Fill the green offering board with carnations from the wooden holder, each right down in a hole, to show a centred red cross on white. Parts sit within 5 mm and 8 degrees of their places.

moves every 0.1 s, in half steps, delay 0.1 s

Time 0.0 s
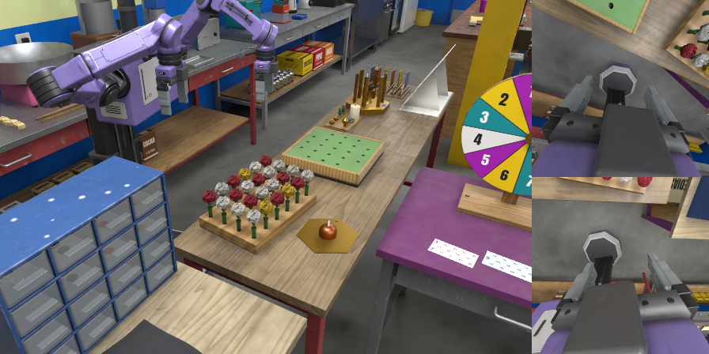C531 R430613545500600500470500405094e358587515 L496629620500600500470500405094e443557682

hold
B500500497
B500500488
B500500475
B500500463
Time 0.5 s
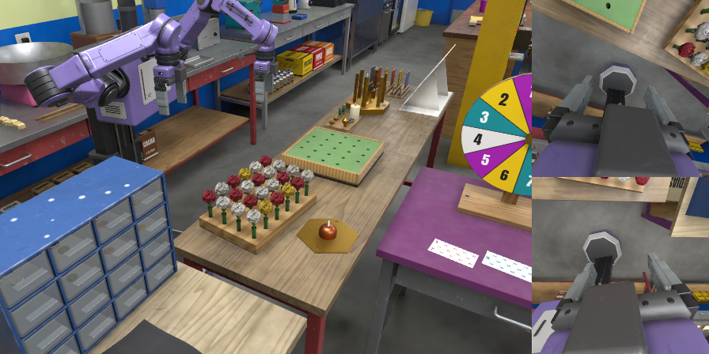C531 R428613544500600500467500405094e356587515 L496629617500600500468500405094e444557681

R496500496 B500500453
L497500496 B500500444
L497500496 B500500436
B500500430
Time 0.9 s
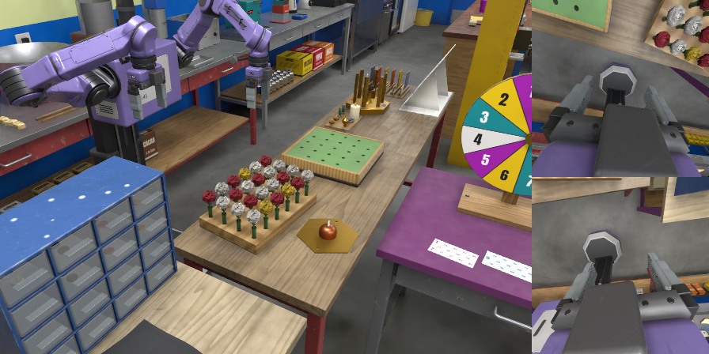C531 R411613535500600500454500411094e338587517 L490630597500600500454500411094e448557670

R497500501 B500500425
B500500423
B500500422
B500500424
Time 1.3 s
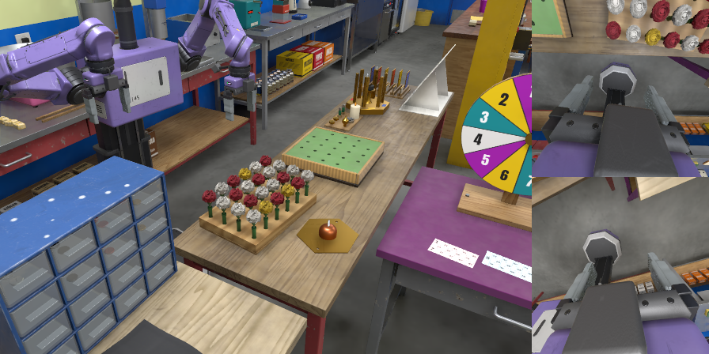C531 R388613528500600500437500422094e309588526 L477630572500600500437500422094e451557650

B500500428
B500500434
B500500441
B500500449
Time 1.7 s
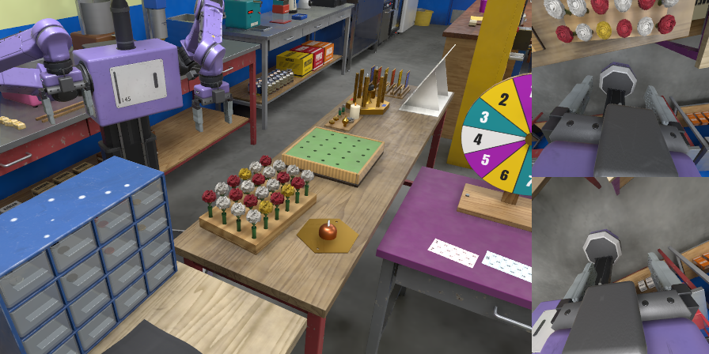C531 R358613525500600500420500440094e284588540 L455629547500600500420500440094e449557631

B500500459
R504500500 B500500471
L504500502 B500500483
R506498501 L505500503 B502500494
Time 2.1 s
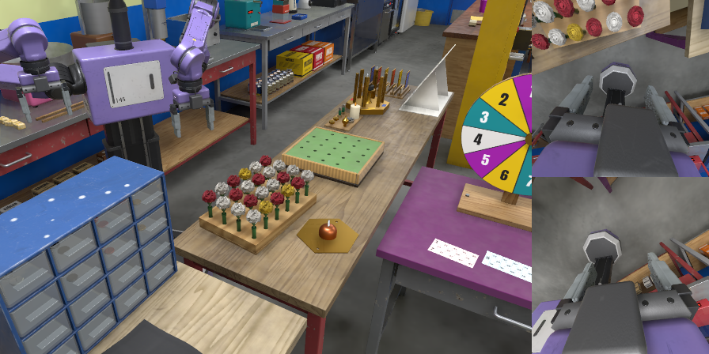C531 R345613526500600500414501449094e271588551 L444629538500600500414500449094e446557620

B510500499
B523500501
B537500501
L505506489 B548500501
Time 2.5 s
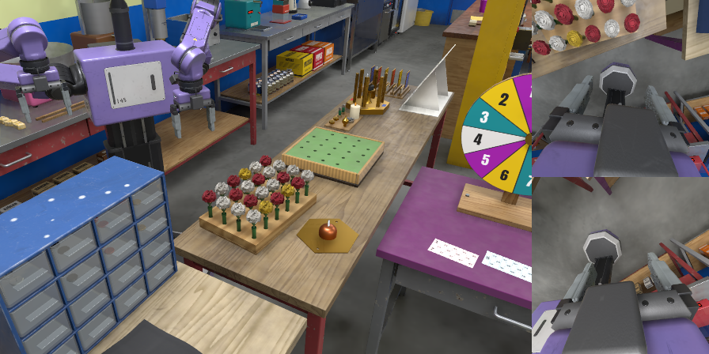C531 R348612522501600500414500449094e273587548 L446629533500600499414500449094e448557616

B556500500
B560500500
B559500500
B554500500
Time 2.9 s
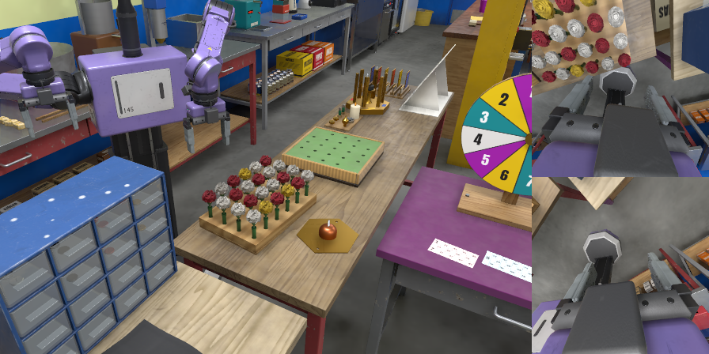C531 R361613499500600500414500449094e285587528 L460630510500600500414500449094e460557596

B547500500
B536500500
B522500500
hold
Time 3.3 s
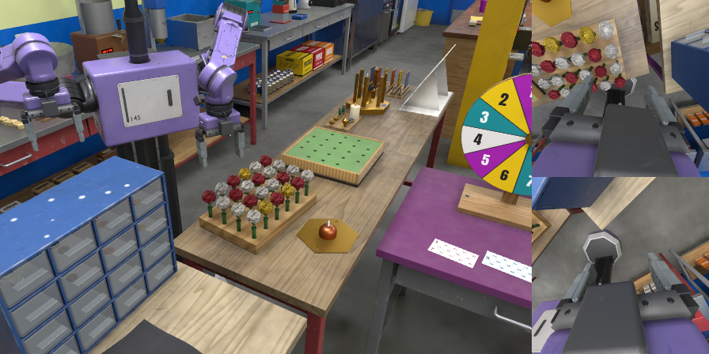C531 R371614483500600501414500449094e295587510 L469630494500600500414500449094e471557578

hold
hold
hold
hold
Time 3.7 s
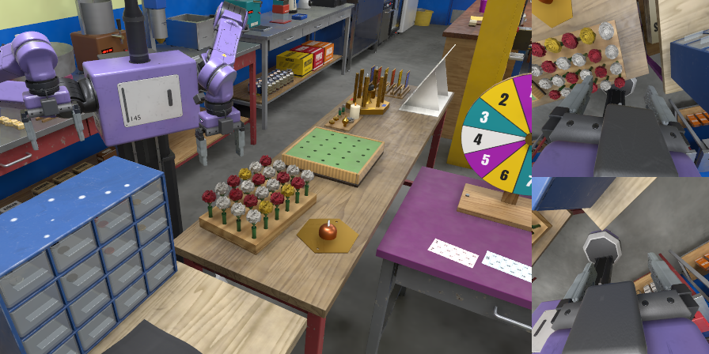C531 R370613484500600500414500449094e296587509 L469629495500600500414500449094e472557576

L509508513500504500462
L516512539500510500500
L528518574500512500500
L538526598500514500500
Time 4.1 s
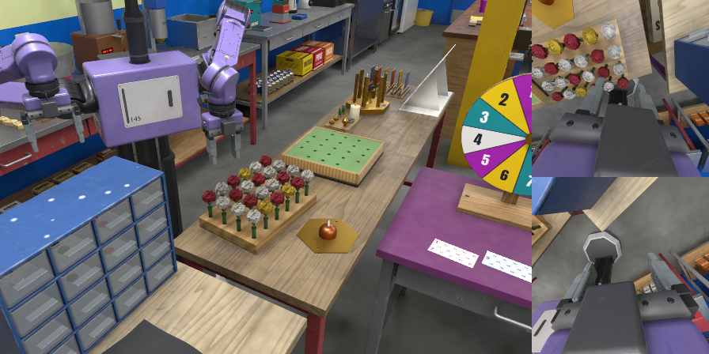C531 R370613483500600501414500449094e296587509 L471631498500600500412500452056e473555579

L545534610500512500500
L549536616502512501500
L549536616502512501500e551486595
L548536618502514501500
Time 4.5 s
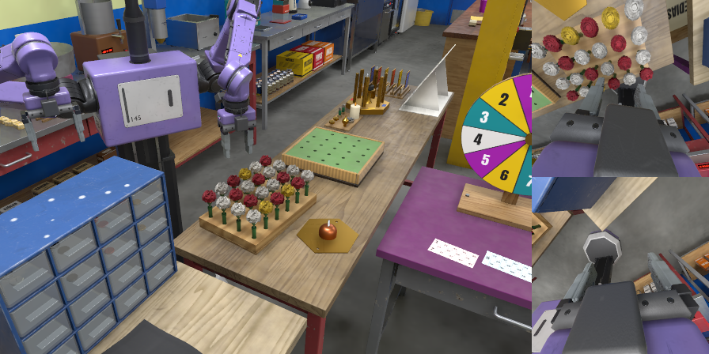C531 R370613483500600500414500449094e296587509 L479637518500600500408500460056e480550594

L547536620502514501500
L548538618503514499500
L547540615503514499500
L545540612503512499500e557538605
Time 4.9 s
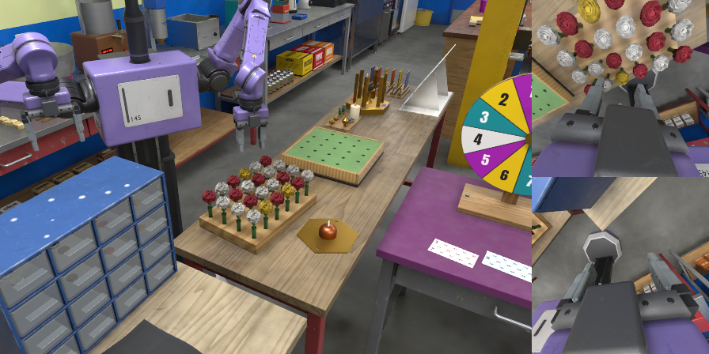C531 R370613483500600500414500449094e296587509 L488644540500600499405500468056e488549612

L538540598502512501500e597586614
L534538584502510501500e623642616
L533540572503510499500e619682607
L531546563501510498500e591700590
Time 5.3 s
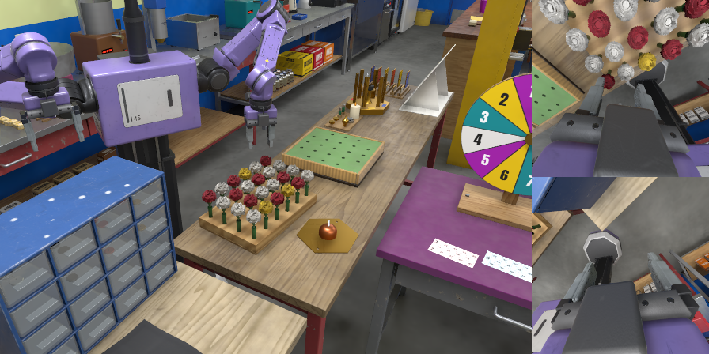C531 R370613483500600500414501449094e296587509 L494651558499600500403499476056e504563633

L524548550502510496500e559690570
L513542531502512496500e529636539
L506532514502510496500e512574513
L504518506e503524504
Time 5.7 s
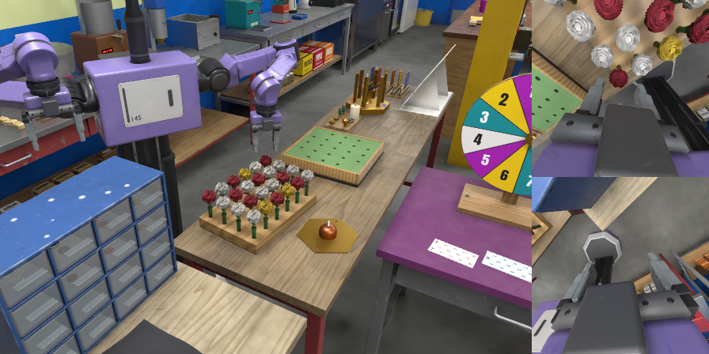C531 R371613483500600500414500449094e296587509 L497658566499600499402499482056e516597647

L503508504503502499500e501504498
Le500498500
L502500501
L500500500500500500500
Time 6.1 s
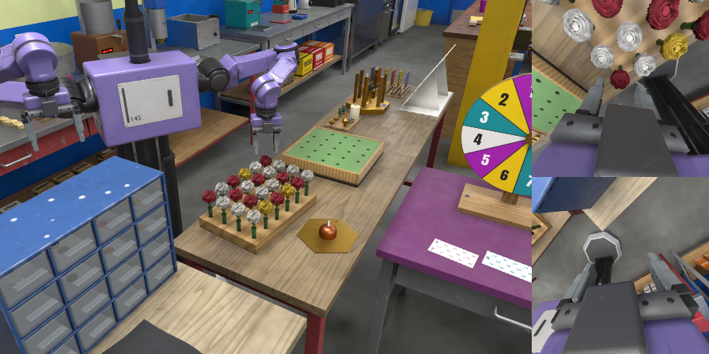C531 R370613483500600500414500449094e296587509 L498660566500600500401500485056e517600648

hold
L500506500
L502522501e503516504
L502542501e504528500
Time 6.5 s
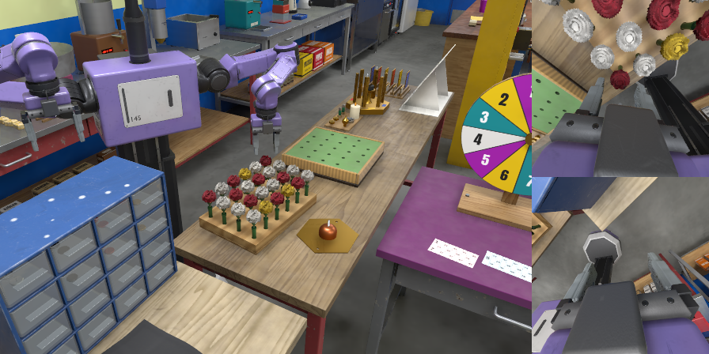C531 R370613483500600500414500449094e296587509 L498661566500600500401500485056e517600648

L502558501e505530498
L502560501
L500550500
L500534500
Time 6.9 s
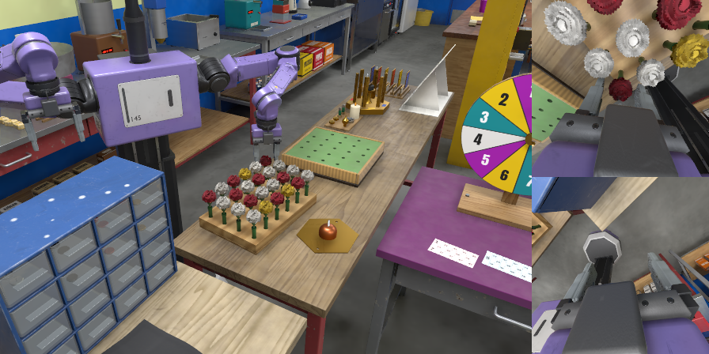C531 R370613483500600500414500449094e296587509 L498671567500600501401500485056e518604647

hold
L500506500
hold
L500500500500500500480
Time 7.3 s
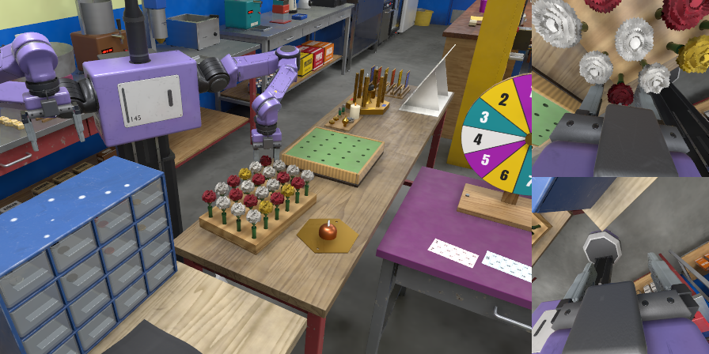C531 R370613483500600500414500449094e296587509 L498674566500600500401500485056e518604646

hold
hold
hold
L500492500
L500470500500500500495
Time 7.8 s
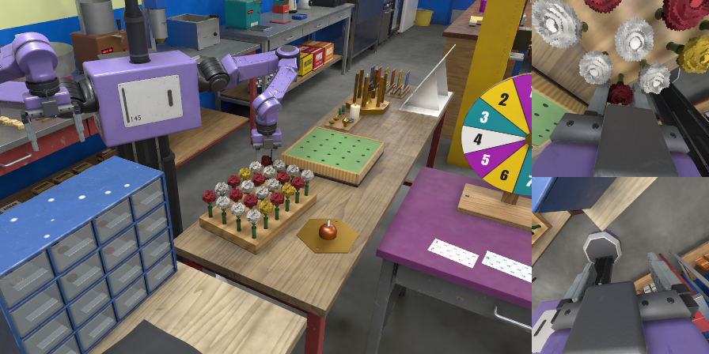C531 R370613483500600500414500449094e296587509 L498674566500600500401500485040e518604646

L500446500e498514513
L500428500e498514508
L504430506
L522444522500500500500
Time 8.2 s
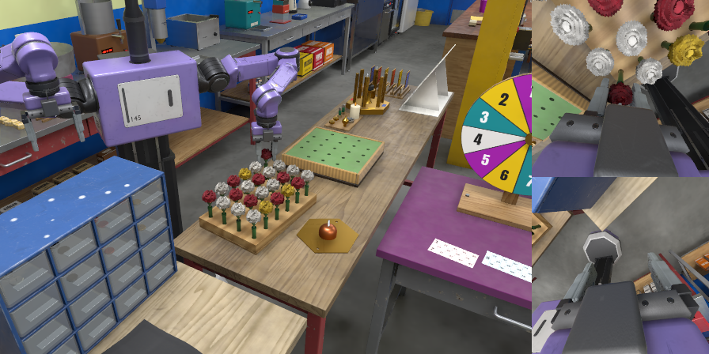C531 R370613483500600500414500449094e296587509 L498666566500600500401500485040e517606648

L546460543e478582545
L570474566500498500500e461608555
L587484582503496499500
L592490589
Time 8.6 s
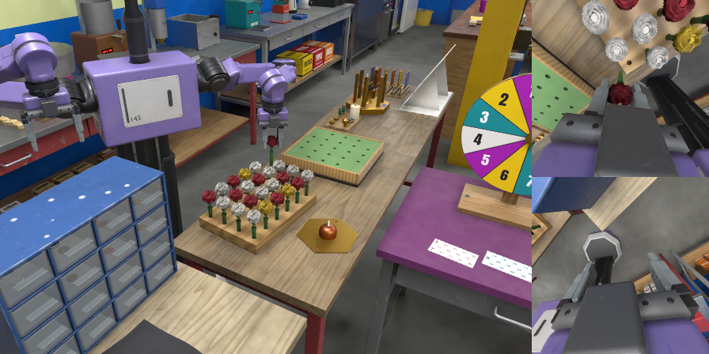C531 R370613483500600500414500449094e296587509 L503658571500600499401499485040e513619655

L594494590503496499500
L594496590503496499500e453522550
L594496590503494499500e459500546
L595496592e464484545
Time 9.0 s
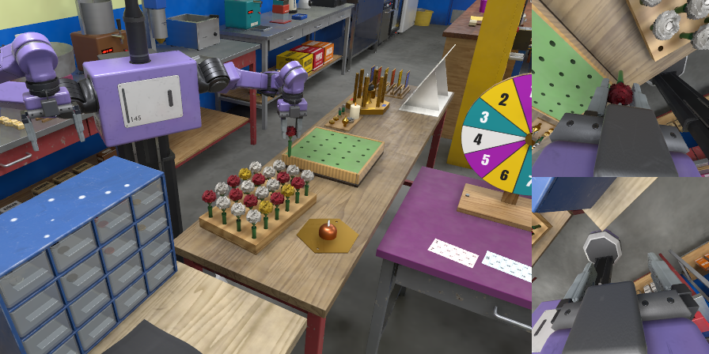C531 R370613483500600500414500449094e296587509 L520656587499600499402499483040e503632665

L596498593504496497500e470482538
L596498593504496497500e476484530
L597498591501496498500e483486521
L597498591501496498500e489492513
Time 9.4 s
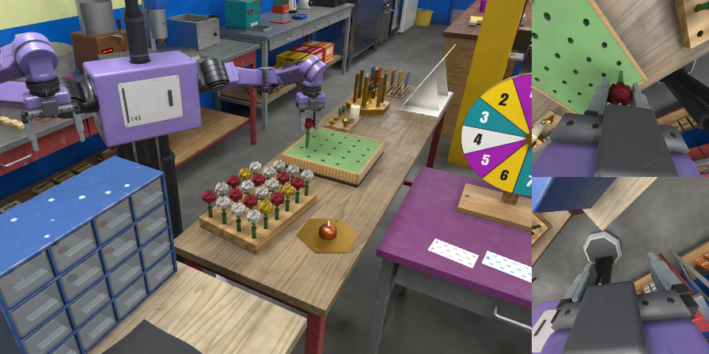C531 R370613483500600500414500449094e296587509 L539655606499600500402499480040e497630672

L596500590501496498500e497490505
L596500590501496498500
L596500590501496498500
L594500590501496498500
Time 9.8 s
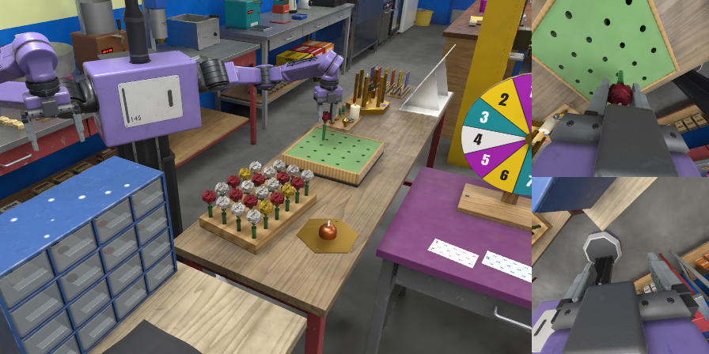C531 R370613483500600500414500449094e296587509 L556655622499600499403499477040e496628674

L590502588501496498500e521488484
L584506582502496496500
L572508570504496497500
L552512548
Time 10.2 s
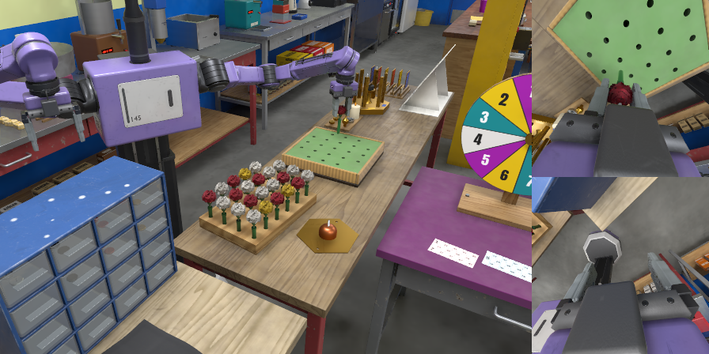C531 R370613483500600500414500449094e296587509 L573655639499600499403499475040e500627671

L530514529
L513510513
hold
hold
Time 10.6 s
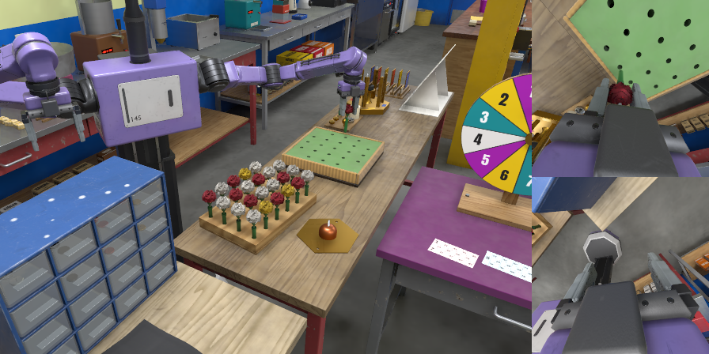C531 R371613483500600500414500449094e296587509 L580658645500600500404500474040e503626669

L500500500
hold
L503504499
L504512496
L505522494
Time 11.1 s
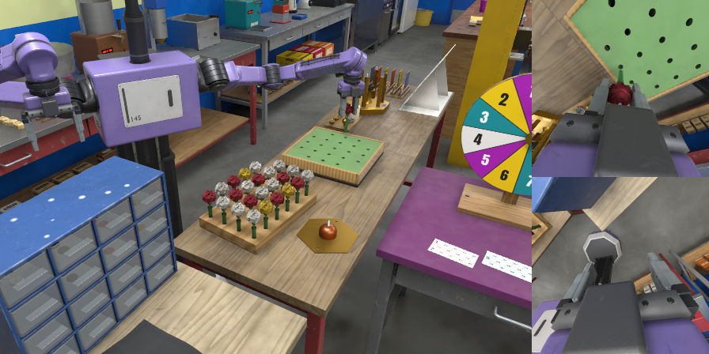C531 R370613483500600500414500449094e296587509 L580658645500600500404500474040e503626668

L503530495
L501538498
L500544500
L500546500498500499500e494522499
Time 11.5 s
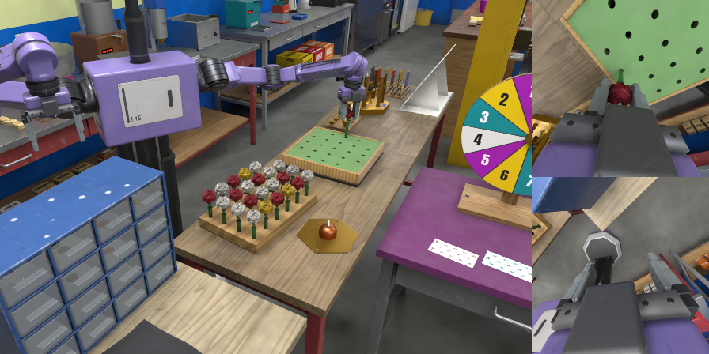C531 R370613483500600500414500449094e296587509 L581663645500600501404500474040e503627668

L500544500
L500540500
L499528502
L500514500500500500517
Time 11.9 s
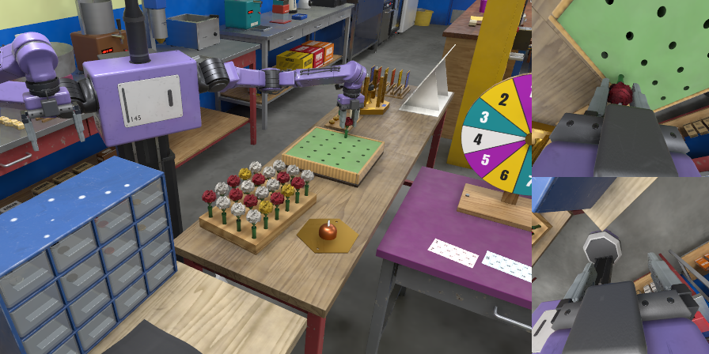C531 R370613483500600500414500449094e296587509 L581672645500600500404500474040e501631668

hold
hold
hold
L498492499
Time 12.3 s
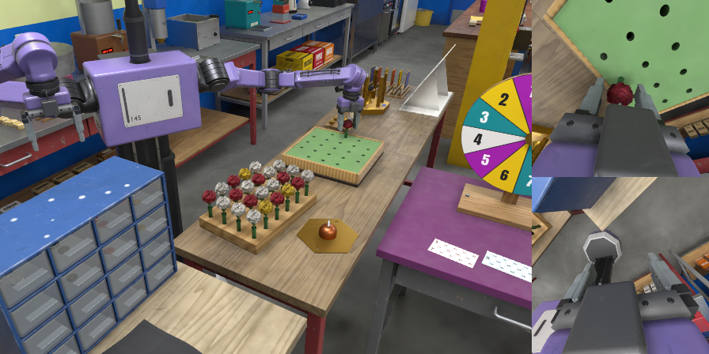C531 R370613483500600500414500449094e296587509 L581673645500600500404500474057e501631668

L498468499
L498442499
L495420493
L482418478
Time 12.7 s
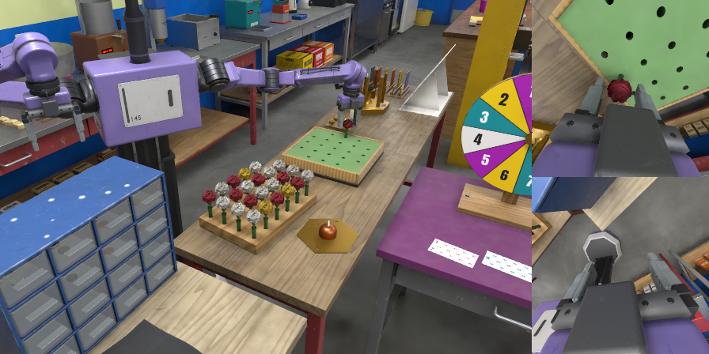C531 R370613483500600500414500449094e296587509 L581670645500600500404500474057e502629668

L456436449500502500500
L436460423500504500500e488496514
L420482406e486500515
L414494399499504502500e490498511
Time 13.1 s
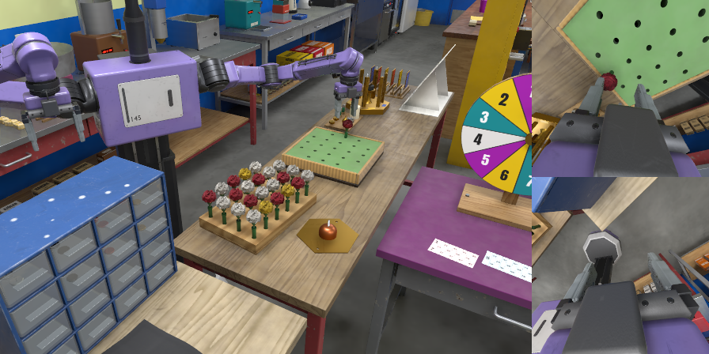C531 R370613483500600500414500449094e296587509 L574656637501600500403501475057e501626670

L411500397501504503500e494492508
L412502395499504502500
L412502395499504502500
L412504395499504502500
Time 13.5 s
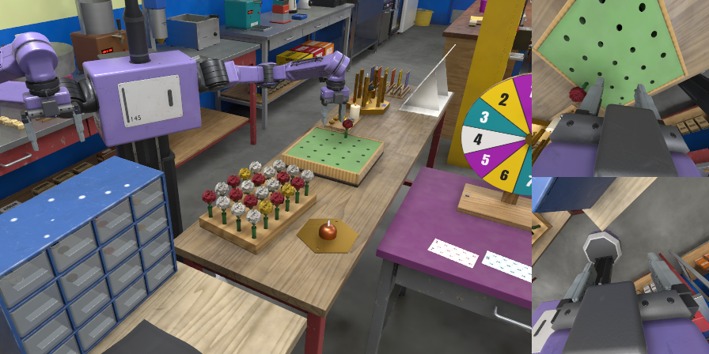C531 R370613483500600500414500449094e296587509 L559655618501600501403501477057e499625672

L410504394499504502500
L409504396498506504500
L411504397
L413502398499504502500
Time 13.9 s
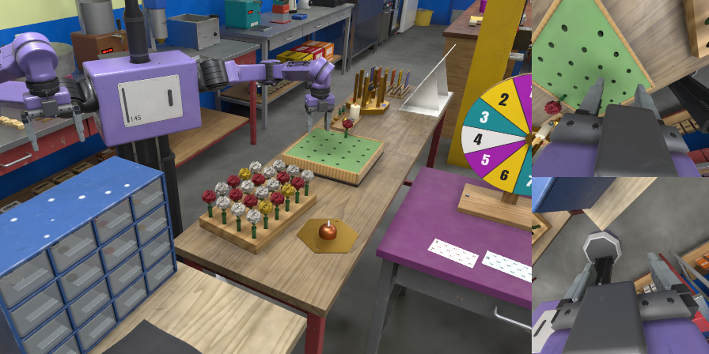C531 R370613483500600500414500449094e296587509 L543656599501600501402501480057e503621670

L413504396499504502500
L413504398499504502500
L414506399497504501500
L415506401497504501500
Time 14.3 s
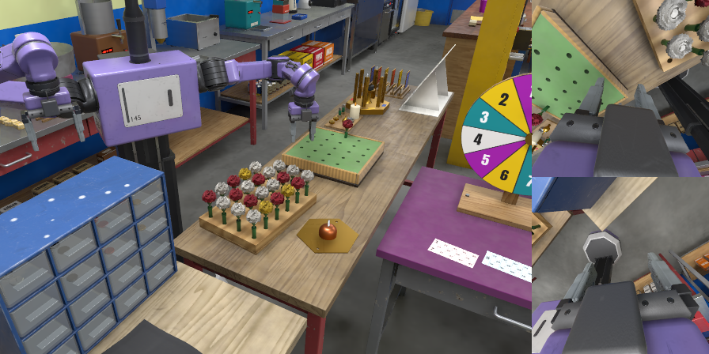C531 R370613483500600500414500449094e296587509 L527656580500600501402500482057e511615661

L420508406497504501500
L431510419499504502500
L451516442
L471518468
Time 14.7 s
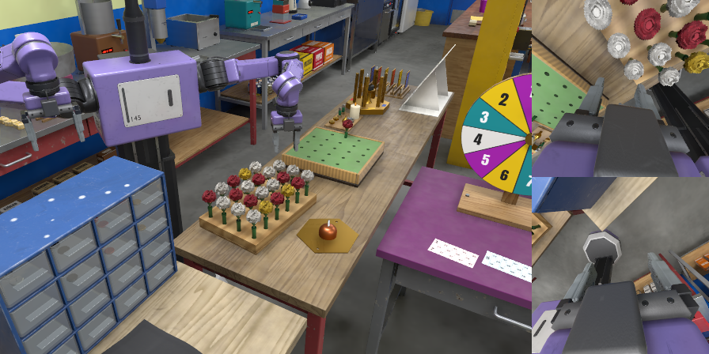C531 R370613483500600500414500449094e296587509 L513658563500600501401501485057e518608646

L487512487
hold
hold
hold
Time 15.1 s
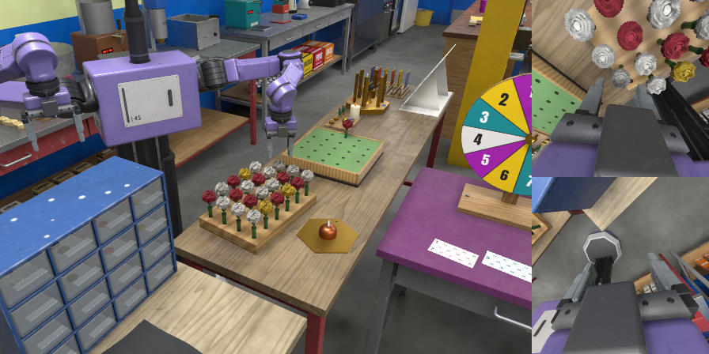C531 R370613483500600500414500449094e296587509 L509660558500600500401500485057e520606641

L498520499
L498538499
L500558500
L502562501
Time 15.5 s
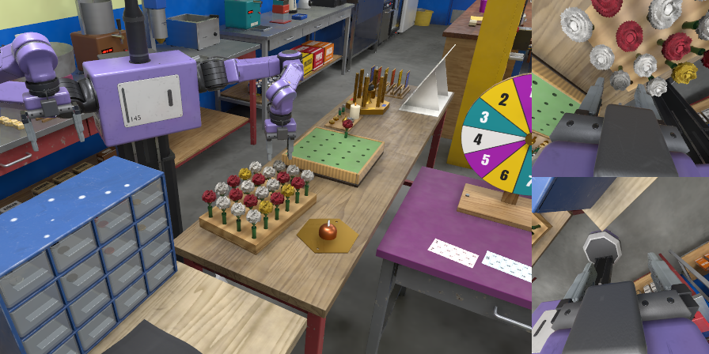C531 R370613483500600500414500449094e296587509 L509663558500600500401500485057e520606641

L500554500
L500538500498500499500
L499520502
hold
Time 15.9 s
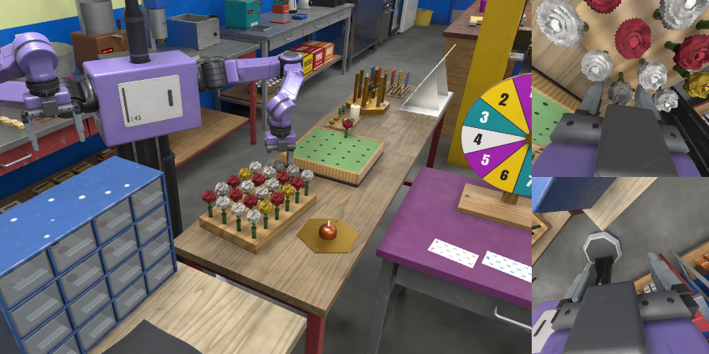C531 R370613483500600500414500449094e296587509 L509673558500600500401500485057e520608641

hold
L500500500500500500479
hold
hold
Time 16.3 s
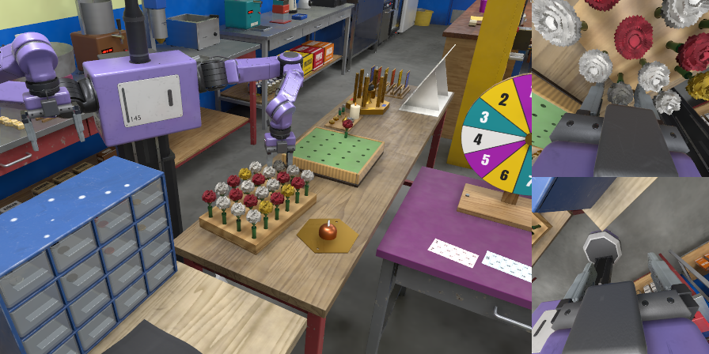C531 R370613483500600500414500449094e296587509 L509674558500600500401500485054e520608641

hold
L500496500
L500476500
L500454500
L500434500
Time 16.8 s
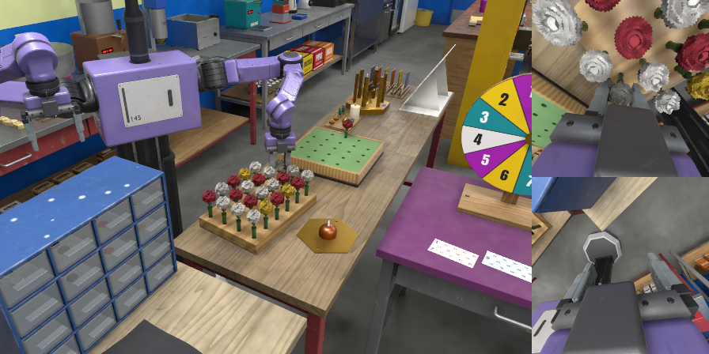C531 R370613483500600500414500449094e296587509 L509673558500600500401500485039e520608641

L501430503
L510438516
L522456536
L540470563500498500500
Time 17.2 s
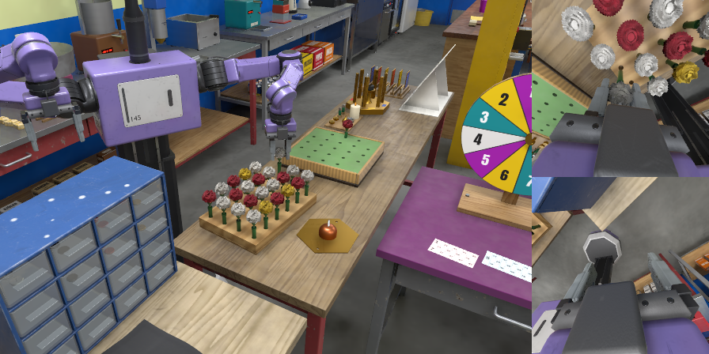C531 R370613483500600500414500449094e296587509 L509662559500600499401500485039e519606643

L554480588500496500500
L564486604
L568492610503496499500
L570494611503496499500
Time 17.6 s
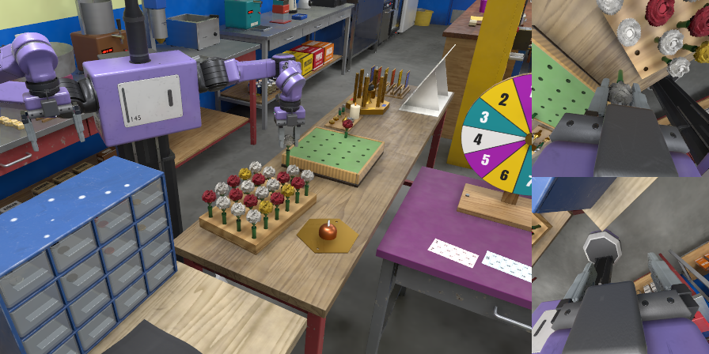C531 R370613483500600500414500449094e296587509 L518656573500600498401500483039e513614657

L570496609503496499500
L571498612503496499500
L570498614503496499500
L570498614503496499500
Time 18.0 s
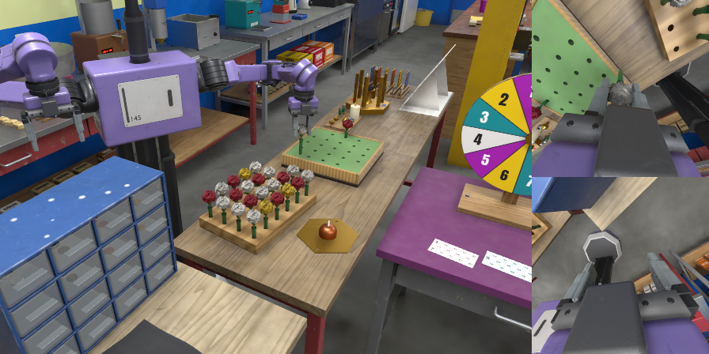C531 R370613483500600500414500449094e296587509 L531655593500600499402500481039e502623670

L570498614503496499500
L571500612503496499500
L571502612503496499500
L571502612503496499500e476506517
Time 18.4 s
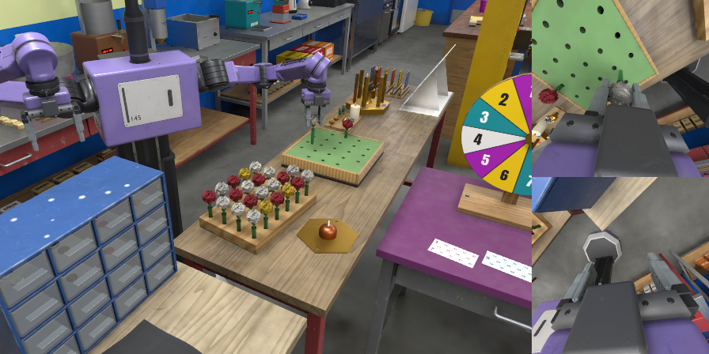C531 R370613483500600500414500449094e296587509 L544655614500600499402500479039e494627676

L570502614500496500500e481496515
L570502614501496498500e491492509
L568502610501494498500
L562504598e503496499
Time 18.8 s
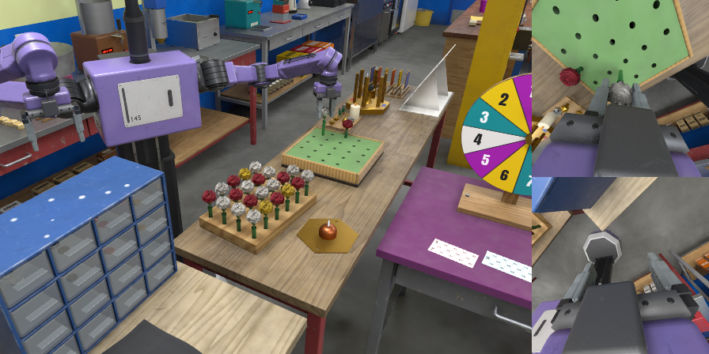C531 R370613483500600500414500449094e296587509 L556655635499600499403499476039e490628679

L552508584e505494498
L537512559503498499500e506498496
L522514536
L510510516
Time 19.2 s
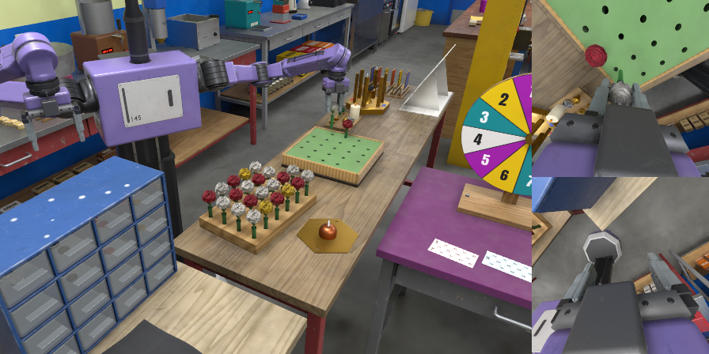C531 R370613483500600500414500449094e296587509 L566656651499600499403499474039e491627678

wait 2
L500500500
hold
L500502500
L502510496
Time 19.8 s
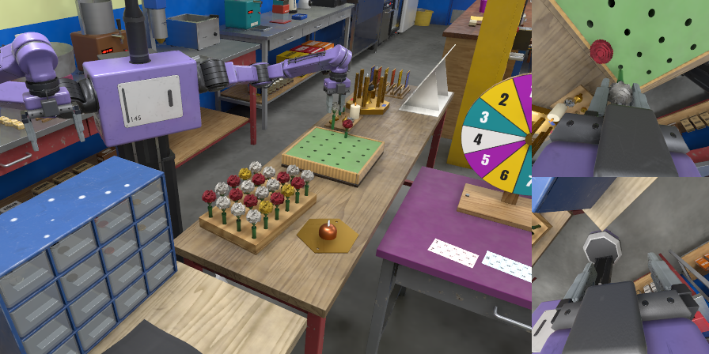C531 R370613483500600500414500449094e296587509 L567658653500600500403500474039e491628678

L503522495
L502532496
L501538498
L500542500
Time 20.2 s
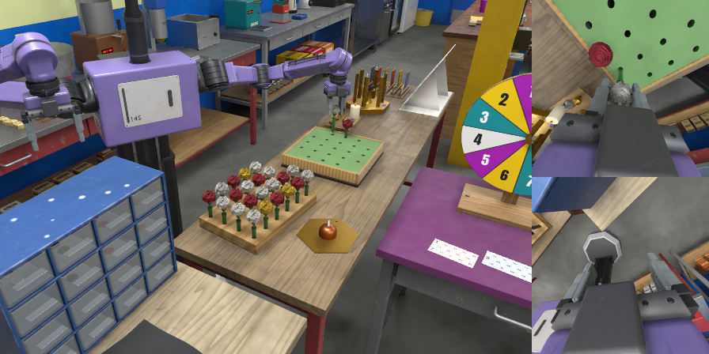C531 R370613483500600500414500449094e296587509 L568661652500600500403500474039e491629678

L500546500
L500546500e492530494
L500542500e492528494
L500528500e496518496
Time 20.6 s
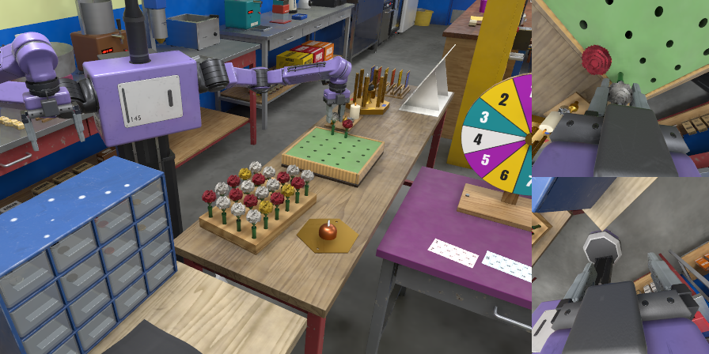C531 R370613483500600500414500449094e296587509 L568668652500600500403500474039e490633677

L500516500500500500517
hold
hold
hold
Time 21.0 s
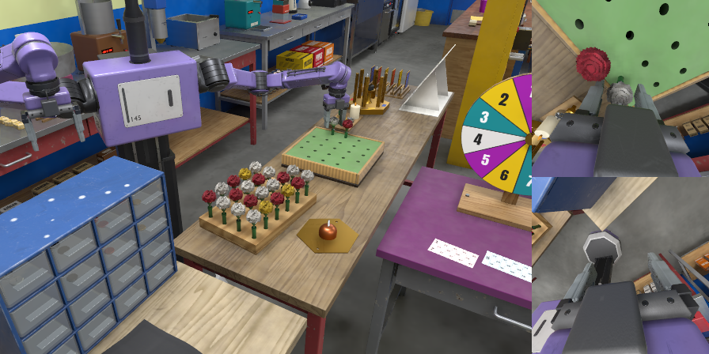C531 R370613483500600500414500449094e296587509 L568673652500600500403500474056e489635677

L500496500
L500474500
L499446497
L496424491
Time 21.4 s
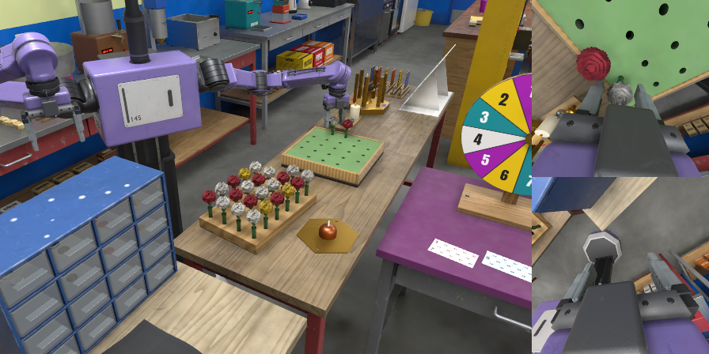C531 R370613483500600500414500449094e296587509 L568672652500600500404500474056e490635677

L490416479
L474432449500502500500
L460454415500504500500e508474502
L449478392
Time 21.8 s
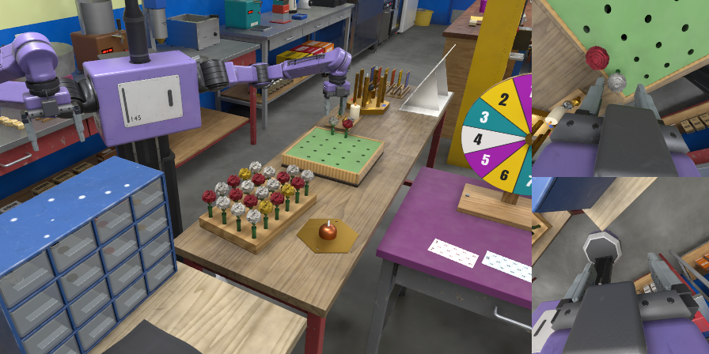C531 R370613483500600500414500449094e296587509 L566658648500600500403500474056e491627678

L444492380500504500500
L441500376499504502500
L440504378499504502500
L440504378499504502500
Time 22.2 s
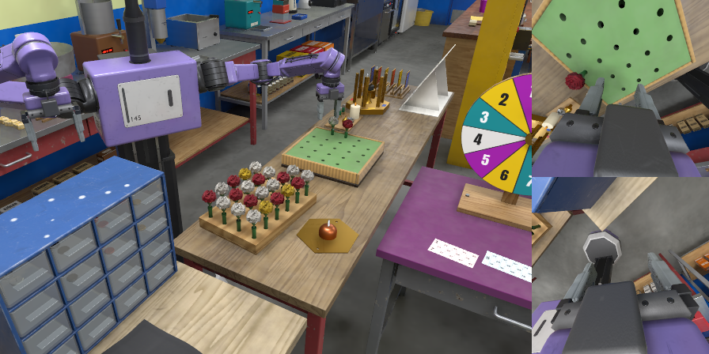C531 R370613483500600500414500449094e296587509 L556655627501600500403501477056e493623678

L440504378499504502500
L441502376499504502500
L441502376499504502500
L441502376497504501500
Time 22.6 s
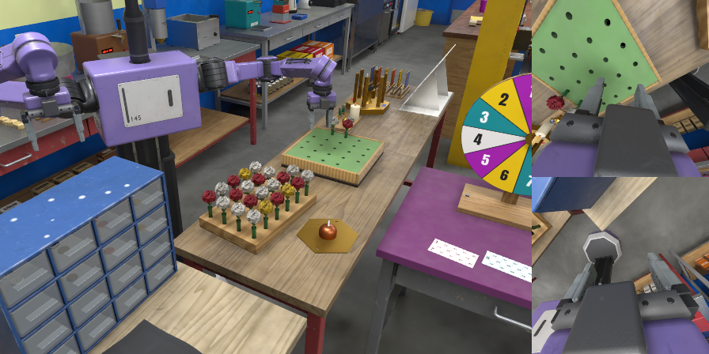C531 R370613483500600500414500449094e296587509 L546656605500600501402500479056e500619673

L441502376498504499500
L441502376498504499500
L441502376498504499500
L443502377497504501500
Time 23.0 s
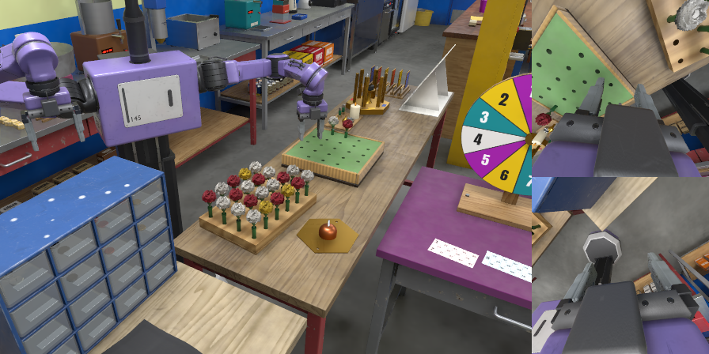C531 R370613483500600500414500449094e296587509 L537656585500600501402500481056e510614661

L445502378497504501500
L447506386497504501500
L452510400498504499500
L466516429
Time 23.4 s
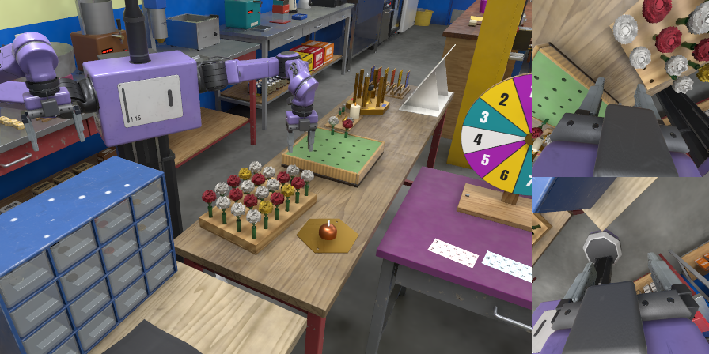C531 R370613483500600500414500449094e296587509 L525657560500600500401500484056e519608644

L481520457
L494516481
hold
hold
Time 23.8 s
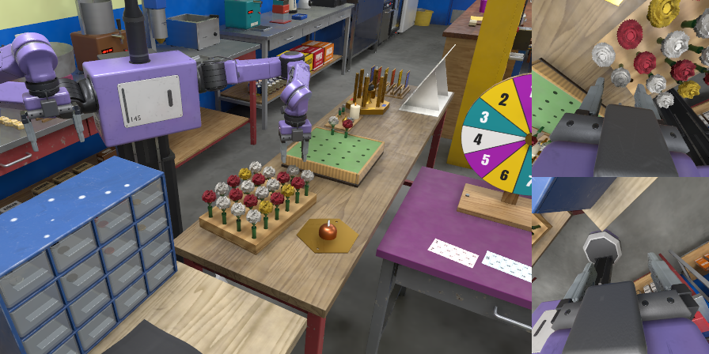C531 R370613483500600500414500449094e296587509 L520660550500600500401500485056e522606634

hold
hold
L500518500
L499538502
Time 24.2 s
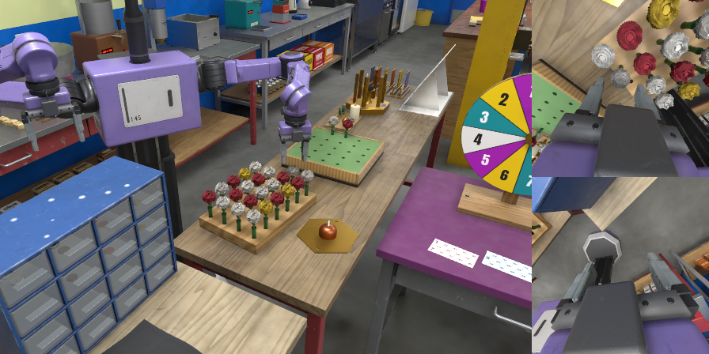C531 R370613483500600500414500449094e296587509 L520660550500600500401500485056e522606634

L499558502
L500562500
L500554500
L500538500
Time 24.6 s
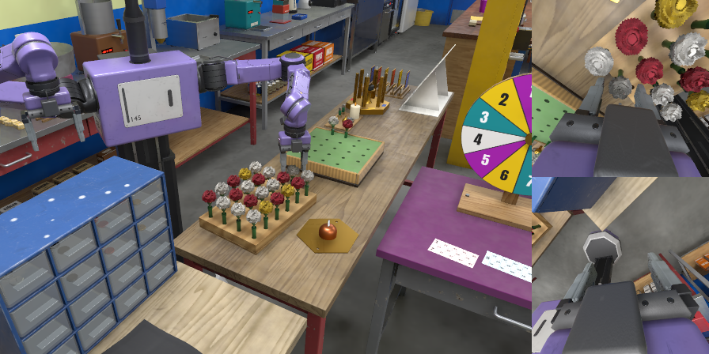C531 R370613483500600500414500449094e296587509 L520669550500600500401500485056e522607634

L499520502500500500500
hold
hold
L500500500500500500480
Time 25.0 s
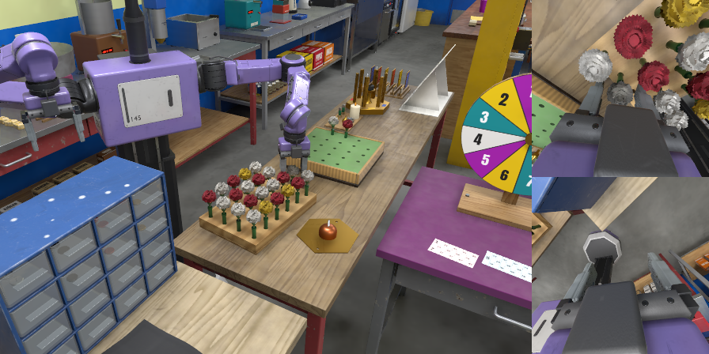C531 R370613483500600500414500449094e296587509 L520674550500600500401500485056e522608634

hold
hold
hold
L500496500
L500474500500500500496
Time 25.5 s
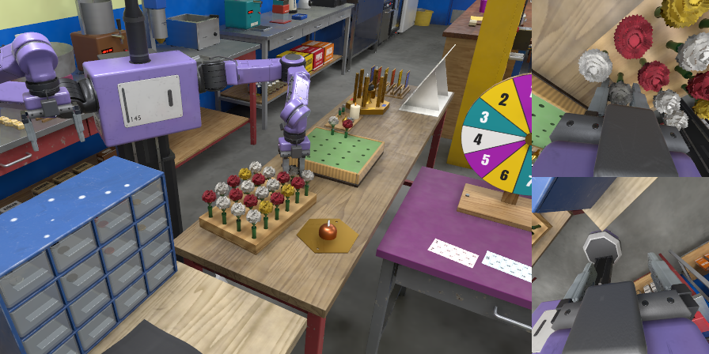C531 R370613483500600500414500449094e296587509 L520674550500600500401500485039e522608634

L500448500
L500430500
L503426504
L517440520
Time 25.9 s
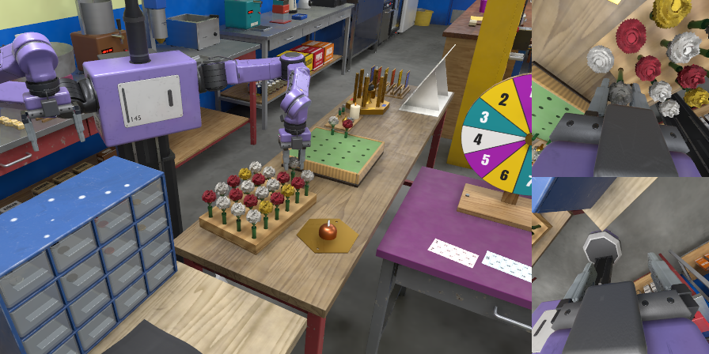C531 R370613483500600500414500449094e296587509 L520665550500600500401500485039e522607634

L537458543
L557474569500498500500
L571482587500496500500
L579488596502496501500
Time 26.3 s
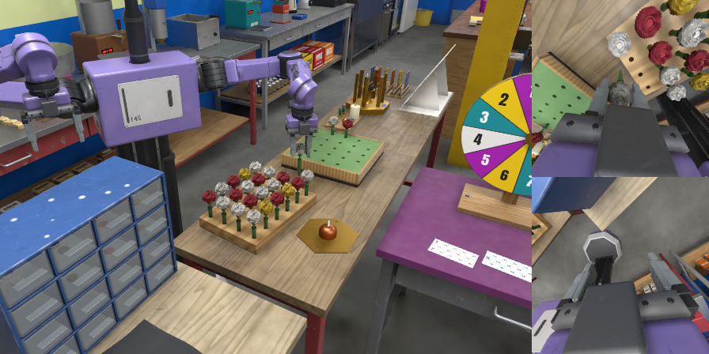C531 R370613483500600500414500449094e296587509 L528657559500600499401500484039e520607641

L582492599502496501500
L582494599
L582496599501496498500
L584496600501496498500
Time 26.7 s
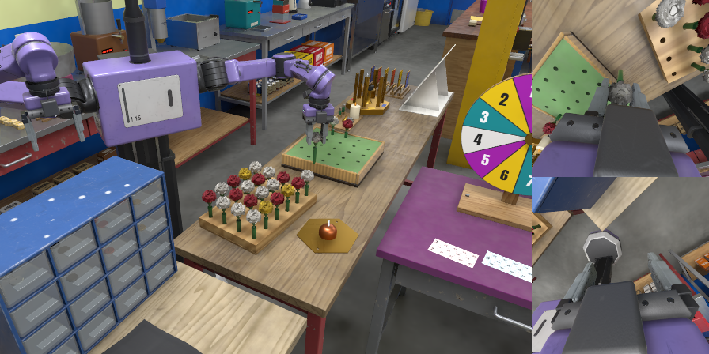C531 R370613483500600500414500449094e296587509 L542655577499600499402499482039e515612654

L586498601503496499500
L586498601503496499500e479508532
L584500600501496498500
L584500600501496498500
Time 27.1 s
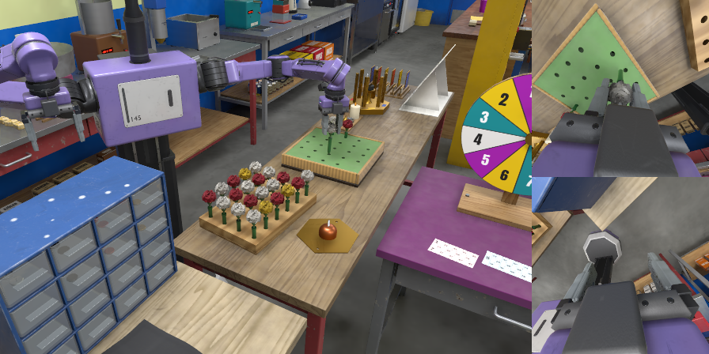C531 R370613483500600500414500449094e296587509 L558655596499600500402499480039e510615662

L584500600501496498500
L584498600501496498500
L584500600501496498500
L582502599501496498500
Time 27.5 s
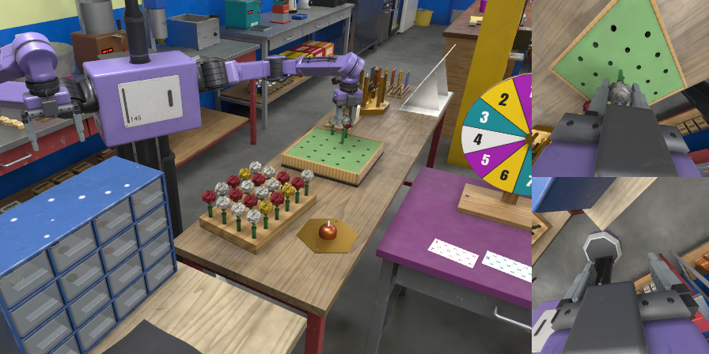C531 R370613483500600500414500449094e296587509 L573655614500600499403499477039e508616665

L581502597501496498500
L577504592503496499500
L569506581503496499500
L551512559
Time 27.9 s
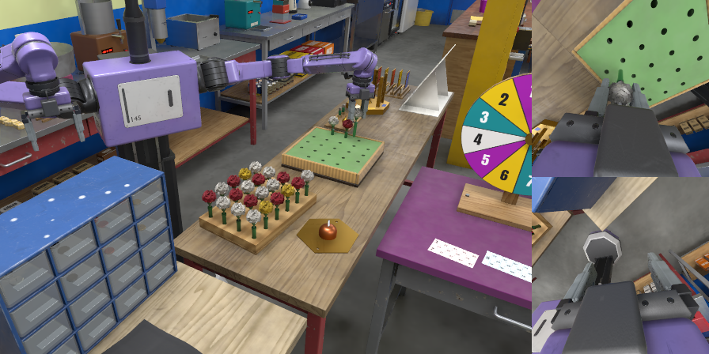C531 R370613483500600500414500449094e296587509 L585655630499600499403499475039e510615662

L531514536
L514510516502500496500
L506504505
hold
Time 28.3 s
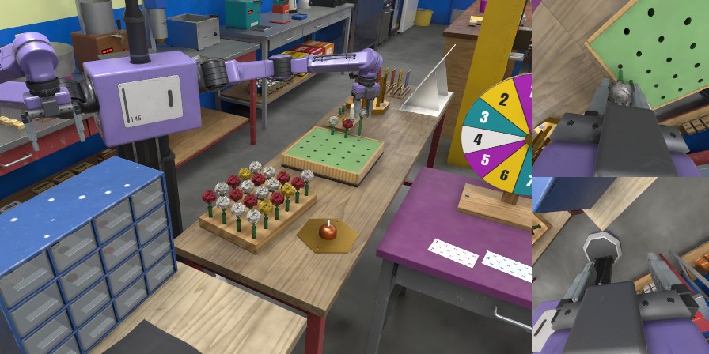C531 R371613483500600500414500449094e296587509 L592657638499600500403499474039e512614659

hold
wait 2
L499510497
L500522496
L502532496
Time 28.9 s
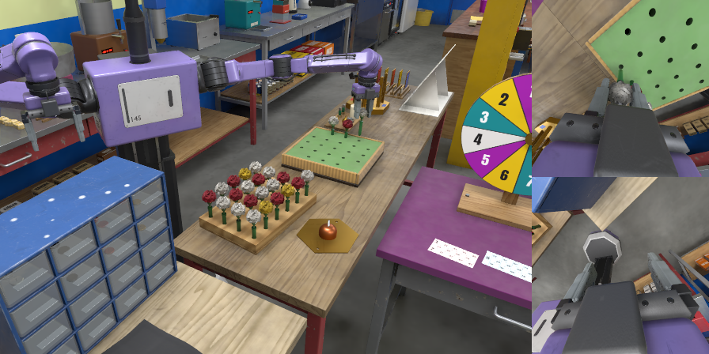C531 R370613483500600500414500449094e296587509 L593658638500600500403500474039e512614659

L501538498
L500544500
L500546500
L500544500
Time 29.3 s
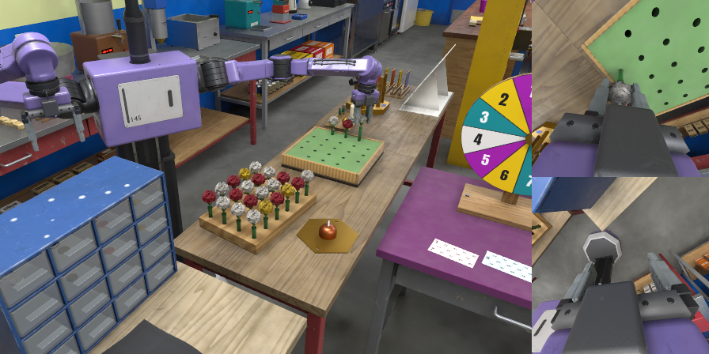C531 R370613483500600500414500449094e296587509 L593665638500600500403500474039e512614659

L500540500
L500528500
L500518500500500500517
hold
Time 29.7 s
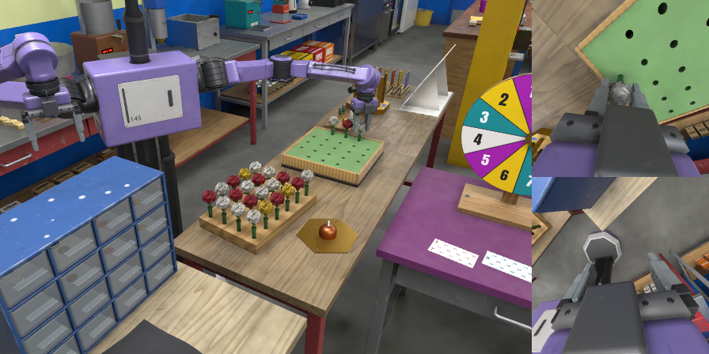C531 R370613483500600500414500449094e296587509 L593672638500600500403500474039e512615659

hold
hold
L500496500
L500476500
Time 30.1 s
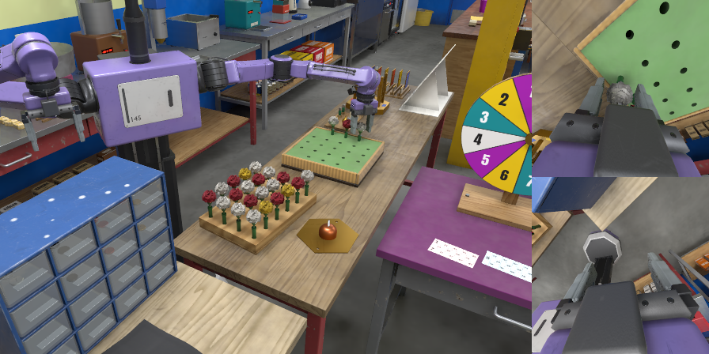C531 R370613483500600500414500449094e296587509 L593673638500600500403500474056e512615659

L500456500
L498440499
L496436496
L482442473
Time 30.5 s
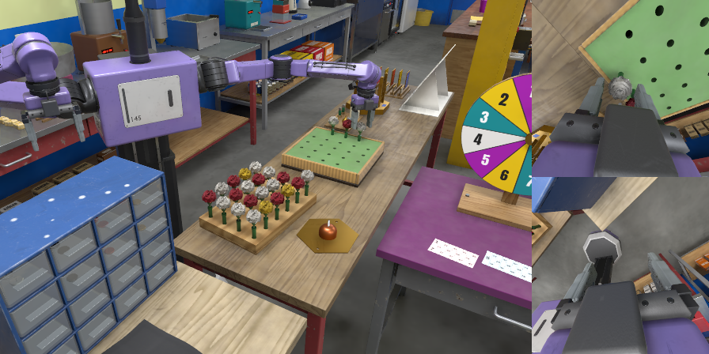C531 R370613483500600500414500449094e296587509 L593667638500600500403500474056e512615659

L465456449500502500500
L450470421
L438478404499504502500
L431486396
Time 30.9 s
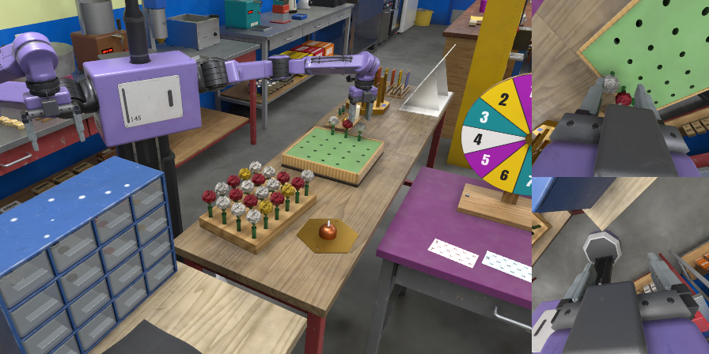C531 R370613483500600500414500449094e296587509 L588658630501600500403501475056e510615661

L429492393499504502500
L428496390499504502500
L429498388499504502500
L427500387499504502500
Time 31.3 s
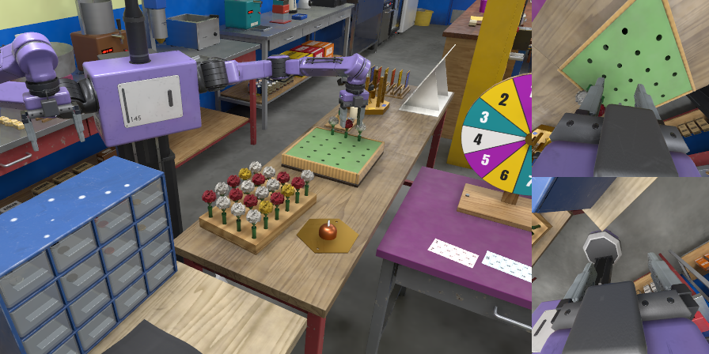C531 R370613483500600500414500449094e296587509 L575656610501600500403501477056e510615662

L425502386499504502500
L424502388499504502500
L426502389499504502500
L426502389499504502500
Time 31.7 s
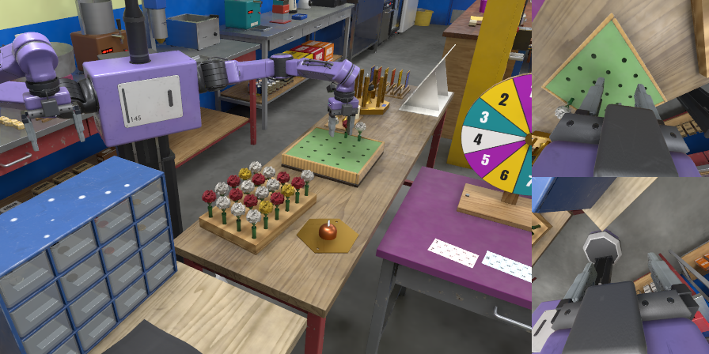C531 R370613483500600500414500449094e296587509 L562656590501600500402501479056e513613657

L426504389499504502500
L428504390499504502500
L428504390499504502500
L430504391500504500500
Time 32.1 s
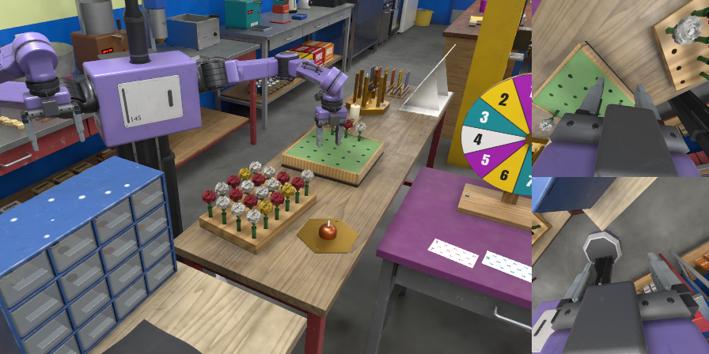C531 R370613483500600500414500449094e296587509 L549656569500600500402500482056e518609647

L429506395498504499500
L436510405497504501500
L446510419
L463514444499502502500
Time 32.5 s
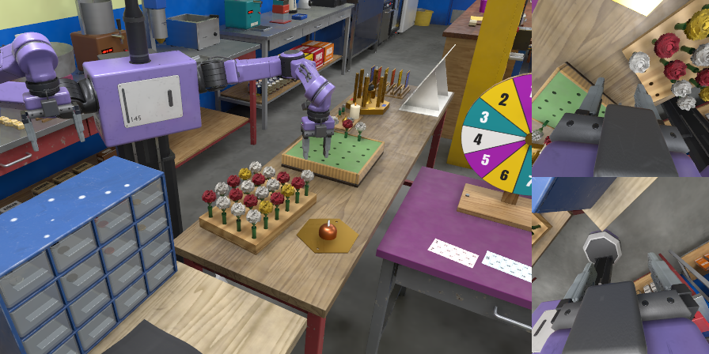C531 R370613483500600500414500449094e296587509 L537657550500600500401500484056e522604633

L479516467
L490512484
L498506495
hold
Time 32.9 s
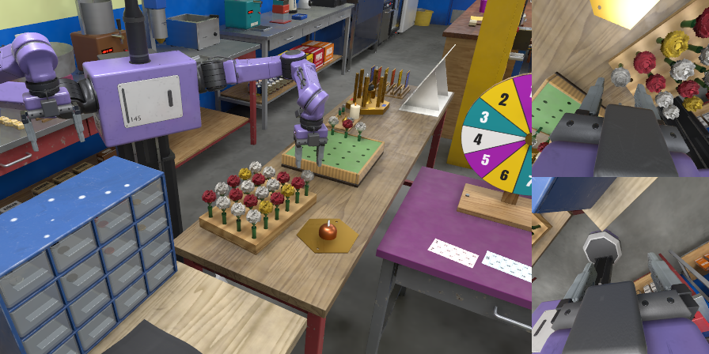C531 R370613483500600500414500449094e296587509 L531660542500600500401500485056e522603625

hold
hold
L500518500
L500538500
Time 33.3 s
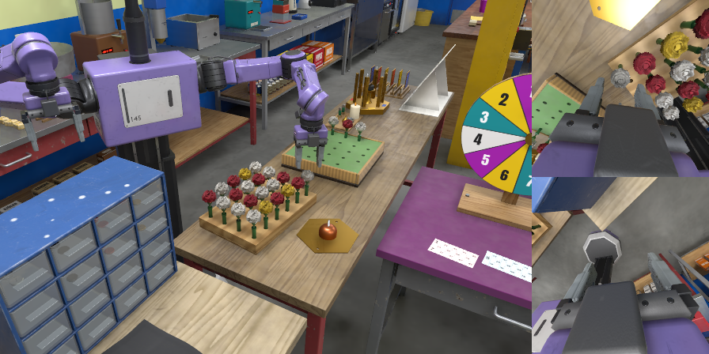C531 R370613483500600500414500449094e296587509 L532660542500600500401500485056e522603625

L499558502
L500562500
L500554500e502520501
L500538500
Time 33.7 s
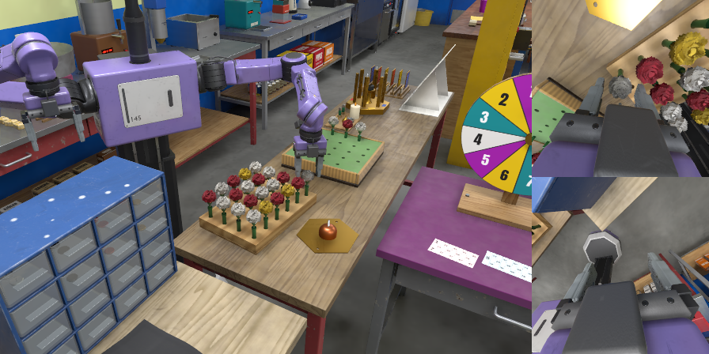C531 R370613483500600500414500449094e296587509 L531670542499600500401499485056e523605625

L499520502
hold
hold
L500500500498500499480
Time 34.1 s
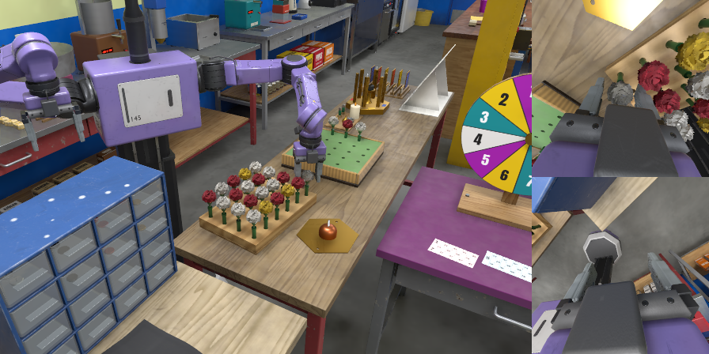C531 R370613483500600500414500449094e296587509 L531674542500600500401500485056e523607625

hold
L500500500500500500500
hold
L500496500500500500496
L500472500
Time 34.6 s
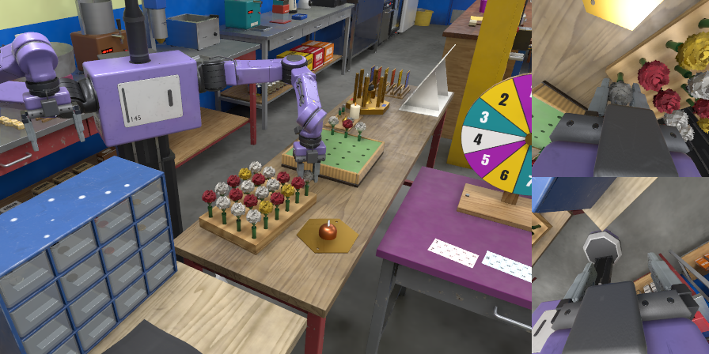C531 R370613483500600500414500449094e296587509 L532674542500600500401500485039e523607625

L500444500
L500426500
L501426507
L504440536
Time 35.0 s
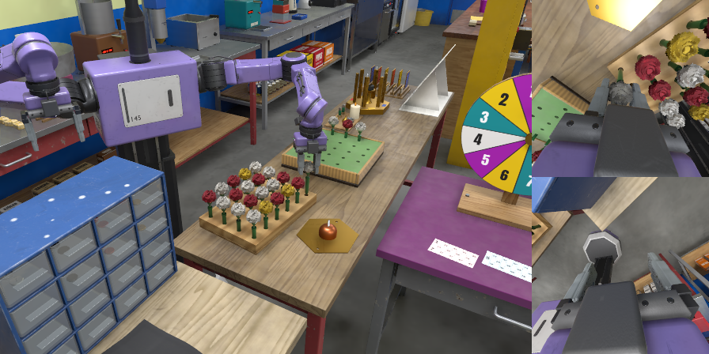C531 R370613483500600500414500449094e296587509 L532664542500600499401500485039e523605626

L512458571502498501500
L516474602
L520484620502496501500
L520490629502496501500
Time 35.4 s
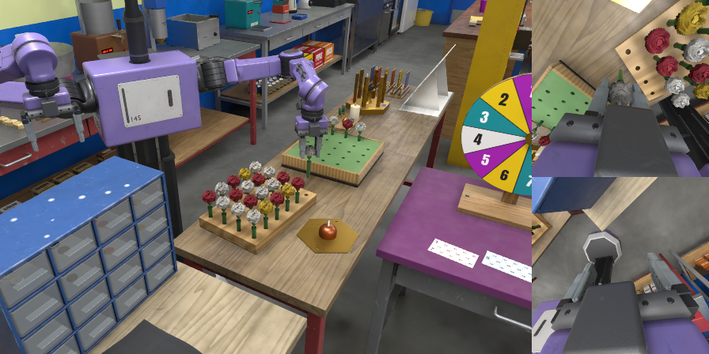C531 R370613483500600500414500449094e296587509 L534656555500600499401500484039e521604636

L520494629502496501500
L519496628502496501500
L520496629503496499500
L521498632503496499500e435542588
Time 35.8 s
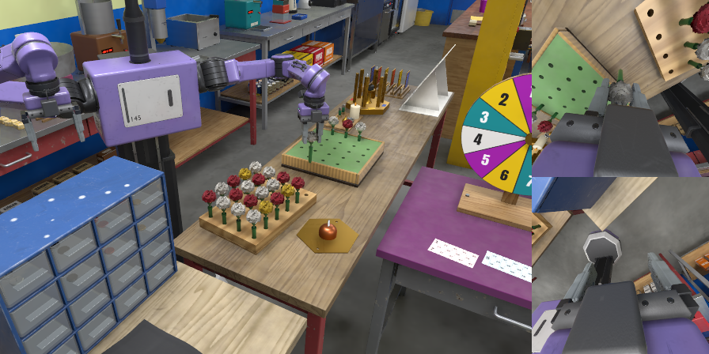C531 R370613483500600500414500449094e296587509 L537655579500600499402500482039e514613656

L520498633502496501500e429536583
L520500633502496501500
L520500633502494501500
L521500632
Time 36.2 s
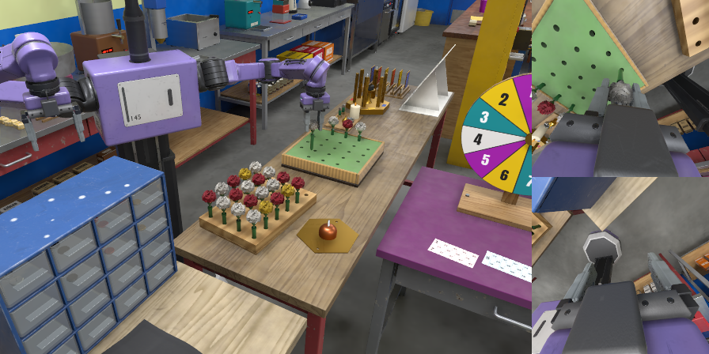C531 R370613483500600500414500449094e296587509 L541655603500600499402500479039e501621672

L521500632503496499500
L522502630503496499500
L520504629502494501500
L520506624
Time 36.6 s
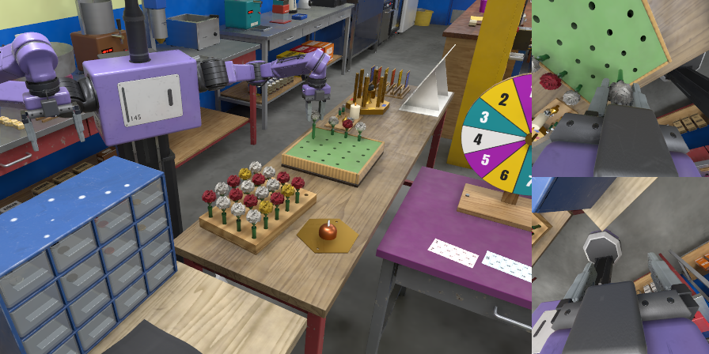C531 R370613483500600500414500449094e296587509 L544655627500600499403500476039e487626681

L519508615502496501500e455506522
L514512588e467500517
L508516555e476496512
L504512527e485496508
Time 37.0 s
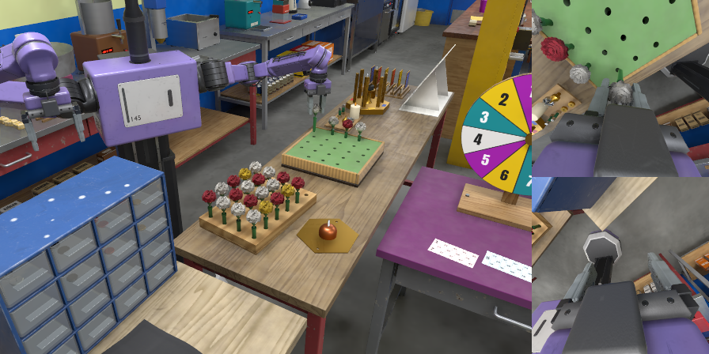C531 R370613483500600500414500449094e296587509 L547656645500600499403499474039e479628685

hold
hold
hold
L501510498
L502522496
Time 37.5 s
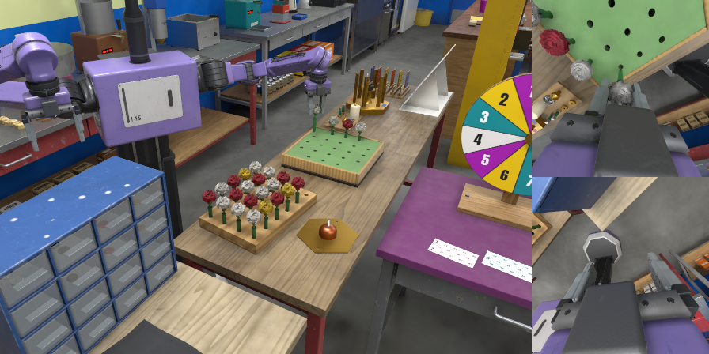C531 R370613483500600500414500449094e296587509 L548658648500600500403500474039e477627686

L502532496
L501538498
L500542500
L498546499e491536491
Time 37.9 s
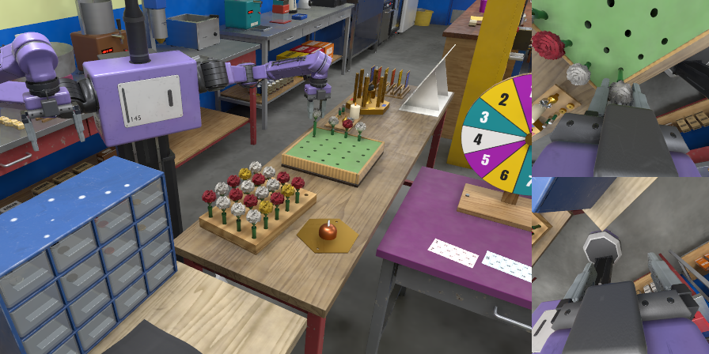C531 R370613483500600500414500449094e296587509 L548662647500600500403500474039e477630685

L498546499
L500542500
L500530500
L500516500500500500517
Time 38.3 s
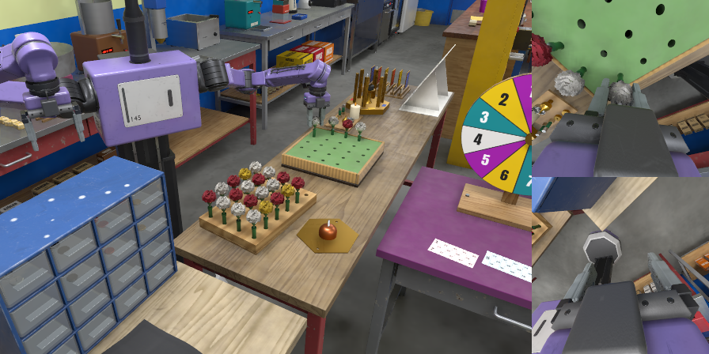C531 R370613483500600500414500449094e296587509 L548671647500600500403500474039e475636684

hold
hold
hold
L500496500
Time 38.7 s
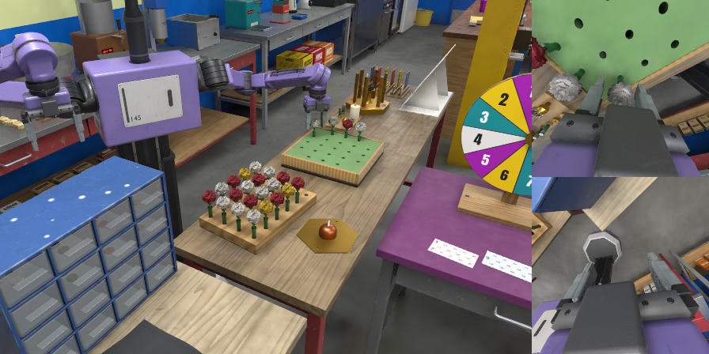C531 R370613483500600500414500449094e296587509 L548673647500600500403500474056e475637683

L500474500
L498448499
L496426494e514452512
L491418482e514448512
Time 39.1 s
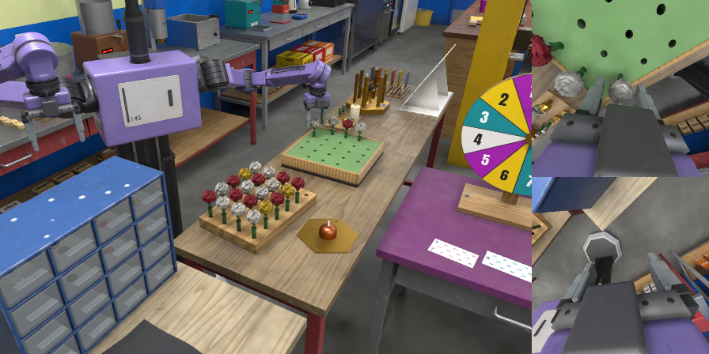C531 R370613483500600500414500449094e296587509 L548669647500600500403500474056e475634684

L474432453e513450509
L456454422500502500500e513458504
L443476400500504500500e515468501
L438490388500504500500e526476493
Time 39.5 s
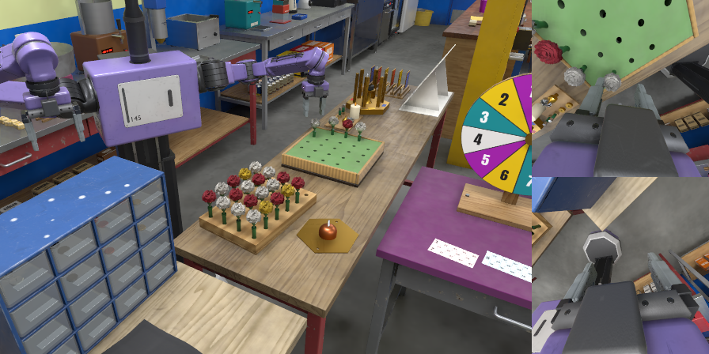C531 R370613483500600500414500449094e296587509 L545657642500600500403500474056e478626686

L434500386500504500500
L432504385499504502500
L431504387499504502500
L430502386499504502500
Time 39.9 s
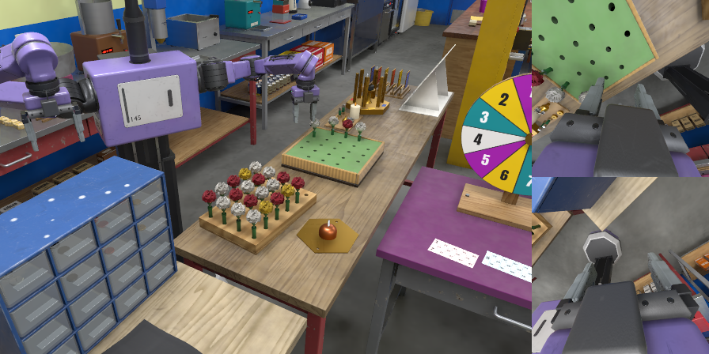C531 R370613483500600500414500449094e296587509 L532655619501600500403501477056e483621684

L430502386499504502500
L430502386499504502500
L429504388497504501500
L429504388497506501500
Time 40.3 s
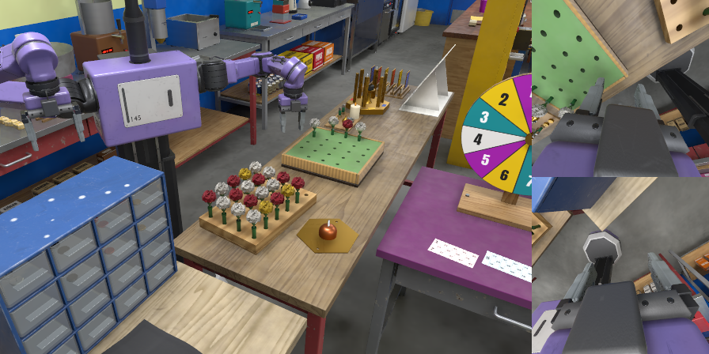C531 R370613483500600500414500449094e296587509 L520656598500600501402500479056e496615677

L430504391
L427504392500504500500
L426504393498504499500
L424506397
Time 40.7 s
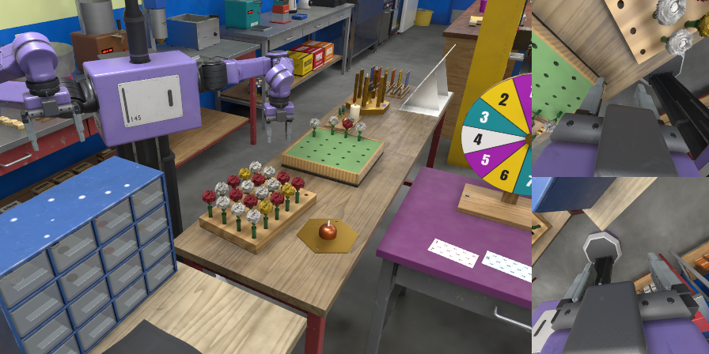C531 R370613483500600500414500449094e296587509 L508656581500600501402500482056e511611661

L427508405497504501500
L432510417
L449514441
L467516463497502501500
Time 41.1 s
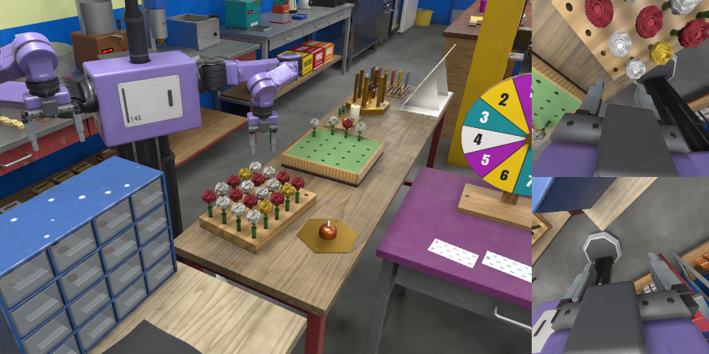C531 R370613483500600500414500449094e296587509 L495658562500600501401501484056e521608639

L486512484
hold
hold
L501500498500500500500
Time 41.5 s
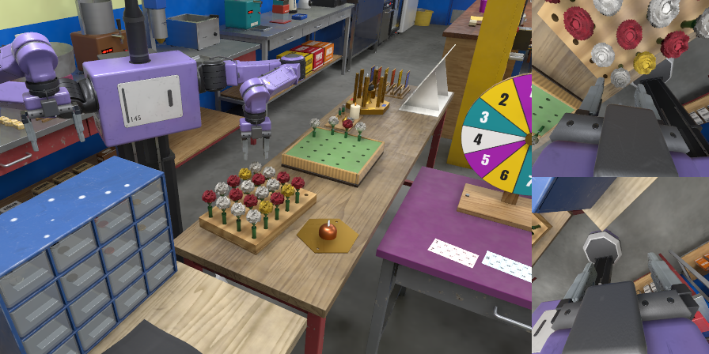C531 R370613483500600500414500449094e296587509 L489660556500600500401500485056e522608633

L501500498
hold
L500502500
L500518500
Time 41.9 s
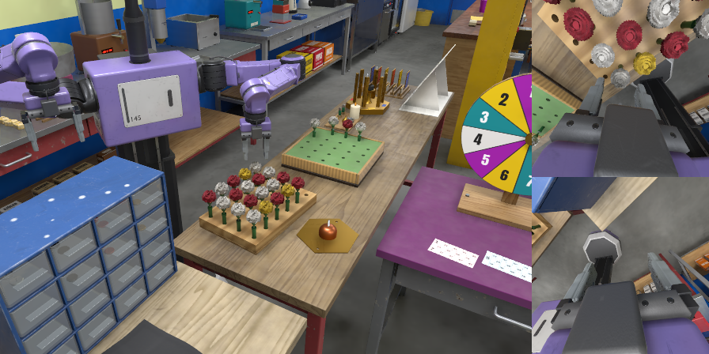C531 R370613483500600500414500449094e296587509 L489660556500600500401500485056e522608633

L500538500
L500556500
L500562500
L500554500
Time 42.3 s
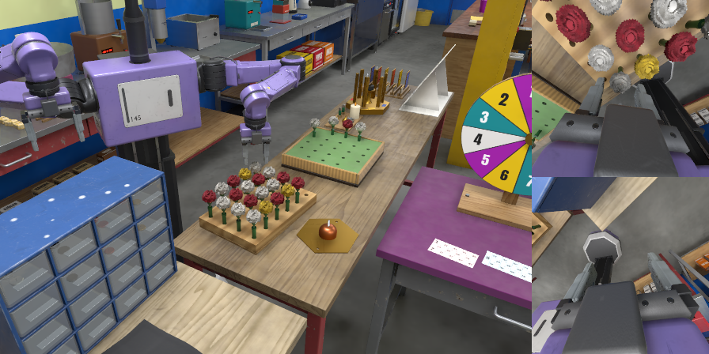C531 R370613483500600500414500449094e296587509 L489666555500600500401500485056e522609633

L499538502
L499520502
hold
hold
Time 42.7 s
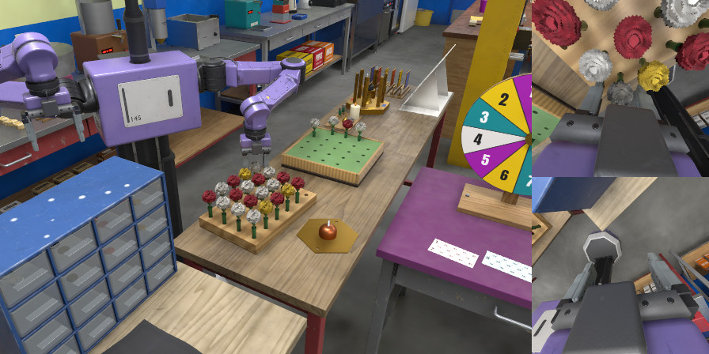C531 R370613483500600500414500449094e296587509 L489674556500600500401500485056e522611632

L500498500500500500480
hold
hold
hold
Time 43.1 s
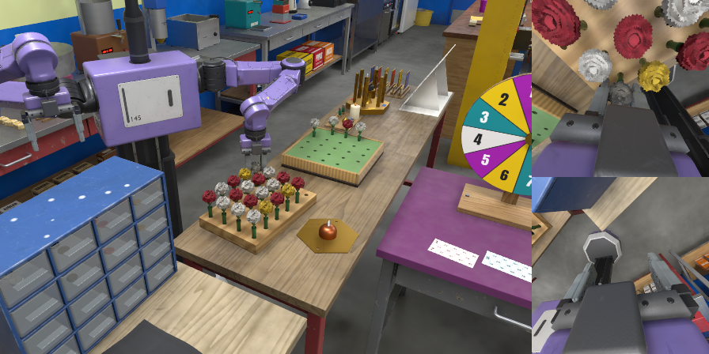C531 R370613483500600500414500449094e296587509 L489674556500600500401500485039e522611632

L500496500
L500478500500500500496
L500456500
L500436500
L502428501
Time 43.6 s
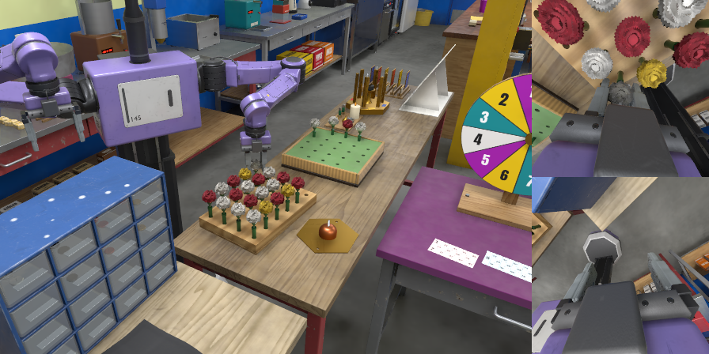C531 R370613483500600500414500449094e296587509 L489672556500600500401500485039e522610633

L512438515
L527454531
L547470557500498500500
L566480578500496500500
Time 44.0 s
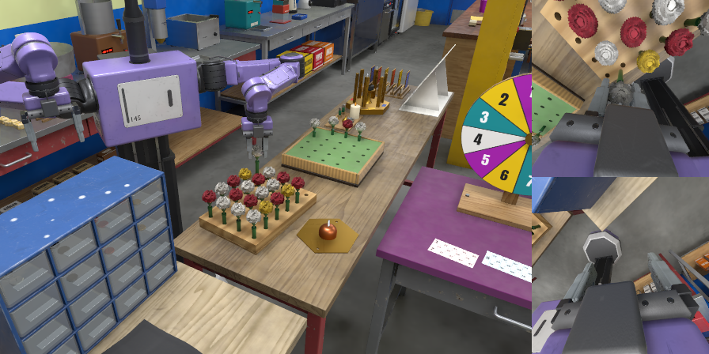C531 R370613483500600500414500449094e296587509 L491660557500600500401500485039e521607637

L579486593
L583490598502496501500
L584494600503496499500e439522604
L584496600503496499500
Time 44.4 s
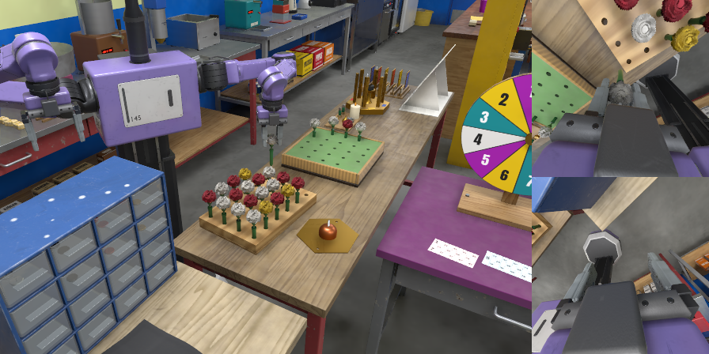C531 R370613483500600500414500449094e296587509 L503656571500600499401500484039e513611657

L586498601503496499500
L586498601503496499500
L586498601501494498500
L586498601
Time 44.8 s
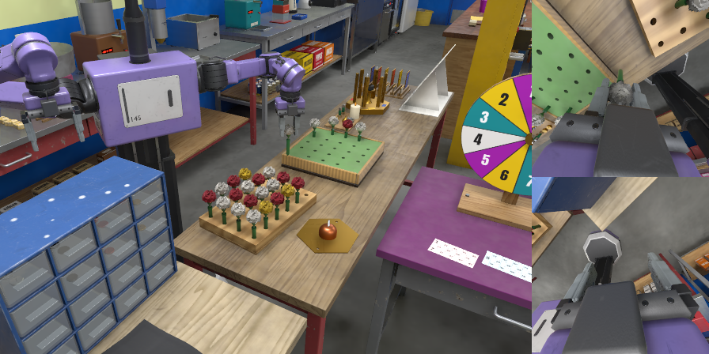C531 R370613483500600500414500449094e296587509 L520655592500600499402499481039e501615673

L587498602501496498500
L586500601503496499500
L586500601503496499500
L586502601503496499500
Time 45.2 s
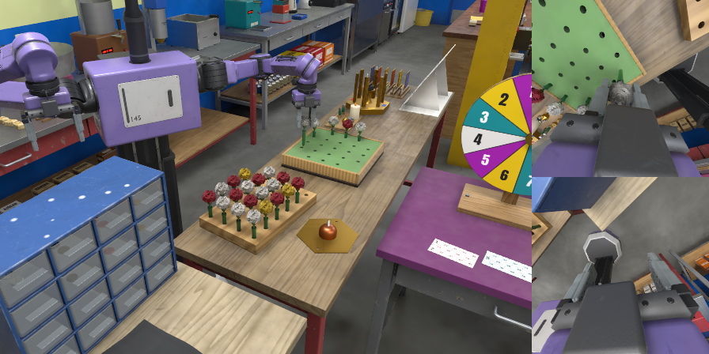C531 R370613483500600500414500449094e296587509 L535654610500600499402500478039e491619680

L586502601501496498500e486520506
L583504598501496498500e496522498
L574506589501496498500
L563508574503496499500
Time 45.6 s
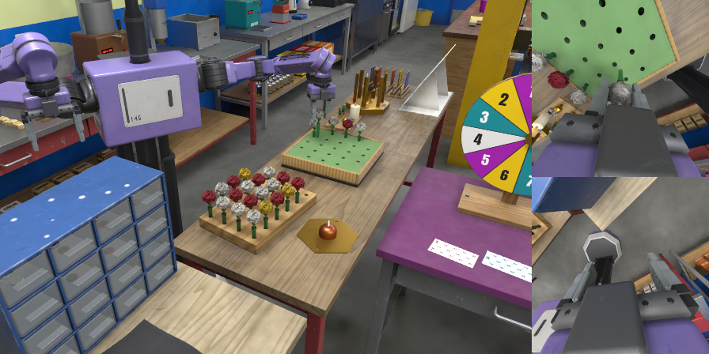C531 R370613483500600500414500449094e296587509 L551655629500600499403500476039e488622681

L545512554
L527514531
L513512513
hold
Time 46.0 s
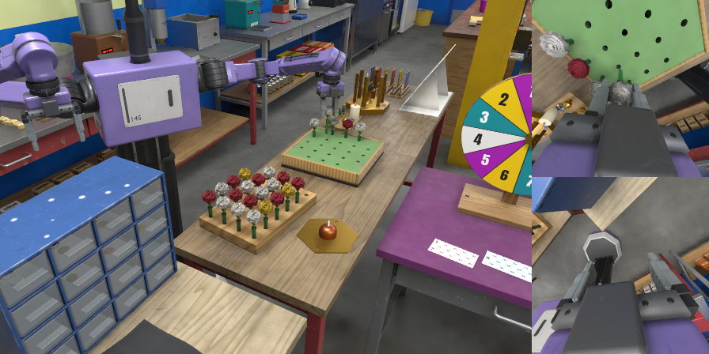C531 R370613483500600500414500449094e296587509 L559656639500600500403500474039e489624680

hold
hold
L500510500
L501520498
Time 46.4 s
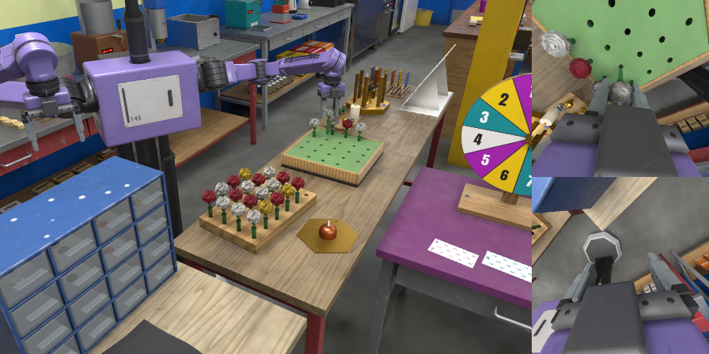C531 R370613483500600500414500449094e296587509 L560658640500600500403500474039e489624680

L501532498
L501538498
L500544500
L500546500e492526498
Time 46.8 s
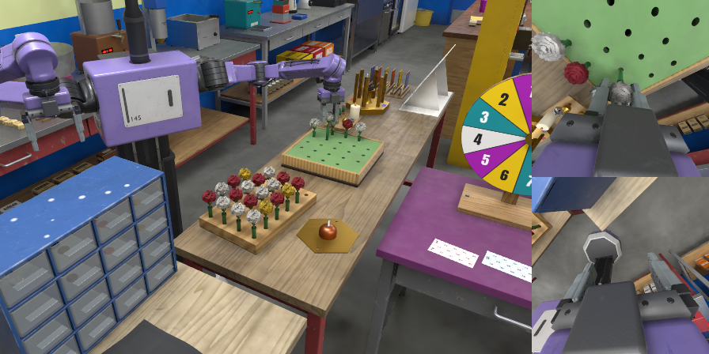C531 R370613483500600500414500449094e296587509 L560664640500600500403500474039e489626680

L500546500e493528496
L500540500
L500528500
L500516500500500500517
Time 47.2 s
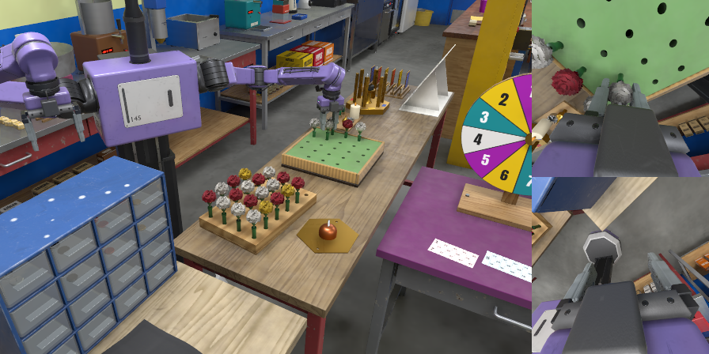C531 R370613483500600500414500449094e296587509 L560672640500600500403500474039e488630680

L500508500
hold
hold
L500494500
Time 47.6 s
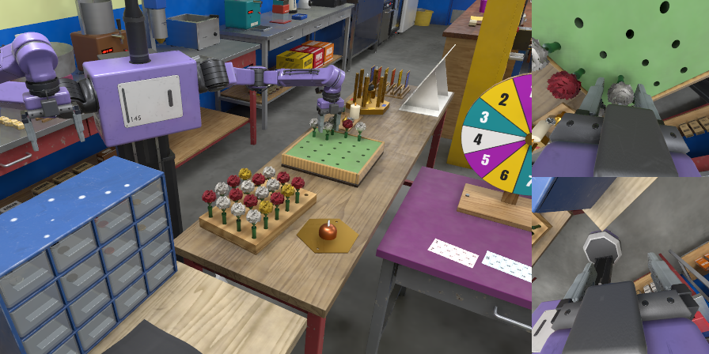C531 R370613483500600500414500449094e296587509 L560673640500600500403500474056e488631679

L500472500
L498446499
L495424493
L487418482
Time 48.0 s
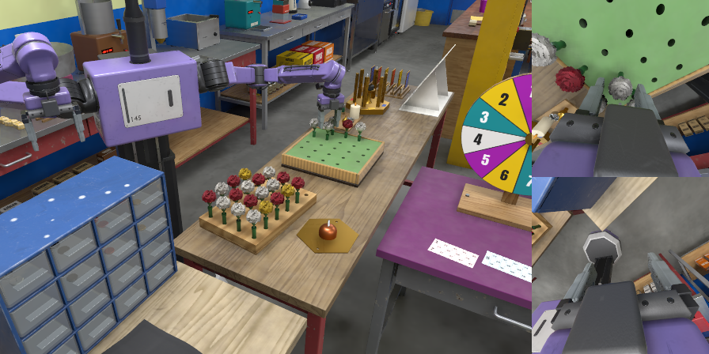C531 R370613483500600500414500449094e296587509 L560667640500600500403500474056e488629680

L470432453500502500500
L449454423e510476498
L436478401500504500500
L430492391
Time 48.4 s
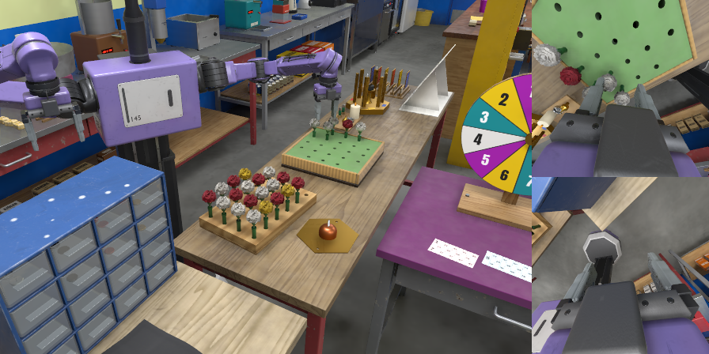C531 R370613483500600500414500449094e296587509 L554656630501600500403501475056e490623680

L426500389499504502500
L426502389499504502500
L426504389499504502500
L427504387499504502500
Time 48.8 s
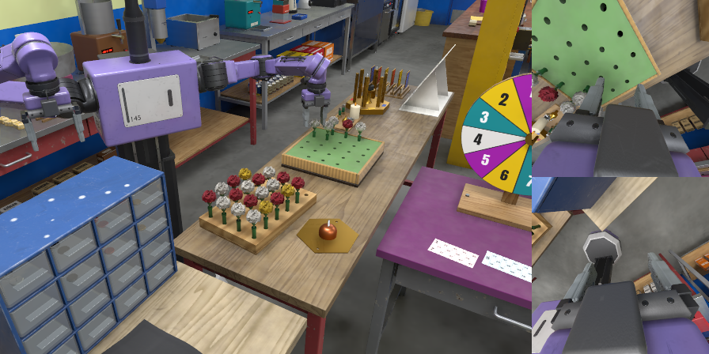C531 R370613483500600500414500449094e296587509 L543655612501600501403501477056e494619678

L427502387499504502500
L427502387499504502500
L426502389497504501500
L426504389497504501500
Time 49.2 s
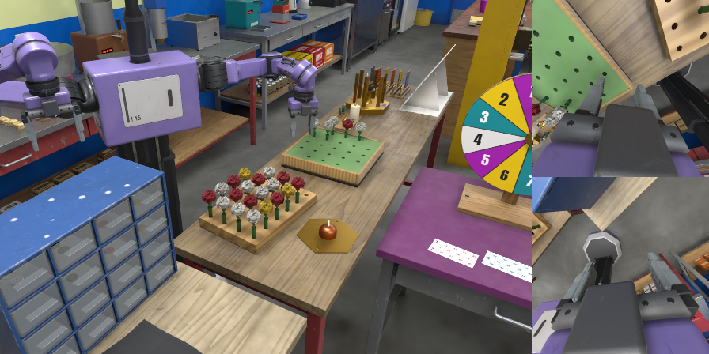C531 R370613483500600500414500449094e296587509 L528656589500600501402501480056e503615670

L426504389497506501500
L428504390
L428504390500504500500
L430506391500504500500
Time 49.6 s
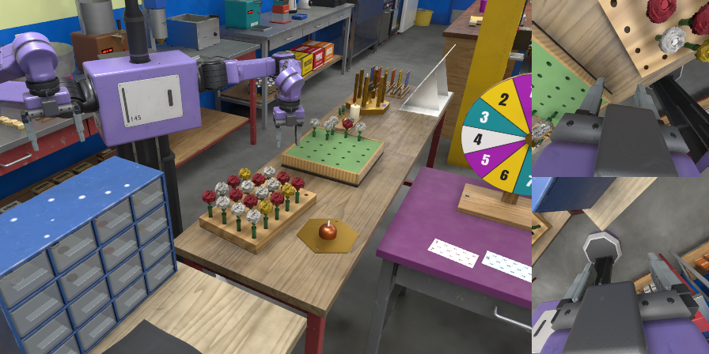C531 R370613483500600500414500449094e296587509 L515656569500600500402500483056e514611655

L433508397
L440510410497504501500
L457514434
L473516460
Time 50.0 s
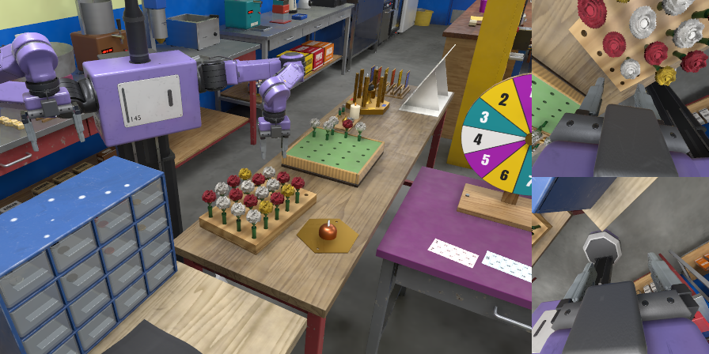C531 R370613483500600500414500449094e296587509 L503658551500600501401500485056e522606634

L488512480
L496506494
hold
hold
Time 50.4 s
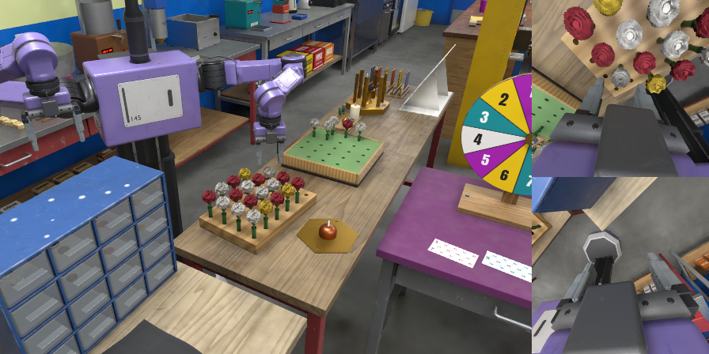C531 R370613483500600500414500449094e296587509 L501660547500600500401500485056e523606628

hold
L500518500
L500538500
L500558500
L500562500
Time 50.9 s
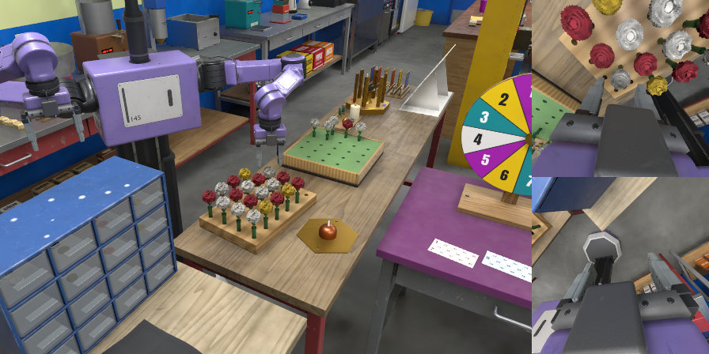C531 R370613483500600500414500449094e296587509 L501662547500600500401500485056e523607628

L500554500
L500538500
L500520500
hold
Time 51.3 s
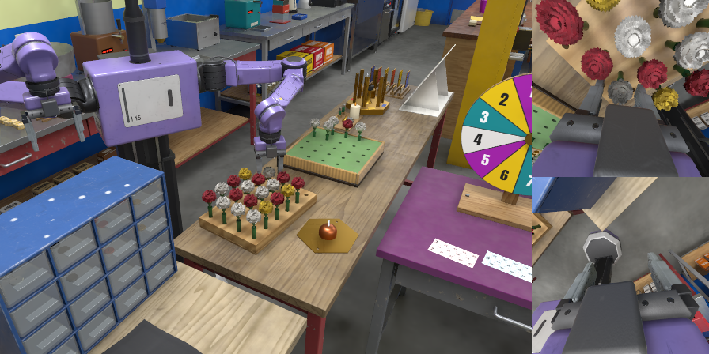C531 R370613483500600500414500449094e296587509 L501673547500600500401500485056e523609628

hold
L500500500500500500480
hold
hold
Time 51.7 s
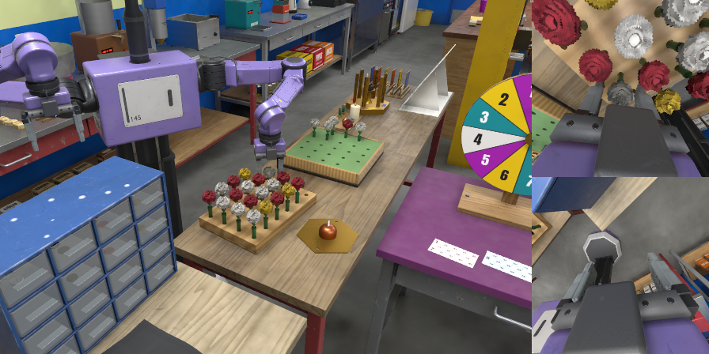C531 R370613483500600500414500449094e296587509 L501674547500600500401500485051e523609628

hold
L500496500
L500474500500500500496
L500448500e500494504
L500430500
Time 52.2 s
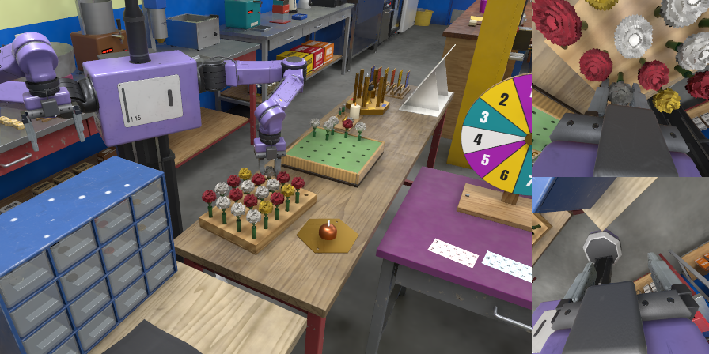C531 R370613483500600500414500449094e296587509 L501673547500600500401500485039e523609628

L503428504
L521440520
L543456539500498500500
L567474563
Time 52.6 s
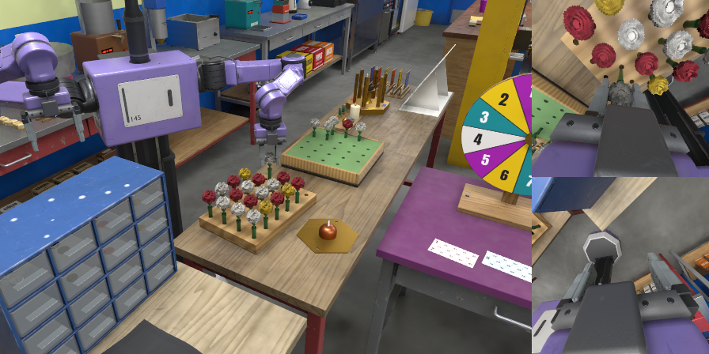C531 R370613483500600500414500449094e296587509 L502660548500600500401500485039e522606630

L584482578500496500500
L591488586
L595492588503496499500
L596494586503496499500
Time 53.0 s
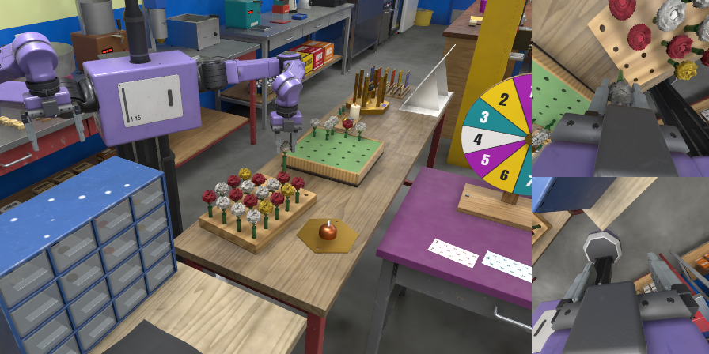C531 R370613483500600500414500449094e296587509 L514656559500600499401500484039e519608645

L597496587503496499500
L596496589501496498500
L598498590501496498500
L600498590501496498500
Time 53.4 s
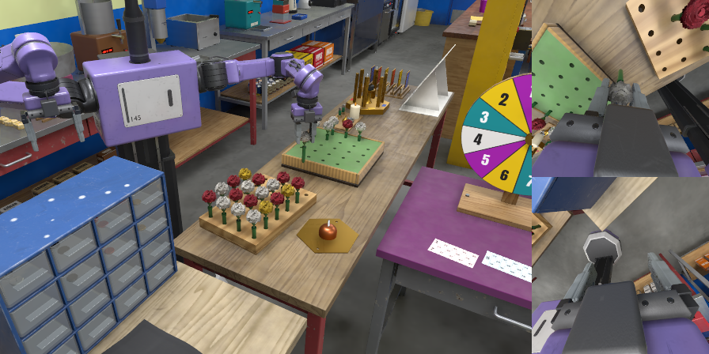C531 R370613483500600500414500449094e296587509 L533655577500600500402500481039e512612658

L598500590500496500500
L598498590500496500500
L598500590501496498500
L598500590501496498500
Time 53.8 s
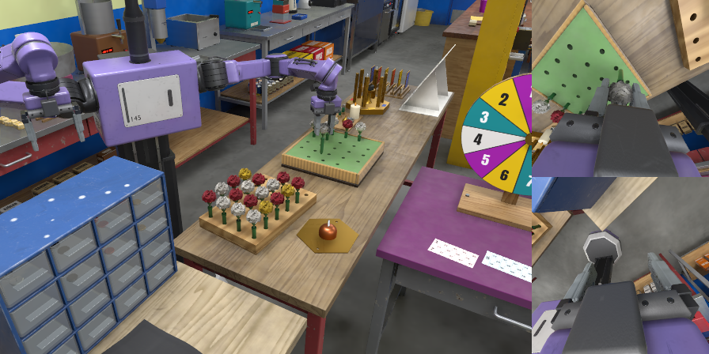C531 R370613483500600500414500449094e296587509 L551654594499600499402499479039e508615665

L597500587501496498500
L597500587501494498500
L596502586
L589504581504496497500
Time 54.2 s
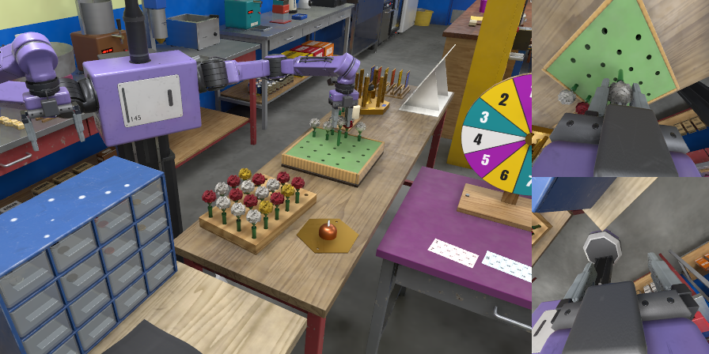C531 R370613483500600500414500449094e296587509 L569654611499600499403499476039e507616665

L580508572
L559512552501498498500
L536514531
L517510515
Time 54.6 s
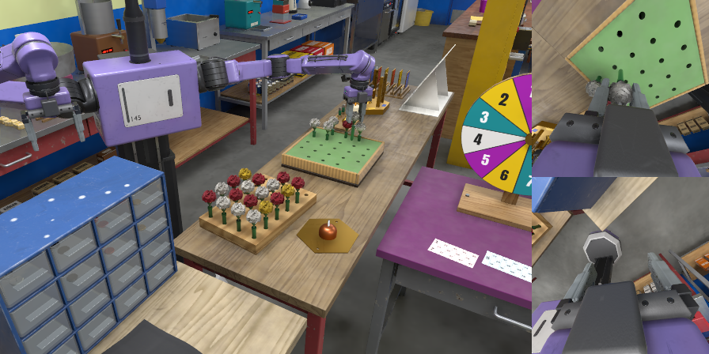C531 R370613483500600500414500449094e296587509 L583656624499600500403499474039e510614662

hold
hold
hold
hold
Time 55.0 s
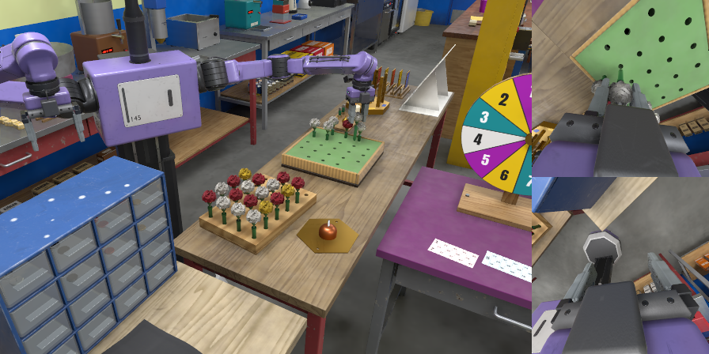C531 R370613483500600500414500449094e296587509 L585657626500600500403500474039e510614662

L501512498
L502522496
L502532496
L501538498
L500544500
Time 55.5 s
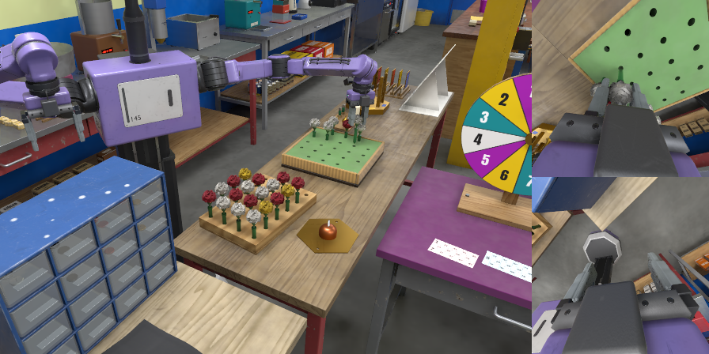C531 R370613483500600500414500449094e296587509 L585661625500600500403500474039e510614661

L500546500
L500546500
L500540500
L500528500
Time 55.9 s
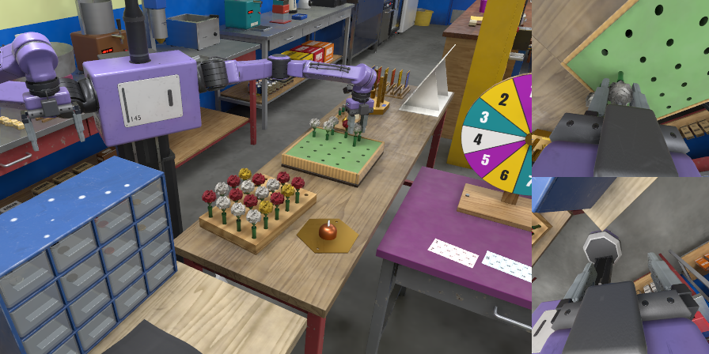C531 R370613483500600500414500449094e296587509 L586668625500600500403500474039e510615662

L500516500501500498517
hold
L498502499500500500500
hold
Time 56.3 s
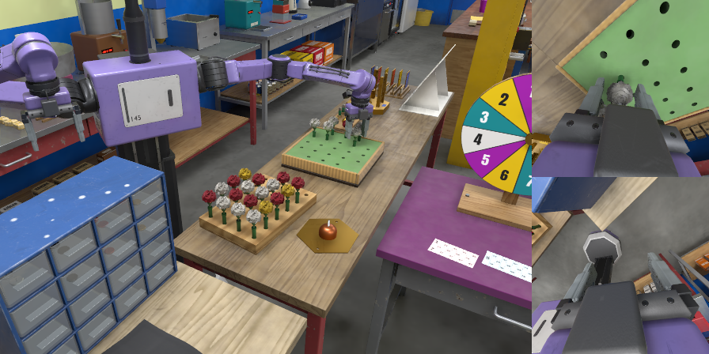C531 R370613483500600500414500449094e296587509 L586673625500600500403500474056e510615662

L500496500
L500478500
L500456500
L500440500
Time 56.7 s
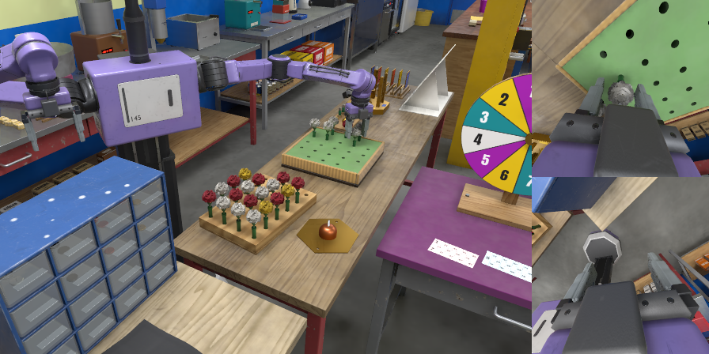C531 R370613483500600500414500449094e296587509 L586673625500600500403500474056e510615662

L496436496
L479444476
L459456453
L439468429500502500500
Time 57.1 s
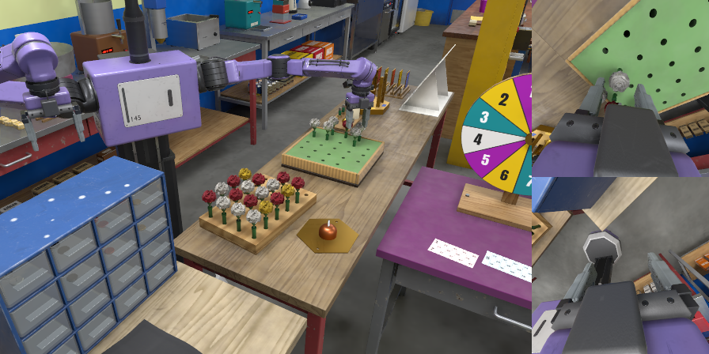C531 R370613483500600500414500449094e296587509 L584661624500600500403500474056e510615662

L426478416500504500500
L417486407
L414492403501504503500
L415496401501504503500
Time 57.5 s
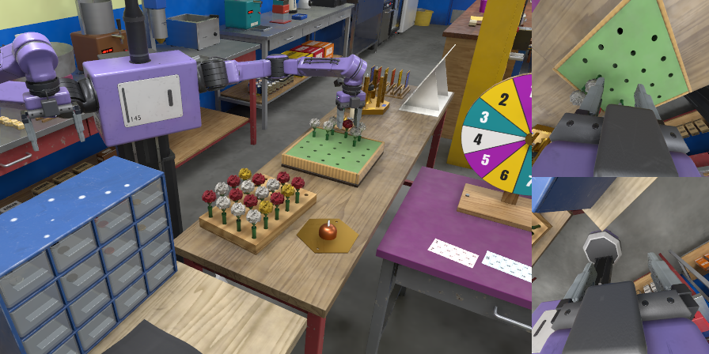C531 R370613483500600500414500449094e296587509 L572656610501600500403501476056e509615664

L415500401499504502500
L413500401499504502500
L412502400499504502500
L412502400499504502500
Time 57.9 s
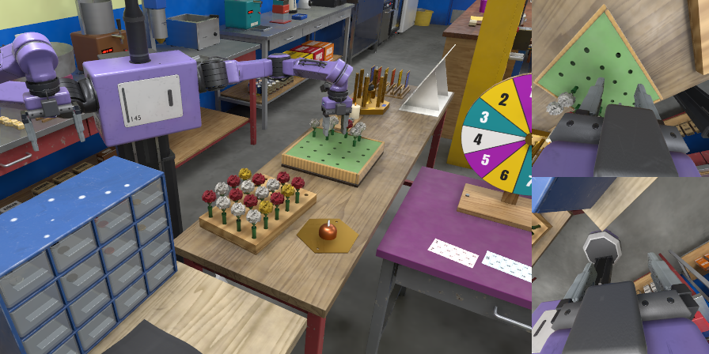C531 R370613483500600500414500449094e296587509 L557656592501600500402501478056e511613661

L412504400499504502500
L412504400499504502500
L412504400499504502500
L413504401499504502500
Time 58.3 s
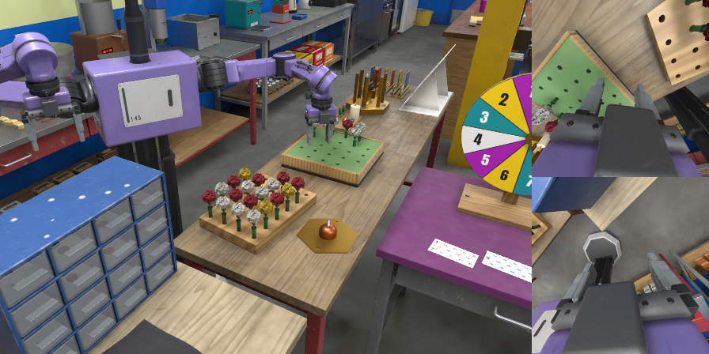C531 R370613483500600500414500449094e296587509 L541656573501600500402501480056e516610652

L415504401499504502500e528484422
L414506403499504502500
L416508404499504502500
L423508412498504499500
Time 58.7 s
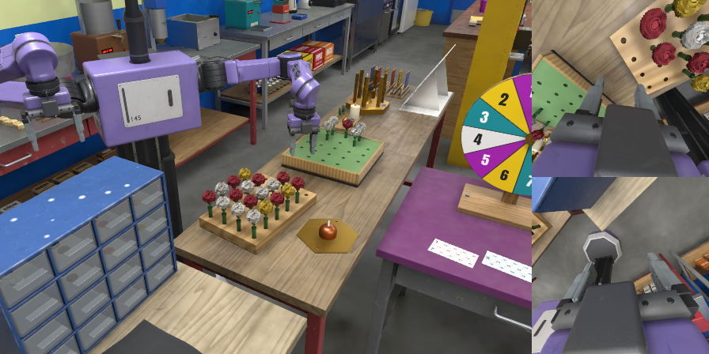C531 R370613483500600500414500449094e296587509 L525657555500600501401500483056e521607638

L437510426498504499500
L454512448
L474516471
L488512487
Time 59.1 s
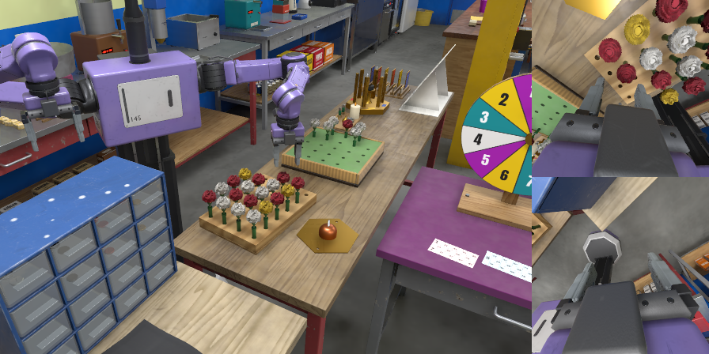C531 R370613483500600500414500449094e296587509 L514658542501600501401501485056e523604624

hold
hold
hold
hold
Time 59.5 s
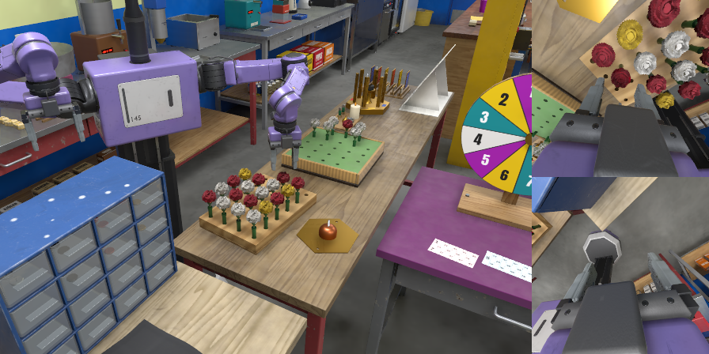C531 R370613483500600500414500449094e296587509 L512660539501600500401501485056e523604622

L500518500
L500540500e502518501
L500558500e502526496
L500562500
L500554500
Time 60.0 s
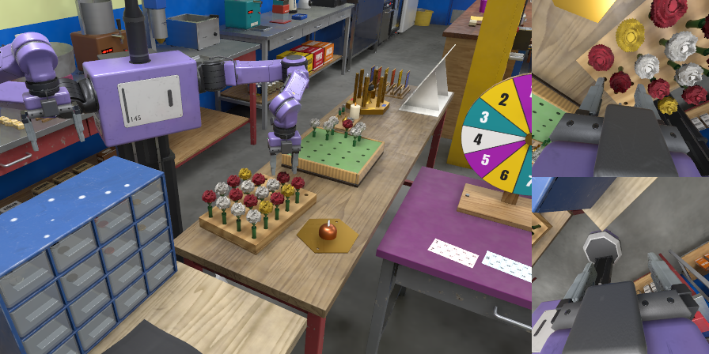C531 R370613483500600500414500449094e296587509 L512665539500600500401500485056e523607622

L500538500
L500520500
hold
hold
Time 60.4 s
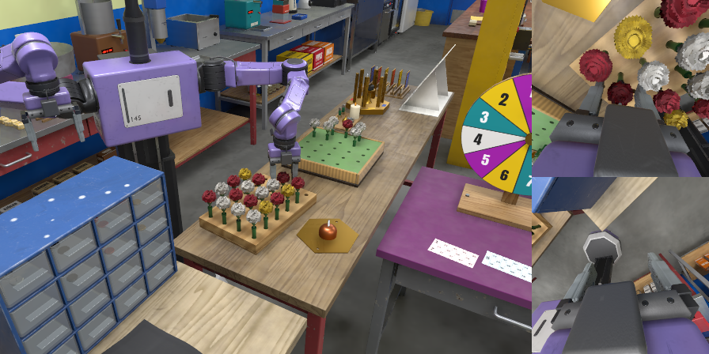C531 R370613483500600500414500449094e296587509 L512674539500600500401500485056e523609621

L500500500499500502480
hold
hold
hold
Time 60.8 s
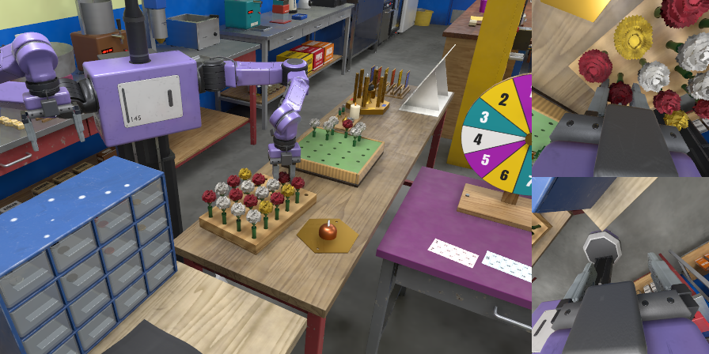C531 R370613483500600500414500449094e296587509 L512674539500600500401500485039e523609622

L500496500
L500476500500500500496
L500454500
L499434502
L500428504
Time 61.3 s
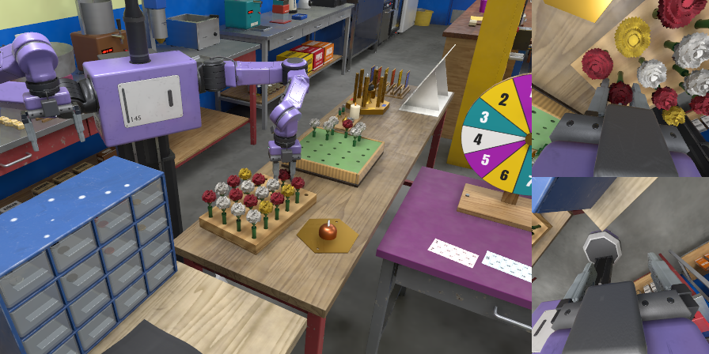C531 R370613483500600500414500449094e296587509 L512670539500600500401500485039e523608622

L510438516
L524454537
L544470564503498499500
L558480590502496501500
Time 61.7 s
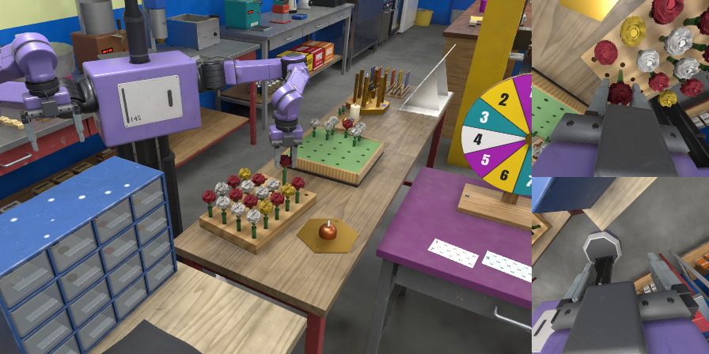C531 R370613483500600500414500449094e296587509 L514659542500600499401500485039e523605626

L567488603500494500500
L570490609
L572494610503496499500
L572494610503496499500
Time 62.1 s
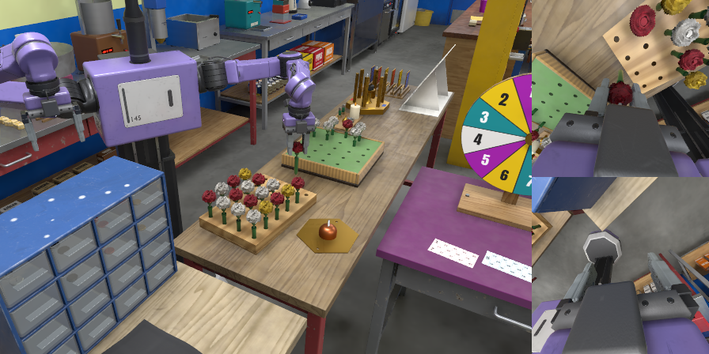C531 R370613483500600500414500449094e296587509 L525656559500600499402500483039e519608643

L572498610503496499500
L574498611502496501500e461524574
L573498613502496501500e459520564
L575498614503496499500e460514558
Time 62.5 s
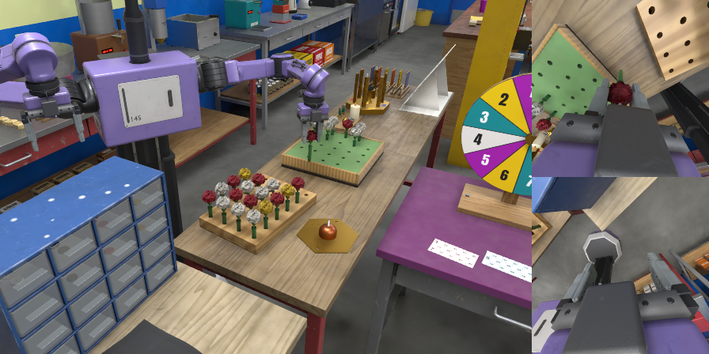C531 R370613483500600500414500449094e296587509 L538655579500600499402500480039e512613659

L573500613501496498500
L574500611501496498500
L574500611501496498500
L572500610503494499500
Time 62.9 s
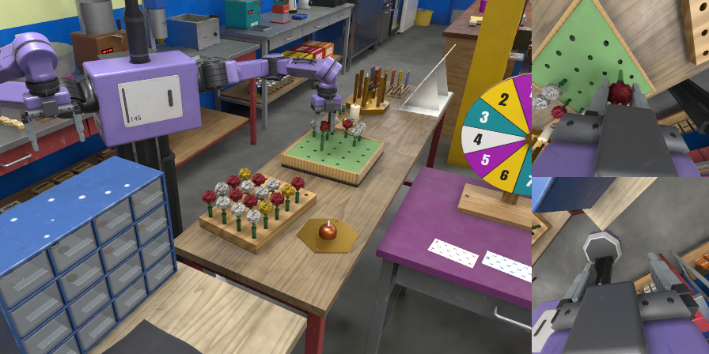C531 R370613483500600500414500449094e296587509 L551655600500600499402500478039e505616668

L572502610
L571502607501496498500
L564504599501496498500
L554508585
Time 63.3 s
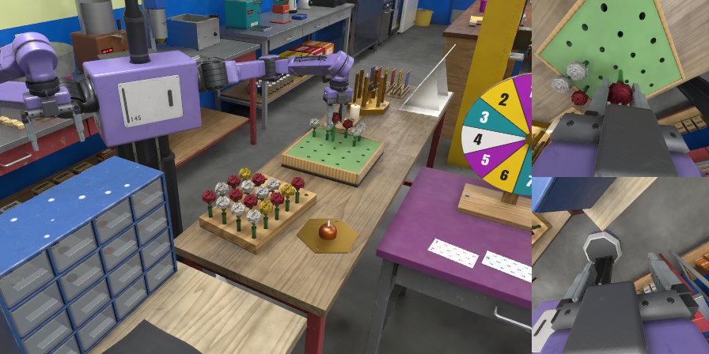C531 R370613483500600500414500449094e296587509 L564655620500600500403500476039e501618672

L539512560
L523516534
L511512514
hold
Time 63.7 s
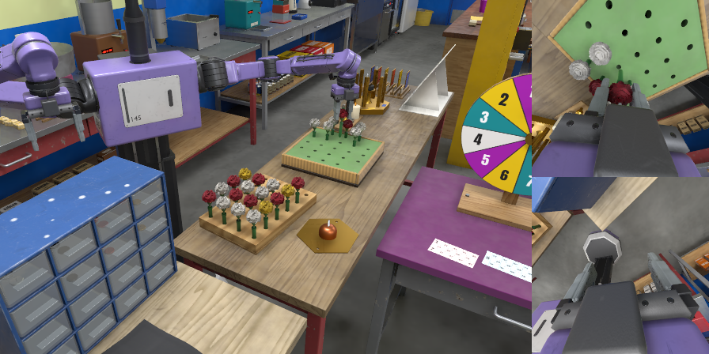C531 R370613483500600500414500449094e296587509 L572657632500600500403500474039e500619672

L501500503
hold
hold
L502510496
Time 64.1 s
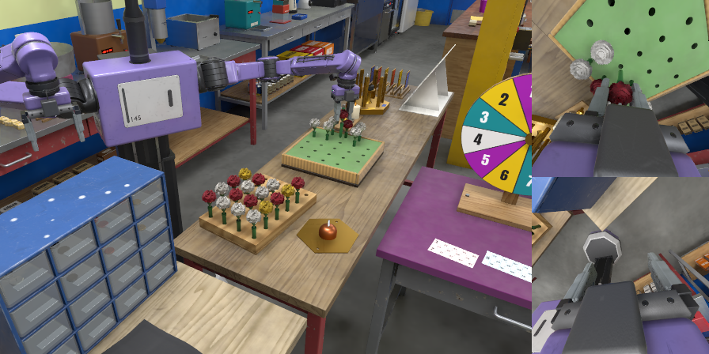C531 R370613483500600500414500449094e296587509 L572658633500600500403500474039e500619673

L503520495
L503532495
L501538498
L500544500
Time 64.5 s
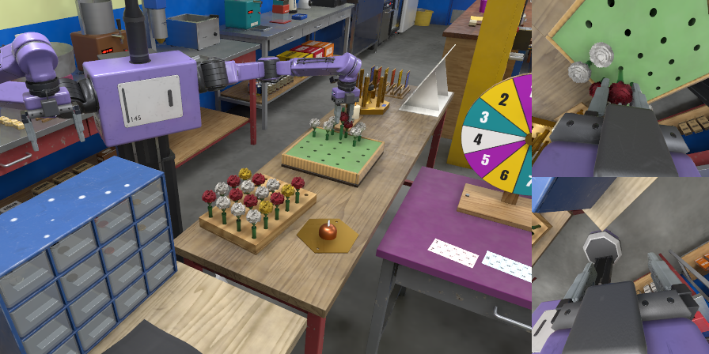C531 R370613483500600500414500449094e296587509 L573661632500600500403500474039e500620672

L500546500e495516502
L500544500
L500540500
L499530502
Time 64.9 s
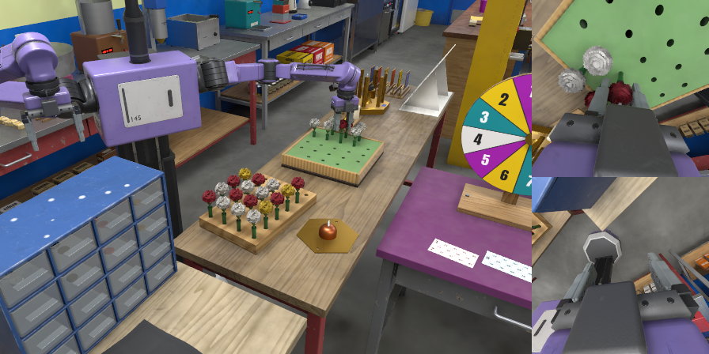C531 R370613483500600500414500449094e296587509 L573669632500600500403500474039e500622673

L497518501500500500517
hold
hold
L500500500
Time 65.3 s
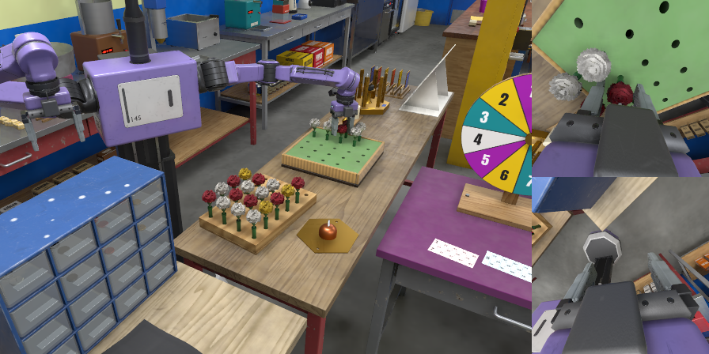C531 R370613483500600500414500449094e296587509 L573673633500600500403500474056e499623673

L500496500
L500478500
L500456500
L500440500
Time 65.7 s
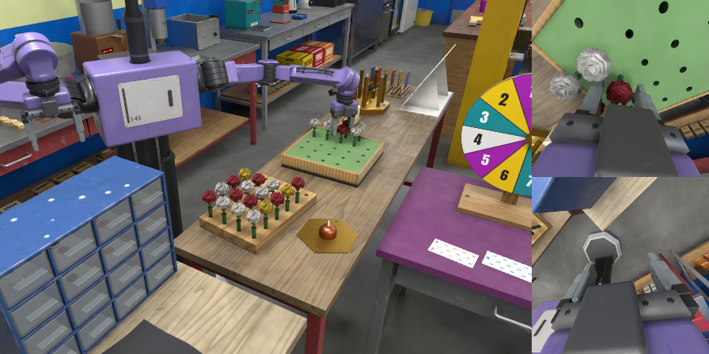C531 R370613483500600500414500449094e296587509 L573673633500600500403500474056e499623673

L496436494
L486444470
L474454445
L459468417500502500500
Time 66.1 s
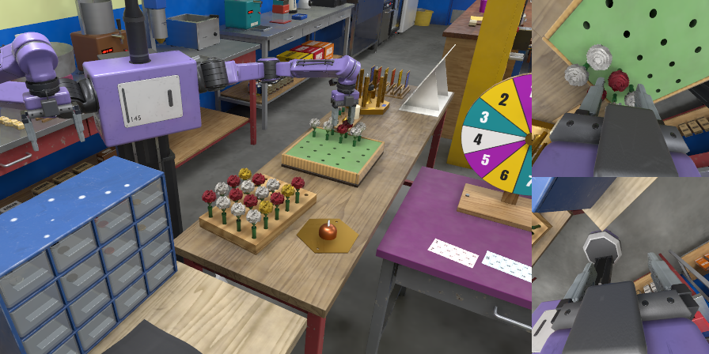C531 R370613483500600500414500449094e296587509 L572662632500600500403500474056e500620672

L450478399
L444488389499504502500
L443492386499504502500
L442496384499504502500
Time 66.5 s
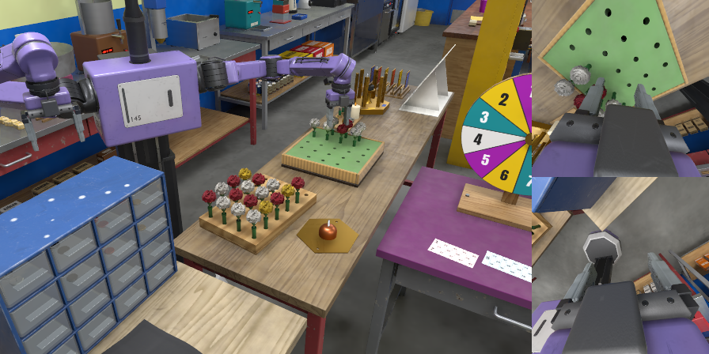C531 R370613483500600500414500449094e296587509 L564656614501600500403501475056e503617670

L442496384499504502500
L442498384499504502500
L440500383499504502500
L440500383500504500500
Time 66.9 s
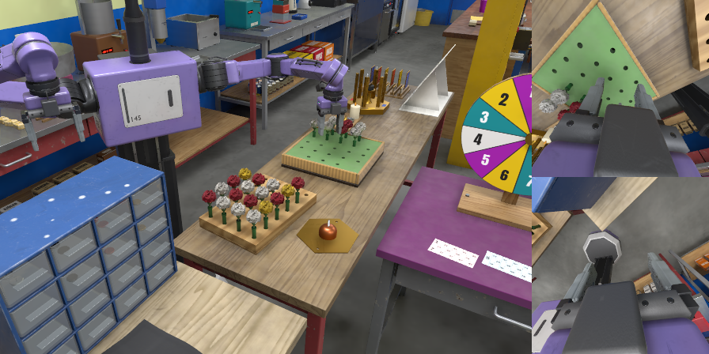C531 R370613483500600500414500449094e296587509 L553656592500600500402500478056e509614663

L443502382498504499500
L443502382498504499500
L442502384497504501500
L442502384499506502500
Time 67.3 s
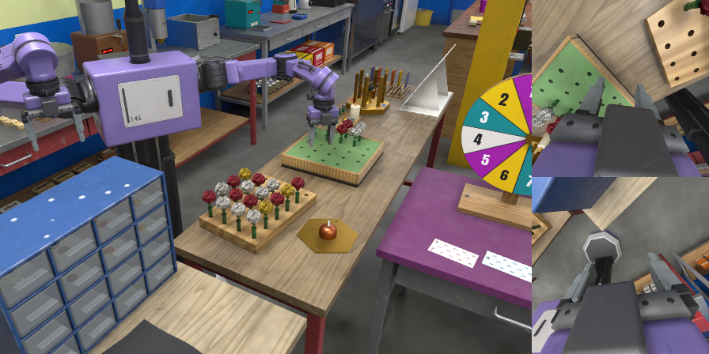C531 R370613483500600500414500449094e296587509 L543656570500600501402500480056e517610650

L444502385
L444504385498504499500
L444506389498504499500
L450508399
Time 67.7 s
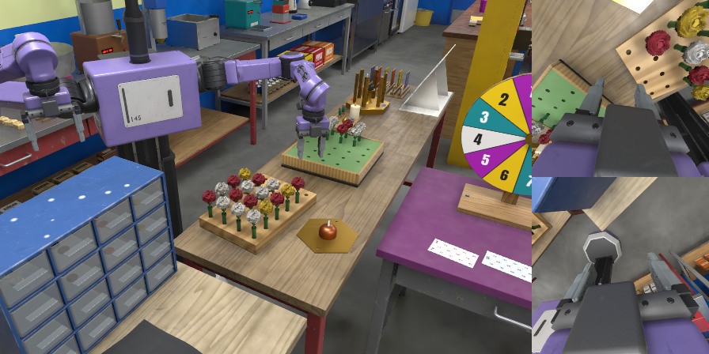C531 R370613483500600500414500449094e296587509 L532657549500600501401500483056e522605632

L458508414
L471512441498502499500
L484516465
L495512484
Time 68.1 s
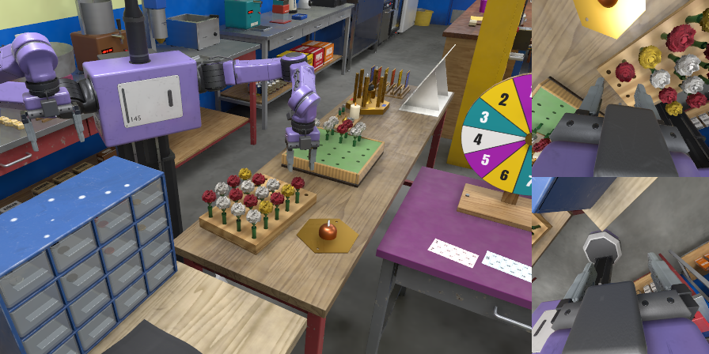C531 R370613483500600500414500449094e296587509 L525658534500600501401500484056e523602616

hold
hold
hold
L500518500
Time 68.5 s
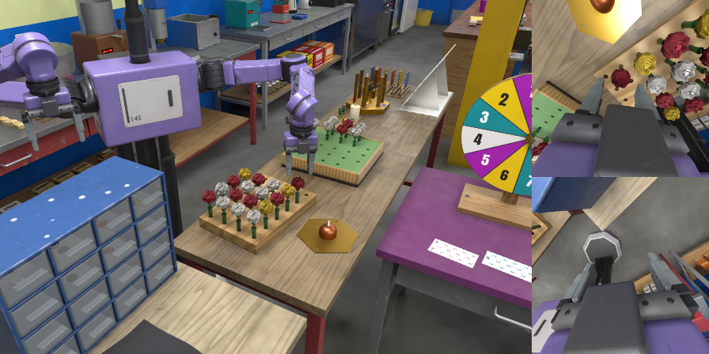C531 R370613483500600500414500449094e296587509 L523660531500600500401500485056e522603614

L499538502
L499558502e503526499
L500562500
L500554500
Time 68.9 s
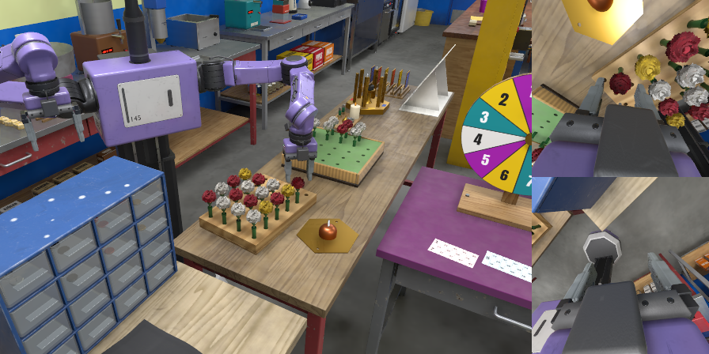C531 R370613483500600500414500449094e296587509 L523667531500600500401500485056e523605614

L500538500
L500520500
hold
hold
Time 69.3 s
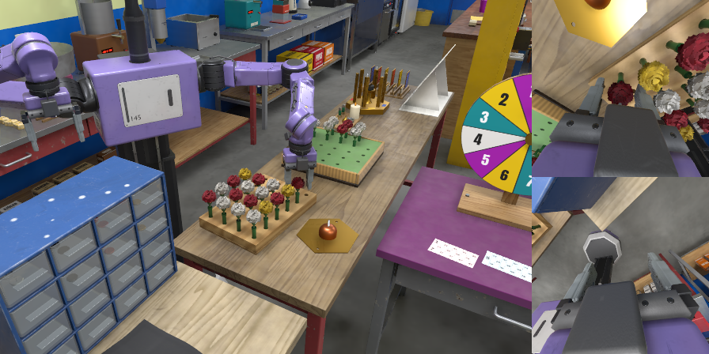C531 R370613483500600500414500449094e296587509 L523674531500600500401500485056e523608614

L499500502499500502480
hold
L500500500
hold
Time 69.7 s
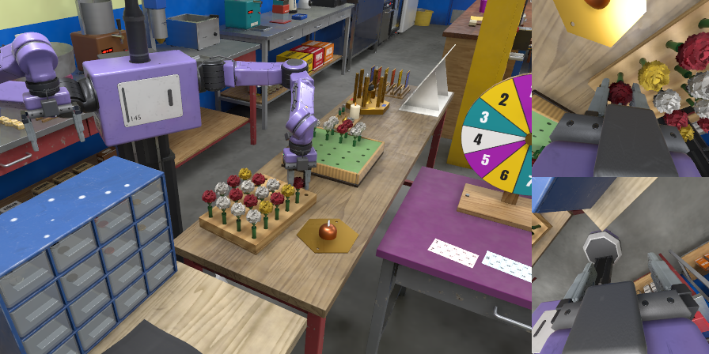C531 R370613483500600500414500449094e296587509 L523674531500600500401500485039e523608614

L500496500
L500472500500500500496
L500444500
L500426500
L501426507
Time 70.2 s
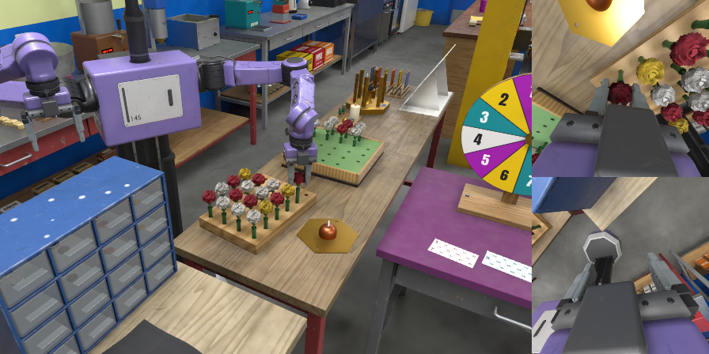C531 R370613483500600500414500449094e296587509 L523668531499600499401499485039e523606614

L506440537e501490534
L512458569500498500500
L517474600500496500500
L519482617502496501500
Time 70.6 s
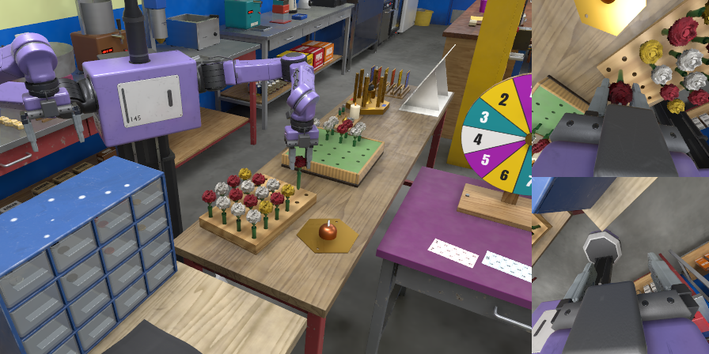C531 R370613483500600500414500449094e296587509 L525657538500600499401500484039e523603621

L521490627502496501500
L521494627502496501500
L521496627502496501500
L520498629503496499500
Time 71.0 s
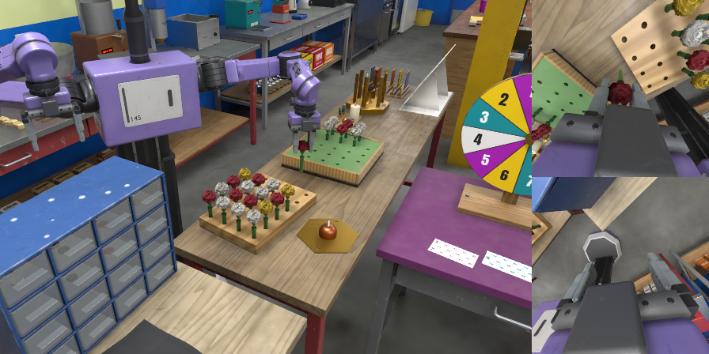C531 R370613483500600500414500449094e296587509 L528655561500600499402500482039e520607642

L522498630503496499500
L521498632504496502500
L521498632504496502500
L521500632502494501500e424532585
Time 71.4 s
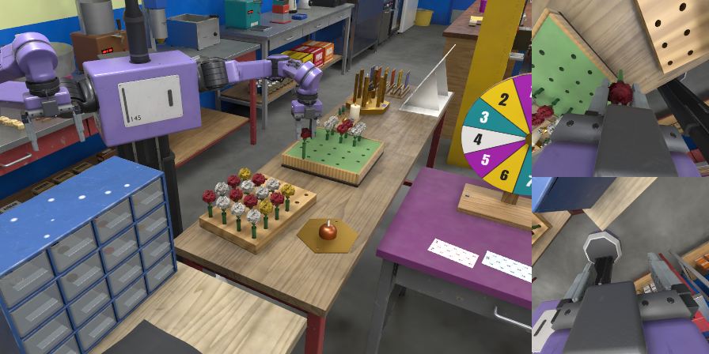C531 R370613483500600500414500449094e296587509 L532655585500600499402500479039e510615662

L522502630e422526575
L522502630503496499500e419528567
L522502630503496499500
L521502627502496501500
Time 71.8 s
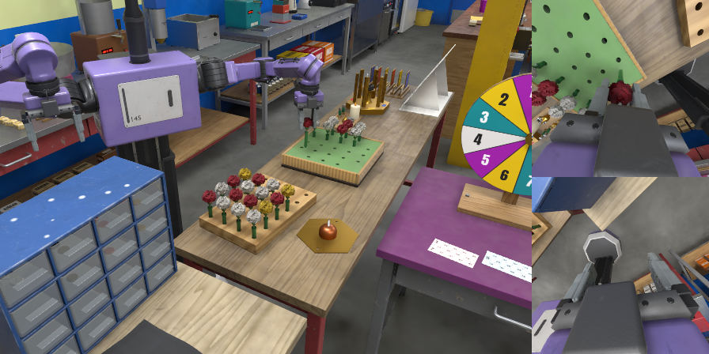C531 R370613483500600500414500449094e296587509 L536655609500600499403500477039e495621677

L521504623502496501500
L520506613502496501500
L515514586
L511516555503498499500
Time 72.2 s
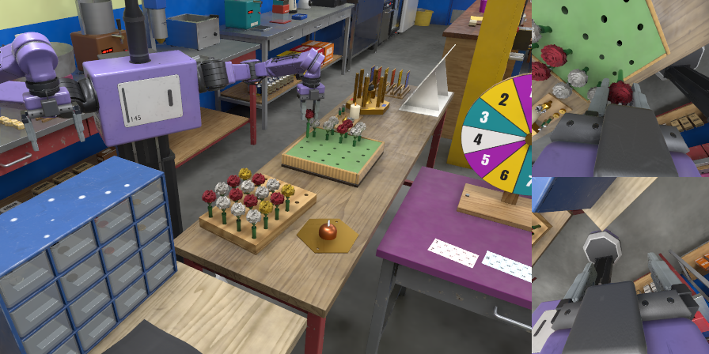C531 R370613483500600500414500449094e296587509 L539656630499600499403499474039e482626684

L505514525
Le496512498
hold
hold
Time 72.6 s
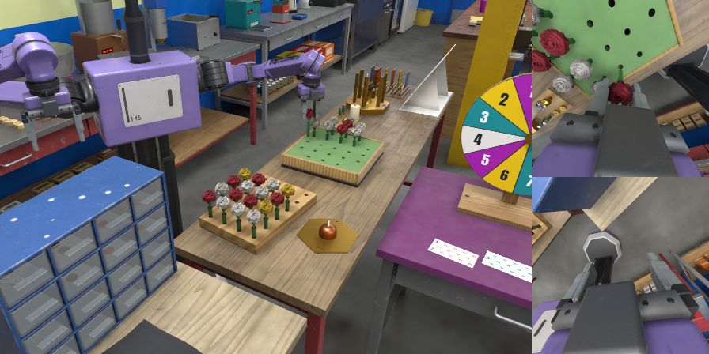C531 R370613483500600500414500449094e296587509 L540658635500600500403500474039e478628685

hold
L501510498
L502520496
L502532496
L501538498
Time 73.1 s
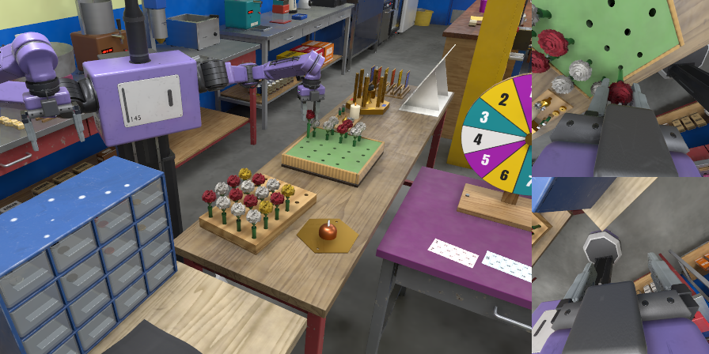C531 R370613483500600500414500449094e296587509 L540659635500600500403500474039e478630685

L500542500
L500546500
L500546500e489514499
L498542499
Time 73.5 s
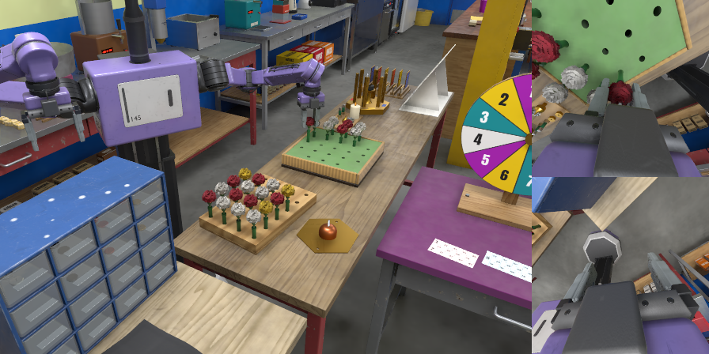C531 R370613483500600500414500449094e296587509 L541667635500600500403500474039e477635684

L500528500
L500516500498500499517
hold
L500502500500500500500
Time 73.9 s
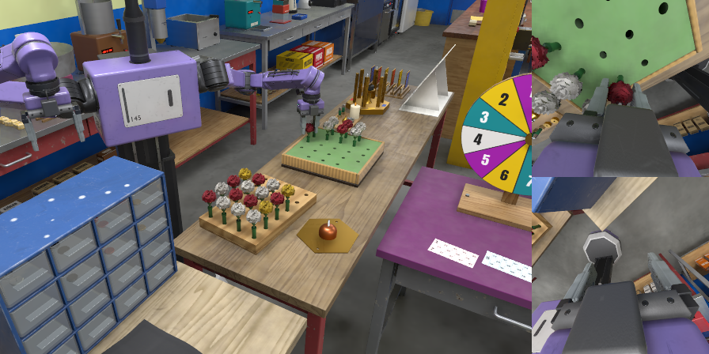C531 R370613483500600500414500449094e296587509 L541673634500600500403500474055e475637684

hold
L500496500
L500474500
L498448499
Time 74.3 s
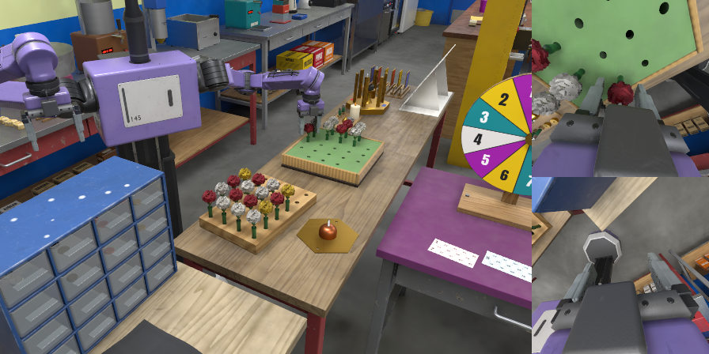C531 R370613483500600500414500449094e296587509 L541673634500600500403500474056e475637684

L496424494
L489418481
L476432450e529452501
L460454419500502500500e535462493
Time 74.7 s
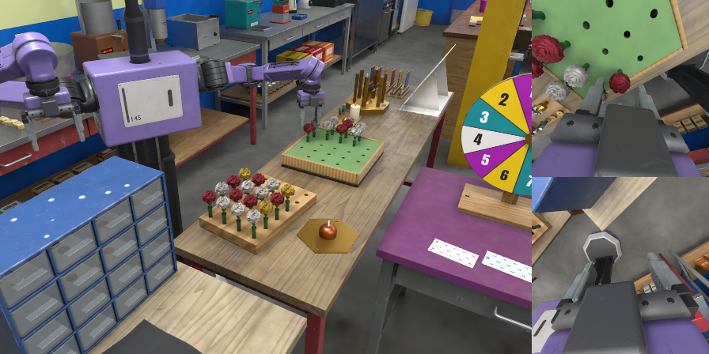C531 R370613483500600500414500449094e296587509 L540661633500600500403500474056e478628685

L447478395500504500500e547466481
L443492386499504502500e555468474
L440500383499504502500e561474468
L440500383499504502500e569476456
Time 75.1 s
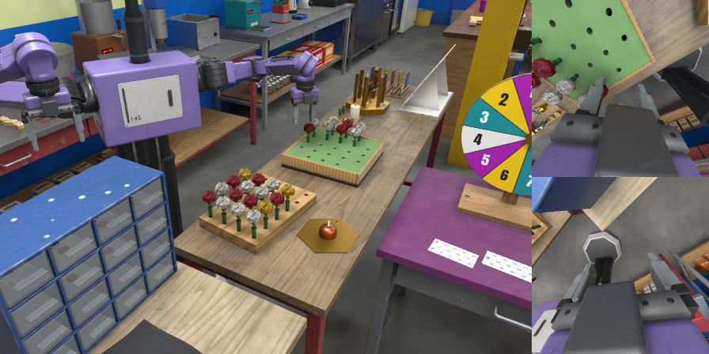C531 R370613483500600500414500449094e296587509 L532655616500600500403500476056e486622683

L441502381500504500500
L441502381498504499500
L441502381497506501500
L441502381
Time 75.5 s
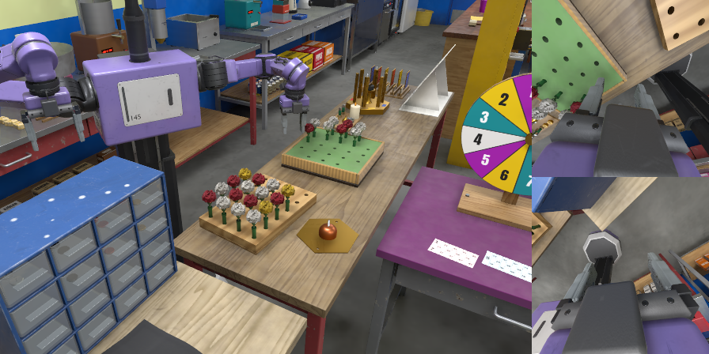C531 R370613483500600500414500449094e296587509 L521656594500600501402500478056e499616674

L441502381499504502500
L441502381500504500500
L441502381498504499500
L442504384498504499500e550478378
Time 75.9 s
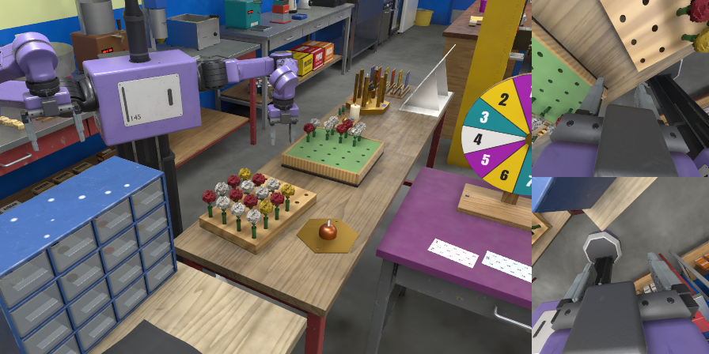C531 R370613483500600500414500449094e296587509 L510656573500600501402500481056e514610655

L442504384497504501500
L443504386497504501500
L447506391497504501500
L453510402498504499500
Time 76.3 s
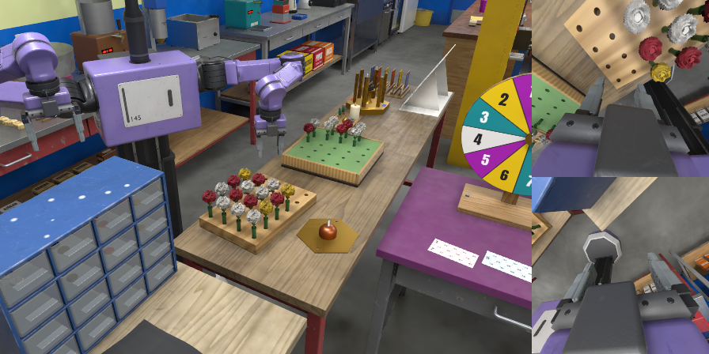C531 R370613483500600500414500449094e296587509 L500657551500600501401500483056e522606631

L466514429
L479516456
L494512481
hold
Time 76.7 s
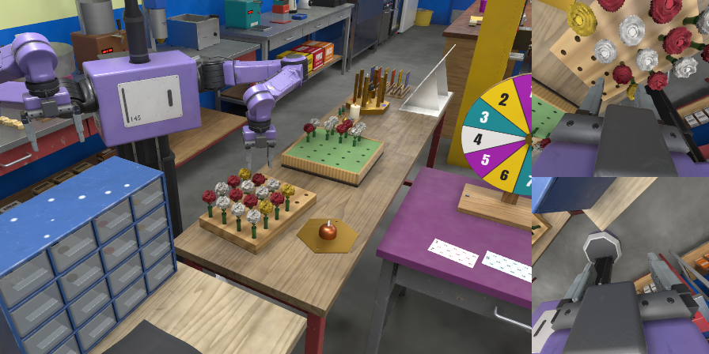C531 R370613483500600500414500449094e296587509 L492659537500600501401500485056e523604615

hold
L500500500
hold
L500504500
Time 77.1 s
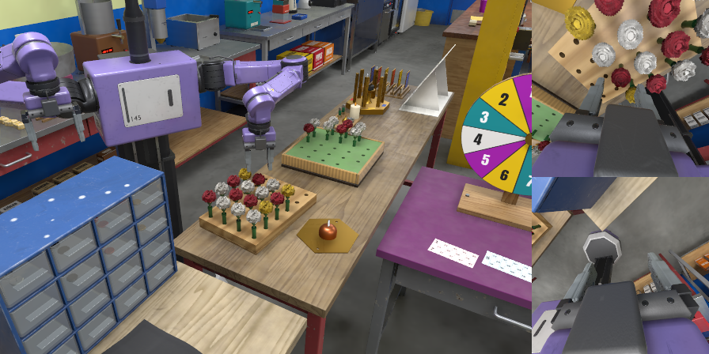C531 R370613483500600500414500449094e296587509 L492660536500600500401500485056e523604614

L500518500
L500538500
L500554500e503528499
L500562500
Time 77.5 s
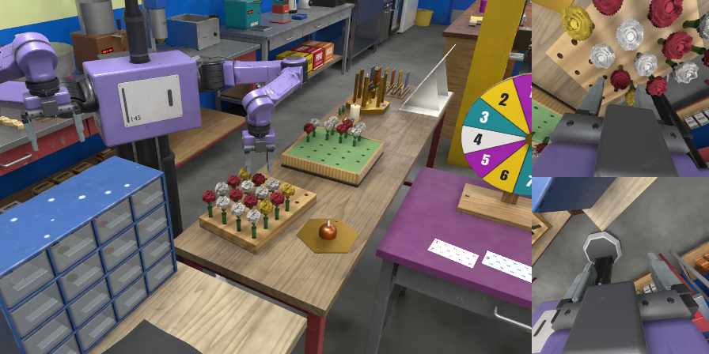C531 R370613483500600500414500449094e296587509 L492663536500600500401500485056e523605614

L500554500
L500540500
L500520500
hold
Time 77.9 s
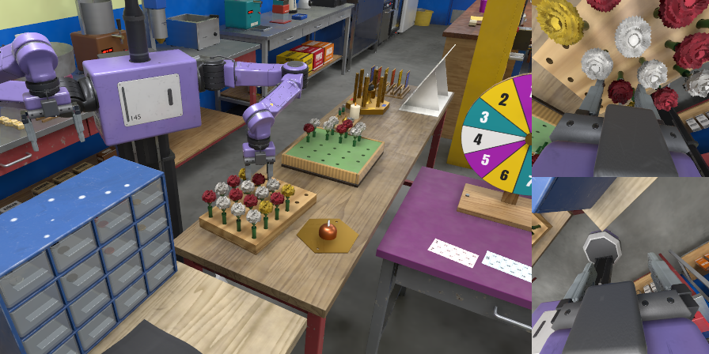C531 R370613483500600500414500449094e296587509 L492672536500600501401500485056e523609614

hold
L500500500498500499480
hold
hold
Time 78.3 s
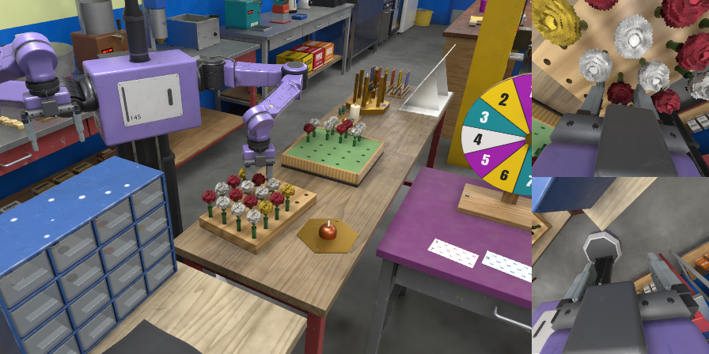C531 R370613483500600500414500449094e296587509 L492674536500600500401500485054e523610614

hold
L500496500500500500496
L500478500
L500454500
L500436500
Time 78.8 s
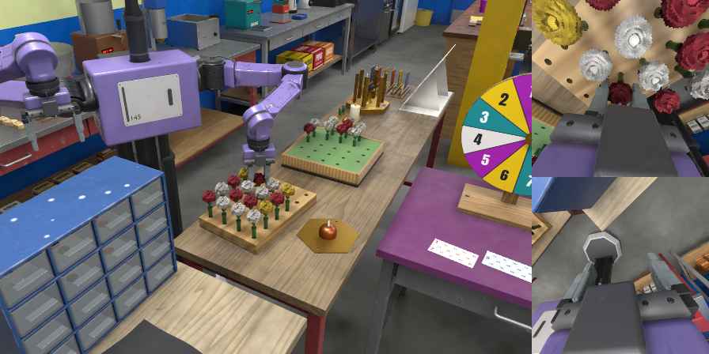C531 R370613483500600500414500449094e296587509 L492673536500600500401500485039e523609614

L501428503
L510438516502500501500
L523454534e502496541
L541470561502498501500
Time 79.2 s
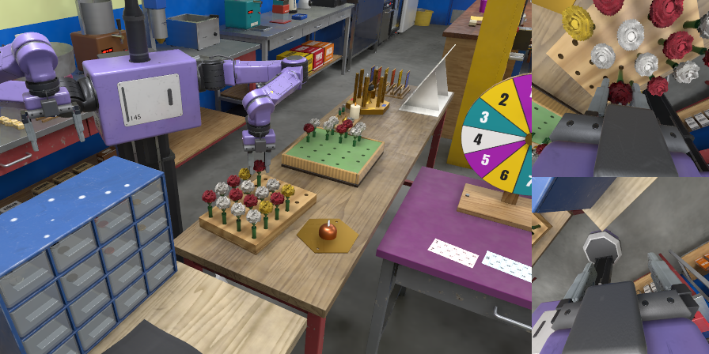C531 R370613483500600500414500449094e296587509 L493661537500600499401500485039e523604616

L558480585
L568486601500496500500
L569490608500496500500
L570494609502496501500
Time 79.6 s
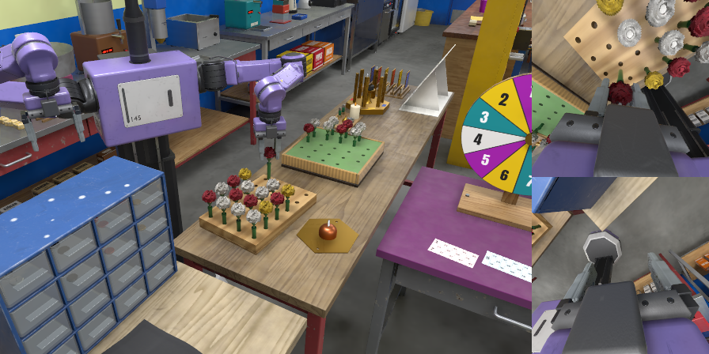C531 R370613483500600500414500449094e296587509 L500656548500600499401500484039e522606633

L571496607503496499500
L573498608503496499500
L573498608503496499500
L574498611502496501500
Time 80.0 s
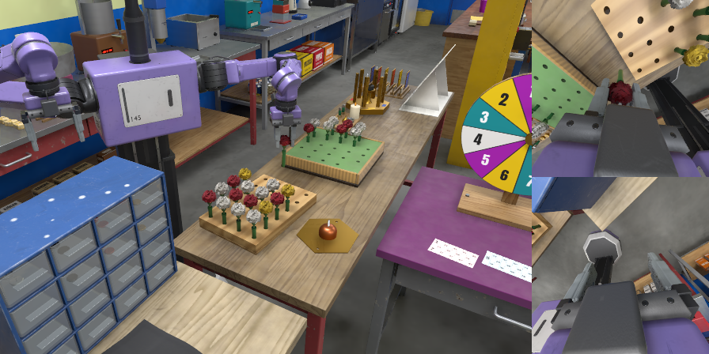C531 R370613483500600500414500449094e296587509 L515655570500600499402500481039e515611654

L574498611502496501500
L574500611503496499500
L573500608501494498500e444514557
L573500608e445514551
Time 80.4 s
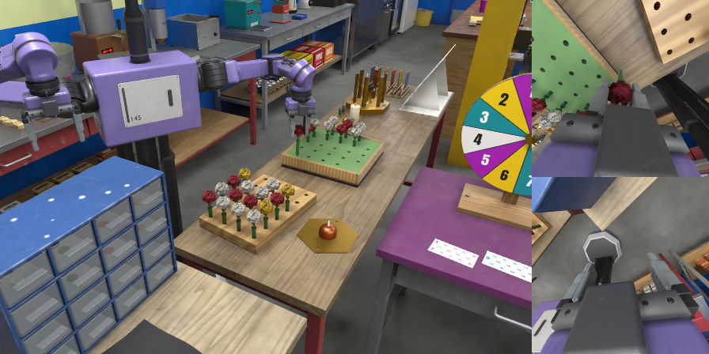C531 R370613483500600500414500449094e296587509 L528655591499600499402499479039e504616670

L572502610503496499500e453514539
L573502608503496499500e461518529
L571504607503496499500e466520523
L566506596501496498500
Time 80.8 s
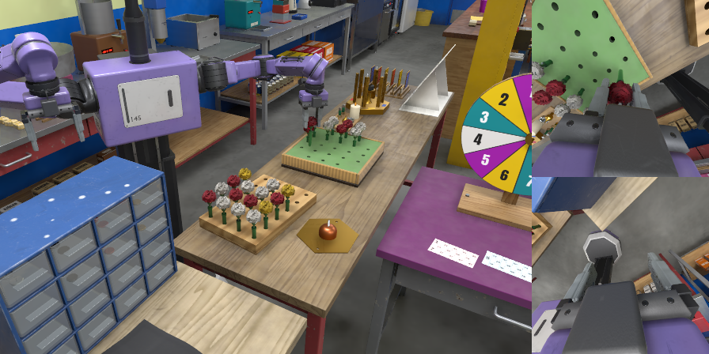C531 R370613483500600500414500449094e296587509 L541655611499600499403499476039e494619678

L554510583
L538514557
L523516534
L511512514
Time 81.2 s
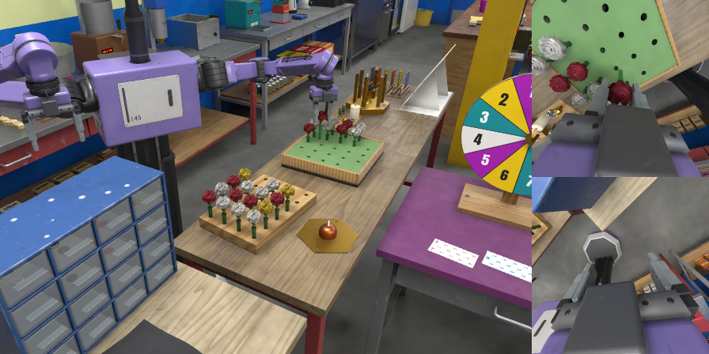C531 R370613483500600500414500449094e296587509 L551656626500600499403499474039e490622680

hold
L499500502500498500500
hold
hold
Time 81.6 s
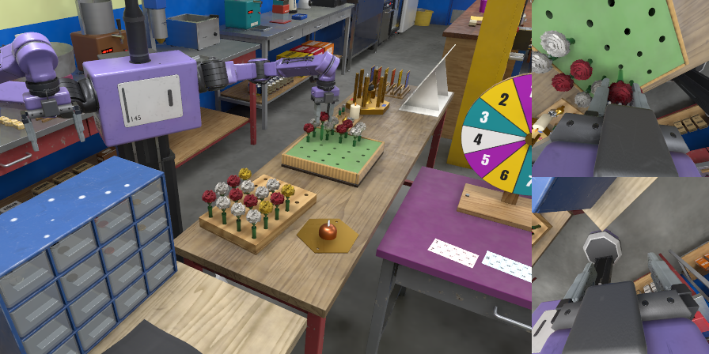C531 R370613483500600500414500449094e296587509 L553658628500600500403500474039e490623680

L502510496
L503522495
L503532495
L503536499
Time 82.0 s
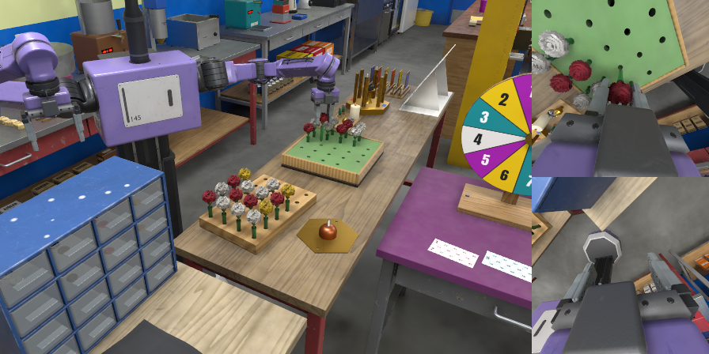C531 R370613483500600500414500449094e296587509 L553660627500600500404500474039e490624680

L500542500
L500546500
L498546499e495522497
L500542500e495522497
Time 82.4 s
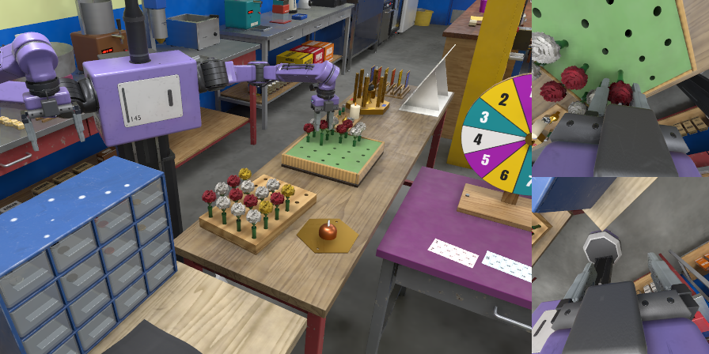C531 R370613483500600500414500449094e296587509 L553666627500600500404500474039e489626680

L500530500e494518499
L500516500500500500517
L500506500
hold
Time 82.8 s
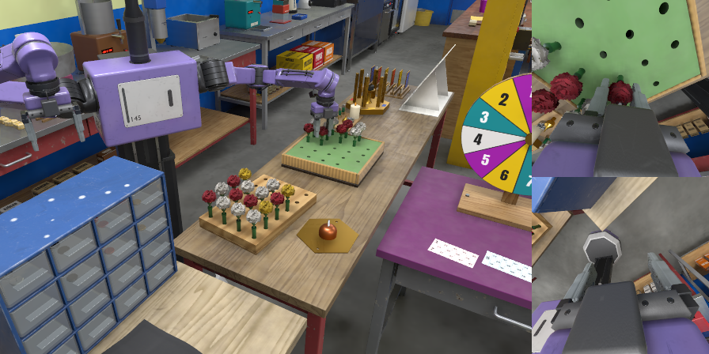C531 R370613483500600500414500449094e296587509 L553673627500600500404500474053e488629680

hold
L500496500
L500472500
L498446499
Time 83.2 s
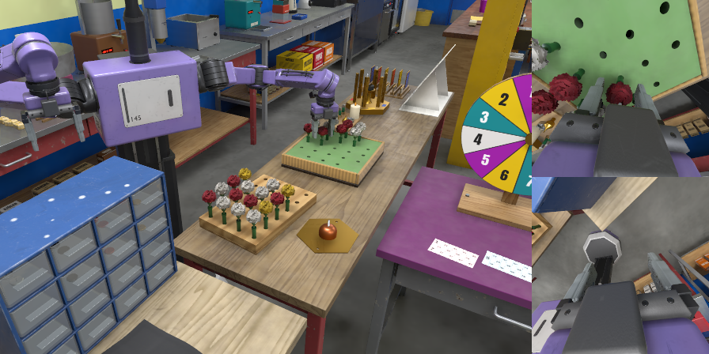C531 R370613483500600500414500449094e296587509 L553673627500600500404500474056e488629679

L495424493
L489418481
L474432449500502500500
L459454417
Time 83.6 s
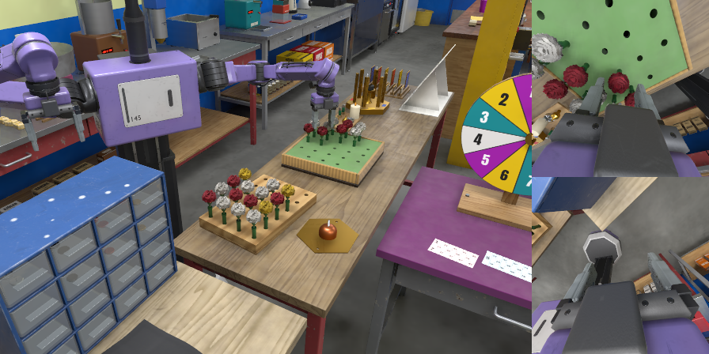C531 R370613483500600500414500449094e296587509 L552661626500600499404500474056e490624680

L446478393502504501500e539478475
L442492384502504501500
L439500380499504502500
L438502382499504502500
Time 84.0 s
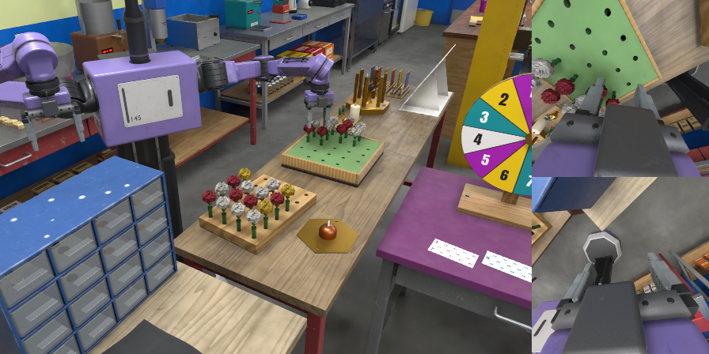C531 R370613483500600500414500449094e296587509 L544655608500600500403500476056e497619676

L438502382499504502500
L438502382500506500500
L439502380
L439502380498504499500
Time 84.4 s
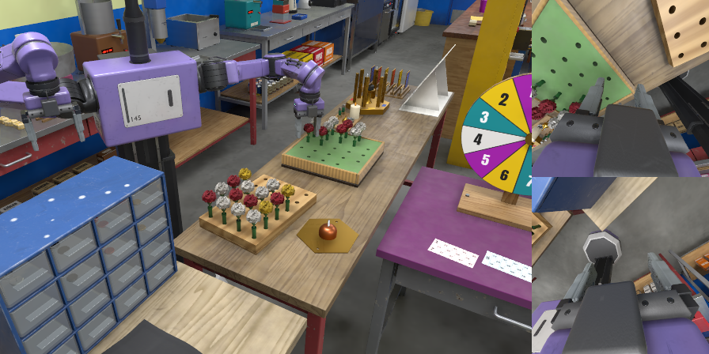C531 R370613483500600500414500449094e296587509 L534656589500600501402500478056e508614665

L441502381497504501500
L441502381497504501500
L440502383497504501500
L440502383498504499500
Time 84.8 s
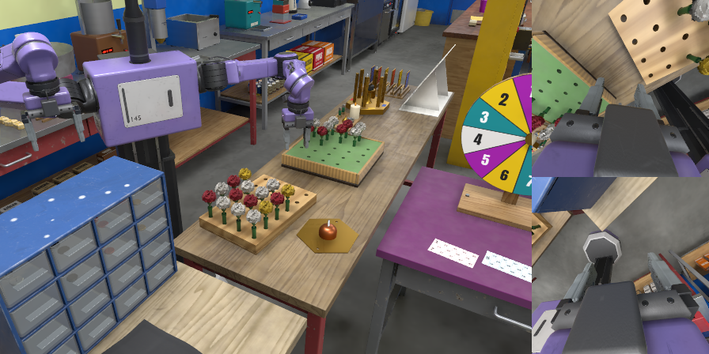C531 R370613483500600500414500449094e296587509 L523656567500600501402500481056e518609648

L442504384498504499500
L442506384498504499500
L446508390497504501500
L453510402497504501500e497492395
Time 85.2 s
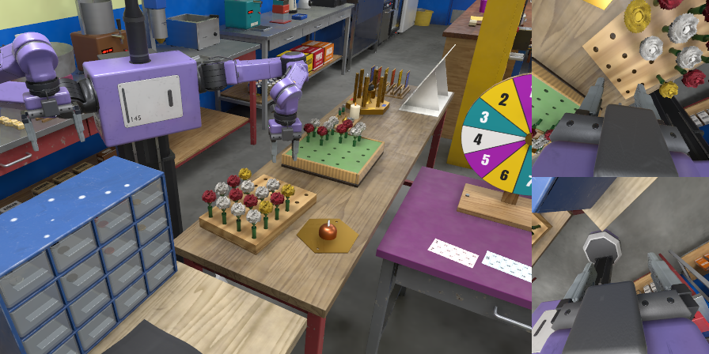C531 R370613483500600500414500449094e296587509 L512657546500600501401500483056e523604626

L466514429e495502426
L479516456
L492512480
hold
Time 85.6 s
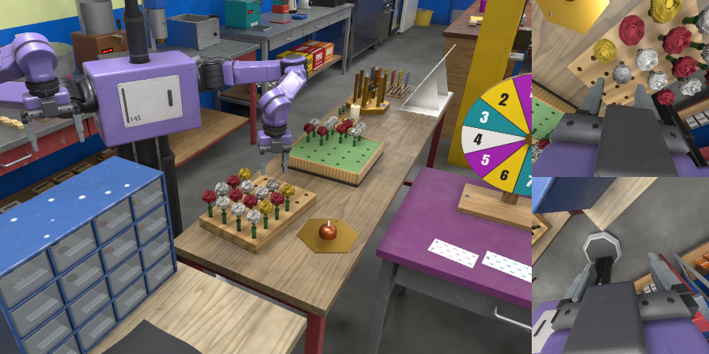C531 R370613483500600500414500449094e296587509 L504659529499600501401500485056e522603611

hold
hold
hold
L501518498
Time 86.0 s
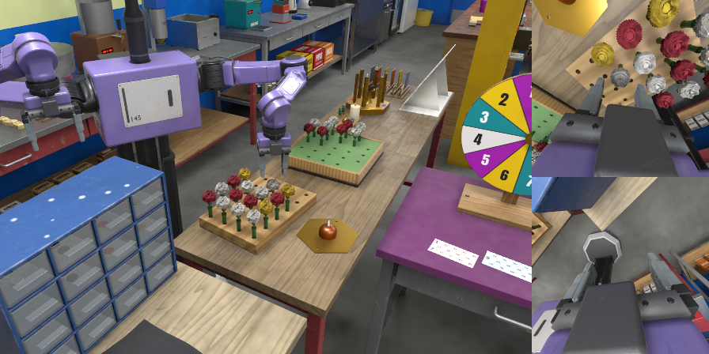C531 R370613483500600500414500449094e296587509 L503660528500600500401500485056e522603610

L501538498
L500558500
L502562501
L502554501
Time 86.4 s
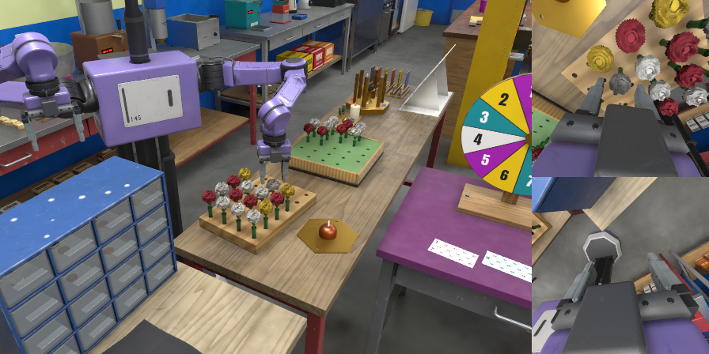C531 R370613483500600500414500449094e296587509 L504667528500600500401500485056e522605609

L500538500
L500520500e500514496
hold
hold
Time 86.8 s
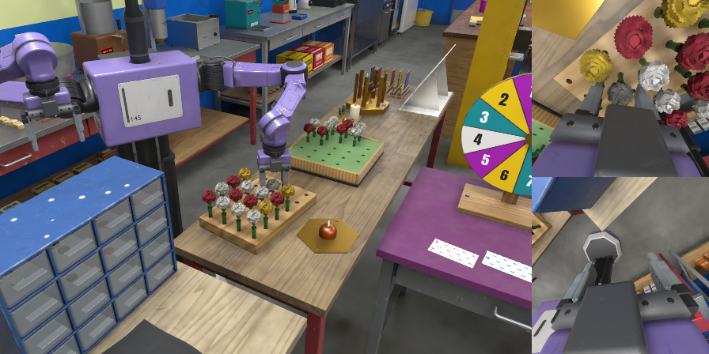C531 R370613483500600500414500449094e296587509 L504674528500600500401500485056e522608609

L499500502500500500480
hold
hold
hold
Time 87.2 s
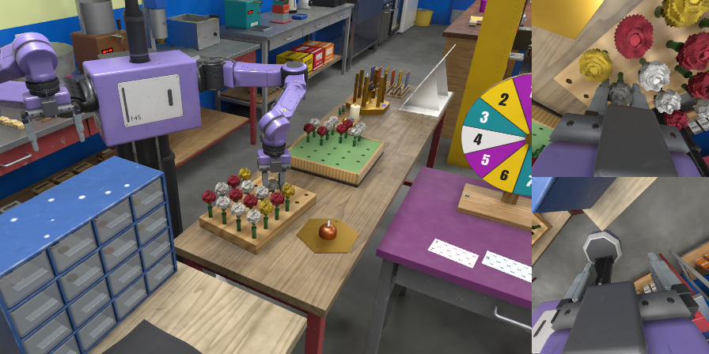C531 R370613483500600500414500449094e296587509 L504674528500600500401500485039e522609609

L500494500
L500470500500500500496
L500444500
L500428500
L506428505
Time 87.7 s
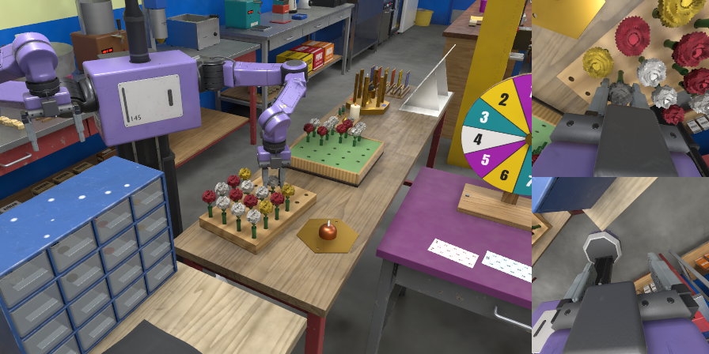C531 R370613483500600500414500449094e296587509 L504669528500600500401500485039e522606610

L528442525e503486530
L552460548500498500500e505500556
L574476571e505510579
L586484583500496500500
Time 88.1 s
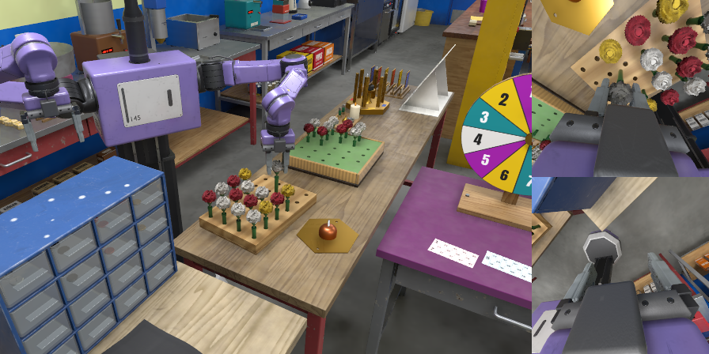C531 R370613483500600500414500449094e296587509 L508658532500600500401500485039e523603615

L592490589
L594492590503496499500
L594496590
L594496590503496499500
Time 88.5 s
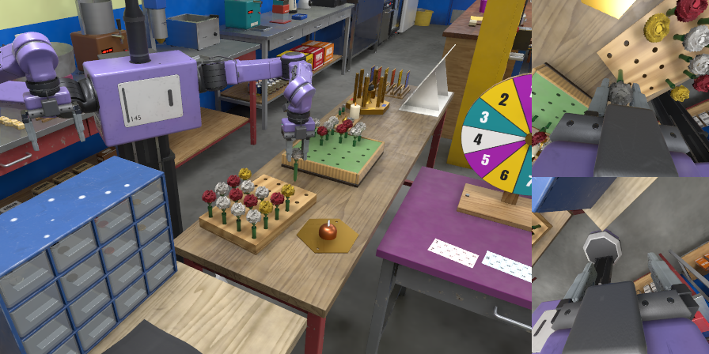C531 R370613483500600500414500449094e296587509 L524656548500600499401499483039e522605632

L596498590
L596498590500496500500
L596498593
L595498592501496498500
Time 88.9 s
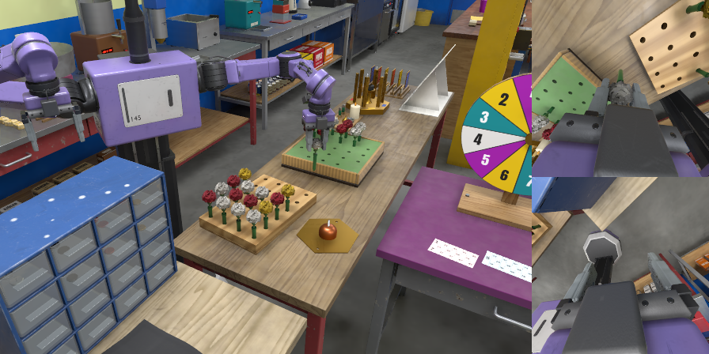C531 R370613483500600500414500449094e296587509 L541655564499600499402499481039e519608645

L596498590
L596500590501496498500
L596500590
L596500590501496498500
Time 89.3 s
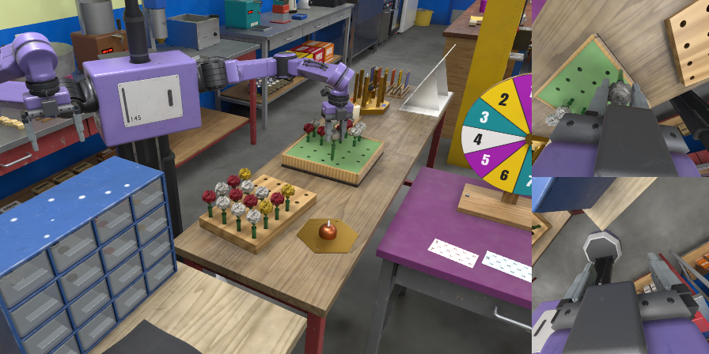C531 R370613483500600500414500449094e296587509 L557655579500600499402500479039e516610652

L596500590501496498500
L594500590501496498500
L594502590501496498500
L593502587501496498500
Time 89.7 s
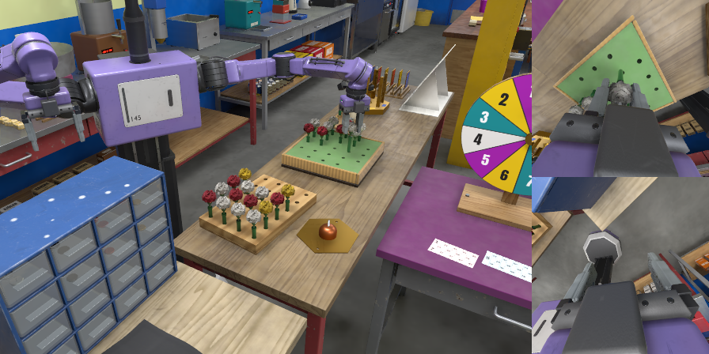C531 R370613483500600500414500449094e296587509 L576655598499600499403499477039e515611654

L590504583
L583506575501496498500
L561510557
L538514535
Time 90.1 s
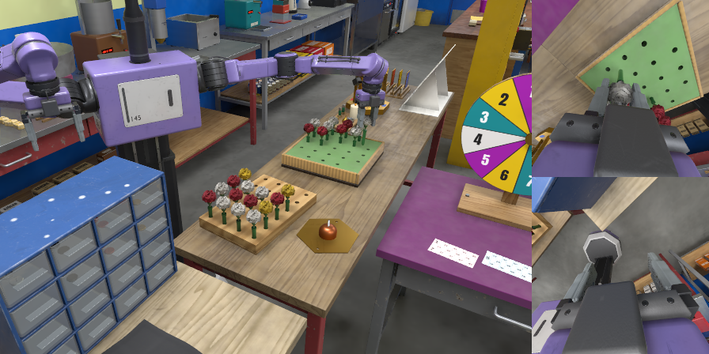C531 R370613483500600500414500449094e296587509 L591655612499600499403499475039e517609649

L519512516
hold
hold
hold
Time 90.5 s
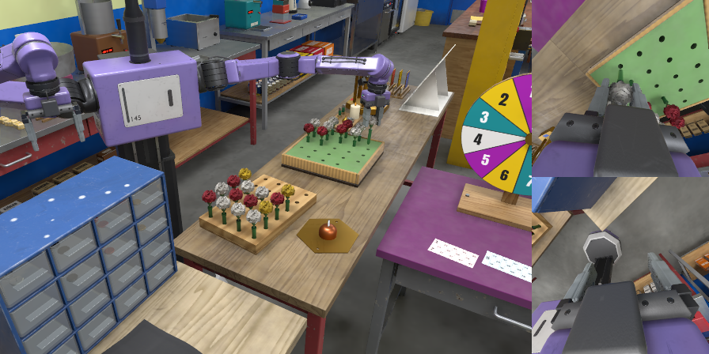C531 R370613483500600500414500449094e296587509 L598658619500600500404500474039e518608646

hold
L502510496
L503520495
L502532496
L501538498
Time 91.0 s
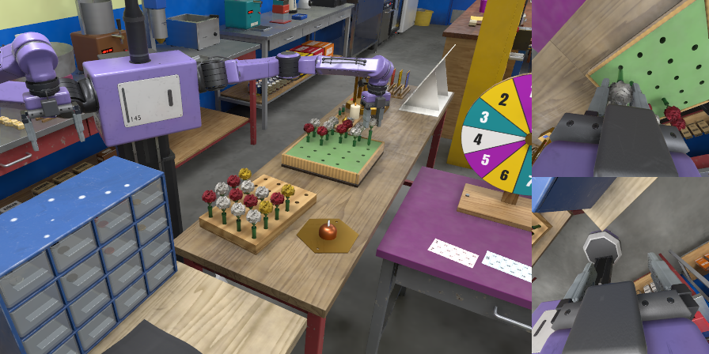C531 R370613483500600500414500449094e296587509 L598659618500600500404500474039e519608645

L500542500
L500546500
L499546502
L500540500
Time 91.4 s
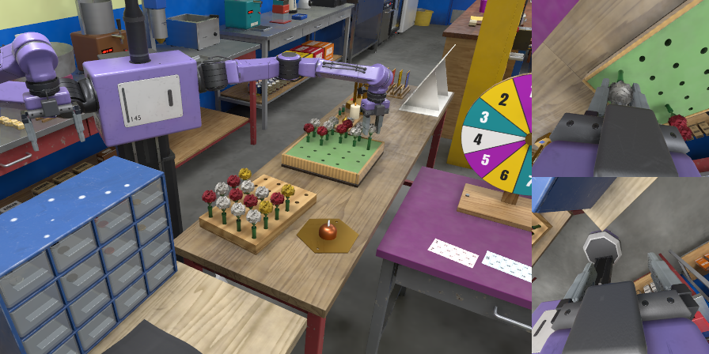C531 R370613483500600500414500449094e296587509 L598666618500600500404500474039e519610645

L500528500
L500516500500500500517
hold
hold
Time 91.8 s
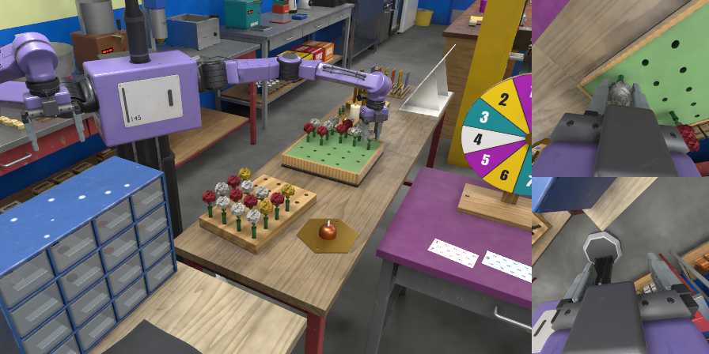C531 R370613483500600500414500449094e296587509 L598673618500600500404500474053e519610645

hold
L498496499
L500478500
L500456500
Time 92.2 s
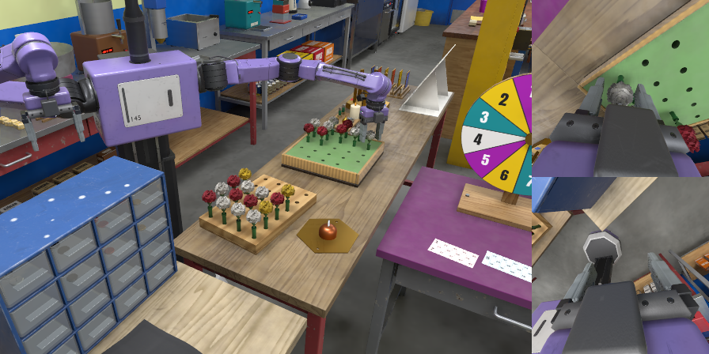C531 R370613483500600500414500449094e296587509 L598673618500600500404500474056e519610645

L500440500
L493436496
L473444482
L448456465500502500500
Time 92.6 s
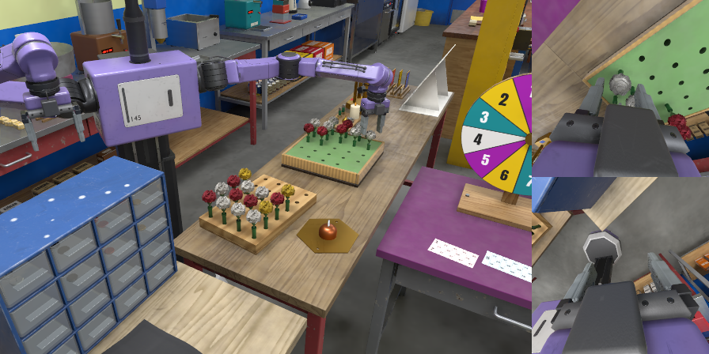C531 R370613483500600500414500449094e296587509 L598664618500600500404500474056e519609646

L421468447
L403476438500504500500
Re500502500 L394482431e478510543
L389488426501504503500
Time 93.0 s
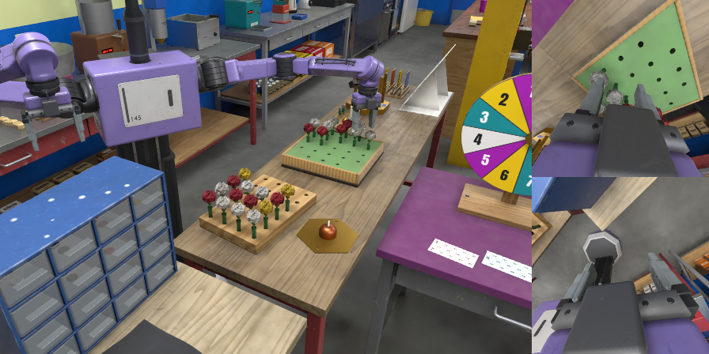C531 R370613483500600500414500449094e296587509 L586657610501600500403501475056e515611654

L389492426
L387492426
L387494426499504502500
L387496427
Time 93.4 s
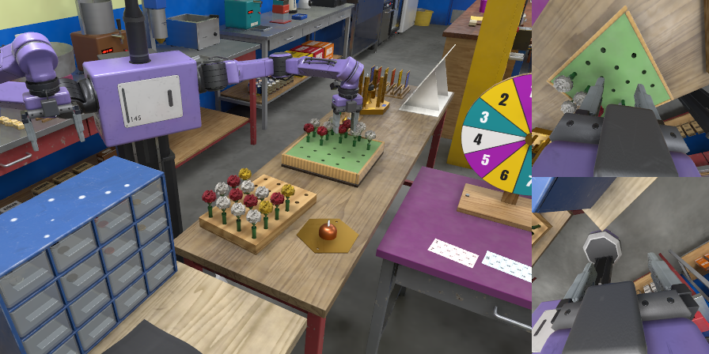C531 R370613483500600500414500449094e296587509 L568655598501600500403501476056e512612659

L387496427
L386496425500504504500
L384498424
L384498424
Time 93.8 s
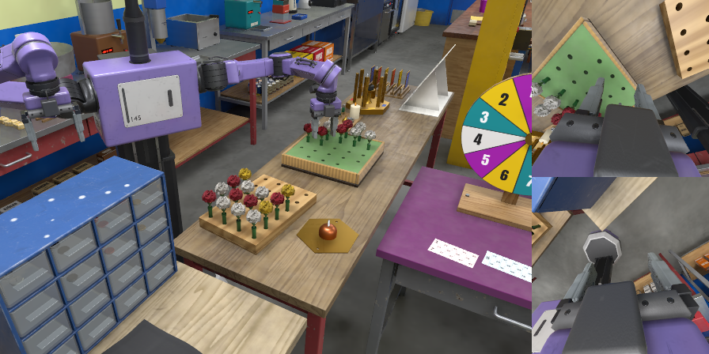C531 R370613483500600500414500449094e296587509 L546653583501600500402501478056e512612659

L386500425499504502500
L386498425
L386500425499504502500
L386500425
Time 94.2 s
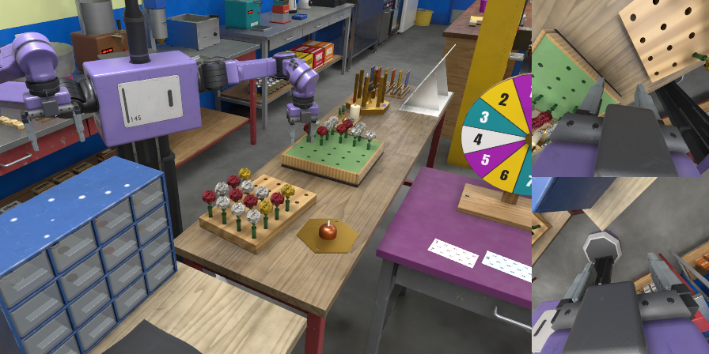C531 R370613483500600500414500449094e296587509 L525653569501600500402501480056e516610651

L386502425501504503500
L385504426
L387504427499504502500e517480399
L387506427e512488392
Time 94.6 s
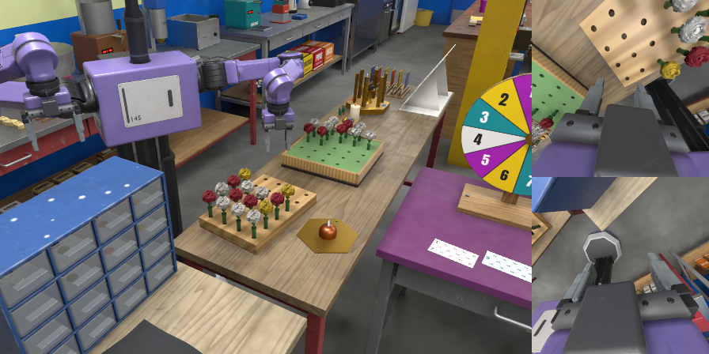C531 R370613483500600500414500449094e296587509 L505653555501600501402501482056e521606636

L389510426499504502500e505484388
L390514429e497482386
L403518435e489486394
L415522446499502502500e487496411
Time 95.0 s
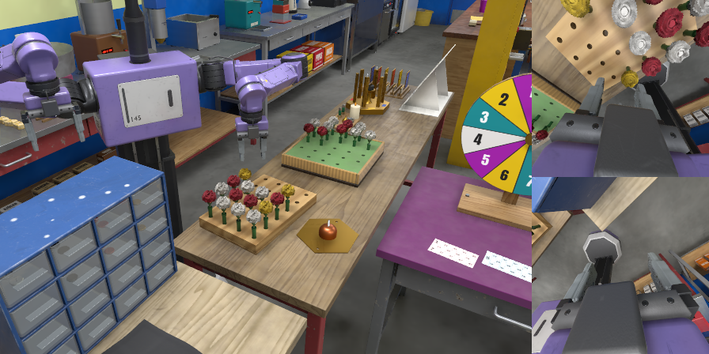C531 R370613483500600500414500449094e296587509 L487654543501600500401501484056e522602616

L442528464e488508436
L467528481
L487520494
L496510498
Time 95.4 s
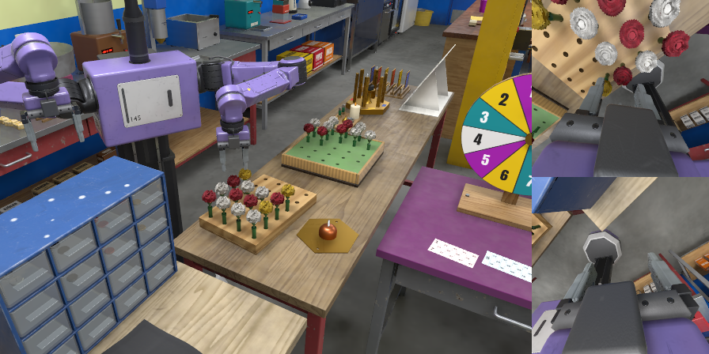C531 R370613483500600500414500449094e296587509 L473659533501600501401501485056e520602603

hold
hold
hold
L498520499
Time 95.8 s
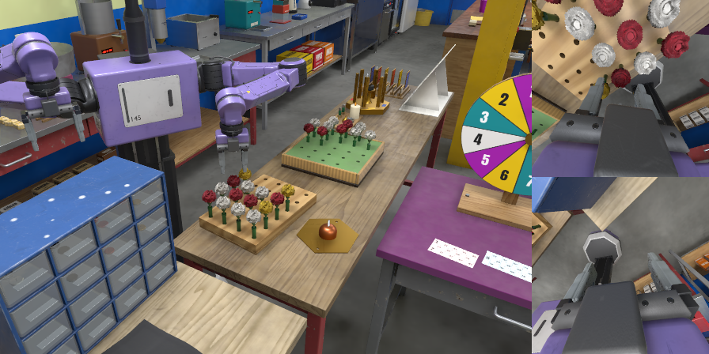C531 R370613483500600500414500449094e296587509 L473660533500600500401500485056e520603602

L500540500
L500558500
L500562500
L499554502
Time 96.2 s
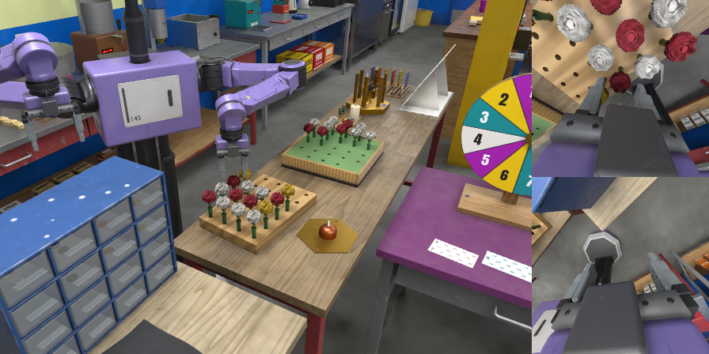C531 R370613483500600500414500449094e296587509 L473666533500600500401500485056e521605602

L499538502e502524501
L500520500
L500508500499500502500
hold
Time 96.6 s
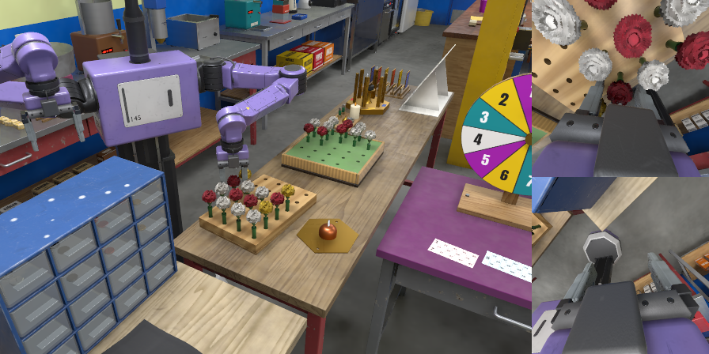C531 R370613483500600500414500449094e296587509 L473674533500600500401500485056e521609601

L500500500500500500480
hold
hold
hold
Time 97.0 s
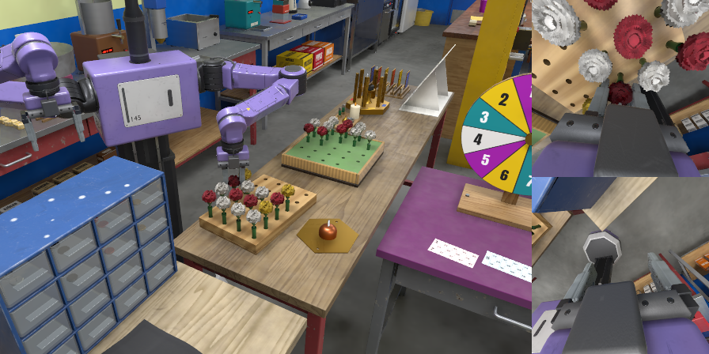C531 R370613483500600500414500449094e296587509 L473674533500600500401500485039e521610601

L500496500
L500476500500500500496
L500450500
L500418500e501464507
L499396502e497454505
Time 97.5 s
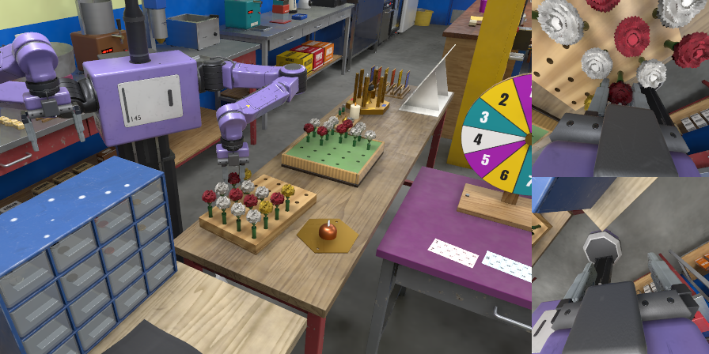C531 R370613483500600500414500449094e296587509 L473670533500600500401500485039e521607602

L503382504e495446506
L509380509e495442515
L528394525e501454538
L547414544500498500500e506472564
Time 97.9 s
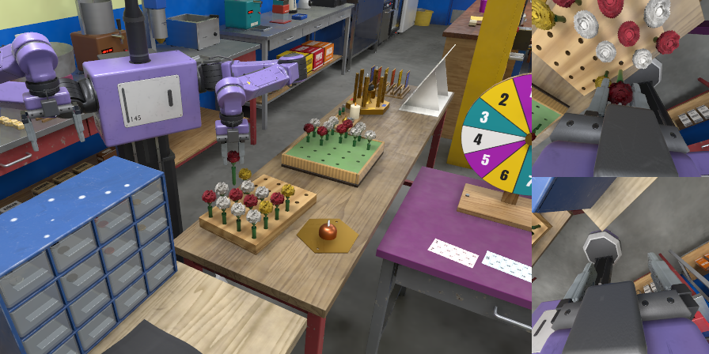C531 R370613483500600500414500449094e296587509 L473650534500600500401500485039e520598604

L572448565e512498591
L587480582502496501500e511518611
L596504589e507536620
L597514591503496499500
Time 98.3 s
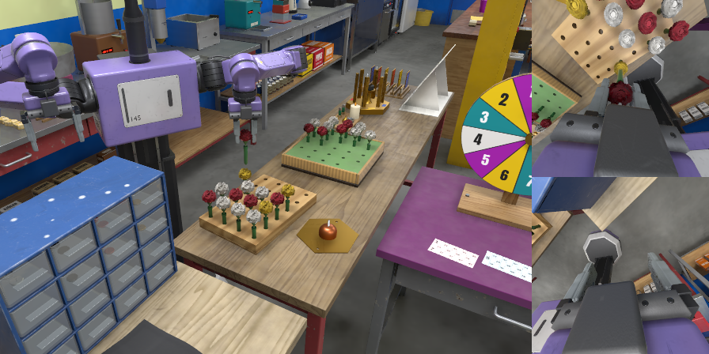C531 R370613483500600500414500449094e296587509 L482639542500600499401500484039e522596619

L597520591503496499500
L597520591
L597520591503496499500
L599520592
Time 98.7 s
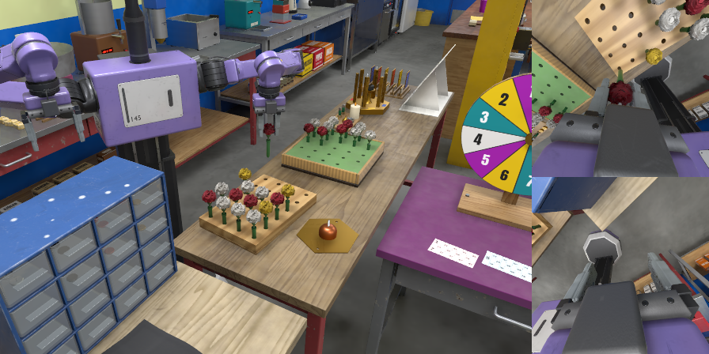C531 R370613483500600500414500449094e296587509 L500641559500600499402499482039e520604641

L599522592503496499500
L599522592501496498500
L599522592501496498500
L597522591503496499500
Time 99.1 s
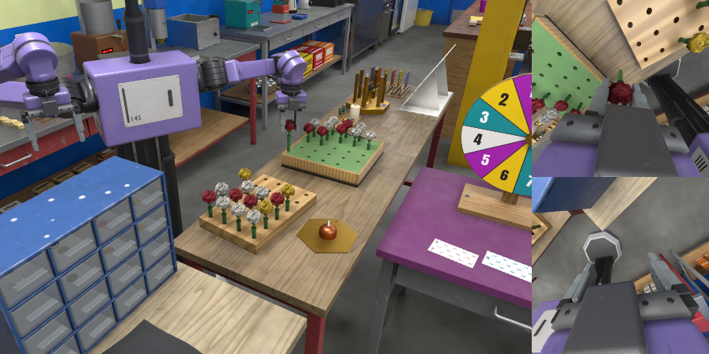C531 R370613483500600500414500449094e296587509 L518644575499600499402499480039e512612658

L597522591503496499500
L597522591503496499500
L597522591501496498500
L596522590501496498500
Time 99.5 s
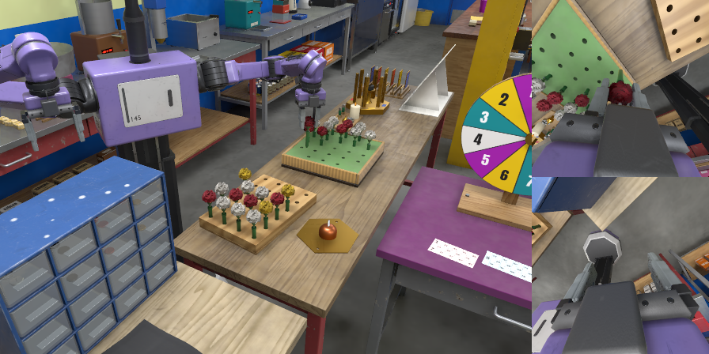C531 R370613483500600500414500449094e296587509 L537649594499600500403499478039e505618668

L595524588501496498500
L593526587
L586524579501496498500
L572524570
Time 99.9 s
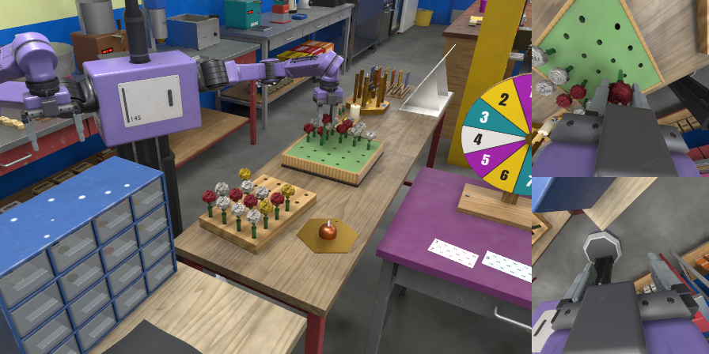C531 R370613483500600500414500449094e296587509 L554653610499600499403499476039e502622671

L549524549
L529522530
L513516513
hold
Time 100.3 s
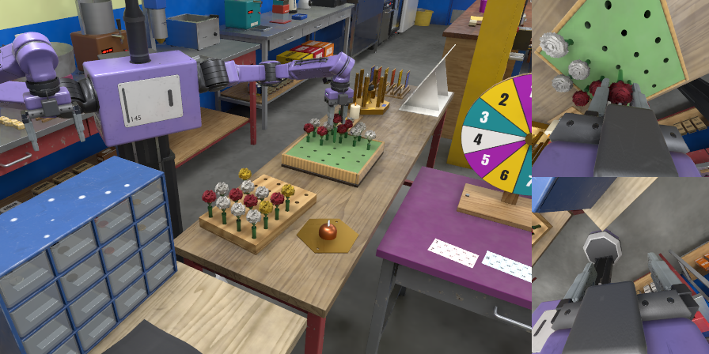C531 R370613483500600500414500449094e296587509 L565657620500600499403500474039e501623671

hold
hold
L500510500
L501520498
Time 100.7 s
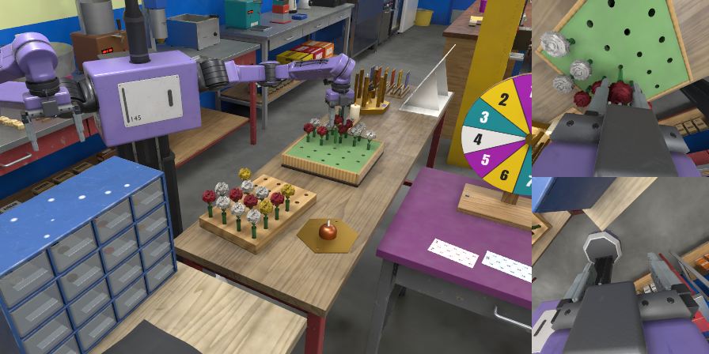C531 R370613483500600500414500449094e296587509 L565658620500600500403500474039e501624671

L501532498
L501536498
L500542500
L500546500
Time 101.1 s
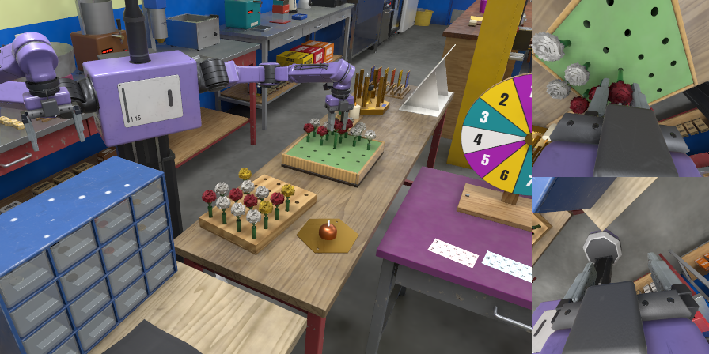C531 R370613483500600500414500449094e296587509 L566664620500600500403500474039e501625671

L500546500
L500542500
L498530499
L498516499500500500517
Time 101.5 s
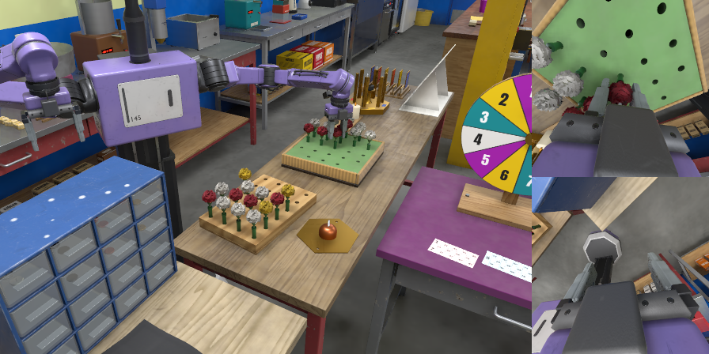C531 R370613483500600500414500449094e296587509 L566672620500600500403500474039e500627671

L500506500
hold
L500500500
L500496500
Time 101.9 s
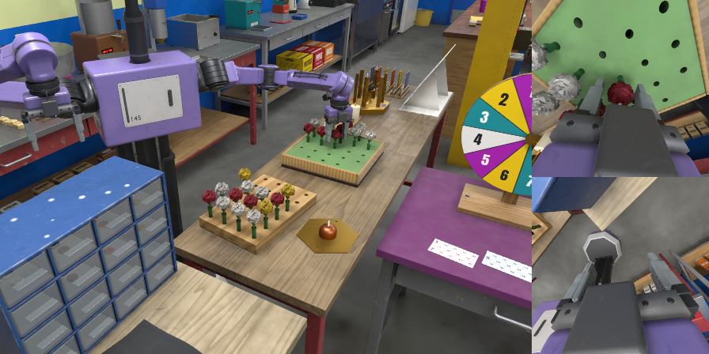C531 R370613483500600500414500449094e296587509 L565673620500600500403500474056e499627671

L500476500
L500456500
L498440499
L496438496
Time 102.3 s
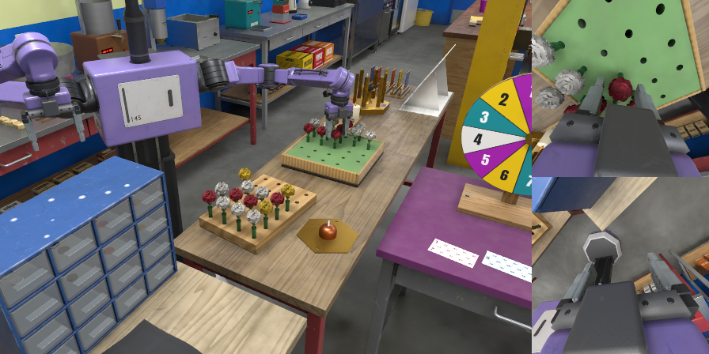C531 R370613483500600500414500449094e296587509 L566670620500600500403500474056e500626671

L480444477
L462456456
L441468430500502500500
L426478416
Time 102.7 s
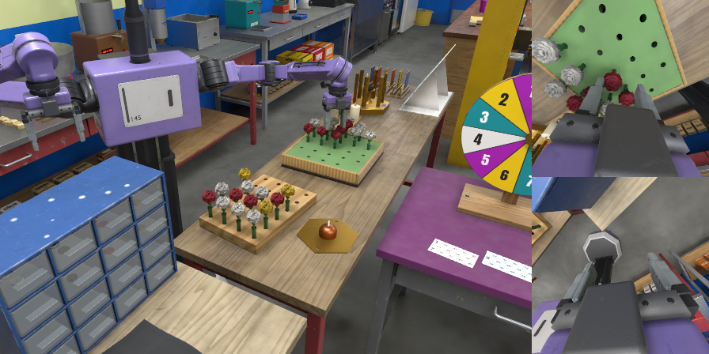C531 R370613483500600500414500449094e296587509 L562659616500600500403500474056e501623671

L417486407501504503500e516490486
L414492403501504503500
L415494401499504502500
L415498401499504502500
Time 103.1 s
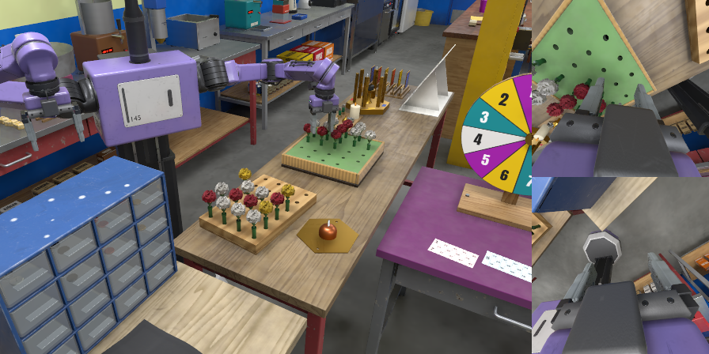C531 R370613483500600500414500449094e296587509 L546656598500600500403500476056e504620669

L413498401499504502500
L412498400499504502500
L412500400
L413502401499504502500
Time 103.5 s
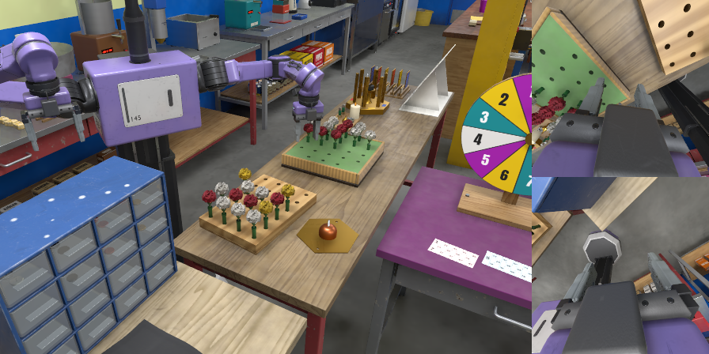C531 R370613483500600500414500449094e296587509 L531656579500600501402500479056e510615661

L413502401
L413502401498504499500
L413502401498504499500
L413502401497504501500
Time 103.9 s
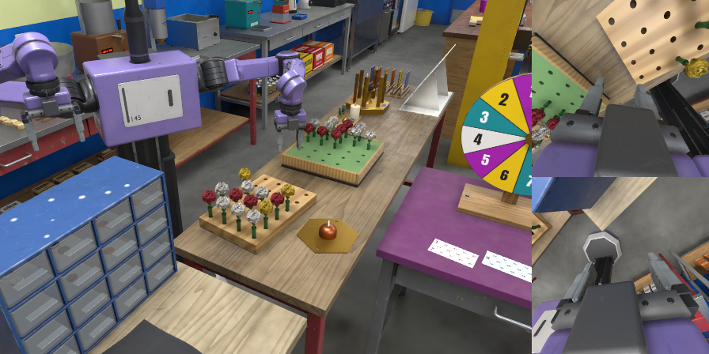C531 R370613483500600500414500449094e296587509 L517656563500600501402500480056e518608647

L413502401499504502500
L413504401499504502500e510466382
L415506401497504501500e501472382
L416506404497504501500e493480385
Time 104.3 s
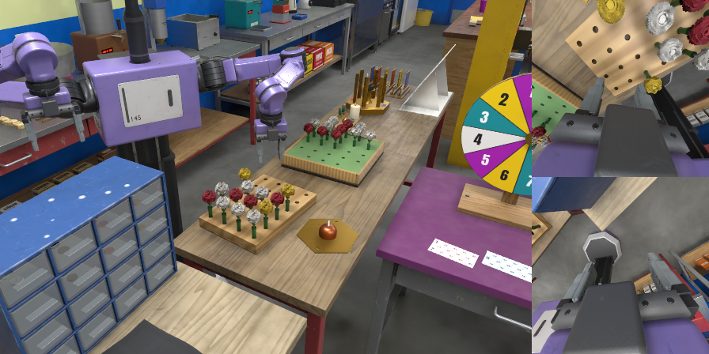C531 R370613483500600500414500449094e296587509 L499657543500600501401500483056e522600626

L425508413
L435508425497502501500
L455512446
L473514469
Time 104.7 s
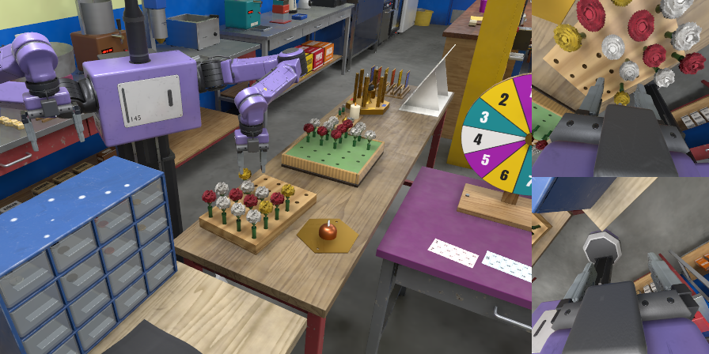C531 R370613483500600500414500449094e296587509 L487658529500600501401500485056e520596606

L489512486
hold
hold
hold
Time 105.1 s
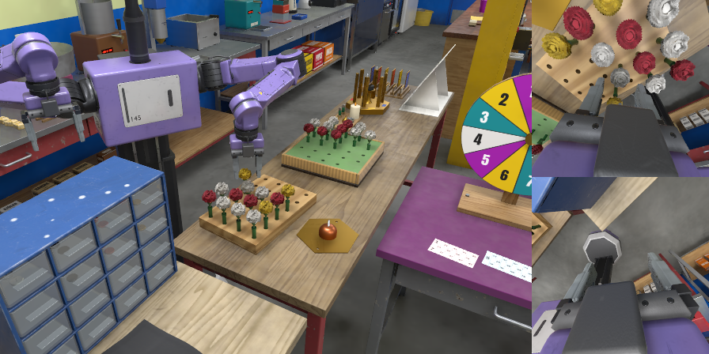C531 R370613483500600500414500449094e296587509 L484660525500600500401500485056e519596601

hold
L500520500
L500540500
L502558501e502526492
L503562499e504532496
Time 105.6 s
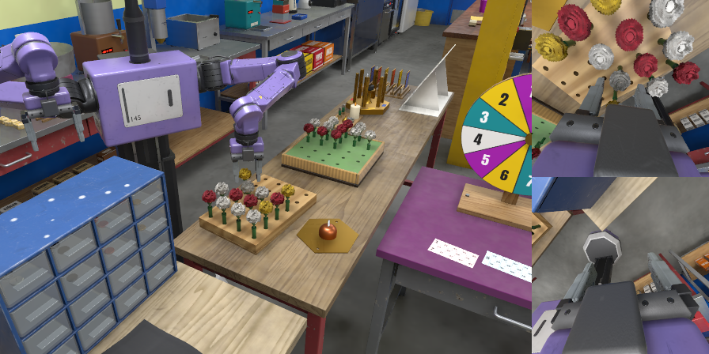C531 R370613483500600500414500449094e296587509 L484663525500600500401500485056e519597600

L500554500e503528495
L500538500e502520496
L499520502
hold
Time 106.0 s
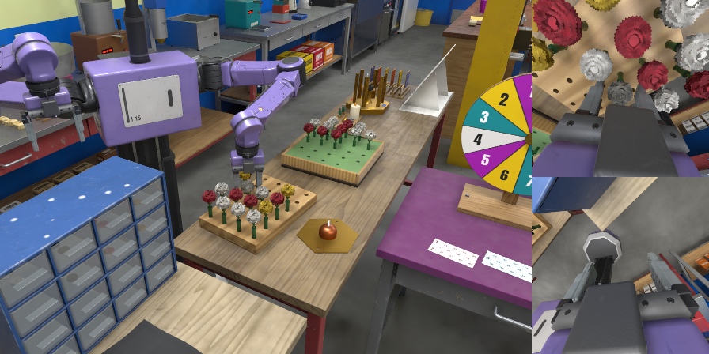C531 R370613483500600500414500449094e296587509 L484673525500600500401500485056e519602599

hold
L500500500500500500480
hold
hold
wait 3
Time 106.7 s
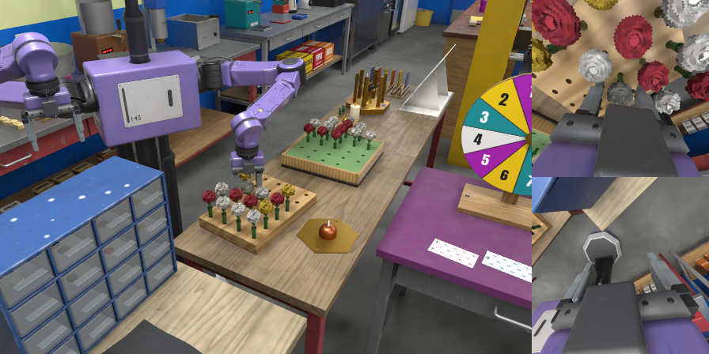C531 R370613483500600500414500449094e296587509 L484674525500600500401500485056e520602599

hold
hold
L500496500
L500480500500500500496
L500458500
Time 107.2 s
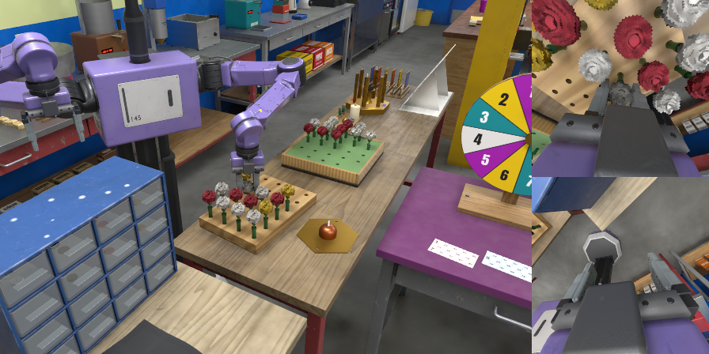C531 R370613483500600500414500449094e296587509 L484674525500600500401500485039e520602599

L500438500
L501428503
L506436514e501476521
L516452530e508490538
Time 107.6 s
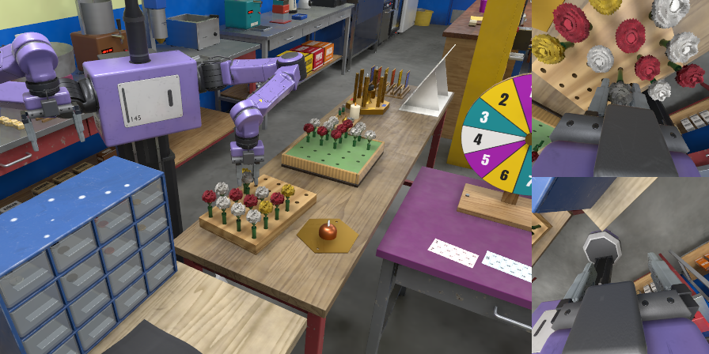C531 R370613483500600500414500449094e296587509 L484664525500600500401500485039e519597600

L532468561e515502568
L545478588500498500500e516506598
L554486607500496500500e513518621
L558490616e505530632
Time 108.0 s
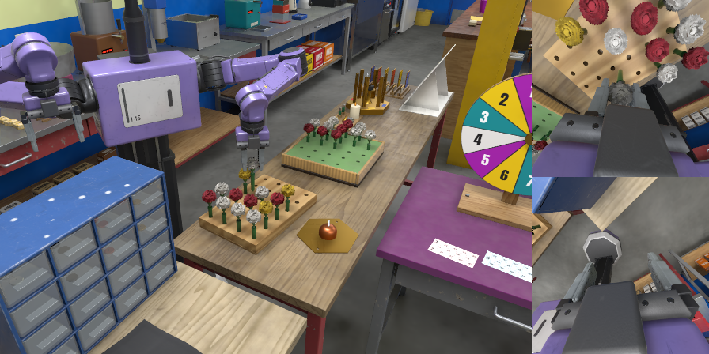C531 R370613483500600500414500449094e296587509 L488657532500600499401500485039e521597612

L560492617503496499500e495540634
L560494617503496499500
L560498617504494500500
L561498620
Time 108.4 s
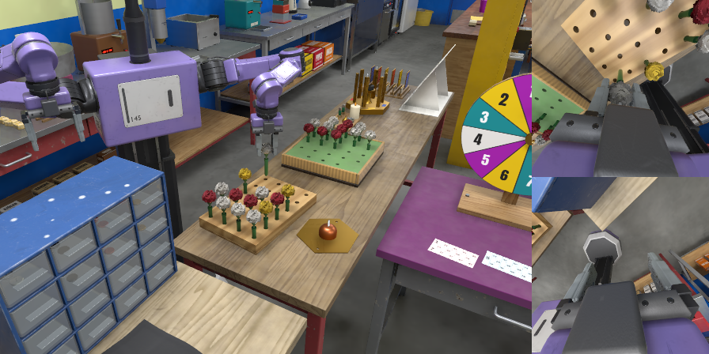C531 R370613483500600500414500449094e296587509 L500655556500600499402500482039e521604638

L562498621503496499500
L562500623503496499500
L561500620503496499500
L561500620503496499500
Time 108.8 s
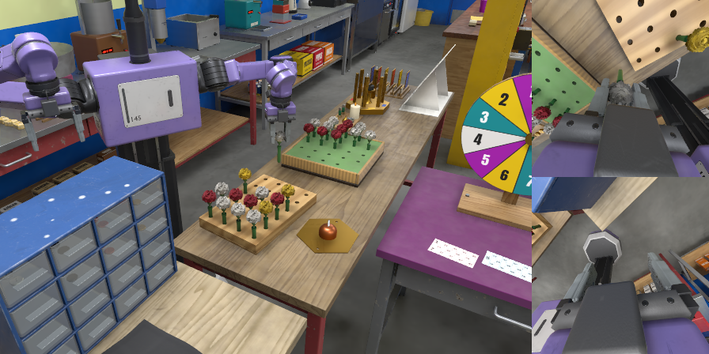C531 R370613483500600500414500449094e296587509 L511655578500600499402499479039e511616661

L562502618503496499500
L561502620503494499500
L560504617
L557504614503496499500e431516544
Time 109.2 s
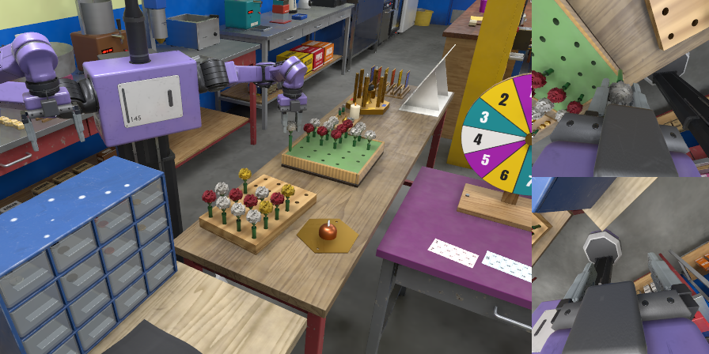C531 R370613483500600500414500449094e296587509 L522655599500600499403500477039e495626675

L551506599503496499500e445502533
L544508582
L530512556
L517514533
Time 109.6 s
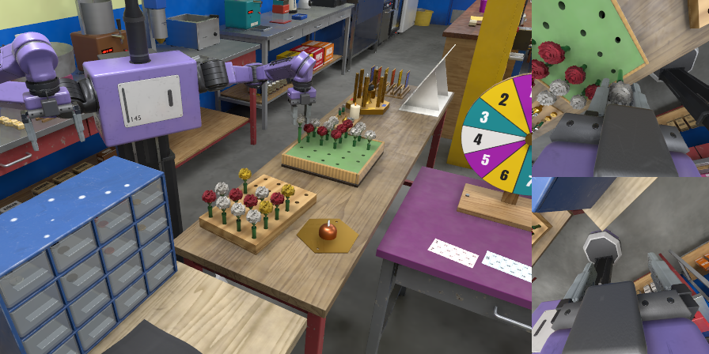C531 R370613483500600500414500449094e296587509 L531656618500600499403500474039e484629682

L506512514e492500503
hold
hold
hold
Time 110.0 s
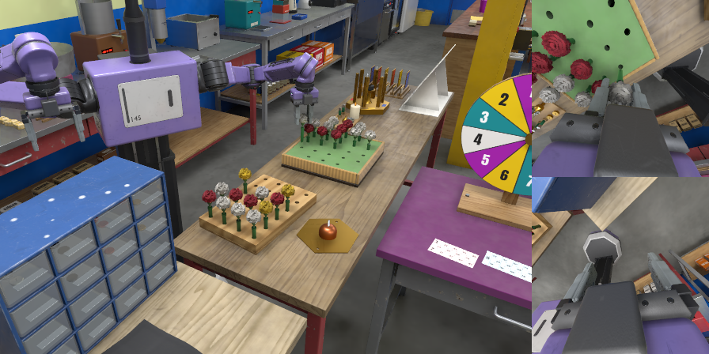C531 R370613483500600500414500449094e296587509 L533658622500600500403500474039e482630683

L501510498
L502520496
L502532496
L501536498
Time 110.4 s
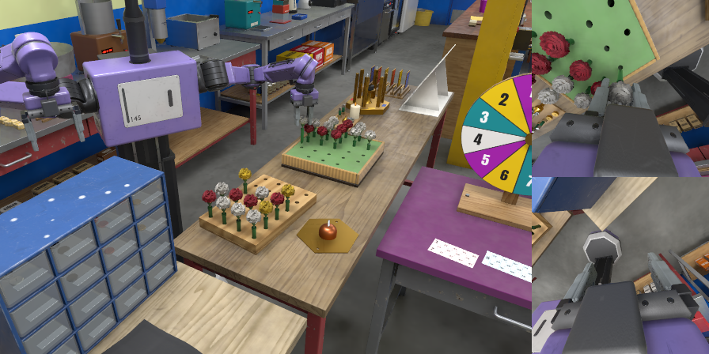C531 R370613483500600500414500449094e296587509 L533659622500600500403500474039e482631683

L498542499
L498546499
L498546499e487514500
L500542500
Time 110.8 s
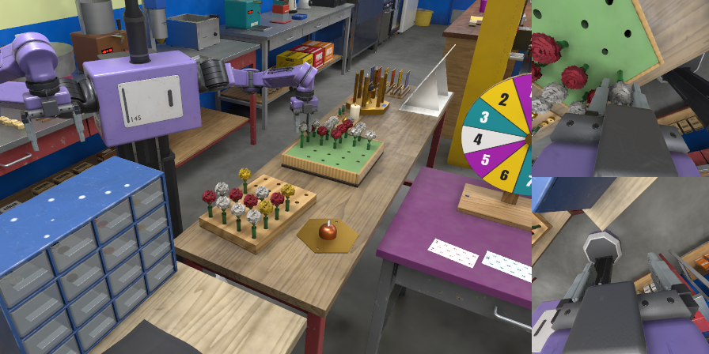C531 R370613483500600500414500449094e296587509 L533667622500600500403500474039e480635682

L500530500500500500500
L500516500500500500517
L500506500
hold
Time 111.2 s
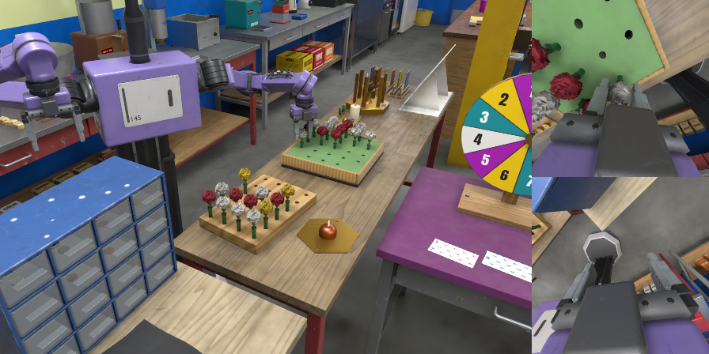C531 R370613483500600500414500449094e296587509 L533673622500600500403500474041e478637682

hold
L500496500
L500472500
L500446500
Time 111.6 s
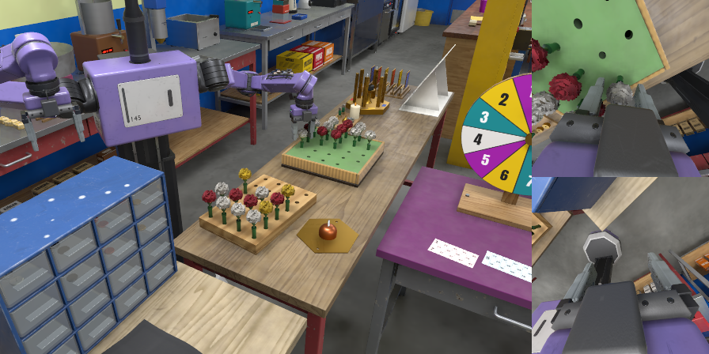C531 R370613483500600500414500449094e296587509 L533673622500600500403500474056e478637682

L497424492
L493418479
L480432445e548450488
L466456411499502502500
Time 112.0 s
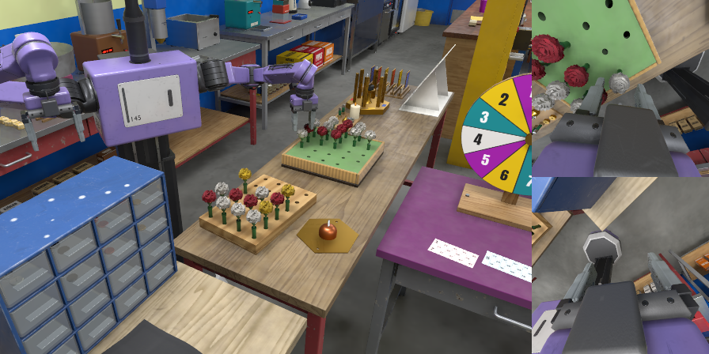C531 R370613483500600500414500449094e296587509 L533661620500600500403500474056e482629683

L458478387499504502500
L455492377500504500500
L454500374500504500500
L454502374500504500500
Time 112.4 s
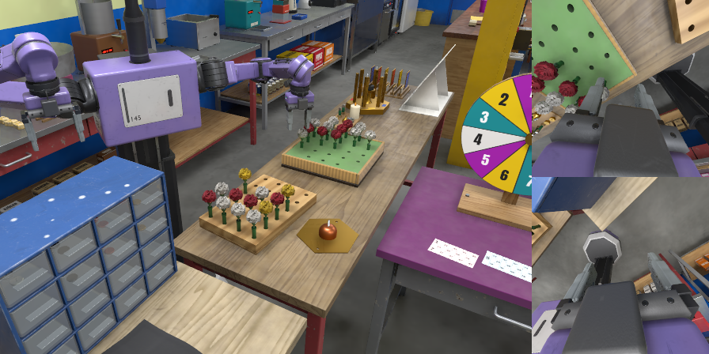C531 R370613483500600500414500449094e296587509 L526655602500600500403500476056e495621677

L454502374497504501500
L452502373497504501500
L452502373497504501500
L454502374498504499500
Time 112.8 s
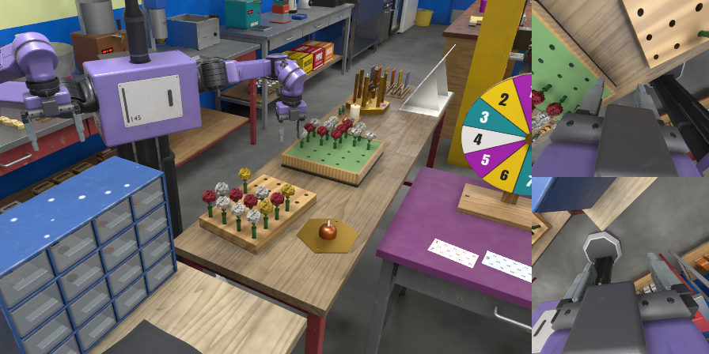C531 R370613483500600500414500449094e296587509 L519655582500600501402500478056e511613661

L454502374498504499500
L454502374498504499500
L454502374497504501500
L455504375497504501500
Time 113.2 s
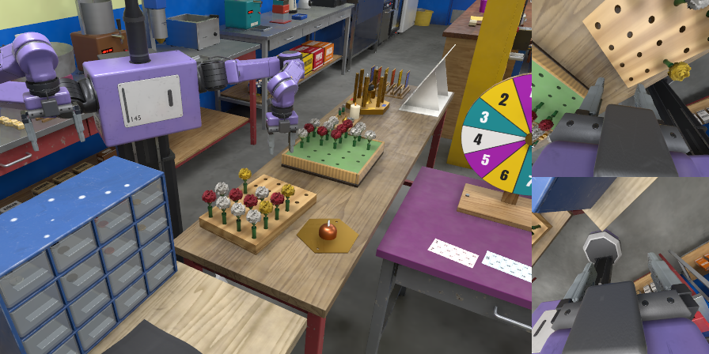C531 R370613483500600500414500449094e296587509 L509656555500600501402500481056e521606638

L455504377497504501500
L456506377498504499500e492484373
L459508385496504498500
L463510396496504498500
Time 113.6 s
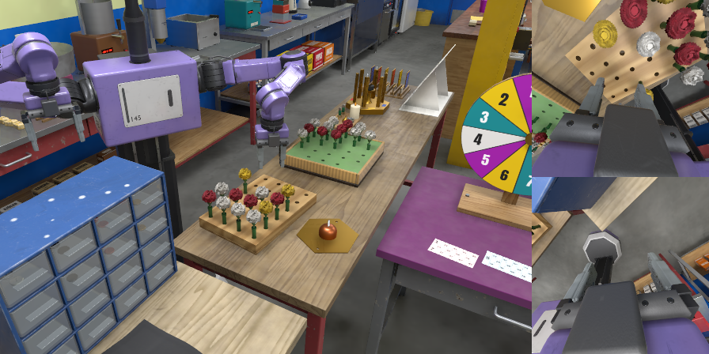C531 R370613483500600500414500449094e296587509 L502657535499600501401500483056e522600613

L473514424
L486516453
L495512479
hold
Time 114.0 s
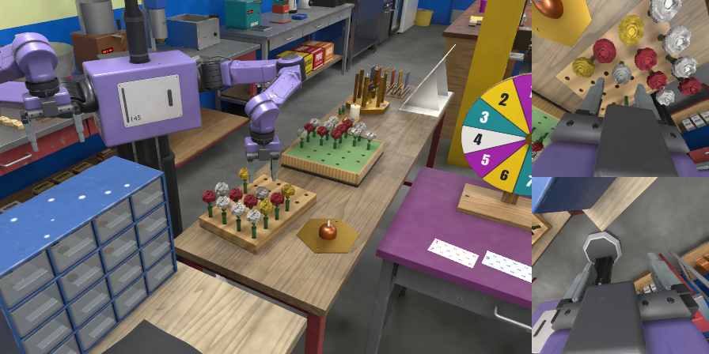C531 R370613483500600500414500449094e296587509 L495659517500600501401500485056e519600598

hold
hold
hold
L503518499
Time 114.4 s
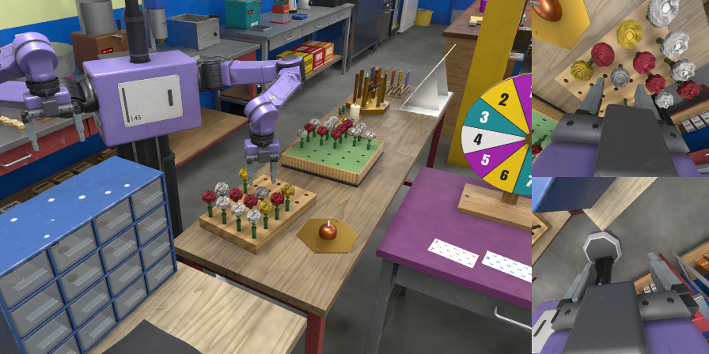C531 R370613483500600500414500449094e296587509 L495660517500600500401500485056e519600597

L503538499
L502558501e502528496
L500564500e502532496
L500556500e502532496
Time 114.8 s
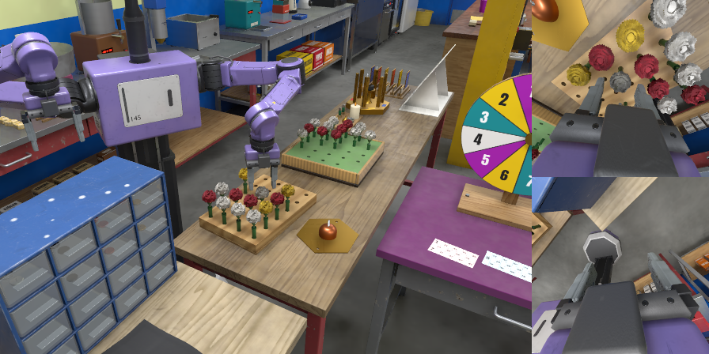C531 R370613483500600500414500449094e296587509 L495666516500600500401500485056e519602597

L500538500
L500520500
hold
hold
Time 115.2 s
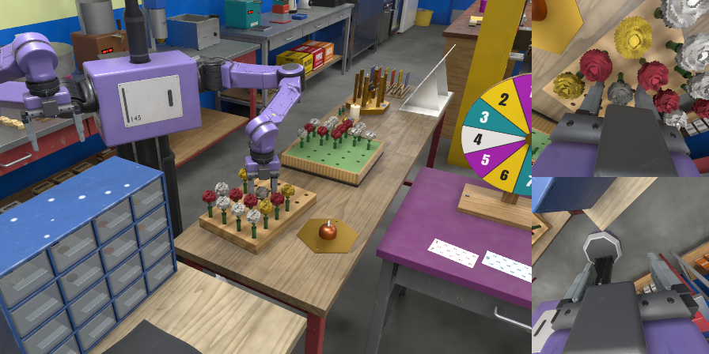C531 R370613483500600500414500449094e296587509 L495674516500600500401500485056e519607596

L500500500499500502480
hold
hold
hold
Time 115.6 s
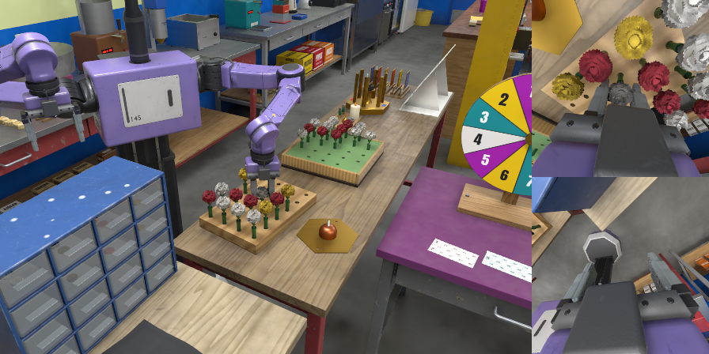C531 R370613483500600500414500449094e296587509 L495674516500600500401500485040e519607596

L499496502
L499476502500500500496
L500454500
L500434500
L501428503
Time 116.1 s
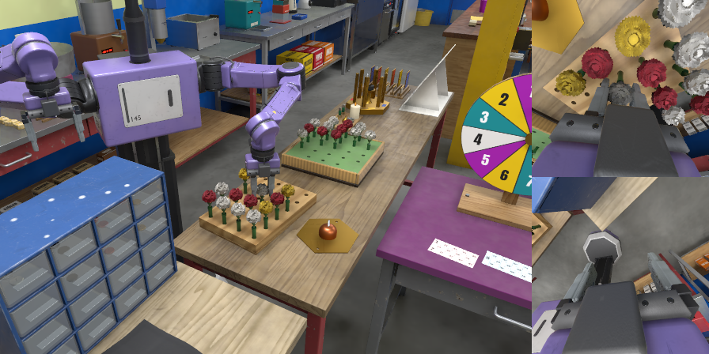C531 R370613483500600500414500449094e296587509 L495670516500600499401500485039e519605597

L509438518e503476517
L520454537e510488538
L536470567502498501500e517496569
L548478591e520504598
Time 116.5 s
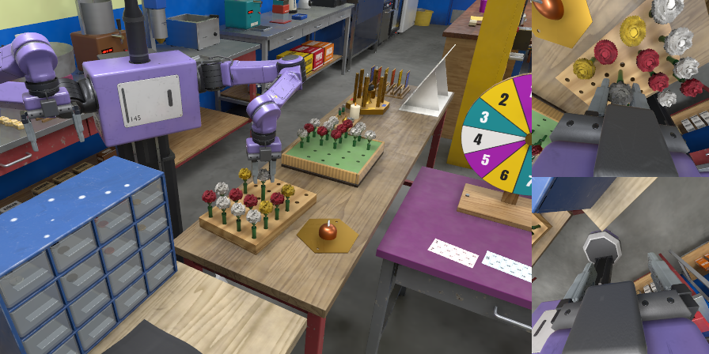C531 R370613483500600500414500449094e296587509 L497659519500600499401500485039e520600601

L557486609502496501500
L559490615
L560494617503496499500
L558496616503496499500
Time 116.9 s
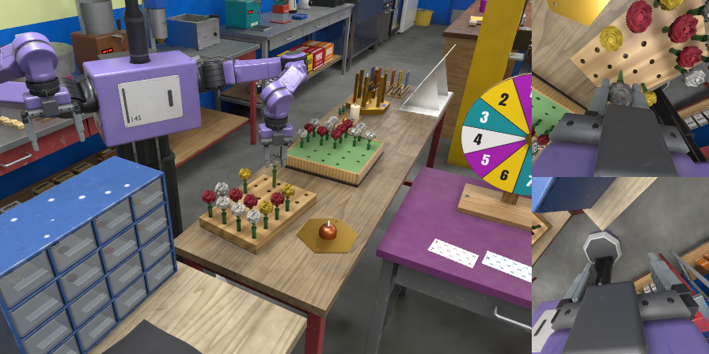C531 R370613483500600500414500449094e296587509 L505656535499600499401499483039e523602620

L560498617503496499500
L560498617502496501500
L562498618502496501500
L562498618503496499500
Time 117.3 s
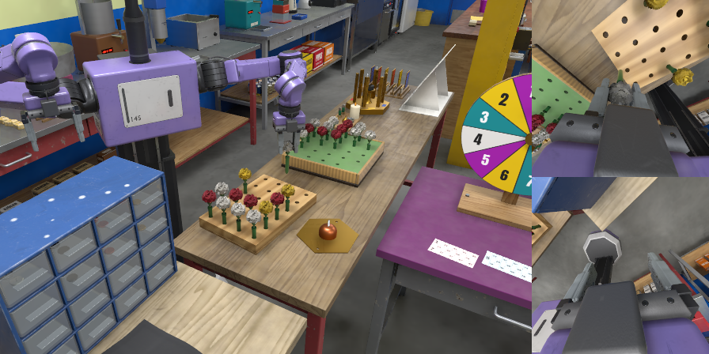C531 R370613483500600500414500449094e296587509 L517655559500600499402500481039e519607643

L562500618503496499500
L562500618503496499500e445536587
L560502617502496501500e442528580
L560502617503494499500e441530569
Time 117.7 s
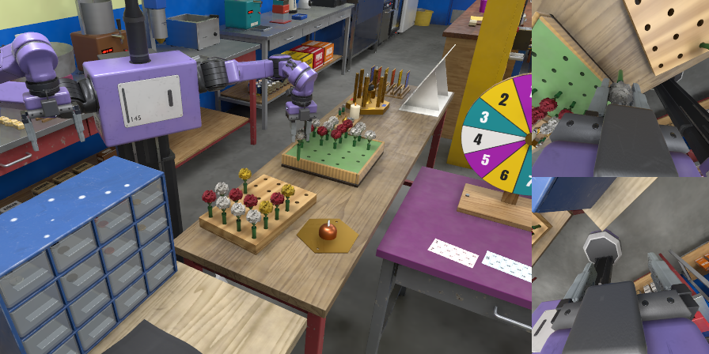C531 R370613483500600500414500449094e296587509 L528654580500600499402499478039e510615662

L561502615e443532561
L560502613503496499500e449528548
L555506604502496501500
L547508589
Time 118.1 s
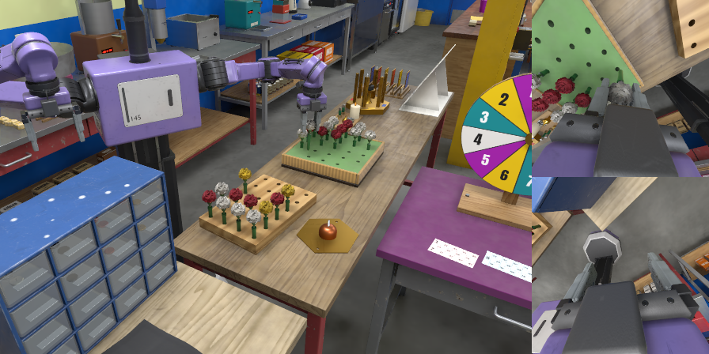C531 R370613483500600500414500449094e296587509 L539655602500600499403500476039e499620673

L531512563
L519516538
hold
L504506506
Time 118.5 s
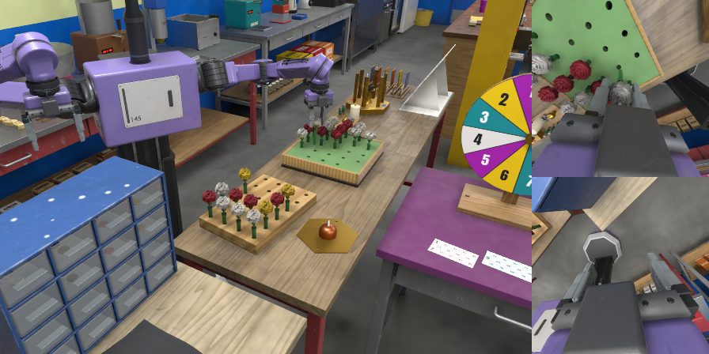C531 R370613483500600500414500449094e296587509 L545657615499600500403499474039e494623677

L500502500
hold
hold
L502510496
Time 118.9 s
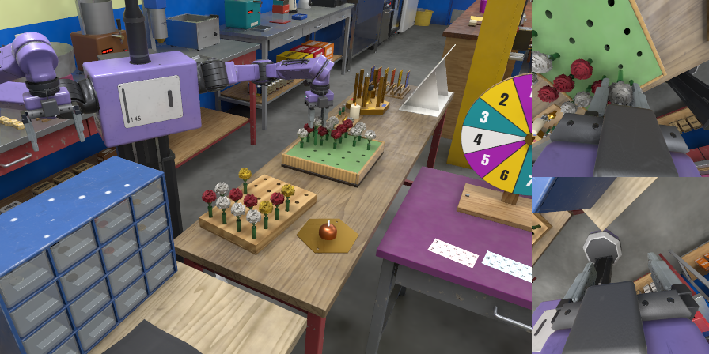C531 R370613483500600500414500449094e296587509 L546658615499600500403499474039e494624677

L503520495
L503532495
L501538498
L500544500
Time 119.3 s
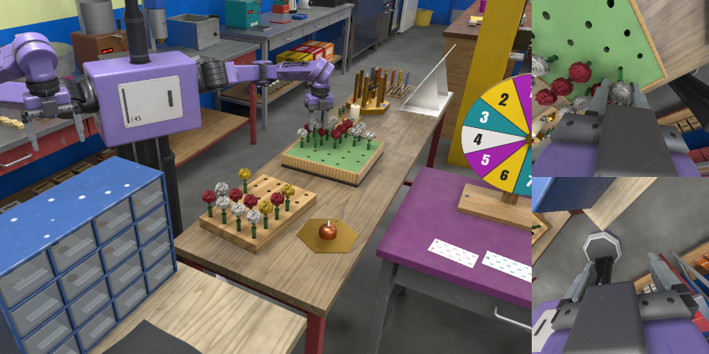C531 R370613483500600500414500449094e296587509 L546661614499600500403499474039e494625677

L500546500
L500544500
L500540500
L500530500e490518502
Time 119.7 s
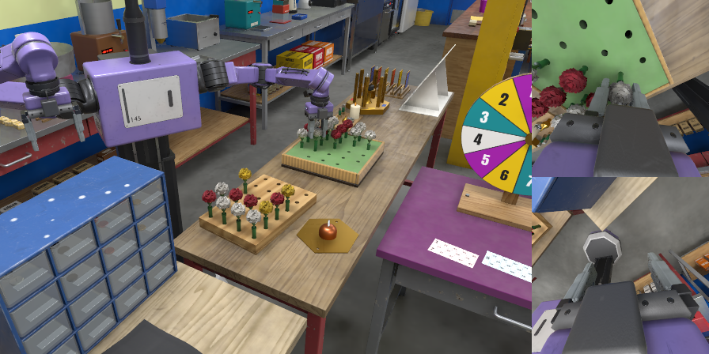C531 R370613483500600500414500449094e296587509 L546669614499600500403499474039e493627677

L500518500498500499517
hold
hold
hold
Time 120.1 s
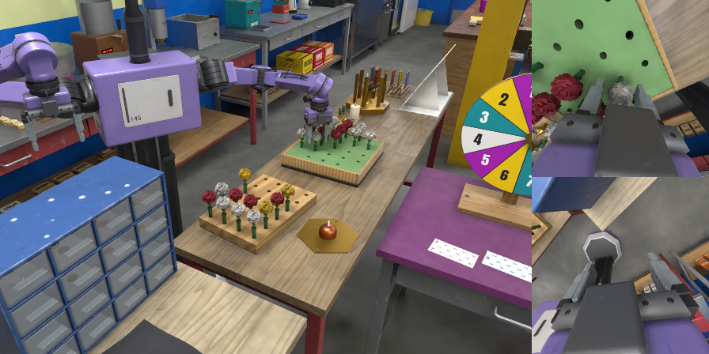C531 R370613483500600500414500449094e296587509 L546673614500600500403499474055e491630677

L500496500
L500478500
L500456500
L498440499
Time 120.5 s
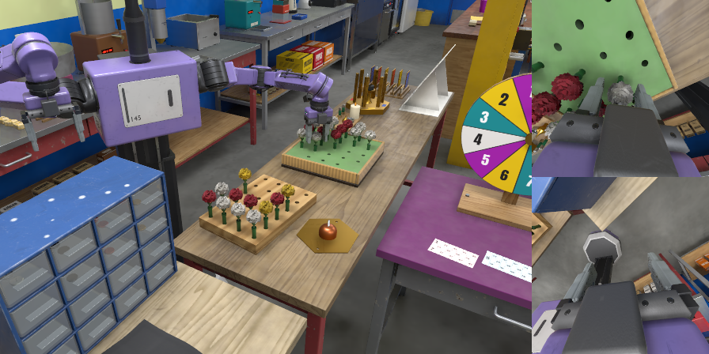C531 R370613483500600500414500449094e296587509 L546673614500600499403500474056e492629677

L496436494
L488444471
L480456443
L468468412502502501500
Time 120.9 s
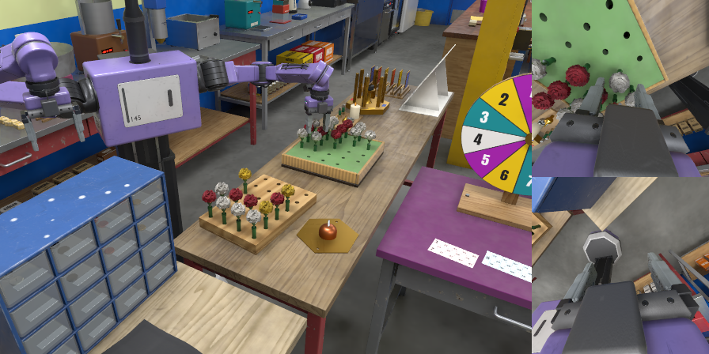C531 R370613483500600500414500449094e296587509 L546662614500600499403500474056e494625677

L460478393502504501500
L455486384
L455492381500504500500
L453494380498504499500
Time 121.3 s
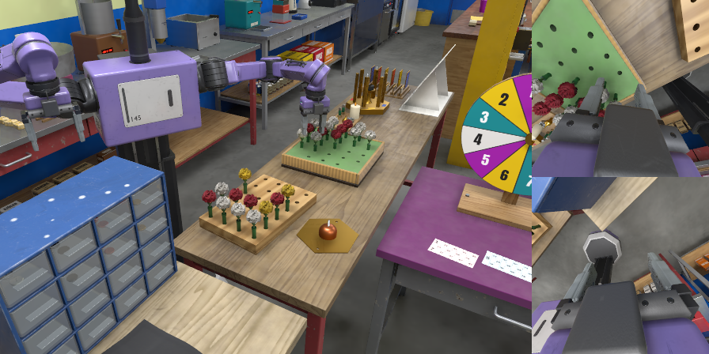C531 R370613483500600500414500449094e296587509 L539656595500600501403500476056e504618669

L453498380498504499500
L454498378498504499500
L454500378497504501500
L453500376497504501500
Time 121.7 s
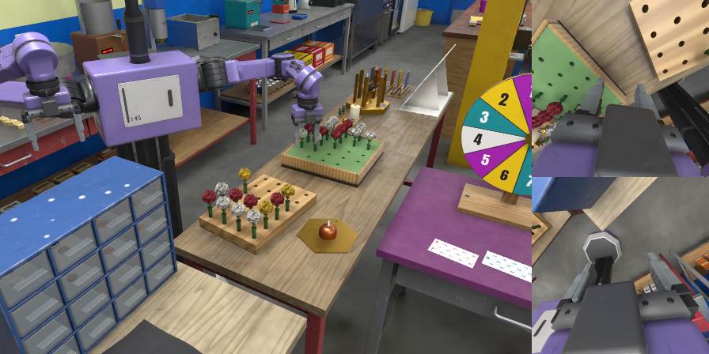C531 R370613483500600500414500449094e296587509 L530656573500600501402500478056e515611654

L455502377497504501500
L455502377498504499500
L454502378498504499500
L454502378498504499500
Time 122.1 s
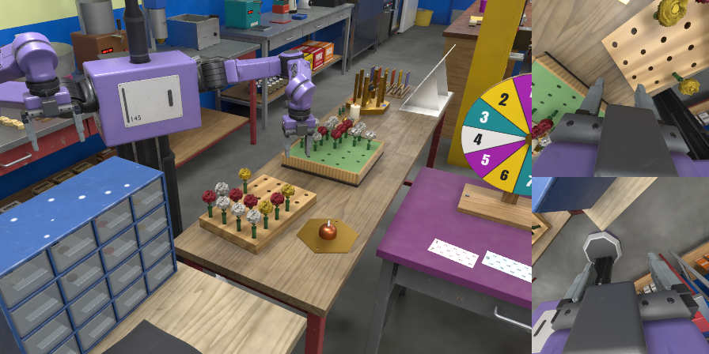C531 R370613483500600500414500449094e296587509 L522656550500600501402500481056e522604633

L455502379498504499500
L455504379
L456506382498504499500e479490386
L462508394e475502398
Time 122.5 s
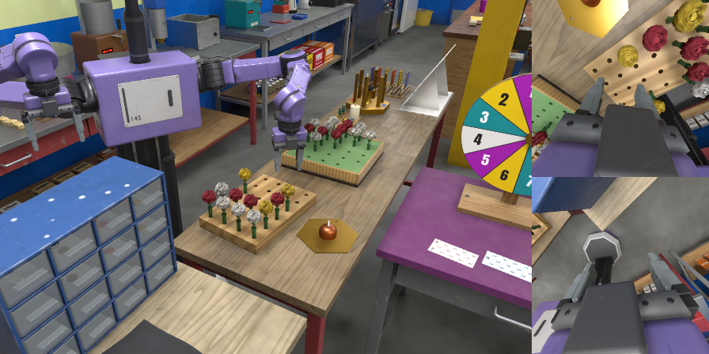C531 R370613483500600500414500449094e296587509 L514657528500600501401500483056e521599610

L467510410
L478512437496502500500
L488516462
hold
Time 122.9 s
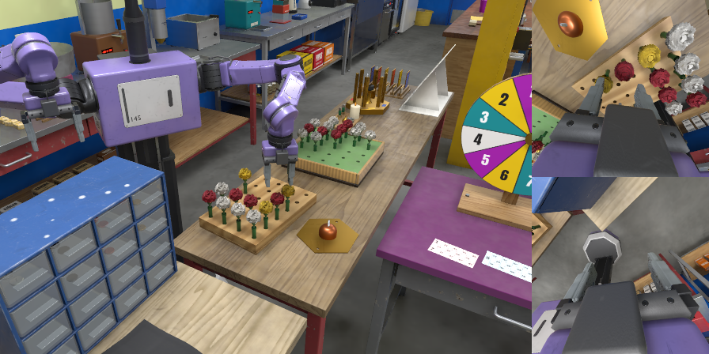C531 R370613483500600500414500449094e296587509 L507659510500600501401500485056e517599593

hold
L503500499
hold
hold
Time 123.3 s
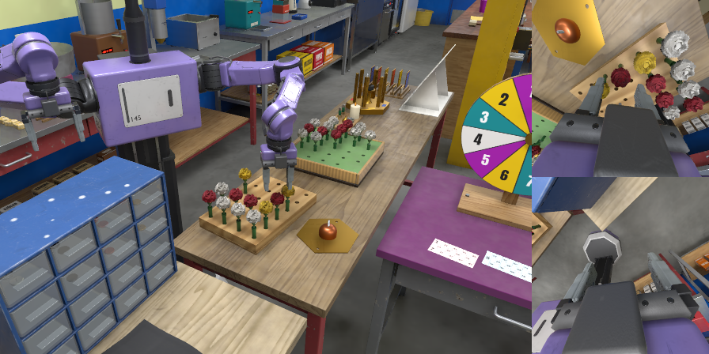C531 R370613483500600500414500449094e296587509 L506660508500600500401500485056e516599592

hold
L500520500
L500540500
L500558500
L500562500
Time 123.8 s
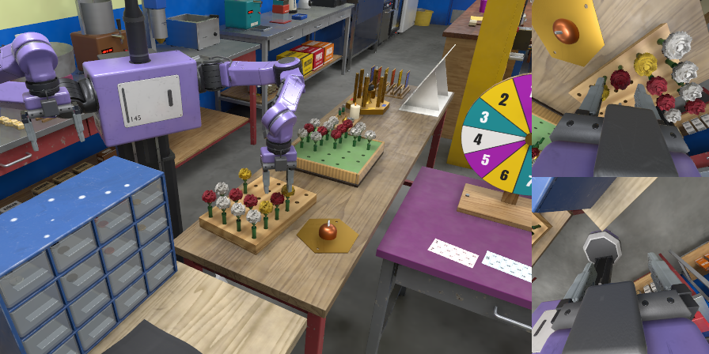C531 R370613483500600500414500449094e296587509 L506663508500600500401500485056e516601591

L500554500e501526494
L500538500e501520498
L502520501500500500500e501516498
Le500504500
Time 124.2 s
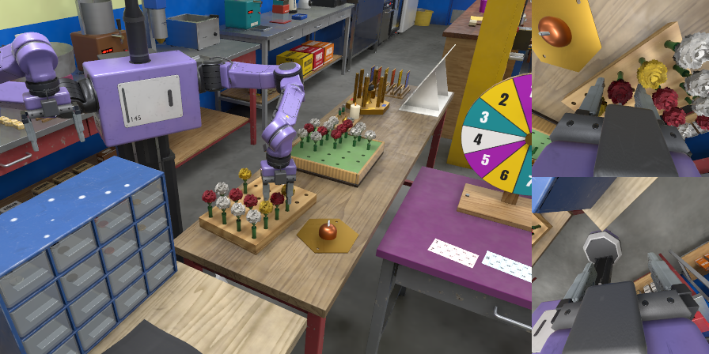C531 R370613483500600500414500449094e296587509 L507672508500600500401500485056e517605591

hold
L500500500500500500480
hold
hold
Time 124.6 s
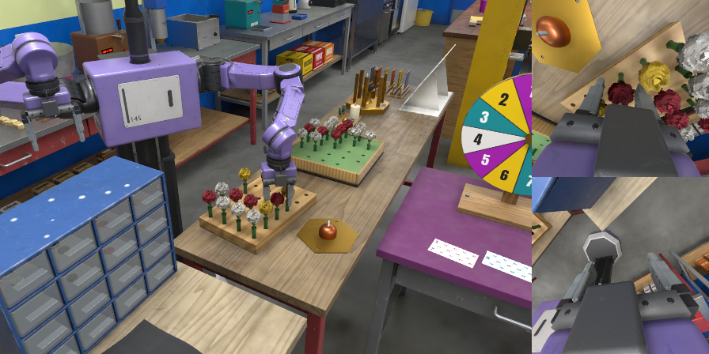C531 R370613483500600500414500449094e296587509 L507674508500600500401500485056e517605591

hold
L500496500
L500476500500500500496
L500450500
L499418502e499468506
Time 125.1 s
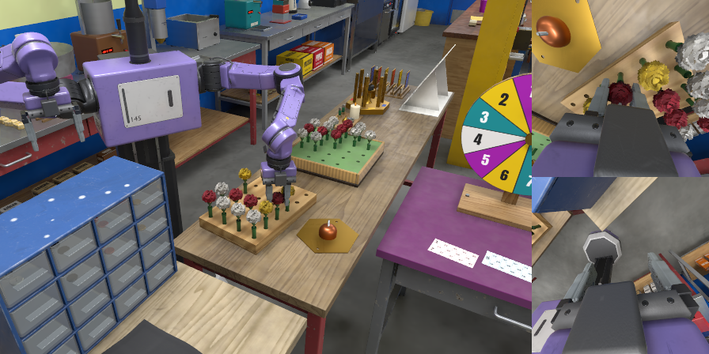C531 R370613483500600500414500449094e296587509 L507673508500600500401500485039e517605591

L499396502e497462505
L501382503e495454506
L506380510e493446510
L519392530e501454530
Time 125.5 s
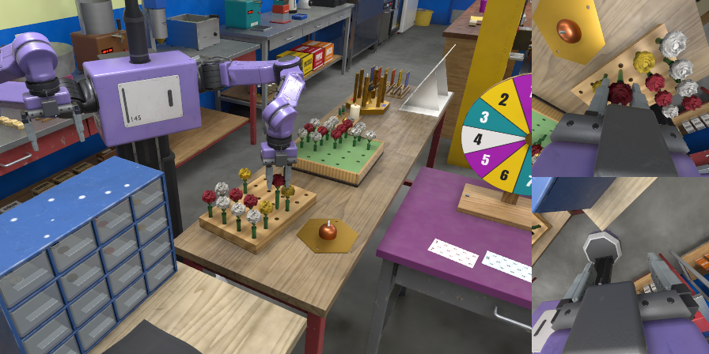C531 R370613483500600500414500449094e296587509 L507658508500600500401500485039e516598592

L536414554501498498500e511468550
L556448580e522490576
L570480598502496501500e527506594
L576504607e526520605
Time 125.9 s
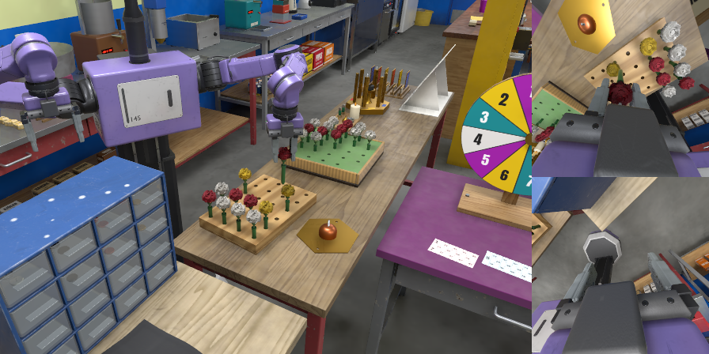C531 R370613483500600500414500449094e296587509 L511640515501600499401500485039e518592601

L577514610502496501500e520528606
L575520609502496501500e513532603
L574520611502496501500e506534599
L574520611503496499500e499534596
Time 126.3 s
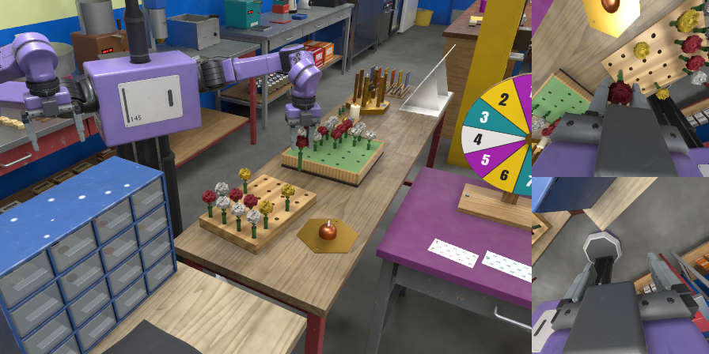C531 R371613483500600500414500449094e296587509 L526640536500600499402500482039e522596620

L576520612503496499500e493538595
L577522610
L577522610502496501500
L575520609
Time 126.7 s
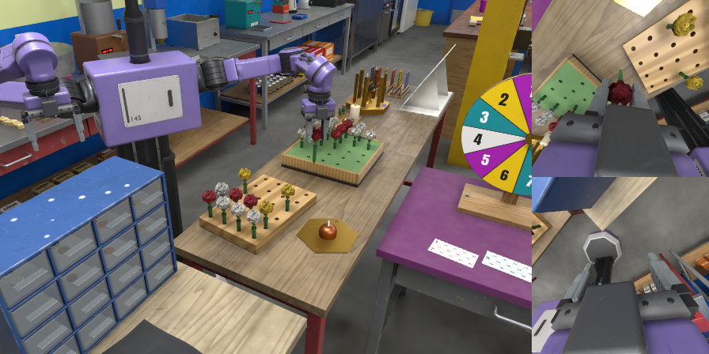C531 R370613483500600500414500449094e296587509 L538643554500600499402500480039e521603638

L575520609501496498500
L575520609501496498500
L575522609503496499500
L573522608502496501500
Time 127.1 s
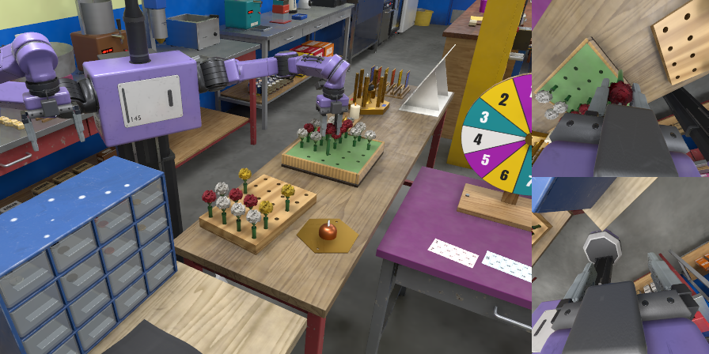C531 R370613483500600500414500449094e296587509 L553647577500600499402500478039e516609651

L573522608
L572524606500496500500
L571524603501496498500
L563524592
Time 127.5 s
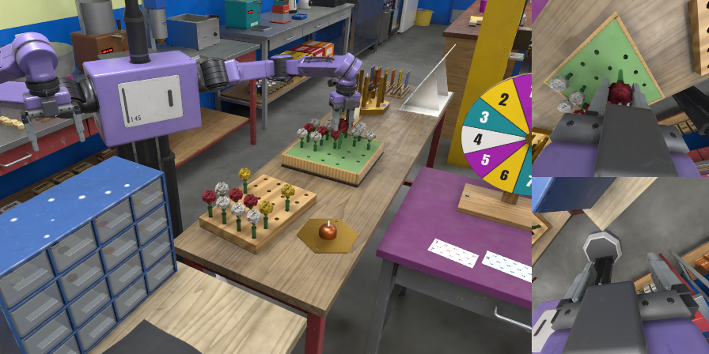C531 R370613483500600500414500449094e296587509 L567651596499600499403499476039e512614658

L554522581
L539522556501498498500
L523520534
L511514514
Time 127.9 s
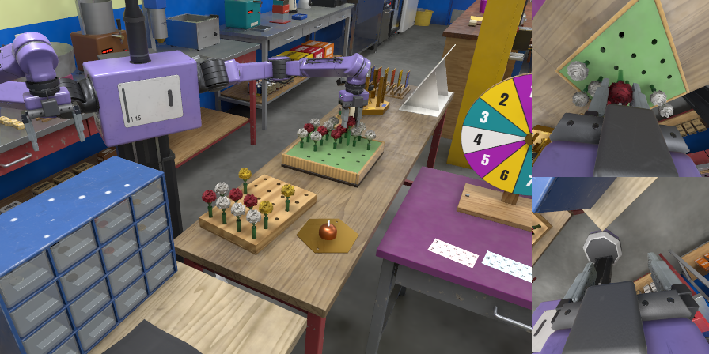C531 R370613483500600500414500449094e296587509 L577656612500600499403499474039e510616661

hold
L500500500
hold
hold
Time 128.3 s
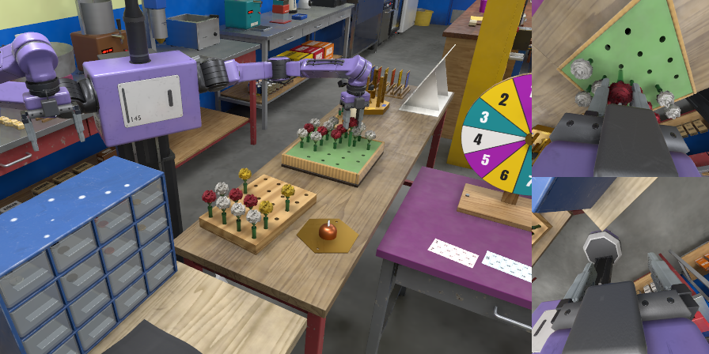C531 R370613483500600500414500449094e296587509 L578657613500600500403500474039e510617661

L501510498
L500522496
L500532496
L502538496
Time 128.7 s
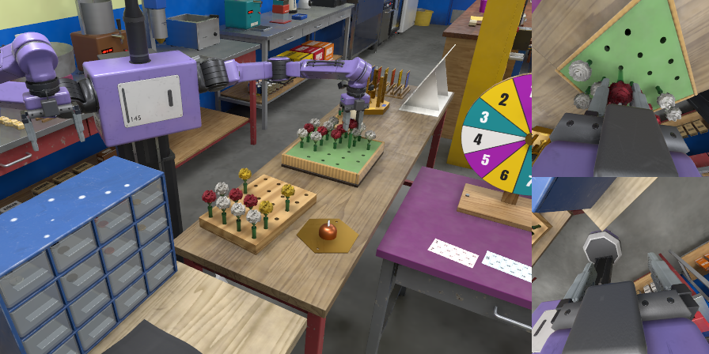C531 R370613483500600500414500449094e296587509 L578660613500600500403500474039e510617661

L500544500
L500546500
L499546502
L500540500
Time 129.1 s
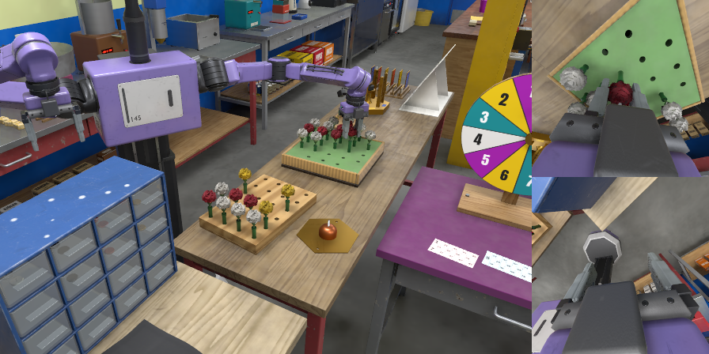C531 R370613483500600500414500449094e296587509 L578668613500600500403500474039e510617661

L500528500
L500516500500500500517
hold
L500502500
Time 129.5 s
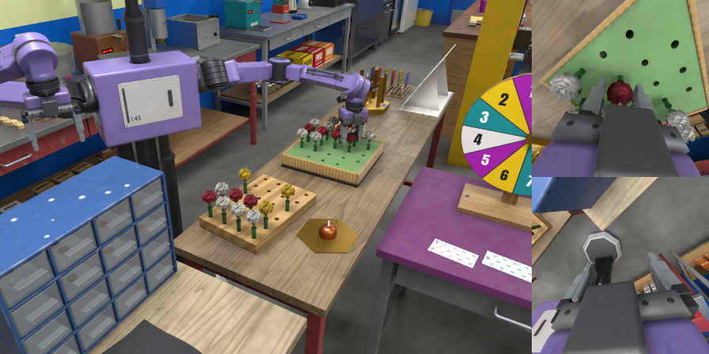C531 R370613483500600500414500449094e296587509 L578673613500600500403500474056e510618662

hold
L500496500
L500474500
L498448499
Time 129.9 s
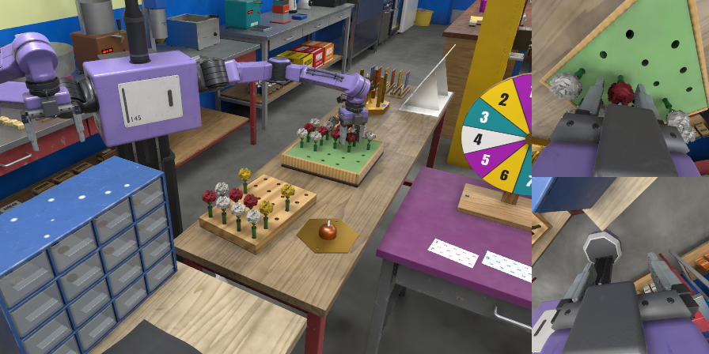C531 R370613483500600500414500449094e296587509 L578673613500600500403500474056e510618662

L493426496
L484422487
L458434468
L429454444502502501500
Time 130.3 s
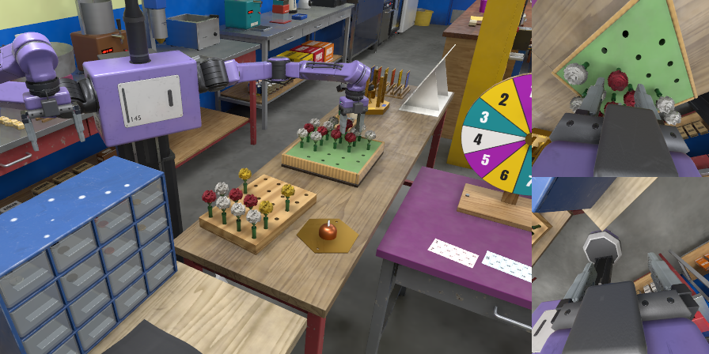C531 R370613483500600500414500449094e296587509 L576660611500600500404500474056e510617662

L408474429
L398488422502504501500
L395496418499504502500
L394500418499504502500
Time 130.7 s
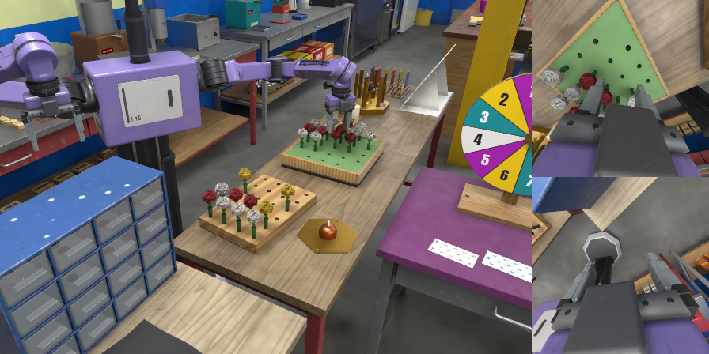C531 R370613483500600500414500449094e296587509 L560655598501600501403501475056e509617663

L394502418
L394504418499504502500
L395504416
L394502418499504502500
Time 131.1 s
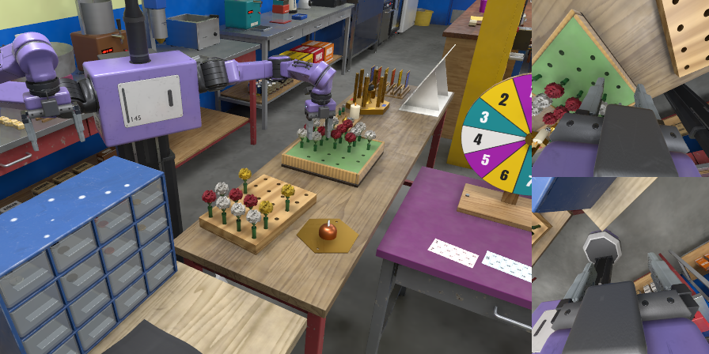C531 R370613483500600500414500449094e296587509 L541655583501600500403501477056e511615661

L392502417
L392502417499504502500
L394502418
L394502418499504502500
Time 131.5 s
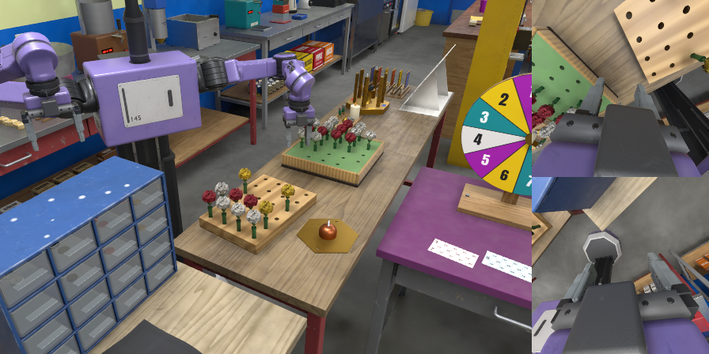C531 R370613483500600500414500449094e296587509 L522655568501600500402501479056e516611653

L394504418
L394504418499504502500
L395504418e517466394
L395502420499504502500e510468391
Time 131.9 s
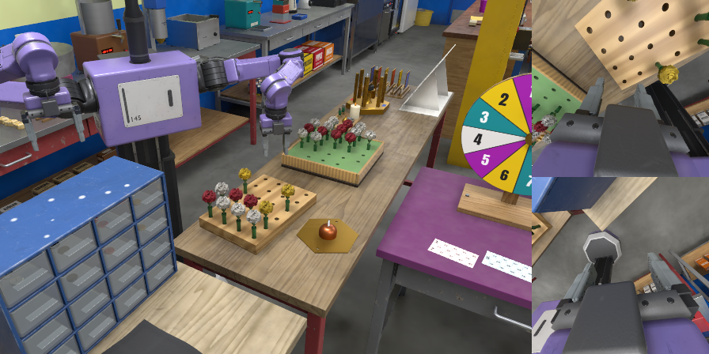C531 R370613483500600500414500449094e296587509 L503656553501600500402501481056e521604637

L395504420e502472385
L395504418499504502500e491468379
L395506418e484476380
L396506421499504502500
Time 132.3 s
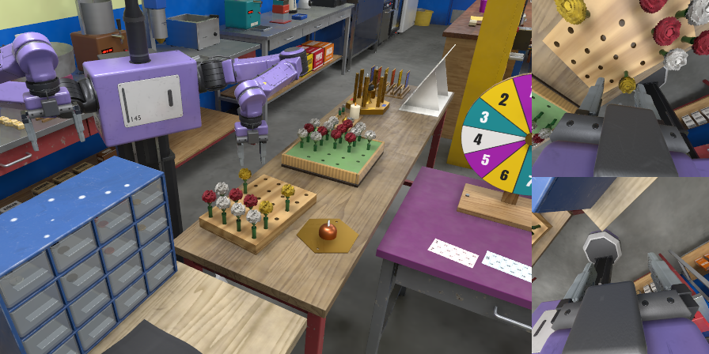C531 R370613483500600500414500449094e296587509 L487656540501600501401501483056e522598615

L403508427
L412510434
L437514451497502501500e472500430
L460516469
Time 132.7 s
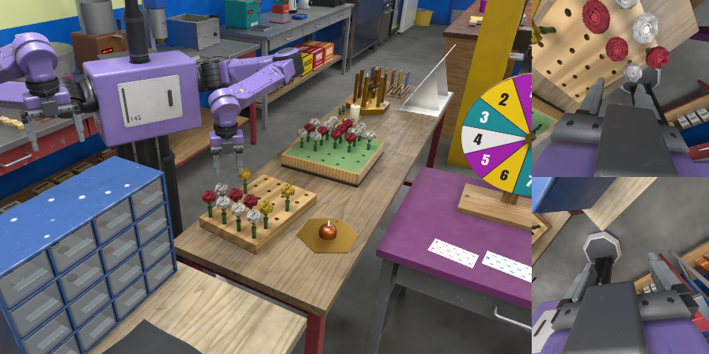C531 R370613483500600500414500449094e296587509 L468658525501600501401501485056e516593594

L482514487
hold
hold
hold
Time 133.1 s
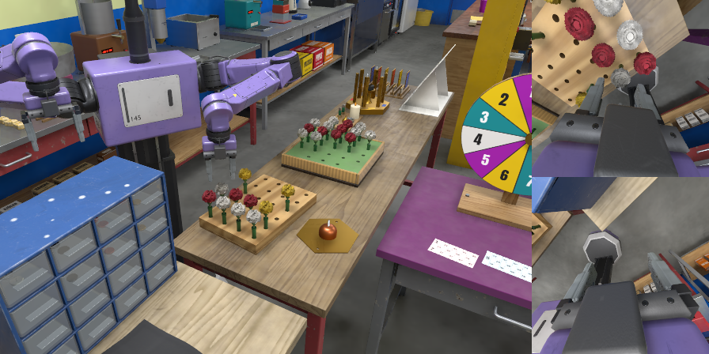C531 R370613483500600500414500449094e296587509 L464660522500600500401500485056e514594589

hold
L498518499
L500538500
L500558500
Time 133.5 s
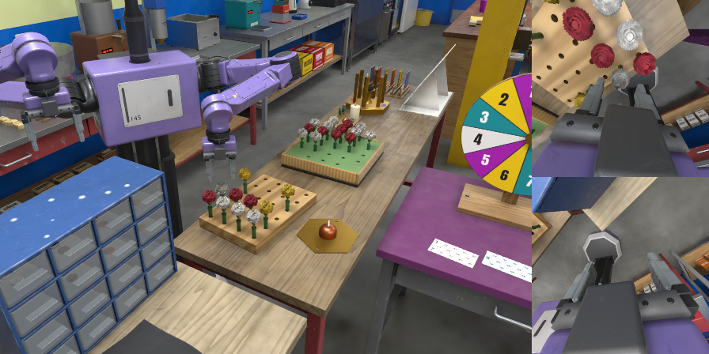C531 R370613483500600500414500449094e296587509 L464662522500600500401500485056e514595589

L500562500e504536493
L500554500
L500538500
L500520500
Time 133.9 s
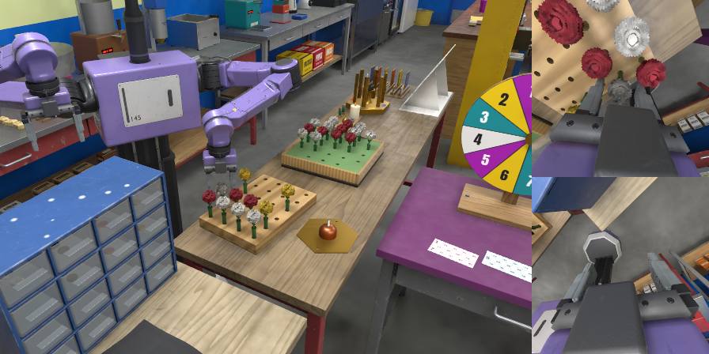C531 R370613483500600500414500449094e296587509 L464672522500600500401500485056e514600587

hold
hold
L502500501500500500480
hold
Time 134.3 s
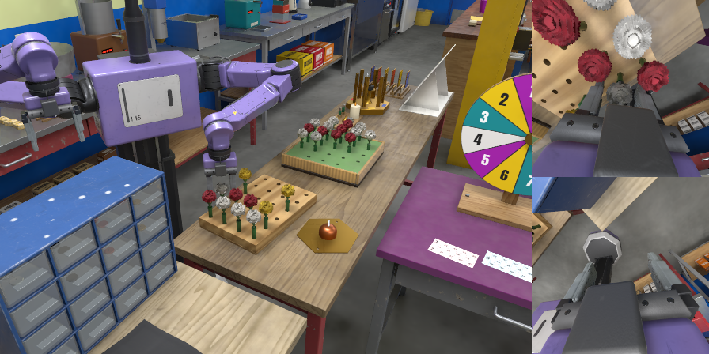C531 R370613483500600500414500449094e296587509 L464674522500600500401500485056e514601587

hold
hold
L500496500
L500478500500500500496
L500456500
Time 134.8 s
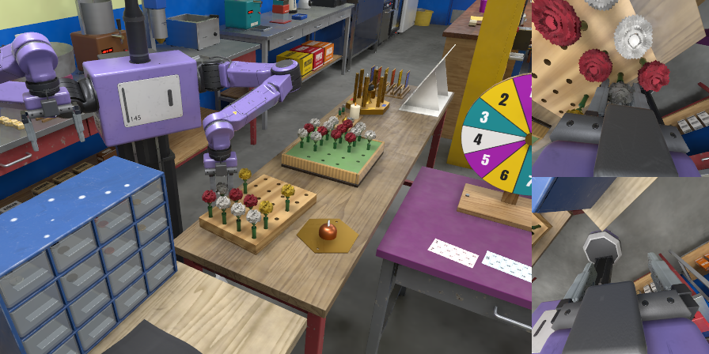C531 R370613483500600500414500449094e296587509 L464674522500600500401500485039e514601587

L500424500e499466511
L503400504e498454517
L518392513e504452533
L538396528e512456553
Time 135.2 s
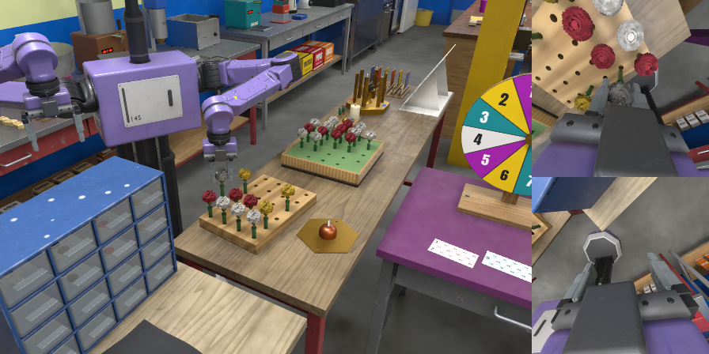C531 R370613483500600500414500449094e296587509 L465659522500600500401500485039e514596589

L564416546502498501500e522472576
L583436562502496501500e527488594
L596460571e528506604
L601476575e525522606
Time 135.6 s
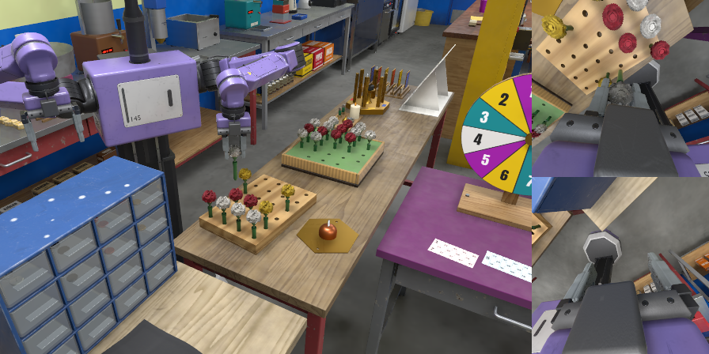C531 R370613483500600500414500449094e296587509 L477645531500600499401500484039e518590602

L605488577503496499500
L605496577
L606502578501496498500
L606508578
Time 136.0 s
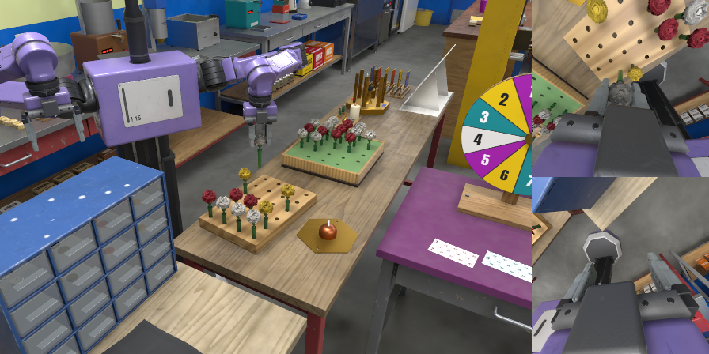C531 R370613483500600500414500449094e296587509 L493642543500600499402499482039e521594622

L608512579503496499500
L608516579503496499500
L608518579
L608520579501496498500
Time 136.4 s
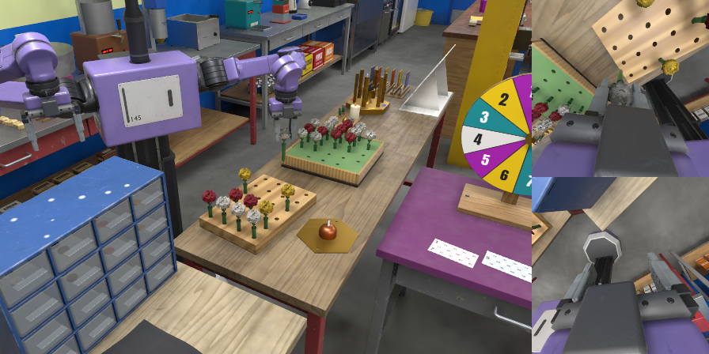C531 R370613483500600500414500449094e296587509 L513644557500600499402499480039e520602640

L606520578
L606520578503496499500
L605520580503496499500
L605522580
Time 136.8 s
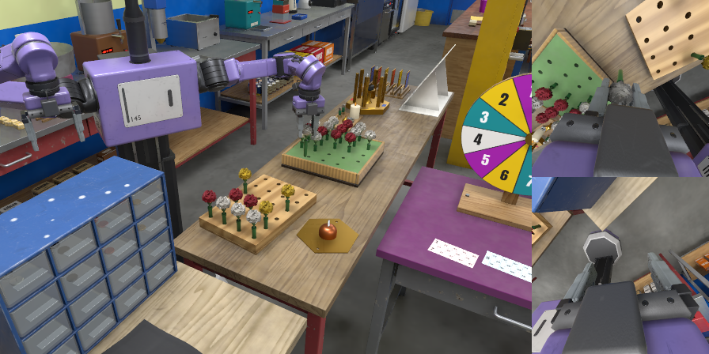C531 R370613483500600500414500449094e296587509 L534648574500600500402500478039e516610652

L606522578501496498500
L605522577
L603522576501496498500
L600522573
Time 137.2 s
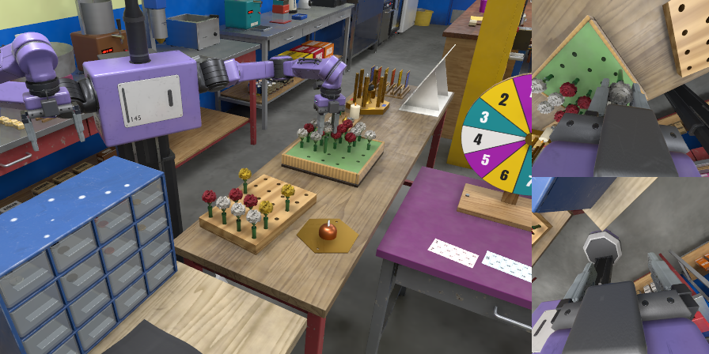C531 R370613483500600500414500449094e296587509 L551651586499600500403499476039e512615658

L587522564501496498500
L571522554
L548522538
L529520522
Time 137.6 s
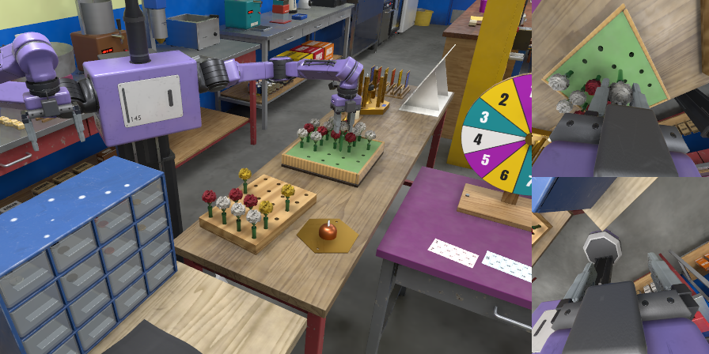C531 R370613483500600500414500449094e296587509 L567655598499600500403499474039e512616659

hold
hold
hold
hold
L500512500
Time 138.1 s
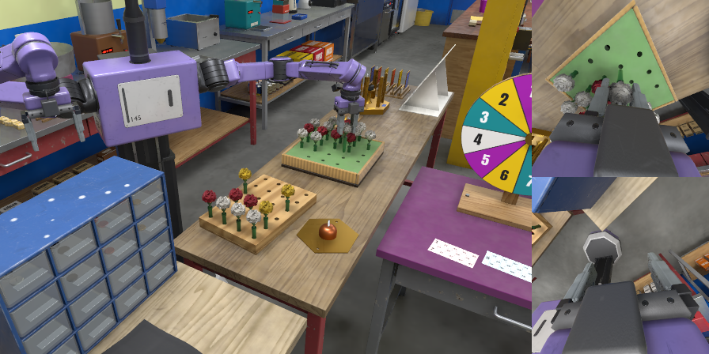C531 R370613483500600500414500449094e296587509 L571657601500600500403500474039e512616659

L501524498
L501534498
L501538498
L500542500
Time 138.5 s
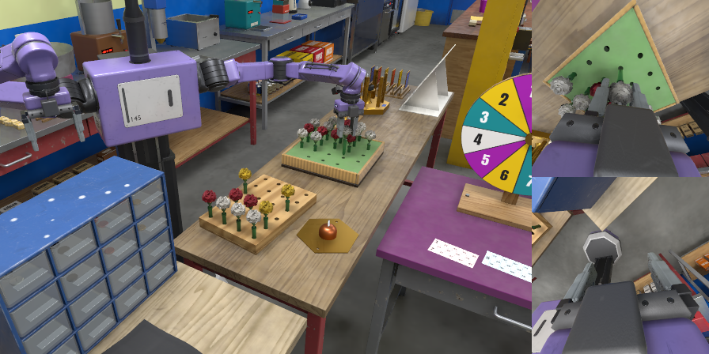C531 R370613483500600500414500449094e296587509 L571660600500600500403500474039e512616659

L500546500e497496505
L500546500
L500540500
L500528500
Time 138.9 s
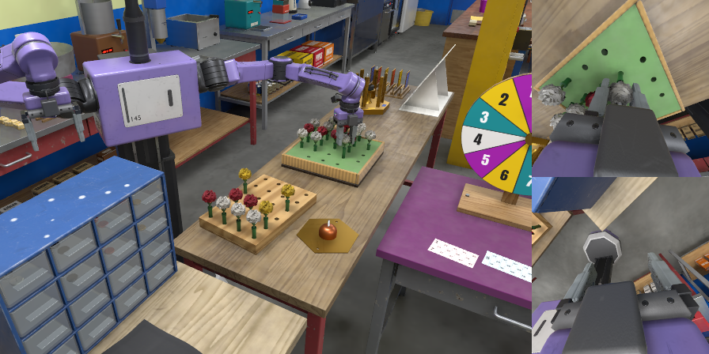C531 R370613483500600500414500449094e296587509 L571668600500600500403500474039e511616659

L500516500500500500517
hold
L498502499
hold
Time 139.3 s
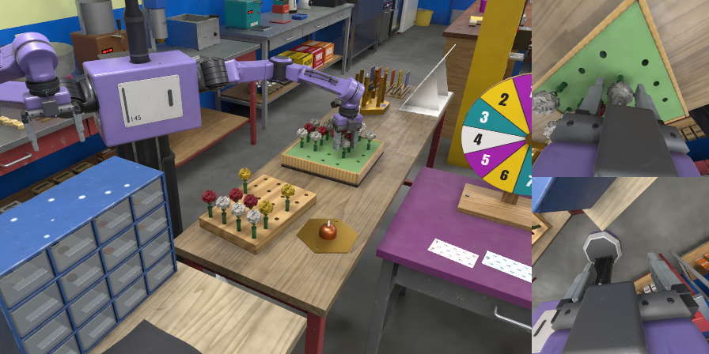C531 R370613483500600500414500449094e296587509 L571673600500600500403500474056e511616659

L500496500
L500476500
L500454500
L498440499
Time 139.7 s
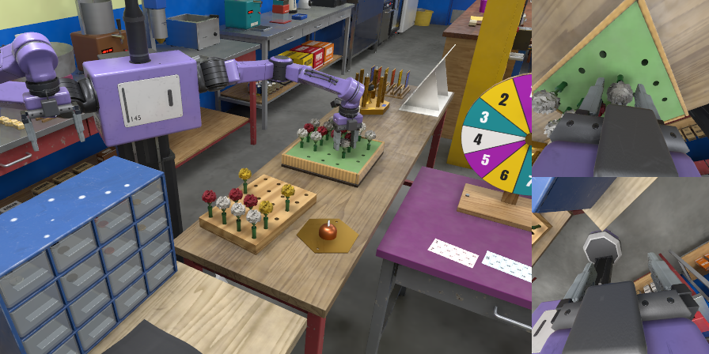C531 R370613483500600500414500449094e296587509 L571673600500600500403500474056e511616659

L496436496
L475446478
L452456458
L429470435500502500500
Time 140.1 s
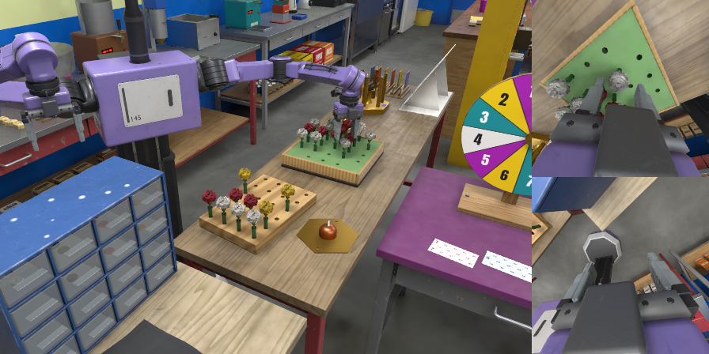C531 R370613483500600500414500449094e296587509 L569661599500600500403500474056e512615659

L415480424500504500500
L405488417
L403492413499504502500
L401494412
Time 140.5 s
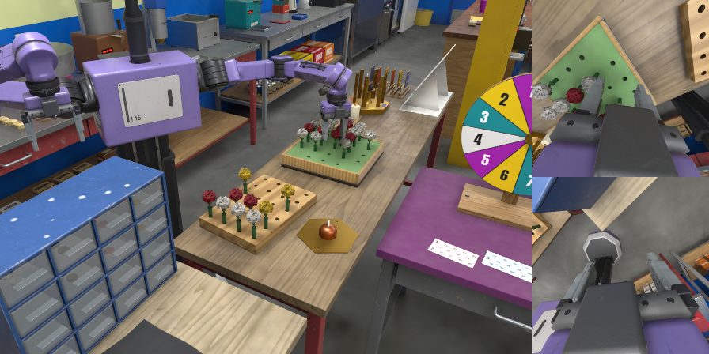C531 R370613483500600500414500449094e296587509 L557657588501600500403501475056e513614658

L401496412501504503500
L399498411499504502500
L397500410499504502500
L398502409499504502500
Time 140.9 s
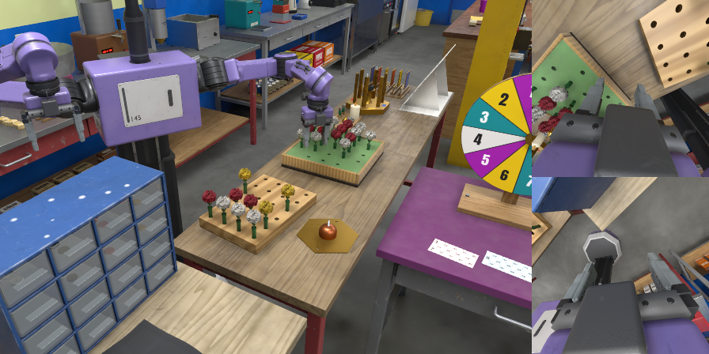C531 R370613483500600500414500449094e296587509 L537656570501600500402501478056e517610650

L398502409
L398502409499504502500
L397502410e514466406
L399502411499504502500
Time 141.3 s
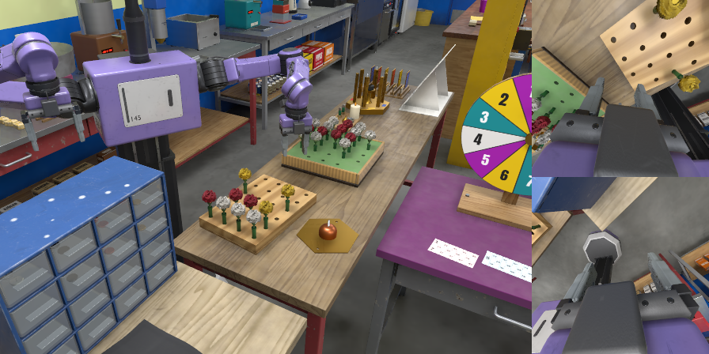C531 R370613483500600500414500449094e296587509 L521656555500600501402500480056e521602636

L397502410497504501500
L398502409497504501500
L398502409e484472385
L398502409499504502500e476478383
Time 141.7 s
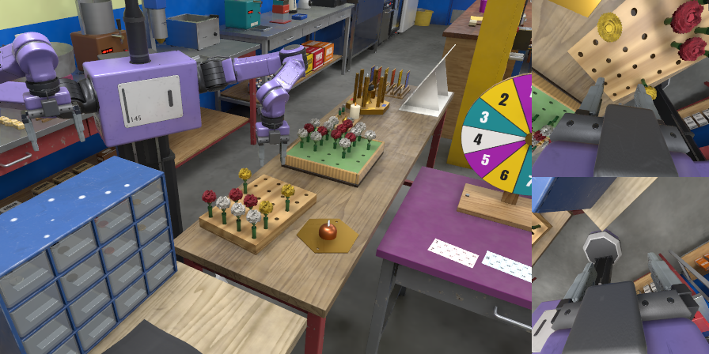C531 R370613483500600500414500449094e296587509 L500656536500600500402500482056e521596617

L402504410e468482385
L411508419497504501500e465488400
L424512433e466496416
L449516454
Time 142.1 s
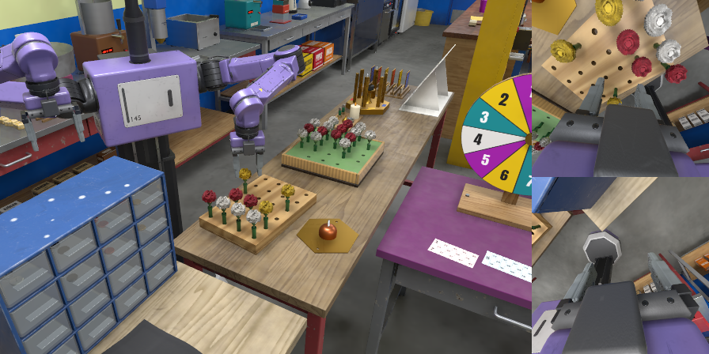C531 R370613483500600500414500449094e296587509 L485657522500600501401500484056e516592596

L471518472
L490516488
L497508496
hold
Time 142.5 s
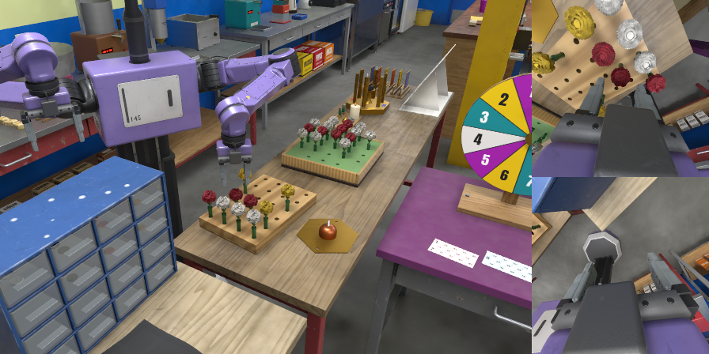C531 R370613483500600500414500449094e296587509 L476659514500600500401500485056e513592588

hold
L500518500
L500538500
L500558500
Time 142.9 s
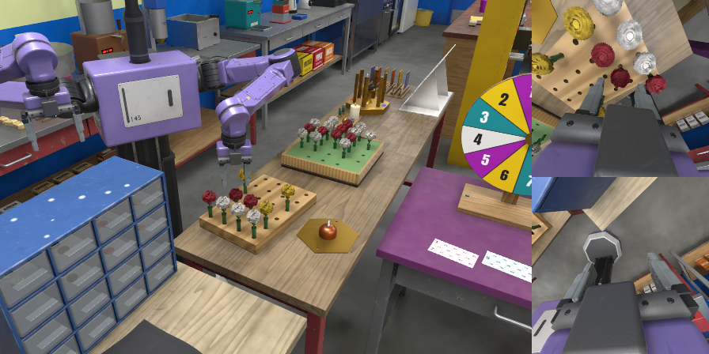C531 R370613483500600500414500449094e296587509 L476661514500600500401500485056e513593588

L500564500e503534490
L500554500
L500538500
L500520500
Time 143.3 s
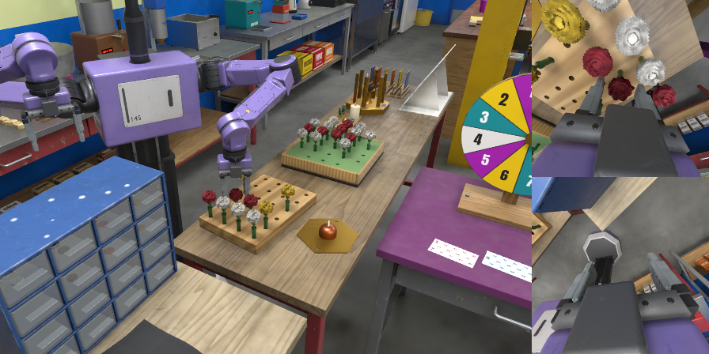C531 R370613483500600500414500449094e296587509 L476671514500600500401500485056e513598586

hold
hold
L500500500500500500480
hold
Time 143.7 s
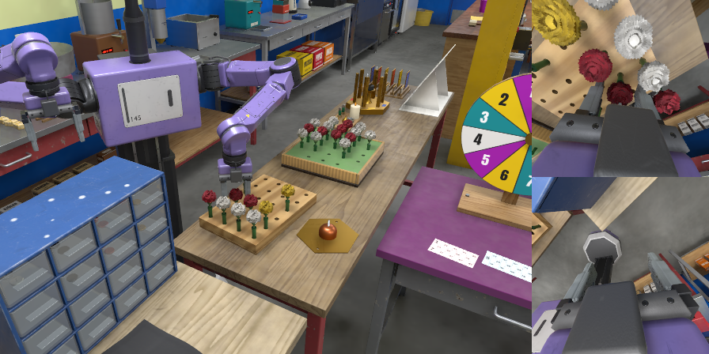C531 R370613483500600500414500449094e296587509 L476674514500600500401500485056e513599586

hold
hold
L500494500
L500470500500500500496
L500444500
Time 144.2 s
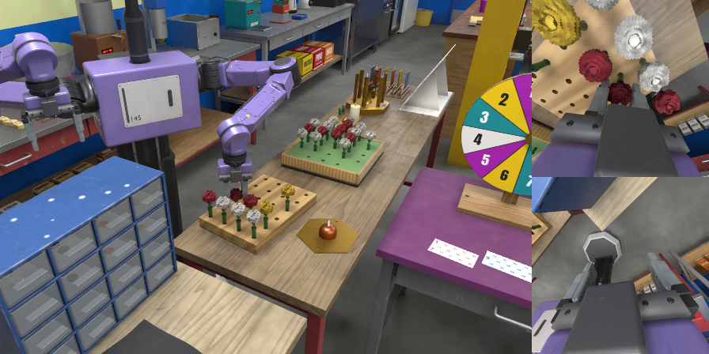C531 R370613483500600500414500449094e296587509 L476674513500600500401500485039e513599586

L502426501e499470511
L505426507
L529440523
L556454544
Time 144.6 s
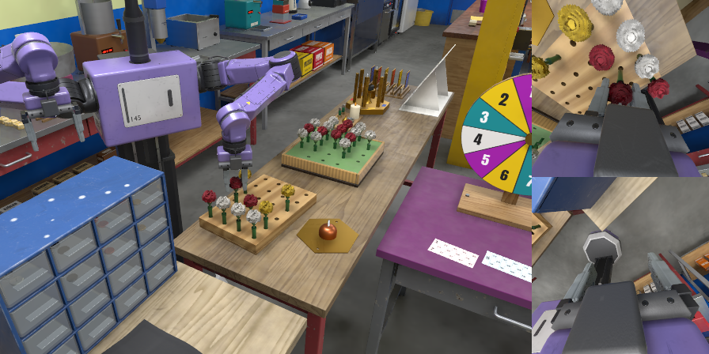C531 R370613483500600500414500449094e296587509 L476662514500600500401500485039e513594588

L582466564e533500586
L594472576502498501500e534510598
L599478579503496499500e529516602
L601480580e522516603
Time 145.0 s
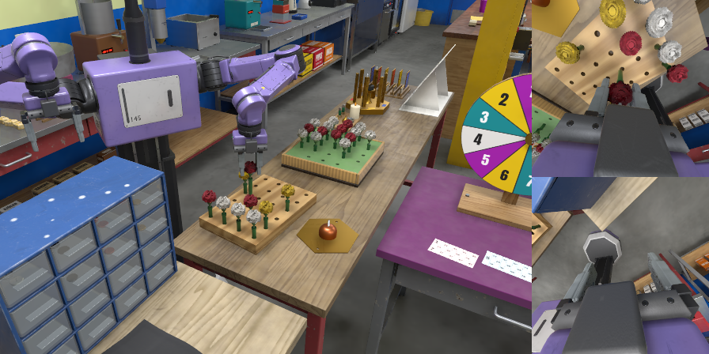C531 R370613483500600500414500449094e296587509 L488655524500600499401499485039e519593602

L601482580503496499500e516522602
L602484582
L604484583
L604486583501496498500
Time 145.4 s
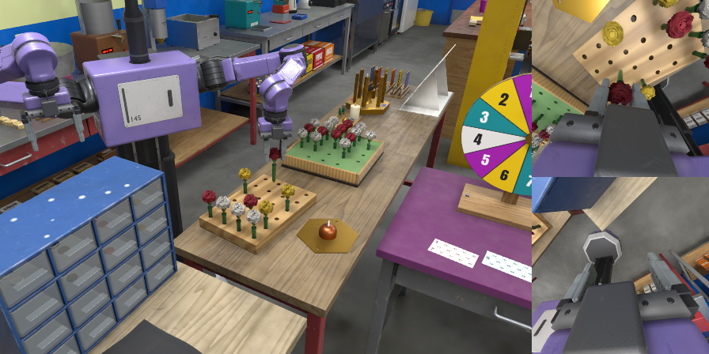C531 R370613483500600500414500449094e296587509 L504651537500600499402500483039e522596622

L604484583
L604486583
L605486582502496501500
L606486582
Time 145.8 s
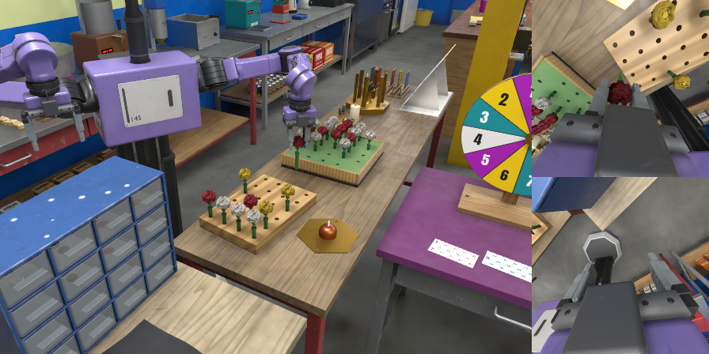C531 R370613483500600500414500449094e296587509 L523649552500600499402500481039e520602638

L606486582503496499500
L605488584
L605488584501496498500
L605486584
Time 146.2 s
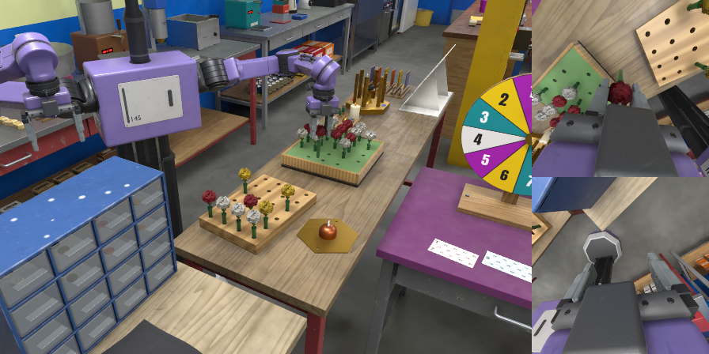C531 R370613483500600500414500449094e296587509 L545645569499600499402499479039e518607647

L605486584501496498500
L605486584
L607486585503496499500
L605490584
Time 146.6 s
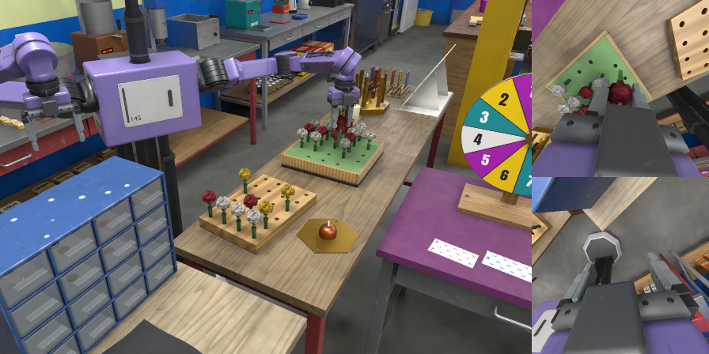C531 R370613483500600500414500449094e296587509 L561643582499600499403499477039e516609651

L604504583501496498500
L597524578
L581552565
L561576548502498496500
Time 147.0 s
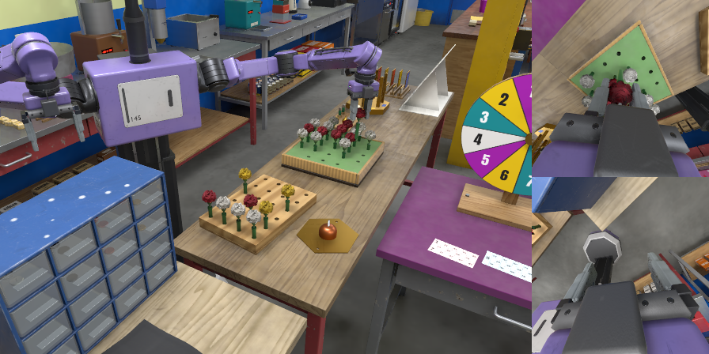C531 R370613483500600500414500449094e296587509 L580642598499600499403498475039e517607649

L535576529
L516560513
L504534504
hold
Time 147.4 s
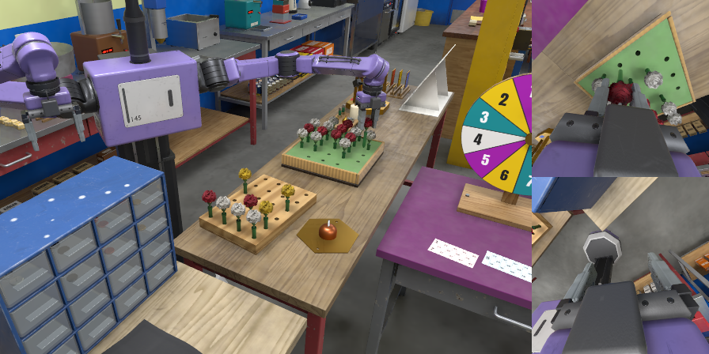C531 R371613483500600500414500449094e296587509 L590655606499600500403499474039e518608648

hold
hold
L501512498
L502522496
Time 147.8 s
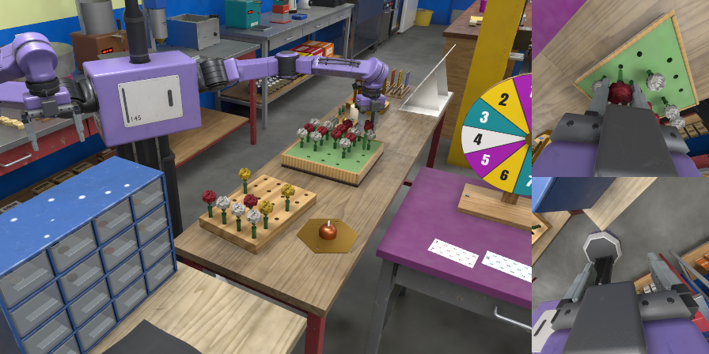C531 R370613483500600500414500449094e296587509 L590657606500600500403500474039e518608648

L502532496
L502536496
L500544500
L500548500
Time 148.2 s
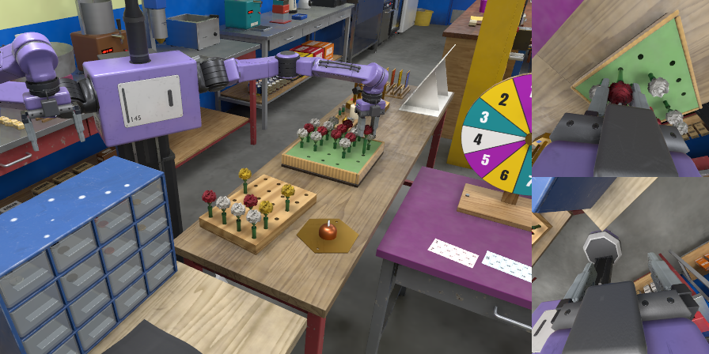C531 R370613483500600500414500449094e296587509 L591663605500600500403500474039e518609647

L500546500
L500540500
L500528500
L500516500500500500517
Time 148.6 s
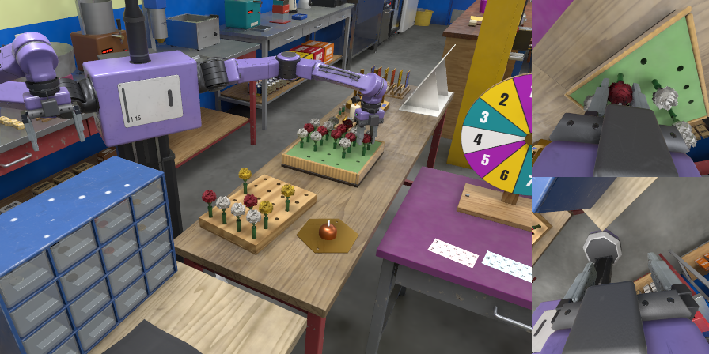C531 R370613483500600500414500449094e296587509 L591670605500600500403500474039e518610647

hold
hold
hold
L500496500
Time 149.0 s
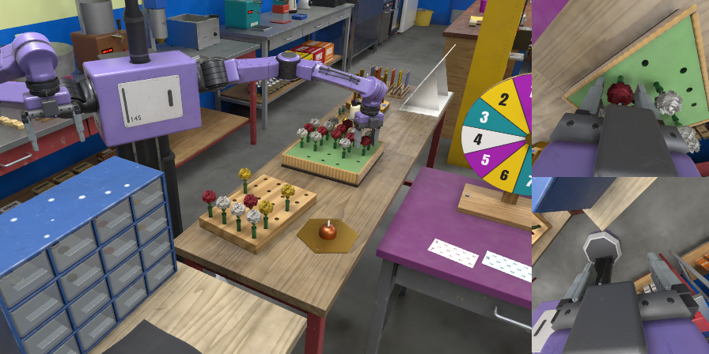C531 R370613483500600500414500449094e296587509 L591673605500600500403500474056e518610647

L500476500
L498454499
L496432498
L490424493
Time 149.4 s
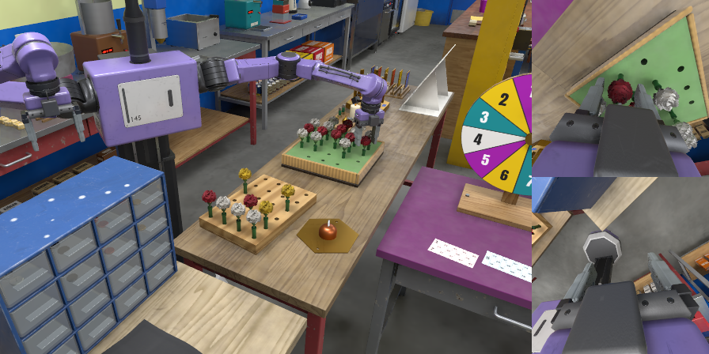C531 R371613483500600500414500449094e296587509 L591670605500600500403500474056e518609647

L468432470
L442450446500502500500
L421470425
L409484414502504501500
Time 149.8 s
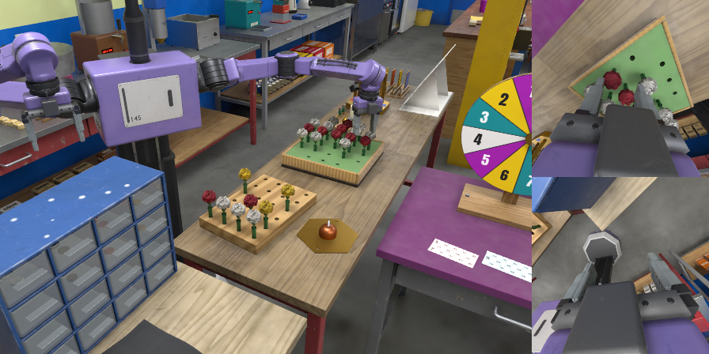C531 R370613483500600500414500449094e296587509 L586657601501600500403500474056e517609649

L403494409
L399500407501504503500
L399502407
L399504407499504502500
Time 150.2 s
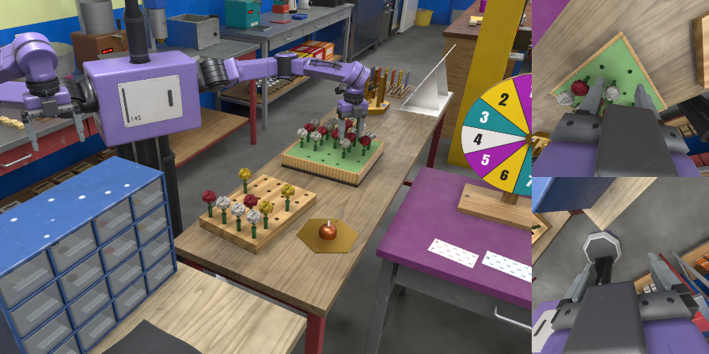C531 R370613483500600500414500449094e296587509 L571655586501600501403501476056e517609650

L399504407499504502500e513486471
L399504407e515486461
L400504405499504502500
L400504405
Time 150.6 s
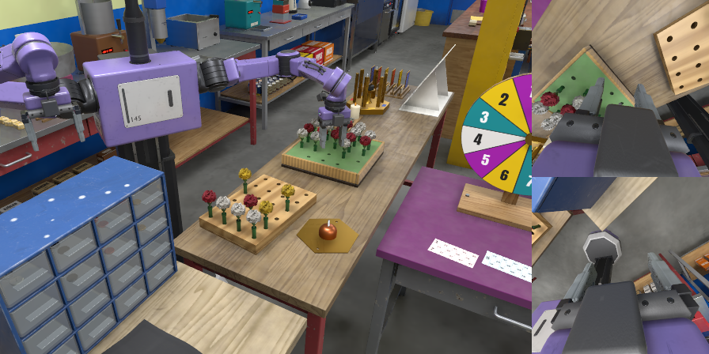C531 R370613483500600500414500449094e296587509 L551655567501600501402501478056e519607644

L400504405499504502500
L399502407
L399502407499504502500
L401502408
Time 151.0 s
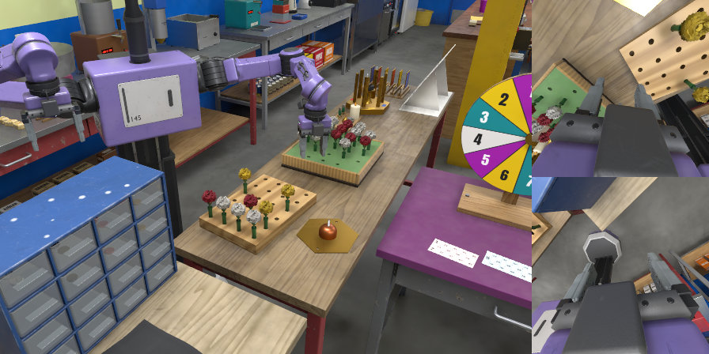C531 R370613483500600500414500449094e296587509 L535656552501600500402501480056e521602633

L401504408499504502500e498474410
L401504408e494482405
L401506408499504502500
L403506409
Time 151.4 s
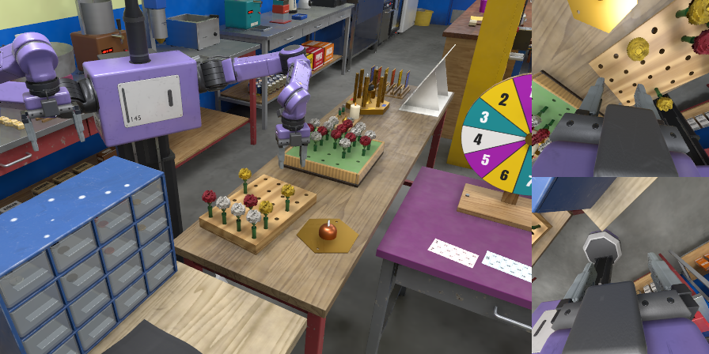C531 R370613483500600500414500449094e296587509 L516656533500600501402501482056e522596616

L402506410497504501500
L405506412e467490401
L412508420
L425512431499502502500
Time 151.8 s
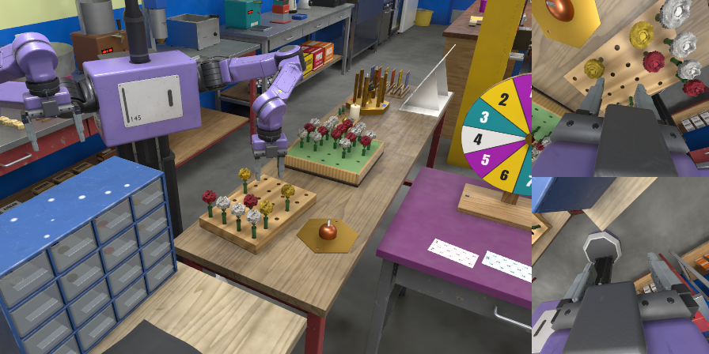C531 R370613483500600500414500449094e296587509 L498657516500600500401500484056e517592597

L446514451
L468518470
L485514486
hold
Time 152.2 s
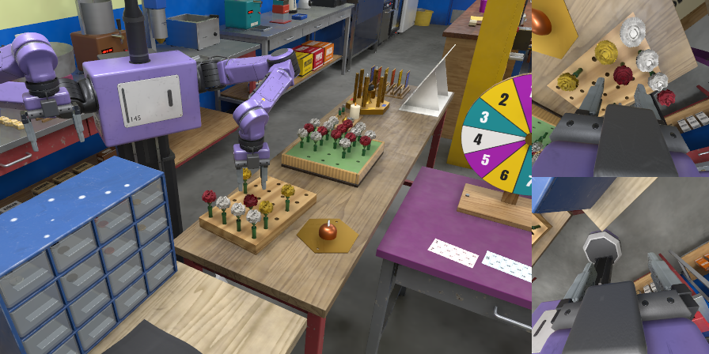C531 R370613483500600500414500449094e296587509 L487659506500600501401500485056e512592585

hold
hold
hold
L500518500
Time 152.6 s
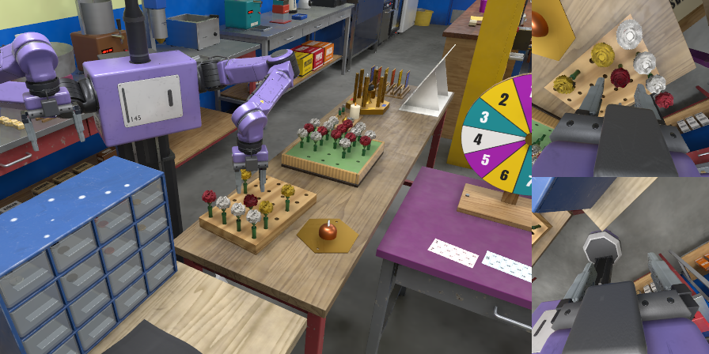C531 R370613483500600500414500449094e296587509 L487660505500600500401500485056e511593585

L500538500e504520497
L502558501e504530493
L502562501e504532493
L500554500e503526495
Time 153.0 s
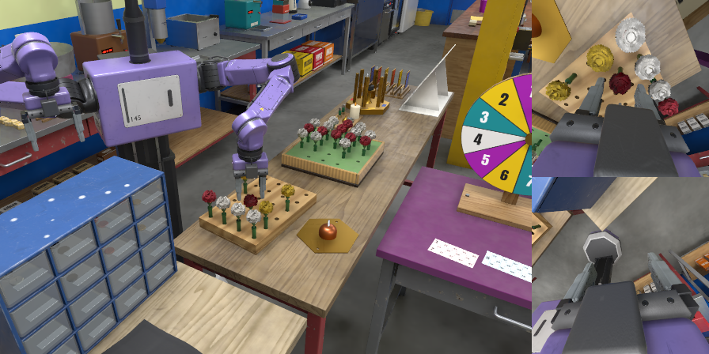C531 R370613483500600500414500449094e296587509 L487666505500600500401500485056e512596584

L500538500e502520496
L500520500
hold
hold
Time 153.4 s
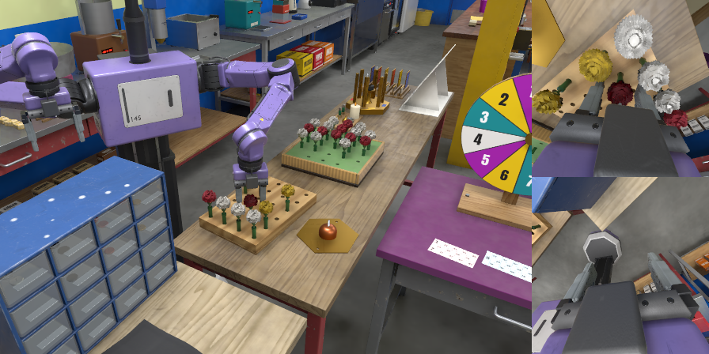C531 R370613483500600500414500449094e296587509 L487674505500600500401500485056e512600583

L499500502500500500480
hold
L500500500
hold
L500496500500500500496
L500476500
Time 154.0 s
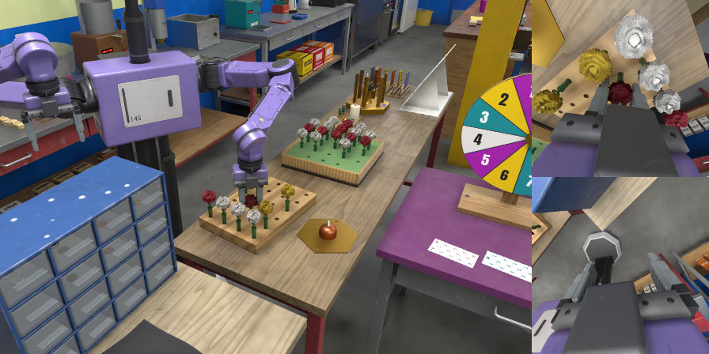C531 R370613483500600500414500449094e296587509 L487674505500600500401500485039e512600583

L500454500
L500434500
L503428504e499470511
L511438519e508476524
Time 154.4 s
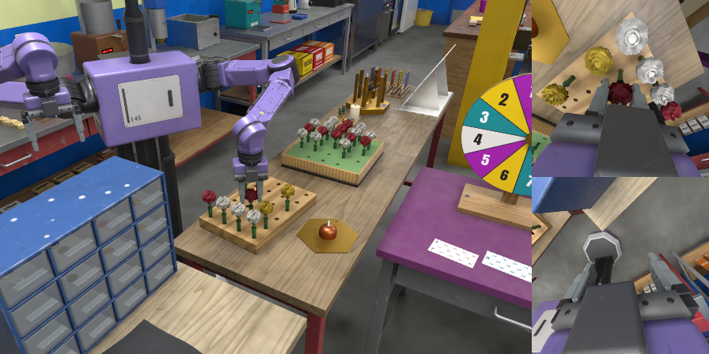C531 R370613483500600500414500449094e296587509 L487667505500600500401500485039e512596584

L526456538e519484543
L546472564500498500500e530490569
L563480588e538498593
L571486603500496500500e539508609
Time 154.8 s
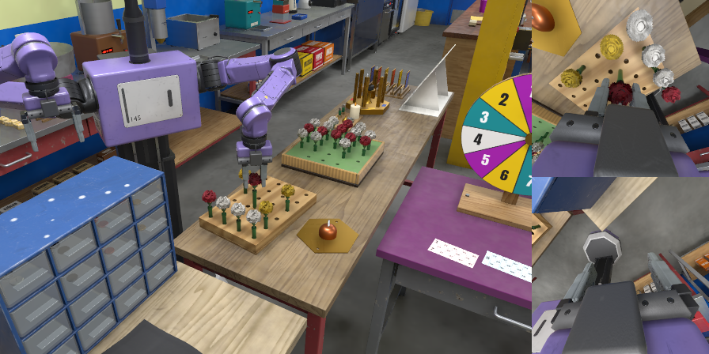C531 R370613483500600500414500449094e296587509 L491658511500600500401500485039e515592592

L574490607e532512615
L576494607503496499500e524518617
L576494607503496499500e516526615
L576496607e508534618
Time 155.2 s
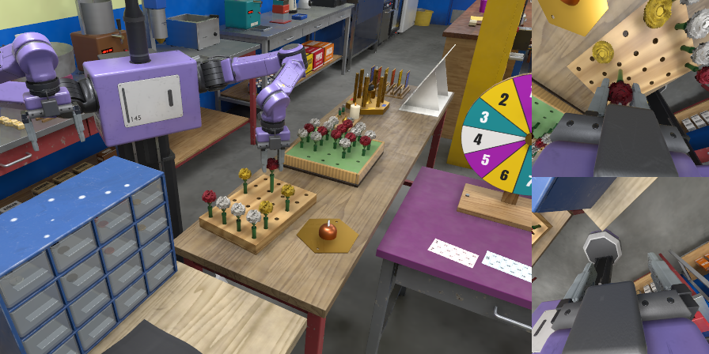C531 R370613483500600500414500449094e296587509 L504656530500600499401500483039e521594613

L577498610502496501500
L579498611502496501500
L577498610503496499500
L577500610503496499500
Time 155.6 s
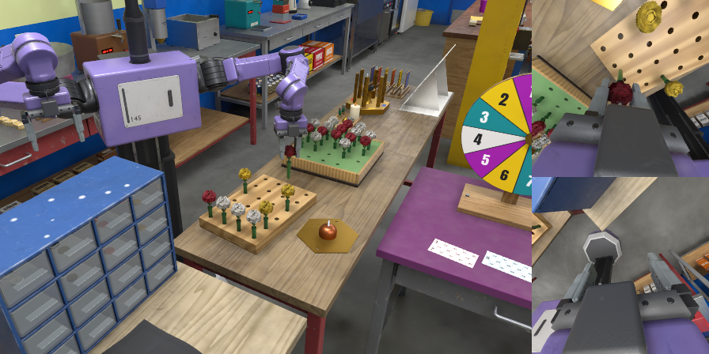C531 R370613483500600500414500449094e296587509 L518655550500600499402500480039e521601635

L577500610503496499500
L577500610503496499500
L577502610503496499500
L578502608
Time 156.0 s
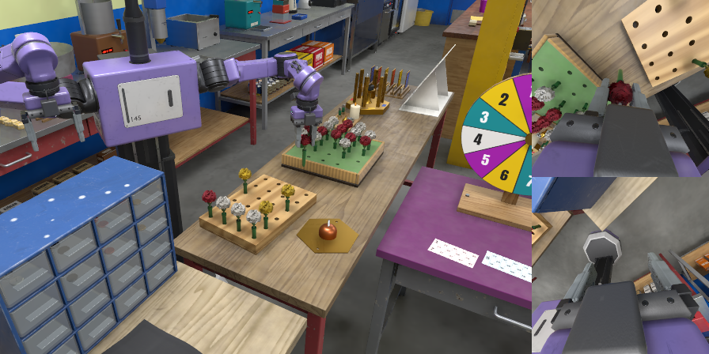C531 R370613483500600500414500449094e296587509 L530654568500600499402500478039e516611653

L578502608503496499500
L578502608503496499500
L574504607503496499500
L568506597
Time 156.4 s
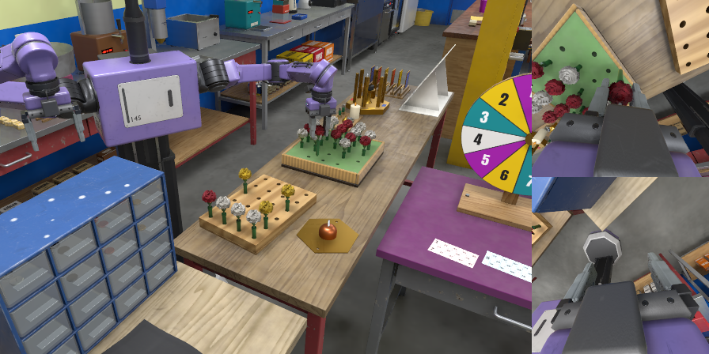C531 R370613483500600500414500449094e296587509 L546655590500600499403500476039e508620663

L559508583502496501500
L542512559
L527516536
L512512517501500498500
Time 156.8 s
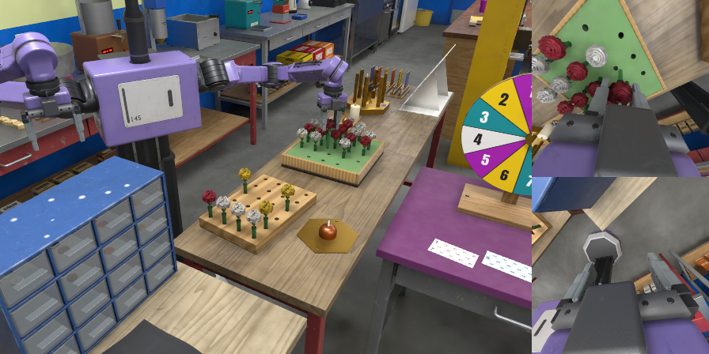C531 R370613483500600500414500449094e296587509 L557656606499600500403499474039e504624667

hold
hold
hold
hold
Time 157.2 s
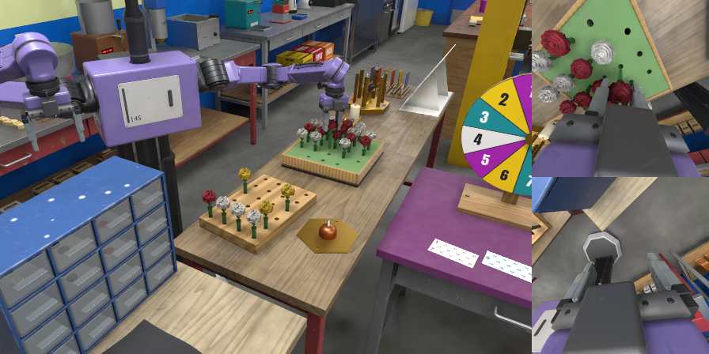C531 R370613483500600500414500449094e296587509 L558658608500600500403500474039e503625668

L502510496
L500520496
L500532496
L501538498
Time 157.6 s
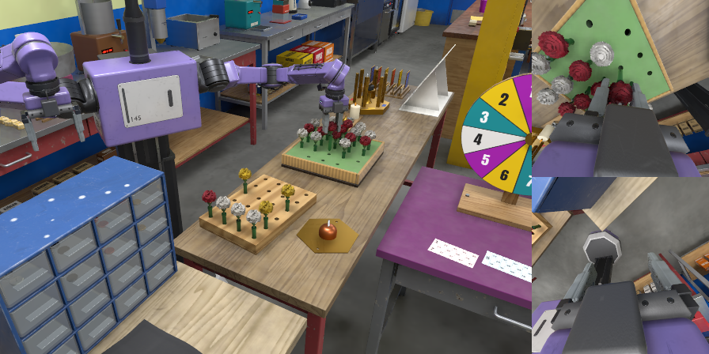C531 R370613483500600500414500449094e296587509 L558660608500600500403500474039e504625668

L500544500
L500546500
L500546500
L500540500
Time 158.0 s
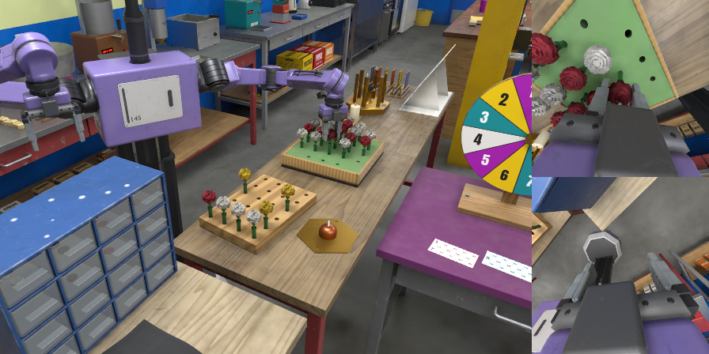C531 R370613483500600500414500449094e296587509 L558667607500600500403500474039e503627668

L499528502
L500516500500500500517
hold
L500502500
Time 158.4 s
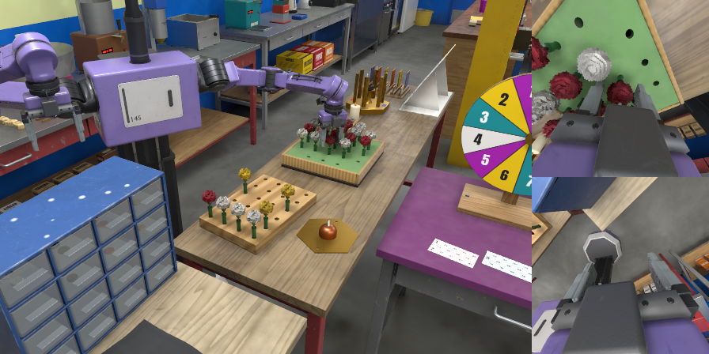C531 R370613483500600500414500449094e296587509 L558673608500600500403500474055e502629669

hold
L500496500
L500476500
L498454499
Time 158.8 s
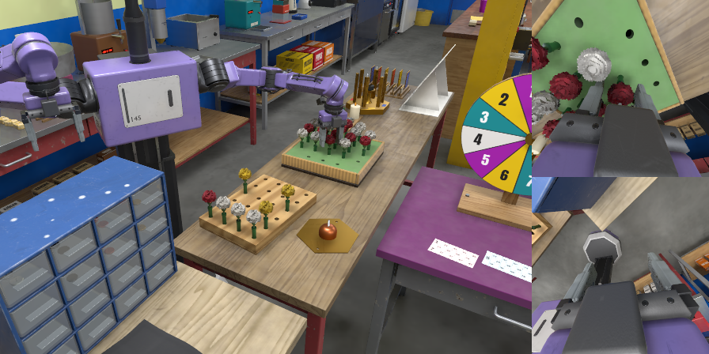C531 R370613483500600500414500449094e296587509 L558673608500600500403500474056e502629669

L498440499
L494438495
L477446479
L454458457500502500500
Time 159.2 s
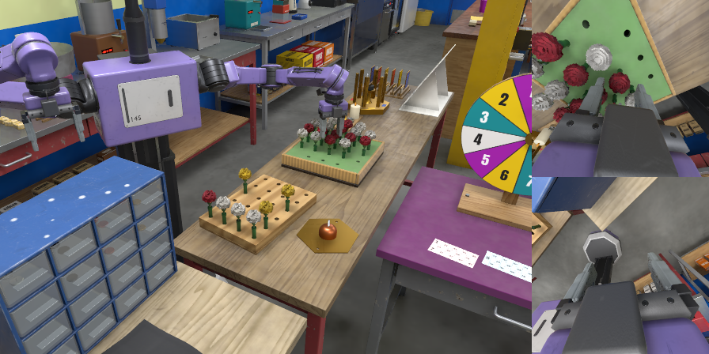C531 R370613483500600500414500449094e296587509 L558664607500600500403500474056e503626668

L431472436
L416480422500504500500
L407486413
L404490411
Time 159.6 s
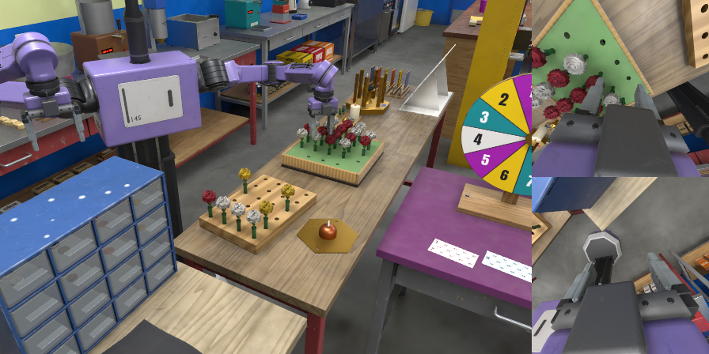C531 R370613483500600500414500449094e296587509 L545657595501600500403501475056e505622667

L404494411499504502500
L402498410
L402498410499504502500
L403498409
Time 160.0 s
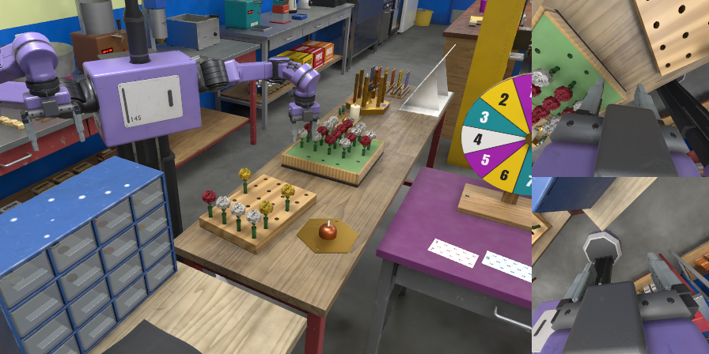C531 R370613483500600500414500449094e296587509 L527656578501600500403501477056e511616661

L401500408499504502500
L401502408
L401502408499504502500
L401500408
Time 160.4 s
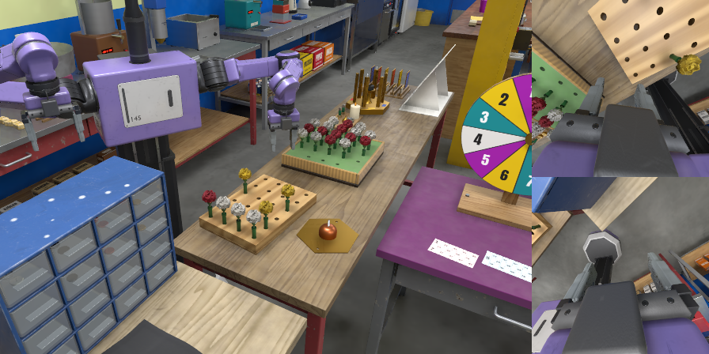C531 R370613483500600500414500449094e296587509 L510656561500600501402500479056e518608647

L401500408497504501500
L401502408
L401502408497504501500
L401502408e483462368
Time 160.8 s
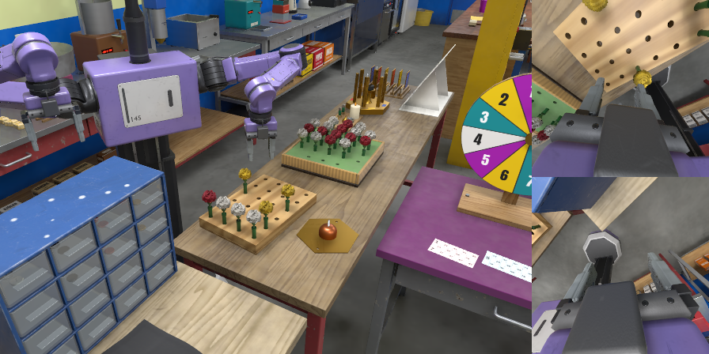C531 R370613483500600500414500449094e296587509 L491656544500600501402501481056e522597625

L402500406e473468370
L400502405497502501500e464476372
L402502406497504501500e451478375
L403504409e445486383
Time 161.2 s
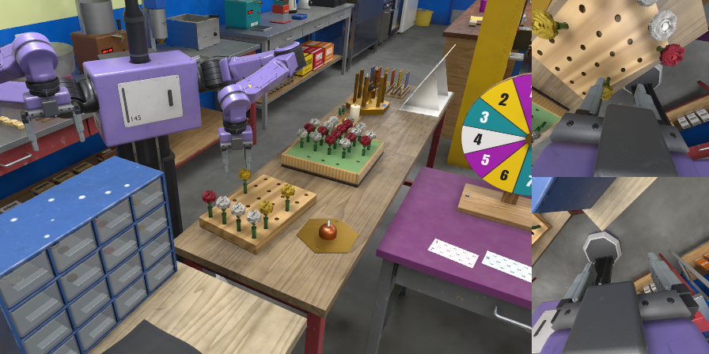C531 R370613483500600500414500449094e296587509 L473656527501600501401501483056e517590601

L413506418497504501500e446494402
L427510432e451502419
L450514453
L471518472
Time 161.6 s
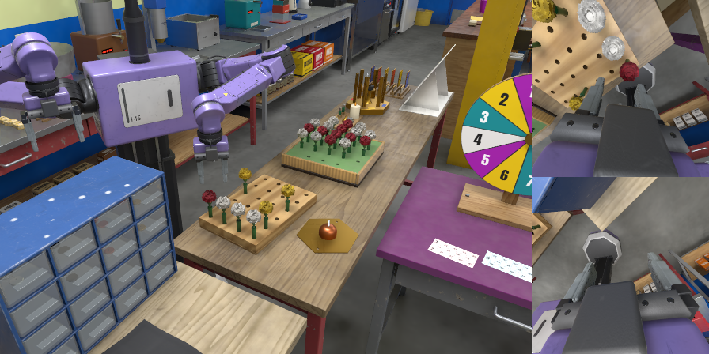C531 R370613483500600500414500449094e296587509 L458658513500600501401501485056e508588581

L491514487
hold
hold
hold
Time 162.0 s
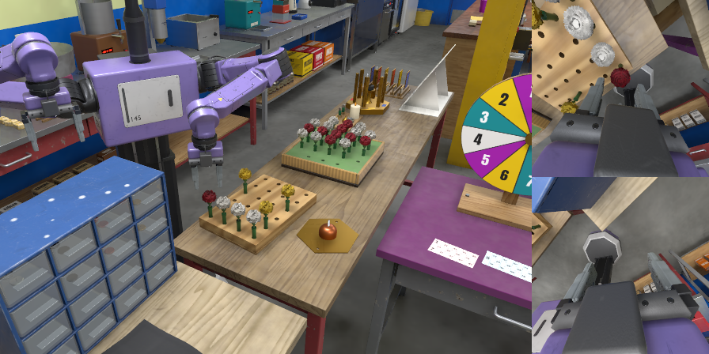C531 R370613483500600500414500449094e296587509 L456660511500600500401500485056e505589577

L500500500
L500504500
L500518500
L500538500
L500554500e503530490
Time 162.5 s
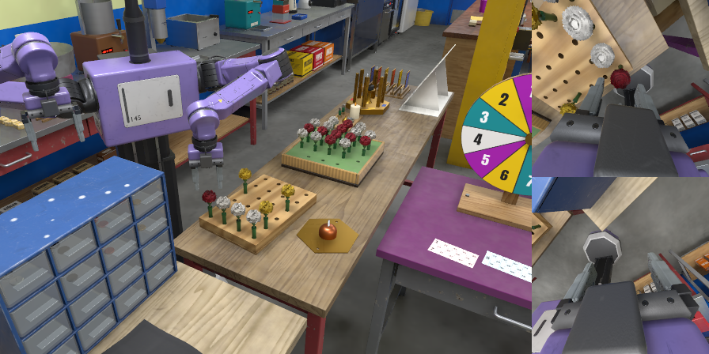C531 R370613483500600500414500449094e296587509 L456662511500600500401500485056e505590577

L500562500e504536491
L500554500
L500540500
L500520500
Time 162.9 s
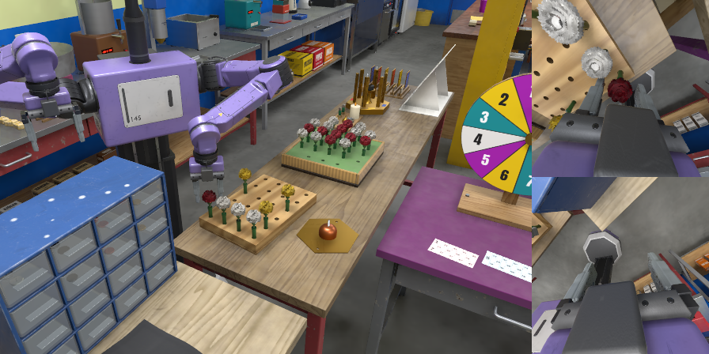C531 R370613483500600500414500449094e296587509 L456672511500600500401500485056e505595575

hold
hold
L502500501500500500480
hold
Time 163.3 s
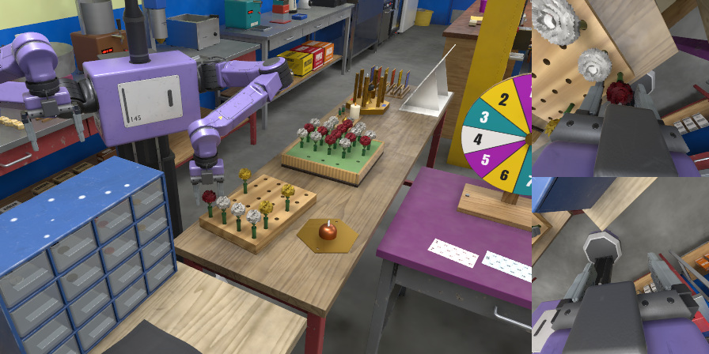C531 R370613483500600500414500449094e296587509 L456674511500600500401500485055e505596575

hold
hold
L500494500
L500472500500500500496
L500444500
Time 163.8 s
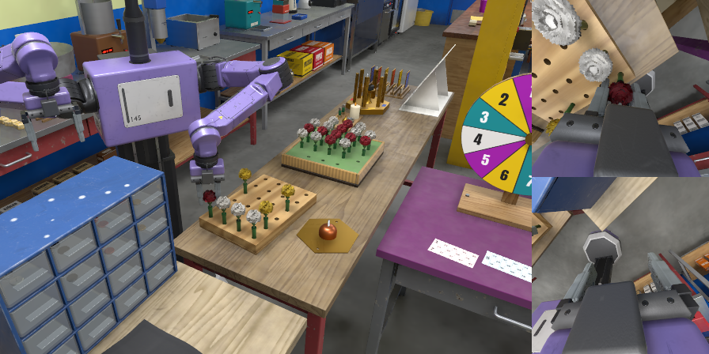C531 R370613483500600500414500449094e296587509 L456674511500600500401500485039e505596575

L501414503e499460515
L505394507e502452523
L523390521e512452542
L544400538e523456561
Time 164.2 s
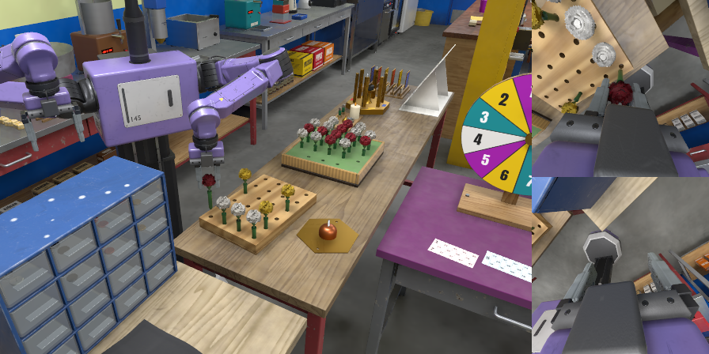C531 R370613483500600500414500449094e296587509 L457658511500600499401500485039e505589578

L566424560502498501500e537472581
L582444573e545486597
L593466582503496499500e549502607
L598480585503496499500e545514612
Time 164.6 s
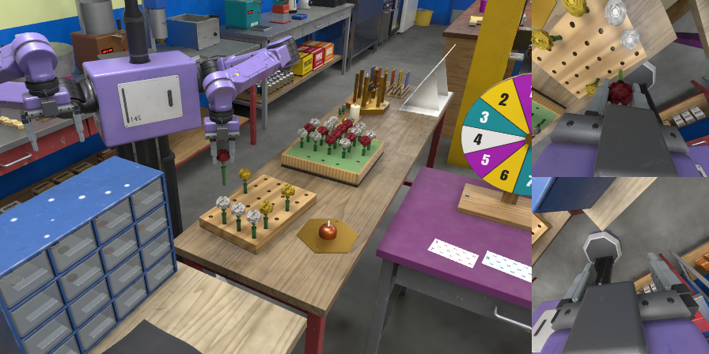C531 R370613483500600500414500449094e296587509 L467645520500600499401499484039e512583592

L597494587503496499500e539526614
L599500588e533536617
L599508588503496499500e525544615
L601510589
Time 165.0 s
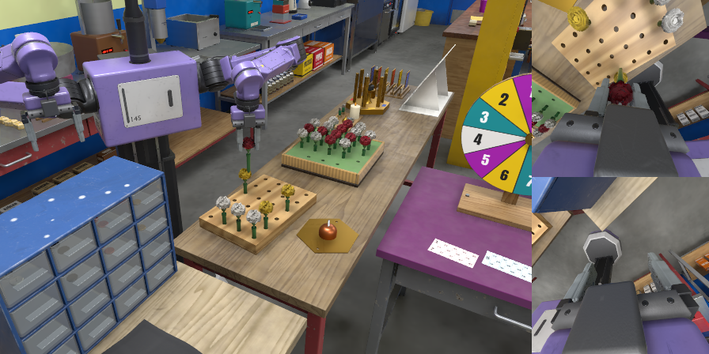C531 R370613483500600500414500449094e296587509 L487642538500600499402500482039e519588613

L600516590503496499500
L601518589
L599520588503496499500
L599520588
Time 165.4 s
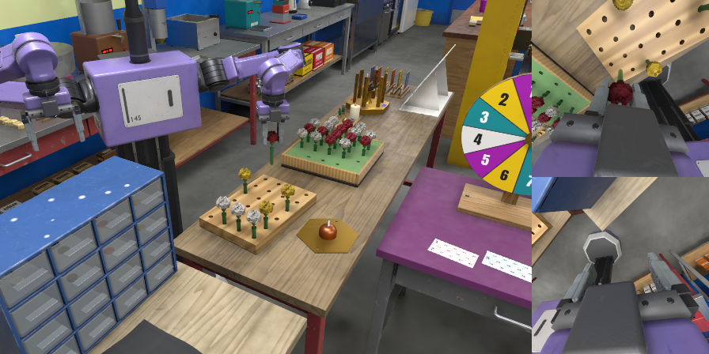C531 R370613483500600500414500449094e296587509 L505645554500600499402499480039e520598634

L599522588501496498500
L599522588501496498500
L599524588503496499500
L597522587503496499500
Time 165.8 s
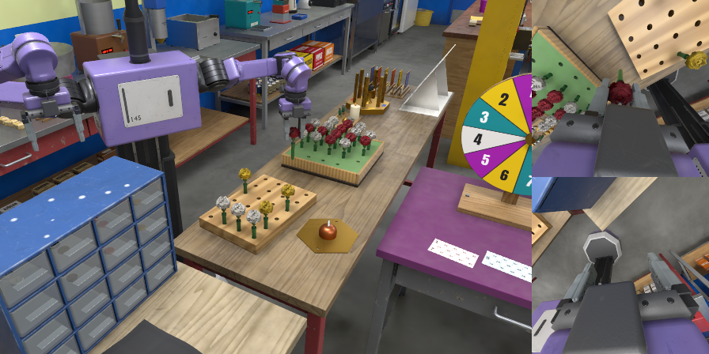C531 R370613483500600500414500449094e296587509 L521648568500600499403500478039e516610651

L597524587503496499500
L596524586
L591526582501496498500
L582526573
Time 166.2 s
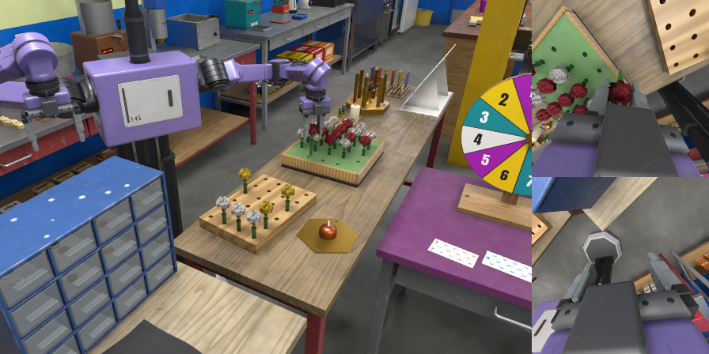C531 R370613483500600500414500449094e296587509 L540653586499600499403499475039e510619661

L560526555
L537524534
L517516515e496500504
Le499494502
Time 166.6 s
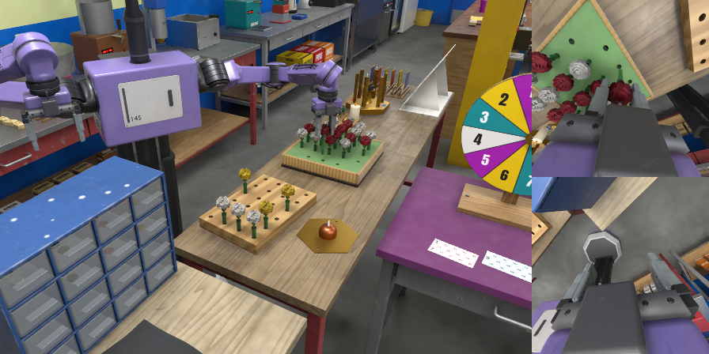C531 R371613483500600500414500449094e296587509 L550657595500600499403500474039e507623664

hold
hold
hold
L500510500
L501522498
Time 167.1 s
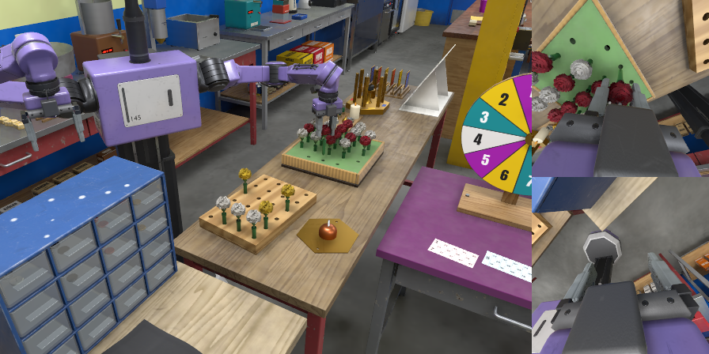C531 R370613483500600500414500449094e296587509 L551657595500600500403500474039e507622664

L501532498
L501538498
L500544500
L500548500
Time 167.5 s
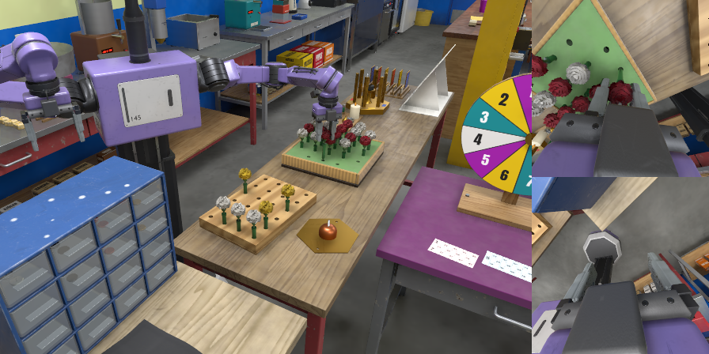C531 R370613483500600500414500449094e296587509 L551663595500600500403500474039e507623665

L500546500500500500500
L500540500
L499528502
L499516502500500500517
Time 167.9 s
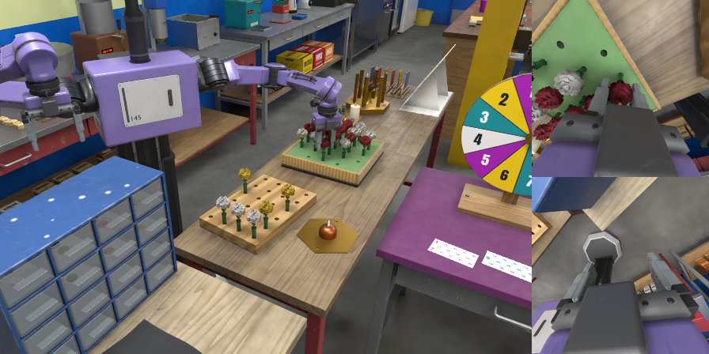C531 R370613483500600500414500449094e296587509 L551670595500600500403500474039e506624665

hold
L500502500
hold
L500496500
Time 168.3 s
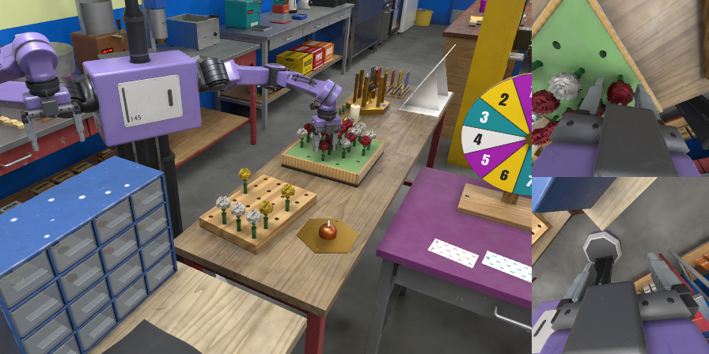C531 R370613483500600500414500449094e296587509 L551673595500600500403500474056e506625665

L500478500
L498456499
L498440499
L496436496
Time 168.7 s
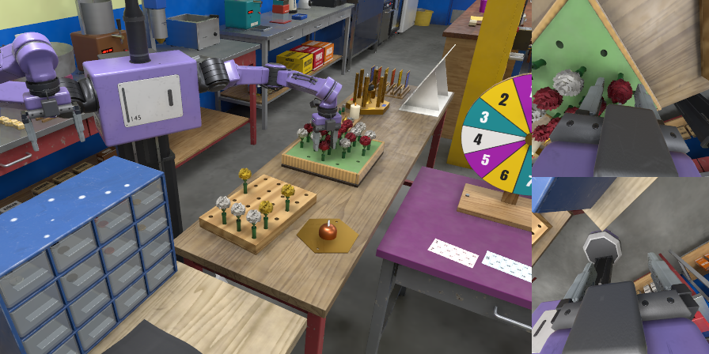C531 R370613483500600500414500449094e296587509 L551671595500600500403500474056e506624665

L480444477
L460456455
L439470434500502500500
L425480418500504500500
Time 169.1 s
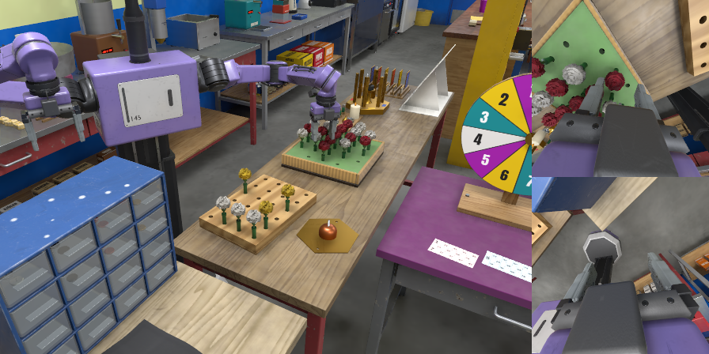C531 R370613483500600500414500449094e296587509 L548659591500600500403500474056e508621664

L416486409
L412490407499504502500
L412494407499504502500
L413496405
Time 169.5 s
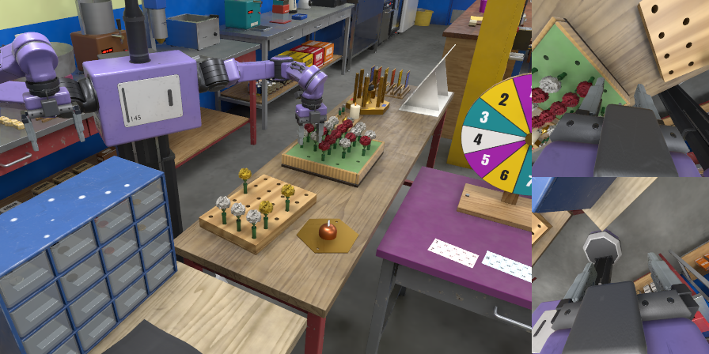C531 R370613483500600500414500449094e296587509 L533656575501600500403501476056e514614656

L412498404499504502500
L412500404
L410500403499504502500
L410500403
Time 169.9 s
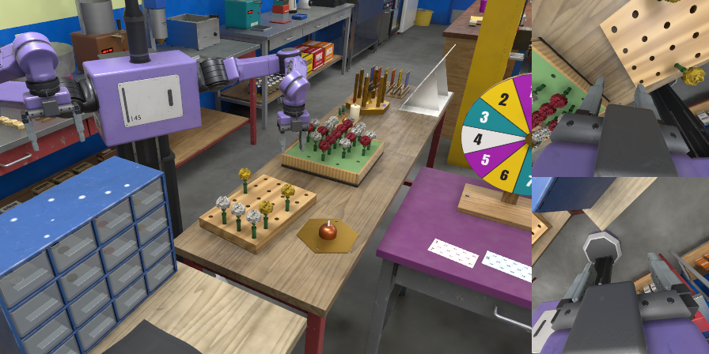C531 R370613483500600500414500449094e296587509 L517656558500600501402500478056e520603641

L411500401497504501500
L411502401497504501500e495456386
L411502401497504501500e487464384
L412502402497504501500e478468384
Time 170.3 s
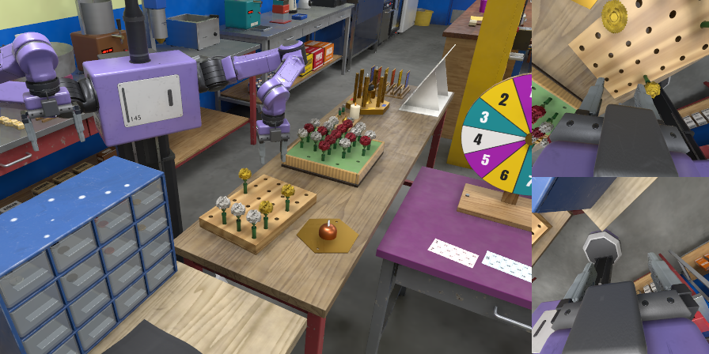C531 R370613483500600500414500449094e296587509 L503656542500600501402500480056e521593621

L414502403e470472386
L413504405497504501500e463482387
L413504405e455492388
L415506406497504501500e448496393
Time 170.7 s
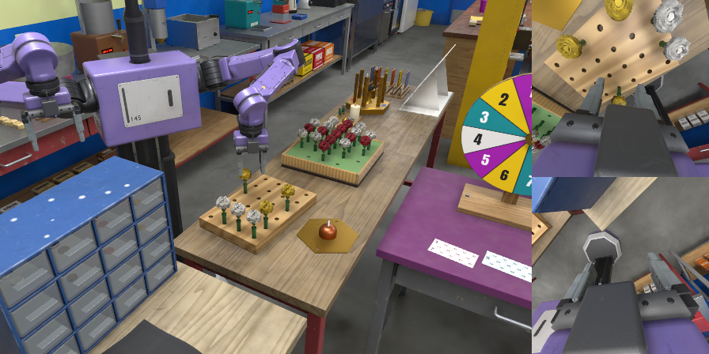C531 R370613483500600500414500449094e296587509 L485657522500600501401500483056e516588599

L422508414e448500407
L434510427e452504422
L454512448497502501500
L475514470
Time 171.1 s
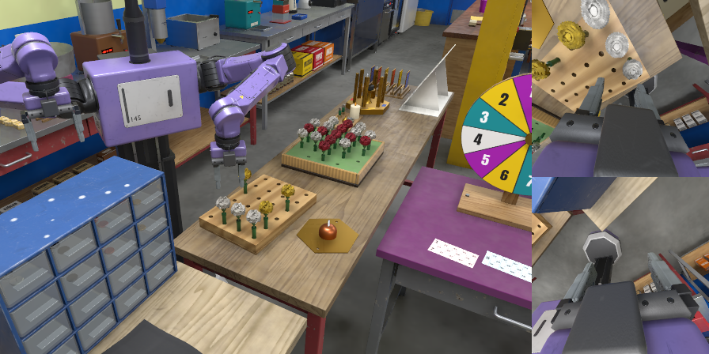C531 R370613483500600500414500449094e296587509 L471658506500600501401500484056e507587580

L491510487
hold
hold
hold
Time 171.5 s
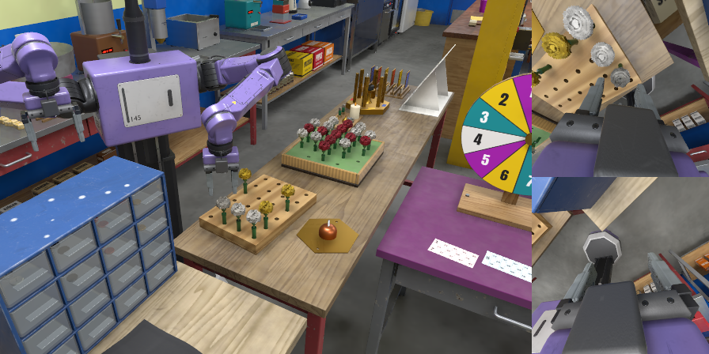C531 R370613483500600500414500449094e296587509 L467660503500600500401500485056e504588576

hold
L500518500
L500538500
L500558500e503530490
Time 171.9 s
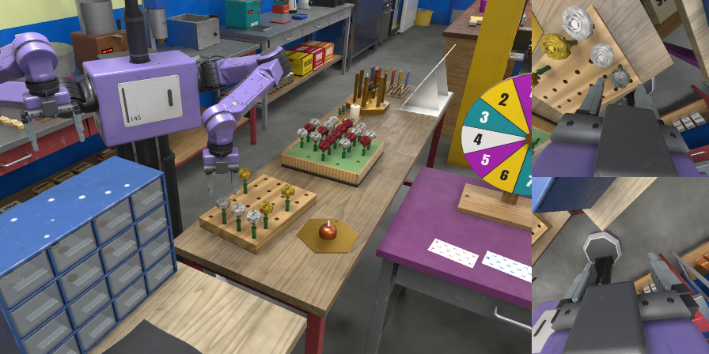C531 R370613483500600500414500449094e296587509 L467662502499600500401499485056e504589576

L500564500e503534490
L502554501e502528492
L502538501e501518494
L500520500e500510496
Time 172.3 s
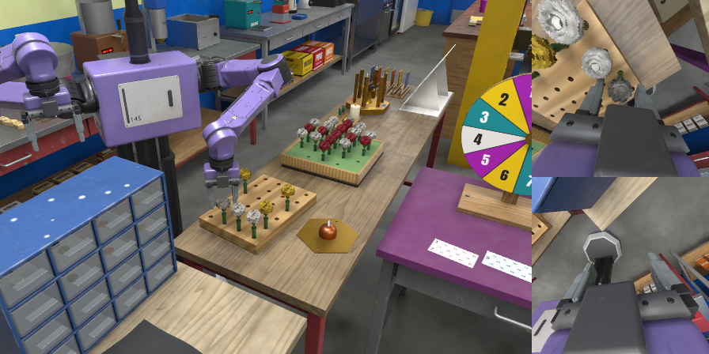C531 R370613483500600500414500449094e296587509 L467672502500600500401500485056e504594574

Le501506498
hold
L500500500500500500480
hold
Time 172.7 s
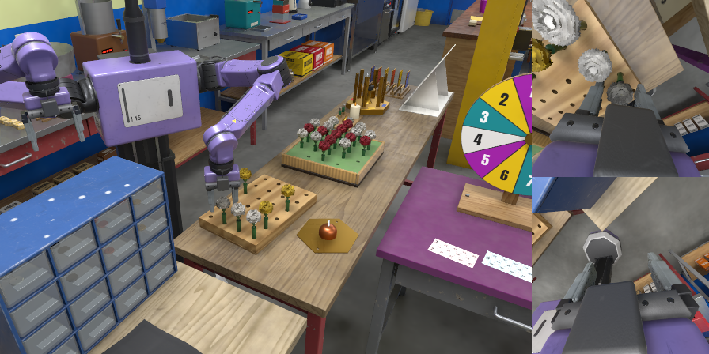C531 R370613483500600500414500449094e296587509 L467674502499600500401500485056e504595574

hold
hold
L500496500
L500476500500500500496
L500454500
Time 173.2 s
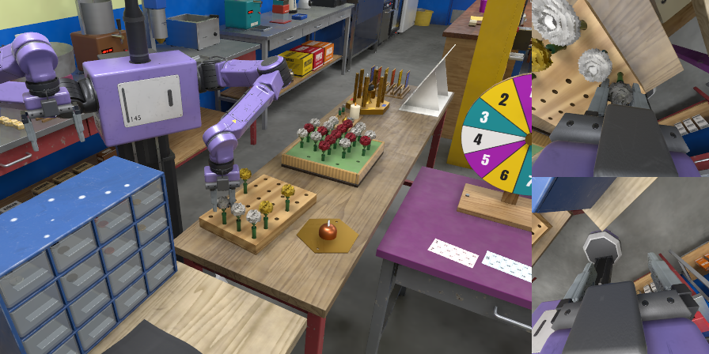C531 R370613483500600500414500449094e296587509 L467674502499600500401500485039e504595574

L500434500
L503428504e500468513
L515438514e509476522
L536456527e523484538
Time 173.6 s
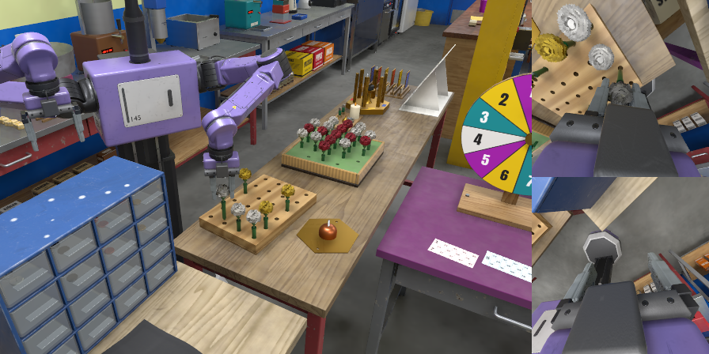C531 R370613483500600500414500449094e296587509 L468662503500600500401500485039e504590576

L562472547501498498500e537490559
L584480565e549496581
L596488575500496500500e552502593
L601490580e547508598
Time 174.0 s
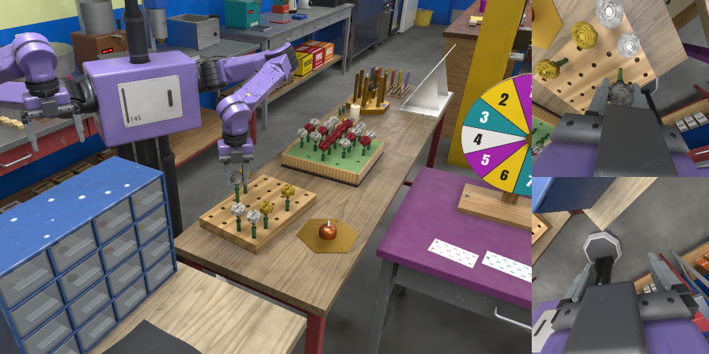C531 R370613483500600500414500449094e296587509 L477657510500600500401500484039e510588586

L603494581e542514599
L603496581503498499500e535520600
L604496579503496499500e528524597
L605498580e520526598
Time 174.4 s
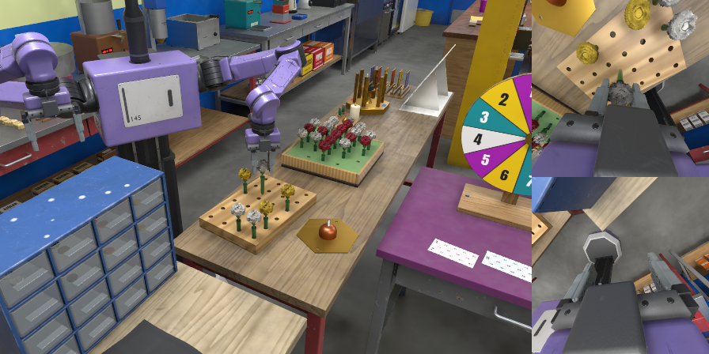C531 R370613483500600500414500449094e296587509 L495655525500600499401499483039e518590605

L605498582503496499500e515530599
L606498582
L606498582501496498500
L606498582
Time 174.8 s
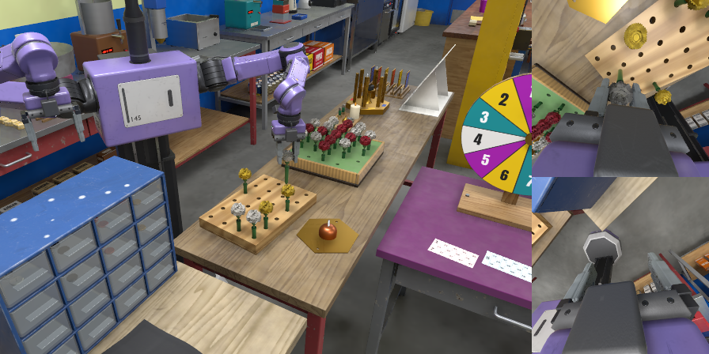C531 R370613483500600500414500449094e296587509 L514655539499600500402499481039e521595623

L605500582
L605500582503496499500
L606500582
L606500582
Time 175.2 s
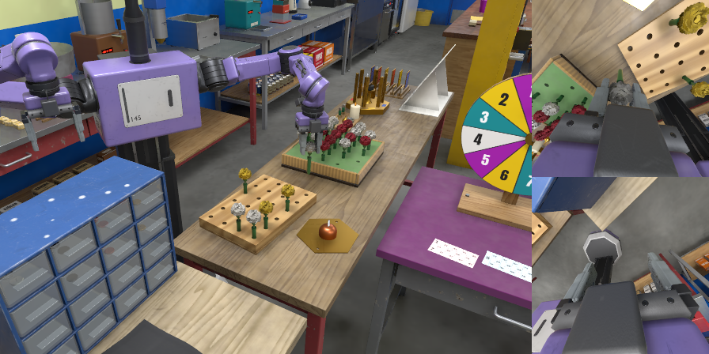C531 R370613483500600500414500449094e296587509 L533654555500600499402500479039e520602638

L605502580500498500500
L605502580500496500500
L605502582
L605502582503496499500
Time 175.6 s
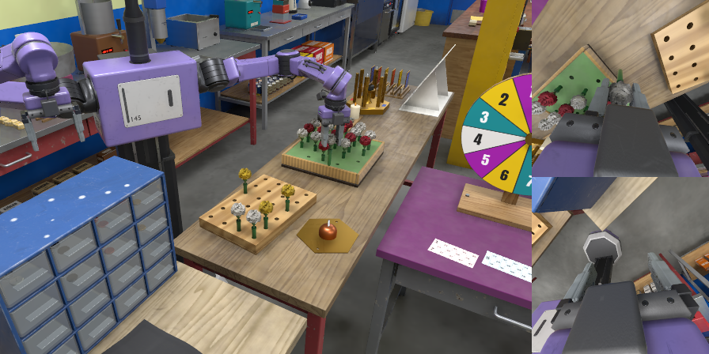C531 R370613483500600500414500449094e296587509 L555655571499600499403499477039e518607646

L605502582
L602504578501496498500
L592504571
L579506562
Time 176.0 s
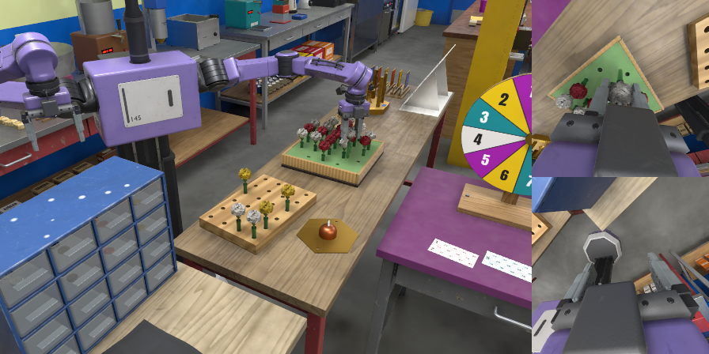C531 R370613483500600500414500449094e296587509 L573655586499600499403499475039e518608648

L556510544502498496500
L534514526
L517510511
L507506504
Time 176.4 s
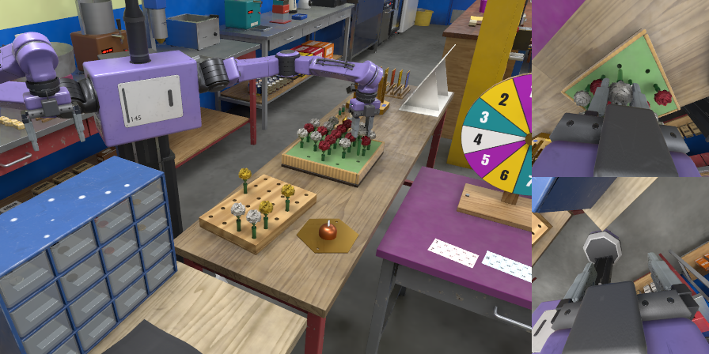C531 R370613483500600500414500449094e296587509 L583657593500600500403500474039e518607647

hold
hold
hold
L499510497
L499522497
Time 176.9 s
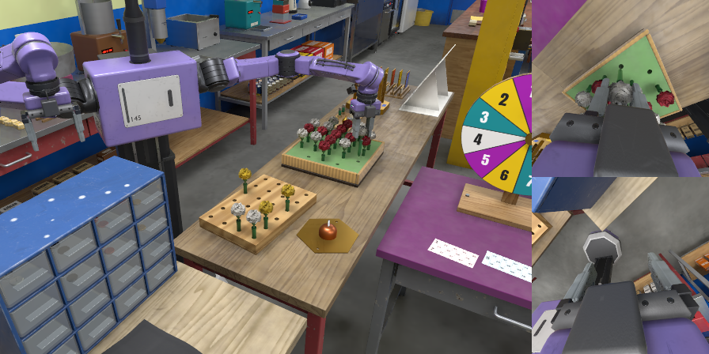C531 R370613483500600500414500449094e296587509 L583658594500600500403500474039e518607647

L499532497
L499536497
L500542500
L500546500
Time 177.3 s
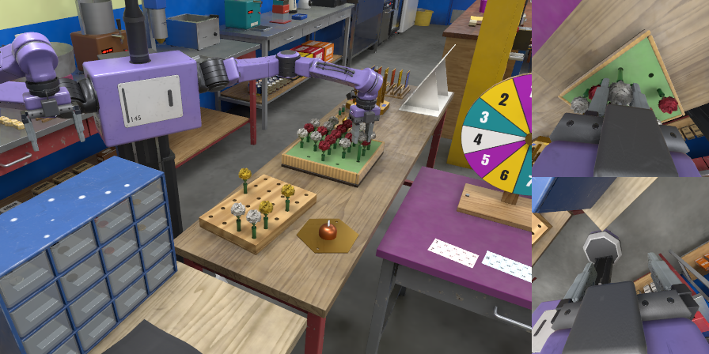C531 R370613483500600500414500449094e296587509 L583664593500600500403500474039e518608646

L500546500
L500542500
L500528500
L500516500500500500517
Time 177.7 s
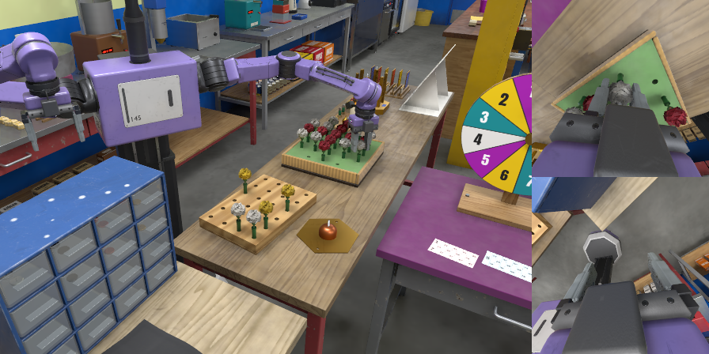C531 R370613483500600500414500449094e296587509 L583671593500600500403500474039e518609646

hold
hold
hold
L500496500
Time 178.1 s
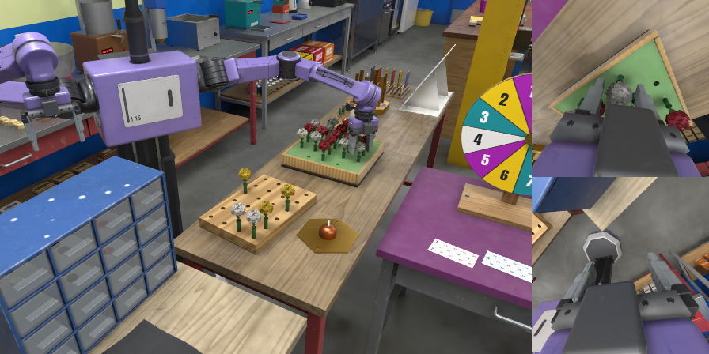C531 R370613483500600500414500449094e296587509 L583673593500600500403500474056e519609646

L500476500
L498454499
L496432498
L490424493
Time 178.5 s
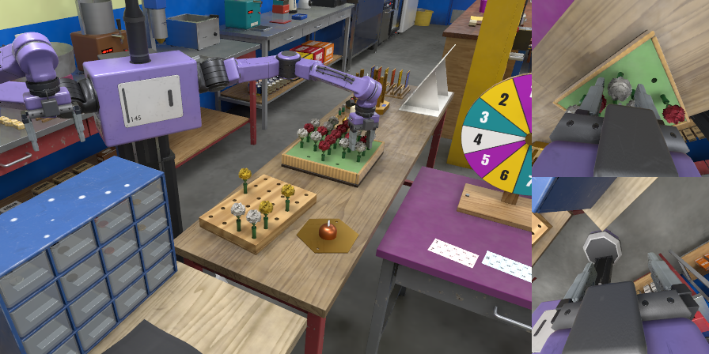C531 R371613483500600500414500449094e296587509 L583668593500600500403500474056e518608646

L468432470
L442450446500502500500
L421470427
L408484416500504500500
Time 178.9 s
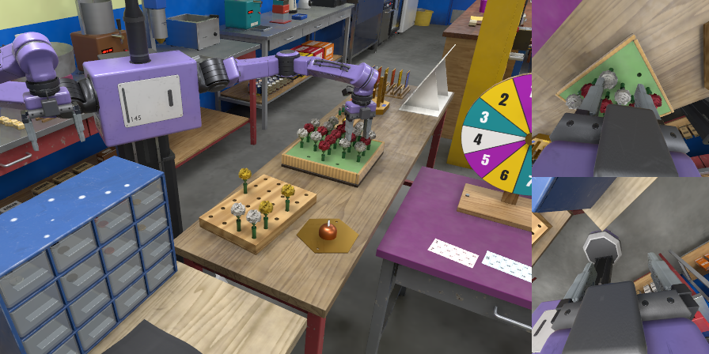C531 R370613483500600500414500449094e296587509 L578657588501600500403500474056e518607647

L403494409
L399500407501504503500e511490474
L399502407e510488467
L399504407499504502500e511484461
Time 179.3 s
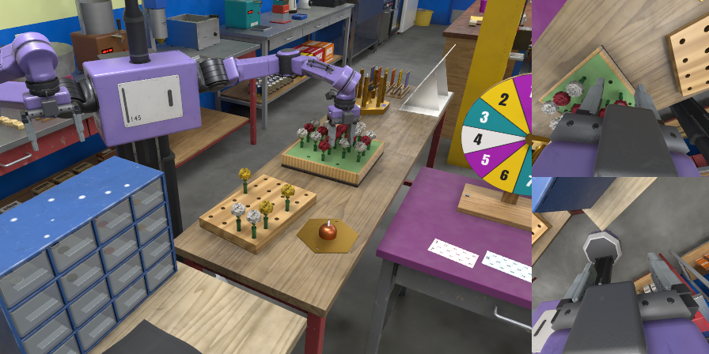C531 R370613483500600500414500449094e296587509 L561655572501600500403501476056e519606645

L399502407499504502500e510474454
L399502407499504502500
L399502407
L399504407499504502500
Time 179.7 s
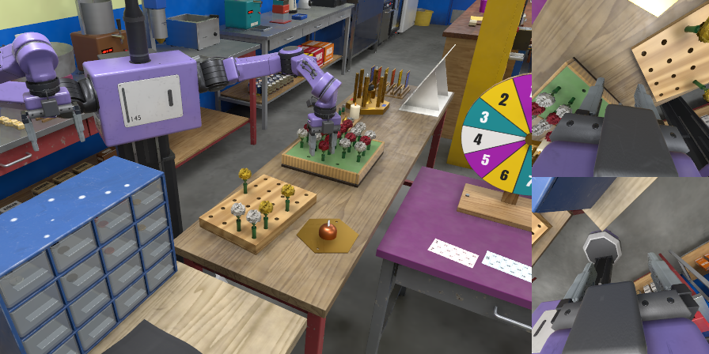C531 R370613483500600500414500449094e296587509 L543655555501600500402501478056e521601636

L400504410
L400504410499504502500e498474414
L400502410
L399502407497504501500
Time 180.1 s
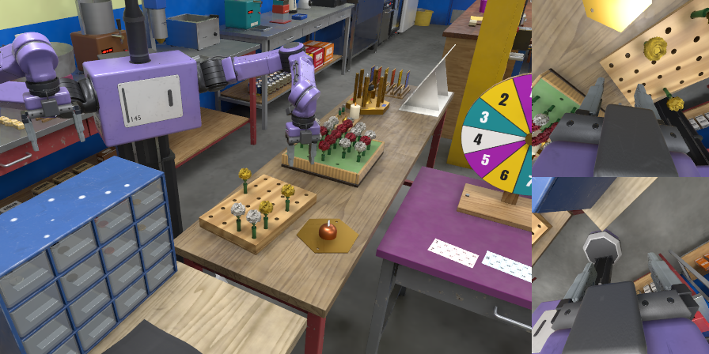C531 R370613483500600500414500449094e296587509 L523656536500600501402500480056e521595622

L401504408
L401504408499504502500e474482400
L402506410e468488399
L402506410499504502500e460492397
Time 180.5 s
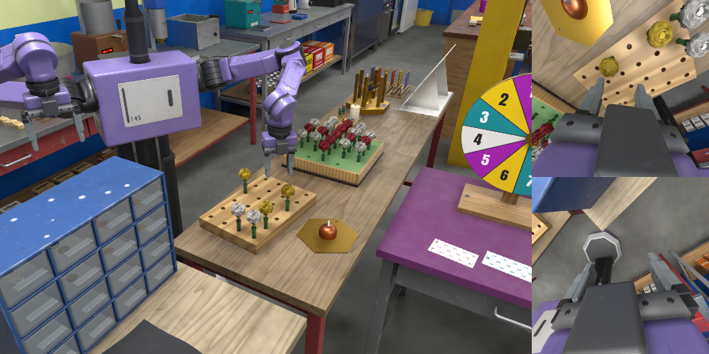C531 R370613483500600500414500449094e296587509 L505656519500600501402500483056e518590604

L402506410e454494401
L404506411498504499500e447498404
L411508419e446502412
L423510430497502501500
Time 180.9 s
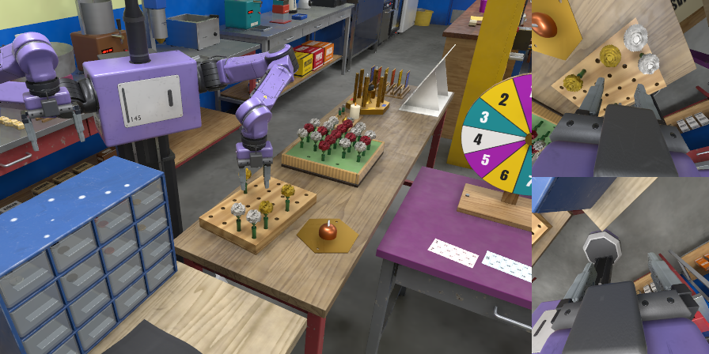C531 R370613483500600500414500449094e296587509 L488657503500600501401501485056e510589585

L446514451
L468516470
L487514487
hold
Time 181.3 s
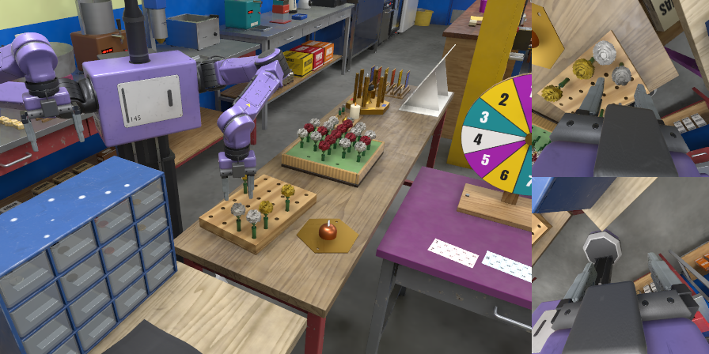C531 R370613483500600500414500449094e296587509 L479659495500600501401500485056e503590574

hold
hold
L500518500
L500538500
L500558500e504530493
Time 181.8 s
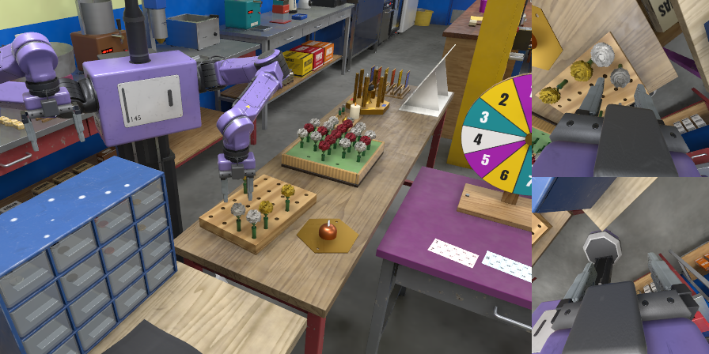C531 R370613483500600500414500449094e296587509 L478661494500600500401500485056e502591573

L501564498e503534490
L500554500e502528492
L500538500e502520496
L499520502
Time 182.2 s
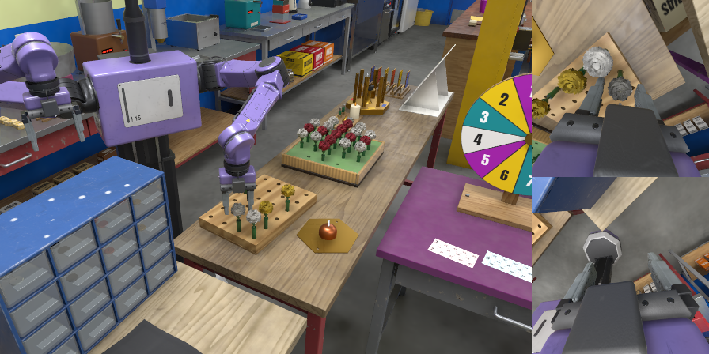C531 R370613483500600500414500449094e296587509 L479671494500600500401500485056e503596572

hold
hold
L500500500500500500480
hold
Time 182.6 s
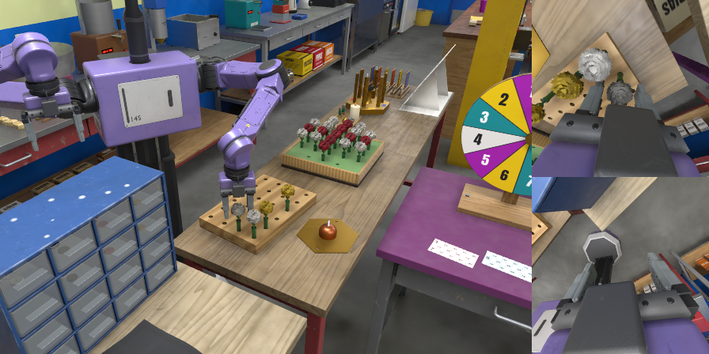C531 R370613483500600500414500449094e296587509 L478674494500600500401500485056e503597572

hold
hold
L500496500
L500476500500500500496
L500454500
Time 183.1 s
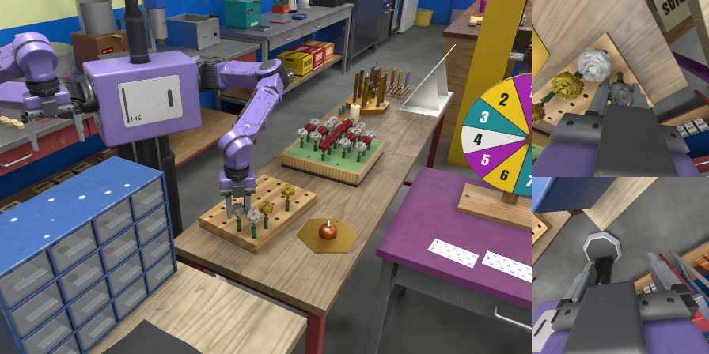C531 R370613483500600500414500449094e296587509 L478674494500600500401500485039e503597572

L500434500
L503428504
L511438519e511472523
L521454539e527480540
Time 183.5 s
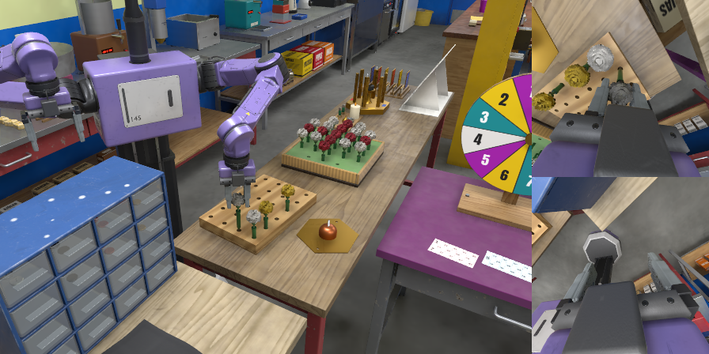C531 R370613483500600500414500449094e296587509 L478664494500600500401500485039e502592573

L537470568e546486565
L554480592500498500500
L562488607500496500500
L563492615502496501500
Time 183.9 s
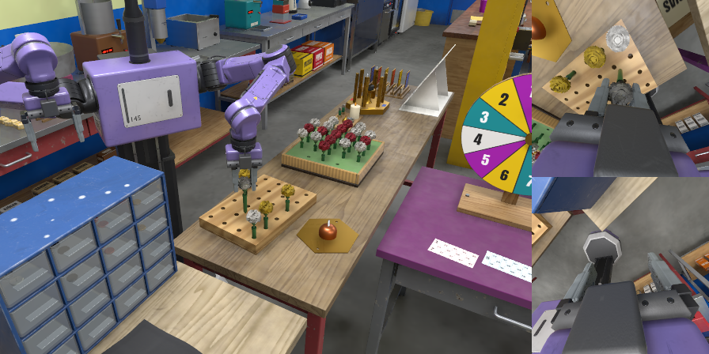C531 R370613483500600500414500449094e296587509 L484657505500600499401500485039e510588584

L563494615504496500500e545508615
L563494615503496499500e538516620
L565496615503496499500e530524623
L564498617e522536625
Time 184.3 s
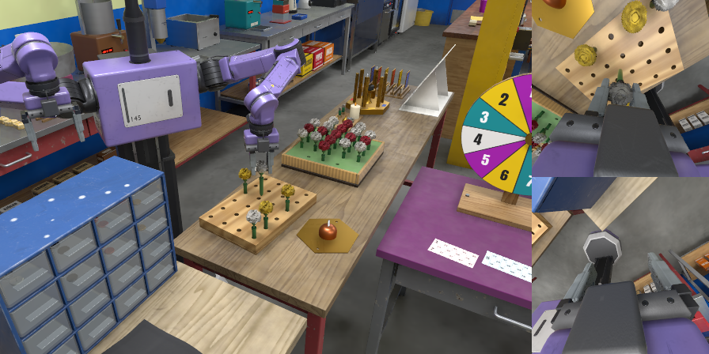C531 R370613483500600500414500449094e296587509 L496655526500600499402500482039e518589606

L566500618502496501500
L566500618
L564500617503496499500
L564500617504496500500
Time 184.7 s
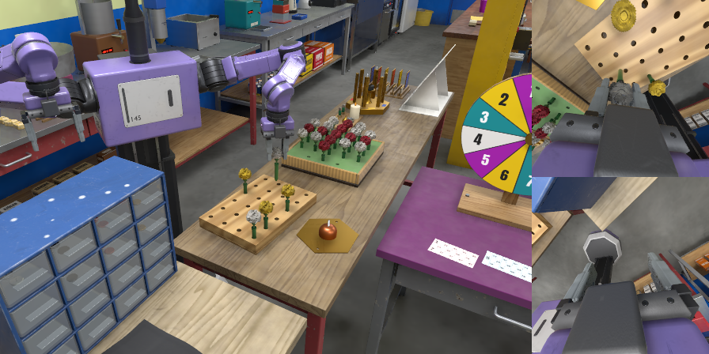C531 R370613483500600500414500449094e296587509 L508655547500600498402500480039e521597631

L565500615
L565500615503496499500
L565502615503496499500
L565504615503496499500
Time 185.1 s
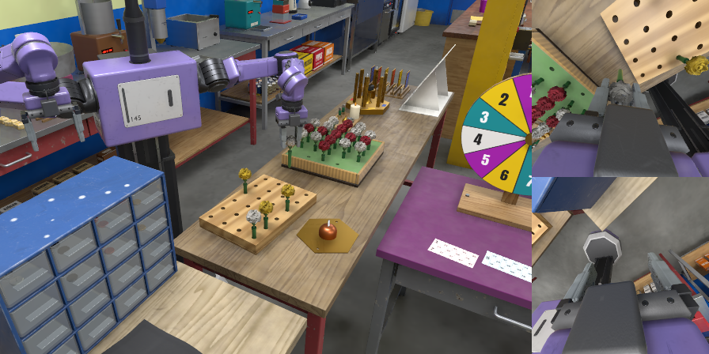C531 R370613483500600500414500449094e296587509 L519654568500600499402500478039e516611652

L563504615503496499500
L562506612503496499500
L558506603
L550508588
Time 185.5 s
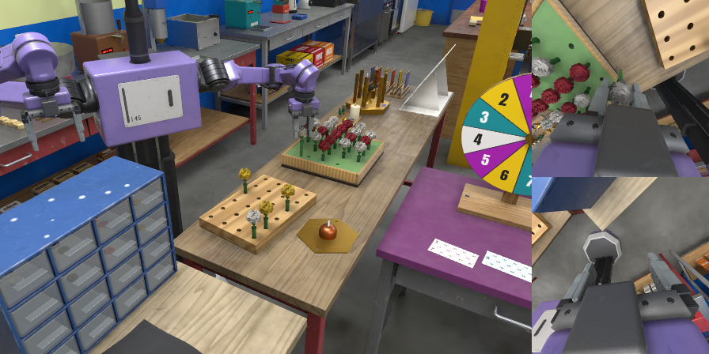C531 R370613483500600500414500449094e296587509 L531655589500600499403500475039e505626666

L536512563503498499500
L521516538
L509512518
L504506506502500501500
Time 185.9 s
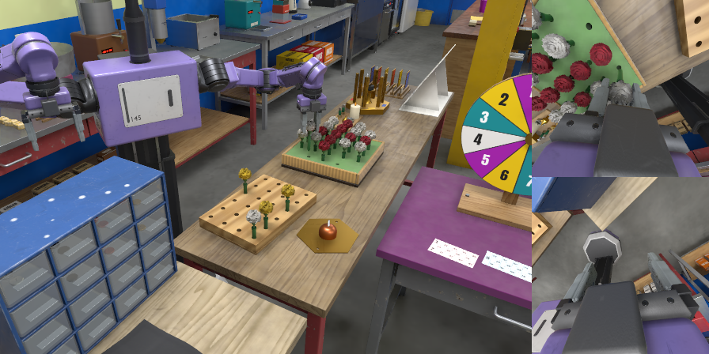C531 R370613483500600500414500449094e296587509 L538657602500600499403500474039e499631671

hold
hold
hold
L499510497
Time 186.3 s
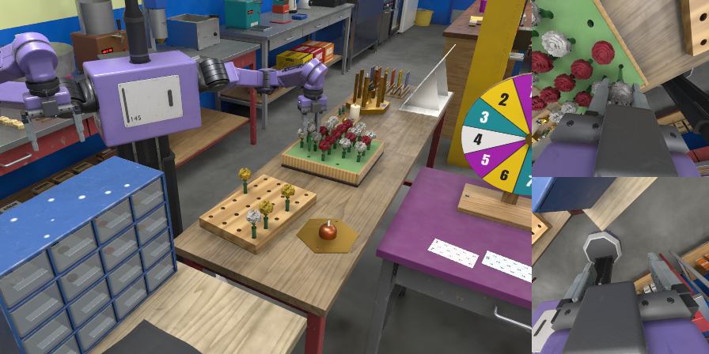C531 R370613483500600500414500449094e296587509 L538657603500600500403500474039e499631671

L498522495
L499532497
L500538500
L500544500
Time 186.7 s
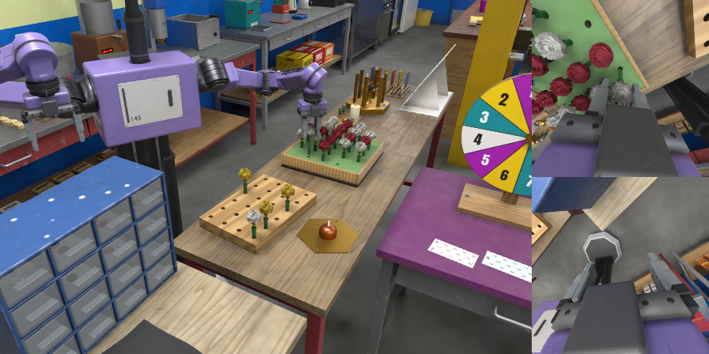C531 R370613483500600500414500449094e296587509 L538662602500600500403500474039e498633671

L500546500
L500546500
L500540500
L500530500
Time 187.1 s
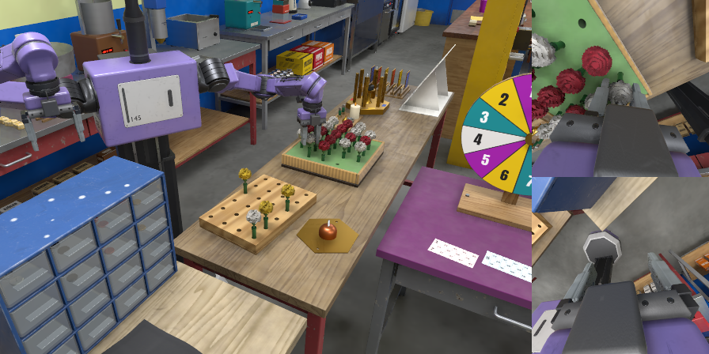C531 R370613483500600500414500449094e296587509 L538670602500600500403500474039e496637671

L498518499500500500517
hold
hold
hold
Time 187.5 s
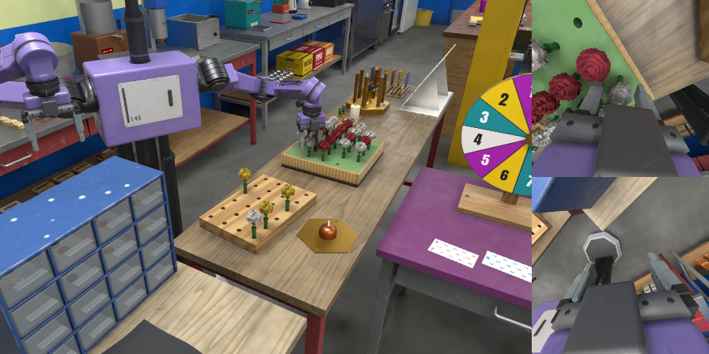C531 R370613483500600500414500449094e296587509 L538673602500600500403500474056e495639670

L500496500e499506497
L500476500
L500456500
L500440500
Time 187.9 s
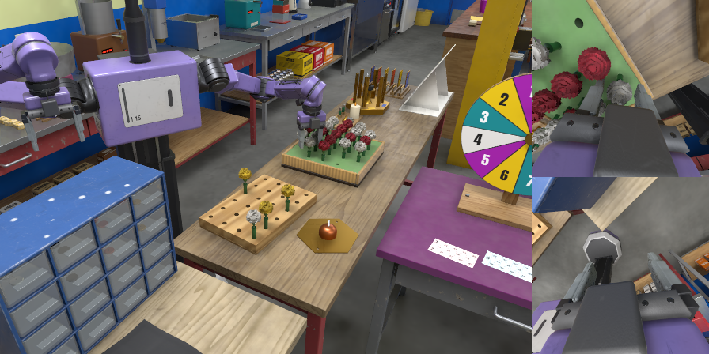C531 R370613483500600500414500449094e296587509 L538671602500600500403500474056e495639670

L498438495
L488444471
L477456444
L464470415500502500500
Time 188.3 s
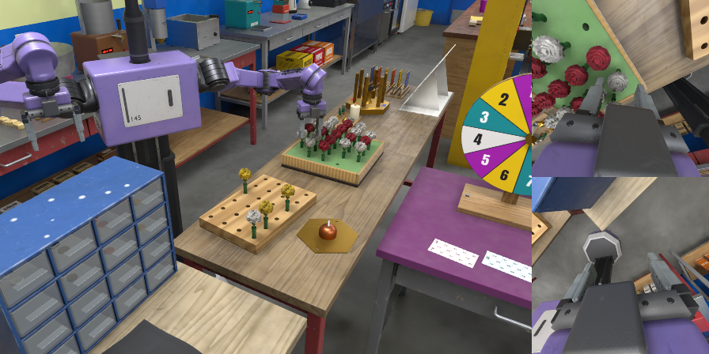C531 R370613483500600500414500449094e296587509 L537660599500600500403500474056e499632670

L456480395
L450486385500504500500
L449490383
L447494382497504501500
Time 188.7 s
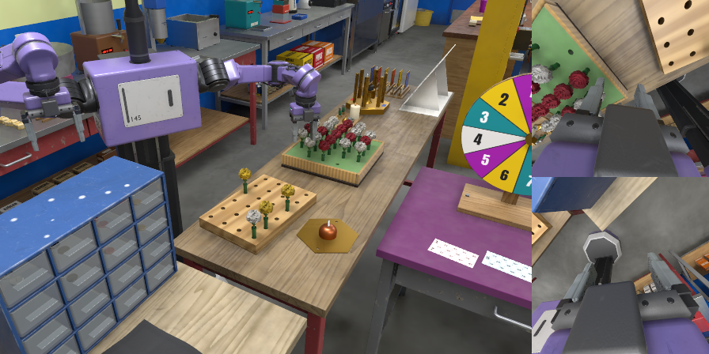C531 R370613483500600500414500449094e296587509 L529656580500600501403500476056e510621661

L448496380497504501500
L449498378
L449498378498504499500
L449500378
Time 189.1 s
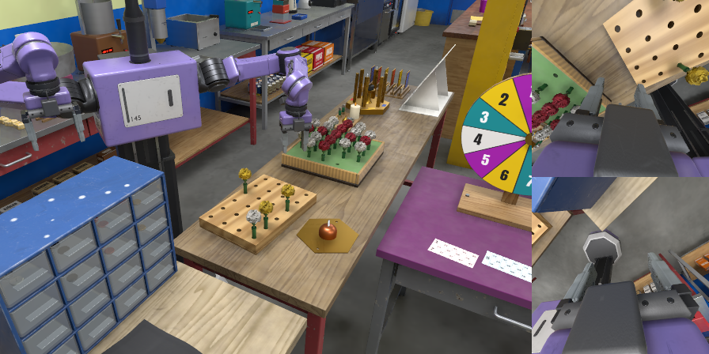C531 R370613483500600500414500449094e296587509 L520656558500600501402500478056e519604644

L447500377497504501500
L447500377
L447502377496504500500
L449502378496504500500
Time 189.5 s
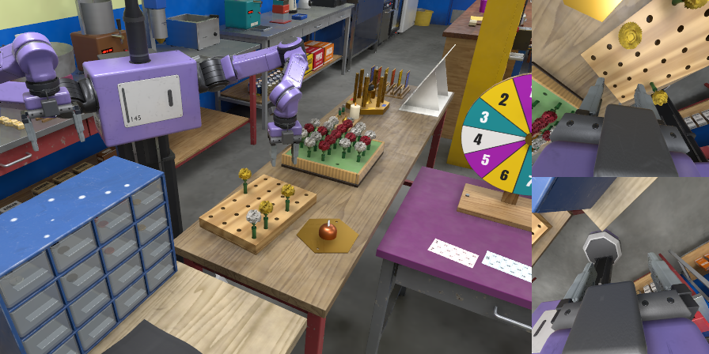C531 R370613483500600500414500449094e296587509 L510656536500600502402500480056e520591621

L449502378496504500500
L449502378497504501500e462494380
L449502378498504499500e454504383
L451504379498504499500e447514386
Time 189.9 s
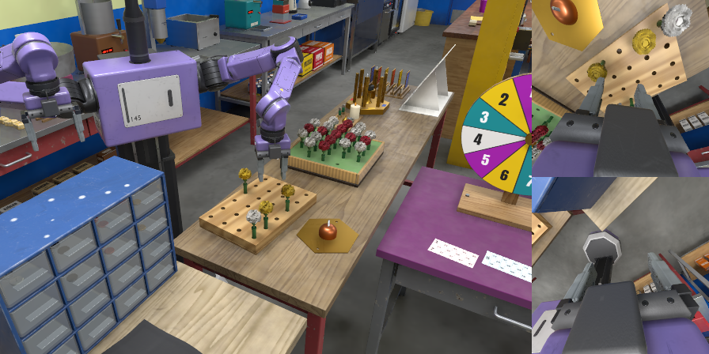C531 R370613483500600500414500449094e296587509 L502656516500600501402500482056e515586597

L452506382
L455508393496504500500
L463510410
L476512436
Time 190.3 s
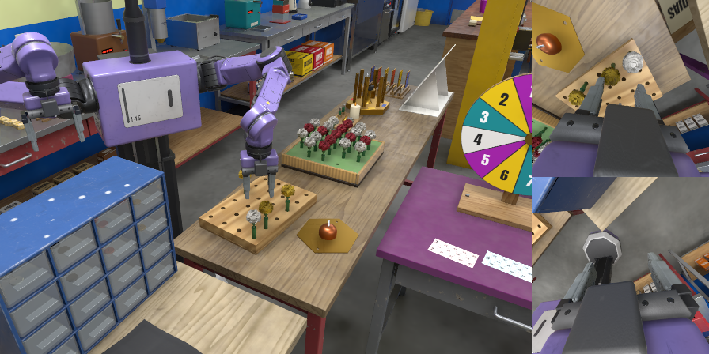C531 R370613483500600500414500449094e296587509 L493658495500600501401500484056e504589576

L488514462
L497510483498500499500
hold
hold
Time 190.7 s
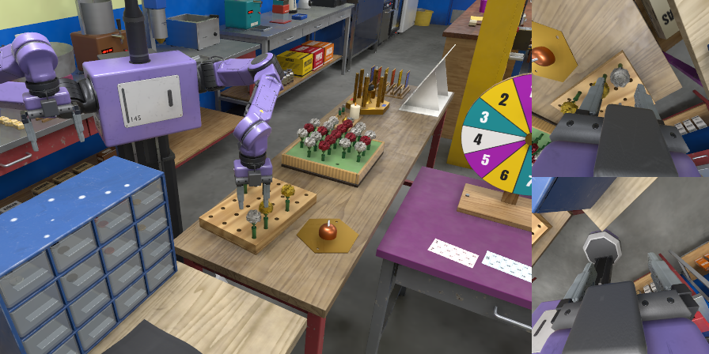C531 R370613483500600500414500449094e296587509 L490660486500600500401500485056e498592568

hold
L500518500
L502538501
L502558501e504528496
L503562499e505536494
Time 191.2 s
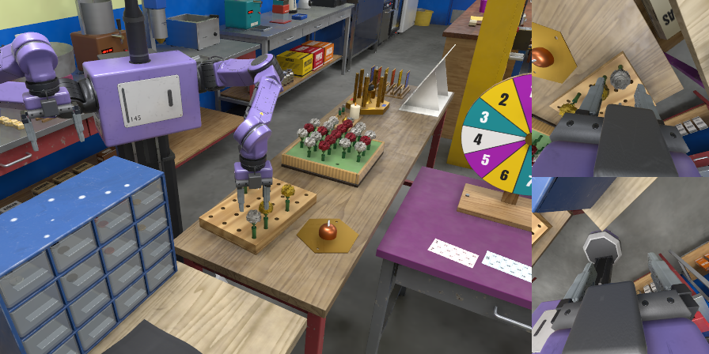C531 R370613483500600500414500449094e296587509 L490663486500600500401500485056e498593568

L500554500e503528495
L500538500e502520496
L500520500
hold
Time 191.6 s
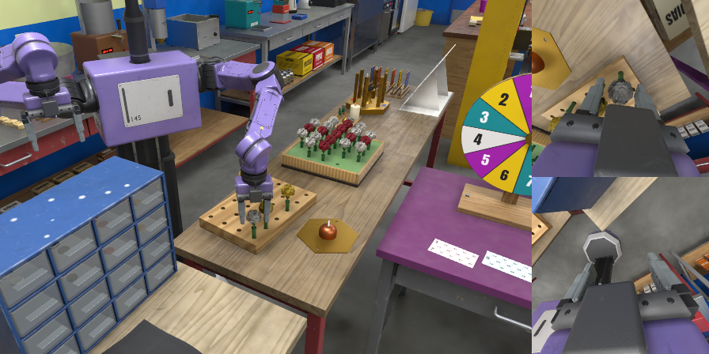C531 R370613483500600500414500449094e296587509 L490673486500600500401500485056e498598567

hold
L500500500500500500480
hold
hold
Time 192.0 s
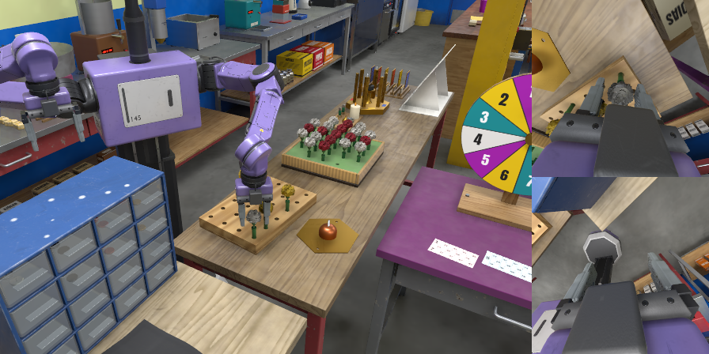C531 R370613483500600500414500449094e296587509 L490674486500600500401500485042e498599567

hold
L500496500
L500476500500500500496
L500450500
L499418502
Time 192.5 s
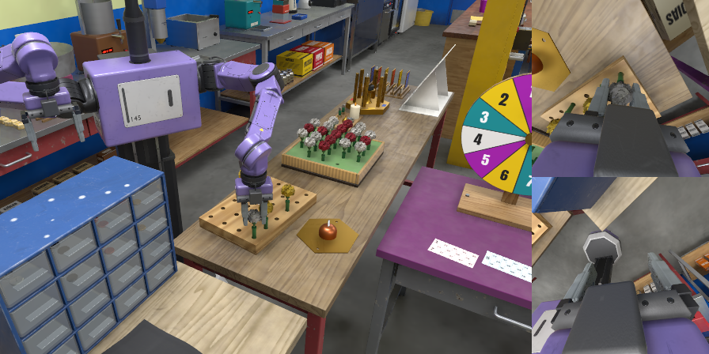C531 R370613483500600500414500449094e296587509 L490673486500600500401500485039e498598567

L499394502
L502380505500500500500e496450513
L508378511e499452520
L524390532e515454537
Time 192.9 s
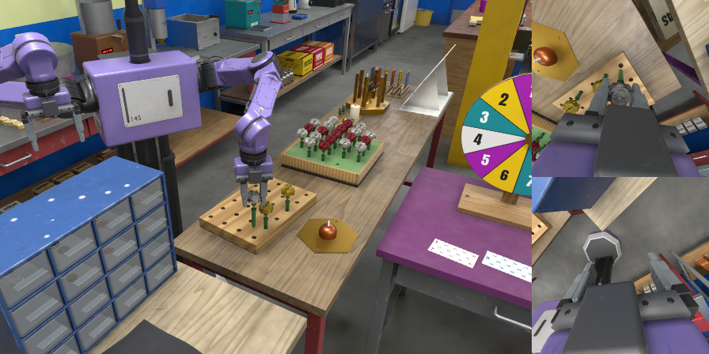C531 R370613483500600500414500449094e296587509 L490655486500600500401500485039e498590569

L542406555500498500500
L559434579
L569456595502496501500
L576480603e558492598
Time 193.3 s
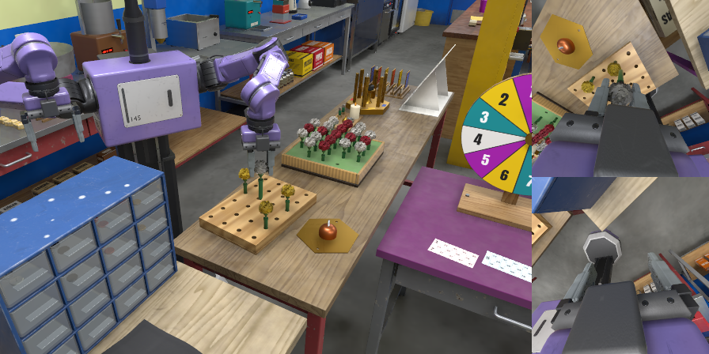C531 R370613483500600500414500449094e296587509 L495639492500600499401500485039e502581579

L577494606502496501500e556504602
L579506607502496501500e553514605
L578512608502496501500e546520604
L578520608502496501500e539528600
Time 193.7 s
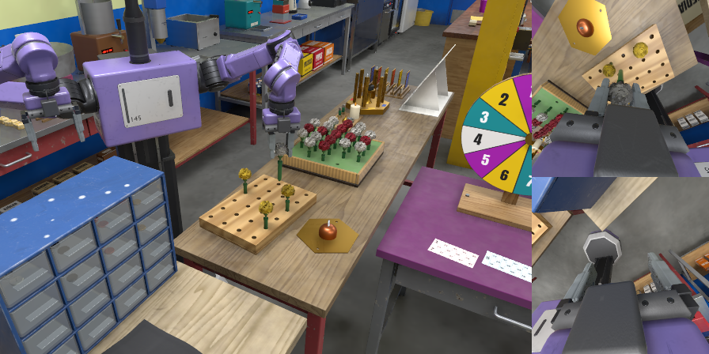C531 R370613483500600500414500449094e296587509 L510635513500600499402500482039e513581598

L578524608503496499500e532534601
L580528607503496499500e524538599
L579530607e519546597
L578532608502496501500
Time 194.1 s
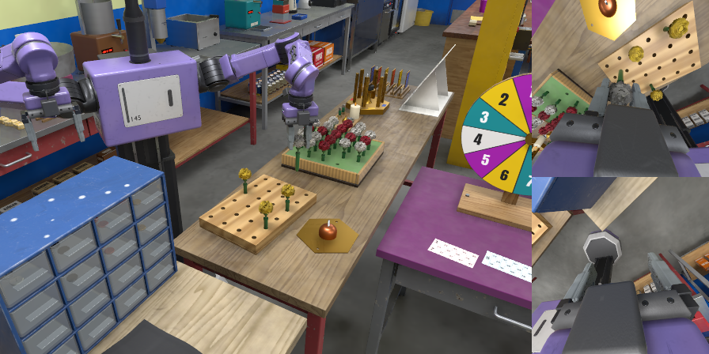C531 R370613483500600500414500449094e296587509 L522638530500600499402500480039e519586617

L578532608502496501500
L576532607502496501500
L577534606503496499500
L577534606503496499500
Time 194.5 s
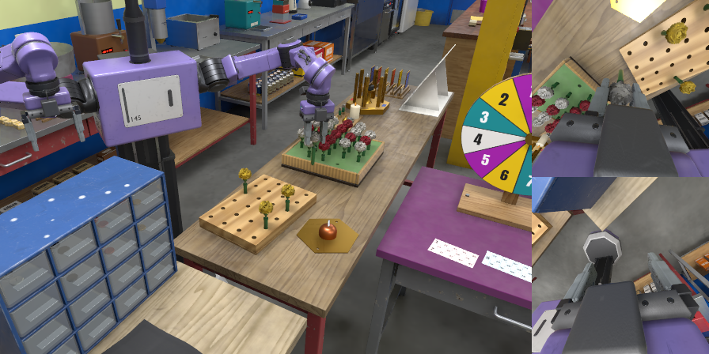C531 R370613483500600500414500449094e296587509 L536643550500600499402500478039e520596635

L576534603
L575536605503496499500
L572536601
L567534594
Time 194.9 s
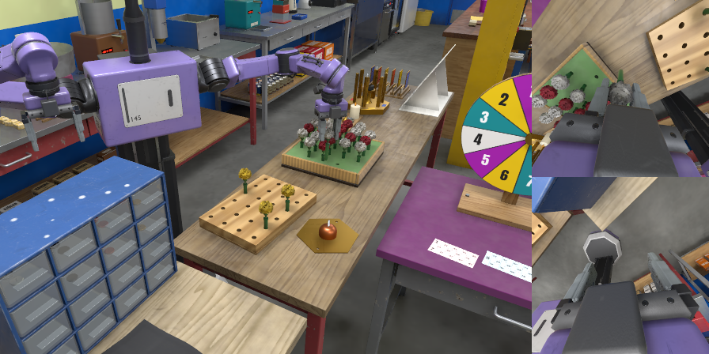C531 R370613483500600500414500449094e296587509 L552650571500600499403500476039e518607648

L556532580502498501500
L541528556
L524526532501498498500
L511516514
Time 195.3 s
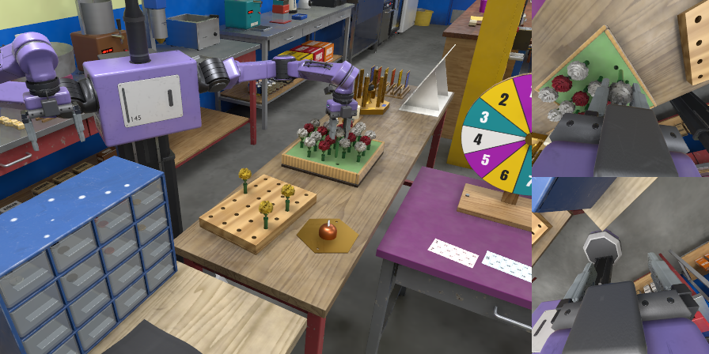C531 R370613483500600500414500449094e296587509 L562655586499600499403499474039e515614654

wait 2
L500500500
hold
L500502500
L501510498
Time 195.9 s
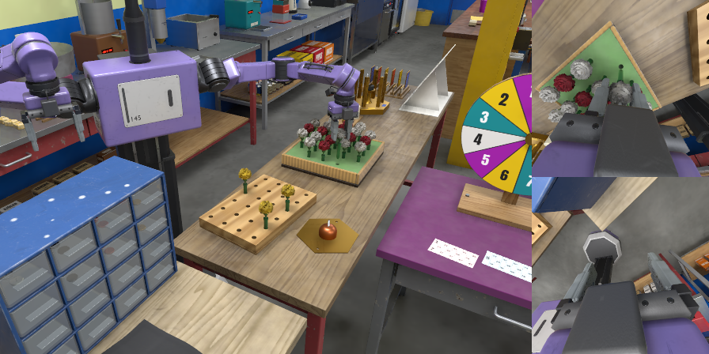C531 R370613483500600500414500449094e296587509 L564658588500600500403500474039e514615655

L502522496
L502532496
L501538498
L500542500
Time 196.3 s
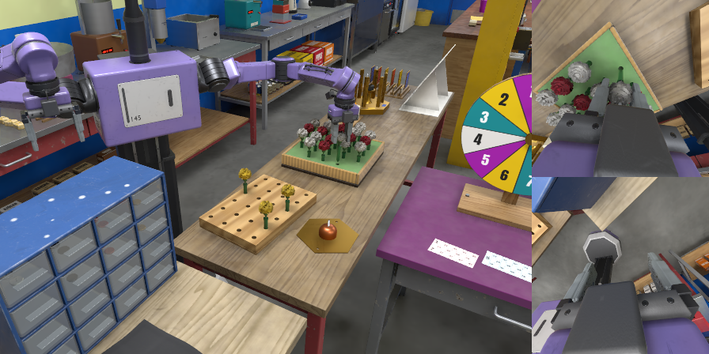C531 R370613483500600500414500449094e296587509 L564660588500600500403500474039e514615655

L499546502
L500546500
L500542500
L500530500
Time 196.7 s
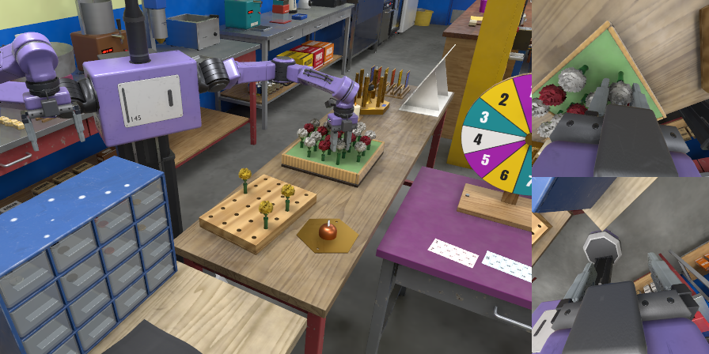C531 R370613483500600500414500449094e296587509 L564669588500600500403500474039e514616655

L500516500500500500517
L500506500
hold
hold
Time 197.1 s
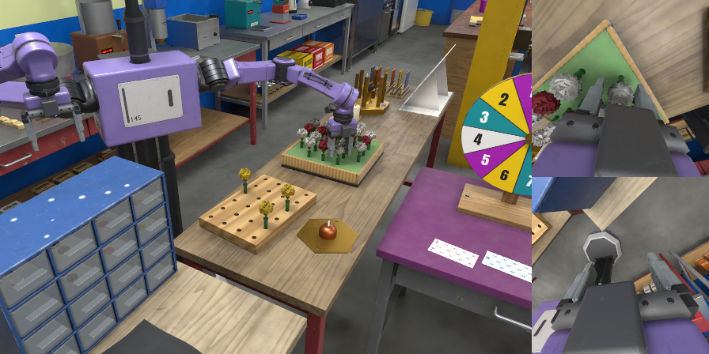C531 R370613483500600500414500449094e296587509 L564673588500600500403500474056e514616655

L500496500
L500476500
L500450500
L497418501
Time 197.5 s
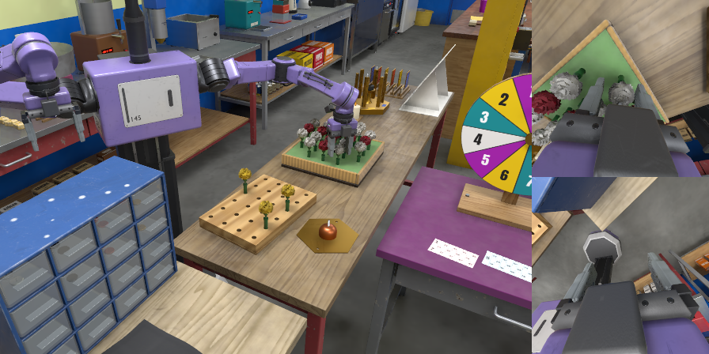C531 R370613483500600500414500449094e296587509 L564672588500600500403500474056e514616655

L494396504
L480386512
L462390523
L436408539
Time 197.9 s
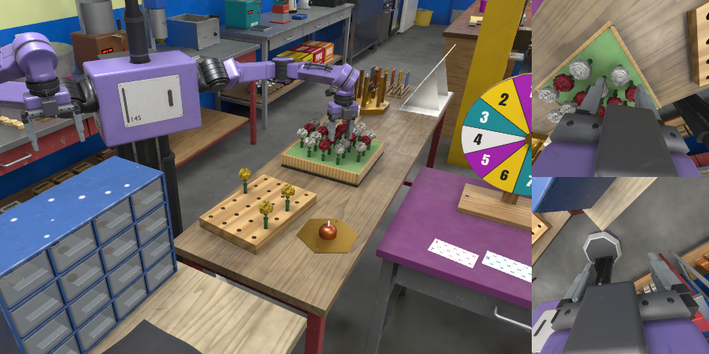C531 R370613483500600500414500449094e296587509 L563658588500600500403500474056e514615656

L414426551
L400450562e456522561
L396464564e447504570
L400476562e442488571
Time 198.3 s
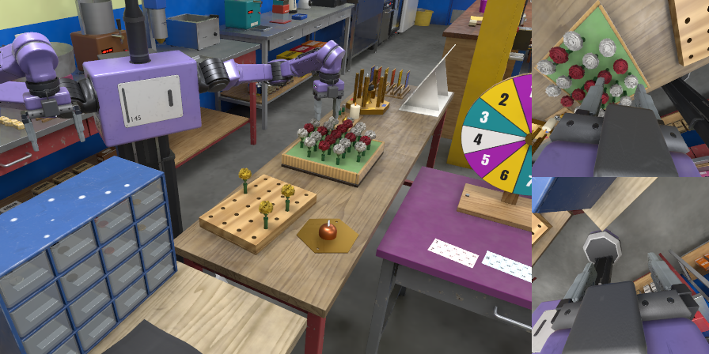C531 R370613483500600500414500449094e296587509 L551641595501600499403501474056e509620663

L413480553e444480563
L434486538e457478546
L456490525e467478535
L478496513
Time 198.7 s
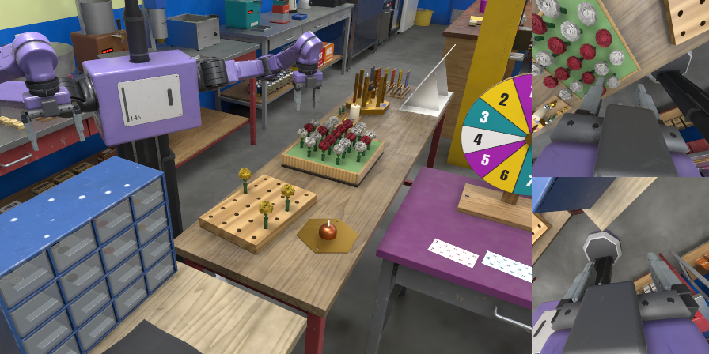C531 R370613483500600500414500449094e296587509 L532636606501600499403501474056e498618674

hold
L497502501
hold
hold
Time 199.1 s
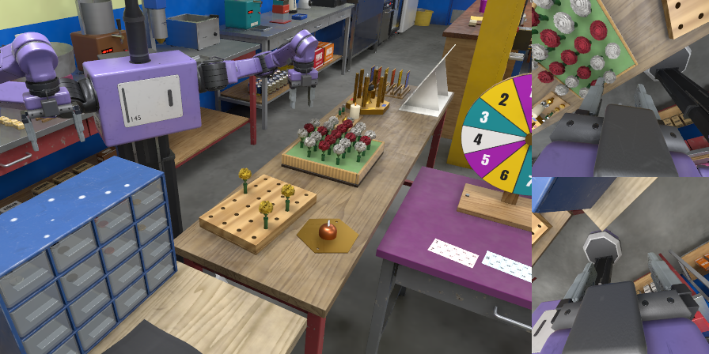C531 R370613483500600500414500449094e296587509 L529636608500600500403500474056e496616677

hold
hold
hold
hold
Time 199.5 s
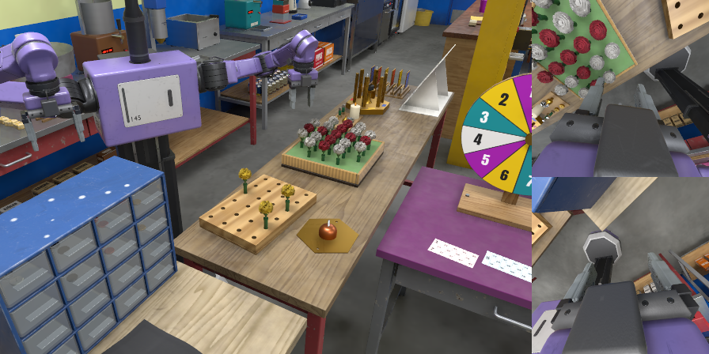C531 R370613483500600500414500449094e296587509 L529636608500600500403500474056e496616676

hold
hold
hold
hold
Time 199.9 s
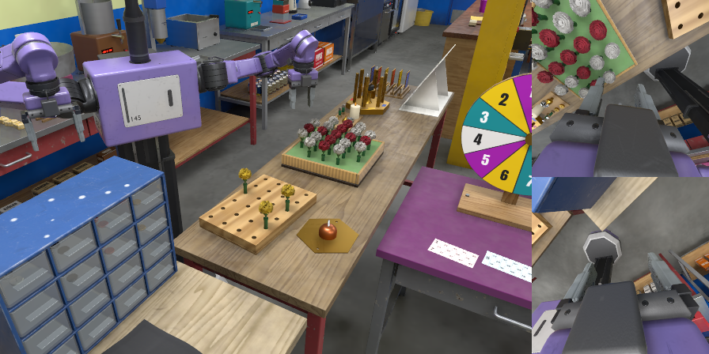C531 R370613483500600500414500449094e296587509 L529636608500600500403500474056e496616676

done
